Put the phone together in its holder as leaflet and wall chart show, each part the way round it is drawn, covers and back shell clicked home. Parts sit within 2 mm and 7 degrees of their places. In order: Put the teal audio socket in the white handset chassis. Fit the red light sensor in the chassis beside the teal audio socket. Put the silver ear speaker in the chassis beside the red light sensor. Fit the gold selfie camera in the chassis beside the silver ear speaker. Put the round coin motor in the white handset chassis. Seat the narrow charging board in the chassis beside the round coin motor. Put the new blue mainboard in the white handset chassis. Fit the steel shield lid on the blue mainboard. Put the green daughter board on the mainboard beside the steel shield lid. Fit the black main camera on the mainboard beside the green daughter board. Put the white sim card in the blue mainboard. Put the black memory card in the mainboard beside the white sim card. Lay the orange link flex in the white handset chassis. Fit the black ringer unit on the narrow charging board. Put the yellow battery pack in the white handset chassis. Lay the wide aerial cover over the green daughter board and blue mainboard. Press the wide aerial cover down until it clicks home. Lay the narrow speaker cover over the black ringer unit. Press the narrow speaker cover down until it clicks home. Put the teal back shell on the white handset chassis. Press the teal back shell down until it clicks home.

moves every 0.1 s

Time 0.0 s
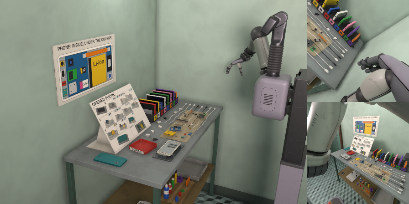C520 R639634773500600500412500547081t513490603i518589604m503590605r489590602e648558699

R500499499
B500500502
B500500507
B500499513
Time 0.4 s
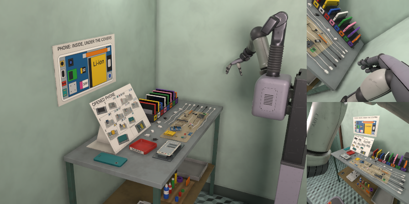C520 R637634773500600500411500546081t513490603i518589604m503590605r489590602e647558699

B501499520
B501498527
B501498534
B501498541
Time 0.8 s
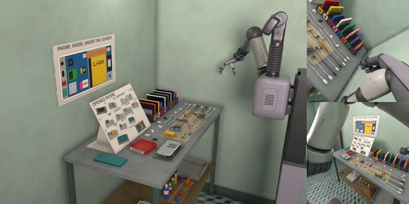C520 R624634771500600500408500539081t513490603i518589604m503590605r489590602e641558699

B502498547
B502497552
B502497557
B502497563
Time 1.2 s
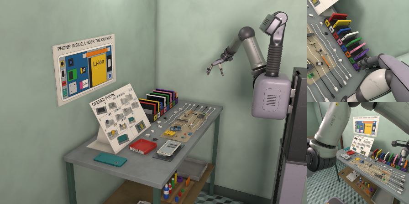C520 R601634765500600500403500524081t513490603i518589604m503590605r489590602e630558696

B502497568
B502496572
B502496576
B503496579
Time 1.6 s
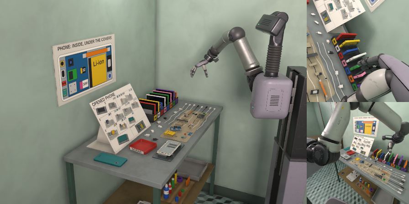C520 R571634751500600500400500502081t513490603i518589604m503590605r489590602e615558691

B503496582
B503496584
B503496586
B503496587
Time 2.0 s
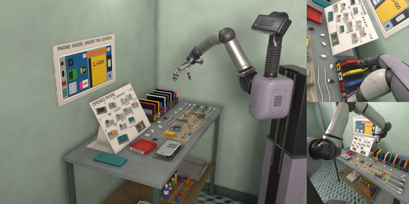C520 R542634728500600500403500478081t513490603i518589604m503590605r489590602e599558680

B503495588
B503495588
B503495587
B503496586
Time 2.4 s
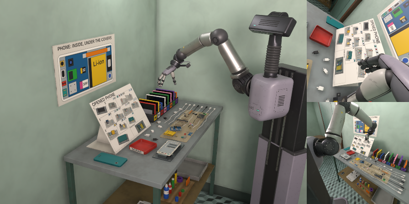C520 R518634697500600500411500454081t513490603i518589604m503590605r489590602e586558665

B503496585
B503496583
B502496580
B502496576
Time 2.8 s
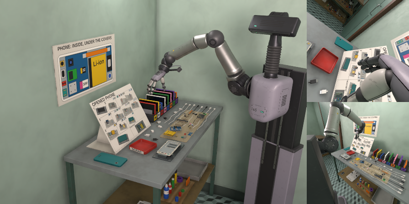C520 R504634663500600500425500434081t513490603i518589604m503590605r489590602e577558648

B502496573
B503497569
B502497564
B502497559
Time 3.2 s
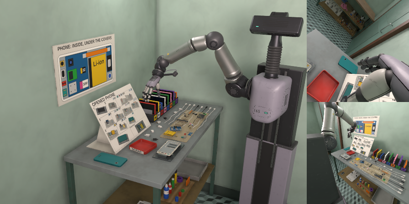C520 R499634633500600500440500420081t513490603i518589604m503590605r489590602e573558633

B502497554
B502498548
B501498542
B501498536
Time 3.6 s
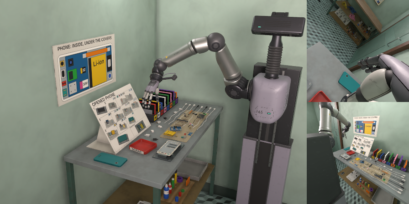C520 R499634613500600500451500413081t513490603i518589604m503590605r489590602e573558621

B501498530
B501499523
B500499516
B500500509
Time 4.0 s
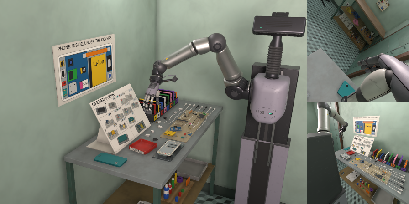C520 R499634603500600500456500410081t513490603i518589604m503590605r489590602e573558616

hold
hold
hold
hold
R501503500e499504500
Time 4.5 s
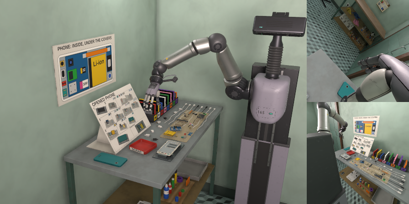C520 R500634603500600500457500410081t513490603i518589604m503590605r489590602e573558615

R501510500e499511500
R501515500e499516500
R501514499e500515500
hold
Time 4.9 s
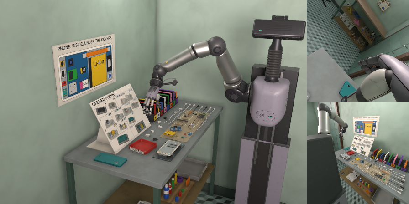C520 R499638603500600500457500410081t513490603i518589604m503590605r489590602e573562615

hold
hold
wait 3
Ri499500500m500489500r500496501
Ri497500500m500467492r500476499
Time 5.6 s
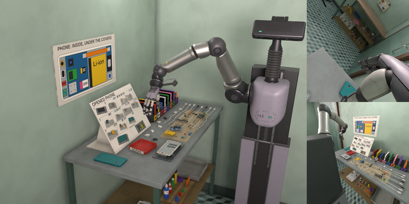C520 R500639603500600500457500410081t513490603i518589604m503587605r489589602e573562615

Ri496500500m501452473r501449481
R501499500i496500500m502460461r502450459
Rm502479466r503471459
Rr502492471
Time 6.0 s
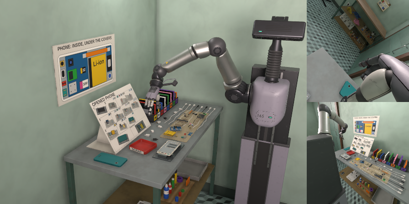C520 R500638603500600500457500410061t513490603i513588604m505538569r492534568e573562615

Rm500499493
Rr500500495
Rt500506501i500494501
R502499501t500510499i500488494e500501497
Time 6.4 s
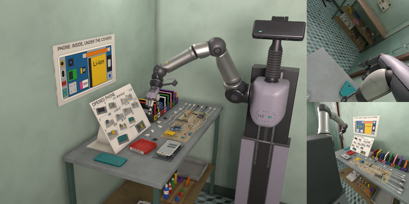C520 R500638603500600500457500410058t513491604i513586605m505537562r492534556e573562615

R504500504t500512495i500488491e501502494
R509502509t500513488i500491488e502502492
R514506516499500501500t500511488i500492490e503501491
R521513524t501511491i501490494e502502490
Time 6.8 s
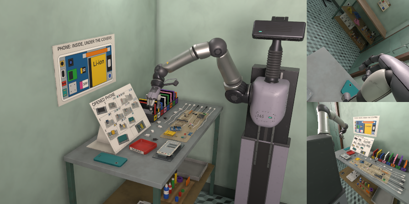C520 R502639605500600500457500410034t513507595i513571594m505537562r492534556e574563613

R526521531499500501500t501511496i501490497e499503493
R531530537498499501500t501510498i501490499e493506495
R533536540t501511499i501489500e488506504
R535541542498499501500i501495500e482508510
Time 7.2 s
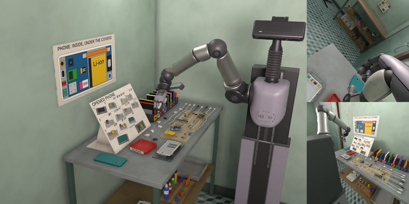C520 R510648617499600497457497410015t514519590i514558592m505537562r492534556e572564612

R535543542i500495500e476511513
R535544543498500501500t500504500i500497500e473513519
R535544542t500498499i501494498r500500499
R535545542498499501500t499496500i500498500r500499500e466522527
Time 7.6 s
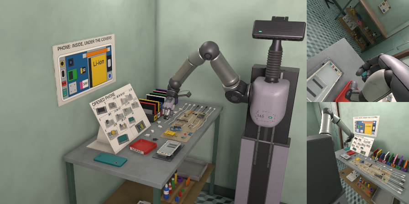C520 R521663631498600495457494410007t514525590i515553591m505536562r492534556e564568618

R536545542t500501500i500498500r500499500e464528529
R536545542499499501500t501511497i502491496m500500498r500500499
R534543541499500501500t500504500i500501500m501500500r500501500
R533541539498500501500t501505498i501495498m500500499r500501499
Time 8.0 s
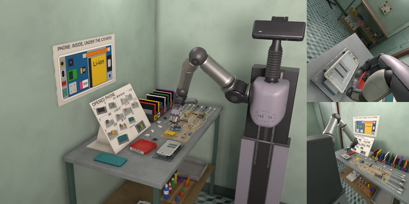C520 R533678645497600493458492409000t515530589i516547589m505536561r491534555e552577629

R530537535t500497502i499506503m500500501r500500501
R525531528e480534528
R518522520500499500500e485529517
R512513512i499502500e490521508
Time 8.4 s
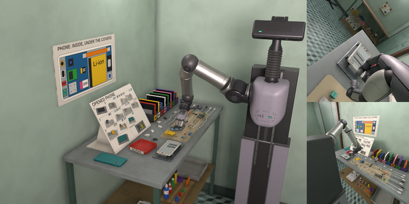C520 R541689656496600491459490409004t515527590i515552592m505536562r492534556e545588639

R506507506
hold
hold
hold
hold
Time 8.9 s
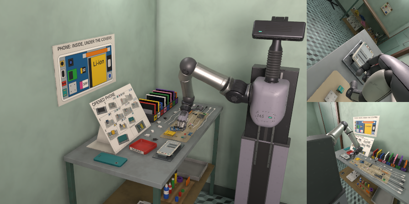C520 R542691658496600491459490409005t515527591i515553592m505536562r492534556e544591640

hold
R501499499
R501498498
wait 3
R501501500
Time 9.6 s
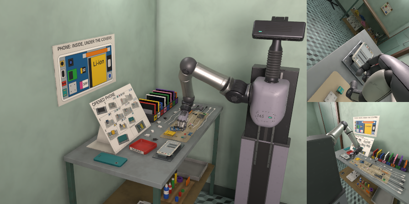C520 R542691658496600491459490409005t515527591i515553592m505536562r492534556e544591640

R500503500
R499508502500499500500
R498512503
R498516503500498500500
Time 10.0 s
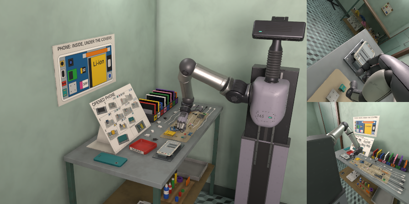C520 R542693658496600491460490409005t515527591i515553592m505536562r492534556e543593642

R498516503
R499513502
R500508501500499501500
hold
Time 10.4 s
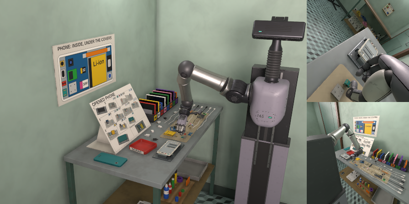C520 R541698659496599491461490408005t515527591i515553592m505536562r492534556e542596644

hold
hold
R500503499
R500505499500501500500
R500508500
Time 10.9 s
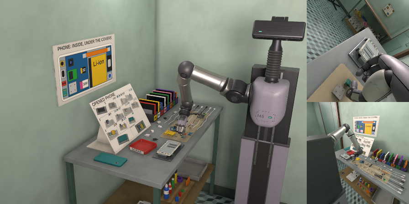C520 R541699659496599491461490408005t515527591i515553592m505536562r492534556e542597645

R500509500
R500509500
R501507499
R501505499
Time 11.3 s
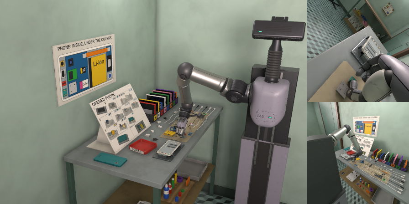C520 R541702659496599490461490409005t515527591i515553592m505536562r492534556e542599647

hold
hold
hold
Rt500505500i501496500
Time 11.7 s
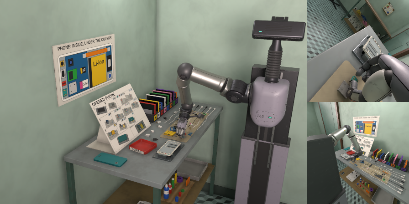C520 R541703659496599491461490409005t515527591i515553592m505536562r492534556e542600647

Rt500506500i501495500
hold
Rt500501500i500497500
Rt500500498i500498498r500500499
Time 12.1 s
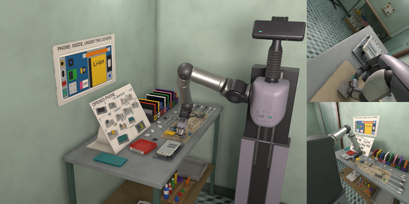C520 R541702659496599491461490409000t514530591i515549592m505536562r492534556e542600647

Rt500502498i500497498m500500498r500500497
Rt501503498i501496498m500500497
hold
R500498499m500500497r500500498
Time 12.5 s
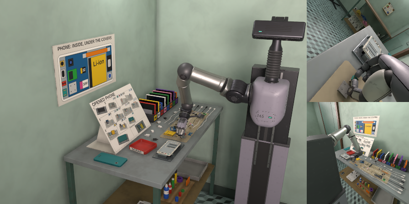C520 R541702659496599491461490409000t515530590i516549592m505536559r492534553e542600647

R500496499i500497499m500500497r500500498
R500493499r500500498
R501492500
R501492500
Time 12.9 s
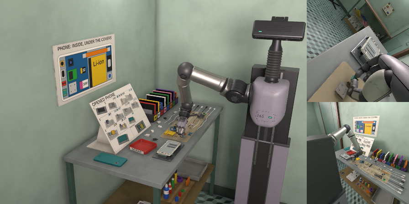C520 R541701659496599491461490409000t515529591i515548592m505536557r492534551e542599646

R501493499m500501499r500501499
hold
R501497499
hold
hold
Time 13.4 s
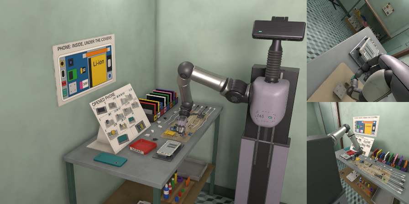C520 R541699659496599491461490409001t515529591i515548592m505537556r492535550e542598645

R500499499
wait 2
R500497498
R499495496
R497492490500501499500
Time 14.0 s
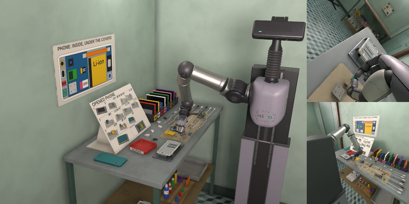C520 R541698659496599491461490409001t515529591i515548592m505537556r492535550e542597645

R493490481
R488492469500501498500e506480485
R483495458e507479483
R480497451500501498500e507480483
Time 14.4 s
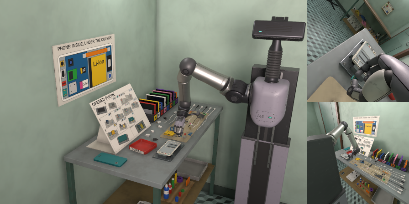C520 R537696648498600491460490409001t515530590i515548592m505537556r492535550e544592640

R478498447500501498500e507482482
R478499446500501498500
R478499446500501498500
R478499446500501497500
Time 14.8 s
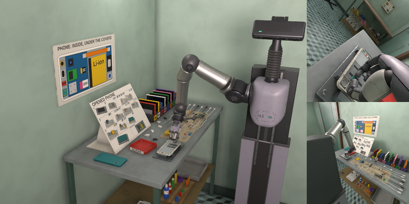C520 R530696631500600491458492409001t515530590i515548592m505537556r492535550e546586634

R478498446
R478499446499501498500e503495488
R479499447499501498500e502498490
R481500452e500501491
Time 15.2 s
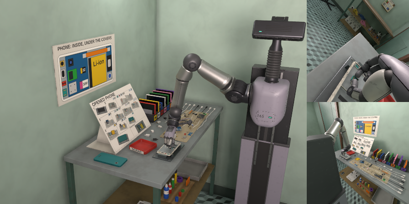C520 R523696613503599490457493410001t515530590i515548592m505537556r492535550e547584629

R484501460499500498500e498504491
R489502472e497504494
R493503483e497505498
hold
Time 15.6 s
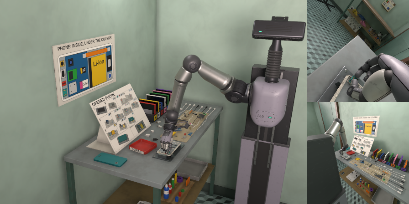C520 R519697604505599490457493410001t515530590i515548592m505537556r492535550e547585627

R500501497
hold
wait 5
R501499501
hold
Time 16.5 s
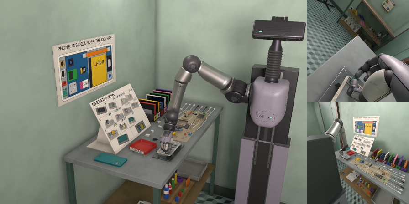C520 R519697604505599490457493410001t515530590i515548592m505537556r492535550e546586627

hold
hold
R501501500501501500500
R501503500
R501504500t499503499i501496498
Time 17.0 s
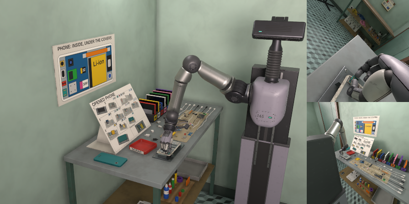C520 R519698604505599490457493410001t515530590i515548592m505537556r492535550e546586627

R501503500
R501502500
R501502500
hold
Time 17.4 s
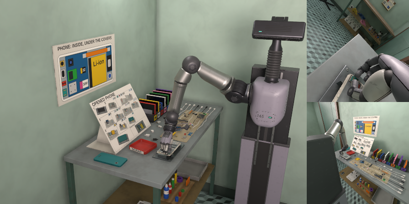C520 R519699604505599490457493410001t514529591i516548592m505537556r492535550e546587627

R500501501
R501501500
R501501499
hold
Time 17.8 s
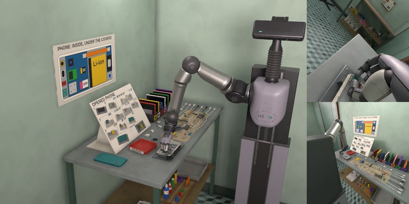C520 R519699604505599490457493410001t514529591i516548592m505537556r492535550e546587627

Ri500498499
Rt500501500i500499500
Rt500499500i500501500
Rt500498500i500502500
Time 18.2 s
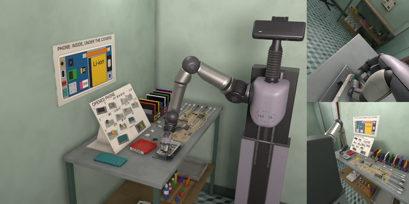C520 R519699604505599490457493410001t514529591i516548592m505537556r492535550e546587627

R500500500t500497500i500503500
hold
Rt500498500
Ri500501500
Rt501500500m500499503r500499503
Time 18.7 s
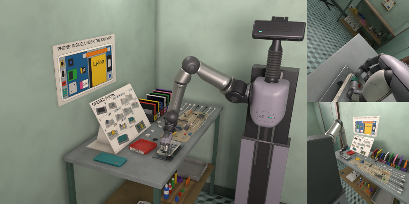C520 R519699604505599490456493410006t514526590i516551592m505537556r492535550e546587627

R501498500m500500504r500499504
R501496500m500500505r500499504
R501493499i499500500m500500504r500500503
R501491499
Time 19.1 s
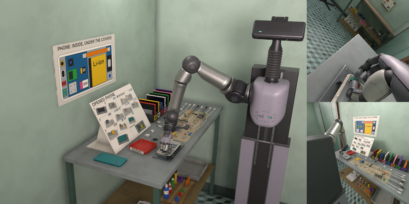C520 R519698604505599490456493410005t514527590i515552592m505537561r492534555e546586627

R501489499
R501488500
R501489500
R501491500
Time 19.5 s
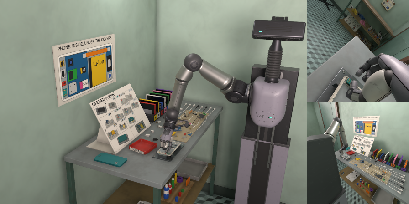C520 R519695604505599490456494410005t514527590i515552592m505537562r492534555e548584626

hold
hold
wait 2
R502497502
R504495506
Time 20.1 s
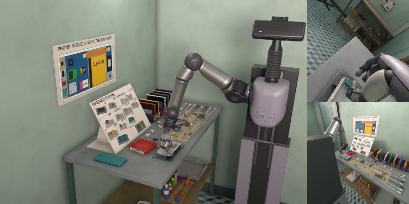C520 R519694604505599490456493410005t514527590i515552592m505537562r492534555e549582625

R508493515500500501500
R513492527
R518493540500499502500
R523496551500499502500e501497516
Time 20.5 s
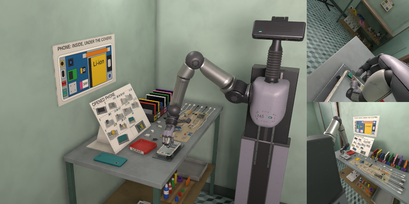C520 R522692612504599490457493410005t514527590i515552592m505537562r492534555e550580627

R526498558500499502500e496505512
R528499560500500502500e493510508
R528500561501500502500
R528500561501500503500
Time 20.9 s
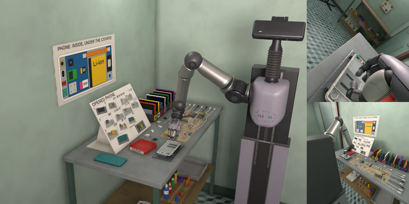C520 R530691631501600490457492410005t514527590i515552592m505537562r492534555e548582630

R528500562
R528499562501499502500
R528499561501499502500
R527500559501499502500e491524529
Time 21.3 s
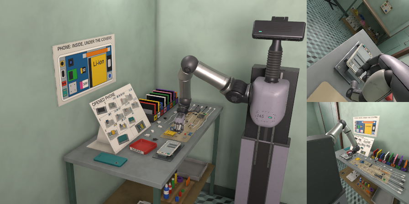C520 R539691652498600491458491410005t514527590i515552592m505537562r492534555e545589637

R525500552500500502500e493524529
R520500543500500502500e495521525
R514500529
R509500517
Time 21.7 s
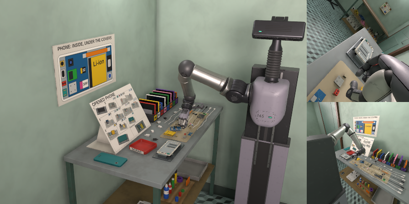C520 R545691668496599490459490410005t514527590i515552592m505537562r492534555e543596646

hold
R502499502
hold
hold
hold
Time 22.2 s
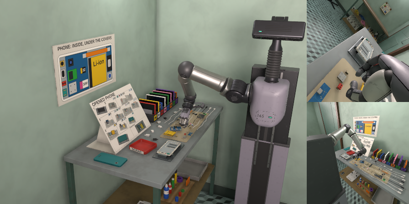C520 R546691670496599491459490410005t514527590i515552592m505537562r492534555e542597647

hold
hold
R500500498
hold
hold
R500499499
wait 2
R501502499
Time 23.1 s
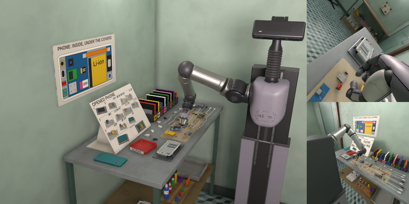C520 R546691670496599491459490410005t514527590i515552592m505537562r492534555e542597647

R501505499
R501512500500499500500
R501517500
R501517500
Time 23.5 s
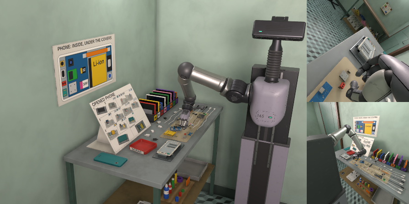C520 R546695670496599491459490409005t514527590i515552592m505537562r492534555e542599649

R501513500
hold
hold
R501500499
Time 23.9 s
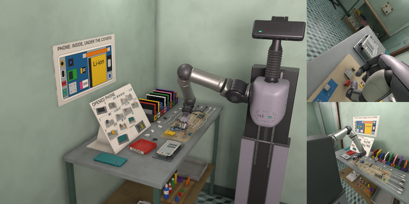C520 R546698670496599491459490409005t514527590i515552592m505537562r492534555e542602650

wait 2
R501502500
R501505500500499500500
R500508500
R500509499
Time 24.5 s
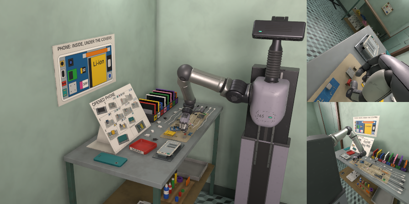C520 R546699670496599490460490409005t514527590i515552592m505537562r492534555e542603651

R500508499
R501507499
R501505499
hold
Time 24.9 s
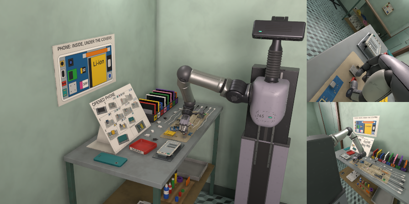C520 R546702670496599490460490409005t514527590i515552592m505537562r492534555e542605652

hold
hold
Rt500505500i501495500
hold
Ri501495500
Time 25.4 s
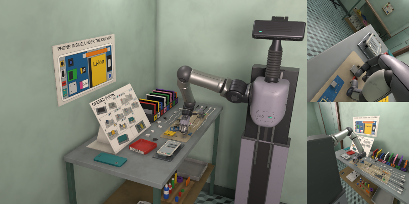C520 R546703670496599490460490409001t514529591i515549592m505537562r492534555e542605652

Rt500499499i500499499
Rt500502498i500497498m500500499r500500499
Rm500500497r500500497
Rt501503499
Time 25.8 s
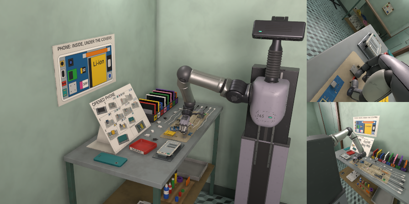C520 R546703670496599490460490409001t514529590i515548592m505537561r492534554e542605652

R500498499i501497499m500500497
R500497499m500500497r500500498
R501495499
R501493499i500496498m500500498r500501498
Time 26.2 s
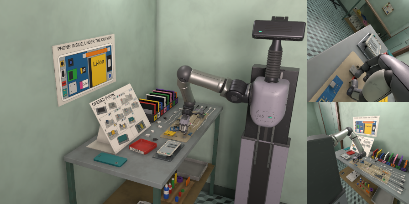C520 R546702670496599491460490409001t515529590i516548592m505537557r492534551e542604652

R501492499
R500492499
R500494499
R500496500
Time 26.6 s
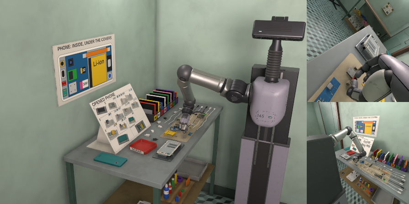C520 R546700670496599490460490409001t515529591i515548592m505537556r492535550e542603651

hold
hold
R501499499
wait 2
R500497499
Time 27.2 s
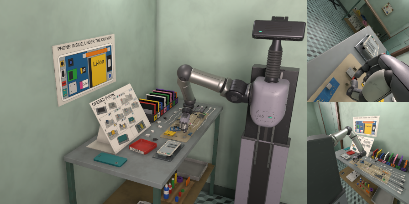C520 R546699670496599490460490409001t515529591i515548592m505537556r492535550e542603651

R499495497
R497492492
R493490484
R488492473500500499500e504479486
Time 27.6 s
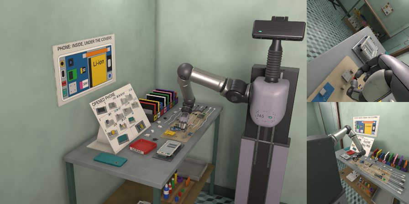C520 R545697667496599491460490409001t515529591i515548592m505537556r492535550e542600649

R483495464
R480497457500501498500
R477498453500501498500t500504498r500500499
R477498451500501498500
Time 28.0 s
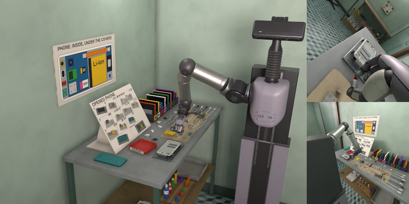C520 R538696653498600491459491409001t515529591i515548592m505537556r492535550e543593643

R476499451
R476499451500500498500e506484485
R476499451500501498500
R477498451
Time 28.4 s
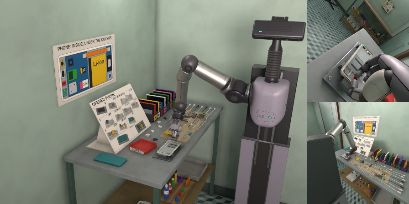C520 R530696637501600491458492409001t515529591i515548592m505537556r492535549e545587637

R477499451500501498500
R477499451
R476499451499501498500e502496489
R476499452e501498491
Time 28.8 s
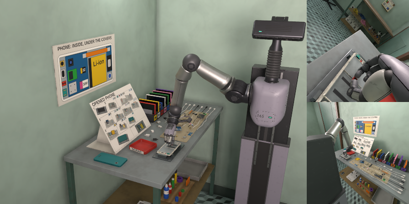C520 R523696621503600491458493410001t515529591i515548592m505537556r492535549e547585632

R477499453499501499500e500500491
R480500459500500499500e499502491
R484501465500500499500
R490502476500500499500
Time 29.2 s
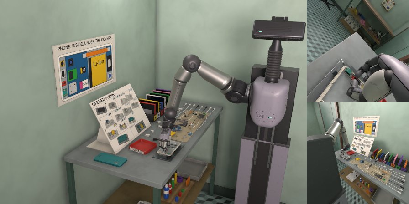C520 R516697608505599491457493410001t515529591i515548592m505537556r492535549e547585629

R494503486
hold
hold
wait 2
R501499499
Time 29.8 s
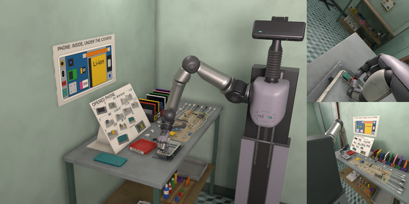C520 R515697605505599490457493410001t515529591i515548592m505537556r492535549e546586628

hold
R501501500
R501502500
R501504501
R501503500
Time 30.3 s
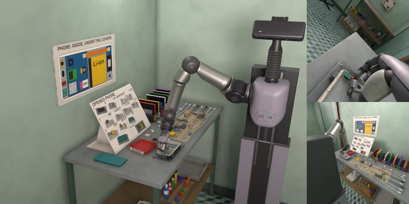C520 R515698605505599490457493410001t515529591i515548592m505537556r492535549e546587628

R501503500
R501502500
Ri501497499
R500501500
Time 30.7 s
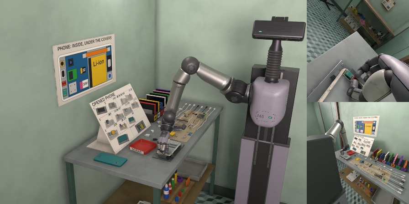C520 R515699605505599490457493410001t515529590i516548592m505537556r492535549e545588628

R501500499
R501500498
hold
R501500499t500503499i500498499
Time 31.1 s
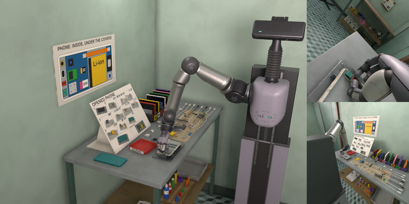C520 R515699605505599490457493410001t514529590i516548592m505537556r492535549e545588628

Rt500501500i500499500
Rt500499500i500501500
Rt500498500i500503500
Rt501497500i500504500
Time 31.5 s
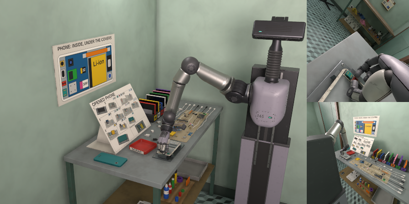C520 R515699605505599490457493410003t514528590i516549592m505537556r492535549e545588628

hold
Rt500499500i499503500m500500502r500500502
hold
Ri500501500
R501498500m500500502r500499502
R501496500m500500503r500499503
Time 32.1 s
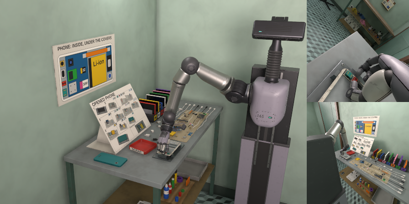C520 R515699605505599490457493410006t514526590i515553592m505537558r492535551e545588628

R501493500i499500499m500500503
R501490500r500500502
R501488500m500500502r500500502
R501488500
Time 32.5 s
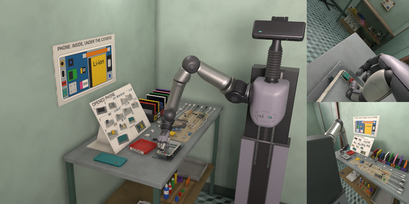C520 R515697605505599490457493410006t514526590i515553591m505537561r492534554e546586628

R501489499
R500492499i500499500
hold
hold
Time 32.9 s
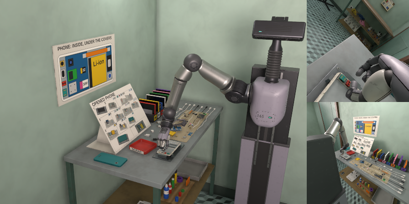C520 R515694605505599490457493410006t514526590i515552591m505536562r492534555e548584627

R501498500
hold
hold
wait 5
R502499501
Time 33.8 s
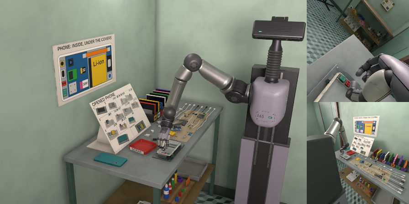C520 R515694605505599490457493410005t514526590i515552591m505536562r492534555e548584626

R502498503500499500500
R504497508500496500500
R505497515500491500500
R507498525500486501500
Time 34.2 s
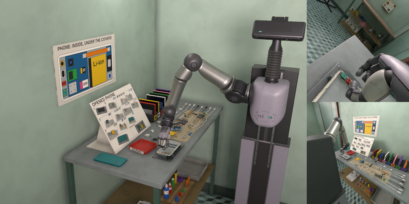C520 R516693608505599490461493408005t514526590i515552591m505536562r492534555e548583627

R510499533500481501500
R511499539500478501500e494509510
R513499541500477500500e493510511
R512499542500476500500e493512512
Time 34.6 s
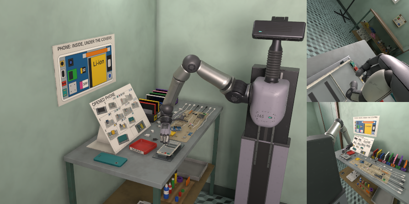C520 R519693619506599491483492402005t514526590i515552591m505536562r492534555e546586629

R513500542500476500500
R513500542500476500500
R513500542500476500500
R512499542500476501500
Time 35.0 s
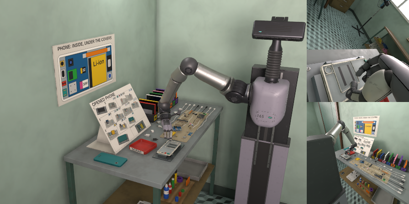C520 R523693634508599493511492401005t514526590i515552591m505536562r492534555e544590633

R512499542500476501500
R512499542500476501500
R512500542500475500500e495513514
R513500542500475500500
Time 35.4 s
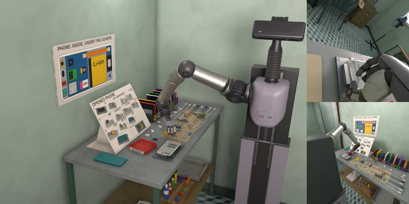C520 R526693648508600495538492408005t514526590i515552591m505536562r492534555e542595636

R513500542500476500500
R513499542500476501500
R512499542500476501500
R512499541500476500500
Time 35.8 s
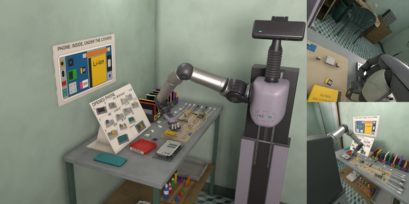C520 R530693662509600497562492422005t514526590i515552591m505536562r492534555e541599640

R512500542500476500500
R513500542500476500500
R513499542500476500500e496516503
R513499542500476500500e495519498
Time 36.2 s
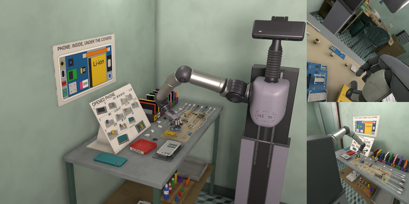C520 R534693677509600499581492442005t514526590i515552591m505536562r492534555e540603642

R512499541499475500500e494523496
R512499541499475500500e495522498
R512499541500476500500e495524498
R513499541500476500500e497519500
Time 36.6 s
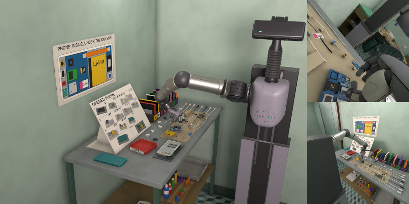C520 R537693691510600500594491467005t514526590i515552591m505536562r492534555e538610641

R513499541500476500500e498518501
R512499541500476500500e498519504
R512499542500476500500e499518505
R512499542500476500500e500515507
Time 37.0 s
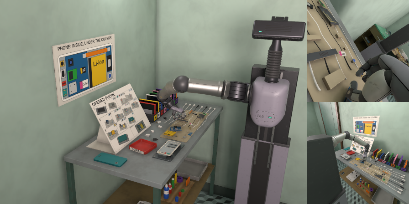C520 R541693705509600502599491494005t514526590i515552591m505536562r492534555e537617642

R512499542500475500500
R513499541500475500500
R513499541500475500500
R513499541500476499500e502508514
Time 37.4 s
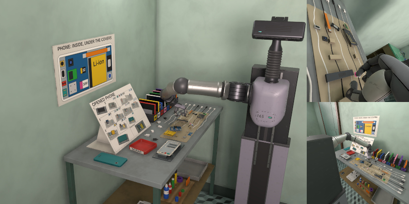C520 R545693719508600504597491522005t514526590i515552591m505536562r492534555e538619645

R513499542500476499500
R512499542500476499500
R512499541500476500500
R513498541500476500500
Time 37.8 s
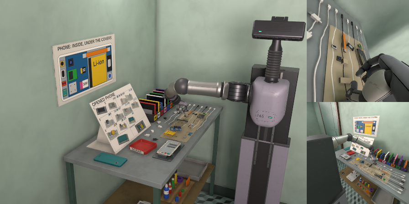C520 R549693734508600505587490548005t514526590i515552591m505536562r492534555e539621651

R513498541500476500500
R512499541500476500500
R512499540501476500500
R511499535501479500500
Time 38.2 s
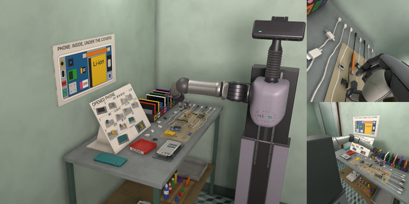C520 R552693748507600507571491570005t514526590i515552591m505536562r492534555e541623658

R510498529501483499500
R507498520500488499500
R504499512500493500500
hold
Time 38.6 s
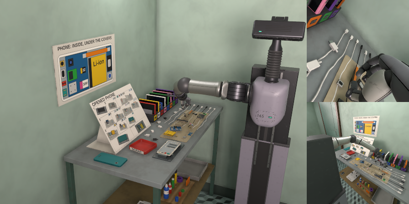C520 R554693756506599508558490581005t514526590i515552591m505536562r492534555e544624663

hold
hold
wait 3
R500498498
hold
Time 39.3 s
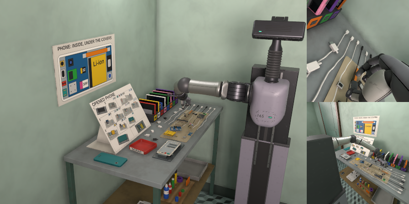C520 R555693757506600508558490581005t514526590i515552591m505536562r492534555e544624663

R500498498
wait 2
R500501499500499500500
R500505499
R501512499
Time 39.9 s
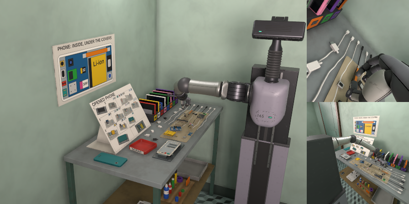C520 R554694757506600508557490582005t514526590i515552591m505536562r492534555e544624663

R501517500501499500500
R501516499
R500511499
R501506499
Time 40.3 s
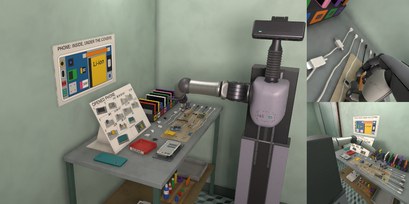C520 R554699757506599509556490582005t514526590i515552591m505536562r492534555e545625665

R500502499
hold
hold
hold
R500501499500499500500
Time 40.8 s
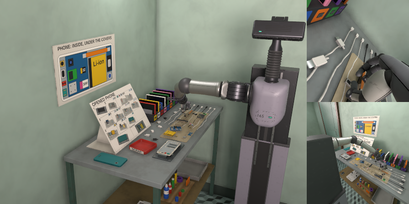C520 R554700757506599509556489582005t514526590i515552591m505536562r492534555e545625666

R500504499
R501507499500498500500
R501508499
R501508498
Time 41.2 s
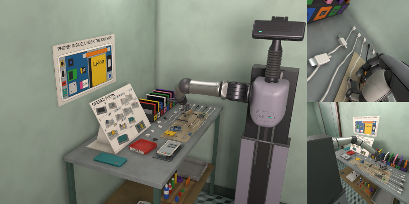C520 R554702757506599509555490583005t514526590i515552591m505536562r492534555e545626666

R500506499
R500504499
R501502499
hold
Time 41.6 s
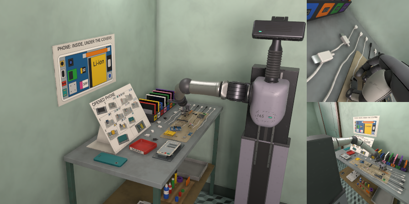C520 R554704757506599509555490583005t514526590i515552591m505536562r492534555e546626667

hold
hold
Rt500504500i500495500
hold
Rt500504500
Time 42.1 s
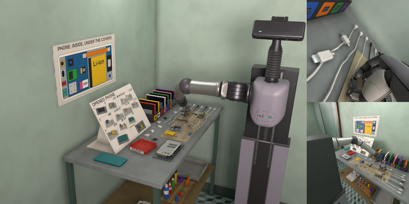C520 R554704757506599509555490583001t514529590i515549592m505536562r492534555e546626667

Rt500503500i501495500
Rt500500499i500498499
Rt501501498i501497498m500500498r500500498
Rm500500497
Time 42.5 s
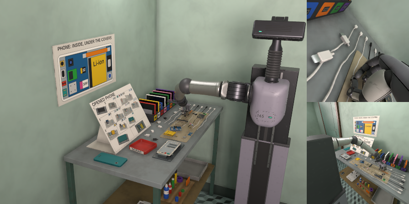C520 R554704757506599509555490583001t515528590i516548592m505537561r492534554e546626667

R500498499t501504498i501496498r500500497
R500496499t500504499m500500497
R500493499m500500497r500500498
R501492499r500500498
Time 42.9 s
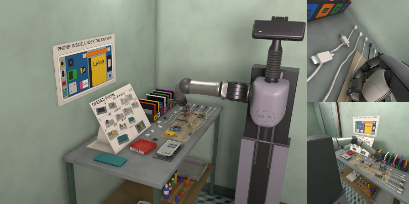C520 R554703757506599509555490583001t515528590i516547592m505537557r492534552e546626667

R501491498
R501492499
R501493499m500500499r500501499
hold
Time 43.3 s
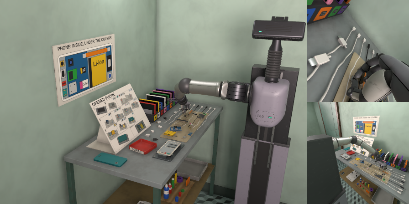C520 R554701757506599509555490583001t515528591i516547592m505537556r492534550e545625666

hold
hold
R500496498
R499493496
R497488488
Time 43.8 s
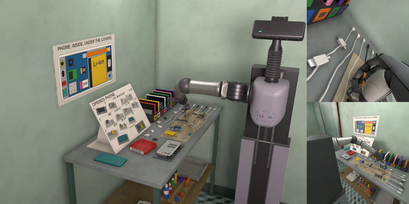C520 R554700757506599509555490583001t515528591i516547592m506537556r492535550e545625665

R495485479
R492487467500499501500
R489490457
R486495449500498501500
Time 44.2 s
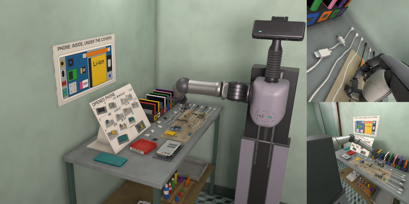C520 R552696748505599509554490584001t515528591i516547592m506537556r492535550e541622656

R485497445
R484499444500498501500e490485453
R484499444e493486453
R484499444500499501500
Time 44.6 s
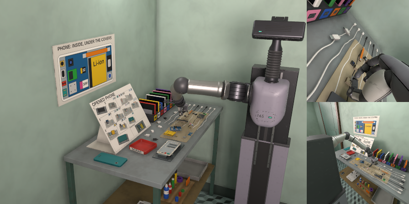C520 R546696730503600509552490585001t515528591i516547592m506537556r492535550e537617640

R485499444500499501500
R485499445
R485499444500499500500
R485499444500498500500
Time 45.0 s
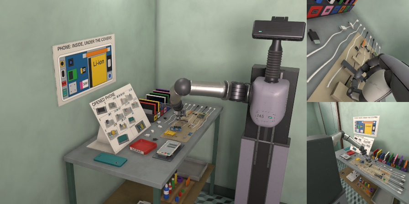C520 R541696712502600510552491585001t515528591i516547592m506537556r492535550e537615623

R485499444500498501500
R485500445
R485500445500499501500
R485500445500499501500e518499456
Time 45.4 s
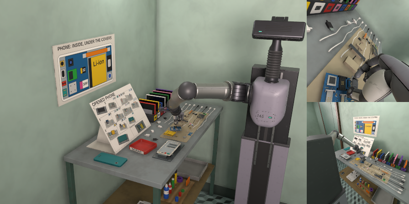C520 R536696693501599510550491586001t515528591i516547592m506537556r492535550e541615606

R484499444e521500456
R485499445500498501500e523499459
R485499445
R485499445500498501500
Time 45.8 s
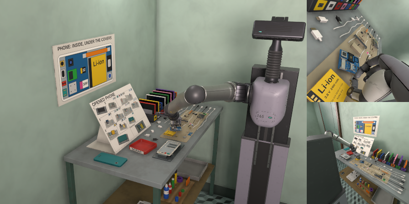C520 R531696675500599510548491587001t515528591i516547592m506537556r492535550e549615592

R484499445
R484500445499498501500
R485500445
R485499445500498501500
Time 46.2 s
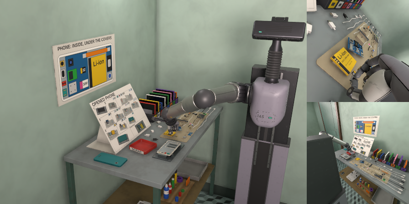C520 R526696656499599510547492588001t515528591i516547592m506537556r492535550e558616581

R485499445
R484499445500499501500
R485499445500499501500
R485499445499498501500
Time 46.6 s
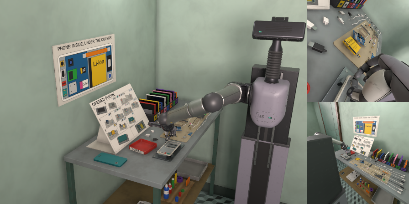C520 R520696638497599511546492589001t515528591i516547592m506537556r492535550e566618574

R485499445499498501500t501505498i500497499
R485499445
R485500447500499501500
R487501452500499501500
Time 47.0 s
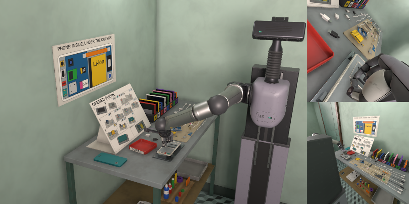C520 R515696620496599510544492589001t515529591i515548592m506537556r492535550e571619571

R489502460
R493503472
R496503483
hold
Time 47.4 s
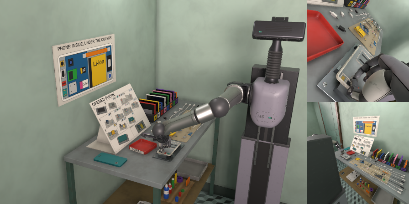C520 R512697608496599510544492590001t515529591i515548592m506537556r492535550e571622571

hold
hold
hold
R501499500500499501500
hold
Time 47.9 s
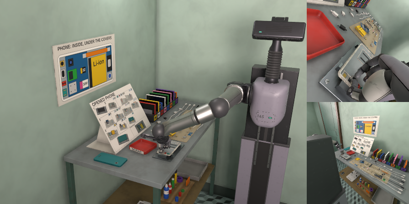C520 R512697608495599510543493590001t515529591i515548592m506537556r492535550e571622571

R501501500
R501502501
R501503501
R501503501
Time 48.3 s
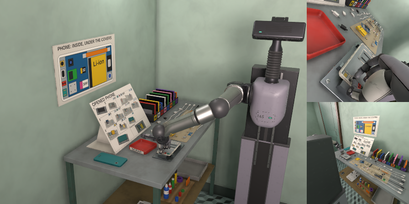C520 R512698608495599510543493590001t515529591i515548592m506537556r492535550e572622570

R501503500
R501502500
R501501501
hold
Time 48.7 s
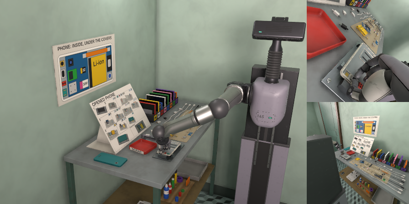C520 R512699608495599510543493590000t515529591i515548592m506537556r492535550e571623571

R501500500
R501500499
hold
R501499500t500502499
Rt500501500i500499500
Rt500499500i500501500
Rt500498500i500502500
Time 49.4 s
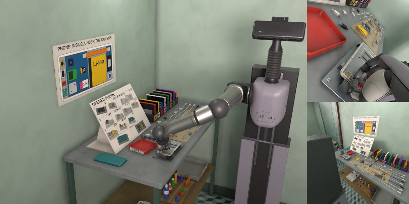C520 R512699608495599510543493590001t515529591i515548592m506537556r492535550e571623571

Rt500496500i500504500
Rt500498500i499504500m500500502r500500502
Rm500500504r500499503
Ri500501499m500500505r500499504
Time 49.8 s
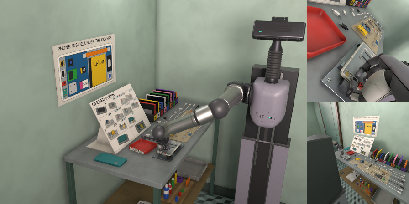C520 R512699608495599510543493590005t515526591i515552592m506536559r492534552e571623571

Rm500500504r500499503
R501498500r500500502
R501496500r500500502
R501493500m500500501r500500501
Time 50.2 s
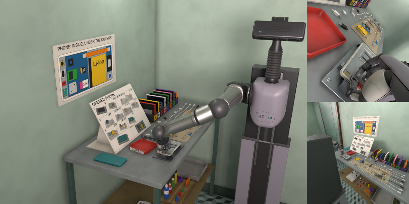C520 R512699608495599510543493590005t515526591i515552591m506536561r492534555e571623571

R501491501
R501488501
R501487501
R501488500
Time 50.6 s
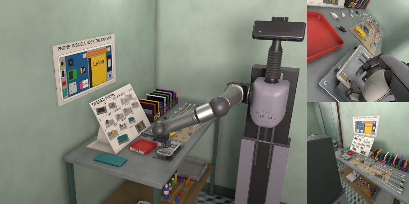C520 R512695608495599510543493590005t515526591i515552591m506536562r492534555e572621570

R501491500
hold
hold
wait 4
R502500501
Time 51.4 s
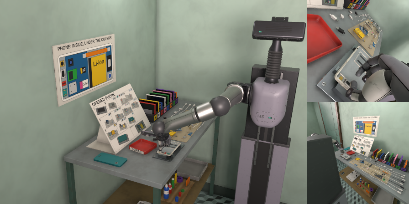C520 R512694608495599510543493590005t515526591i515552591m506536562r492534555e572620570

hold
hold
hold
R503497503
R505495506
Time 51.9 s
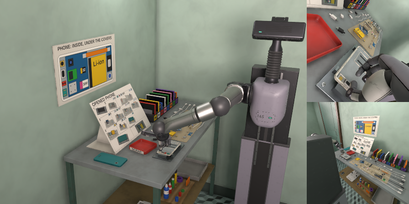C520 R512694608495599510543493590005t515526591i515552591m506536562r492534555e572620570

R510492516
R515491527e503487499
R523493541500500499500
R528496550500500498500
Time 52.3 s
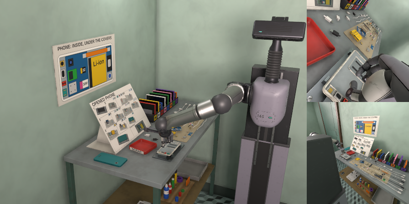C520 R516692616495599510543493590005t515526591i515552591m506536562r492534555e574616570

R532498556500500498500
R533498559500500498500
R534498560500500498500
R535499560500500498500
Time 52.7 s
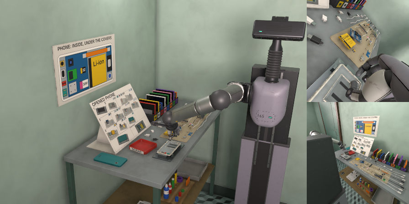C520 R526691635498600509543493590005t515526591i515552591m506536562r492534555e572612571

R535499560500500498500
R535499560500500498500
R534499560500500498500
R534499560501500498500
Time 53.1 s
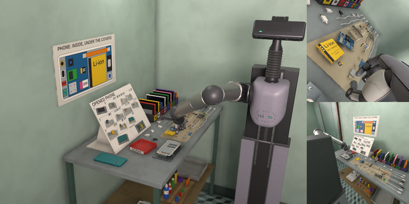C520 R537691655500600509542492590005t515526591i515552591m506536562r492534555e564609577

R534499560501499498500e464487539
R534499560501499498500
R534499559
R533500557500500498500
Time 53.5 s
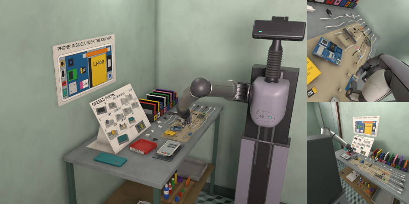C520 R548691675502600509541491591005t515526591i515552591m506536562r492534555e551604592

R530500551
R526500542501500498500
R518499529
R511499517
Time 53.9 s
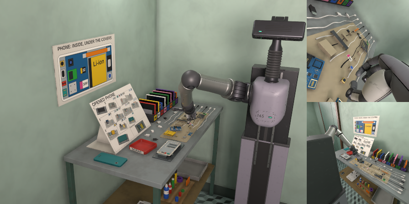C520 R556691691504600509541490591005t515526591i515552591m506536562r492534555e543600609

hold
R502499502500500500500
hold
hold
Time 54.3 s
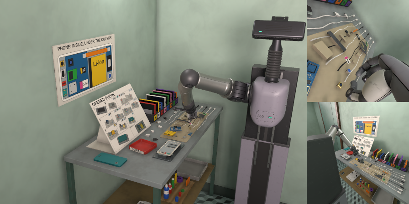C520 R557691693504599509541490591005t515526591i515552591m506536562r492534555e543600612

hold
R501502500
R501505500
R501512500
R501517500500499500500
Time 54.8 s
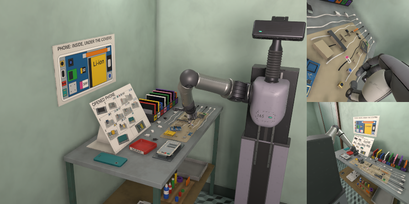C520 R557693693504599509541490591005t515526591i515552591m506536562r492534555e542601613

R501517500
R501512500
R501506500
hold
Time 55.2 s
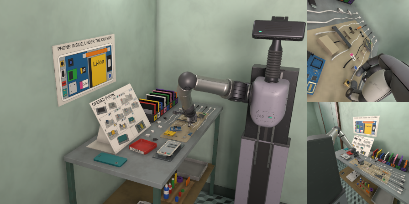C520 R557698693504599509540490591005t515526591i515552591m506536562r492534555e541604614

hold
hold
R500502499
R500505499
R500508499
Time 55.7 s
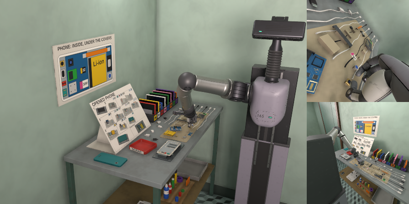C520 R557699693504599509540490591005t515526591i515552591m506536562r492534555e540605615

R500509500
R500508499
R500507500
R501505499
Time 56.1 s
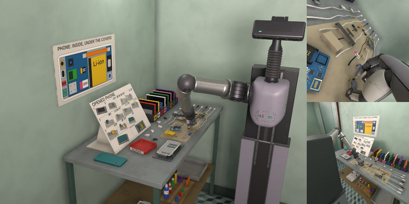C520 R557702693504599509540490591005t515526591i515552591m506536562r492534555e540607615

R501503500
hold
hold
hold
Rt499505500i500495500
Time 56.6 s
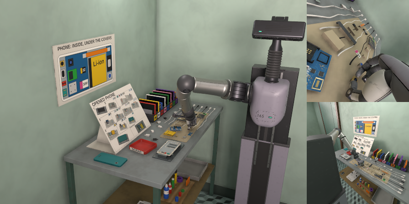C520 R557703693504599509540490591005t515526591i515552591m506536562r492534555e539608616

hold
Rt500504500
Rt500498500i500499500
Rt501501498i501498498m500500499r500500499
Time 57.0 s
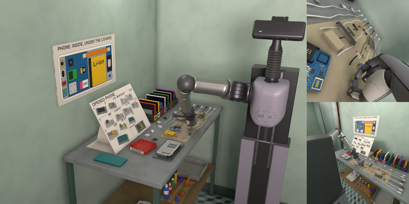C520 R557703693504599509540490591000t514529591i515549592m506536562r492534555e539608616

Rt501502498i501497498m500500497r500500498
Rr500500497
R501498499i500497499m500500497
R501496499m500500497r500500498
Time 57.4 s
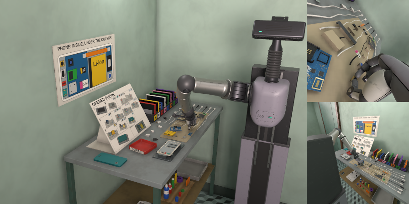C520 R557703693504599509540490591001t515529590i516548591m506536559r492534553e539608616

R500494499r500500498
R500493500t500503499m500500498
R501492500
R501493500m500501499r500501499
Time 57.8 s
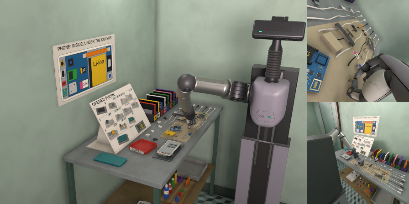C520 R557701693504599509540490591001t515529590i515548591m506536556r492534551e540606615

R501494499
hold
hold
hold
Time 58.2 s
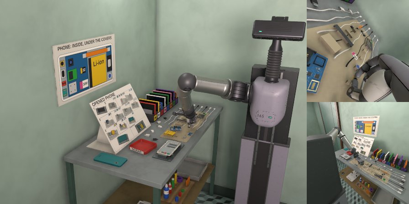C520 R557699693504599509540490591001t515529590i515548591m506537556r492535550e540605615

R501499500
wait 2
R500497499
R499494497
R495491491
R491490483500500501500
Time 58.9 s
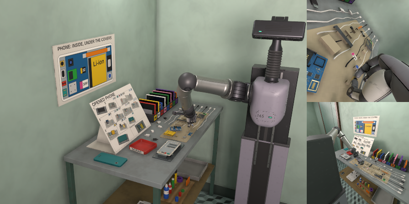C520 R557698692504600509540490591001t515529590i515548591m506537556r492535550e541604613

R484491472
R479494462500501502500
R475497456
R473499452e527512447
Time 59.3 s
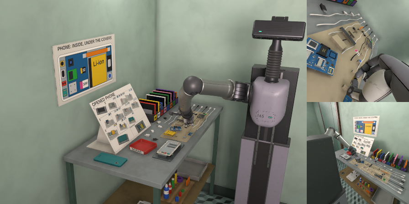C520 R550696681503600509541491591001t515529590i515548591m506537556r492535550e547606598

R472500451500500501500
R472500451500500501500
R472500451500500502500
R472500451
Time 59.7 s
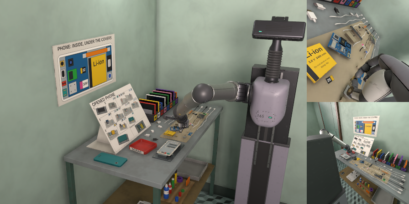C520 R541696665501600510541491591001t515529590i515548591m506537556r492535550e557611583

R472500451500500502500
R472499451
R471499451500501502500
R471499451
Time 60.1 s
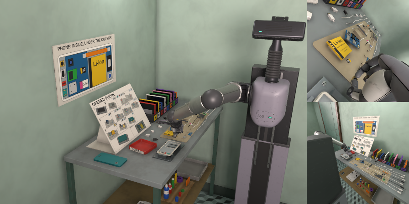C520 R531696649499600510542491590001t515529590i515548591m506537556r492535550e565614575

R471499452
R472499452500500502500
R472499452
R472499451500500502500
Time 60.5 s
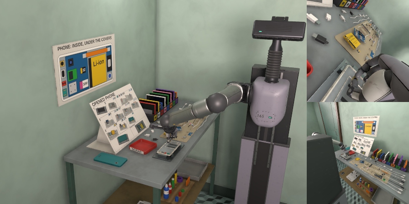C520 R522696632498599510542492590001t515529590i515548591m506537556r492535550e570617572

R472499452
R473500453500500502500
R476501458
R480502464
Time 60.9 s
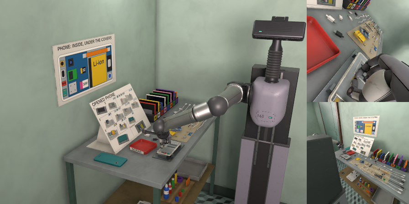C520 R512696616496599511543492590001t515529590i515548591m506537556r492535550e570621571

R486503476
R492503486
R497502494
R500501497499500501500
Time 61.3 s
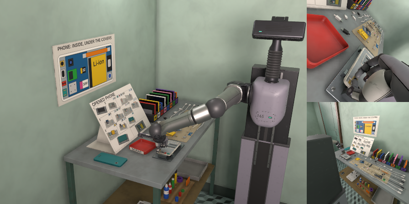C520 R508697610496599511543492590001t515529590i515548591m506537556r492535550e568623572

hold
R501499500
hold
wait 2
R501500501
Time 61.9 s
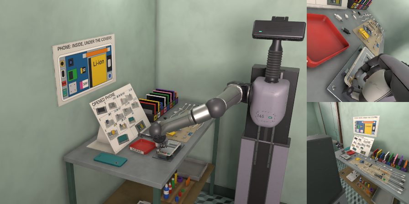C520 R508698610495599510543493590001t515529590i515548591m506537556r492535550e568623572

R500502501500499500500
R500503501
R500503500
R501503500
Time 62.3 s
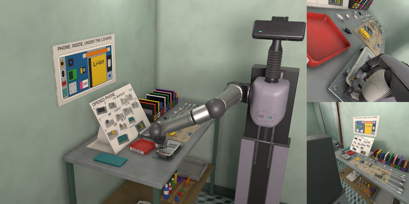C520 R508699610495599510542493590001t515529590i515548591m506537556r492535550e568624573

hold
R501501501
hold
hold
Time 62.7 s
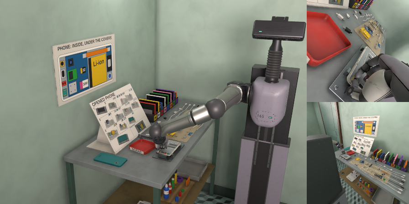C520 R508699610495599510542493590001t515529590i515548591m506537556r492535550e568624573

R501499499
hold
R501499500t500503499
Rt500501500i500499500
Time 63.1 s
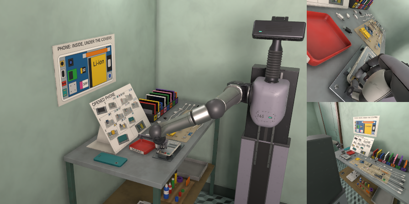C520 R508699610495599510542493590001t515529590i515548591m506537556r492535550e568624573

Rt500499500i500501500
Rt500497500i500502500
Ri500503500
Rt500498500i499503500m500500502r500500502
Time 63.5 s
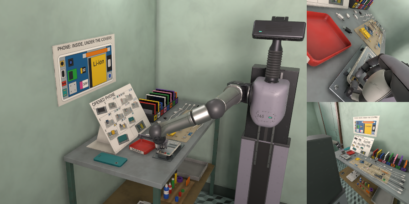C520 R508699610495599510542493590004t514527590i515550591m506537556r492535550e568624573

Rm500499504r500499504
Ri500502500m500500504
Ri500501500m500500503
R501498500r500500501
R501496500m500500502r500500501
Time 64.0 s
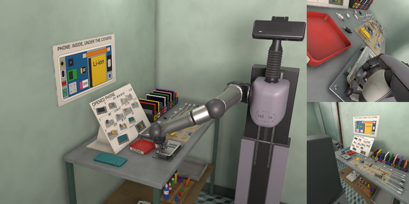C520 R508699610495599510542493590006t514526590i515552591m506537560r492534554e568624573

R501493500
R501491500r500500501
R501488501
R501487501
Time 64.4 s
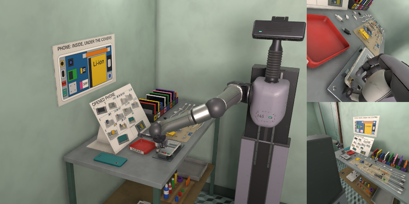C520 R508697610495599510542493590006t514526591i515552591m506537562r492534555e568623572

R501489501
R501492500
R501495500
hold
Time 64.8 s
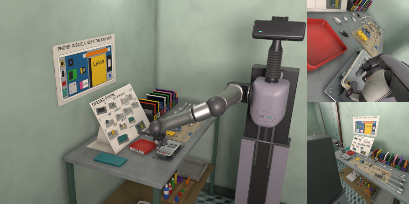C520 R508694610495599510542493590006t514526591i515552591m506537562r492534555e569621572

hold
hold
R502497502500501500500i500501500
R504495505500502500500
R509493512500506500500
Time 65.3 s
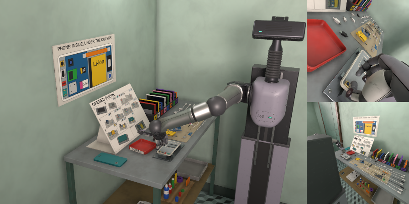C520 R508693610495599510543493590006t514526591i515553591m506537562r492534555e569620572

R514492521500510500500
R520493532500516499500e492490506
R525496541500520499500e488490509
R528498546500522499500
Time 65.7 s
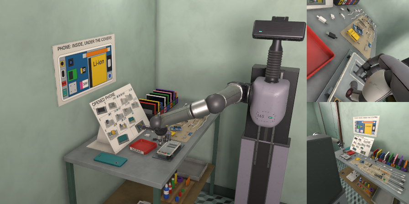C520 R514691619497599510556493583006t514526591i515553592m506537562r492534555e567617573

R530499549499523499500
R530499549499523499500
R530499549499524499500
R530499549499524499500
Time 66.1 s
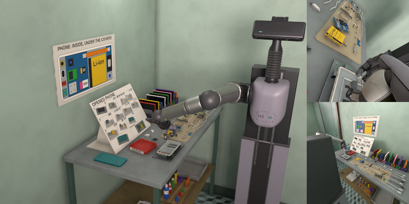C520 R523691636501600510576493565006t514526591i515553592m506537562r492534555e561615578

R530499549499524499500
R531499549499523499500
R530499549499523499500
R530499549499524499500
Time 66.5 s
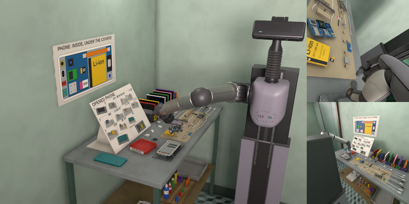C520 R533691652505600507590493542006t514526591i515553592m506537562r492534555e553615587

R530499550499524499500
R531499550499524499500
R531499550499524499500
R531500549499523499500
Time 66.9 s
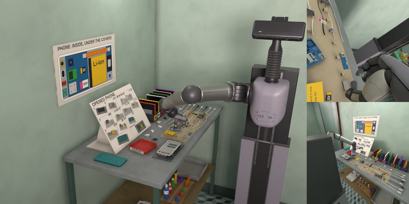C520 R542691669507600504598492516006t514526591i515553592m506537562r492534555e544616600

R530499549499523500500
R530499549499523500500
R530499549499524500500
R531499548499524500500
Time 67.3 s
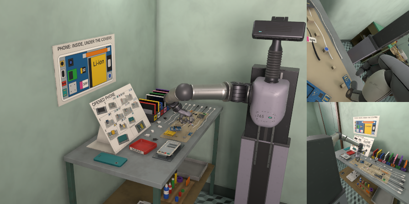C520 R552691685509600500599492489006t514526591i515553592m506537562r492534555e537619619

R530500547499523500500
R527499541500520501500
R522499534500516501500
R515499523500511500500
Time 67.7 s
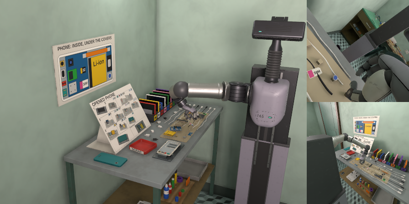C520 R560691700508600497593492465006t514526591i515553592m506537562r492534555e536622638

R509499513500506500500
R504499505500503500500
R502499501
hold
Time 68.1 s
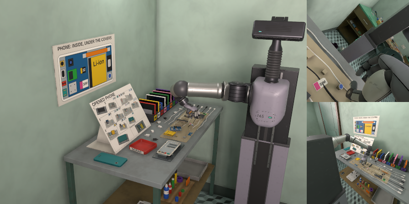C520 R562691703508600497591492460006t514526591i515553592m506537562r492534555e537623643

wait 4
R500499498
hold
hold
R500500499
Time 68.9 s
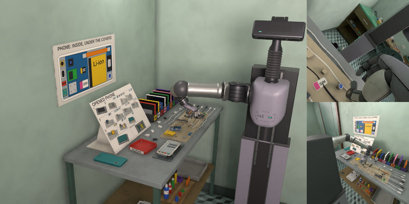C520 R562691703508600497591492460006t514526591i515553592m506537562r492534555e537623643

hold
hold
hold
R500500499500501500500
R500504499500502500500
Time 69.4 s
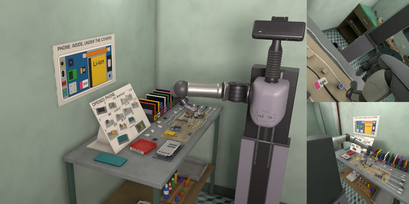C520 R562692703508600497591492459006t514526591i515553592m506537562r492534555e537623643

R500509499500503500500
R500514499500503500500
R500516499500503500500
R501514499
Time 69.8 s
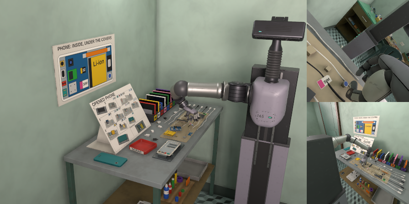C520 R562696703508600496589491456006t514526591i515553592m506537562r492534555e537623645

R500509499
R501504499
hold
hold
hold
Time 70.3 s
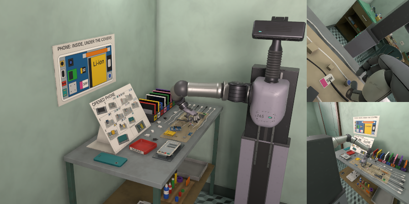C520 R562698703508600496589491456006t514526591i515553592m506537562r492534555e538624647

R500502499500501500500
R500505499
R500508499501502501500
R500508499
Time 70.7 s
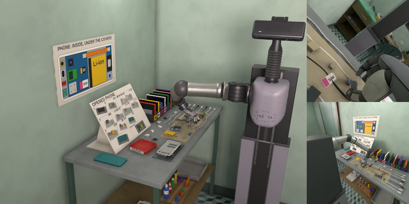C520 R562700703507600496589492454006t514526591i515553592m506537562r492534555e538624648

R500508499
R500507499500500500500
R500505499
R501503500
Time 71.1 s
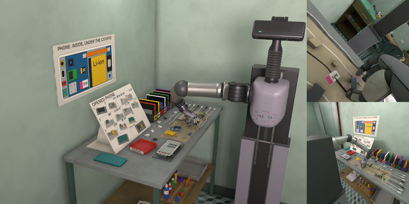C520 R562703703507600496588492454006t514526591i515553592m506537562r492534555e538624649

R501501499
hold
hold
Rt500505500i500495500
hold
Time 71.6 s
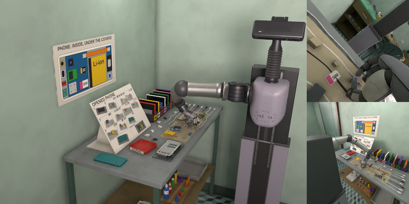C520 R562703703507600496589492454003t514528591i515551592m506537562r492534555e538624649

Ri500495500
Rt500498500i500499500
Rt500500499i500498499m500500499r500500499
Rm500500498r500500498
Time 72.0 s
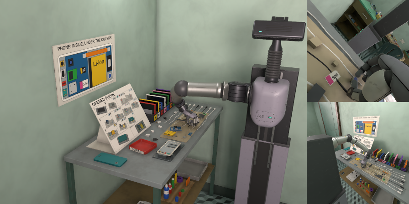C520 R562703703507600496589492454002t514528590i515549592m506537561r492534555e538624649

Rt501503499i501497499m500500497
R501498499r500500498
R501496499m500500498r500500498
R500494499i500498499
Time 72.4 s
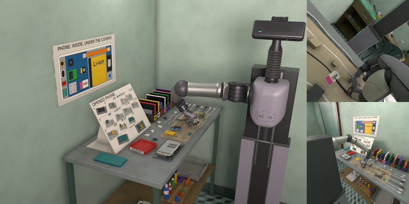C520 R562702703507600496589492454001t515529591i516549592m506537558r492534552e538624649

R500493499r500501498
R500492500m500500499r500501499
R501492500
hold
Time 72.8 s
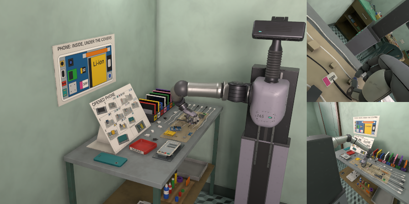C520 R562700703507600496589492454001t515529591i515549592m506537557r492535551e538624648

R501496499
hold
hold
hold
R500496498
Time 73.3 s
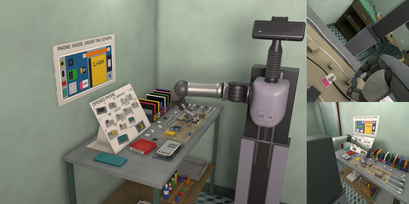C520 R562699703507600496588492454001t515529591i515549592m506537557r492535551e538624647

R499494497500501500500
R497491492500503500500e498495494
R495490485500506500500
R491491475500510500500
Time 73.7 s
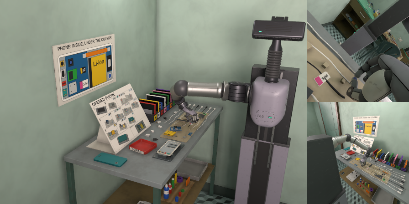C520 R561697700507600496587492451001t515529591i515549592m506537557r492535551e538623645

R488494468501513500500
R485497462501516500500
R484499460501517500500
R484499459501517500500
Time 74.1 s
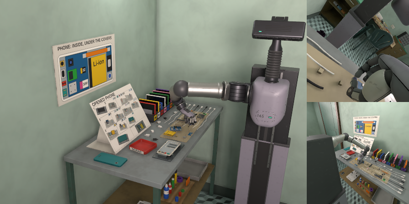C520 R556696688506600496576493436001t515529591i515549592m506537557r492535551e536621638

R484499459500517500500
R484499459500517500500
R484499459500517501500
R484499460501517500500
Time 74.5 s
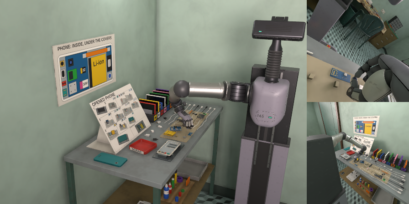C520 R550696675505600496563493422001t515529591i515549592m506537557r492535551e536619630

R484499459501517500500e502488477
R484499459501517500500e503486478
R484499459500517500500
R484499460500517500500
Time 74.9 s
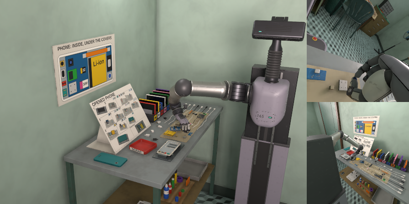C520 R545696661505600496546494411001t515529591i515549592m506537557r492535551e537615622

R484499460500517500500
R484500460501517500500
R484500459501517500500
R484499459500517500500
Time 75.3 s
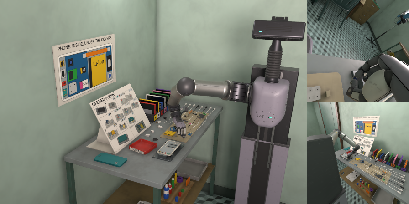C520 R539696648504600496528495404001t515529591i515549592m506537557r492535551e539611614

R484499460500517500500
R486500464500515500500
R488502470500513500500
R492503479500509500500
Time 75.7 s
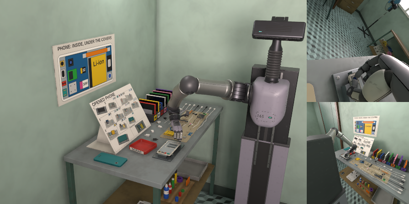C520 R535697636504600496511496401001t515529591i515549592m506537557r492535551e542607608

R496504487500506500500
hold
R500501497
hold
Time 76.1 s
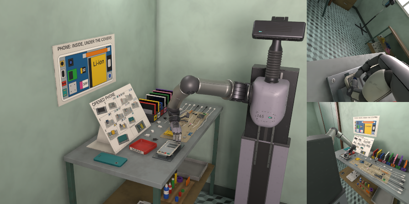C520 R534698634504600496508496400001t515529591i515549592m506537557r492535551e543606606

hold
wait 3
R501499501
hold
hold
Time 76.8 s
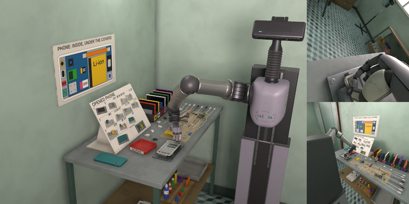C520 R534697634504600496508495400001t515529591i515549592m506537557r492535551e543606606

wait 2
R501501500
R501503500
R500504500
R500503500
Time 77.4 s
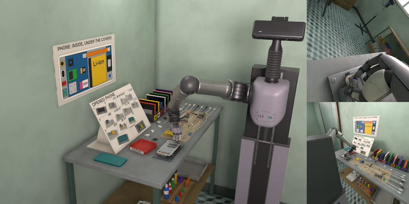C520 R534698634504600496508495400001t515529591i515549592m506537557r492535551e542607607

R501503500
R501502500
R501502501
hold
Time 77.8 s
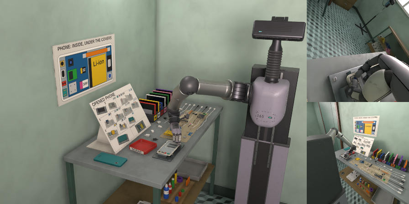C520 R534699634504600496508495400001t515529590i515549592m506537557r492535551e542607607

R501500500
R501500499
hold
Rt499502499
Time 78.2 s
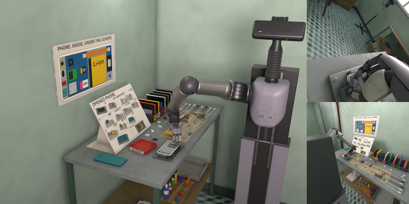C520 R534699634504600496508495400001t515529590i515549592m506537557r492535551e542607607

R501500500t500501500i500499500
Rt500499500i500501500
Rt501498500i500503500
Rt500497500
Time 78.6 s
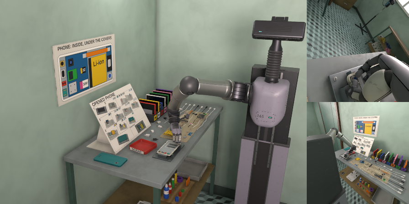C520 R534699634504600496508495400002t515528590i515549591m506537557r492535551e542607607

hold
hold
R501499499i499502501
R501497499i499503501
R501494499
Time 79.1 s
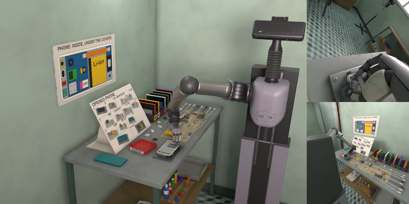C520 R534699634504600496508495400006t515526590i515552592m506537557r492535551e542607607

R501491499
R501488500m500500502r500499502
R501487500m500500504r500499503
R500489500i500499500r500499504
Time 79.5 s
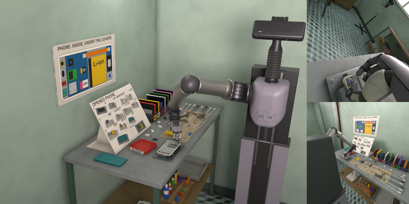C520 R534695634504600496508496400007t515526590i515553592m506537560r492534553e543606606

R500492500m499500503
hold
R501497499
Rm500500501
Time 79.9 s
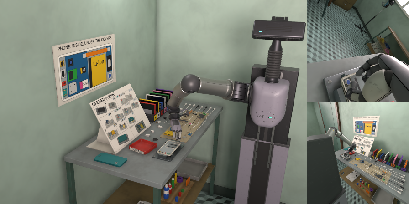C520 R534694634504600496508496400006t515526590i515553592m505537562r492534555e544605605

hold
hold
R502500502500501500500
R504500506500502500500t500501500
R510499516499506500500
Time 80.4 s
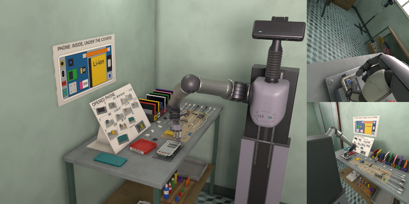C520 R534694635504600496506495400006t515526590i515553592m505537562r492534555e543605606

R516499526499510501500
R523499539498514501500
R528500549497518502500
R532500556497520502500
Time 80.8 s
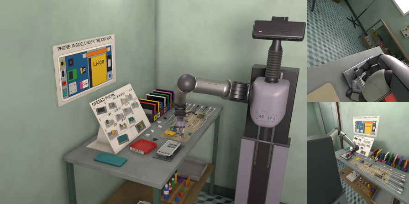C520 R541694648501600492490493401005t515527590i515553592m505537562r492534555e540607615

R534500558497521502500
R534502557497520502500
R532506554497519502500
R527511544498516502500
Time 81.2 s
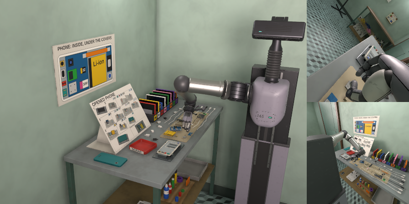C520 R551695667497599489468488406005t515527590i515553592m505537562r492534555e537614635

R521515534499513502500
R513513520
R507510510500504501500
hold
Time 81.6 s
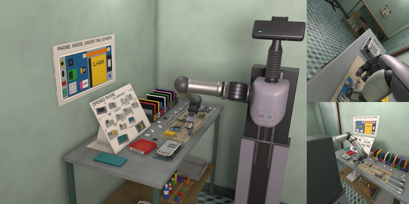C520 R555699675494599488459487410005t515527590i515553592m505537562r492534555e538618647

hold
hold
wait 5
R500502498
R500505498
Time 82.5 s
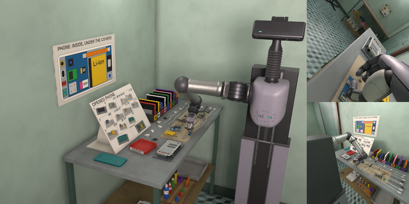C520 R555700674494599488459487410005t515527590i515553592m505537562r492534555e538618648

R500508499
R500509499
R500508499
R500507499
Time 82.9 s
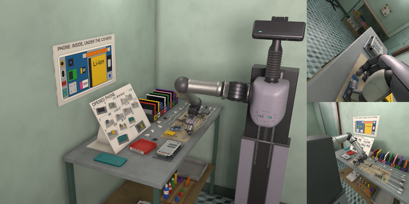C520 R555703674494599488459487410005t515527590i515553592m505537562r492534555e538619649

R500505499
hold
hold
hold
Rt500504500i501495500
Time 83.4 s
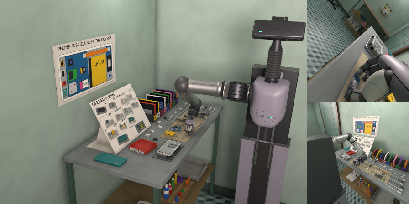C520 R555704674494599488459487410005t515527590i515552592m505537562r492534555e539619650

hold
Ri501495500
R501500499t500498500i500495500
Rt500497500i500495499
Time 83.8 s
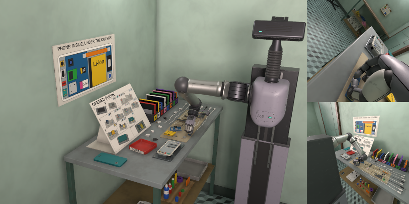C520 R555704674494599488459487410000t515529590i516547592m505537562r492534555e539619650

Rt500499500i500499499
Rt500502499i500499498m500500498r500500499
Rm500500497r500500498
Rt500503499i500497499
R500498499m500500497r500500498
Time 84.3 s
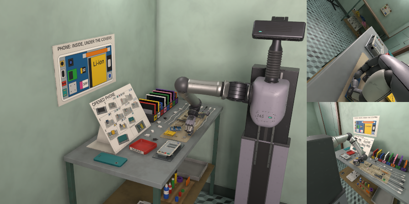C520 R555704674494599488459487410000t514529590i516546591m505537560r492534554e539619650

R500496499r500501498
R500494499m500500498
R501493499
R501492499
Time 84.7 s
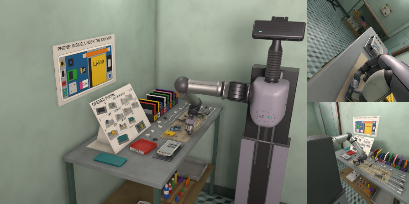C520 R555703674494599488459487410000t514529590i516546592m505537558r492535552e538619649

R501493500
R500494500
hold
R500497499
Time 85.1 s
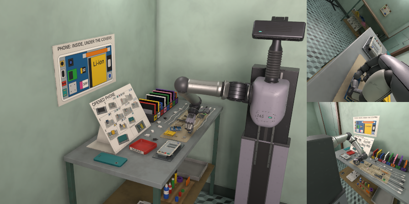C520 R555701674494599488459487410000t514529590i516546592m505537557r492535552e538619648

hold
R501499499
hold
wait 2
R500497499
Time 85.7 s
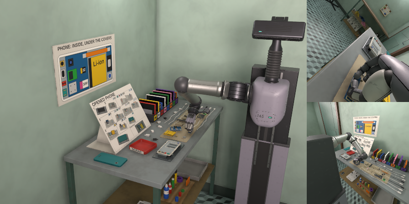C520 R555701674494599488459487410000t514529590i516546592m505537557r492535552e538619648

R500494498
R499489496501497500500
R497486494501495499500
R495487491501491499500e498491486
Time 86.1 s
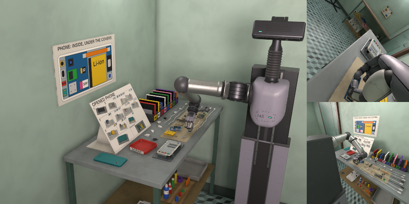C520 R555698673495599489462488408000t514529590i516546592m505537557r492535552e538618646

R492490489500488499500e497491483
R491494487500485499500e498492484
R490497486501483499500
R489499485501483500500
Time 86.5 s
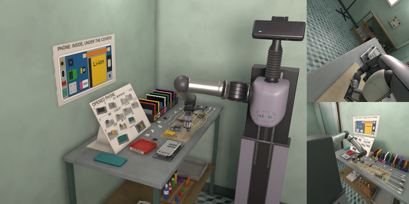C520 R552696669498599489478489403000t514529590i516546592m505537557r492535552e537615640

R489499484501483500500
R489499484501483499500
R490499485501483499500
R490499485501483499500
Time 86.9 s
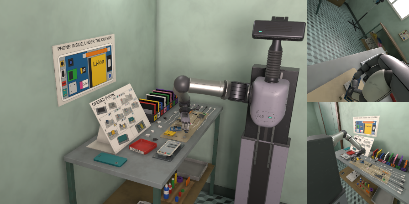C520 R548696664501599490498490401000t514529590i516546592m505537557r492535552e537613633

R490500485501483500500
R490499485501483500500
R490499485501483500500
R490499484501483499500
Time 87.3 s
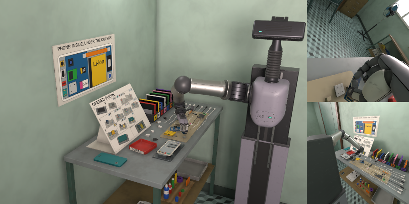C520 R545696660503600491517491402000t514529590i516546592m505537557r492535552e537612627

R490500484501483499500
R489499485501483500500
R490499485501483500500
R490499485502483500500
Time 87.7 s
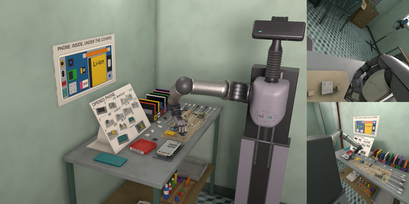C520 R541696655505600493536492407000t514529590i516546592m505537557r492535552e538612620

R490500485502483500500
R490499485502483500500
R490499485501483500500
R490499484501483500500
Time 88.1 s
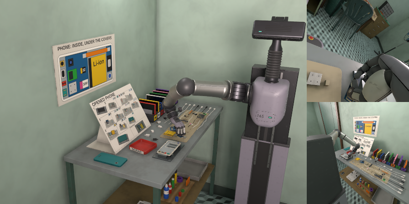C520 R538696650507600496554493416000t514529590i516546592m505537557r492535552e539611614

R490500484501483500500
R490499485501483500500
R490499485501483500500
R490499485501483501500
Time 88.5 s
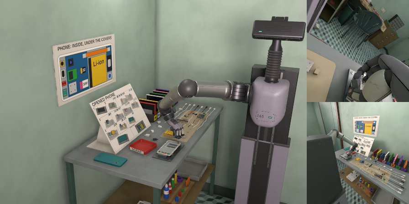C520 R534696645507600499569494428000t514529590i516546592m505537557r492535552e541611608

R490499485501483501500
R491499485501483501500
R491500485501484500500
R492501487501486500500
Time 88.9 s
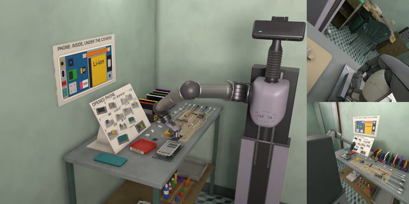C520 R531696640507600501582495443000t514529590i516546592m505537557r492535552e543612603

R493503489501488501500
R496504493501492501500
R498504496501495501500
hold
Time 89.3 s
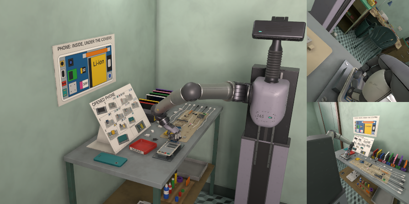C520 R529697638506600503587497450000t514529590i516546592m505537557r492535552e544613600

R500501499500499500500
hold
hold
R501499500
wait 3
R502499501
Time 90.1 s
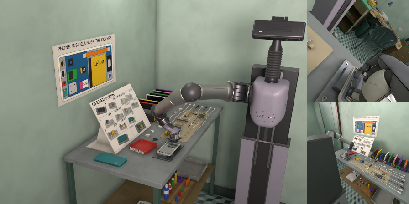C520 R529698638506600503587497451000t514529590i516546592m505537557r492535552e544613600

hold
hold
R501499500
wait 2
R500500500501501501500t502503499r500500499
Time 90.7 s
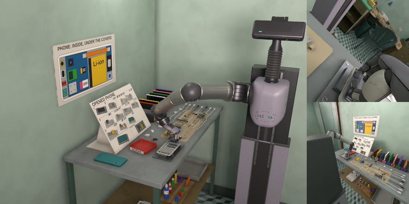C520 R529698638506600503587497451000t514529590i516546592m505537557r492535552e544613600

R500502500501502502500
R500503500
R500503499
R500503500
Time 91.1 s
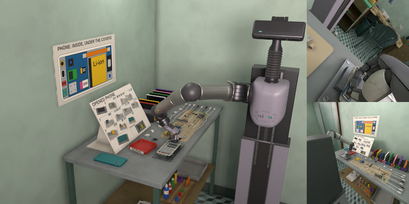C520 R529699638504600504586498449000t516529590i516546592m505537557r492535551e544613600

hold
hold
R501501501
R501501500
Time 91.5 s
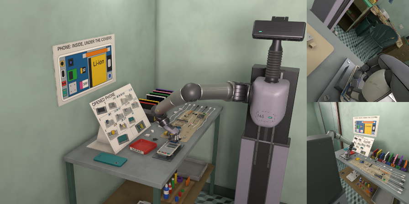C520 R529699638504600504586498449000t516529590i516546592m505537557r492535551e544614600

R501501499
hold
Rt499502499i500499499
Rt500501500i500499500
Rt500499500i500501500
Rt500498500i500502500
Rt500496500i499504500
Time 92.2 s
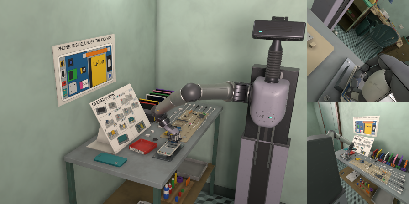C520 R529699638504600504586498449001t516528590i516547591m505537557r492535551e544614600

R501500500
hold
Rt500497501
Ri500501501
R501498500
R501497500t500498501
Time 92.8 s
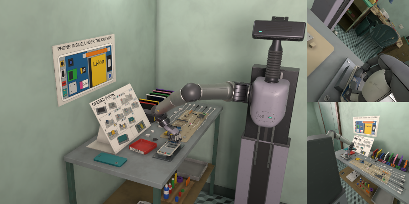C520 R529699638504600504586498449006t516524590i515550592m505537557r492535551e544614600

R501494500
R501491500t500501500i500502500m500500501r500500501
R501488500t499503500m500500503r500499503
R501487500m500500504r500499504
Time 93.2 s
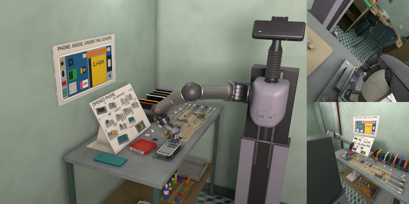C520 R529697638504600504586498449007t516524591i515551592m505537558r492534552e545612599

R501489499e501493500
R501492499m500500502r500500502e501492501
R501495500e501495500
Rm500500501
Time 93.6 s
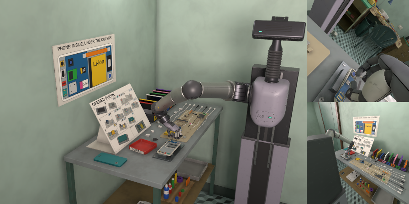C520 R529694638504600504586498449006t515526591i515552592m505537562r492534555e545610599

hold
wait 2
R500499499500501500500
R500499500499502499500
R500499500498503498500
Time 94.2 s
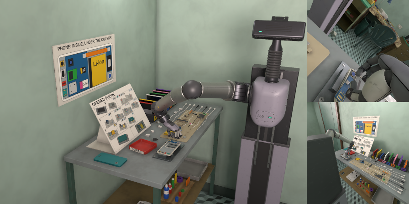C520 R529694638505600503586498448005t515526591i515552592m505537562r492534555e545610599

R500500501496503497500
R500500501495504497500
R500499501495504497500
R500499501495505497500
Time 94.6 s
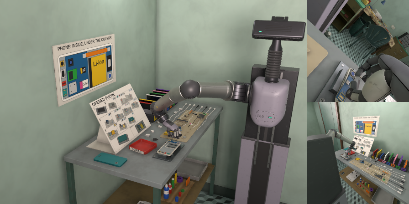C520 R529694638508600498583492445005t515526591i515552592m505537562r492534555e543611603

R501502501
R501504500497503498500
R501505500
R501505500
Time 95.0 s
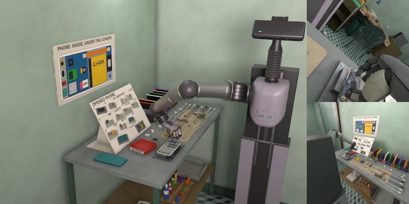C520 R529695638511599494581488443005t515526591i515552592m505537562r492534555e542612606

R501505500
R501506500
R501506500
R501506500
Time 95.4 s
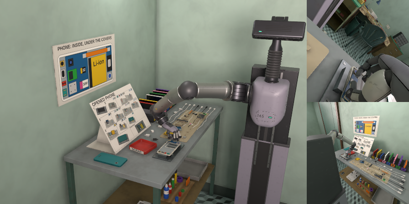C520 R529697638511599494581488442005t515526591i515552592m505537562r492534555e541613606

R501505499
R501504499
hold
R501501500
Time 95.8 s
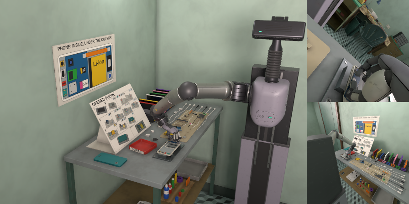C520 R529699638511599494581488442005t515526591i515552592m505537562r492534555e541614607

Rt500504500i500495500
hold
Rt500504500i501495500
Rt500503500i501494499
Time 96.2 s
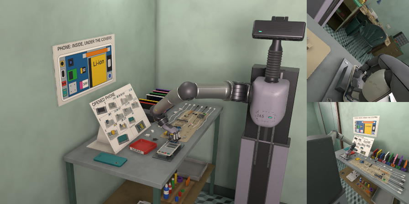C520 R529699638511599494581488442000t515530591i516547592m505537562r492534555e541614607

Rt500503500i501495499
Rt500500499i500498498
Rt500501498i500498498m500500498r500500498
R500499500m500500497
R500497500r500500497
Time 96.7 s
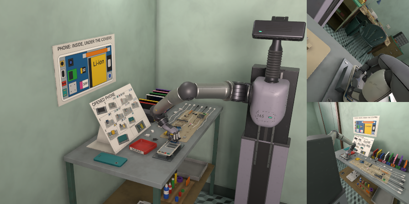C520 R529699638511599494581488442000t515529590i516547592m505537561r492534554e541614607

R501496500i500497499m500500497
R501495500
R501495500t500503499r500501499
hold
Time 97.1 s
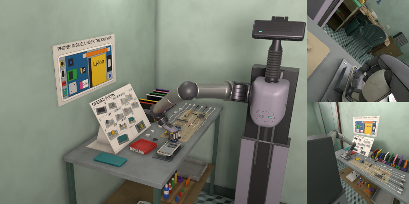C520 R529698638511599494581488442000t515529590i516546592m505537558r492534552e541614606

hold
R501498499
hold
hold
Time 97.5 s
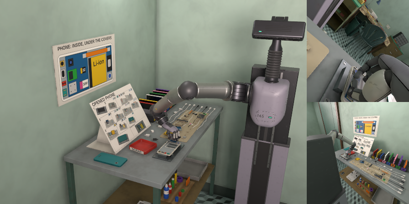C520 R529697638511599494581488442000t514529590i515546592m505537558r492535551e541613606

hold
R501500499501496500500
R501501499502493499500
R501502498503490499500
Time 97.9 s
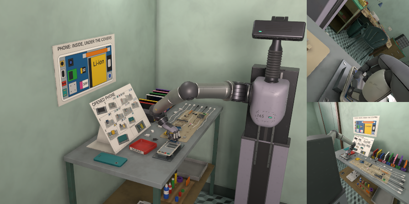C520 R529697638511599496584488446000t514529590i515546592m505537558r492535551e542613605

R501503498503490498500
R501503498502492499500
R501503499501495499500
R501502499
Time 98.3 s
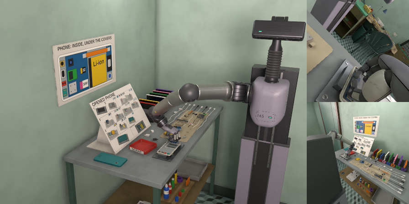C520 R529699637513599499588488453000t514529590i515546592m505537558r492535551e542615603

R501502500
R501501500500499500500
hold
hold
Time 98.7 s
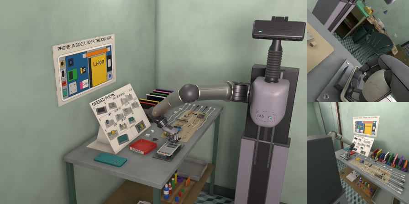C520 R529699637513599499588488454000t514529590i515546592m505537558r492535551e542616603

hold
R501500500
R501500501
R501500502
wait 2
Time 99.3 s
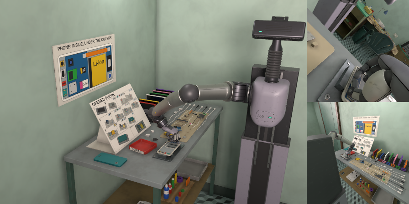C520 R529699638513599500588488454000t514529590i515546592m505537558r492535551e542616603

hold
hold
R501499499t501502500i500498499
Rt500501500i500499500
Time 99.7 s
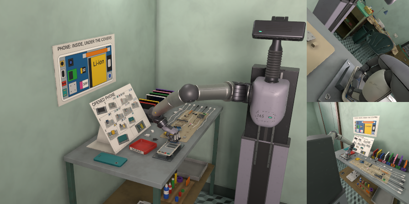C520 R529699638513599500588488454000t514529590i515546592m505537558r492535551e542616603

Rt500499500i500501500
Rt500497500i500502500
Rt500496500i500504500
Rt500498500i499506500m500500502r500500502
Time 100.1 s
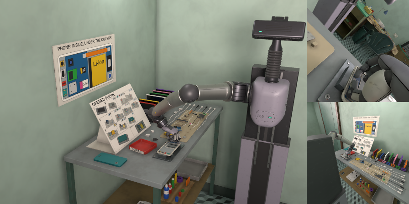C520 R529699638513599499588488454004t514526590i515549592m505537558r492535551e542616603

Rr500499503
Rm500500503
hold
R501498500i500500499m500500502r500500501
R501497500r500500501
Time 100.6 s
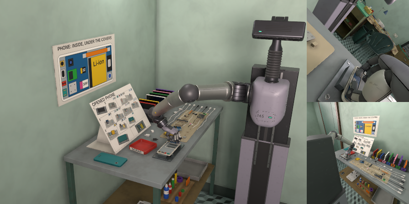C520 R529699638513599499588488454006t514526590i515553592m505536561r492534554e542616603

R501493500m500500501
R501491500
R501488499
R501488500
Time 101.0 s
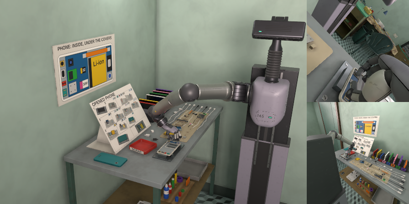C520 R529697638513599499588488454006t514526590i515553591m505536562r492534555e543615603

R501489500
R501492500
hold
R501497500
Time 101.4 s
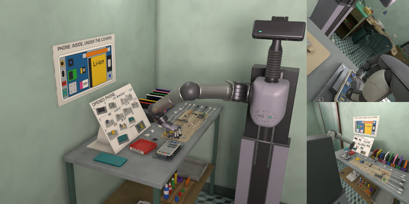C520 R529694638513599499588488454006t514526590i515553591m505536562r492534555e543613602

hold
hold
hold
R501499501500501500500t500495500i499505500
R501499503500502500500t500492501i499507500
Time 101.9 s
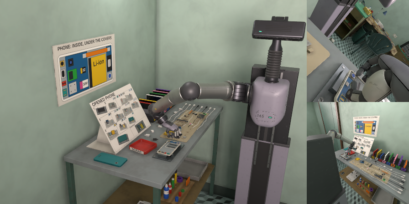C520 R529694638513599499588488454009t514524590i514555591m505536562r492534555e543613602

R502499509500506501500
R503500516500510501500t500496500
R505500524500515502500
R505499531500519502500
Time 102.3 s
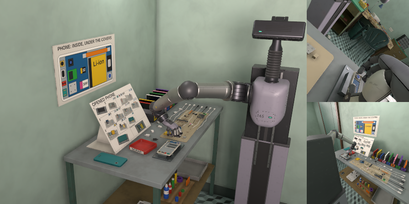C520 R529694644512599498582489444017t514519591i514560591m505536562r492534555e542613606

R506499536501521503500
R506499538501522503500
R506499538501523503500
R506499538501523503500
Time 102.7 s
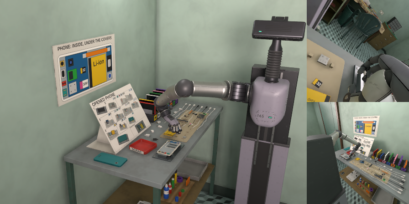C520 R531694656508600496565492424017t514519590i514560591m505536562r492534555e538614616

R506499538501523502500
R506499538502523502500
R505500538502523502500
R505500538502523502500
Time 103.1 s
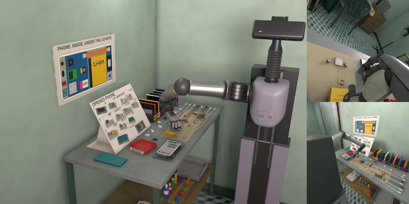C520 R532694669505600496543495410017t514519590i514560591m505536562r492534555e537615628

R506500537502523502500
R506499537502523502500
R506500536502522502500
R505502534502520502500
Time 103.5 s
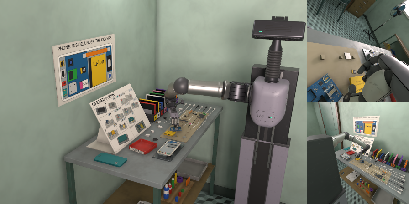C520 R533694681502600497518497402017t514519590i514560591m505536562r492534555e537618639

R504506527502517502500
R503510521502513501500
R502510512502508501500
R502508506
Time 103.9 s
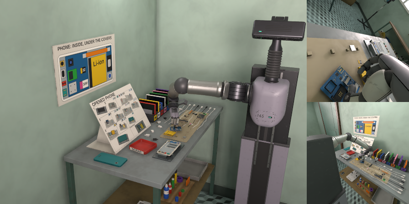C520 R534697689500600499504499400017t514519590i514560591m505536562r492534555e538620647

hold
hold
R500500499500500500500
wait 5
R500499498
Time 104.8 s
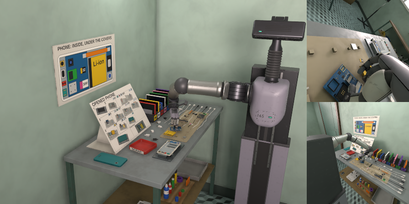C520 R534698689500600499503499400017t514519590i514560591m505536562r492534555e538620648

hold
hold
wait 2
R501502499
R501505499
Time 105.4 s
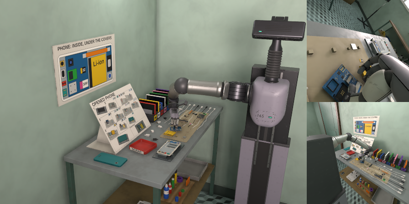C520 R534698689500600499503499400017t514519590i514560591m505536562r492534555e538620648

R501508499
R500509499
R501508499
R501507499
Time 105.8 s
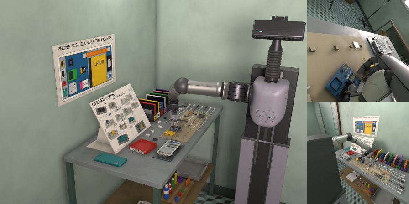C520 R534701689500600499503499400017t514519590i514560591m505536562r492534555e538621649

hold
R500503499
hold
R500501499t500505500i500495500
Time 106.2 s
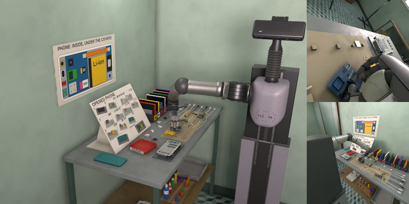C520 R534702689500600500503500400016t514519590i514560591m505536562r492534555e539621650

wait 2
Ri500501500
Rt500499500i500498499
Ri500497499m500500498r500500498
Rt500499500i501496499
R501499499m500500497r500500497
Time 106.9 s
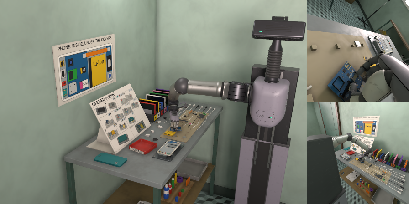C520 R534703689500600499503499400012t514521589i514556591m505537560r492534554e539621650

R501497499t500501500
R501495499m500500498r500501498
R500493499t500502500
R500492499
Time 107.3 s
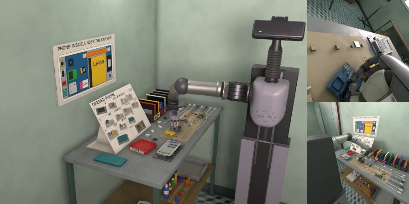C520 R534702688500600499503499400012t514522590i515555591m505537558r492534551e538621649

R501492499
R501494499
R501496500
hold
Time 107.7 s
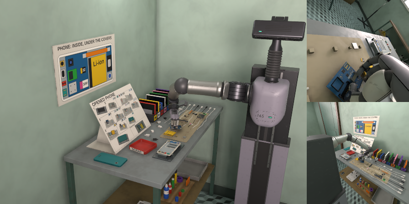C520 R534700688500600499503499400012t514522591i515555591m505537558r492535551e538620649

hold
hold
R501497499
R500494498
R500490496500497500500
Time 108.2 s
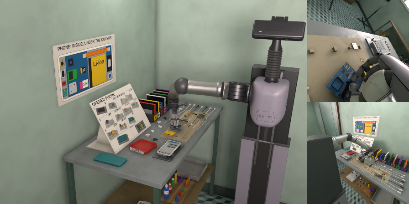C520 R534699689500600499503499400012t514522591i515556591m505537558r492535551e538620648

R499489493500494500500
R498491489500490500500e498494490
R498495486500487500500
R497497484500484500500
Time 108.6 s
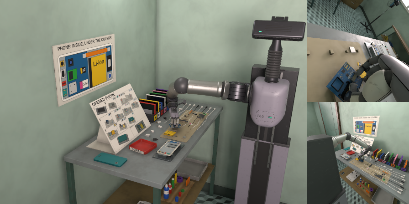C520 R533696686500600499513499401012t514522591i515556591m505537558r492535551e537619645

R497498484500483500500
R497499483500482500500
R497499483500483500500
R497499483500482500500
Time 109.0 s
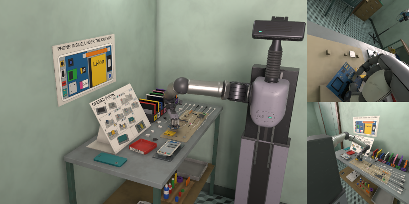C520 R532696681500600499532499405012t514522591i515556591m505537558r492535551e537617639

R497499483500483500500
R497499483500483500500
R497499483500483500500
R497499483501482500500
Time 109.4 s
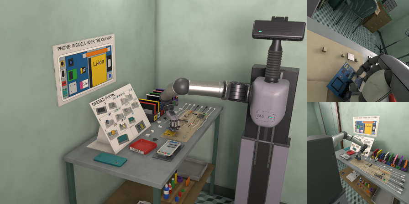C520 R531696675500600499550499414012t514522591i515556591m505537558r492535551e536617633

R497499483501482500500
R497499483501482500500
R497499483500483500500
R497499483500483500500
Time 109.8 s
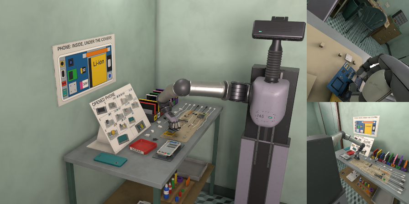C520 R530696670500600500567500426012t514522591i515555591m505537558r492535551e537616626

R497499483500483500500
R497500483500483500500
R497500483500483500500
R497499483500482500500e503496483
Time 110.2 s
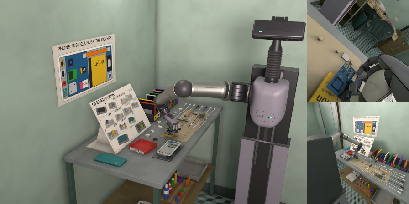C520 R529696664500600500580500440012t514522591i515555591m505537558r492535551e537615619

R497499483500482500500
R497499483501482500500
R497499483501483500500
R497499484501483500500
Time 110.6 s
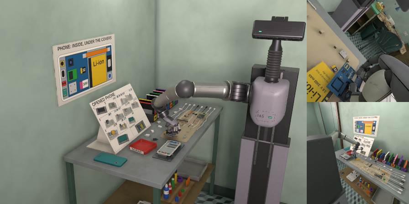C520 R528696659500600501591500458012t514522591i515555591m505537558r492535551e539614613

R497499484500483500500
R497499484500483500500
R498499483500482500500
R498499483500482501500
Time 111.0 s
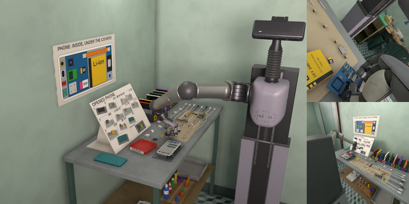C520 R526696654500600501597500477012t514522591i515555591m505537558r492535551e541614606

R498499483500482501500
R497499484500483500500
R497499483500483500500
R497499484500483500500
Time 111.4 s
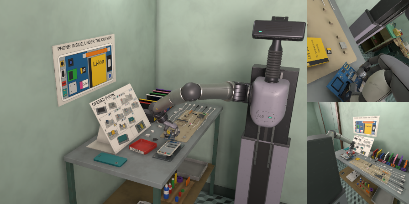C520 R525696648500600501600500497012t514522591i515555591m505537558r492535551e544613599

R497499483500483501500
R497499484500483500500
R497499483500482500500
R497500483500482500500
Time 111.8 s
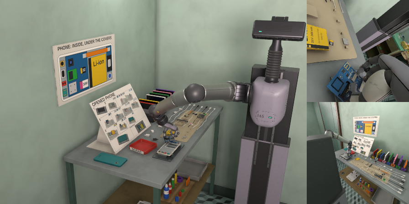C520 R524696643499600501599501517012t514522591i515555591m505537558r492535551e548613593

R497500484501482501500
R498499484501483501500
R497499484500483501500
R498499483500483500500
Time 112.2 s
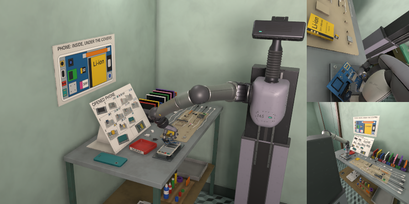C520 R523696637498600501593501537012t514522591i515555591m505537558r492535551e553613587

R497499484500483500500
R498499484500483500500
R497499484500483500500
R497499484500482500500
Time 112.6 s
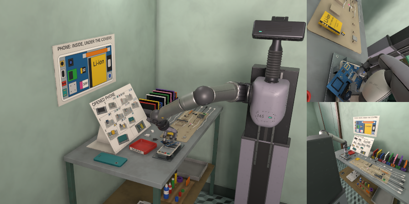C520 R522696632498600501584501554012t514522591i515555591m505537558r492535551e557612583

R497499483500482501500
R498499484500482501500
R498499484500483501500
R498499484500483500500
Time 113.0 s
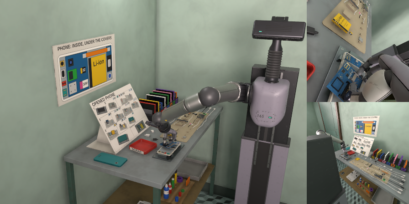C520 R521696626498600500571502570012t514522591i515555591m505537558r492535551e562612578

R497499483500483500500
R497499484500483500500
R497499484500483500500
R498500486500485501500e511496493
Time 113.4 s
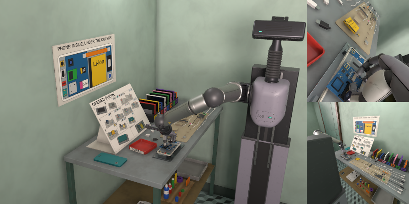C520 R520696621498600500556501583012t514522591i515555591m505537558r492535551e567612575

R498501488500487501500
R499502492500491501500
R500503495500494500500
hold
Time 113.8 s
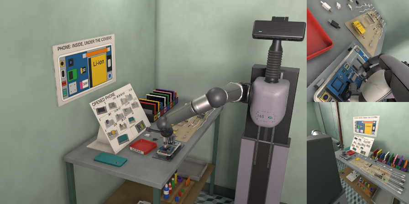C520 R519697618497600499545502589012t514522591i515555591m505537558r492535551e569611573

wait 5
R501499501
hold
hold
R501501501
R501502501500500501500
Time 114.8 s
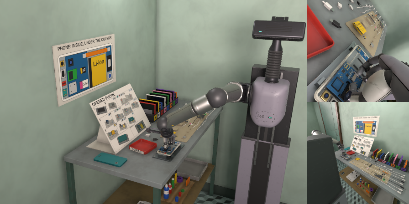C520 R519697618498600499544502590012t514522591i515555591m505537558r492535551e569611573

R501503501
R501503501
R501503501500500501500
hold
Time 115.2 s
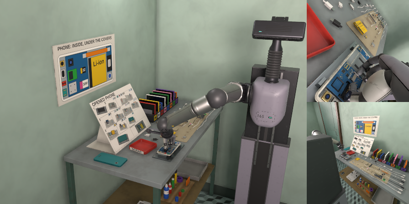C520 R519699618497600500544502590012t514522591i515555591m505537558r492535551e569612573

R501501501
hold
R501500500
R501500499
hold
R501500500i500499500
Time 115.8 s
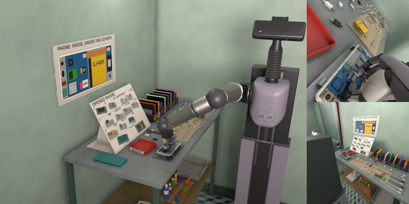C520 R519699618496600500544502590012t514522591i515556591m505537558r492535551e569612573

Rt500501500
Rt500499500i500501500
Rt500497500i500502500
Ri500503500
hold
R501499500
R501498500t500499501
R501496500
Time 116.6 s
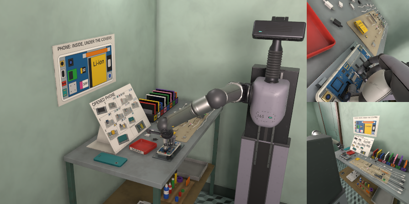C520 R519699618496600499544502590016t514519591i515558591m505537558r492535551e569612573

R501493500
R501491500m500500501r500500501
R501488500t500500499m500500503r500499503
R501487500i499501500
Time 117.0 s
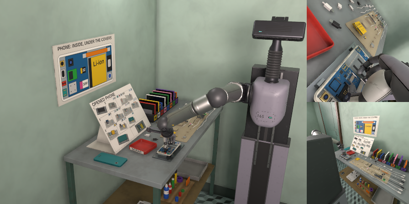C520 R519697618496600499544502590016t514519591i515559591m505536559r492534552e569611573

R501489500t500501499m500500503r500499503
R501492500r500500502
R501495500
hold
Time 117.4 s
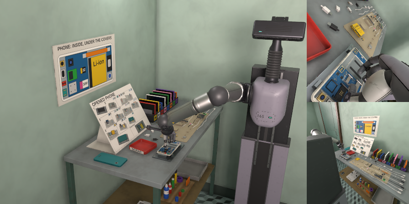C520 R519694618496600499544502590016t514520590i514559591m505536562r492534555e570609573

hold
hold
R501502500
R501506500
R500509499
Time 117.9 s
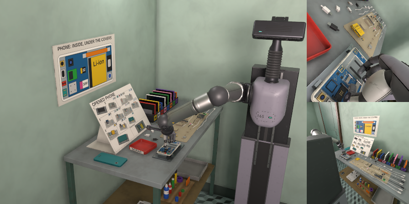C520 R519694618496600500544502590015t514520590i514559591m505536562r492534555e570609573

R500511499
R500510499
R501509500
R501506500
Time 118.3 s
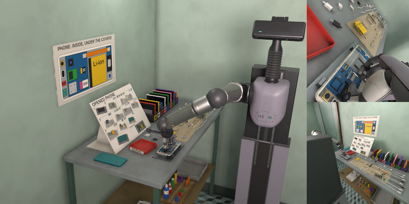C520 R519698618496600500544502590015t514520590i514559591m505536562r492534555e569612573

R501504500
R501502499
R500500499
R500499498
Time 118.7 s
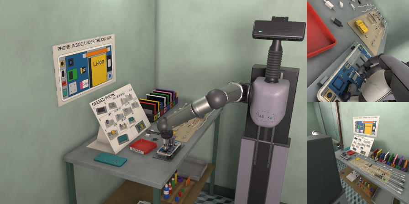C520 R518699617496600499544502590015t514520590i514559591m505536562r492534555e569613573

hold
hold
R501499499
R501498499
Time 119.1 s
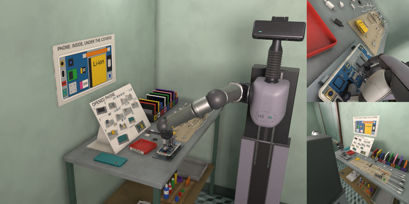C520 R518699617496600500544502590015t514520590i514559591m505536562r492534555e569613573

R501497499
R501494500
R501491501
R501488501
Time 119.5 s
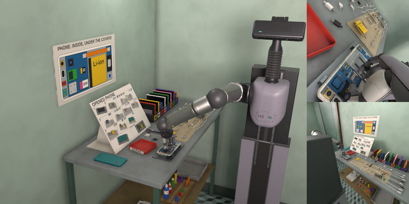C520 R518697617496600500544502590015t514520590i514559591m505536562r492534555e569612573

R501487501
R501488500
R501491501
hold
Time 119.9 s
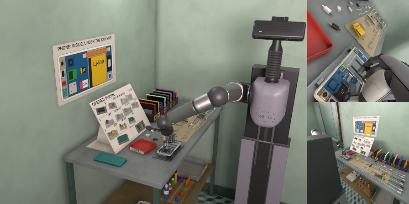C520 R518694617496600499544502590015t514520590i514559591m505536562r492534555e570610573

hold
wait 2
R502499501500501500500t500501500i500499500
R503499502500502500500t500502500i500498500m500500498r500500498
R505499506500506500500t500501500i500499500m500500501r499500500
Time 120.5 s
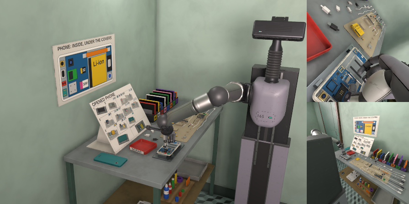C520 R519694617497600500545502589014t514521590i514558591m505536561r492534555e570609573

R508499511500511500500t500502500i500498500m500500499r500500499
R511499517501517499500t499500500i500499500m500500501r500500501
R513499521501521499500t500501500i500498500m500500499r500500499
R515499524500523499500i500499500m500500501r500500501
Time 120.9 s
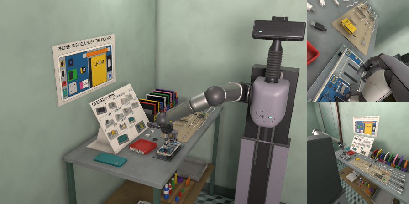C520 R522694623497600501562501579012t514522590i514557591m505536561r491534554e567610574

R515499525500524499500i500500501
R516499525500524499500i500501500
R516499525500524499500t500499500
R516499525500524499500
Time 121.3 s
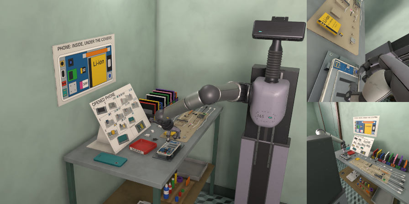C520 R527694631499600501581500559012t514522590i514557591m505536562r491534555e562610579

R516499525500524499500
R516499525500525499500
R516500525500525499500
R516500525500524499500
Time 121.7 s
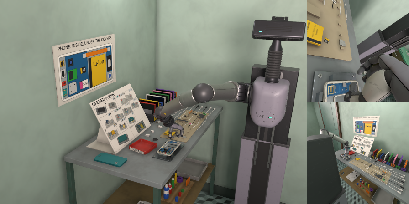C520 R532694640500600502594499534013t514521590i514557591m505536562r491534555e556610585

R516499525500524500500
R516499525500524500500
R516499525499524500500
R516499525499524499500
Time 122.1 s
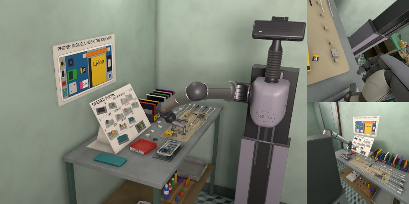C520 R536694648501600501600499506013t514521590i514557591m505536562r491534555e550610592

R516499525499524499500e482500531
R516499525500525499500e483500532
R516500525500525499500
R516503524500524499500
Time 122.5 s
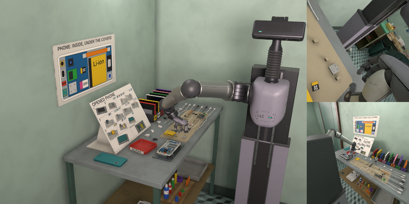C520 R541694657502600500598498478013t514521590i514557591m505536562r491534555e544610602

R515507523499522500500
R512512519499518500500
R510515514499514500500
R506514509500509500500
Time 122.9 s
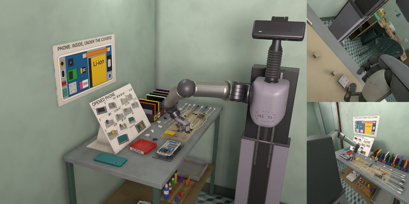C520 R545698663503600498591497458013t514521590i514557591m505536562r491534555e540612612

R504510504
hold
R501502500
hold
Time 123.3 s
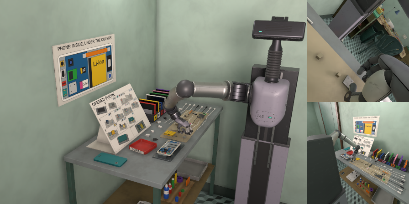C520 R545700664502600499590497456013t514521590i514557591m505536562r491534555e539614614

hold
hold
R501502499
R501504499500501500500
R501507499
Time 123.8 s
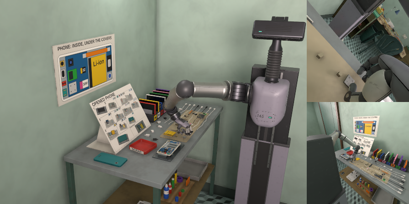C520 R545701664502600499590497456013t514521590i514557591m505536562r491534555e539614615

R500508499
R500508499
R500507500
R501505500
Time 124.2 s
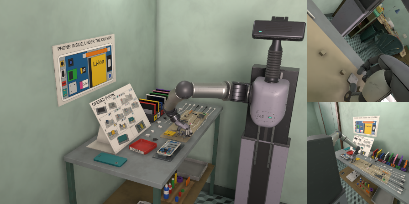C520 R545704664502600498589497455013t514521590i514557591m505536562r491534555e538616616

R501504500
hold
hold
hold
Rt500504500i500496500
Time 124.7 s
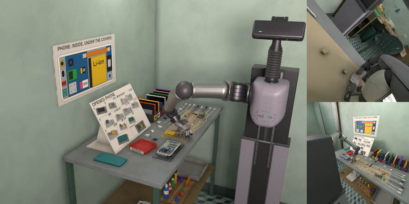C520 R545705664502600498589497455013t514521590i514557591m505536562r491534555e538616616

hold
Rt500504500i500495500
Rt500503500i500495500
Rt500498500i500499500
Rt500500499i500498499m500500499r500500499
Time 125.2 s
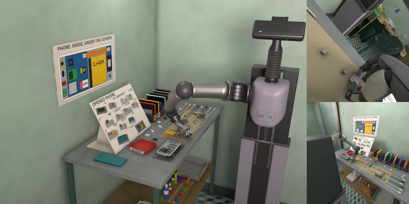C520 R545705664502600498589497455008t514524591i515553592m505536562r491534555e538616616

Rt500501499m500500497r500500497
R501498499t501503499i501497499
R501497499m500500497
R501495499i501496499m500500497r500500498
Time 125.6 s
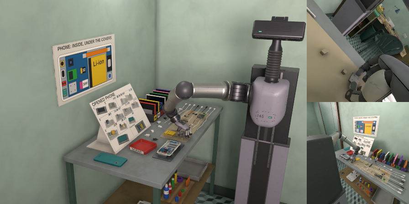C520 R545704663502600498589497455008t515524590i515553592m505536559r491534553e538616616

R501494500t500503499r500500498
R501492500m500500498
R501492500r500501498
R500493499
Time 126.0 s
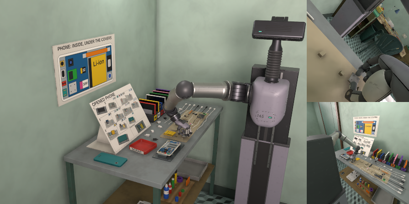C520 R545702664502600498589497455008t515524591i515552592m506537557r491534551e538615615

R500495499
hold
R501498500
hold
hold
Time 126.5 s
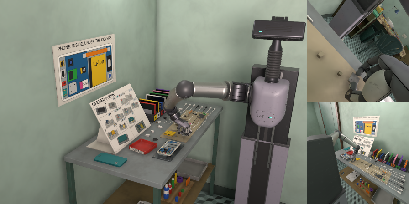C520 R545701664502600498589497455008t515524591i515552592m506537556r491535550e539615615

hold
R501497499
R500494497
R497489491
R493485483501500500500
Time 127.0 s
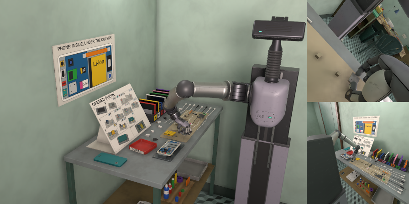C520 R545700663502600498589497455008t515524591i515552592m506537556r491535550e539614614

R488486473
R484490464501500499500
R482494458501500499500
R480497456
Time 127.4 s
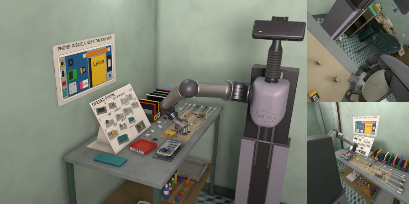C520 R540696652503600500589497455008t515524591i515552592m506537556r491535550e542611606

R480499454
R480499454501500499500
R480500454
R479499454e509496485
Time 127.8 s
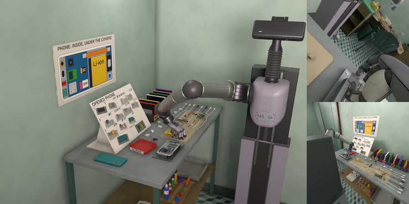C520 R534696637504600501590497456008t515524591i515552592m506537556r491535550e546610598

R480500454501500500500
R480499454501500500500
R480499455
R480499456501500499500
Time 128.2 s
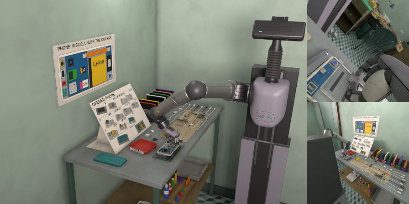C520 R527696622505600502590497456008t515524591i515552592m506537556r491535550e549609593

R482500460
R486502466
R491503476
R495504486
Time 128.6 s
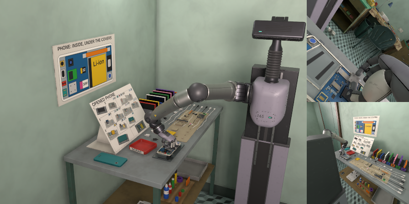C520 R521697610506600503590497456008t515524591i515552592m506537556r491535550e550611590

R498502493
hold
hold
hold
R501501501
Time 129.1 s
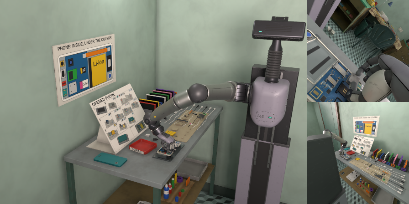C520 R521697608505600503590496456008t515524591i515552592m506537556r491535550e550612590

R500502501
R500503501501500500500
R501503501
R501503501
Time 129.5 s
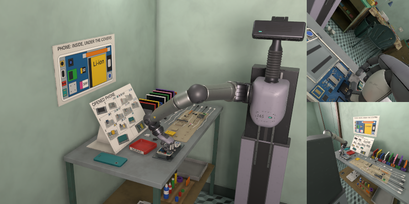C520 R520698609506600504590497456008t515524591i515552592m506537556r491535550e550613590

R501503500
hold
R501500501
R501500500
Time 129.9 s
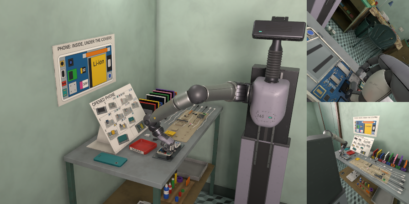C520 R521699609505600504590497456008t515524590i515552592m506537556r491535550e550613591

R501500499
hold
R501500500t500502499i500497499
Rt500501500i500499500
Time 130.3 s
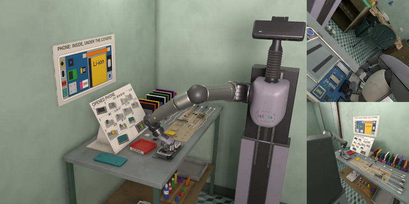C520 R521699609505600504590497456008t515524590i515553592m506537556r491535550e550613590

Rt500499500i500501500
Rt500497500i500502500
Rt500496501i500503500
Rt500497501
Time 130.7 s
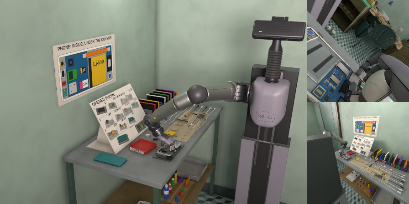C520 R521699609505600504590497456010t515523590i515555592m506537556r491535550e550613590

R501499500
R501498500
R501497500t500498500
R501494500t499498500
R501491500t500501500i500501500m500500502r500500502
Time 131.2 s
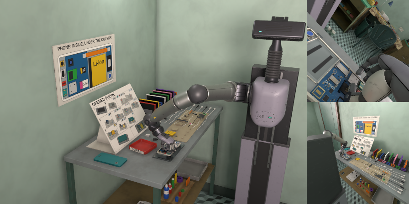C520 R521698609505600504590497456013t514520590i515556592m506537556r491535550e550613590

R501488500i499501499m500500504r500499504
R501487500m500500505r500499504
R501489500r500499503
R501491500r500500502
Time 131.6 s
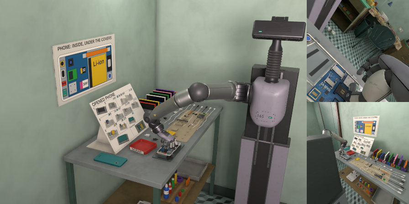C520 R521695609505600504590497456012t514522591i514557591m506536561r492534554e551610590

Rm500500501
Rr500500501
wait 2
R502499501500501500500t500498500i500502500
R503499504500503500500
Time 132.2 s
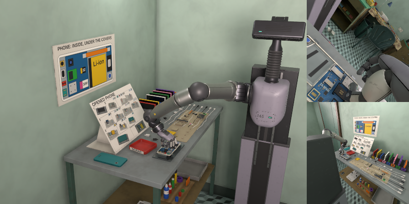C520 R521694609506600504589497455012t514522591i514557591m506536562r492534555e551610590

R506499511500507500500
R510499520500512500500
R515499529500517501500
R518499536499521501500
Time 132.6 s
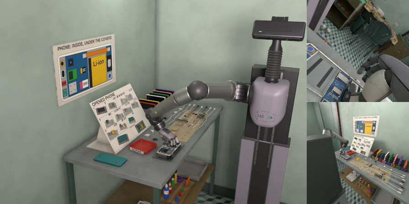C520 R523694614506600503584497445014t514520591i514559591m505536562r492534555e550608592

R520499540499523501500
R521500541500525500500
R521500541500525500500
R521500541500525500500
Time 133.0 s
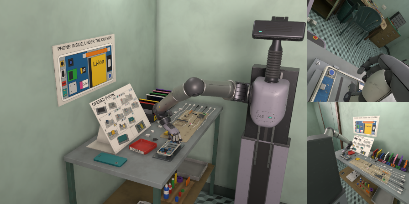C520 R529694627506600501566497425014t514520591i514559591m505536562r492534555e546606598

R520499542500525500500
R521499542500525500500
R521499541500525501500
R521499541500524501500
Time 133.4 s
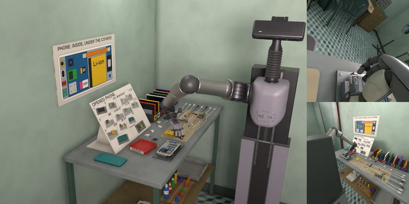C520 R535694641505600499541497409014t514520591i514559591m505536562r492534555e542606608

R521499541500524501500
R521499541500525500500
R521500541501525500500
R521500541501525500500e493508540
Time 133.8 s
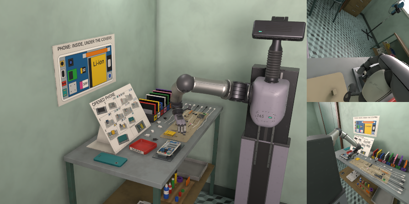C520 R542694655504600497514497401014t514520591i514559591m505536562r492534555e539608620

R520500541501525500500e495508542
R520499541500525501500
R521499541500525501500
R521499541500525501500
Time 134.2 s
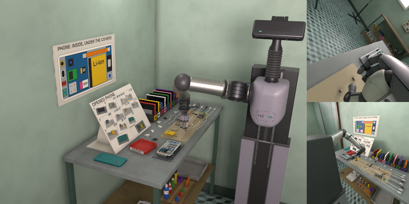C520 R548694669503600497485497401014t514520591i514559591m505536562r492534555e537611634

R521499541501524500500
R520500541501524500500
R520500541501525500500
R521499541501525500500
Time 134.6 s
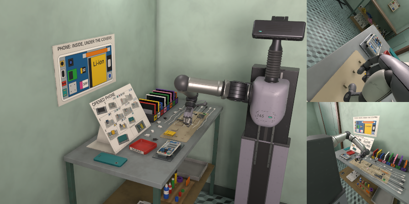C520 R554694683502600497457498410014t514520591i514559591m505536562r492534555e538616647

R521499540501525501500
R521499540501525501500
R520500540501525501500
R520499540501525500500
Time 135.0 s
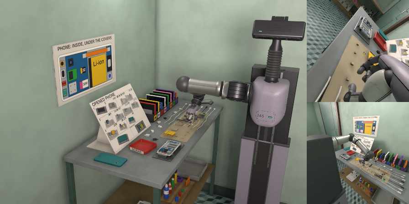C520 R561694697500600497433498426014t514520591i514559591m505536562r492534555e542621660

R520499540501525500500
R521499540501525500500
R521499540501525500500
R521499540501525500500
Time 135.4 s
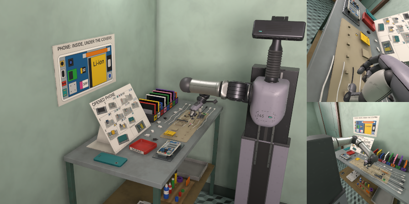C520 R567694711500600497415498448014t514520591i514559591m505536562r492534555e548625670

R520499540501525500500
R520499540501525500500
R520499540501525501500
R520499540501525501500e521510520
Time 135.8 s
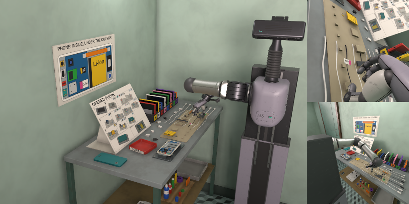C520 R574694725499600498403498474014t514520591i514559591m505536562r492534555e555628679

R520499540501525500500
R520500540501525500500
R520500540501525500500
R520499540502525500500
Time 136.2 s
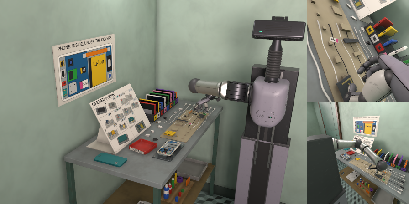C520 R580694739498600498400498503014t514520591i514559591m505536562r492534555e562631685

R520499540502525500500
R519498539502524500500
R517499534501522500500
R515499529501518500500
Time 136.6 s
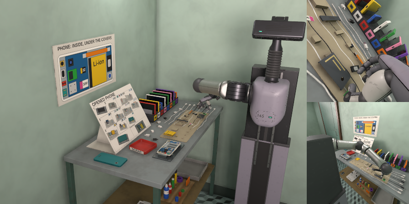C520 R586694752498600500405498530014t514520591i514559591m505536562r492534555e569631690

R510499520501513500500
R507499511501508499500
R503499504
hold
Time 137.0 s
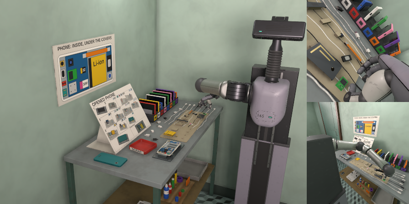C520 R589694758499600501409499541014t514520591i514559591m505536562r492534555e572632692

hold
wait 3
R499499498
hold
hold
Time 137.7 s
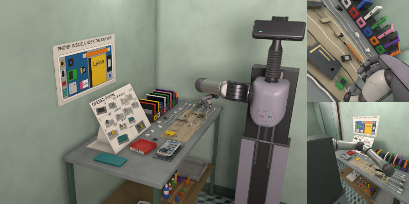C520 R589694758499600501409499541014t514520591i514559591m505536562r492534555e572631692

R500499498
hold
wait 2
B495499490
B486497473
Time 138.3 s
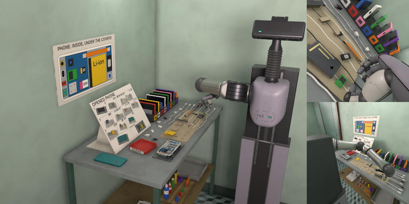C520 R591694760499600501410499543014t514520591i514559591m505536562r492534555e572631693

B477496455
B471496443
B469495438
B471495442
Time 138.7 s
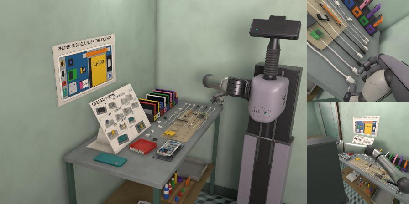C520 R617694780499600501418499557014t514520591i514559591m505536562r492534555e586632715

B476496452
B485498469
hold
hold
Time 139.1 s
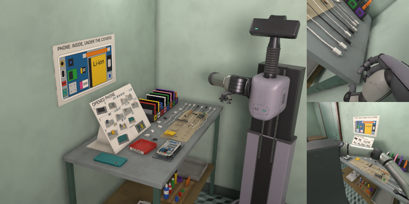C520 R630694787499600501422499563014t514520591i514559591m505536562r492534555e596631727

hold
hold
hold
hold
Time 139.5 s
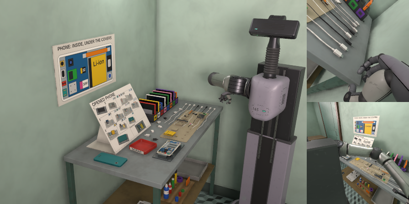C520 R630694787499600501422499563014t514520591i514559591m505536562r492534555e596631727

hold
Rt500502500i500498500
R499499498500498500500t500502499
R496499496501495499500t500504499i500497499m500500498r500500498
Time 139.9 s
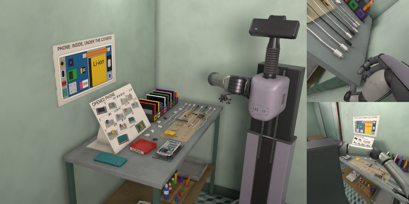C520 R629694786499600501422499562012t514522590i514557591m505536562r492534555e596631727

R493499494502491499500t500501500i500499500m499500500r500500501
R489499491502487498500m500500501r500500501
R487499489503484498500
R485499487503481498500t500499500
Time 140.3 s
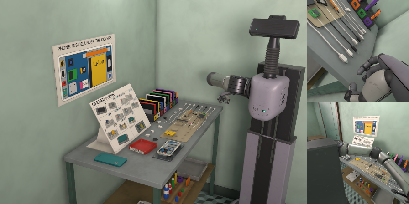C520 R626694784501600504413499550011t514523590i514556591m505536562r492534556e594631726

R483499487504479498500
R483499486504479499500
R483499486504479499500
R483499487504479499500
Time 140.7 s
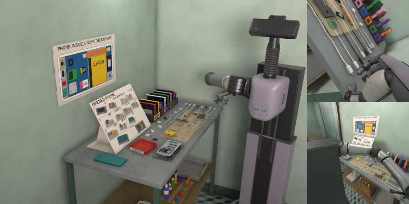C520 R620694780501600509404499528011t514522590i514556591m506536562r492534556e591631725

R483499487504478499500
R483499486504478499500
R483499486504478499500
R484499486504479500500
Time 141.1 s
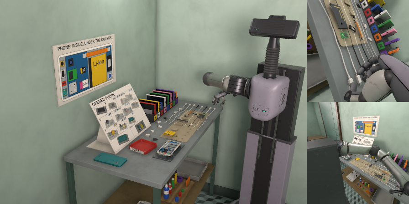C520 R615694776500599514400499503011t514522590i514556591m506536562r492534556e588631724

R483499487504479500500
R484499487504479500500
R483499487504478501500
R484499486504478501500
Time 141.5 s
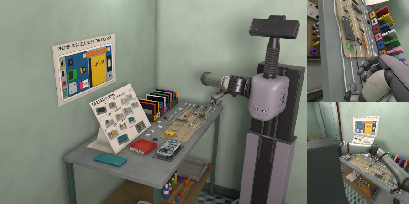C520 R609694772495598518402499478011t514522590i514556591m506536562r492534556e584630722

R484499486504479501500
R484499487504479501500
R484499487504479501500
R484499487504479502500
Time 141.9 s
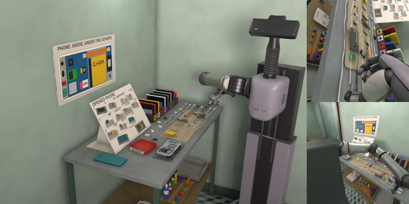C520 R604694768489597521411500455011t514522590i514556591m506536562r492534556e581629721

R484499487504479502500
R484499487503478503500
R484499487503478503500
R484499487503479503500
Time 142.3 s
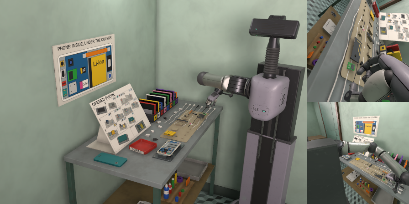C520 R598694764481596521425499434011t514522590i514556591m506536562r492534556e578629719

R484499487503479503500
R484499487503479503500
R484500487503479503500
R484502488503480503500
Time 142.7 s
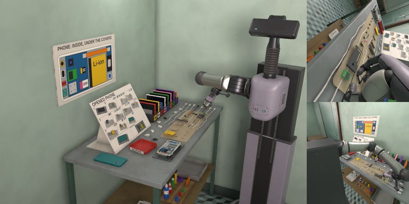C520 R593694760473594519443500418011t514522590i514556591m506536562r492534556e575628717

R486505489502481503500
R489509491502485502500
R492512493501488502500
R495511495
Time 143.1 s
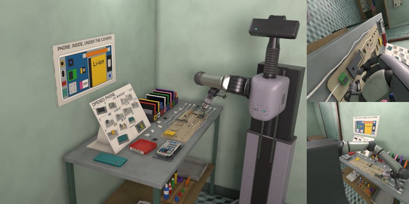C520 R589697757467593515458500409011t514522590i514556591m506536562r492534556e573628716

R497508497
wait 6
R501499499
hold
hold
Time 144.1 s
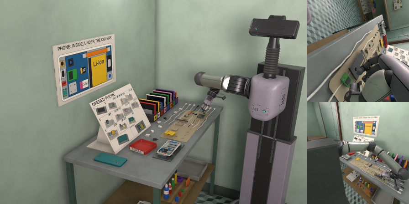C520 R588699757467593515459500409011t514522590i514556591m506536562r492534556e573628716

R500501500500499500500
R498504501
R497507501499499500500
R497508501499499500500
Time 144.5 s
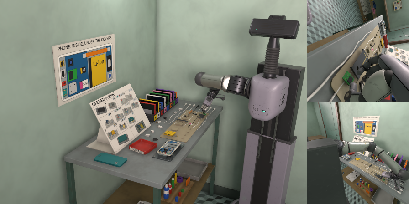C520 R588700757467593514460499408011t514522590i514556591m506536562r492534556e574629717

R498507500
R499506500
R500504499
R500503499
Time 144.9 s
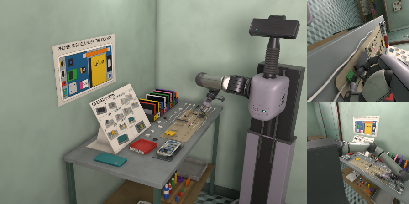C520 R587703758467593513460499408011t514522590i514556591m506536562r492534556e575630717

hold
hold
hold
Rt500505500i500495500
hold
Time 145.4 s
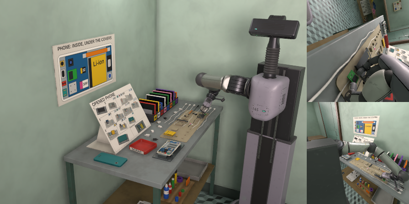C520 R587703758467593513460499408009t514524590i515554592m506536562r492534556e575630717

hold
Ri500495500
Rt500499499i500498499m500500499r500500499
Rt500500499m500500498r500500498
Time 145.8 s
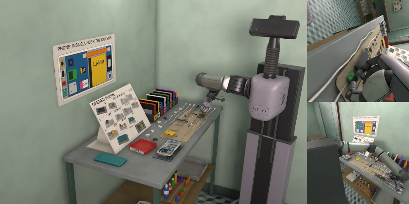C520 R587703758467593513460499408007t514525591i515552592m506536562r492534555e575630717

R500499499t501502499i501497498m500500497r500500497
R500498499m500500497
R500496498r500500498
R500494499t500503499m500500498r500501498
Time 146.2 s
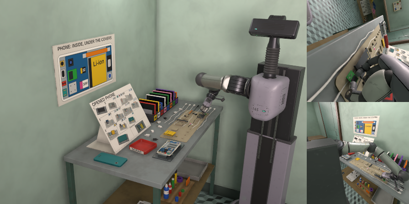C520 R587702758467593513460499408007t515524591i515552592m506536559r492534552e575630717

R500492499
R501492499
R501492499
R500494499
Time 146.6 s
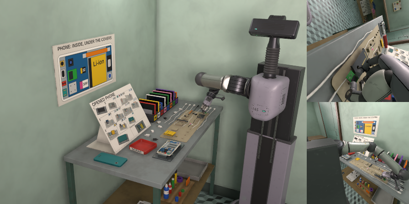C520 R587700758467593513460499408007t515524591i515552592m506536558r492535551e575629717

R500495499
hold
hold
hold
R500497498
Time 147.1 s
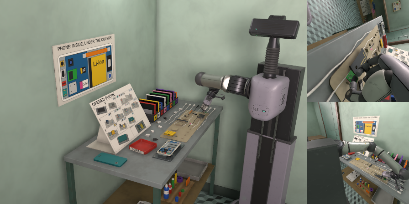C520 R587699758467593513460499408007t515524591i515552592m506536558r492535551e574629717

R499495497
R497491493500498500500
R494488487499496499500
R490490480499494499500
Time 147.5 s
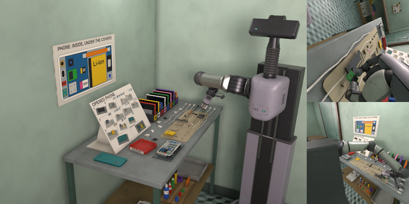C520 R586697755467594512463499407007t515524591i515552592m506536558r492535551e572628715

R487493474499493498500
R485497470499491498500
R484498468499491498500
R484499467499490498500
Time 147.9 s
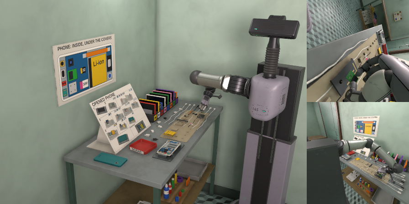C520 R581696746468594508472499404007t515524591i515552592m506536558r492535551e565625710

R484499467499490498500
R484499467499490498500
R484499467499490497500e483484477
R484499466499490497500e484481477
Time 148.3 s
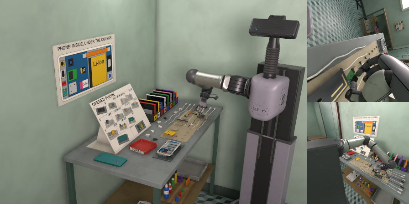C520 R576696735470595504483498401007t515524591i515552592m506536558r492535551e559621702

R483499467500490498500e485482477
R484499467500490498500
R484499468500490498500
R484499467499490497500
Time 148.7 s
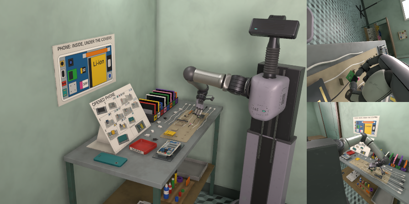C520 R571696724472596500494499400007t515524591i515552592m506536558r492535551e554615694

R484499467499491497500
R483499467499491497500
R484499467500491498500
R483499467500490498500
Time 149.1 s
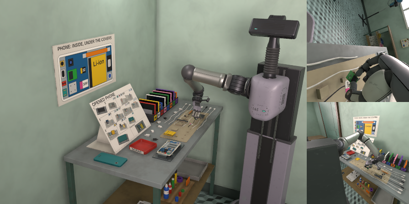C520 R566696713475597497505498400007t515524591i515552592m506536558r492535551e550610684

R484499467500490498500
R484499467500490498500
R484499467500490498500e496486473
R484499467500490498500
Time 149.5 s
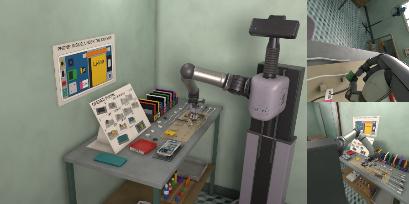C520 R560696702478597494516498401007t515524591i515552592m506536558r492535551e548606675

R483499467500490498500
R484499468500491497500
R484499467500491497500
R484499467500491498500
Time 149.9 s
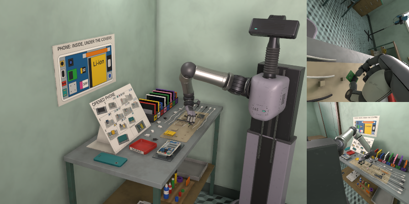C520 R555696692482598492527497404007t515524591i515552592m506536558r492535551e548602665

R484499467501490498500
R484499467501490498500
R484499467501490498500
R484499467500490498500
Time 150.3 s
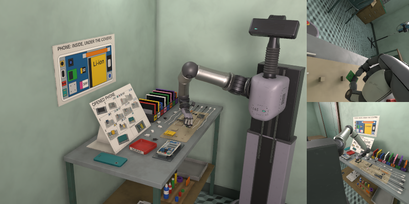C520 R550696681485598491538498407007t515524591i515552592m506536558r492535551e548600655

R484499467500490498500
R484499468501490498500
R484499468501491498500
R484499467501491498500e506496479
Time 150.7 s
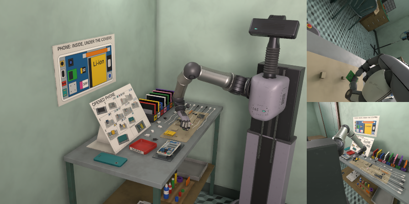C520 R544696670489599491548497412007t515524591i515552592m506536558r492535551e550599647

R484499467501491498500
R484499467501490498500
R484499467501490499500
R484499467501490499500
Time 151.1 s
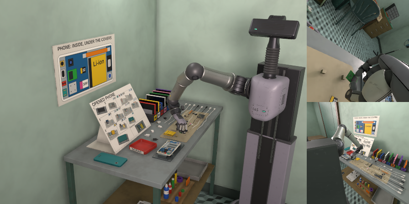C520 R539696659492599491557497418007t515524591i515552592m506536558r492535551e552598640

R484499467501491499500
R484499467501491498500
R484499467501491498500
R484500467501490498500
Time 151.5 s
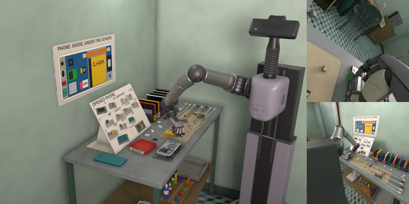C520 R534696648495600492566497425007t515524591i515552592m506536558r492535551e554599633

R485500467501490499500
R485499467501490499500
R485499468501491499500
R484499468502491499500
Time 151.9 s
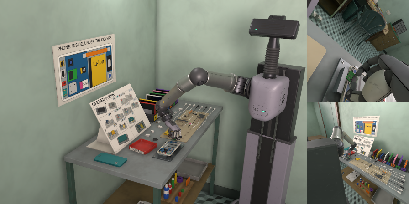C520 R528696637498600493574497433007t515524591i515552592m506536558r492535551e556602628

R484499467502491499500
R485499467502490499500
R485499467501490499500
R485499467501490499500
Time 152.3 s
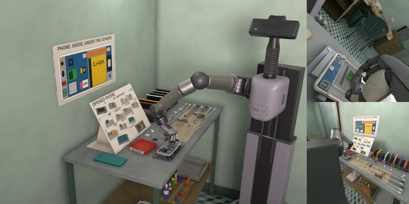C520 R523696626500600495581497441007t515524591i515552592m506536558r492535551e557606624

R484499468501491499500
R484499468502491499500
R485499468502491499500
R487500471502491499500
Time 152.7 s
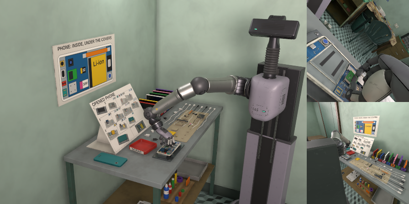C520 R518696616502600497587497450007t515524591i515552592m506536558r492535551e556612622

R490501475501493499500
R493502483501495500500
R496503490500497500500
hold
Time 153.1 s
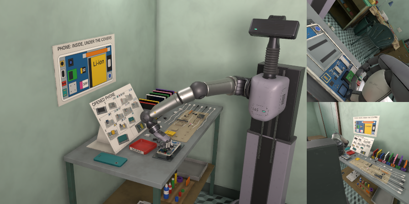C520 R515697610503600499590497456007t515524591i515552592m506536558r492535551e556618622

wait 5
R501499501
hold
hold
R502501501501499500500
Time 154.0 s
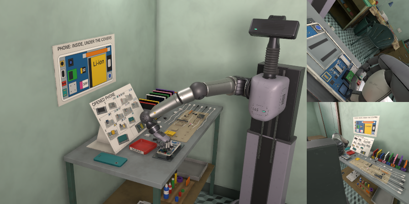C520 R515697610503600498590497456007t515524591i515552592m506536558r492535551e555619623

R502502502501498499500
R502503502501497499500
R501503501
R501502500
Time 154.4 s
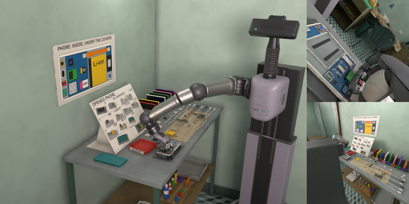C520 R515698611504600499591496458007t515524591i515552592m506536558r492535551e555620623

R501502500
hold
R501500501
R501500500
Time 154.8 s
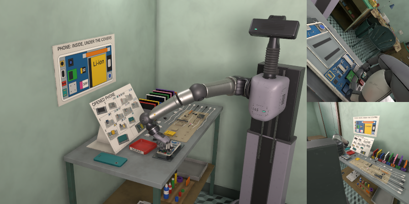C520 R515699611504600499591496458007t515524591i515552592m506536558r492535551e555621623

R502500499
hold
R501499500i500498500
R501499500t500501500i500499500
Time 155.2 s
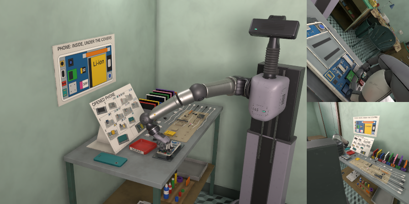C520 R515699610504600499591496458007t515524591i515552592m506536558r492535551e555621623

Rt500499500i500501500
Rt500497500i500502500
Ri500503500
Rt500499500
hold
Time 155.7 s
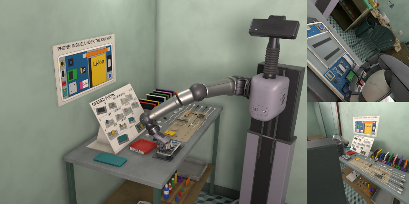C520 R515699610504600499591496458010t515522591i515554592m506536558r492535551e555621623

R501498500i500502500
R501496500
R501493500
R501490500i499501500m500500502r500500502
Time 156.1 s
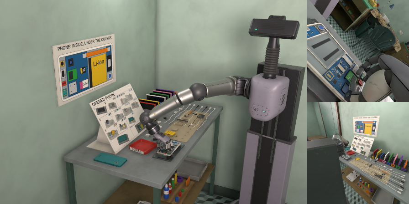C520 R515698610504600499591496458011t514522591i515556592m506536558r492535551e555620623

R501488500m500500503r500499503
R501487500m500500504r500499503
R501489500r500499502
R502491501
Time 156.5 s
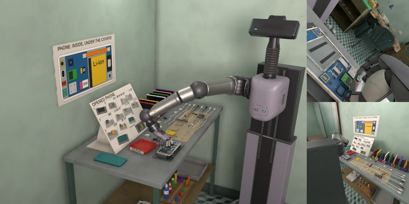C520 R515694610504600499591496458011t514522591i514556592m506536562r492534554e556618622

Rr500500501
hold
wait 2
R501499502501499500500t500501500i500499500
R503498506501498500500t500503499i500497499m500500499r500500499
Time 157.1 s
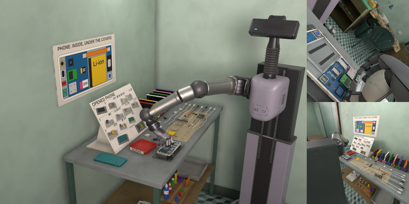C520 R515694611504600499591496458011t514523591i514556592m506536562r492534555e556617622

R506498517500494500500t500501500i500499500m500500501r500500501
R510498530500491500500t500502499i500498499m500500499r500500499
R515499545500486500500t500501500i500499500m500500501r500500501e501486501
R518499555500483500500i500498500m499500500r500500499e500484503
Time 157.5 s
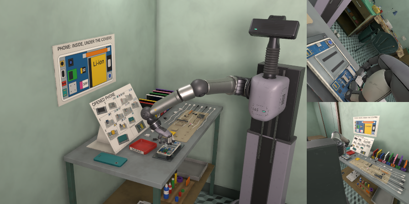C520 R517693619504600500594496467008t515525590i515554591m506536562r492534555e556614622

R520499562500480499500t500501500i500498500m500500498r500500498
R521498565500479499500t500499500i500499500m500501500r500500501
R521498567500479499500t500500501i500500501m500500501r500500501
R522499567500479499500m500500502
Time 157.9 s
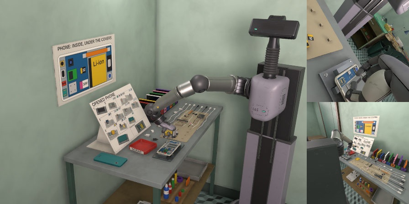C520 R523693640504600500599496489007t515525590i515553591m505537561r492534555e556609623

R522499567500479499500i500501500
R521499567501479499500
R521499566501479500500
R521499567501479500500t500500499
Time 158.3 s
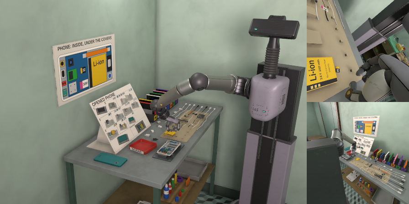C520 R530693662505600501599495513007t515525591i515554591m505536562r492534555e556607625

R521499567500479499500e496505505
R522499567500479499500e496513502
R521499567501479499500e495516503
R521499566501479500500e493513509
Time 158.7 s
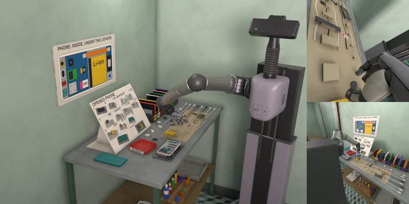C520 R536693685505600502593494536007t515525590i515554591m505536562r492534555e554610627

R521499566501479500500e492512512
R521499566501479499500e491514515
R521498567501479499500
R521499566501479500500
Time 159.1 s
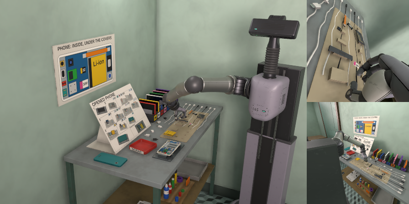C520 R543693707506600503582494557007t515525590i515554591m505536562r492534555e551614632

R521499566501479500500e488504533
R521499566501479500500e489503535
R521499566502479500500
R520499564502479500500
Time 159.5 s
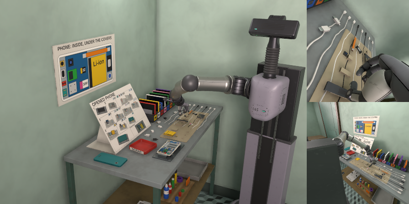C520 R549693729505600505566493575007t515525590i515554591m505536562r492534555e547614644

R518499557501482500500
R516499548501485500500
R511500533501490500500
R507499519501493500500
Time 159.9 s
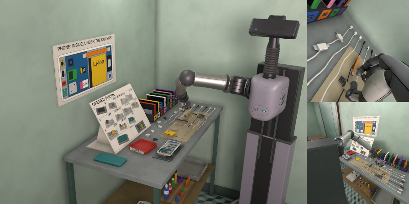C520 R554693746505600506551492586007t515525590i515554591m505536562r492534555e545611659

R503499508
hold
hold
hold
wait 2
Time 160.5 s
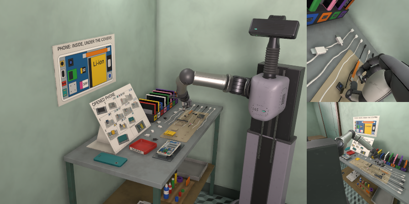C520 R555693748504600507548492587007t515525590i515554591m505536562r492534555e546611661

R500499499
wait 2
R500502498
R500506498
R500512498
R501517498
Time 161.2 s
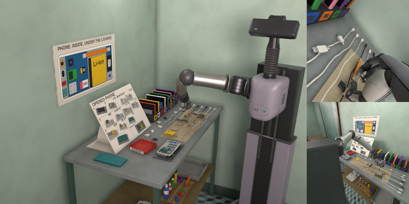C520 R554695748504600507548492587007t515525590i515554591m505536562r492534555e545612661

R501516499
R500512499
R500506499
hold
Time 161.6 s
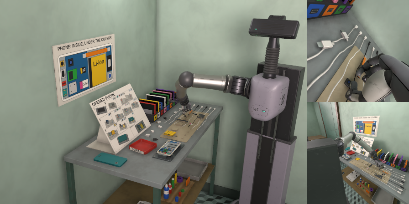C520 R554700748504600507548492587007t515525590i515554591m505536562r492534555e545615662

R501500499
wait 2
R501502499500500501500
R501505499
R501508499
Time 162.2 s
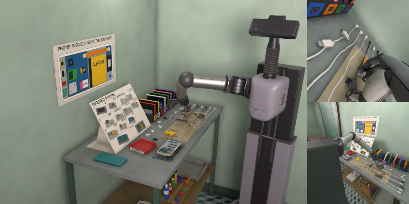C520 R555701748504600507548492587007t515525590i515554591m505536562r492534555e545615662

R500508500
R500508500500500501500
R500507499
R501505499
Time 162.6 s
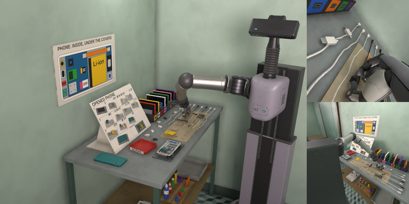C520 R554704748503600507548493587007t515525590i515554591m505536562r492534555e545617663

hold
hold
hold
Rt500503500i500496500
Rt500504500i500495500
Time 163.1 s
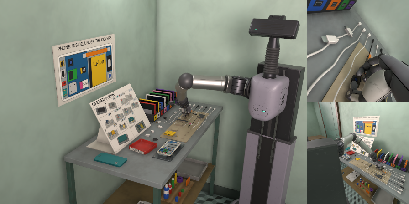C520 R554705748503600507548493587006t515526590i515553591m505536562r492534555e545618663

hold
Ri501495500
Rt500498500i500499500
Rt500500499i500497498m500500498r500500499
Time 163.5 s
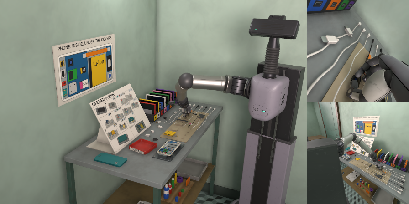C520 R554704748503600507548493587003t515528591i515549592m505536562r492534555e545617663

Ri500498498m500500497r500500497
Rt501503499i501496499
R501498500m500500497
R501495500t500503499m500500497r500500498
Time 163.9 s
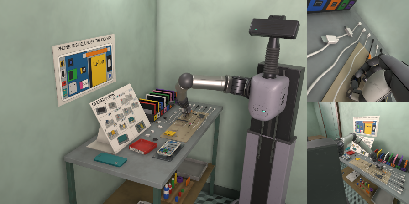C520 R554704748503600507548493587003t515527590i516548592m505536559r492534553e545617663

R501493500
R500492499m500500498r500501498
R500492499
R500493499
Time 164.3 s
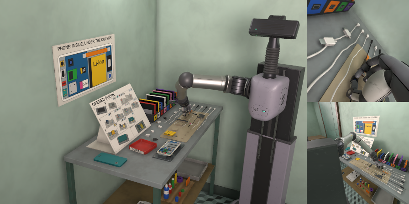C520 R554702748503600507548493587003t514527590i516548592m505536557r492534550e545616663

hold
R501496499
hold
hold
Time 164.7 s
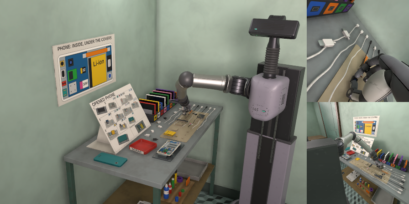C520 R554701748503600507548493587003t514527590i516548592m506536556r492535550e545615663

hold
hold
R500497499
R500495498500501500500
R498489494500503500500
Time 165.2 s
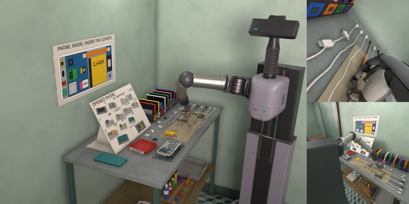C520 R554700747503600507549493587003t514527590i516548592m506536556r492535550e545615662

R497486488500507500500
R494486481500512500500
R492489475500517500500
R490494470500520500500
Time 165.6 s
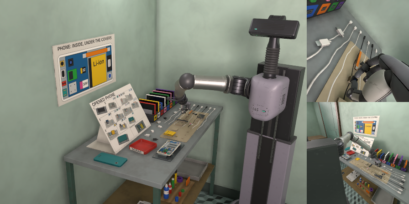C520 R552696741504600506560493579003t514527590i516548592m505536556r492535550e545616655

R489497467500521500500
R489499466500522500500
R489499466500522501500
R489499466500522501500
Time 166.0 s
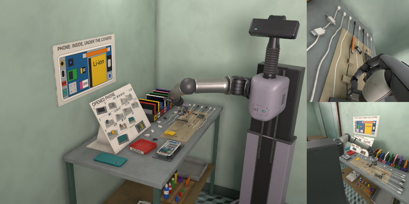C520 R549696730504600505578493562003t514527590i516548592m505536556r492535550e546620647

R489499466500522500500
R489499467500522500500e502502491
R489499467500522500500e501500495
R489500467500522500500
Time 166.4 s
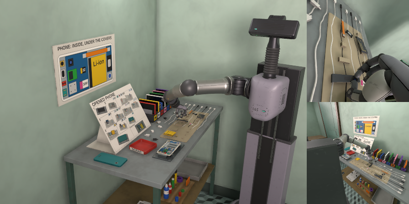C520 R545696719505600505591493540003t514527590i516548592m505536556r492535550e547621643

R489500466500522500500
R490499466500522500500
R490499467501522501500
R489499467500522500500
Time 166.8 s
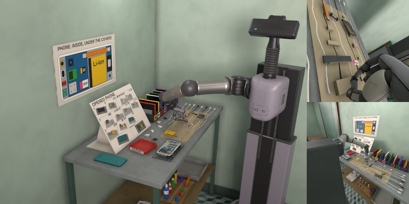C520 R541696708506600504599493516003t514527590i516548592m505536556r492535550e547621641

R489499467500522500500t501504499i500497498m500501499r500501499
R489499467500522500500
R489499467500522500500
R489499466500522500500
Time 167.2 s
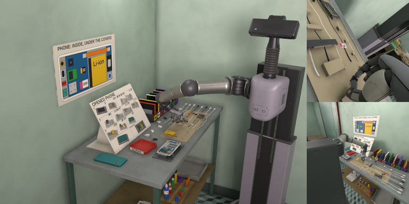C520 R537696697507600503599493490003t515527591i515548592m506537555r491536549e547621640

R489499466500523500500
R490499466500523500500
R490499467500522501500
R490499467500522501500
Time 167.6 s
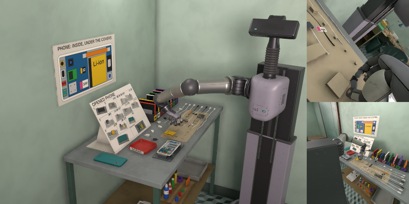C520 R534696686507600501593494465003t515527591i515548592m506537555r491536549e548619640

R489499467500522500500
R489500467500522500500
R489499466500522500500
R489499467501522500500
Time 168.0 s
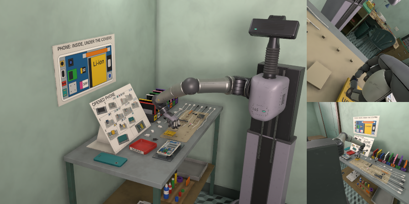C520 R530696675508600500582494442003t515527591i515548592m506537555r491536549e548617638

R490499466500522500500
R490499467500522500500
R490499467500522500500
R489499467500522500500
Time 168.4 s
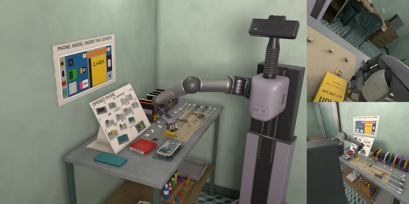C520 R526696663508600499564494424003t515527591i515548592m506537555r491536549e549615636

R489499467500523500500
R489499467500523500500
R490499467500522500500
R490499467500522500500
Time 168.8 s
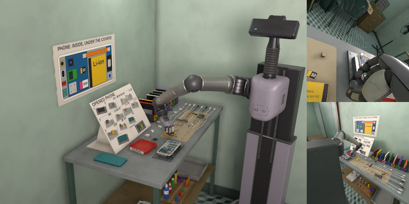C520 R523696652508600497543494410003t515527591i515548592m506537555r491536549e551612633

R490499466500522500500
R489499467500522499500
R489499467500522499500
R490499467500522500500
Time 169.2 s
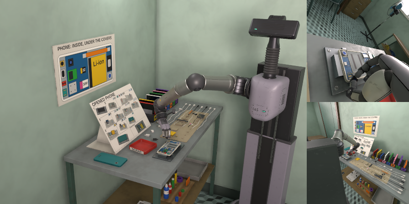C520 R519696641508600496518494402003t515527591i515548592m506537555r491536549e553609629

R490499467500522500500
R490499466500522500500
R489499467500522500500
R490499467500522500500
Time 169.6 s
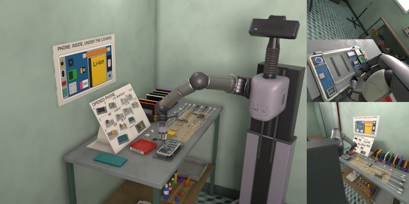C520 R515696630507600494493495400003t515527591i515548592m506537555r491536549e556606625

R490498467500522500500
R490498467500522500500
R490499468500522500500
R491500471500519500500
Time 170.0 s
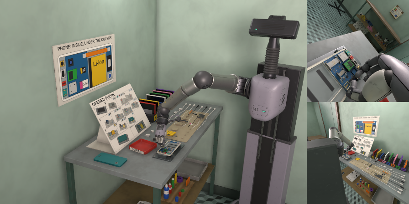C520 R512696619506600493468495405003t515527591i515548592m506537555r491536549e560604620

R493502476500516500500
R495503483500511500500
R498503490500507500500
hold
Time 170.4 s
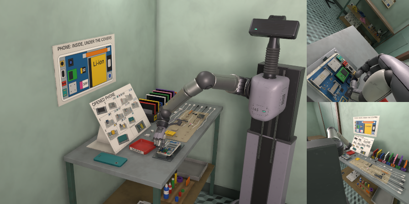C520 R510697614505600492456495410003t515527591i515548592m506537555r491536549e563603617

hold
hold
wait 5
R501500500
R502502500
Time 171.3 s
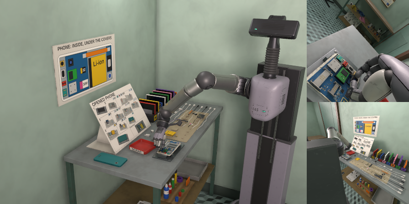C520 R510697613505600492456495410003t515527591i515548592m506537555r491536549e563603616

R502503501
R502503500
R501503500
R501502500
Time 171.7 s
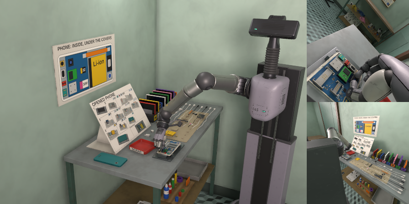C520 R510699613505600492456495410003t515527591i515548592m506537555r491536549e563604616

R501501501
hold
R501500500
R501500499
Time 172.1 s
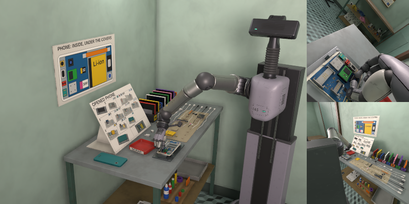C520 R510699614505600492456495410003t515527591i515548592m506537555r491536549e562604617

hold
Rt500503498i500498499
R501500500t500501500i500499500
Rt500499500i500501500
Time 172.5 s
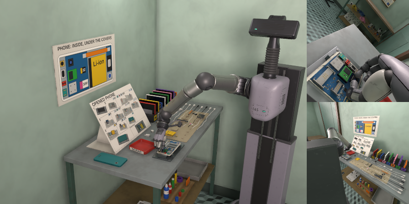C520 R510699614505600492456495410003t515527590i515549592m506537555r491536549e562605616

Rt500497500i500502500
Rt500496500i500503499
Ri500503500
R501499500
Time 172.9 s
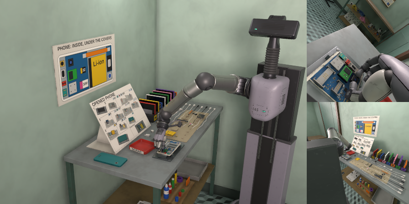C520 R510699614505600492456495410008t515524590i515551591m506537555r491536549e562605617

R501497500t500501501
R501496500i499501501
R501493499
R501491499
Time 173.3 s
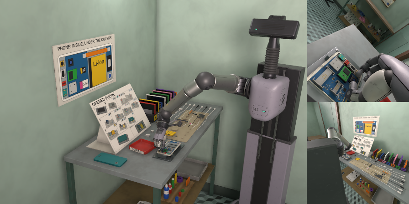C520 R510698614505600492456495410007t515525591i515552592m506537555r491536549e563604616

R501488500i500502500m500500501r500500501
R501487500m500499504r500499503
R501489500t500501499i500501499m500500505r500499504
R501491500m500500505r500499504
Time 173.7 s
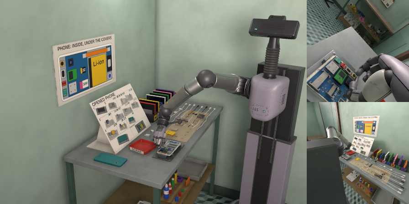C520 R510695613505600492456495410007t515525591i515553592m506537559r492535553e564601616

Rm500500503r500499503
R501497500
Rm500500501
Rr500500501
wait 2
R502499503t500498500i500501500
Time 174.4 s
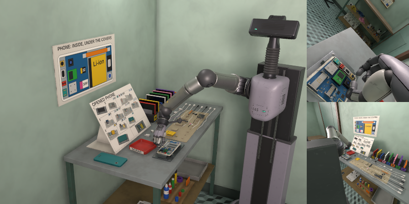C520 R510694613505600492456495410007t515526590i515553591m506537562r492534555e564601616

R505499507500501500500
R511499519500502501500
R517499531500502501500
R525499545501503501500
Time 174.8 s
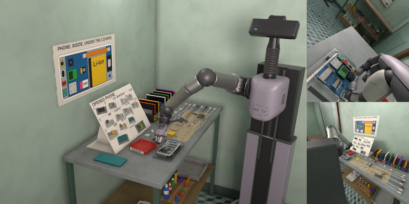C520 R512694619504600492455495411009t515524590i515554591m506537562r492534555e564599617

R530499555501504501500
R534499561501504501500
R535499563501504501500
R535499564501504500500
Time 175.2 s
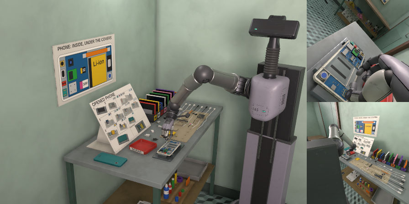C520 R522694638502600493451495413009t515524590i515554591m506537562r492534555e560597623

R535500564502505500500
R535500565502505500500
R536500565502505501500
R536500564501504501500e480516537
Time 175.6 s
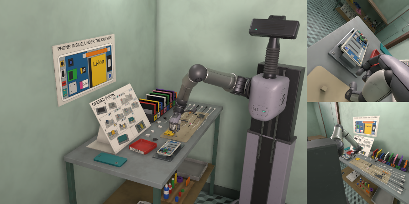C520 R533694660501600494446496416009t515524590i515554591m506537562r492534555e554599633

R536499564501504501500
R535499564502504501500
R535499564502504500500
R535500564502504500500
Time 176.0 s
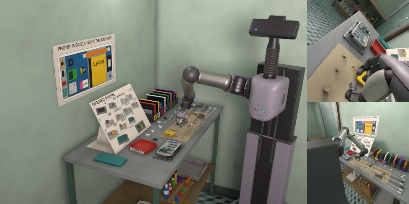C520 R544694681500600496442496419009t515524590i515554591m506537562r492534555e548605648

R535501564502505500500
R534504563502505501500
R533508560501504501500
R528514550501503501500
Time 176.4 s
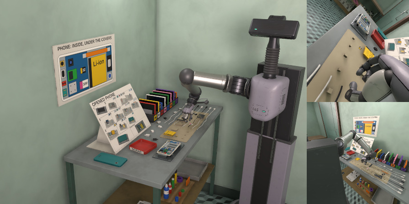C520 R555695703499600497438497422009t515524590i515554591m506537562r492534555e546612667

R522517539501503500500
R514516524
R507511512501501500500
R503506504
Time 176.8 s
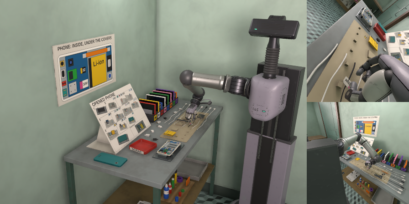C520 R561700713498600498436497423009t515524590i515554591m506537562r492534555e548617679

hold
hold
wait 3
R500499498
hold
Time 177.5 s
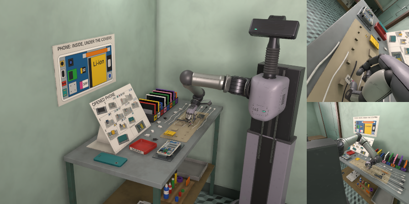C520 R561701714498600498436498423009t515524590i515554591m506537562r492534555e548617680

hold
hold
R500502499
R500505499
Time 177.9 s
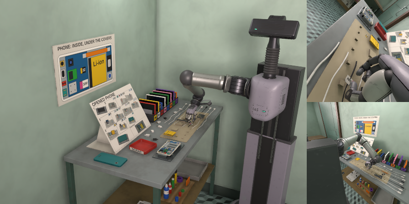C520 R561701714498600498436498423009t515524590i515554591m506537562r492534555e548617679

R500508499500501500500
R500508499
R500508499
R500507499
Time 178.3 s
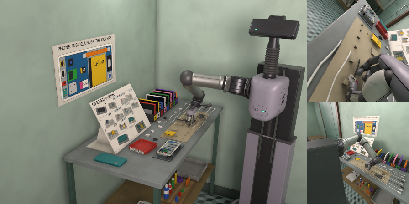C520 R561704713498600498435498424009t515524590i515554591m506537562r492534555e548618681

R500505499
R500503499
hold
Rt500505500i500496500
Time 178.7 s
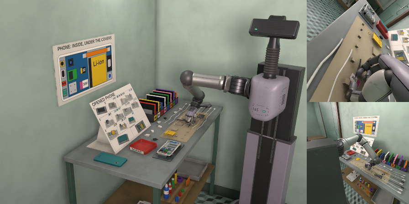C520 R560705713498600498435497424009t515524590i515554591m506537562r492534555e548618681

hold
hold
Ri500496501
Ri500496501
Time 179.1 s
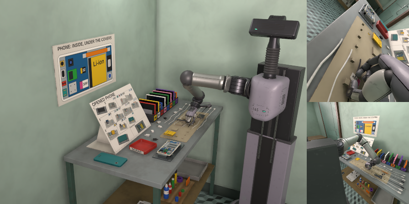C520 R560705713498600498435497424004t515527590i515551591m506537562r492534555e548618681

Rt500498500i500499500
Rm500500499r500500499
Rt500501499i500498499m500500498r500500498
hold
R501499500m500500498r500500498
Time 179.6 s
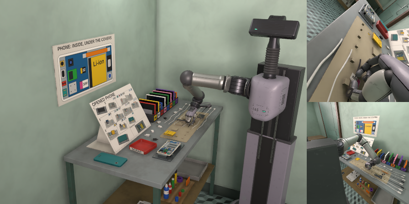C520 R560705713498600498435497424004t515527590i515551591m506537560r492534554e548618681

R501498500
R501495500
R501493500
R501492499
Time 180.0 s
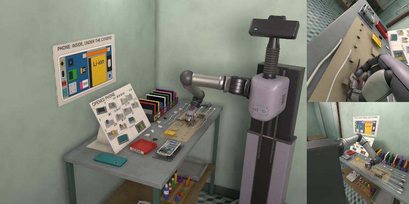C520 R561704714499600498435498424004t515527590i515550591m506537559r492534553e548618681

R500493499
R500494499
hold
hold
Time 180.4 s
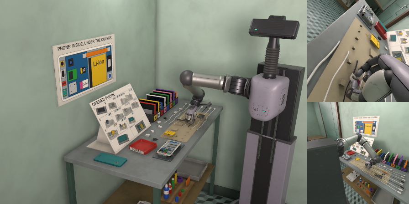C520 R560702713498600498435498424004t515527590i515550591m506537559r492534553e548618680

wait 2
R500497499
R500494498
R498488494500497500500
R497484488500494500500
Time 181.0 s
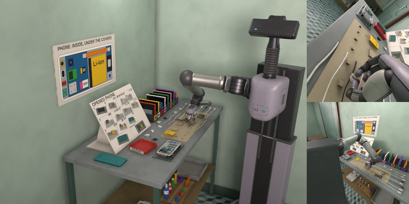C520 R560701713498600498436498423004t515527590i515550591m506537559r492534553e547617678

R494484481500490500500
R492487475500487500500
R489492471500485500500
R488496468500484500500
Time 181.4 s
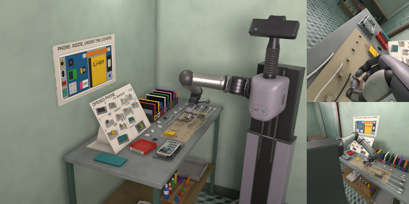C520 R558696706499600498447498416004t515527590i515550591m506537559r492534553e546615670

R488499467500483500500
R488499467500483500500
R488499467500482500500
R489499467500483500500
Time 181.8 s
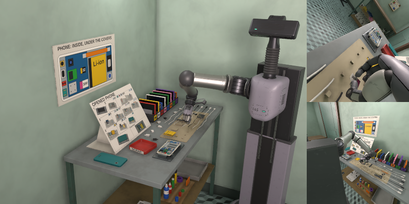C520 R554696695499600498464498407004t515527590i515550591m506537559r492534553e545613659

R489500467500483500500
R489499467500483500500
R488499467499483500500
R488499468499483500500
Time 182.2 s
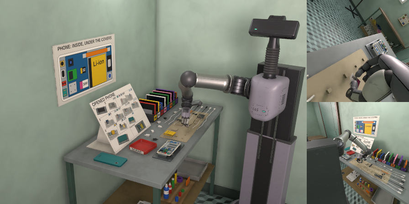C520 R550696684500600498483498401004t515527590i515550591m506537559r492534553e546611649

R488499468500482500500
R488500467500482500500
R488499467500483500500
R488499467500483500500
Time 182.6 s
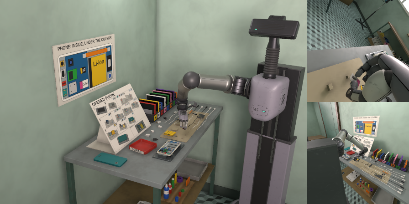C520 R546696674500600498504498400004t515527590i515550591m506537559r492534553e549610639

R488499468500483500500
R488499467500483500500
R489499467500483500500
R489499467500483501500
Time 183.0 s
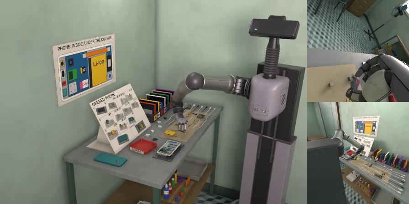C520 R542696663501600498523498403004t515527590i515550591m506537559r492534553e552609630

R489499467499483501500
R489500467499483500500
R488499468500483500500
R488499468500483500500
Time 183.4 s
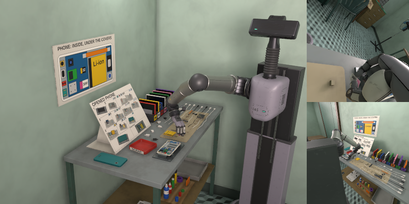C520 R538696652501600498542497409004t515527590i515550591m506537559r492534553e556608624

R488499468500483500500
R489499467500483500500
R489500467500483500500
R489499467500483500500
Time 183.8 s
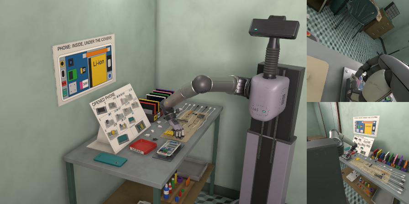C520 R534696641502600498559497419004t515527590i515550591m506537559r492534553e560609618

R489499468500483500500
R489499468500483501500
R489499468500483501500
R489499468500483500500
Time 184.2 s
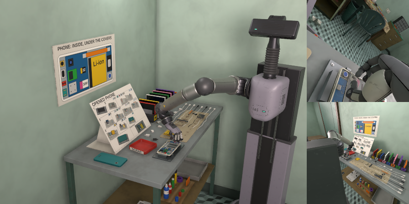C520 R530696630502600499574498433004t515527590i515550591m506537559r492534553e562611615

R488499468500483500500
R489500468500483500500
R490500471500485500500
R492502476500488500500
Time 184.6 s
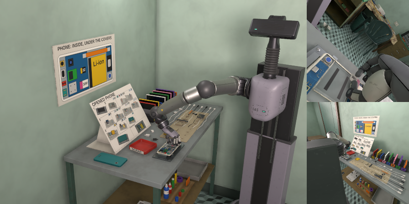C520 R526696620503600500585497448004t515527590i515550591m506537559r492534553e563614613

R495502484499492501500
R498503491499495501500
hold
R500500498500499500500
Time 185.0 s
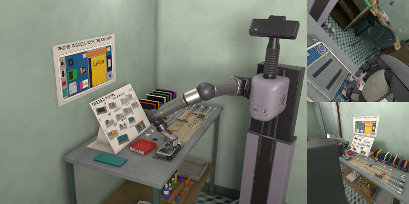C520 R524697616502600499589498455004t515527590i515550591m506537559r492534553e563616612

hold
hold
hold
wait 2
R502499501
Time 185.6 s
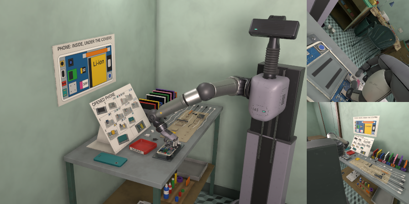C520 R524697615503600499589497455004t515527590i515550591m506537559r492534553e563617613

hold
R502499501
hold
hold
R501501501500499500500
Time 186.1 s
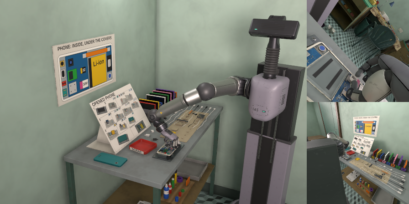C520 R525697616503600499589497455004t515527590i515550591m506537559r492534553e563617613

R501502501
R501503501500498500500
R501503500
R501502500
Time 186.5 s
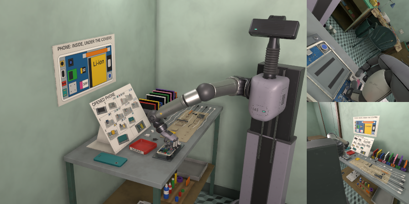C520 R524698616503600499590497457004t515527590i515550591m506537559r492534553e563617613

R501502500
R501501501
hold
R501499500
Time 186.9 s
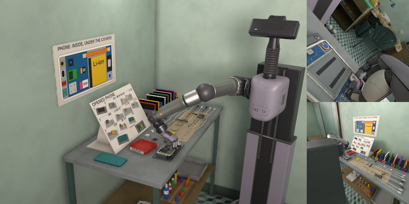C520 R524699616503600499590497457004t515527590i515550591m506537559r492534553e563618613

R501499498
hold
R501499499t500501500
Rt500501500i500499500
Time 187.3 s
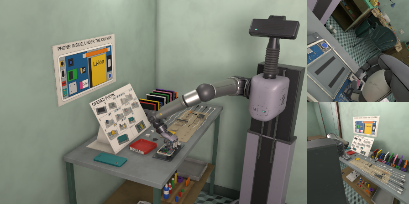C520 R524699616503600499590497457004t515526590i515550591m506537559r492534553e563618613

R501499501t500499500i500501500
Rt500498500i500503500
hold
Rt500499500i500503500m500500501r500500501
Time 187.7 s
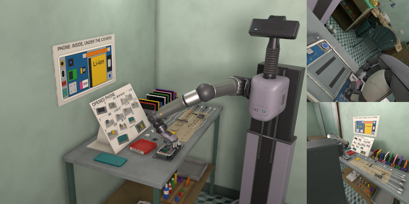C520 R524699616503600499590497457007t515525590i515553591m506537559r492534553e563618613

Rm500500502r500500502
R502498500
R502496500m500500502r500500502
R501493500
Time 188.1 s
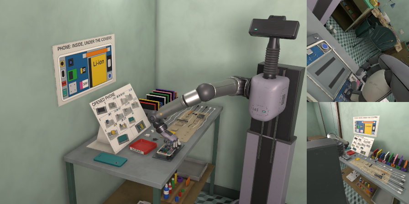C520 R525699616503600499590497457008t515525590i515554591m506537562r492534555e563618613

R501490500
R501488500
R501487500
R501489500
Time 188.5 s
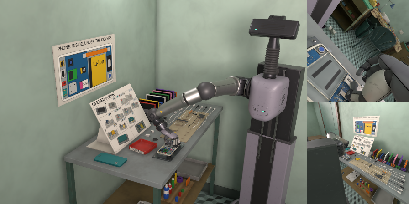C520 R524695616503600499590497457008t515525590i515554591m506537562r492534555e563616612

R501492500
hold
R501497500
hold
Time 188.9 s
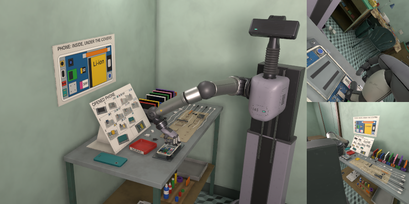C520 R524694616503600499590497457008t515525590i515554591m506537562r492534555e564615612

hold
hold
hold
hold
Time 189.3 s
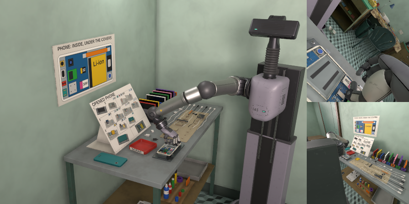C520 R524694616503600499590497457008t515525590i515554591m506537562r492534555e564614612

hold
R502499501500501500500t500499500
R502499502500503500500
R502499506500507500500
R503499511500511500500
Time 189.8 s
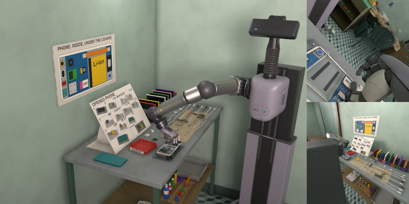C520 R525694617503600499589497454009t514524590i515554591m506537562r492534555e564614612

R504499516500516500500
R505499520500520501500
R505499523500523500500
R506499523500524500500
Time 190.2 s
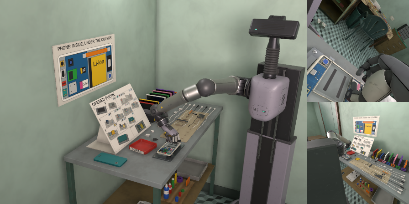C520 R526694622502600499577497437009t514524590i515554591m506537562r492534555e563611614

R505499523500524500500
R506499524500524500500
R505499524500524500500
R506499524500524500500
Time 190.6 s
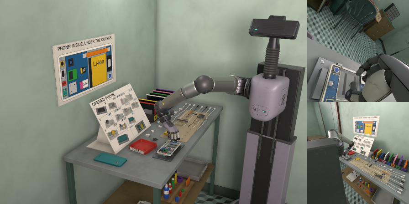C520 R527694630502600498557497418009t514524590i515554591m506537562r492534555e561608617

R506499523500524500500
R506499523501524500500
R505499523500524500500
R505499524500525500500
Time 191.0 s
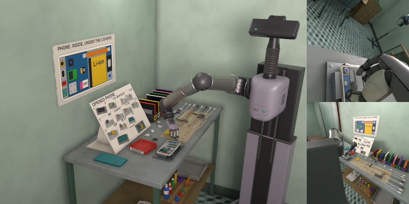C520 R528694638502600498532497405009t514524590i515554591m506537562r492534555e559606620

R505499524500525501500
R506499524501524501500
R506500523501524500500
R506499523500524500500
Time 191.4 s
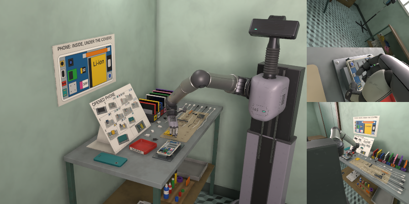C520 R530694646500600498504498400009t514524590i515554591m506537562r492534555e557603624

R505500523500524500500
R505499523500524500500
R505499523500524500500
R505499523500524500500
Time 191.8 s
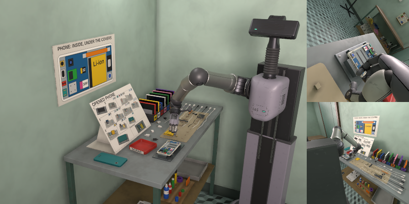C520 R531694654500600498476498403009t514524590i515554591m506537562r492534555e556601628

R506500523500524500500
R506501523500524500500
R506505523500524501500
R505509521501523501500
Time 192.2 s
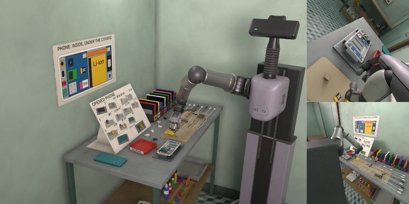C520 R532694662499600498450497413009t514524590i515554591m506537562r492534555e554600633

R504515517501519500500
R503517513501514500500
R502515508500508500500
R501510504
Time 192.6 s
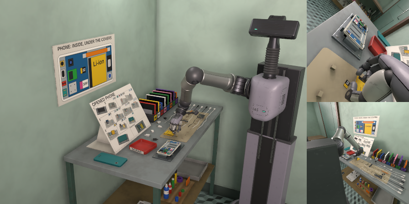C520 R533699667498600498435498424009t514524590i515554591m506537562r492534555e551603637

R501505501500502500500
hold
hold
hold
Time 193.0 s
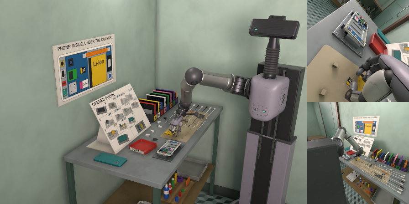C520 R533701667499600498434498425009t514524590i515554591m506537562r492534555e551604638

R501502500
R501505500
R501508499
R501509499
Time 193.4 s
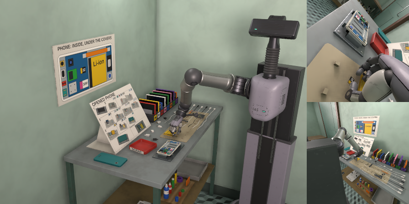C520 R533703667498600498434498425009t514524590i515554591m506537562r492534555e550605638

R501508499
R501507500
R501505500
R501503500
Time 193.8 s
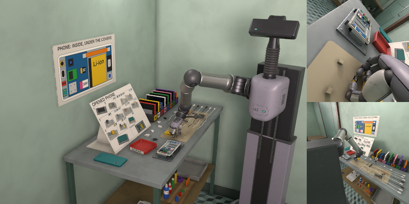C520 R533705667498600498434498425009t514524590i515554591m506537562r492534555e550607639

Ri499501500
Rt500500501
Rt500504501i500497501
Ri500496501
hold
Rt500503500i500495500
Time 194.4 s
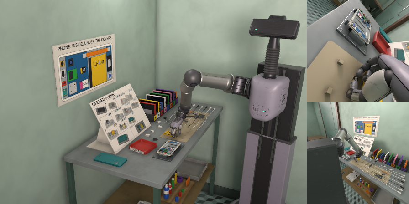C520 R533705667498600498434498425005t514527591i515552592m506537562r492534555e550607639

Ri500495500
Ri500495500
Rt500499499i500499499r500500499
R501502500m500500499r500500498
Rt500501499i500498499m500500498
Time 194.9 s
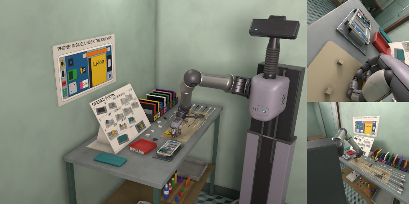C520 R533705667498600498434498425004t514527590i515550591m506537562r492534555e550607639

R501500500r500500498
R501499500
R501497500
R501494500
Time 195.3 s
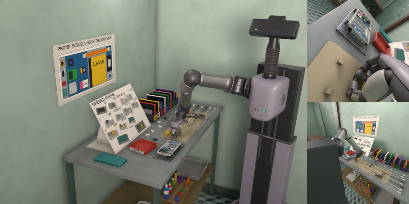C520 R533705667499600498434498425004t514526590i515550592m506537560r492534553e550607639

R501492500m500500499
R501492499
R501493499
R501495500
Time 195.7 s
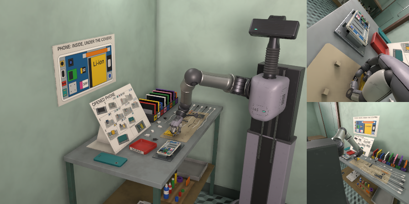C520 R533703667498600498434498425004t514526590i515550592m506537559r492534553e550605638

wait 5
R501499499
hold
hold
R500497499
R500495498500499500500
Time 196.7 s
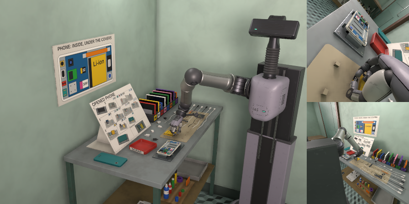C520 R533702667498600498434498425004t514526590i515550592m506537559r492534553e550604638

R500489498500497500500
R500484496500494500500
R499483495500490500500
R499487493500487500500
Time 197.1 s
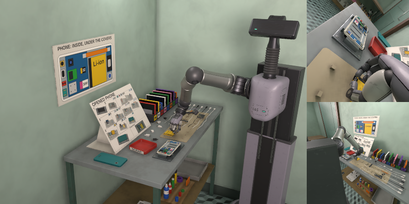C520 R533698666499600498438498422004t514526590i515550592m506537559r492534553e552602636

R498492492500484500500
R498496491500483500500
R498498491500482500500
R498499491500482500500
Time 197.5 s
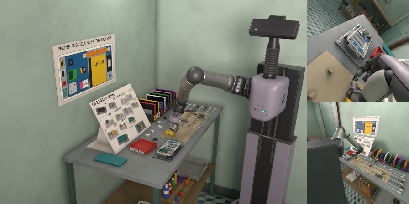C520 R532696663499600498454498411004t514526590i515550592m506537559r492534553e552602634

R498499491500482500500
R498500491500482500500
R498499491500483500500
R498499491500483500500
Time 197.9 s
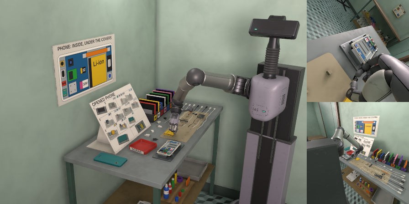C520 R531696660500600498473498404004t514526590i515550592m506537559r492534553e553604633

R498499492500483500500
R498499491500482500500
R498499491499482500500
R498500491500482500500
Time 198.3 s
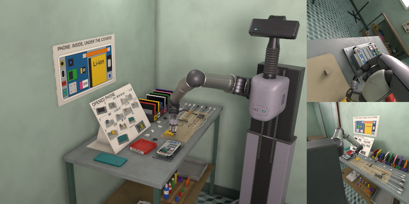C520 R530696658500600498493498400004t514526590i515550592m506537559r492534553e553605631

R498500491500482500500
R498499491500482500500
R498499491500482500500
R498499491500483500500
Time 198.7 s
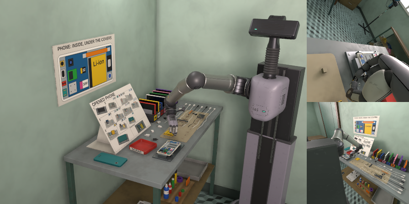C520 R529696655501600498514498401004t514526590i515550592m506537559r492534553e553607630

R498499491500483500500
R498499491500483500500
R498499491500482500500
R498499491500482500500
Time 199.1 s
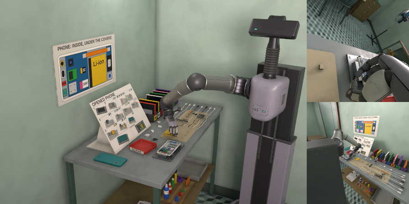C520 R529696652501600498534498406004t514526590i515550592m506537559r492534553e554609628

R498499491500482500500
R498500491500482500500
R499500491500482500500
R499499491500483500500
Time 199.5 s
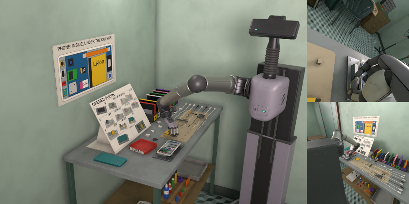C520 R528696649502600498552497415004t514526590i515550592m506537559r492534553e554611626

R498499491500483500500
R498499491500483500500
R498499491500482500500
R498499491500482500500
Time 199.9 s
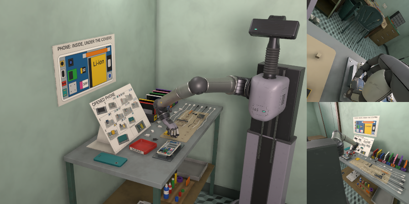C520 R527696646502600499568497427004t514526590i515550592m506537559r492534553e555612624

R498499491500482500500
R498499491500482500500
R499499491500482500500
R498499491500482500500
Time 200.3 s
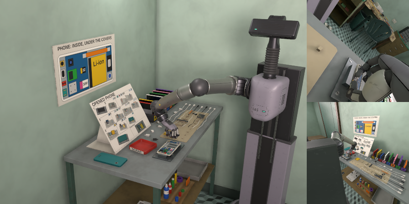C520 R526696643503600499582497443004t514526590i515550592m506537559r492534553e557614621

R498499491500483500500
R498499491500483500500
R498500492500483500500
R499500492500482500500
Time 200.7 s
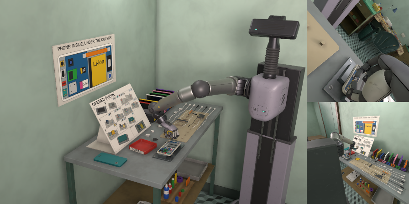C520 R525696640503600500592497460004t514526590i515550592m506537559r492534553e558616619

R499499491500482500500
R498499490500482500500
R498499491500483500500
R498499491500482500500
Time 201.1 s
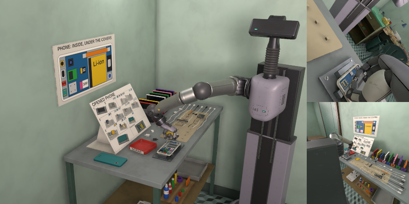C520 R524696637503600500598497480004t514526590i515550592m506537559r492534553e559618617

R499499491500482500500
R499499491500482500500
R498499491500483500500
R498499492500483500500
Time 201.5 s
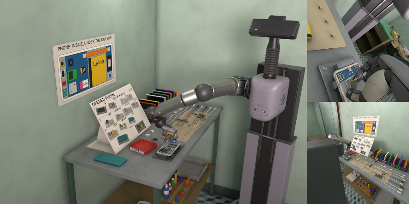C520 R523696634504600501600496501004t514526590i515550592m506537559r492534553e561619614

R498499492500483500500
R499499492500482500500
R499499491500482501500
R498499491500482501500
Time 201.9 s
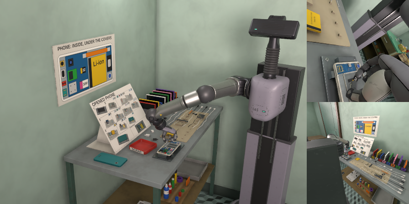C520 R522696632503600501598496521004t514526590i515550592m506537559r492534553e563620612

R498499491501482500500
R498499491501482500500
R498499491500482500500
R499499491500483500500
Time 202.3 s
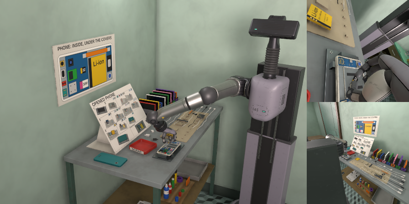C520 R521696629503600503591496541004t514526590i515550592m506537559r492534553e566621609

R499499492500483500500
R499499491500482500500
R498499491500482501500
R498499491500482501500
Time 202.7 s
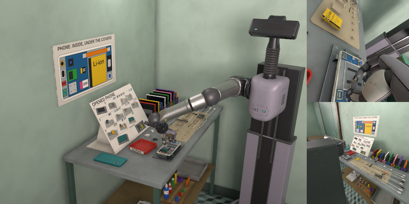C520 R521696626502600503581496559004t514526590i515550592m506537559r492534553e569622607

R499499491500483500500
R499499491501483500500
R499499491501482500500
R498499491500482501500
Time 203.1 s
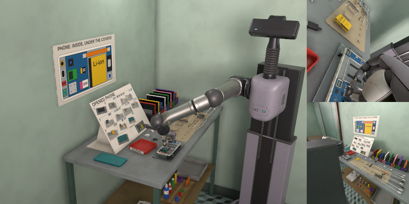C520 R520696623502600504568496574004t514526590i515550592m506537559r492534553e572622604

R498499492500482500500
R499499492500483500500
R499499493500485500500
R499501493500487501500
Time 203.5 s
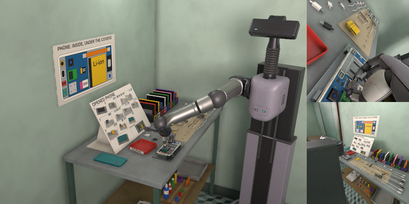C520 R519696620501600504552496586004t514526590i515550592m506537559r492534553e576622601

R500502495500491501500
R500503497500494500500
R501502499
R501501500500499500500
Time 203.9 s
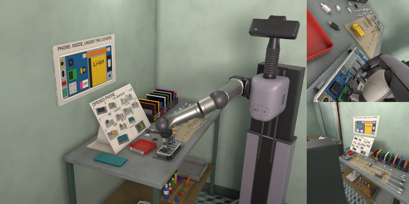C520 R519697619501600504544496590004t514526590i515550592m506537559r492534553e577623601

hold
hold
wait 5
R501500500
R501501501
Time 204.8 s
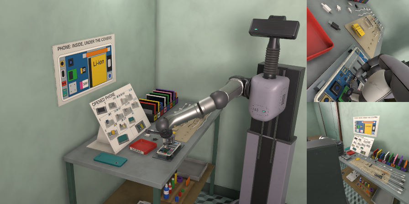C520 R519698619500600504544496590004t514526590i515550592m506537559r492534553e577623600

R501502501500499500500
R501502500
R501502500
R501502500
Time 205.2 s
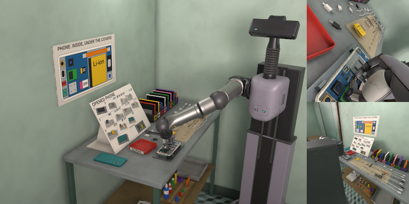C520 R518699619500600504543496590004t514526590i515550592m506537559r492534553e577624601

hold
R501500501
R502500500
R502500499
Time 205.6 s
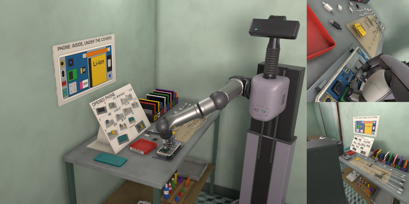C520 R519699619500600504543496590004t514526590i515550592m506537559r492534553e577624601

hold
hold
R501500500t500501500i500499500
Rt500499500i500501500
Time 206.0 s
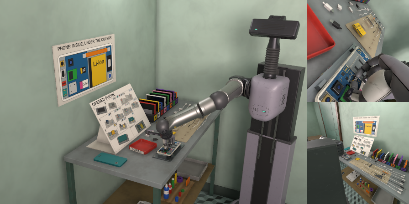C520 R519699619500600504543496590004t514526590i515550592m506537559r492534553e577624601

Rt500497500i500502500
Ri500503500
hold
hold
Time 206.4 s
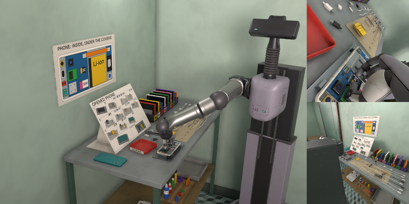C520 R519699619500600504543496590008t514524590i515552592m506537559r492534553e577624601

R501498500
R501496500t500498501
R501493500
R501490500t500501500i499501500m500500501r500500501
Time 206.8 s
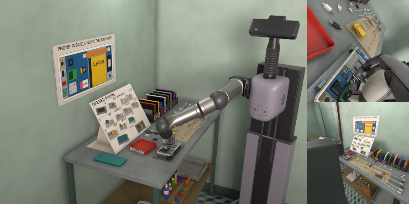C520 R519698619500600504543496590009t514523591i515553592m506537559r492534553e577623600

R501488500m500500502r500500502
R501487500
R501489500m500500502
R501491500r500500501
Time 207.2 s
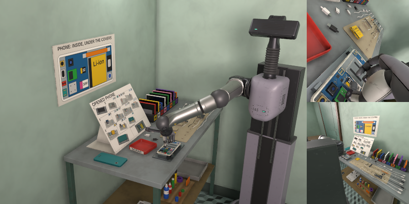C520 R519694619500600504543496590008t514524590i515554592m506537561r492534555e578621600

hold
hold
hold
hold
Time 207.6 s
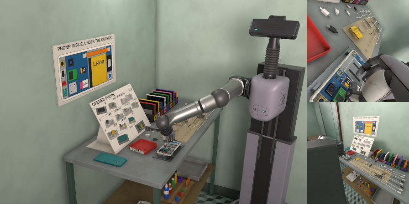C520 R519694619500600504543496590008t514525590i515554592m506537562r492534555e578621600

hold
hold
hold
hold
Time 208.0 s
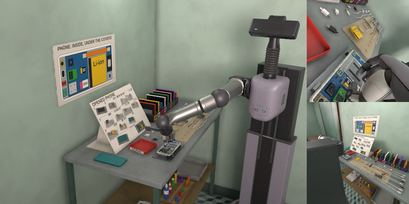C520 R519694619500600504543496590008t514525590i515554592m506537562r492534555e578621600

hold
hold
hold
R501499501500501500500t500501500i500498499
R502499503500503500500m500500499r500500499
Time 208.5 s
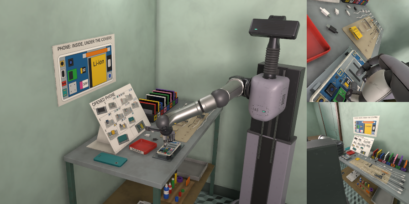C520 R519694619501600504543496590008t514525590i515554592m506537562r492534555e578621600

R503499508500507500500i500499500m499500500r500500501
R505499513500512500500t500501500i500499500m500500499r500500499
R507499519500517500500m500500499r500500498
R509499522500521500500m500500498
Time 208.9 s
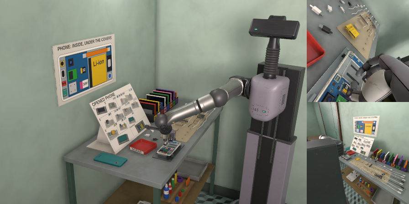C520 R520694623501600504553496584006t514526590i515552591m505537561r492534554e576620601

R510499525501524500500m500500501r500500501
R510499526501525500500t500501500i500499500m500500501r500500501
R509499527500525500500m499500500r500501500
R510499527500525499500i500501500m500500501r500500501
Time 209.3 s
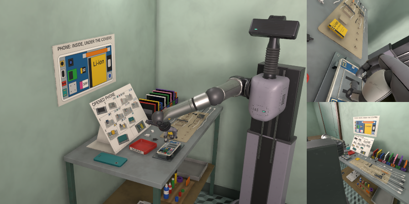C520 R522694631502600504575496566005t514526590i515551591m505537561r492534554e572619604

R510499527500525499500
R510499526500525499500
R510499526500525500500m500500501
R510499527500525500500
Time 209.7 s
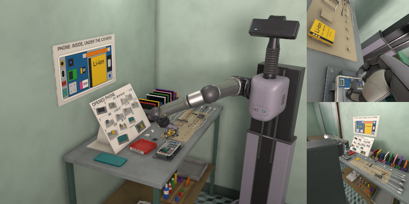C520 R525694640504600503590495542005t514527590i515553591m505537562r492534555e567618609

R510499527500525500500
R510499527500525499500
R510499527500525499500
R510499527500525499500
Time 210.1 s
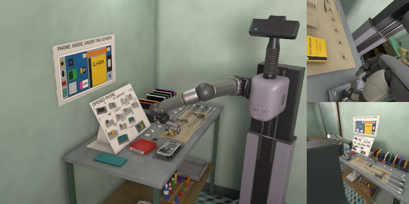C520 R528694649505600502599494514005t514527590i515553591m505536562r492534555e562617614

R510499527500525500500
R510499526500525500500
R510499526500525500500
R510499526500525499500
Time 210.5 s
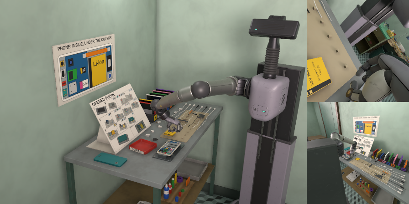C520 R531694658506600500599494486005t514527590i515553591m505536562r492534555e557616620

R510499527500525499500
R510499527500525499500
R510499527500525500500
R510499527500525500500
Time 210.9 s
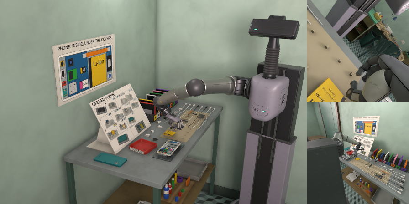C520 R534694667507600498590493458005t514527590i515553591m505536562r492534555e552616628

R510499527500525500500
R510499526499525500500
R510499527499525500500
R510499527500525500500
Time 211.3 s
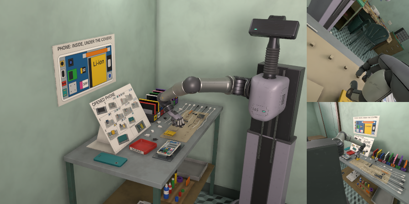C520 R537693676506600496574493434005t514527590i515553591m505536562r492534555e549615637

R511499527500525500500
R511499526500525500500
R510499526499525500500
R510499526499525500500e496491535
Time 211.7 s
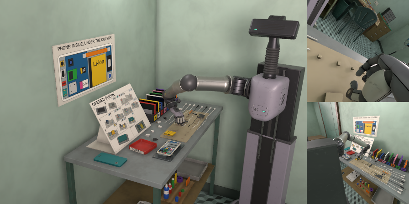C520 R540693685505600494552492415005t514527590i515553591m505536562r492534555e546615647

R510500526499525500500e497491537
R510500526500525500500e498494537
R511500526500525500500
R510499526500525500500
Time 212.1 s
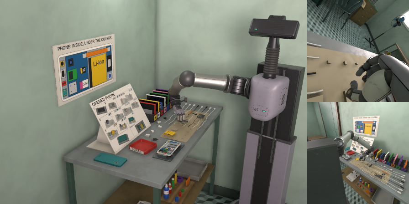C520 R542694693503600492526492404005t514527590i515553591m505536562r492534555e545613658

R510499526500525500500
R510499526500525500500
R510499526499525500500
R510499526499525500500
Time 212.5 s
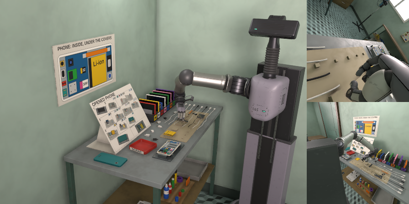C520 R545693702500600491497491400005t514527590i515553591m505536562r492534555e546613667

R510499526500525500500
R510500526500525500500
R510499526500525500500
R510499525500525501500
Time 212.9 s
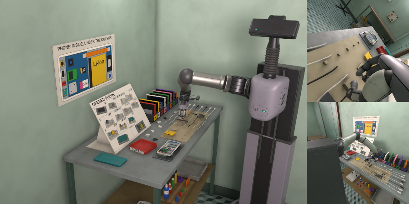C520 R548694711498600491469491406005t514527590i515553591m505536562r492534555e547614676

R510499525500525501500
R510500525500525501500
R510500526500526500500
R510499526500526500500
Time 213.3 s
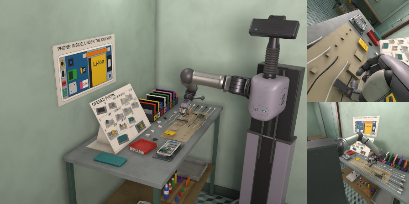C520 R551694720495599492443490419005t514527590i515553591m505536562r492534555e549615683

R510499526500525500500
R510499525500525501500
R510499525500525501500
R510499525500525501500
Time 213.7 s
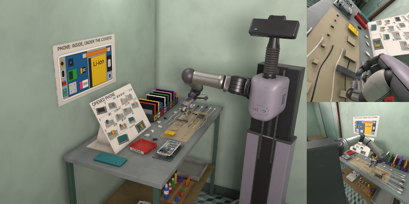C520 R554693729492599493422489439005t514527590i515553591m505536562r492534555e551617689

R510499525500525501500
R509500525500525501500
R509500525500525500500
R510499525500525500500
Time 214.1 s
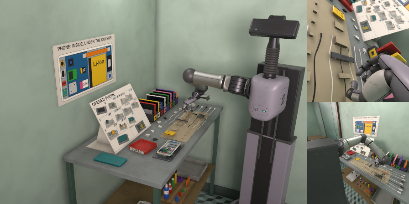C520 R557694738490599495407489464005t514527590i515553591m505536562r492534555e553618693

R510499525500525500500
R510499525501525501500
R509499525501525501500
R509499525501525501500
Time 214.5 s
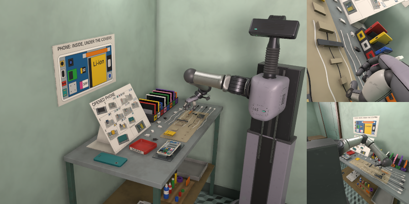C520 R560694747488599499401488492005t514527590i515553591m505536562r492534555e555619696

R509499525500525500500
R509499525500525500500
R509500524501525500500
R509502523501524501500
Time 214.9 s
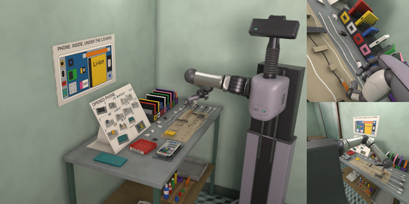C520 R562694756488599502403488520005t514527590i515553591m505536562r492534555e556619698

R508506519501521501500
R506510515500516500500
R503511509500510500500
R501509505
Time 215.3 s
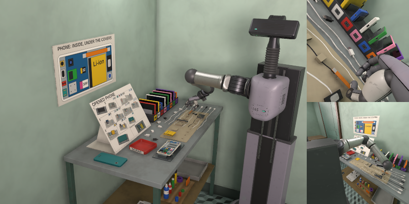C520 R565696762488599504409488540005t514527590i515553591m505536562r492534555e557620699

R501505501501502500500
hold
hold
hold
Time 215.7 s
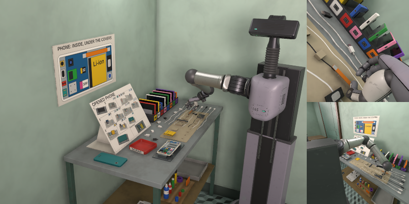C520 R565698762489599505410487541005t514527590i515553591m505536562r492534555e557620700

hold
hold
R499499498
hold
R499499498
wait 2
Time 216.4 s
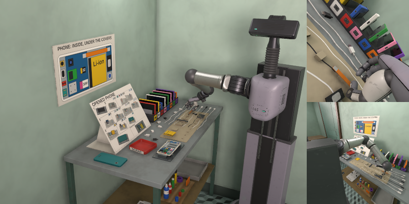C520 R564698762489599505410487541005t514527590i515553591m505536562r492534555e557620700

R500502499
R500504499
R500507499
R500508499
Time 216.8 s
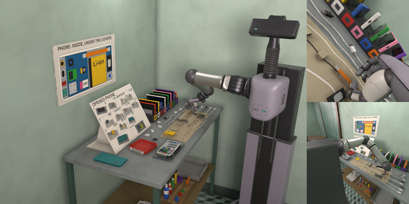C520 R564700762489599505410487541005t514527590i515553591m505536562r492534555e557620700

R501508499
R500507499
R500505498
R500503498
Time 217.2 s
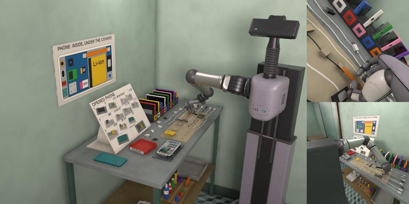C520 R564702762488599505410487541005t514527590i515553591m505536562r492534555e558621701

hold
hold
hold
Rt500504500i500496500
hold
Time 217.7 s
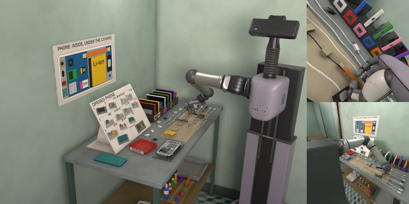C520 R564703762489599505410487541003t514528590i515551591m505536562r492534555e558621701

Rt500504500i500496500
Rt500503500i500495500
hold
Rt500498500i501495500
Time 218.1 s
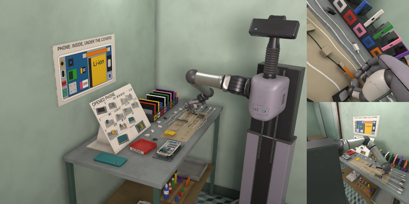C520 R564702762489599505410487541000t514531591i515547592m505536562r492534555e558621701

Rt500500499i500499499
Rt500501499i500498499m500500498r500500498
Rt500504499i500498499m500500497
R500498499r500500497
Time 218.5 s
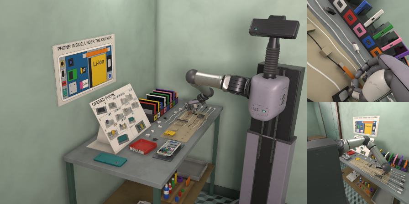C520 R564702762489599505410487541000t514531590i515546592m505537560r492534554e558621701

R500496499m500500497
R500494499t501502499i501497498r500501498
R500493499m500500498
R500492499
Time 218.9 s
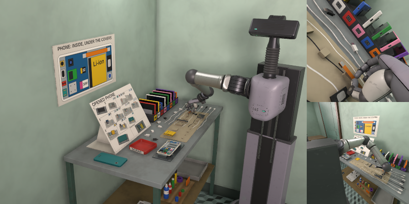C520 R564701762489599505410487541000t515531590i516546592m505537558r492535551e558621701

R500492499
hold
R500496499
hold
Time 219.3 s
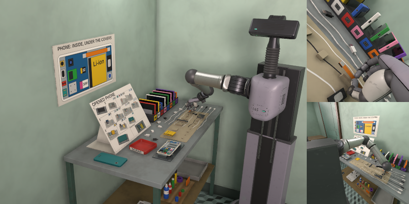C520 R564699762489599505410487541000t515531590i516546592m505537557r492535551e557620700

R501498499
hold
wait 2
R500497499
R499494498500499500500
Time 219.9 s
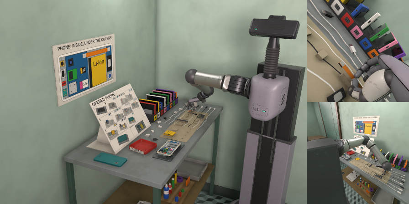C520 R564699762489599505410487541000t515531590i516546592m505537557r492535551e557620700

R498491494500496500500
R497490490500493500500
R495492485500489500500
R493495480500487500500
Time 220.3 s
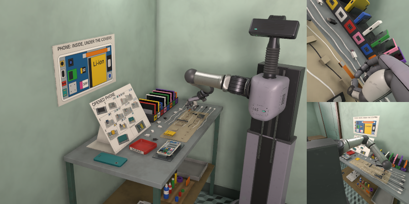C520 R563696759488599504407488533000t515531590i516546592m505537557r492535551e556620698

R492498476500484500500
R491499474500483500500
R491499474500482500500
R491499474500482500500
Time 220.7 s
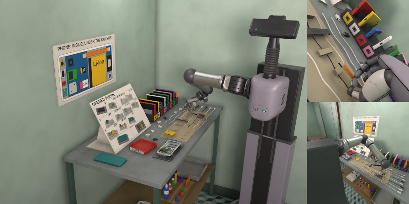C520 R560696751488599502402488515000t515531590i516546592m505537557r492535551e555619696

R491499475500482499500
R491499474500482499500
R491499474500482500500
R491499474500482500500
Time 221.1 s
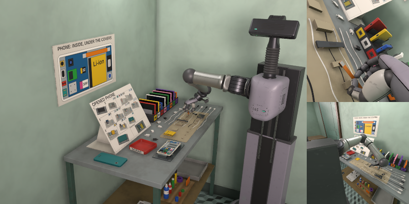C520 R557696742488599500401488494000t515531590i516546592m505537557r492535551e553618693

R491499475500482500500
R491499475500483500500
R491499474500483500500e495493489
R491499474500482500500
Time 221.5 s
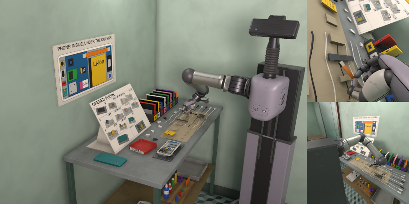C520 R554696734489599498404488475000t515531590i516546592m505537557r492535551e551617689

R491499474501482499500
R491499474500482499500
R491499474500482500500
R491499474500482500500
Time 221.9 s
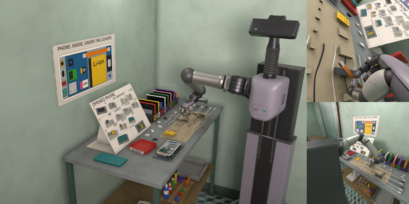C520 R551696725490599496411489455000t515531590i516546592m505537557r492535551e550615685

R491499474500482500500
R491500474500483500500
R491499475500483500500
R491499475501482500500
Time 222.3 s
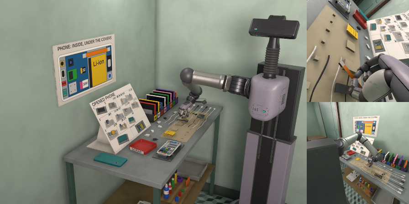C520 R548696717491599494422489438000t515531590i516546592m505537557r492535551e548614680

R491499475501482500500
R491499474500482500500
R491499474500482500500
R491499474500482500500
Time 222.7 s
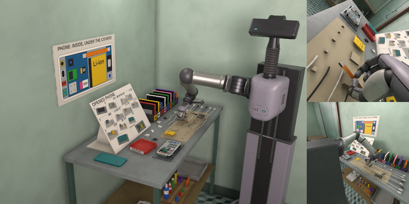C520 R545696709492599493437489423000t515531590i516546592m505537557r492535551e547613674

R491499474501482500500
R491500474500483500500
R491500474500483500500
R491499475500482500500
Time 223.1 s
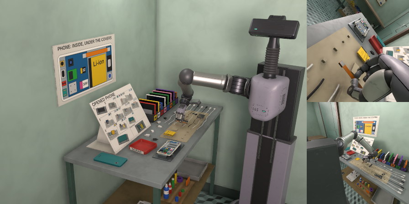C520 R542696700494599492454490412000t515531590i516546592m505537557r492535551e546612667

R491499475501482500500
R491499474501482500500
R491499474501482500500
R491499474500482500500
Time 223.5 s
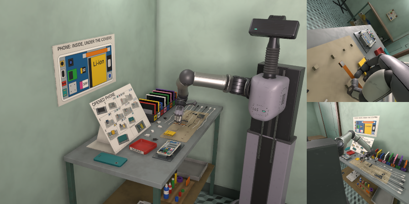C520 R539696692495600492473491404000t515531590i516546592m505537557r492535551e545612660

R491499475500482500500
R491499475500483500500
R491499475500483500500
R491500474500483500500e502497482
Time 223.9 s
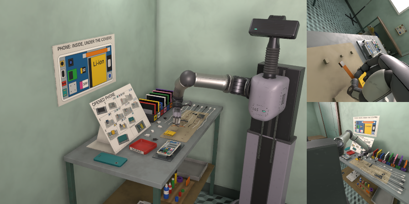C520 R536696683497600491493491401000t515531590i516546592m505537557r492535551e546611653

R491500474501482500500
R491499474501482501500
R491499474500482501500
R491499475500482501500
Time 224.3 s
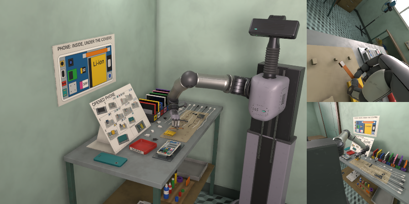C520 R533696675498600491513491401000t515531590i516546592m505537557r492535551e547611647

R491499475500482500500
R492499474500482500500
R492499474501483500500
R492499474501483501500
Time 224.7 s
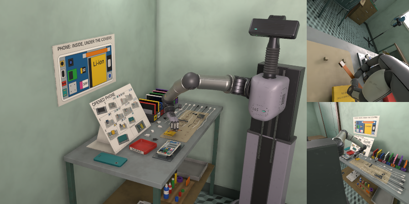C520 R530696667500600492533492406000t515531590i516546592m505537557r492535551e548611640

R491499475500483501500
R491499475500482501500
R491499475500482500500
R492499474500482500500
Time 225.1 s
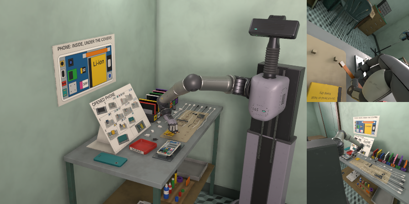C520 R527696658501600492552492415000t515531590i516546592m505537557r492535551e550612635

R492499474500482500500
R492499474500483501500
R491499475500483501500
R491499475500483501500
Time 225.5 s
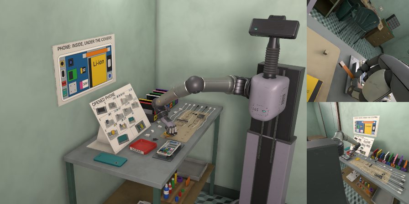C520 R524696650503600492568493427000t515531590i516546592m505537557r492535551e552613630

R492500475500482500500
R492500474500482501500
R492499474500482501500
R491499474500483501500
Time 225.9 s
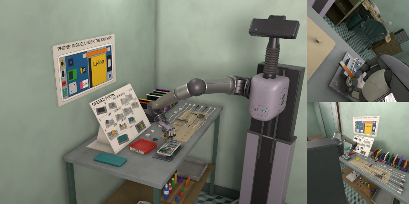C520 R521696641503600493582493443000t515531590i516546592m505537557r492535551e554615626

R492499475500483500500
R492499476500483500500
R493500478500484501500
R494501481500487501500
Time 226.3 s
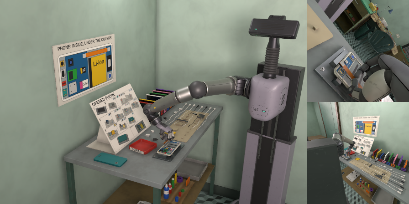C520 R518696633505600494591493459000t515531590i516546592m505537557r492535551e555618624

R496502487500491501500
R498502492
R500501497500497500500
hold
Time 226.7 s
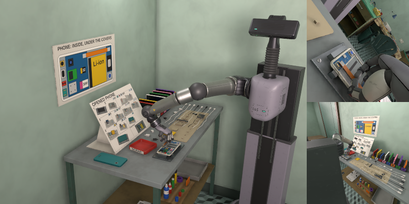C520 R518697631505600494594494465000t515531590i516546592m505537557r492535551e555620623

hold
R501499500
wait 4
R502499501
hold
hold
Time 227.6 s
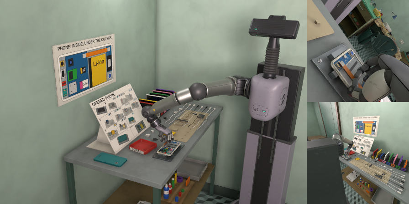C520 R518697631505600494594493466000t515531590i516546592m505537557r492535551e555620623

hold
R501501500499501501500
R501502500499502501500
R501503500499502501500
R501503500499501501500
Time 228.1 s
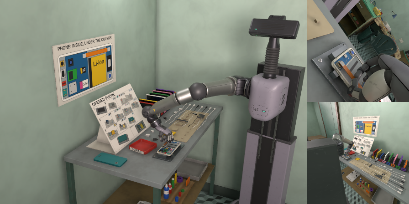C520 R518698631504600493593494464000t515531590i516546592m505537557r492535551e555620623

R501503500
R501502500
R501501501
hold
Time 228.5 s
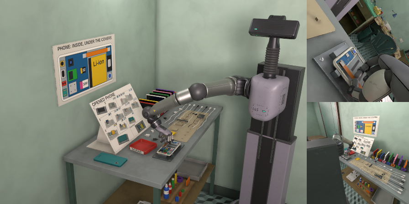C520 R518699631503600493593494464000t515531590i516546592m505537557r492535551e555620623

R501499500
R501499498
R501499499
Rt500501500i500498499
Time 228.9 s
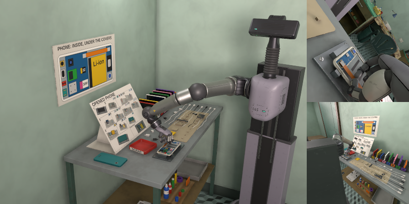C520 R518699631503600493593494464000t515531590i516546592m505537557r492535551e555620623

Ri500499500
Rt500499500i500501500
Rt500498500i500503500
Rt500496500i500504500
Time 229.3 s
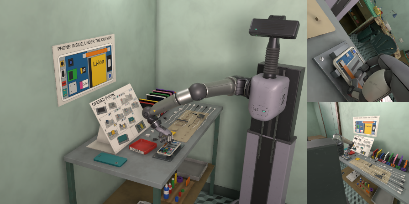C520 R518699631503600493593494464000t515530591i516547592m505537557r492535551e555620623

Ri500505500m500500501r500500501
Ri499504500m500500503r500499502
Rm500500504r500499503
hold
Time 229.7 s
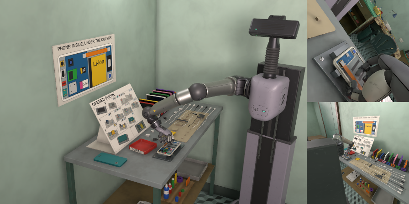C520 R518699631503600493593494464005t515527591i515552592m505536560r492534553e555620623

R501498500m500500502r500500502
R501496500
R501493500
R501490500
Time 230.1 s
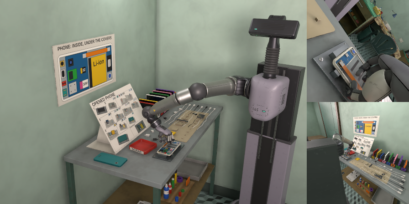C520 R517698631503600493593494464005t515526591i515553592m505536562r492534555e555620623

R501488500
R501487500
R501489500m500500501
R501491500
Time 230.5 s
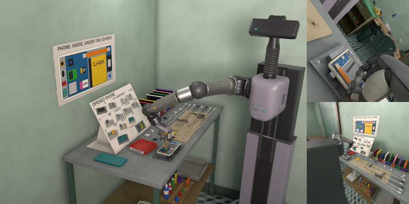C520 R517694631503600493593494464005t515526591i515553592m505536562r492534555e555617623

hold
hold
hold
hold
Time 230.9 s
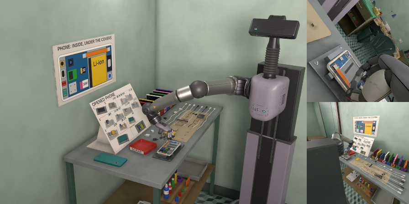C520 R517693631503600493593494464005t515526591i515553592m505536563r492534555e556617622

hold
R502499502500501500500t499497500i499503500
R504499505500503500500
R507499513500507500500
R511499522500511500500i500501500
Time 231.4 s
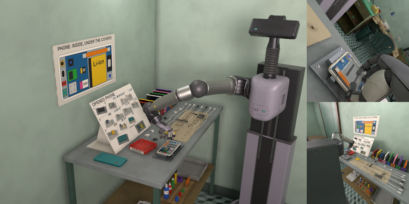C520 R519693633503600492591494460009t514524591i514555592m505536563r492534555e556616623

R516499533500516500500
R520499542501519500500
R522499547501522500500
R523499549501523500500
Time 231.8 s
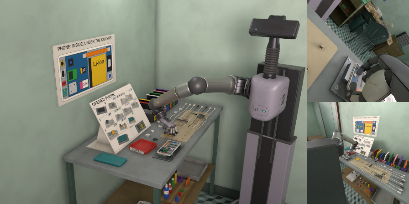C520 R524693647501600492580494441010t514524591i514556592m505536563r492534555e554613625

R524499550501524499500
R524499550501524499500
R524499550501524499500
R523499550501524500500
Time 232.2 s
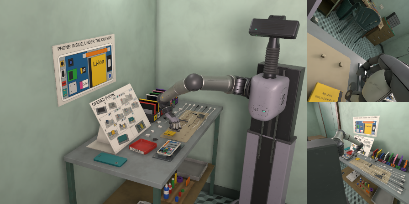C520 R531693664500600493561494421010t514524591i514556592m505536563r492534555e551611633

R523499549501524500500
R524499550500524500500
R524500549500523499500
R524500550500523499500
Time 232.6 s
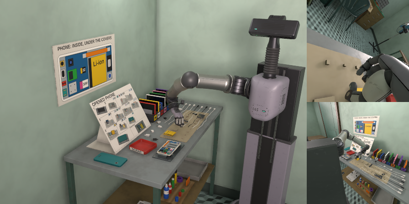C520 R539693680499600493537494407010t514524591i514556592m505536563r492534555e547611644

R523500550501524499500
R523499550501524499500
R523499549501524499500
R523499549501524499500
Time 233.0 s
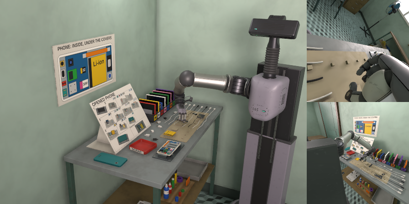C520 R546693697498600494510495401010t514524591i514556592m505536563r492534555e545613658

R523499549500524500500
R523499549500524500500
R524500549500524500500
R523499549501524499500
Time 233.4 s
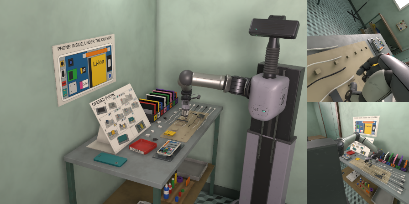C520 R553693714497600495482494402010t514524591i514556592m505536563r492534555e546616674

R523499549501523499500
R523499549500523499500
R523500549500524500500
R524500550500524500500
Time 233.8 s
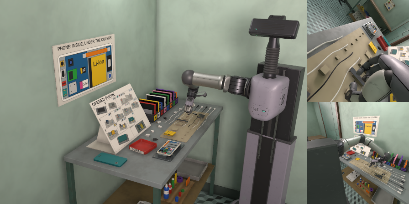C520 R560693731497600496456495410010t514524591i514556592m505536563r492534555e551619689

R523499549500524500500
R523500549500524499500
R522502547501523499500
R521506544501522500500
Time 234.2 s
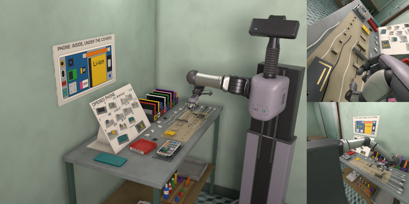C520 R567694748497600496434495425010t514524591i514556592m505536563r492534555e560623703

R517512536501518500500
R513515528500514500500
R508514516500509500500
R504510508
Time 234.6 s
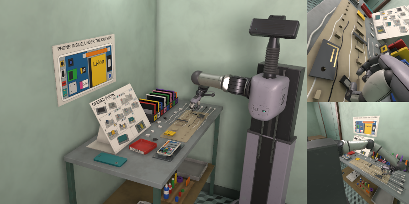C520 R571699757496600496423495436010t514524591i514556592m505536563r492534555e568626712

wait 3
R500499499
hold
hold
R500502498
R499504498
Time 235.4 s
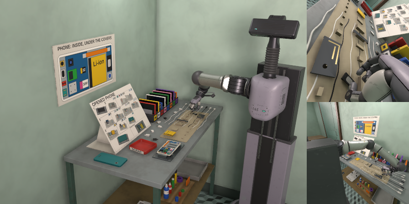C520 R572700758496600497422495437010t514524591i514556592m505536563r492534555e569626713

R499507498
R499508498
R500508498
R500507499
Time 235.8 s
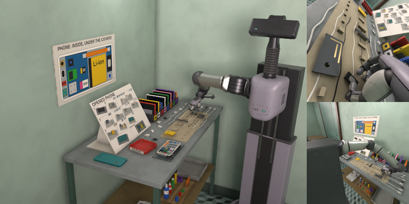C520 R571703757496600497422495437010t514524591i514556592m505536563r492534555e570627713

R500505499
hold
hold
hold
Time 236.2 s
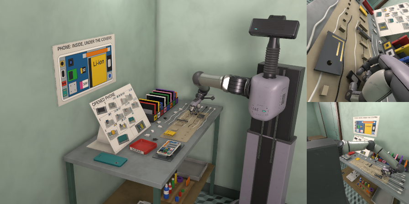C520 R571704757496600497422495437010t514524591i514556592m505536563r492534555e570627714

Rt500504500i500496500
Rt500505500i500495500
Ri501495500
Ri501495500
Rt500500499i500498499m500500499
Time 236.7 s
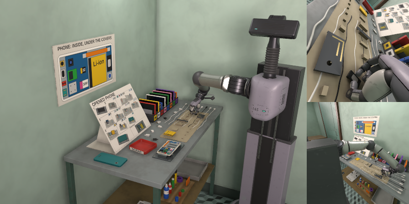C520 R571704757496600497423495437005t514526591i515552593m505536563r492534555e570627714

Rt501501498i501497498m500500497r500500498
hold
Rt501504498i501496498m500500497r500500497
R500497498t500504499m500500497
R500495498r500500498
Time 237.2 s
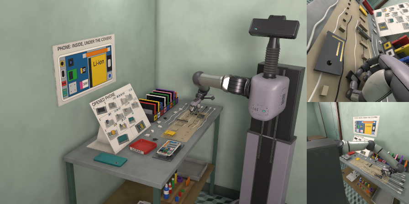C520 R571704757496600497422495437005t515526590i516551592m506536559r492534552e570627714

R500493499m500500498r500500498
R500492499
R500492499
R500493499i500497499m500501499r500501499
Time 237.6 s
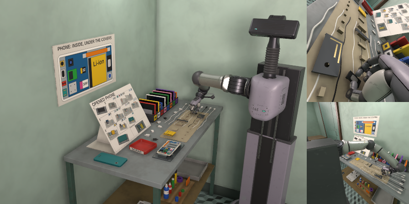C520 R571702757496600497422495437005t514526591i515551592m506536557r492534550e569626713

R500494499
hold
hold
hold
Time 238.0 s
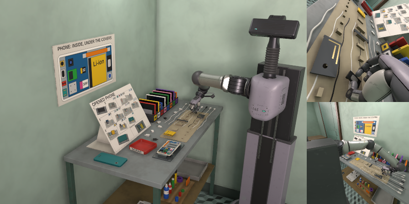C520 R571701757496600497422495437006t514526591i515551592m506537556r492535550e569626713

hold
hold
hold
R500499497
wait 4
R499497498
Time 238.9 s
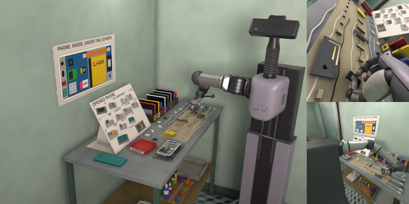C520 R571701757496600497422495437006t514526591i515551592m506537556r492535550e569626712

R499494496
R497489490
R494486483500499499500
R490487472500497499500
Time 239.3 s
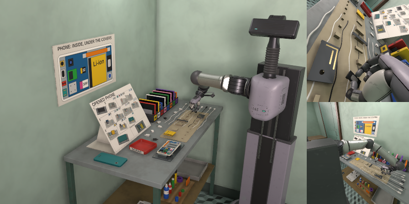C520 R570698755496600497423495437006t514526591i515551592m506537556r492535550e566625710

R486491463500496499500
R484495456500495500500
R483498453499495500500e475488466
R482499452499494499500e477487465
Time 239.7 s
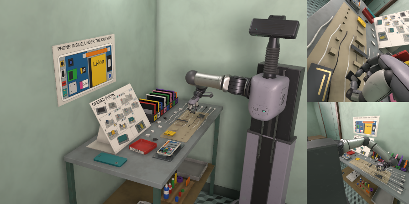C520 R565696742497600497426496433006t514526591i515551592m506537556r492535550e557622700

R482499452499494499500e479486464
R482499452499494499500
R482499452499495500500
R482499452499495500500
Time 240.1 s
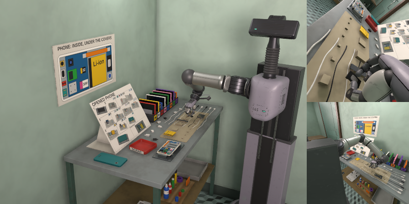C520 R559696726498600496430496428006t514526591i515551592m506537556r492535550e550618687

R483499452500495499500
R483499452500495499500
R483499452500495499500
R482499452499495500500
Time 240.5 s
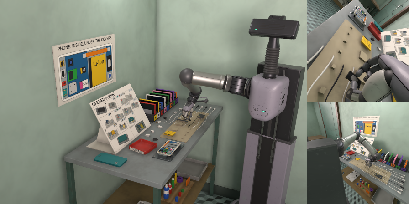C520 R554696710499600496434496425006t514526591i515551592m506537556r492535550e547613674

R482499453499494500500
R482499452499494500500
R483499452499494499500
R483499452499495499500
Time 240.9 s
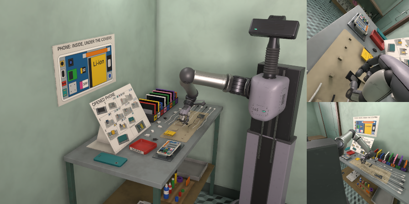C520 R548696694500600495439496420006t514526591i515551592m506537556r492535550e546609660

R483499453500495499500
R483499453500495500500e507483465
R483499452500495500500
R483499452499495500500
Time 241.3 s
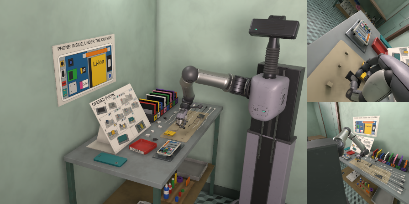C520 R542696679501600495444496417006t514526591i515551592m506537556r492535550e548604648

R483499453499495499500
R483499453499495499500
R482499453500494500500
R483499452500494500500
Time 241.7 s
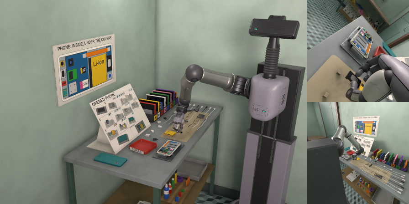C520 R536696663502600494449496414006t514526591i515551592m506537556r492535550e552600637

R483499452500495500500
R483499453499495499500
R483499454499495500500
R485500459499495500500
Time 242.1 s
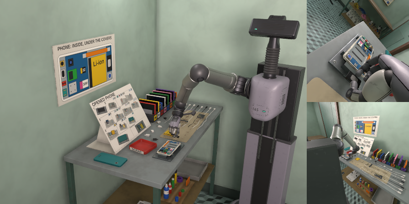C520 R531696647503600494455496411006t514526591i515551592m506537556r492535550e557597629

R487500465500496500500
R492501475
R495502485
R498502493
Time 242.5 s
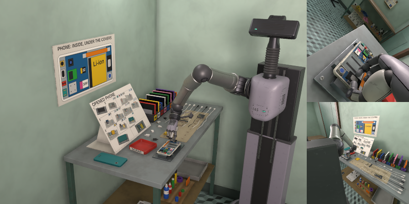C520 R527697638504600495458497409006t514526591i515551592m506537556r492535550e560597625

hold
hold
hold
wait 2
R502499501
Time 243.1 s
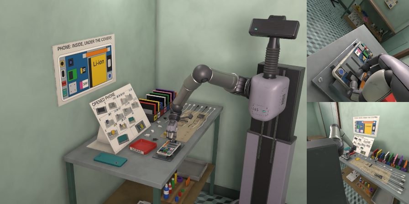C520 R527697637504600494458496409006t514526591i515551592m506537556r492535550e560597624

hold
R502499501
hold
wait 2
R501501500499500498500
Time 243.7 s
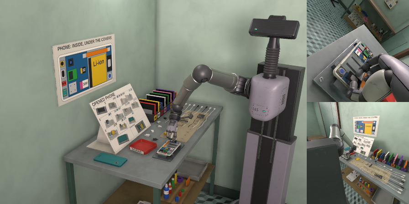C520 R527697637504600494458496409006t514526591i515551592m506537556r492535550e559597625

R501502500499500497500
R501503500499500497500
R501503500499500498500
R501503499
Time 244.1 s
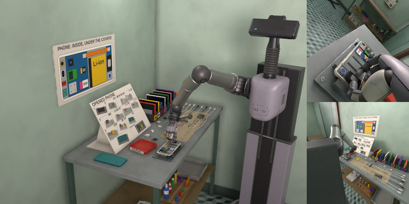C520 R527698637507600493458497410006t514526591i515551592m506537556r492535550e558598625

hold
hold
R500500500t500503499i500497499
Rt500501500i500499500
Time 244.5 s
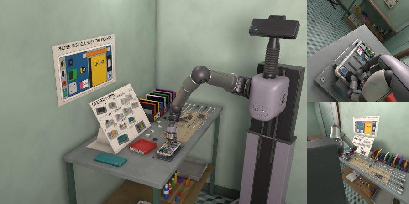C520 R527699637507599493458496410006t514526591i515551592m506537556r492535550e558599626

Rt500499500i500501500
Rt500498500i500502500
Rt500497500i500503500
Rt500498500i500503500m500500502r500499502
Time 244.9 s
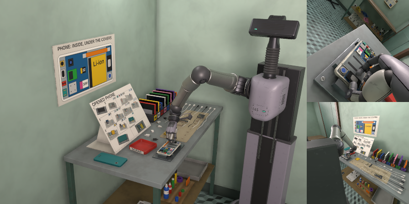C520 R527699637507599493457496410009t514524591i515553592m506537556r492535550e558599626

Rm500499504r500499504
Rm500500504r500499504
Rm500500504r500500503
R501498500r500500502
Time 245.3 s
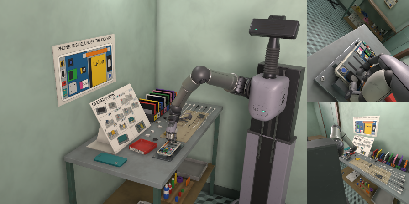C520 R527699637507599493457496410010t514523591i515555592m506537561r492534554e558599626

R501496500
R501493500r500500501
R501491500m500500501
R501489499
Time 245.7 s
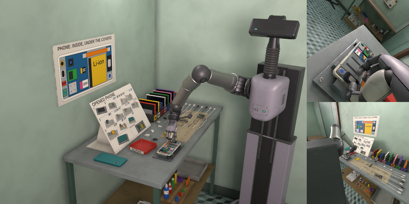C520 R527697637507599493457496410010t514523591i515555592m506537562r492534555e559597626

R501488499
R501489499
R501491500
hold
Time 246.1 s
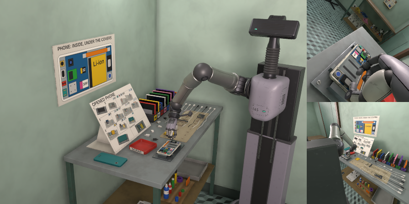C520 R527694637507599493457496410010t514523591i515555592m506537562r492534555e560595625

hold
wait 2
R501498500
R501496500
hold
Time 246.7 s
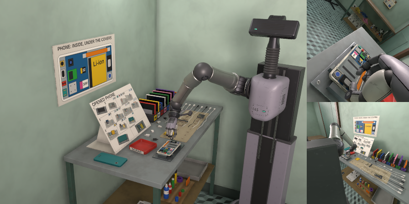C520 R527693637507599493457496410010t514523591i515555592m506537562r492534555e560594625

R501496499
hold
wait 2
R501499500
Rt501498503i499504504
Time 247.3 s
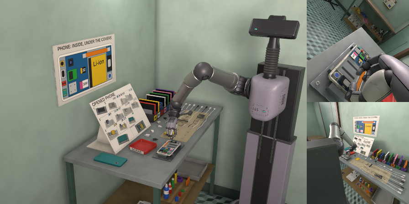C520 R527692637507599493457496410010t514523591i515555592m506537562r492534555e561594625

Rt500489510i497514511
Rt500476514i498526513
Rt500473510i499526507
Rt499477503i501520500
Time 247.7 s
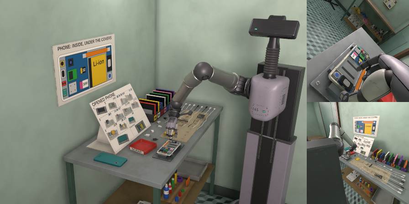C520 R527692637507599493457496410043t515503605i512580606m506537562r492534555e561594625

Rt498488499i501509498
Rt498494499
hold
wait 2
R501499501500499500500t500503501i500493502
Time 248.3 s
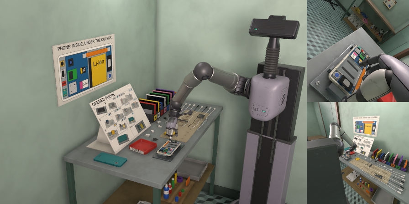C520 R527692637507599493457496410060t513490603i513589604m506537562r492534555e561594625

R501499502500498500500t500509501i500490502
R500499505500494500500t500508501
R500499508501490500500t500506500i499495500
R500499512501485501500t500504500
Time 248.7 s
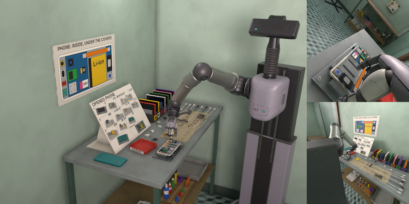C520 R527692639508600494464497407046t513499605i513578606m506537562r492534555e560595626

R500499515501481501500i500497500m500500499
R500499517501478501500i500499500m500499500
R499499518501477501500t500504500i500496500m500500499
R499500518501477502500t500501500i500501500m500500501
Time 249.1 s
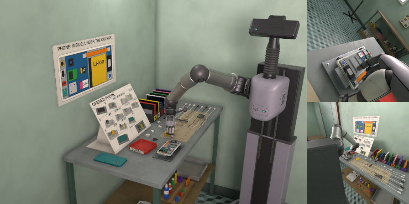C520 R526692645508600497489498401041t513502605i512575605m506537562r492534555e557598628

R499500519501477502500
R500499519500476502500t500498500
R500499519500476501500t500499500
R499499518500477501500
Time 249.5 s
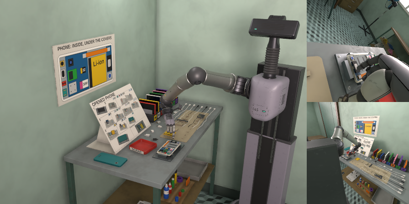C520 R526692651506600499516498401043t513501605i513578606m506537563r492534555e554602632

R499499518501477502500
R499499518500477502500
R500499518500476502500
R500499519500477501500
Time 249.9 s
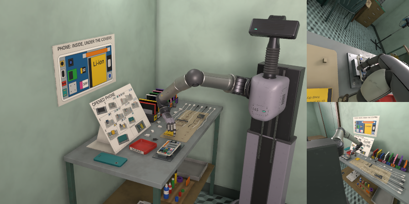C520 R525692657504600500542498409043t513501605i513578606m506537563r492534555e552605634

R500499519500477502500
R500499519500477502500
R499500519500476502500
R499499518500476501500
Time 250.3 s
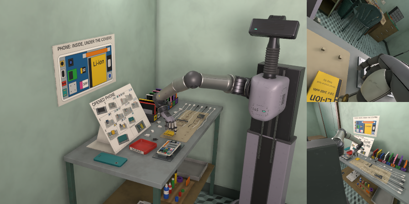C520 R525692664502600501565499424043t513501605i513578606m506537563r492534555e550608636

R499500519500477501500
R500500518499478501500
R500501517499479502500
R500505514499482501500
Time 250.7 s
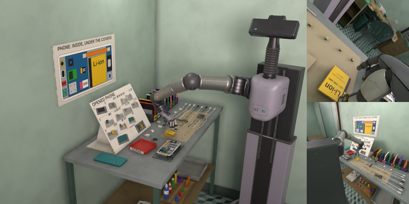C520 R524693670501600500582499443043t513501605i513578606m506537563r492534555e549611638

R500508511500486501500
R500509507500491501500
R501508503
hold
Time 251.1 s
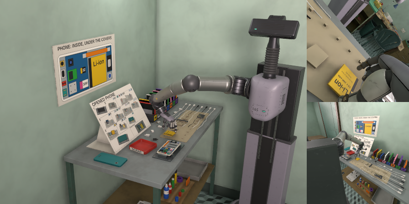C520 R524696672500600500587500451043t513501605i513578606m506537563r492534555e548614639

hold
R501500500
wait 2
R501502500
R501504500
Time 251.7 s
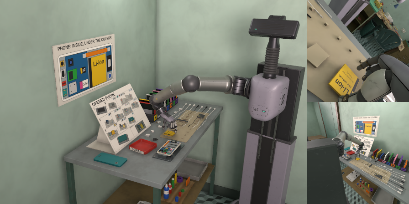C520 R524696672500600500587500451043t513501605i513578606m506537563r492534555e548614639

R501507501500499500500
R501508501
R501508501
R501507500
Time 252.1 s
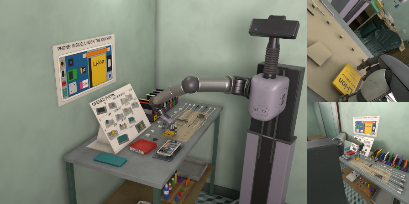C520 R524699672500600500588500452043t513501605i513578606m506537563r492534555e548616639

R501505500
hold
R501501500
hold
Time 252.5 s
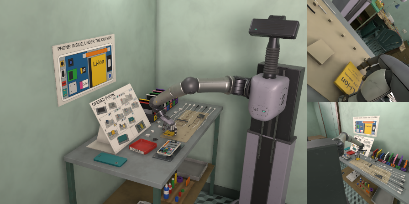C520 R524701672500600500588500452043t513501605i513578606m506537563r492534555e548617640

Rt500504500i500496500
hold
Ri500496500
Rt500503500i500496500
Rt500503500i500496500
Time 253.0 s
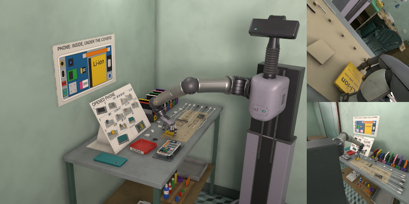C520 R524701673500600500588500452037t513505605i513573606m506537563r492534555e548617640

Ri500496500
Ri500497500m500500499
Rt501509500i501491500m500500497r500500498
Rt501516499i501484499
Rt501517499i502483499m500500497r500500497
Rt500518498i501482498m500500497
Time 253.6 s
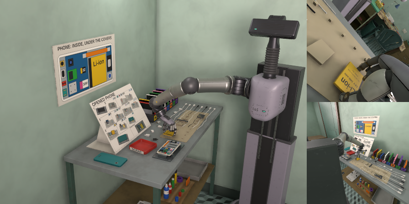C520 R524701672500600500588500452034t513507605i513570606m506537559r492534553e548617640

R501498499r500500498
R501496499t501518498m500500497r500500498
R501494500r500500498
R501492500
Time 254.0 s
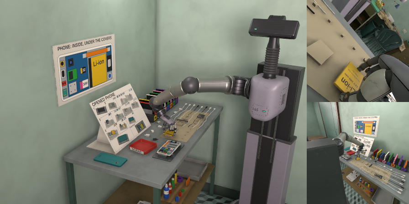C520 R524700672500600500588500452034t513507605i512570606m506537556r492534550e548617639

R502492500m500500498r500500498
R501492500
R501493500
Rm500500498r500501498
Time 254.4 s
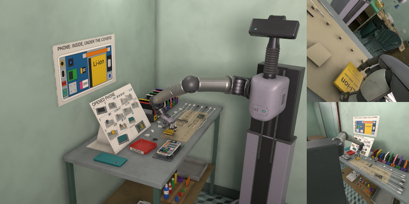C520 R524697673500600500588500452034t513507605i512570606m506537555r492534549e548615639

hold
hold
hold
R501496498m500501499r500501499
R501494496
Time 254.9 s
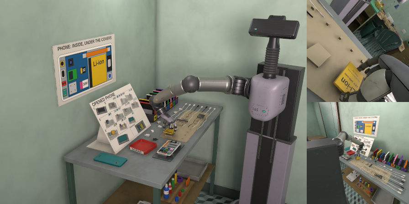C520 R524697672500600500588500452034t513507605i512570606m506538553r492536547e548615639

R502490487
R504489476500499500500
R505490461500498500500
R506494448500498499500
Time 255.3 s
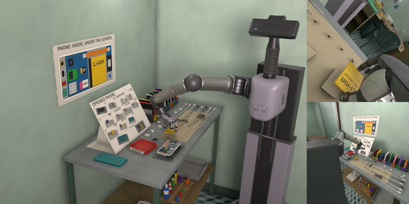C520 R525694664500600500588500453034t513507605i512570606m506538552r492536546e550612634

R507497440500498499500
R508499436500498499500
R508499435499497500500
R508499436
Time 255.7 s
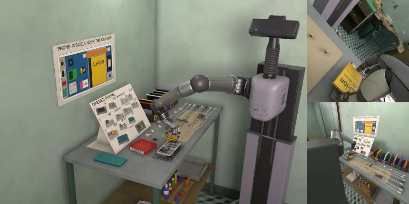C520 R527694643501600500590499456023t513514604i513562605m506538552r492536546e557609622

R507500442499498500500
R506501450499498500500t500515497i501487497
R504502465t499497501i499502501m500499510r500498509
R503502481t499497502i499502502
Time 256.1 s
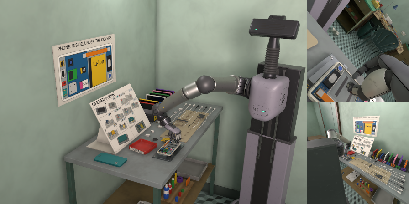C520 R529694627501600499591499458005t513526603i513552604m506537557r492534550e563608615

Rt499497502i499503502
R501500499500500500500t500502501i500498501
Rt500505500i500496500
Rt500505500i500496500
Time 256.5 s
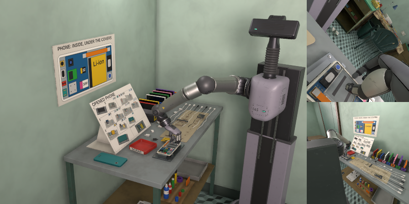C520 R529695626501600499591499458005t513526604i513551605m506537562r492534555e563609614

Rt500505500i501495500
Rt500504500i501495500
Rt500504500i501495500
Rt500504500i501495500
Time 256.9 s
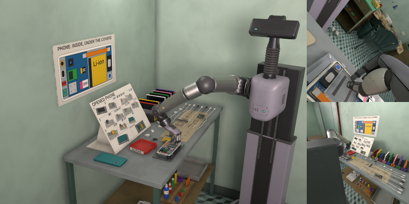C520 R529695626501600499591499458000t513531604i514546606m506537562r492534555e563609614

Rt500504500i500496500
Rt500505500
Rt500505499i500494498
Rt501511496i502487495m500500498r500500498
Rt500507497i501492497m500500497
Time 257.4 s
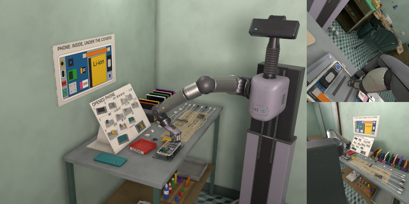C520 R529695626501600499591499458000t513535605i514543605m506537562r492534555e563609614

Rt500505498i501494498r500500497
Rt501503499i501497499
R501497500t500492501i499508502m500499500r500500499
R500494503t500475501i499526502m500500502r500500502
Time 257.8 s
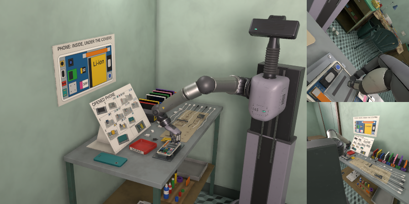C520 R529694626501600499591499458000t512531605i514546606m506537560r492534552e563609614

R498492511499500500500t500468500i499530501m500500503r500500503
R494492522497500501500t500474499i499527498r500500503
R489494537495499501500i499516497
R486496549494499501500i500509497
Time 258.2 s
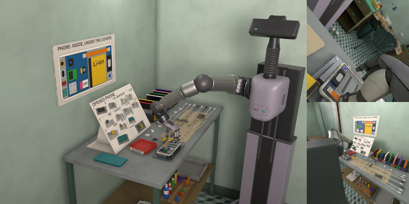C520 R526692634500600495591498458041t512502605i512575607m506537562r492534555e560608618

R484499556493498501500
R484501555494499501500
R488505545495499501500
R491508532497499501500
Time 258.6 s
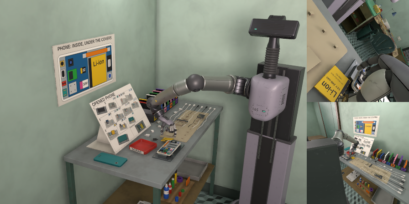C520 R521693651500599488591496459044t512501604i513577605m506537562r492534555e552611630

R496509517
R499507507
R501504502500500500500
hold
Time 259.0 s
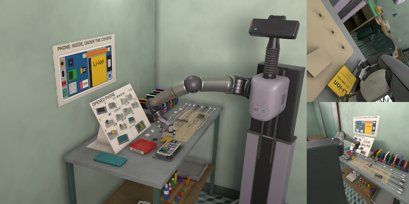C520 R520695654500599487592495460044t512501604i513577605m506537562r492534555e550613634

R501500500
hold
hold
R501503499
R500506498499500500500
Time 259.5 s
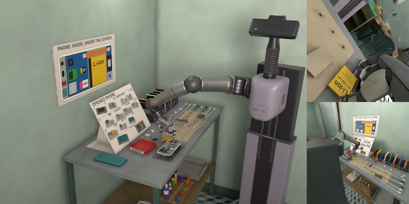C520 R520696654500599487592495460044t512501604i513577605m506537562r492534555e550614634

R500510498
R500511498
R501511498499500500500
R501509498
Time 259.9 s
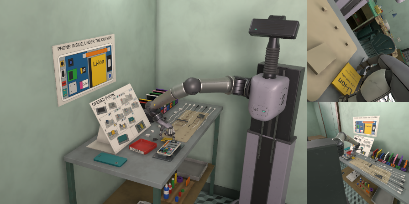C520 R520700653500599486592494460044t512501604i513577605m506537562r492534555e550616635

R501506499
R501504500
hold
hold
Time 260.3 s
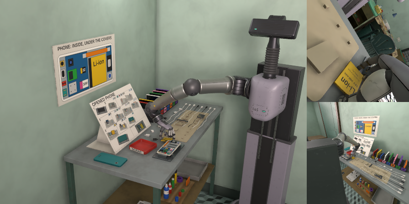C520 R520702653500599486592494460044t512501604i513577605m506537562r492534555e549618635

hold
Rt500505500i500494500
hold
Rt500505500i500494500
Rt500504500i499494500
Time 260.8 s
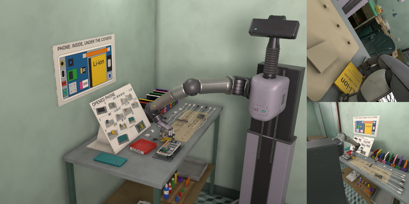C520 R520702653500599486592494460037t512505604i513572605m506537562r492534555e549618635

Rt501500500i500498500
Rt501507500i501492500m500500499r500500499
Rt501514500i502486499m500500497r500500497
Rt500518499i501482498
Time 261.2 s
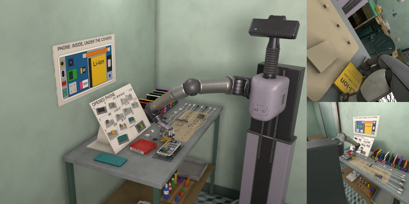C520 R520702653500599486592494460035t513506605i513570605m506537560r492534554e549618635

Ri501483498m500500497
R501497500t501519498i501482497m500500497r500500498
R501494501501500500500r500500498
R501491502502500500500m500500497r500500498
R501488502505500500500r500500498
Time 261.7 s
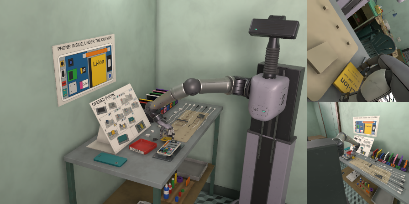C520 R519700653500599487592495460034t512506605i513570605m506537557r492534551e549617635

R501486501507500500500
R501486500508500500500i502482498m500500498r500500498
R501486499508500500500
R501488500507500500500
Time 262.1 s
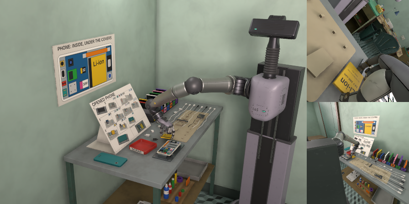C520 R520696654500600495592498460034t513506605i513570605m506537554r492534549e551615631

R501491500506500500500m500501498r500501499
hold
hold
hold
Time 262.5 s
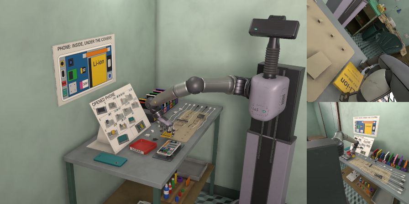C520 R519694654500600500592500460035t513507604i513570605m506538552r492535548e552614629

Rr500501499
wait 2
R502498499
R502497498
R504497492
R506497485
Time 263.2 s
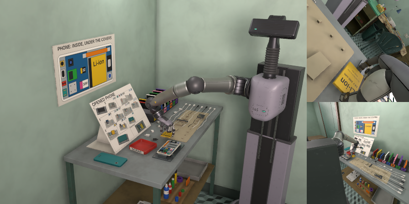C520 R520694654500600500592500460035t513507604i513570605m506538552r492536547e552613629

R510498472500501500500
R513498460
R517499450
R519499446500501500500
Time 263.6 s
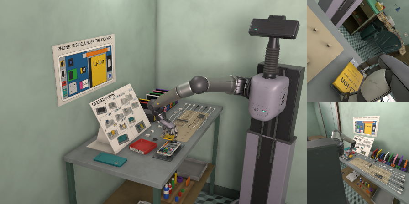C520 R523694642500600500591500459035t513507604i513570605m506538552r492536547e557611622

R518500450
R515501458500502500500
R510502471
R506503483
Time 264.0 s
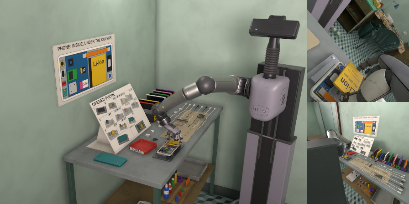C520 R529694628500600501590500457035t513507604i513570605m506538552r492536547e563609614

R504502492
R502501497
R502499499499500500500
R501499500
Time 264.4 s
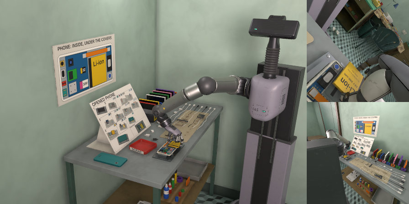C520 R529695625500600500590500457035t513507604i513570605m506538552r492536547e564609613

hold
hold
R501501500500500499500
R501502500
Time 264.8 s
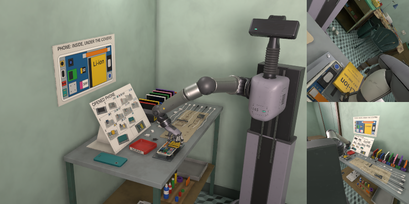C520 R529695625501600500590499457035t513507604i513570605m506538552r492536547e564609613

R501503501
R500502500500499499500
R501502500
R501502500
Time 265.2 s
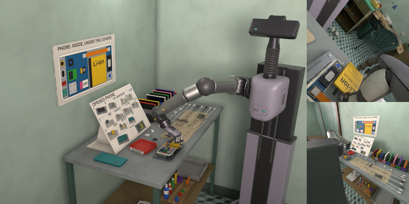C520 R529696626502600500591498458035t513507604i513570605m506538552r492536547e563611614

hold
hold
hold
hold
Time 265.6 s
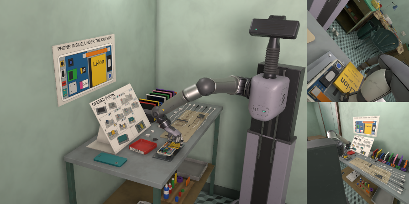C520 R529696626502600500591498458035t512507604i513570605m506538552r492536547e563611614

hold
Rt501513499i501486498
Rt500504500i500495500
Rt500499500i500501500
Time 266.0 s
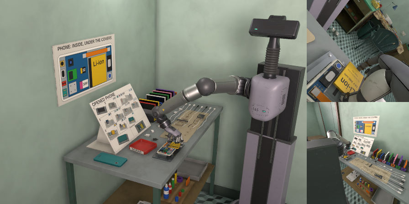C520 R529696626502600500591498458036t512506604i513571605m506538552r492536547e563611614

Rt500498500i500502500
Rt500496500i500503500
Rt500496500
Rt500495500i500502500
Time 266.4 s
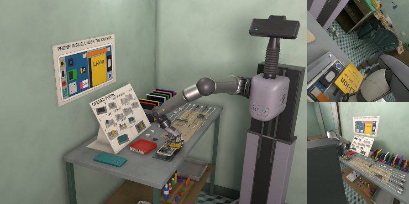C520 R529696626502600500591498458039t512504604i513574605m506538552r492536547e563611614

hold
R501500500500500501500t500496500
R502498499503500505500t500496500
R502495499505500510500
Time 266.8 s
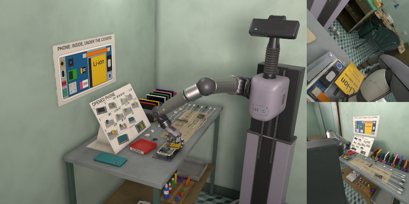C520 R529697626499600501591501458044t512500605i513575605m506538552r492536547e563611613

R503493498506500512500t501500500i500501500m500500502r500499501
R503493499505500511500t501503500m500499505r500499504
R501496501t500503500r500498505
R498498502m500500505r500498505
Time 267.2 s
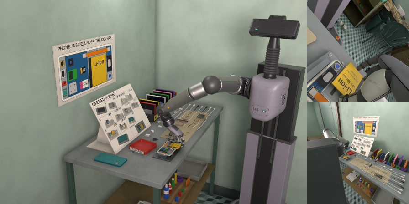C520 R529695626488599506590514458042t513502604i513576605m506537557r492534551e569607609

R495499503m500500505r500499505
R494499503
R493499504
R493499504
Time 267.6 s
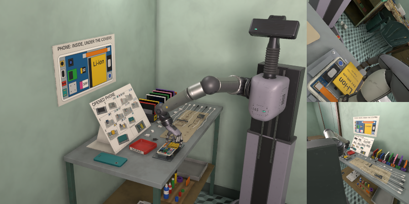C520 R527695627488599506590514458042t512502604i513576605m506537561r492533555e568608610

R494499503
R496499503
R497499502
hold
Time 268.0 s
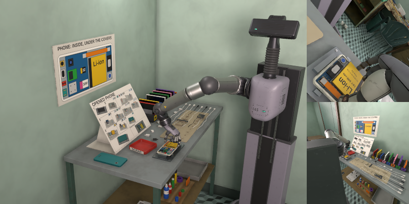C520 R525695628488599506590514458042t512502604i513576605m506537561r492534555e566608611

R500498500
R501496500499500499500m500500501
R501493500499500498500
R501491500498500496500
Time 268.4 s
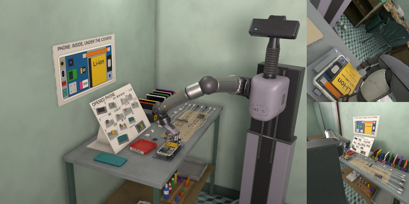C520 R525694628489599506590512458042t512502604i513576605m506537562r492534555e566608612

R501489500497500494500
R501489500496500493500
R501490500497500493500
R501493499497500494500
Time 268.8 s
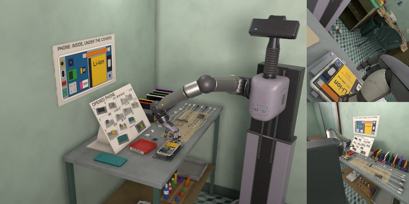C520 R525690628497600502591504458042t512502604i513576605m506537562r492534555e564608614

R502495499
hold
hold
R501499501
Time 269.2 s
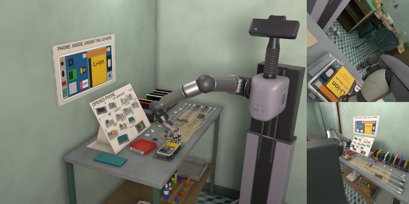C520 R525690627500600501591501458042t512502604i513576605m506537562r492534555e563608615

hold
hold
R502499502500501500500t500492500i499509500
R505499506500503500500t501488499i500512499
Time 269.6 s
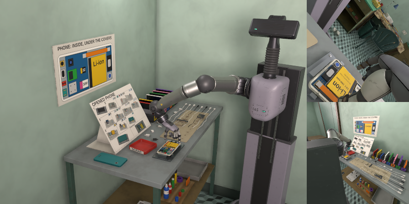C520 R525690628500600501590501457049t512498605i513582606m506537562r492534555e563608615

R510499516500506500500
R516499528499510500500t500495499
R523499542499515500500
R528499553499519499500
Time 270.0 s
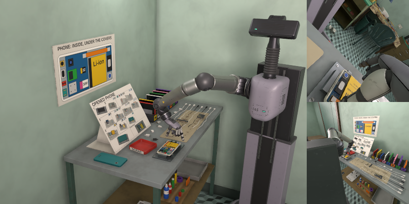C520 R530690638500600500584500446059t513491604i513588604m506537562r492534555e562605617

R532499559499522499500
R534500562499522499500
R534499562499523499500
R534499562499523499500
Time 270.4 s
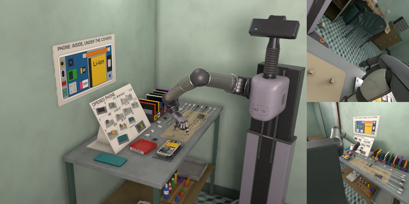C520 R541690658500600498568498426059t512490604i513588604m506537562r492534555e557602625

R534499562499523500500
R534500562499522500500
R534500562499522500500
R534500562498522500500
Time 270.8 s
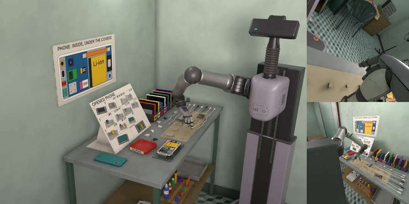C520 R551690679500600496546497411059t512490604i513588604m506537562r492534555e550603640

R534499561498523500500
R534499561499523500500
R534499561499523500500
R534499562499522500500
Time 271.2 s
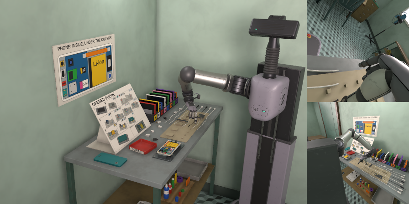C520 R562690700498600494521495402059t512491604i513588604m506537562r492534555e546607660

R534500562499522500500
R534500562499522500500
R534500562499523501500
R534500561499523501500
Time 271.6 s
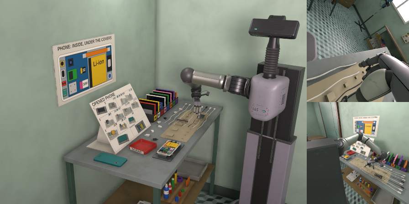C520 R572690721496600493495493400059t512491604i513588604m506537562r492534555e549614683

R533502559500522501500
R531506556500521501500
R526512547500517501500
R521516536500513501500
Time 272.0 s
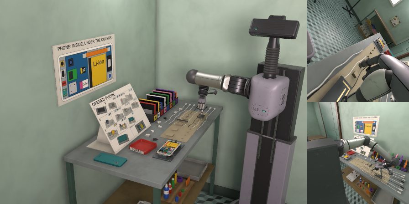C520 R582693740494600493473492404059t512491604i513588604m506537562r492534555e559621702

R513515522500508501500
R506510510501505500500
R502505503
hold
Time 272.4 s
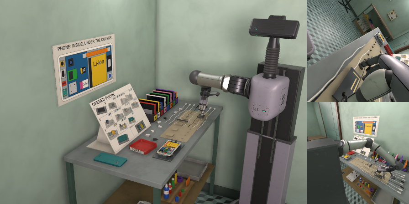C520 R584696744493600494467492406059t512491604i513588604m506537562r492534555e564624709

R500500499
hold
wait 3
R499499497
hold
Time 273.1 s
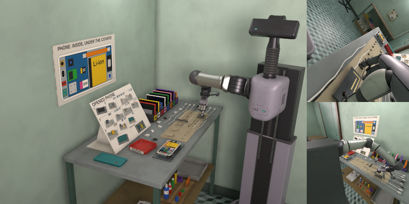C520 R584696744493600494467492406059t512491604i513588604m506537562r492534555e564624709

hold
hold
hold
R500502499
R499504498
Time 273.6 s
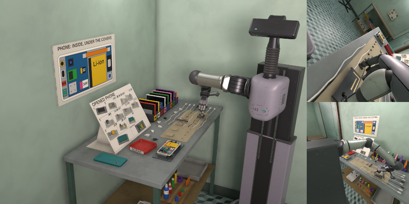C520 R584697744493600494467492406059t512491604i513588604m506537562r492534555e564624708

R499507498499500500500
R499508498
R499508498
R500507498
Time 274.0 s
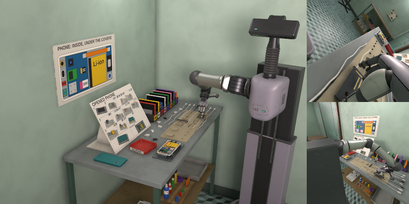C520 R583699743493600493468491406059t512491604i513588604m506537562r492534555e565625709

R500505498
R500503499
hold
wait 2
Rt500508501i499495501
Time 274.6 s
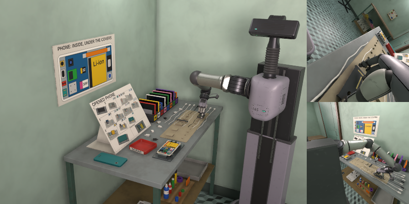C520 R583701743493600493467491406059t512491604i513588604m506537562r492534555e565625710

hold
Ri500495501
Rt500506500i500495500
Rt500505500i500495500
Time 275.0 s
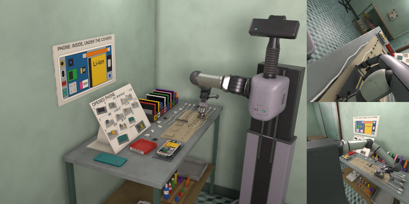C520 R583701743494600493467491406050t512497604i512582605m506537562r492534555e565625710

Rt500505501i500497501
Rt501512502i501490502m500500498r500501498
Rt501518502i501483502m500500497r500500497
Rt501520501i501482501
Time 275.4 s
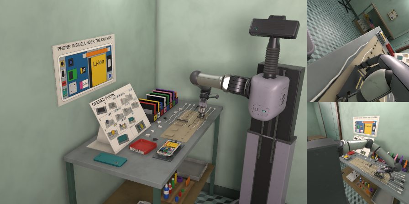C520 R583700743494600493468491406048t512498605i513580606m506537560r492534553e565625710

R500498498m500500497r500500498
R500497498r500500498
R500495499m500500497r500500498
R500494499r500500498
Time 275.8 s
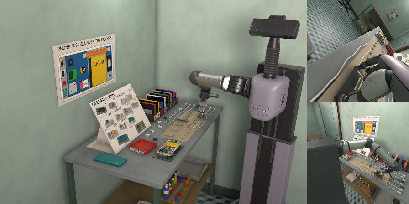C520 R583699743493600493468492406042t512503605i513578606m506537557r492534551e565625709

R501494500t501515499i501483500m500500497r500500498
R501493499
R501494499m500500498r500501498
R500495498
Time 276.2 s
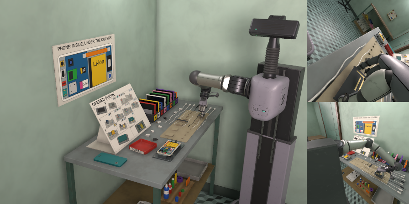C520 R584698743493600493467491406042t512502605i513576606m506537554r492534548e565625709

Rt501518500i500486500m500501498
hold
Rr500501499
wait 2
R500497498500499500500
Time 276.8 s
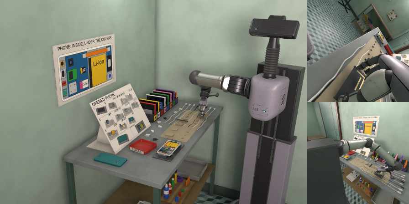C520 R583697743493600493467491406042t512503605i513577606m506538553r492536547e564624709

R498494496
R494490487500496500500
R488488477501493500500
R480490462501488499500
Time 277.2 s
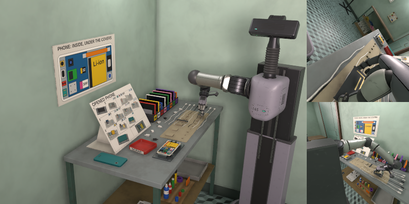C520 R582695740494600493471491405042t512503605i513577606m506538553r492536547e561623705

R473494450501484498500e470477457
R469497441500481498500e470475450
R467498437500479498500
R467498435500479498500
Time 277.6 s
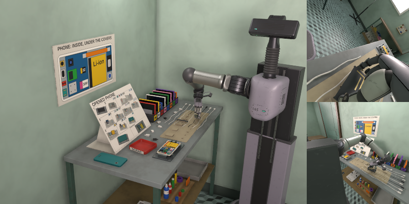C520 R573694723497600493490493401042t512503605i513577606m506538553r492536547e551615689

R466499434501479498500
R466499435501479498500
R466499435501479498500
R467499435501479498500
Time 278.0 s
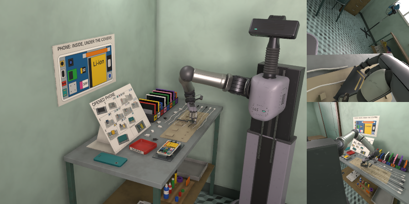C520 R561693701501600494515494401042t512503605i513577606m506538553r492536547e546608668

R467499435501479498500e503482441
R467499435501479499500
R466499435501479499500
R467499435501479499500
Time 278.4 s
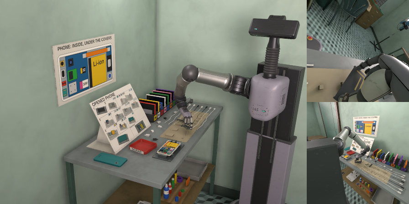C520 R550693679504600496538495408042t512503605i513577606m506538553r492536547e548602648

R467499435502479499500
R467499435502479499500
R467499435502479499500
R467499436501480499500
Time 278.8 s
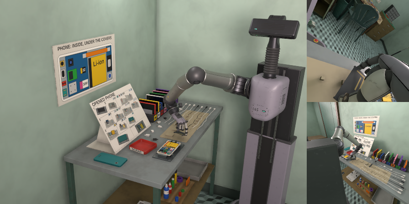C520 R539693658506600500559496420042t512503605i513577606m506538553r492536547e554602632

R467500436501480500500
R468499436501480500500
R468499435502479500500
R468499435502479500500
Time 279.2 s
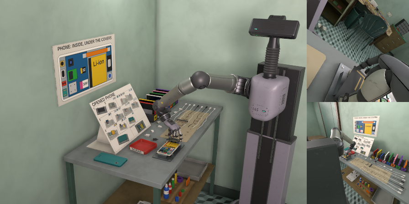C520 R528693637507600503577497436042t512503605i513577606m506538553r492536547e558606622

R469500437502480500500
R472500443501482501500
R476500452501485501500
R484500467500489501500
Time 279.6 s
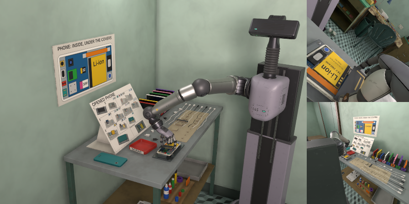C520 R519694617506600507589498454042t512503605i513577606m506538553r492536547e558615619

R491501481
R497501492500497500500
R499500497
hold
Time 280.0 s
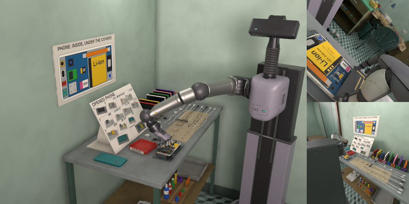C520 R516694612505600508591498459042t512503605i513577606m506538553r492536547e557619620

hold
hold
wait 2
R502498501
R502498502
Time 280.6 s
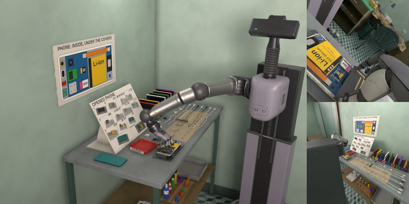C520 R516694612505600508591498459042t512503605i513577606m506538553r492536547e557619620

hold
hold
hold
R501501500
R502502500501499499500
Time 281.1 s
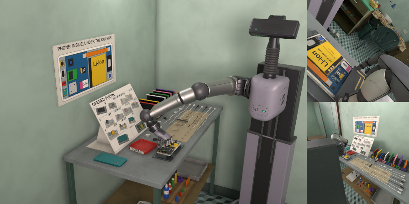C520 R516694612505600508591498459042t512503605i513577606m506538553r492536547e557619620

R502503500502499499500
R501503500t501516500i501484501
R501503500501500499500
R501504500
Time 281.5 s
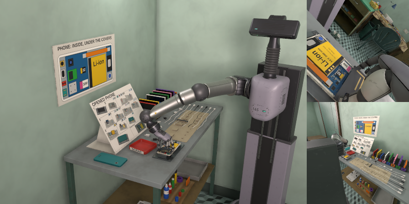C520 R516695612506599510592499460043t512502605i513577606m506538553r492536547e557620621

hold
Rt500512500i500489500
Rt500504500i500496500
Rt500499500i500501500
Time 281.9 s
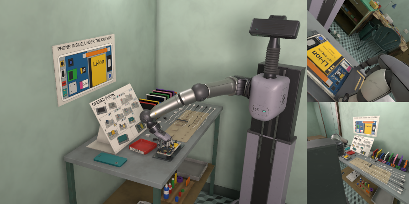C520 R516695612506599510592499460043t512502605i513578606m506538553r492536547e556620621

Rt500498500i500502500
Rt500496500i500503500
Rt500495500i500504500
Rt500490499i500506499m500499504r500499504
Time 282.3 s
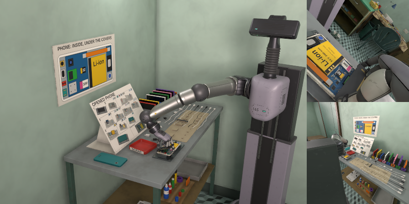C520 R516695612506599510592499460049t513498605i513583606m506538553r492536547e556621621

Rt500490498i500505499m500498506
R501502501t500491497m500499507r500500505
Rt500496499i500503499m500500505r500499505
Rt500500501m500500504
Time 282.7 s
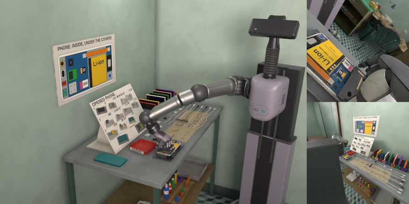C520 R516696612507599510592498460061t513488603i513586605m506537560r492534553e556621621

Rr500499503
hold
hold
hold
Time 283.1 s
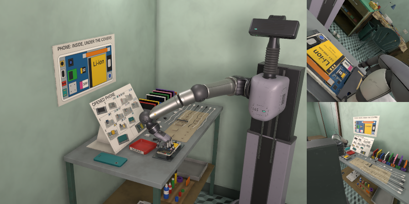C520 R516696612507599510592498460058t513490603i513586605m506536562r492534555e556621621

hold
hold
hold
hold
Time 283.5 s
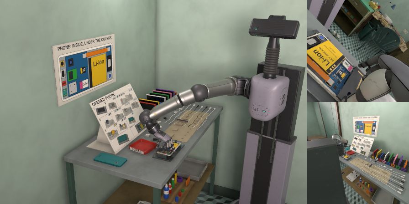C520 R516696612507599510592498460058t513490604i513586605m506536562r492534555e556621621

R501498500
R501496500
R501493500
R502490500
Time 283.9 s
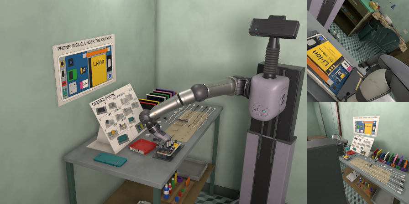C520 R516695612507599510592498460058t513490604i513586605m506536562r492534555e556621621

R502488500
R501487500
R501489500
R501492500
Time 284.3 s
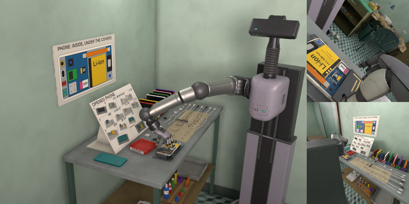C520 R516691612507599510592498460058t513490604i513586605m506536562r492534555e557618620

R501495500
R501497500
hold
hold
R500502498497501502500
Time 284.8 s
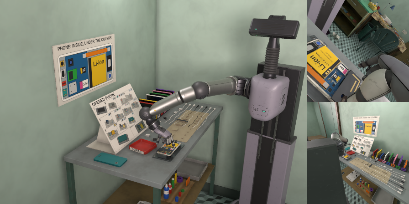C520 R516690612507599510592498460058t513490604i513586605m506536562r492534555e557617620

R500505496495502504500
R499508495493502505500
R499509495493502505500
R499510496495502504500
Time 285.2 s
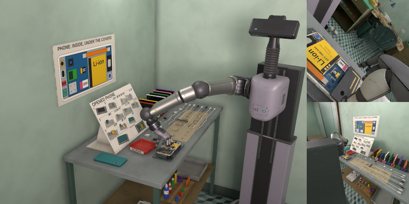C520 R515693611503600503591499458058t513490604i513586605m506536562r492534555e557617620

R500510498497502503500
R501508499
R501505499499500501500
hold
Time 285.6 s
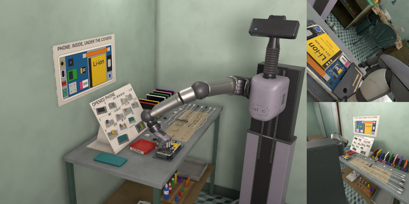C520 R515696610500600500590500457058t513490604i513586605m506536562r492534555e557618620

hold
R501500500
Rt500507501i499496501
Rt500508501i499495501
Ri500495500
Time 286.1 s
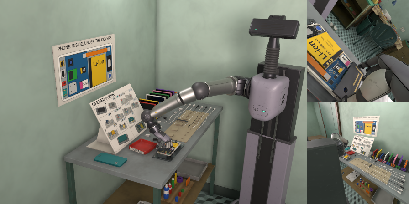C520 R515696610500600500590500457051t513495604i513582606m506536562r492534555e557618620

Rt500501500i500501500
Rt500508502i500497501r500500499
Rt500516502i500490501m500500497r500500497
Rt500519502i500484502
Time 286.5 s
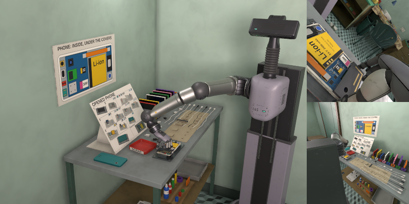C520 R515696610500600500590500457049t513497605i513582606m506536561r492534554e557618620

R502499501
Rt501517501i501483502m500500497r500500498
R502499502r500500498
R502499502t501512501i501487502
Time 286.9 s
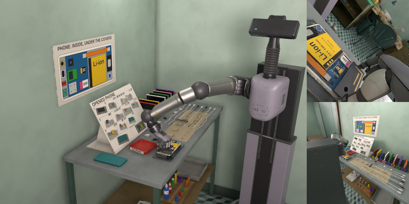C520 R515696610500600500590500457048t513498605i513581606m506536557r492534551e557618620

Rt500504501i500496501m500500501r500500501
Rt499499500i499501500m500500502
Rt499498500i499502499
Rt500498500i500503499
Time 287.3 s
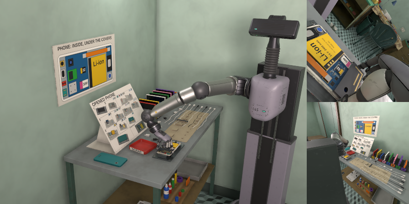C520 R515696611500600500590500457051t512496605i512583606m506536559r492534552e557617620

hold
hold
Ri500503499
hold
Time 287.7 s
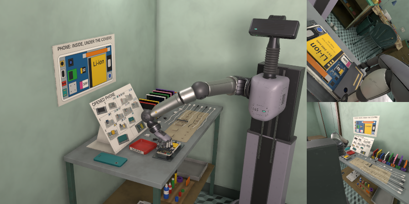C520 R515696611500600500590500457053t513495605i512583606m506536559r492534552e557617620

Ri500502499
hold
hold
hold
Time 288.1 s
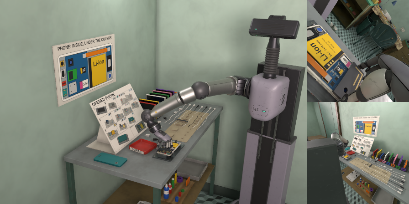C520 R515696611500600500590500457052t513495605i512583606m506536559r492534552e557617620

Ri500503499
Ri500504499
hold
hold
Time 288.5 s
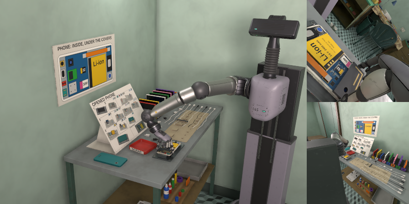C520 R515696611500600500590500457053t513495605i512585605m506536559r492534552e557617620

Rt500498500i500501500m500500501r500500501
Rt500497499m500500502r500500502
Rt500497499i500501500m500500503r500500502
Rr500500502
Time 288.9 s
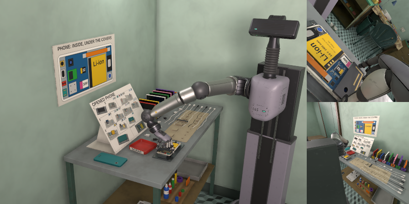C520 R515696611500600500590500457056t513493604i512586605m506536561r492534554e557617620

hold
Rt500499500
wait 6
R502498500
R502496500
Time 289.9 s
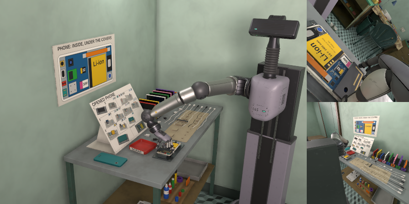C520 R515696611500600500590500457058t513491604i512586605m506536562r492534555e557617620

R501493500
R501490500
R501488500
R501487500
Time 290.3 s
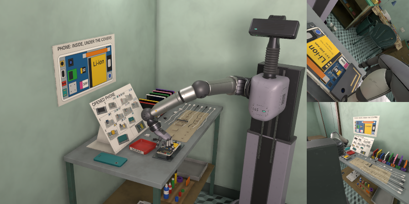C520 R515694611500600500590500457058t513491604i512586605m506536562r492534555e558616620

R501489500
R501491500
hold
hold
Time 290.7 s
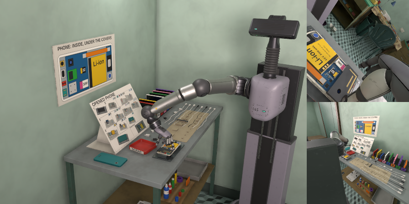C520 R515691611500600500590500457058t513491604i512586605m506536562r492534555e558614619

hold
hold
Rt500508501i500491501
Rt500512501i500488501
Ri500489500
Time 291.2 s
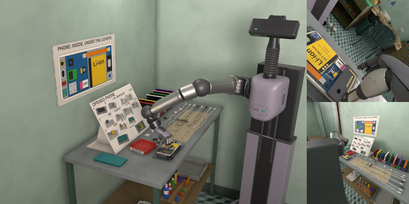C520 R515691611500600500590500457048t512497605i512578607m506536562r492534555e558614619

Rt500508499
Rt500505499i500495499
Rt500508499i500491499
Rt500510500i500496500
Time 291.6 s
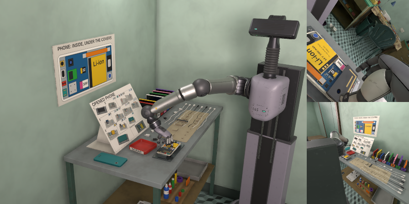C520 R515691611500600500590500457033t513507605i512569605m506536562r492534555e558614619

Ri500495500
Rt500503500i500497500
Rt500502500
Rt500503499i500495499
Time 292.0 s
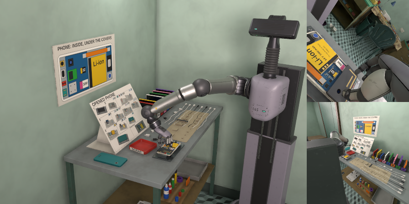C520 R515691611500600500590500457022t513515605i512563605m506536562r492534555e558614619

Rt500501500i500499500
R501501500t500506499i501494499
R501504501t500499500i500502500
R501507501t500499500
R501508501
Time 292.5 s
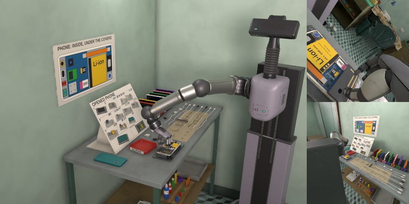C520 R515692611500600500590500457020t513516604i513562605m506536562r492534555e558615619

R501508500
R501507500
R501507500
R501507500
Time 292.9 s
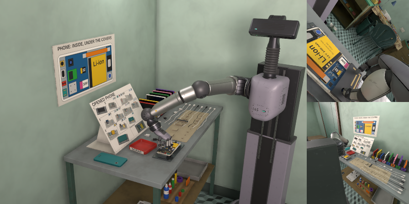C520 R515694611500600500590500457022t513515604i513563605m506536562r492534555e557616620

R501509500i500500501
hold
R500510500
hold
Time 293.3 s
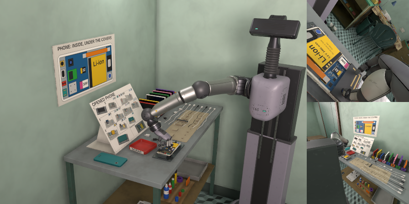C520 R515695611500600499590500457022t513514604i512562605m506536562r492534555e557617620

R500508501
R500505501t500501501
R500501501i501502501
R500497501
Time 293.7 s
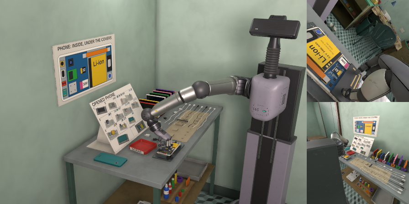C520 R515695611500600500590500457022t513515605i512563605m506536562r492534555e557617620

R501493500
R501489500
R502488500
R502491500t500500499i499499499
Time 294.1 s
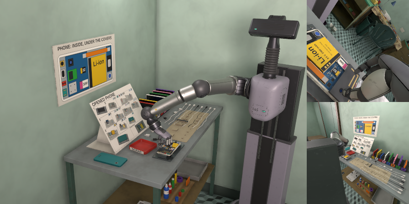C520 R515692611500600500590500457022t513515605i513564606m506536562r492534555e558615619

hold
hold
hold
hold
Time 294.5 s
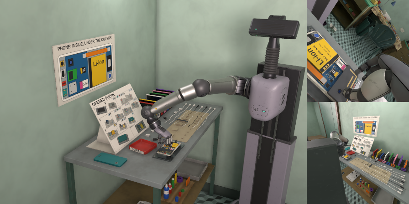C520 R515691611500600500590500457022t513516604i512563605m506536562r492534555e558614619

hold
hold
hold
hold
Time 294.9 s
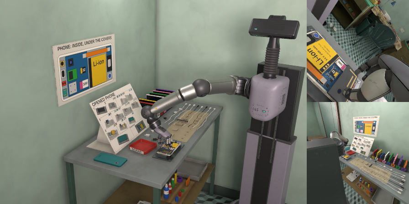C520 R515691611500600500590500457022t513515604i512563605m506536562r492534555e558614619

hold
hold
hold
R502499503t500493500i500507500
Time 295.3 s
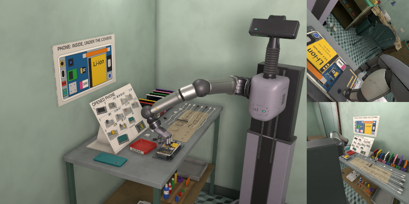C520 R515691611500600500590500457022t513515604i512563605m506536562r492534555e558614619

R503499507t500484500i500516500
R506499517t500477500i500523500e498491504
R510499529t500481499i500518499e500488503
R514499544e499484506
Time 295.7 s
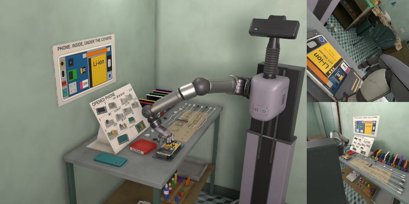C520 R516691615500600500590500457054t512494604i512585605m506536562r492534555e558612620

R518499555
R520498562
R521499565
R521499566
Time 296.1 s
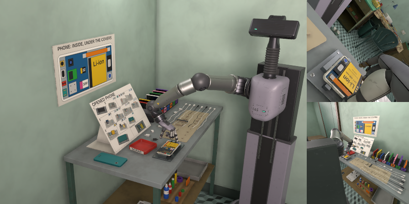C520 R522691635500600500590500457059t513491603i512588604m506536562r492534555e557606623

R521499566
R521499566500499500500
R521499565
R521499565
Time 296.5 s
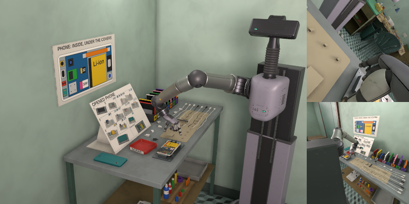C520 R528691657500600499591500457059t513491603i512588604m506536562r492534555e554605629

R521499565
R521499566
R521499566
R522499566501499500500e489504537
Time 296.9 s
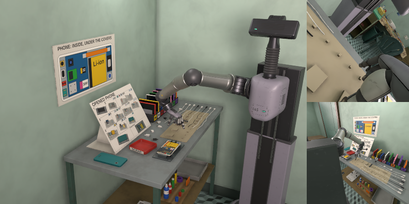C520 R534691679500600499591500458059t513491603i512588604m506536562r492534555e550606639

R522499565
R521499565
R521500566
R520501564
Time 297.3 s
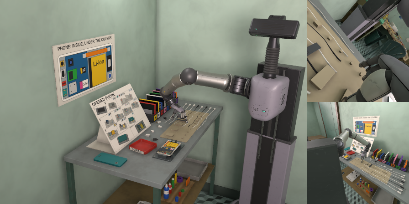C520 R541691701500600499591500458059t513491603i512588604m506536562r492534555e546608653

R520503560
R516507550
R513511539
R508511524
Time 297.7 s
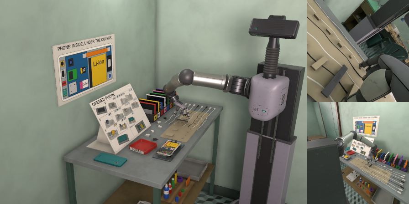C520 R546693719500600499591500458059t513491603i512588604m506536562r492534555e545613666

R505509512
hold
hold
hold
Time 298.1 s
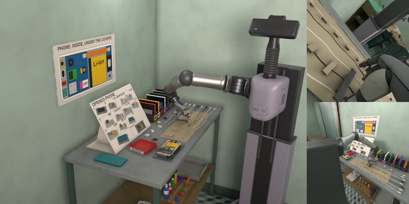C520 R547696722500600500591500458059t513491603i512588604m506536562r492534555e546615669

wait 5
R500502498
R500505498501499499500
R500508498
R500508499
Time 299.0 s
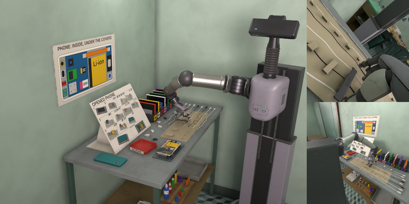C520 R547697722500600500591500459059t513491603i512588604m506536562r492534555e546616669

R500508499501500500500
R501506499
R501505499
hold
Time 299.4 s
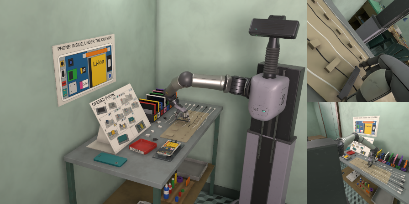C520 R547700722501600501591500459059t513491603i512588604m506536562r492534555e545617670

hold
hold
Rt500508501i500496501
Rt500509501i500495501
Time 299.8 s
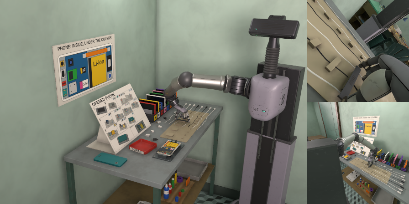C520 R547700722501600501591500459054t513495604i512585605m506536562r492534555e546617670

Ri500495501
Rt500505500i500495500
Rt500504501i500495501
Rt500511501i500488502m500500498r500500498
Rt501518501i501482502m500500497
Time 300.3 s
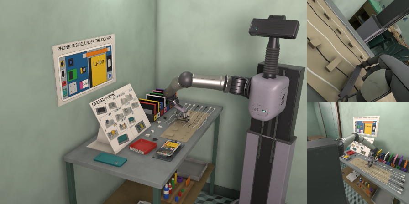C520 R547700722501600501591500459048t513498605i512582605m506536562r492534555e546617670

Rt501519501i501482502r500500497
Rt501520500i501481501m500500497
Rm500500497r500500498
R501497499t500519500r500500498
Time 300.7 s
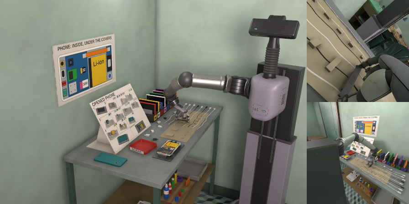C520 R547700722501600501591500459047t513499605i512581605m506537557r492534552e546617670

R501495499m500500497r500500498
R500493499
R500493499m500500498r500500498
R500492499
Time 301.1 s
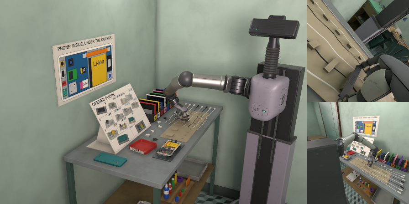C520 R547698722500600501591500459047t513499605i512581605m506537555r492534549e545616669

R501493500m500501498r500501498
hold
R501497500
hold
Rr500501499
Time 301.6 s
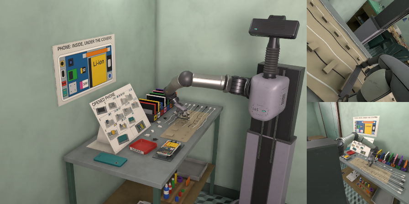C520 R547697722501600501591500459047t513499605i512581605m506538553r492535547e545616669

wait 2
R500497498
R500494495
R498491486e500490490
R495489475
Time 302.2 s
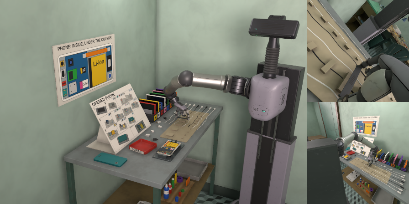C520 R547696721500600501591500459047t513499605i512581605m506538553r492536547e545615667

R490491459
R487494445
R485498435
R484499431499501500500
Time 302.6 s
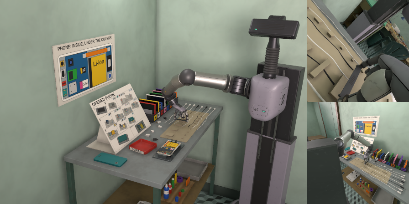C520 R543694705500600501591500459047t513499605i512581605m506538553r492536547e546610655

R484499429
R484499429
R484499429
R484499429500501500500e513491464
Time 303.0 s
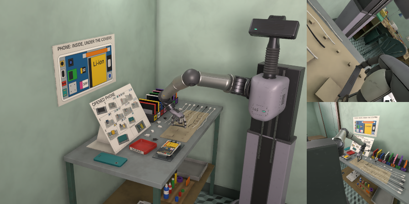C520 R537694681500600501591500458047t512499605i512581605m506538553r492536547e549606640

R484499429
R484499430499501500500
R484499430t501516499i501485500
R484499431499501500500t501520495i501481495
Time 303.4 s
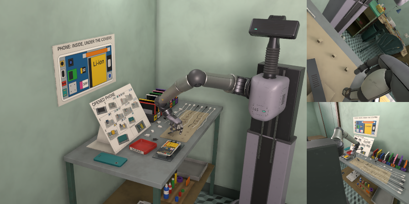C520 R532694658501600501590500457020t513517605i513563606m506538553r492536547e554604629

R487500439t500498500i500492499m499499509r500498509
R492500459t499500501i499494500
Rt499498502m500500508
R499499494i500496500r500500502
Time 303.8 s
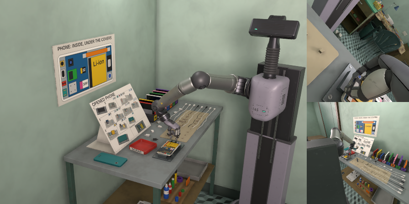C520 R529694642501600501590500457011t513521605i513553606m505536561r492534555e557605623

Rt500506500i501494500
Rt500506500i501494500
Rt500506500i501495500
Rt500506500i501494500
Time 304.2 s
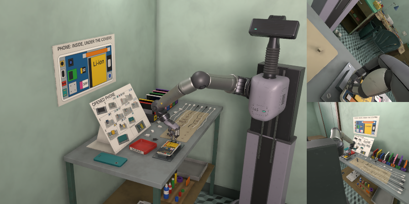C520 R528694642501600500590500457001t513528605i514547606m506537562r492534555e557605623

hold
R501498500t500492500i499511500
R501497500t500482500i498521500
R501495502500498500500t500474500i499529500
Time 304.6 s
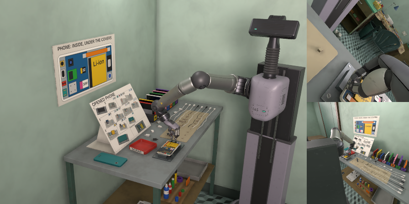C520 R528694642501600500590500457008t513524605i513553606m506537562r492534555e557605623

R502493505500496501500t500472499i499529499
R502494510501492501500t500474498i500525498
R502495516501487502500t500483498i500516498
R502497522501483502500
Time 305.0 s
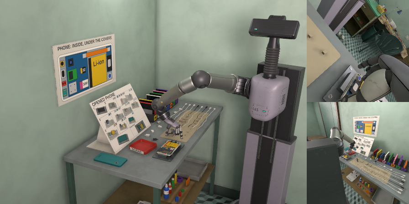C520 R529692644500600501593501464055t513493604i513586605m506537562r492534555e558604623

R502499526501480502500
R502499528501478502500
R503499529501478502500
R503499529500477503500
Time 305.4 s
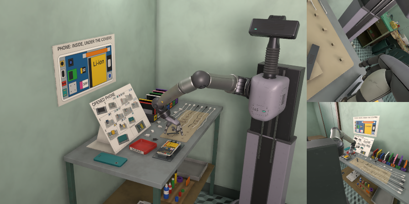C520 R529692653497600501599503487059t513491603i513588604m506537562r492534555e558604623

R503499528500477503500
R502499528500477503500
R502499529500478502500
R502500528500478502500
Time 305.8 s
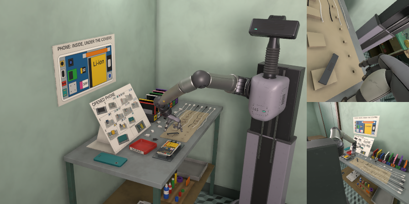C520 R529692663494600499599506513059t513491603i513588604m506537562r492534555e558604623

R503502528500479502500
R502506524500481503500
R502510519500485502500
R502511513500490501500
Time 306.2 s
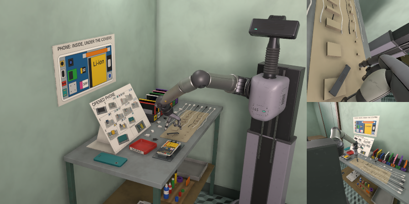C520 R529694671492600497593509535059t513491603i513588604m506537562r492534555e557604624

R502509508500494501500
R501506503
hold
hold
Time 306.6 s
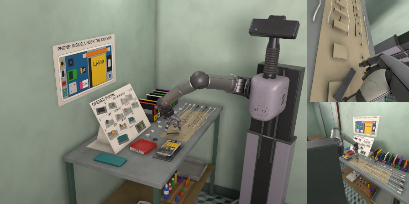C520 R529696673491600496591510540059t513491603i513588604m506537562r492534555e557605624

R501499500
hold
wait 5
R501502499
R501505499500499499500
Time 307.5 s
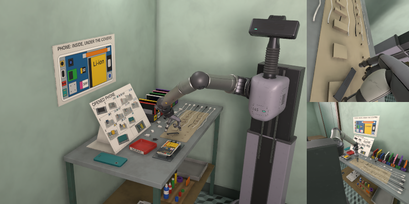C520 R529697673491600496591510540059t513491603i513588604m506537562r492534555e557605624

R501508499
R501509500
R501508500501500499500
R501507500
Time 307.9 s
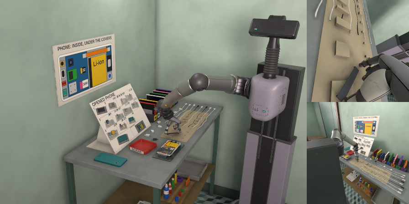C520 R529700673493600497591508540059t513491603i513588604m506537562r492534555e556608624

R501505500
R501503500
hold
R501500500
Rt500508501i500492501
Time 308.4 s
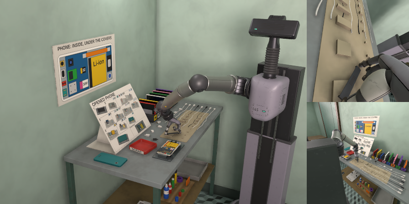C520 R529701673493600497591508540059t513491603i513588604m506537562r492534555e556609624

Rt500509501i500491501
Rt500508501i500492501
Rt500506500i500493500
Rt500506501i500494501
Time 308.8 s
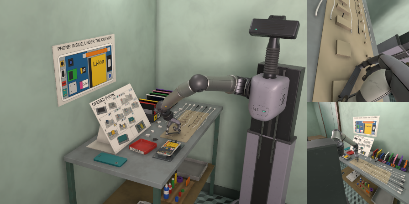C520 R529701673493600497591508540049t513498604i512582604m506537562r492534555e556609624

Rt500513502i500487502m500500498r500500498
Rt501519501i501480502m500500497
Rt501520501i501479501r500500497
Rm500500497
R500499499m500500497r500500498
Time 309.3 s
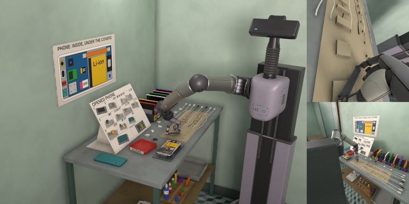C520 R529701673493600497591508540048t513499605i512581605m506537559r492534553e556609624

R500498499i501480501r500500498
R500495499m500500497r500500498
R501493500
R502491500m500500498r500500498
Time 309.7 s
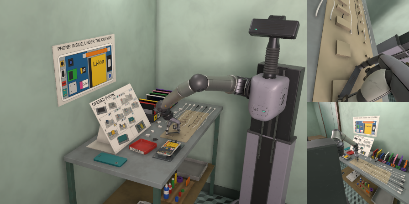C520 R529700673493600497591508540048t513498605i512580605m506537556r492534550e556609624

R502491500m500500498r500500498
R501492500
R501494500
R501496500t500519501m500501498r500501499
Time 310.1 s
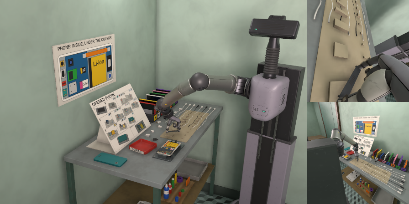C520 R529697673493600497591508540048t513498605i512580605m506537554r492534549e556607624

hold
hold
hold
R501497499r500501499
R500495498500501500500
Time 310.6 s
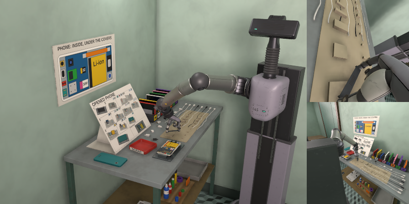C520 R529697673493600497591508540048t513498605i512580605m506538552r492535548e557607624

R500491495500503500500
R500489491500506499500
R500490484500511499500
R500494477500515498500
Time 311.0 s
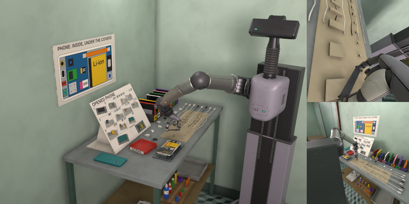C520 R529694671493600498593507535048t513498605i512580605m506538552r492536547e557605623

R499497472500518498500
R499499470501520498500
R499499469500521498500e499499502
R499499469500522497500e499500502
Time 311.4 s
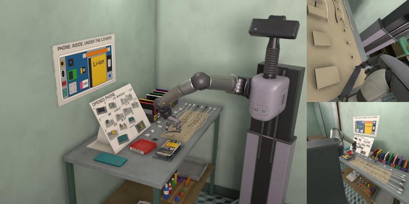C520 R529694661495600500599505514048t513498605i512580605m506538552r492536547e558606622

R499499469500522497500
R499499469500522497500
R499499468500522498500
R499499468499521498500
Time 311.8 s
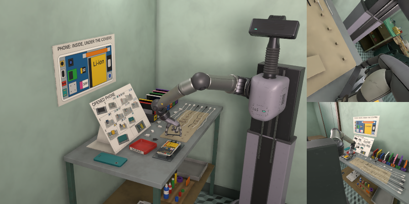C520 R528694651499600501599501488048t513498605i512580605m506538552r492536547e558606622

R499499469499521498500
R499499470499520498500
R499500474499518498500
R500501479499515499500
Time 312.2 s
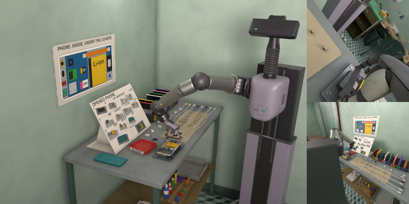C520 R528694641501600500594499466048t513498605i512580605m506538552r492536547e558606622

R500502486499510499500
R500502491499506500500
R501501496
hold
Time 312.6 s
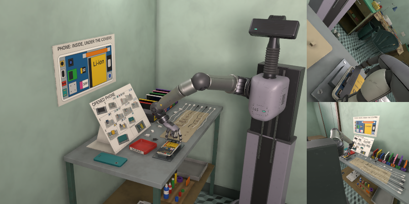C520 R527695637502600499590498457048t513498605i512580605m506538552r492536547e558606622

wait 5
R501499501
hold
hold
R501500500
R502502500500500499500
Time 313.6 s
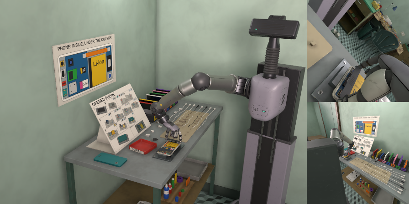C520 R528695637502600499590498457048t513498605i512580605m506538552r492536547e558606622

R502503499
hold
R501502500
R501502500
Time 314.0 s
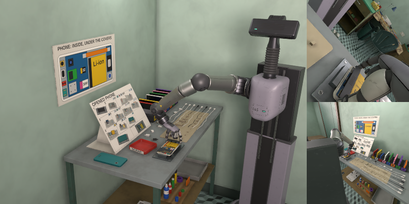C520 R528696637503600499590497457048t513498605i512580605m506538552r492536547e557607622

hold
Rt500515501i501486501
Rt500505501i500495501
Rt500499500i500501500
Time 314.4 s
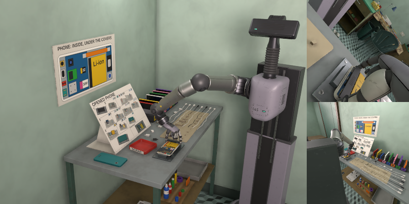C520 R528696637503600499590497457050t512497605i512581605m506538552r492536547e557608622

Rt500498500i500502500
Rt500497500i500503500
Rt500496500i500504500
Rt500496499i500504499m500499504r500499504
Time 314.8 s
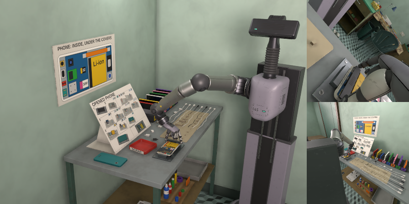C520 R528696637503600499590497457056t512493604i512586605m506538552r492536547e557608622

Rm500499505
Rr500500505
Rm500500505r500499505
Rm500500505
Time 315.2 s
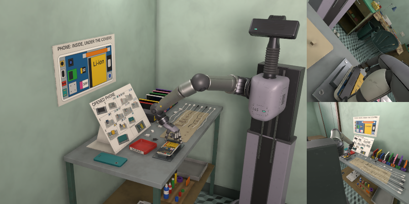C520 R528696637503600499590497457057t512491604i512584605m506537559r492534553e557608622

Rr500499503
Rm500500503
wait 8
R501498500
R501496500
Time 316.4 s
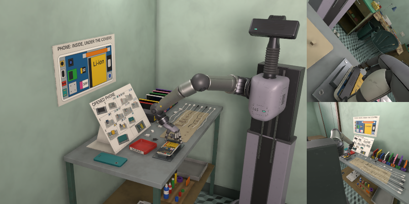C520 R528696637503600499590497457057t512491604i512584605m506537562r492534555e557608622

R501493500
R501491500
R501488500
R501487500
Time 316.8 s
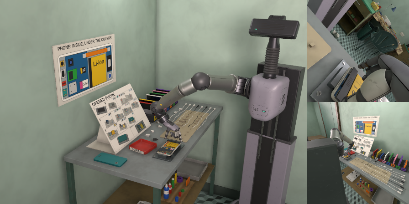C520 R528693637503600499590497457057t512491604i512584605m506537562r492534555e558606622

R501489500
R501492500
R501495500
hold
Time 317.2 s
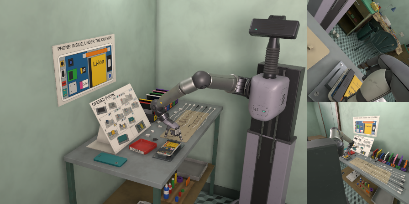C520 R528691637503600499590497457057t512491604i512584605m506537562r492534555e559604622

hold
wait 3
Rt500506501i500498500
Rt500515501i500490500
hold
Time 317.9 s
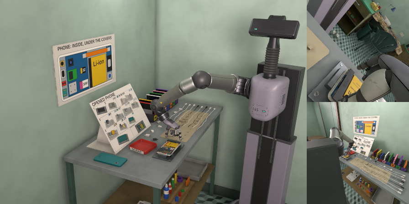C520 R528691637503600499590497457044t512500605i512577607m506537562r492534555e559604622

Rt500511500
Rt500510500i500493499
Rt500505500i500490500
Rt500504500i500494500
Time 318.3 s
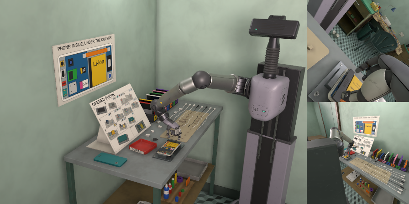C520 R528691637503600499590497457029t512511605i512567606m506537562r492534555e559604622

Rt500503500i500495500
Ri500497500
Rt500503500
Rt501502500i501497500
Rt501508499i501492499m500500498r500500499
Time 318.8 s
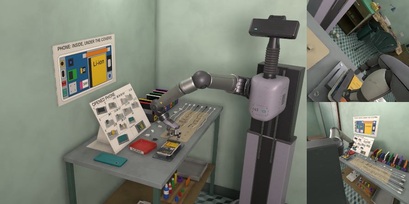C520 R528691637503600499590497457024t512514605i513563606m506537562r492534555e559604622

Rt500501500i500501500m499500500r499500500
R502502500501500502500i500502500
R502506500501500503500m500500501r500500501
R502509500t500499500
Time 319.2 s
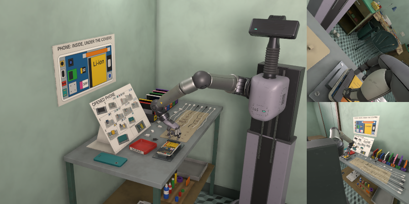C520 R528691637501600500590499457022t513515605i513563605m505537562r491534555e559604621

R501509500
R501509500
R501508500
R501507500
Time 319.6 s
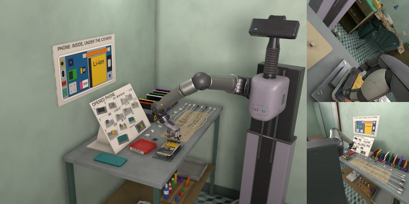C520 R528694637500600500590500457022t513515605i513563605m505537562r492534556e558606621

R501508500i499500500
R500509500i499501500
R500509500
R500509500
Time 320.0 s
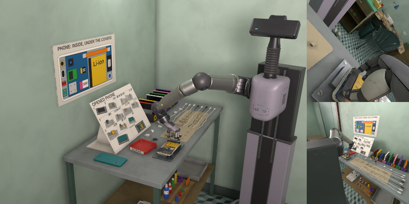C520 R528695637500600500590500457022t512515604i512562605m505537562r492534556e558606621

Ri500502501
R500507500
R500504500
R500499500t501502500
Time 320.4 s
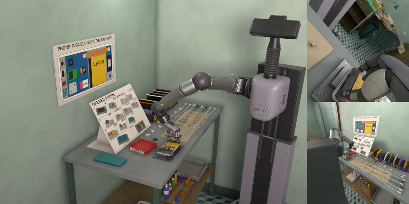C520 R528695637500600500590500457022t512515604i513562605m505537562r492534556e558606621

R500495500
R501491500i500502500
R502487500t501500500i500502500
R502489500t500499500i500499500
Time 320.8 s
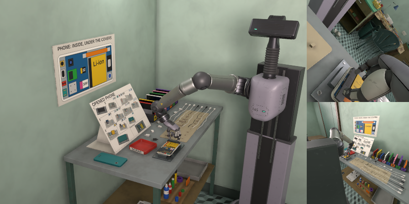C520 R528693637500600500590500457022t513516604i513565606m505537562r492534556e559605621

Ri500499500
hold
hold
hold
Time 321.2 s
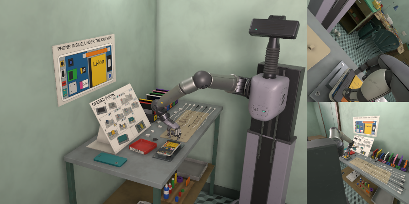C520 R528691637500600500590500457022t513515604i513564606m505537562r492534556e559604621

R501497500
R501494500
R501486500
R501478500
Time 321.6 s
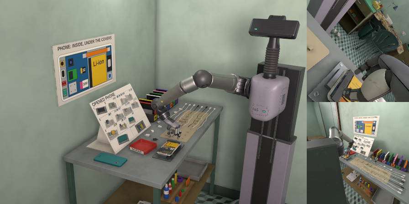C520 R528689637500600500590500457022t513515604i513564606m505537562r492534556e560603621

R501468500
R501461499
R502461500
R502466500
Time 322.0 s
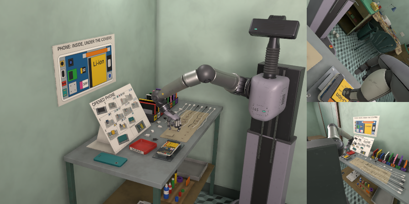C520 R528677637500600500590500457022t513515604i513564606m505537562r492534556e563596620

R501476500
R501485500
hold
hold
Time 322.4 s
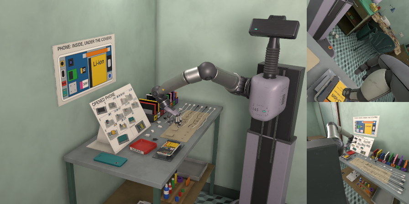C520 R528672637500600500590500457022t513515604i513564606m505537562r492534556e565593620

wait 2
R500499502500503501500
R498500511500513501500
R493502528500531502500
R488505551500554502500
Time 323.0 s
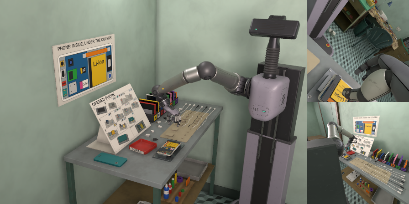C520 R527672640499600500584501446022t513515604i513564606m505537562r492534556e563592623

R485508575501575502500e474499548
R488509595500589501500e473502557
R495509606499594500500e476505560
R504507606499590500500e481507558
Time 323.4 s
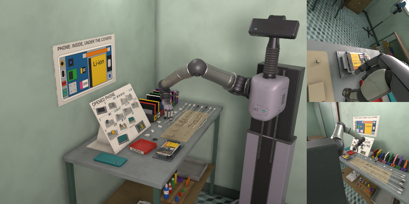C520 R522675668499600501507501400022t513515604i513564606m505537562r492534556e554592640

R511506593498576500500e487507549
R513503567499554500500e492506535
R510502538500531500500
R505500515
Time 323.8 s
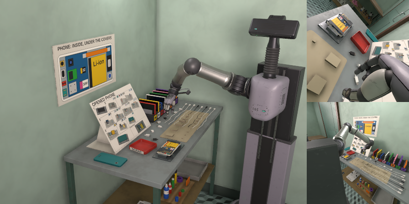C520 R525677694500600500439500420022t513515604i513564606m505537562r492534556e551594653

hold
hold
hold
hold
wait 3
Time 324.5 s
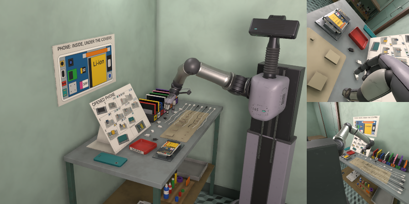C520 R525677695500600500437500423022t513515604i513564606m505537562r492534556e550594654

R500502498499500501500
R500506498
R500517498
R501527499
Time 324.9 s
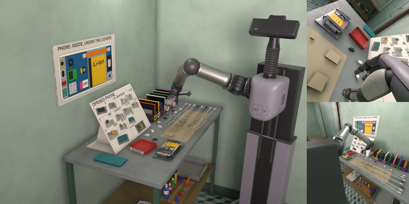C520 R525680694500600499437499423022t513515604i513564606m505537562r492534556e550595655

R501534500
R501535500
R501527500
R501518499
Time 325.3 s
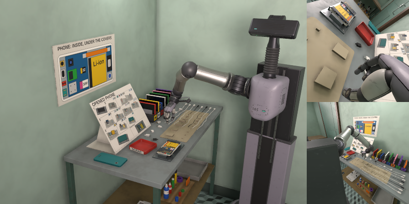C520 R525691695500600499437499423022t513515604i513564606m505537562r492534556e548600659

hold
hold
hold
hold
B502500501
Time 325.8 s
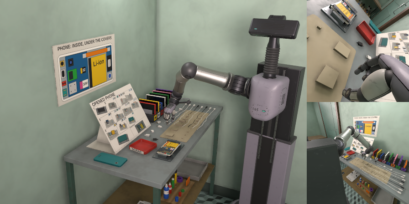C520 R525693694500600499437499423022t513515604i513564606m505537562r492534556e548601659

B510500504
B521501509
B532502514
R498500496 B542502518
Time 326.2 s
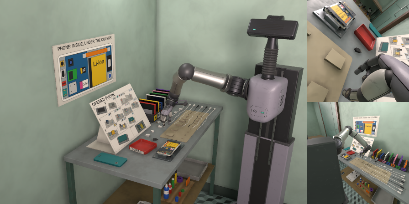C520 R518693683500600499439499421022t513515604i513564606m505537562r492534556e543601651

B551502521
B558503524
B563503527
B567504529
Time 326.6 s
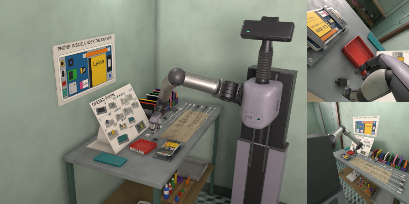C520 R500693653500600499445499417022t513515604i513564606m505537562r492534556e529601624

B569504530
B569504530
B567504529
B563504527
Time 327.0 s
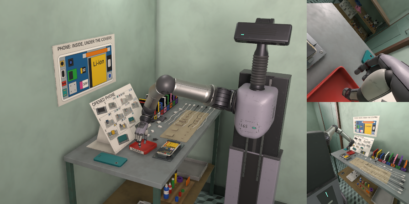C520 R483693616500600499452499412022t513515604i513564606m505537562r492534556e514601590

B558503524
B550502521
B541502518
B532501514
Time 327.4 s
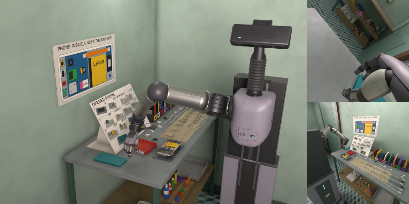C520 R473693589500600500458500409022t513515604i513564606m505537562r492534556e505601564

B521501509
B510500504
hold
hold
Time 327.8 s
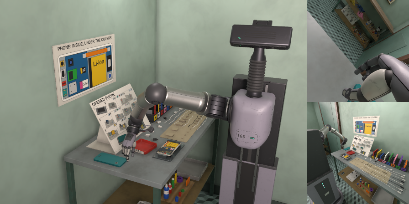C520 R472693585500600499459499409022t513515604i513564606m505537562r492534556e503602557

hold
hold
hold
Rt500498500i500502500m500500502
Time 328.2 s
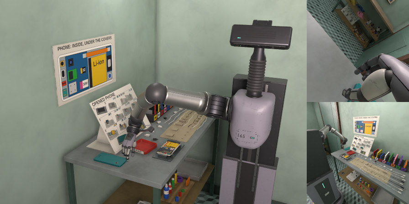C520 R472693584500600499459499409022t513515604i513564606m505537562r492534556e503601557

Rt500491501i502509501m499502515
Rt500483501i503519500m499514532
Rt500482500i505519499m499540539
Rt500483498i505516498m501550527
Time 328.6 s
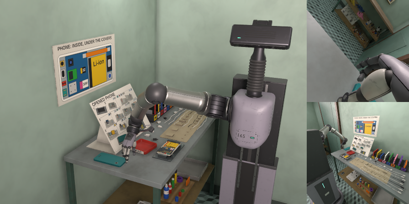C520 R472693585500600499459499409060t513498605i516583606m504559601r492534556e503601557

Rt500489498i504508499m501539511
Ri503504499
Rm500507499
Rm500503500
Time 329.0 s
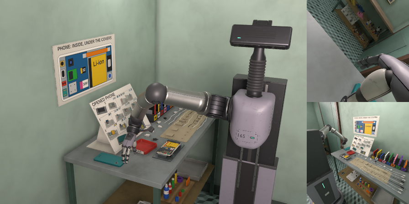C520 R472693585500600499459499409081t513490603i520589604m505589605r492534556e503601557

R499499500
R497499501501500500500
R490500505501499500500
R481500509
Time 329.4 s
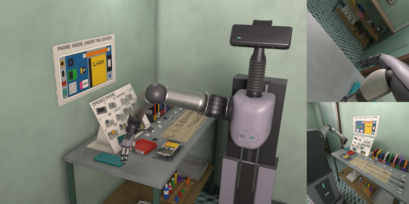C520 R470693585500600500459500409081t513490603i520589604m505590605r492534556e503602557

R470501514500498500500
R462501518
R457500520
R456500520500501500500
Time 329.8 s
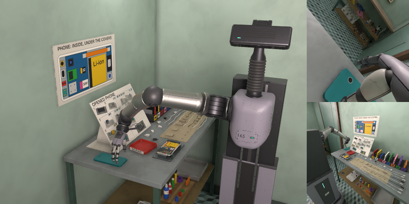C520 R457693591501600500461500408081t513490603i520589604m505590605r492534556e500607564

R460501518
R466505515501502501500
R477506510
R487505506
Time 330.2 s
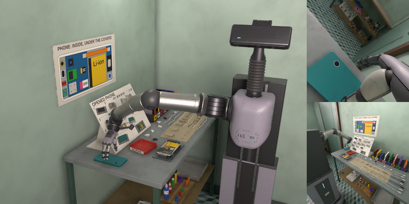C520 R446695596501600500459500409081t513490603i520589604m505590605r492534556e498613573

R495503502
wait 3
R501499500
hold
hold
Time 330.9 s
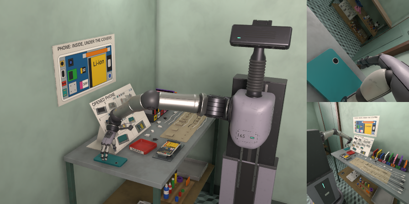C520 R445696596500600500459500409081t513490603i520589604m505590605r492534556e498615574

R501502500
R501506500
R501510500
R501513500
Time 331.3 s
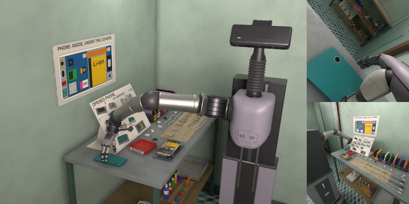C520 R445698596500600500459500409081t513490603i520589604m505590605r492534556e498616575

R501513500
R501511500
R502508500
R501505499
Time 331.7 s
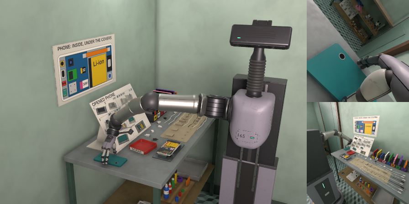C520 R445702597500600500459500409081t513490603i520589604m505590605r492534556e498618577

R501503499
hold
hold
Rt500504501i500498501m501498500
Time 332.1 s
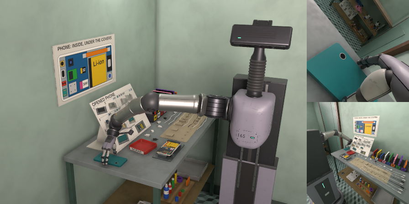C520 R445702597499600500459500409081t513490603i520589604m505590605r492534556e498618577

Rt500509501i500492501m500495500
hold
Rt500506500m500494500
Rt500500501i500501500m500494500
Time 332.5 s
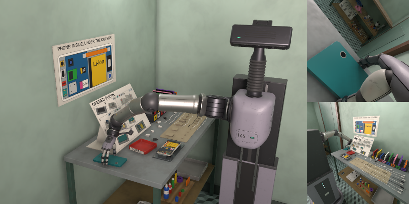C520 R445702596499600500459500409077t513496604i520584605m505587604r492534556e498618577

Rm500493501
Rm500493501
Rm500493501
Rt500502501i499497501m500498501
Rt500511502i499493501m500494501r500500498
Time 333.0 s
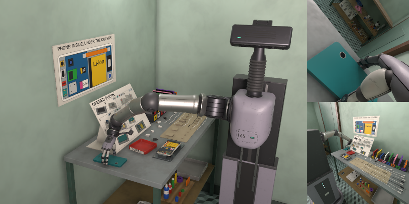C520 R445702596499600500459500409079t513494605i520585605m505585605r492534556e498618577

Rt500520503i499490502m500490501
Rt501524502i500488501m500487500r500500497
Ri500489502
R501500500i499488502r500500498
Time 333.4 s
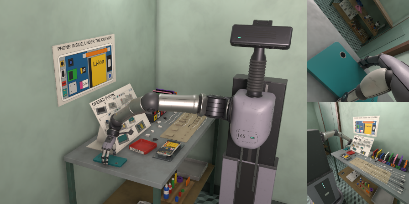C520 R445702596500600500459500409075t513496605i520583605m505584605r492534553e498618577

R501499500r500500498
R501497500t500521502r500500498
R501495500
R501492500r500500498
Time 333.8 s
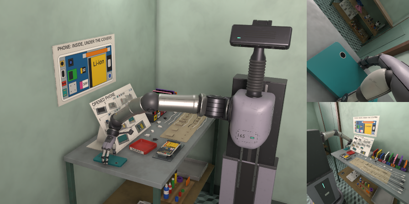C520 R445702597500600500459500409075t513496605i520583606m505584605r492534551e498618577

R501491499
R501492499
R501494499t500522502i500489502r500501498
hold
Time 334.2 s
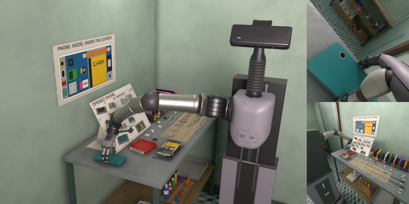C520 R445699596500600500459500409075t513496605i520583606m505583605r492534549e498617576

hold
hold
R500497499r500501499
R499495497
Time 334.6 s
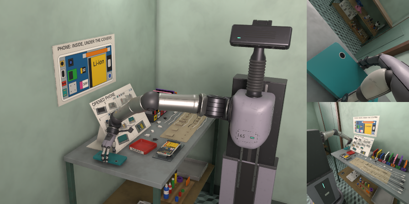C520 R445699596500600500459500409075t512496605i520583606m505583605r492535547e498617575

R495488493500501500500
R491482487500502500500
R484482477500504500500
R479487470500506500500
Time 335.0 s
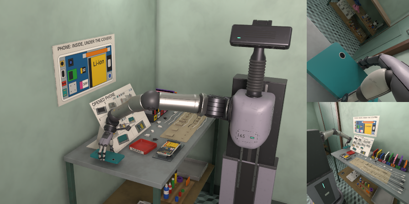C520 R441694592500600500456500410075t512496605i520583606m505583605r492536547e498615573

R483493472500509500500
R489497480500511500500
R489498484500509500500
R485498485
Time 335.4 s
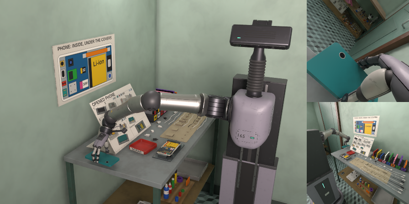C520 R436693584500600500447501415075t512496605i520583606m505583605r492536547e498613568

R484499487500502501500
R489500491
R495499495
hold
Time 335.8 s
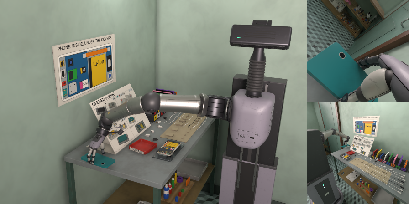C520 R433693581500600500446500416075t512496605i520583606m505583605r492536547e498615567

hold
hold
Rt502522502
hold
B503503500
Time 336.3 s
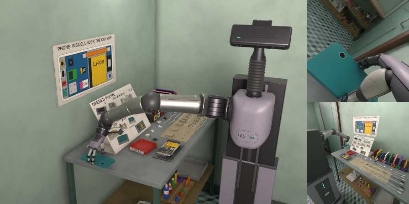C520 R432693581500600500446500416075t513496605i520583606m505583605r492536547e498615567

B511512500
B523523501
B532532501
B535536501
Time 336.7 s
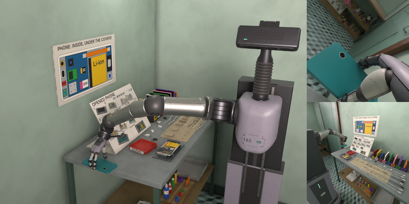C520 R437693567500600500446500416075t513496605i520583606m505583605r492536547e502615556

B531533501
B522524501
B511511500
hold
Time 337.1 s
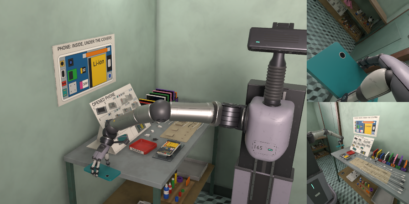C520 R442693556500600501446500416075t513496605i520583606m505583605r492536547e507615543

Rt500522502
hold
R502498498500500500500
hold
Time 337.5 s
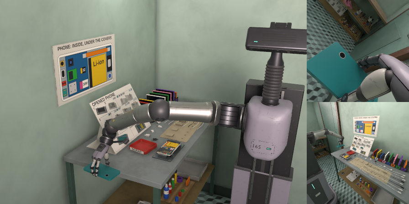C520 R441693557500600500446500416075t513496605i520583606m505583605r492536547e507615543

hold
hold
hold
hold
R503498501500501500500
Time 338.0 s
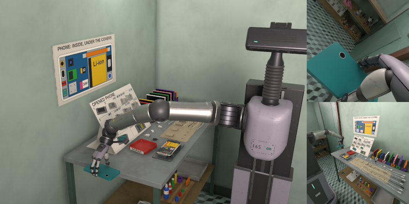C520 R441693557500600500446500416075t513496605i520583606m505583605r492536547e507615543

R506498503500503500500
R513498510500507500500
R522499517500511500500
R533499525500516500500
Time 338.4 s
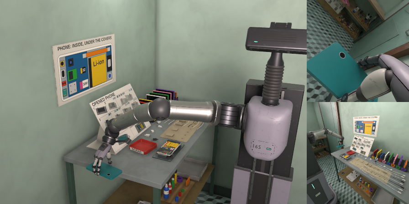C520 R444693560500600500441500419075t513496605i520583606m505583605r492536547e507613542

R541499531500520500500
R546499535500523500500
R547499537500524500500
R548499537500525499500
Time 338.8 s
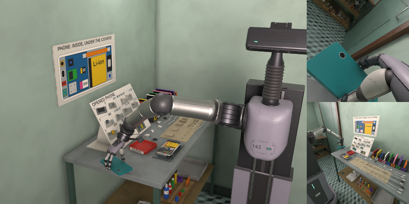C520 R458693571500600500423500436075t513496605i520583606m505583605r492536547e509606539

R548499537500525499500t499522501
R548499537500525499500
R548499537500524500500
R547499537500524500500
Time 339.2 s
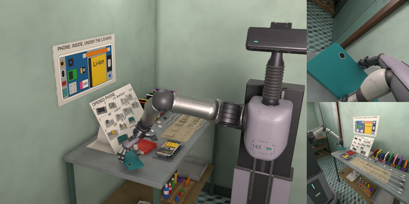C520 R474693583500600499408500461074t512496605i520583606m505583605r492536547e510603540

R547500537500524500500
R547500537500525499500
R548500536500525499500t501522502
R548499537500525499500
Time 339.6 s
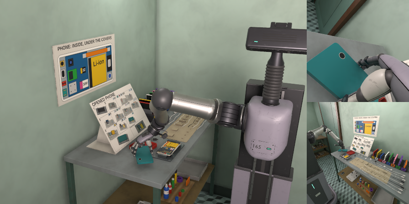C520 R489693596500600499401500488074t512496605i520583606m505583605r492536547e509604544

R548499537500524500500
R547499537500524500500
R547500537500524500500
R547499536500525500500
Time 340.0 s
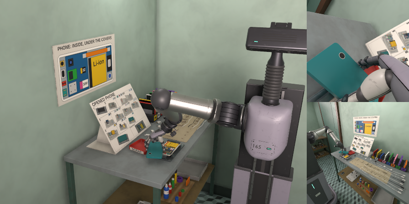C520 R504693609500600499401500516075t512496605i520583606m505583605r492536547e508607552

R546499535500524500500
R541499530500521500500t502522502
R533500525500517500500
R523501517500512500500
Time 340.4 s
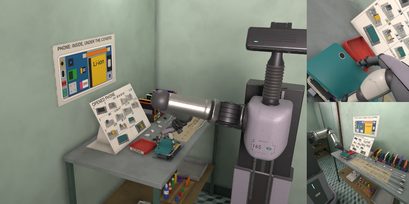C520 R518693620499600499409500540075t512496605i520583606m505583605r492536547e508611560

R513501510
R506500504501503500500
hold
hold
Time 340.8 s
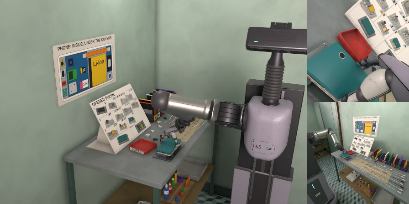C520 R521693623499600499411500546075t513496605i520583606m505583605r492536547e508612563

hold
R502501498500500503500
R503502497501500506500
R503503497501500506500
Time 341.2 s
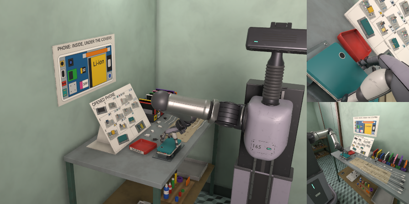C520 R522694622496600500411496546075t513496605i520583606m505583605r492536547e508612564

R502503498
R499502500
R497502501
R497501501499500498500
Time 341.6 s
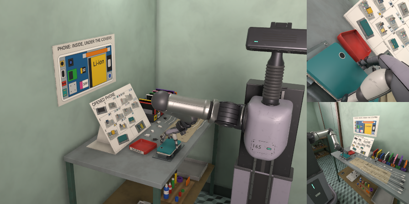C520 R521695623494600500411494546075t513496605i520583606m505583605r492536547e509613565

R498501501498500496500
R499501500498500496500
R500502499499500496500
R501502499499500498500
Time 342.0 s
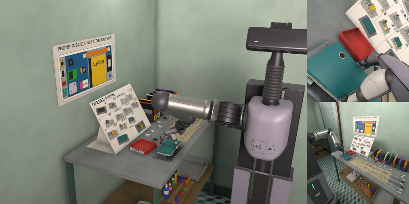C520 R521696623498600498411499546075t513496605i520583606m505583605r492536547e508613565

R502502499
R501501499
hold
R500500498
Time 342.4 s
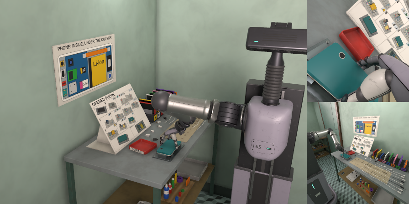C520 R521696623499600497411500546075t513496605i520583606m505583605r492536547e508613565

R500501499
R501502499
R501503499
hold
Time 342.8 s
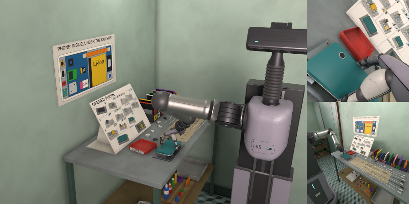C520 R521696623498600498411500546075t513496605i520583606m505583605r492536547e508613565

hold
hold
hold
R501501499
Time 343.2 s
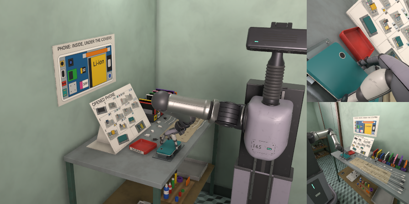C520 R521696623498600498411500546075t513496605i520583606m505583605r492536547e508613565

Rt501517502i499493501m499492500
Rt500506501i500498500m500497500
Rt500499500i500501500m500501500
Rt500498499i500502500m500502500
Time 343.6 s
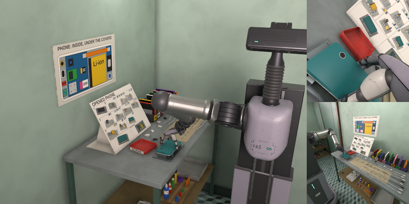C520 R521697623498600497411500546078t513494605i520585605m505585605r492536547e508613565

Rt500497499i500502500m500503500
Ri500502499m500503500
Rt500498500
hold
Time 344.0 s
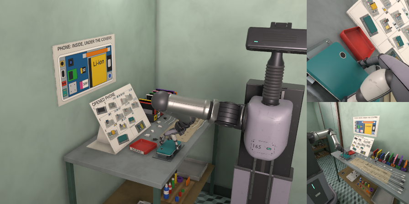C520 R521697623498600497411500546081t512491604i520586605m505588605r492536547e508613565

Rm500501500
R501499499
hold
hold
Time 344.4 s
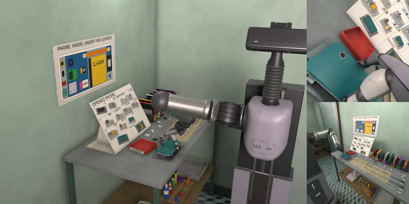C520 R521697623498600497411500546081t513491604i520586605m505588605r492536547e508613565

Ri500502499
hold
hold
hold
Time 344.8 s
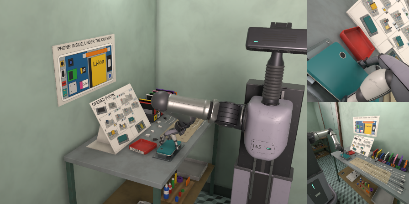C520 R521697623499600497411500546081t513491604i520586605m505588605r492536547e508613565

Ri501503499
hold
hold
Ri500501499
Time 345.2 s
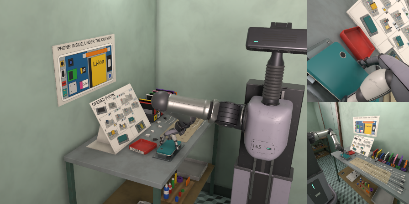C520 R521697623499600497411500546081t513491604i521588605m505588605r492536547e508613565

Ri499500500
hold
hold
hold
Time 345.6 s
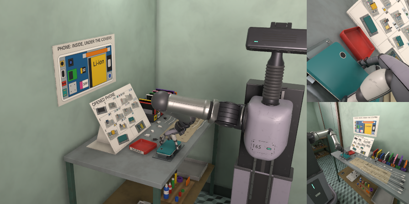C520 R521697623499600497411500546081t513491604i520587605m505588605r492536547e508613565

hold
hold
hold
R500497499
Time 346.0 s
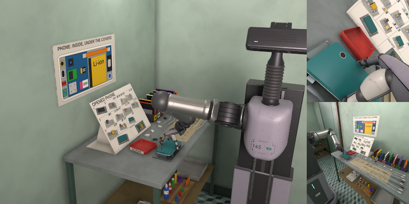C520 R521697623499600497411500546081t513491604i520587605m505588605r492536547e508613565

R500494499
R500491499501500499500m500502500r500500501
R501490499502500499500t500499500i500501500r500499504
R501491499502500499500m500501500
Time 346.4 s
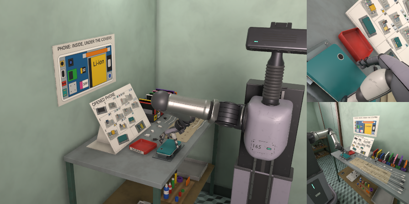C520 R521694623499600499411500546081t513491604i520588605m505590605r492535549e508612563

R501493499502500499500t500498499r500499505
Ri500501500r500499505
hold
hold
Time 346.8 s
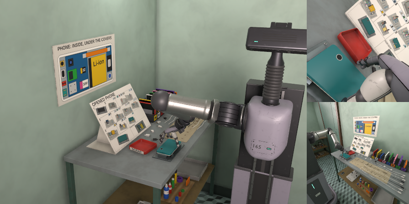C520 R521693623500600500411500546081t513489603i520588605m505590605r492534554e508612562

R500499499t500509502i500496501m500495501r500500501
Rt500518502i500488501m500487501r500500501
Ri500489500m500488500
Rm500489500
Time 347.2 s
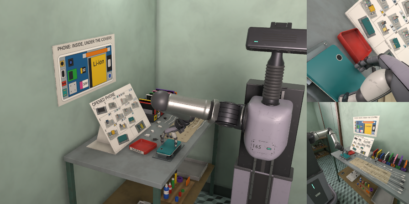C520 R521693623500600500411500546059t513505605i520576606m505578605r492534555e508612562

Rt500503500i500495499m500496500
Rt500501500i500496500m500495500
Rt500503500i500499500m500499500
R501502499t500511499i500497500m500496499r500500499
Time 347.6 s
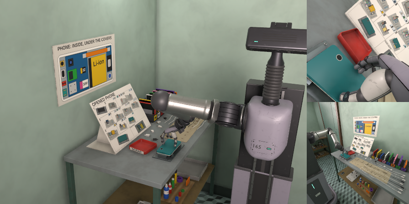C520 R521693623500600500411500546052t513508605i520573605m505574606r492534556e508612562

R501506499t500501500i500499500m500498500r499500500
R500509499t500509499i500493500m500493499r500500498
R500510499t500494500i500501500m500499500r500500501
R501513499t500494500i500501500
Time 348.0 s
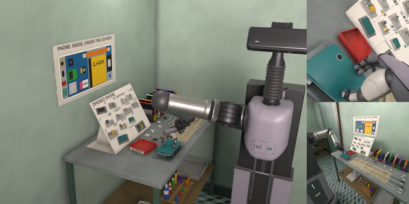C520 R521694623500600500411500546045t513512604i520571605m505569605r492534555e508612563

R501515499t500492500r500500501
Rm500502501
R501514498t499491500m500503501
R501511498t499490500
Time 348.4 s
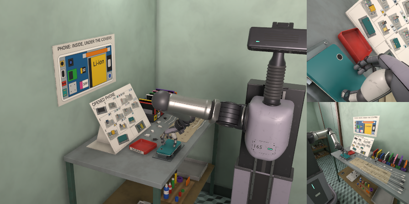C520 R521694623500600501411499546046t513512604i520571605m505570605r492534556e508612563

R501507498t499489500
R501502498t499488500m501504501e500497500
R501497498t499488500i500502500e501495500
R501494498t499490500e501495499
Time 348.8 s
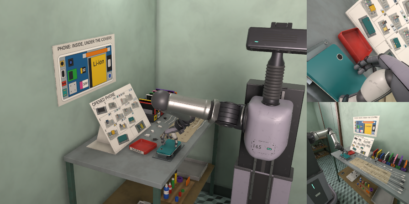C520 R521694623500600500411500546057t512501604i520572605m505571605r492534556e508612563

R501492499t500501500m501504501
R501493499t501506500i500499500m500501500
R501495499i500499500m499499499
Rm499498499
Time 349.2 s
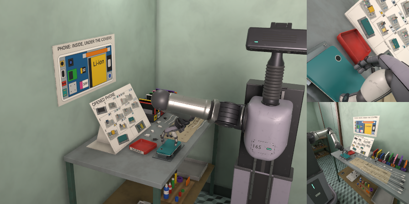C520 R521692623500600500411500546054t513505604i520572605m505573605r492534556e508611562

hold
Rm500499500
hold
hold
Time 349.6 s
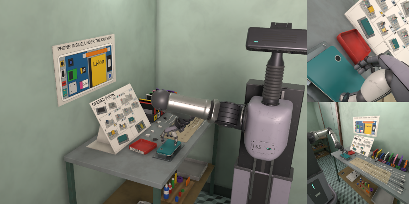C520 R521692623500600500411500546053t513506604i520572605m505572605r492534556e508611562

hold
R500495499t500494500i500506500m500506500
R500490499t500486500i500515500m500515500
R501482499t500484499i500517499m500517500
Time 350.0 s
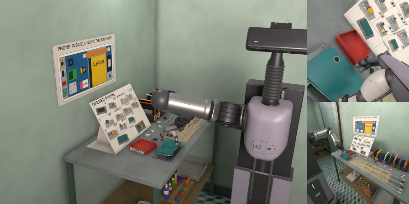C520 R521690623500600500411500546072t513497604i520583606m505581605r492534556e508610561

R501475499
R501469499
R500467499
R500470499
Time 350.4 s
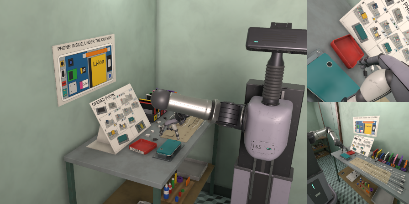C520 R521681623500600500411500546081t513490603i520589604m505589605r492534556e508608557

R501475499
R501482499
R501488499
hold
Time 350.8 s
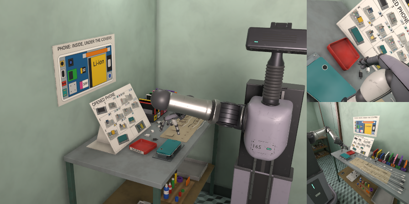C520 R521675623500600500411500546081t513490603i520589604m505589605r492534556e508607554

hold
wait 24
R501503499t500511501i500494501m500494500
R501507499t500517501i500488501m500487500
R501515499i500487501m500487500
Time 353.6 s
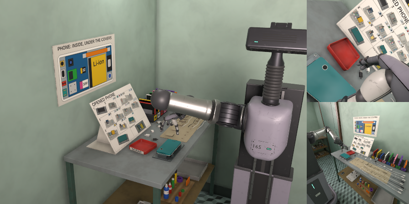C520 R521676622500600500411500546072t513498604i520583605m505584605r492534556e508608555

R500521499t500507500i500489500m500488500
R500527500t500504500i500496500m500495500
R500530499i500496499m500496500
R501529499t500507500i500499500
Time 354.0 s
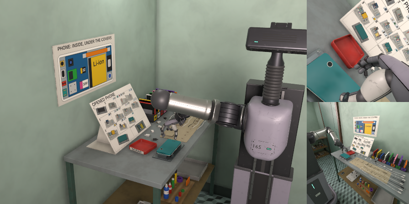C520 R521684623500600500411500546054t513507604i520573605m505573605r492534556e508609558

R501526499t500501500i500498500
R501521499t500499500
R501517499
R501513499
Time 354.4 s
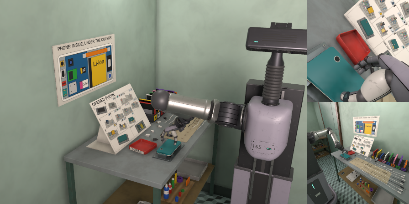C520 R521692622500600500411500546051t513508604i520571605m505572605r492534556e508611562

R501511499
R500510499
R500510499
R501512499
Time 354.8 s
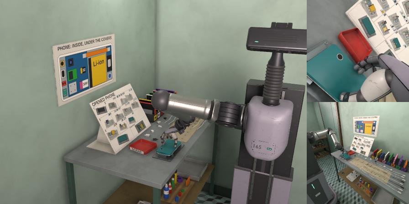C520 R521694623499600500411499546051t513507604i520571605m505571605r492534556e508612563

R500515499
R500516499t500500501m500500501
R500517499i500501500
hold
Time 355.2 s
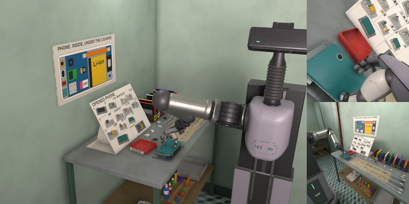C520 R521694623500600501411499546051t513507604i520571605m505571605r492534556e508612563

hold
R501513499
R501509498t499500501
R501503499i500501501m500501502
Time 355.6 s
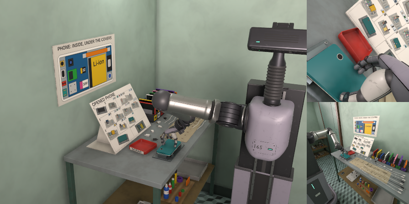C520 R521694623500600500411500546051t513507604i520571605m505571605r492534556e508612563

R501497499
R501494499
R501492499
hold
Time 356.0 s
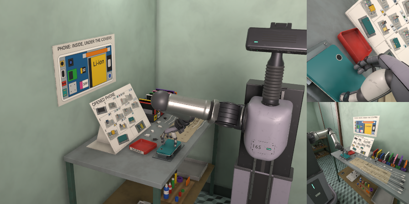C520 R521693623500600500411500546053t512507605i520572606m505572606r492534556e508612562

R501495498t500500499m500500499
Rm500499499
hold
hold
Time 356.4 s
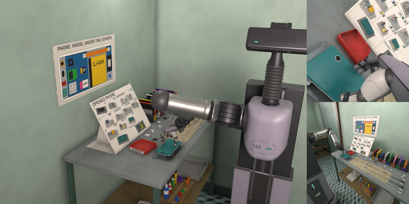C520 R521692622500600500411500546052t512507604i520572606m505571606r492534556e508611561

Ri500499499
hold
R501497499t500491501i500509500m500509500
R501493499t500483499i500515500m500517499
R500486499t501484499i500514500m500517500
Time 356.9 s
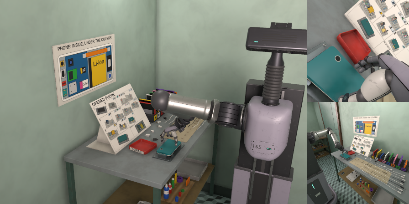C520 R521691622500600500411500546068t512499605i520580606m505579606r492534556e508611561

R500479499i500508499
R500472500i500504499m500504500
R501468499
R501468499
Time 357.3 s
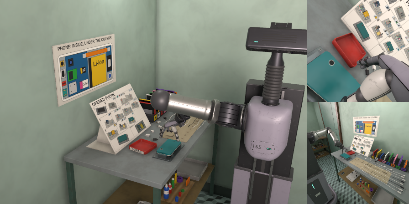C520 R521683623500600500411500546081t513490603i520589605m505590606r492534556e508609557

R501471499e500493490
R501478499
R500485500
R501492499
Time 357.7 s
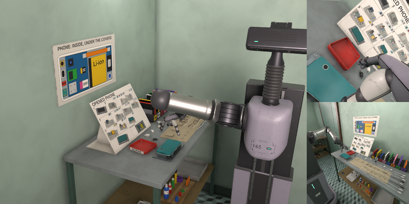C520 R521675622500600500411500546081t513489603i520589604m505590605r492534556e508608555

hold
R500498499
hold
hold
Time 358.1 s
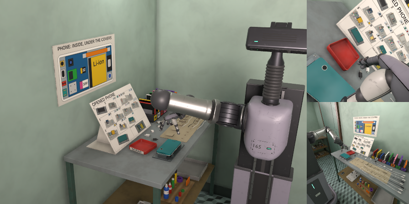C520 R521674622500600500411500546081t513489603i520589604m505590605r492534556e508607554

hold
hold
hold
hold
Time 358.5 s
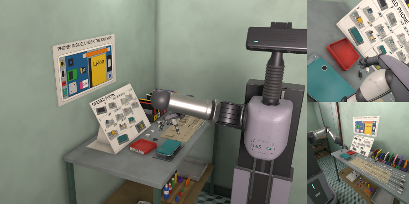C520 R521674623500600500411500546081t513489603i520589604m505590605r492534556e508607554

hold
hold
hold
hold
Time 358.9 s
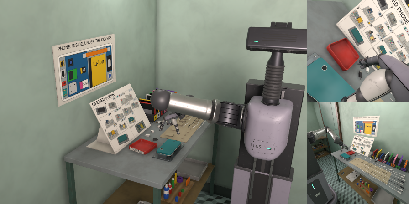C520 R521674623500600500411500546081t513489603i520589604m505590605r492534556e508607554

done
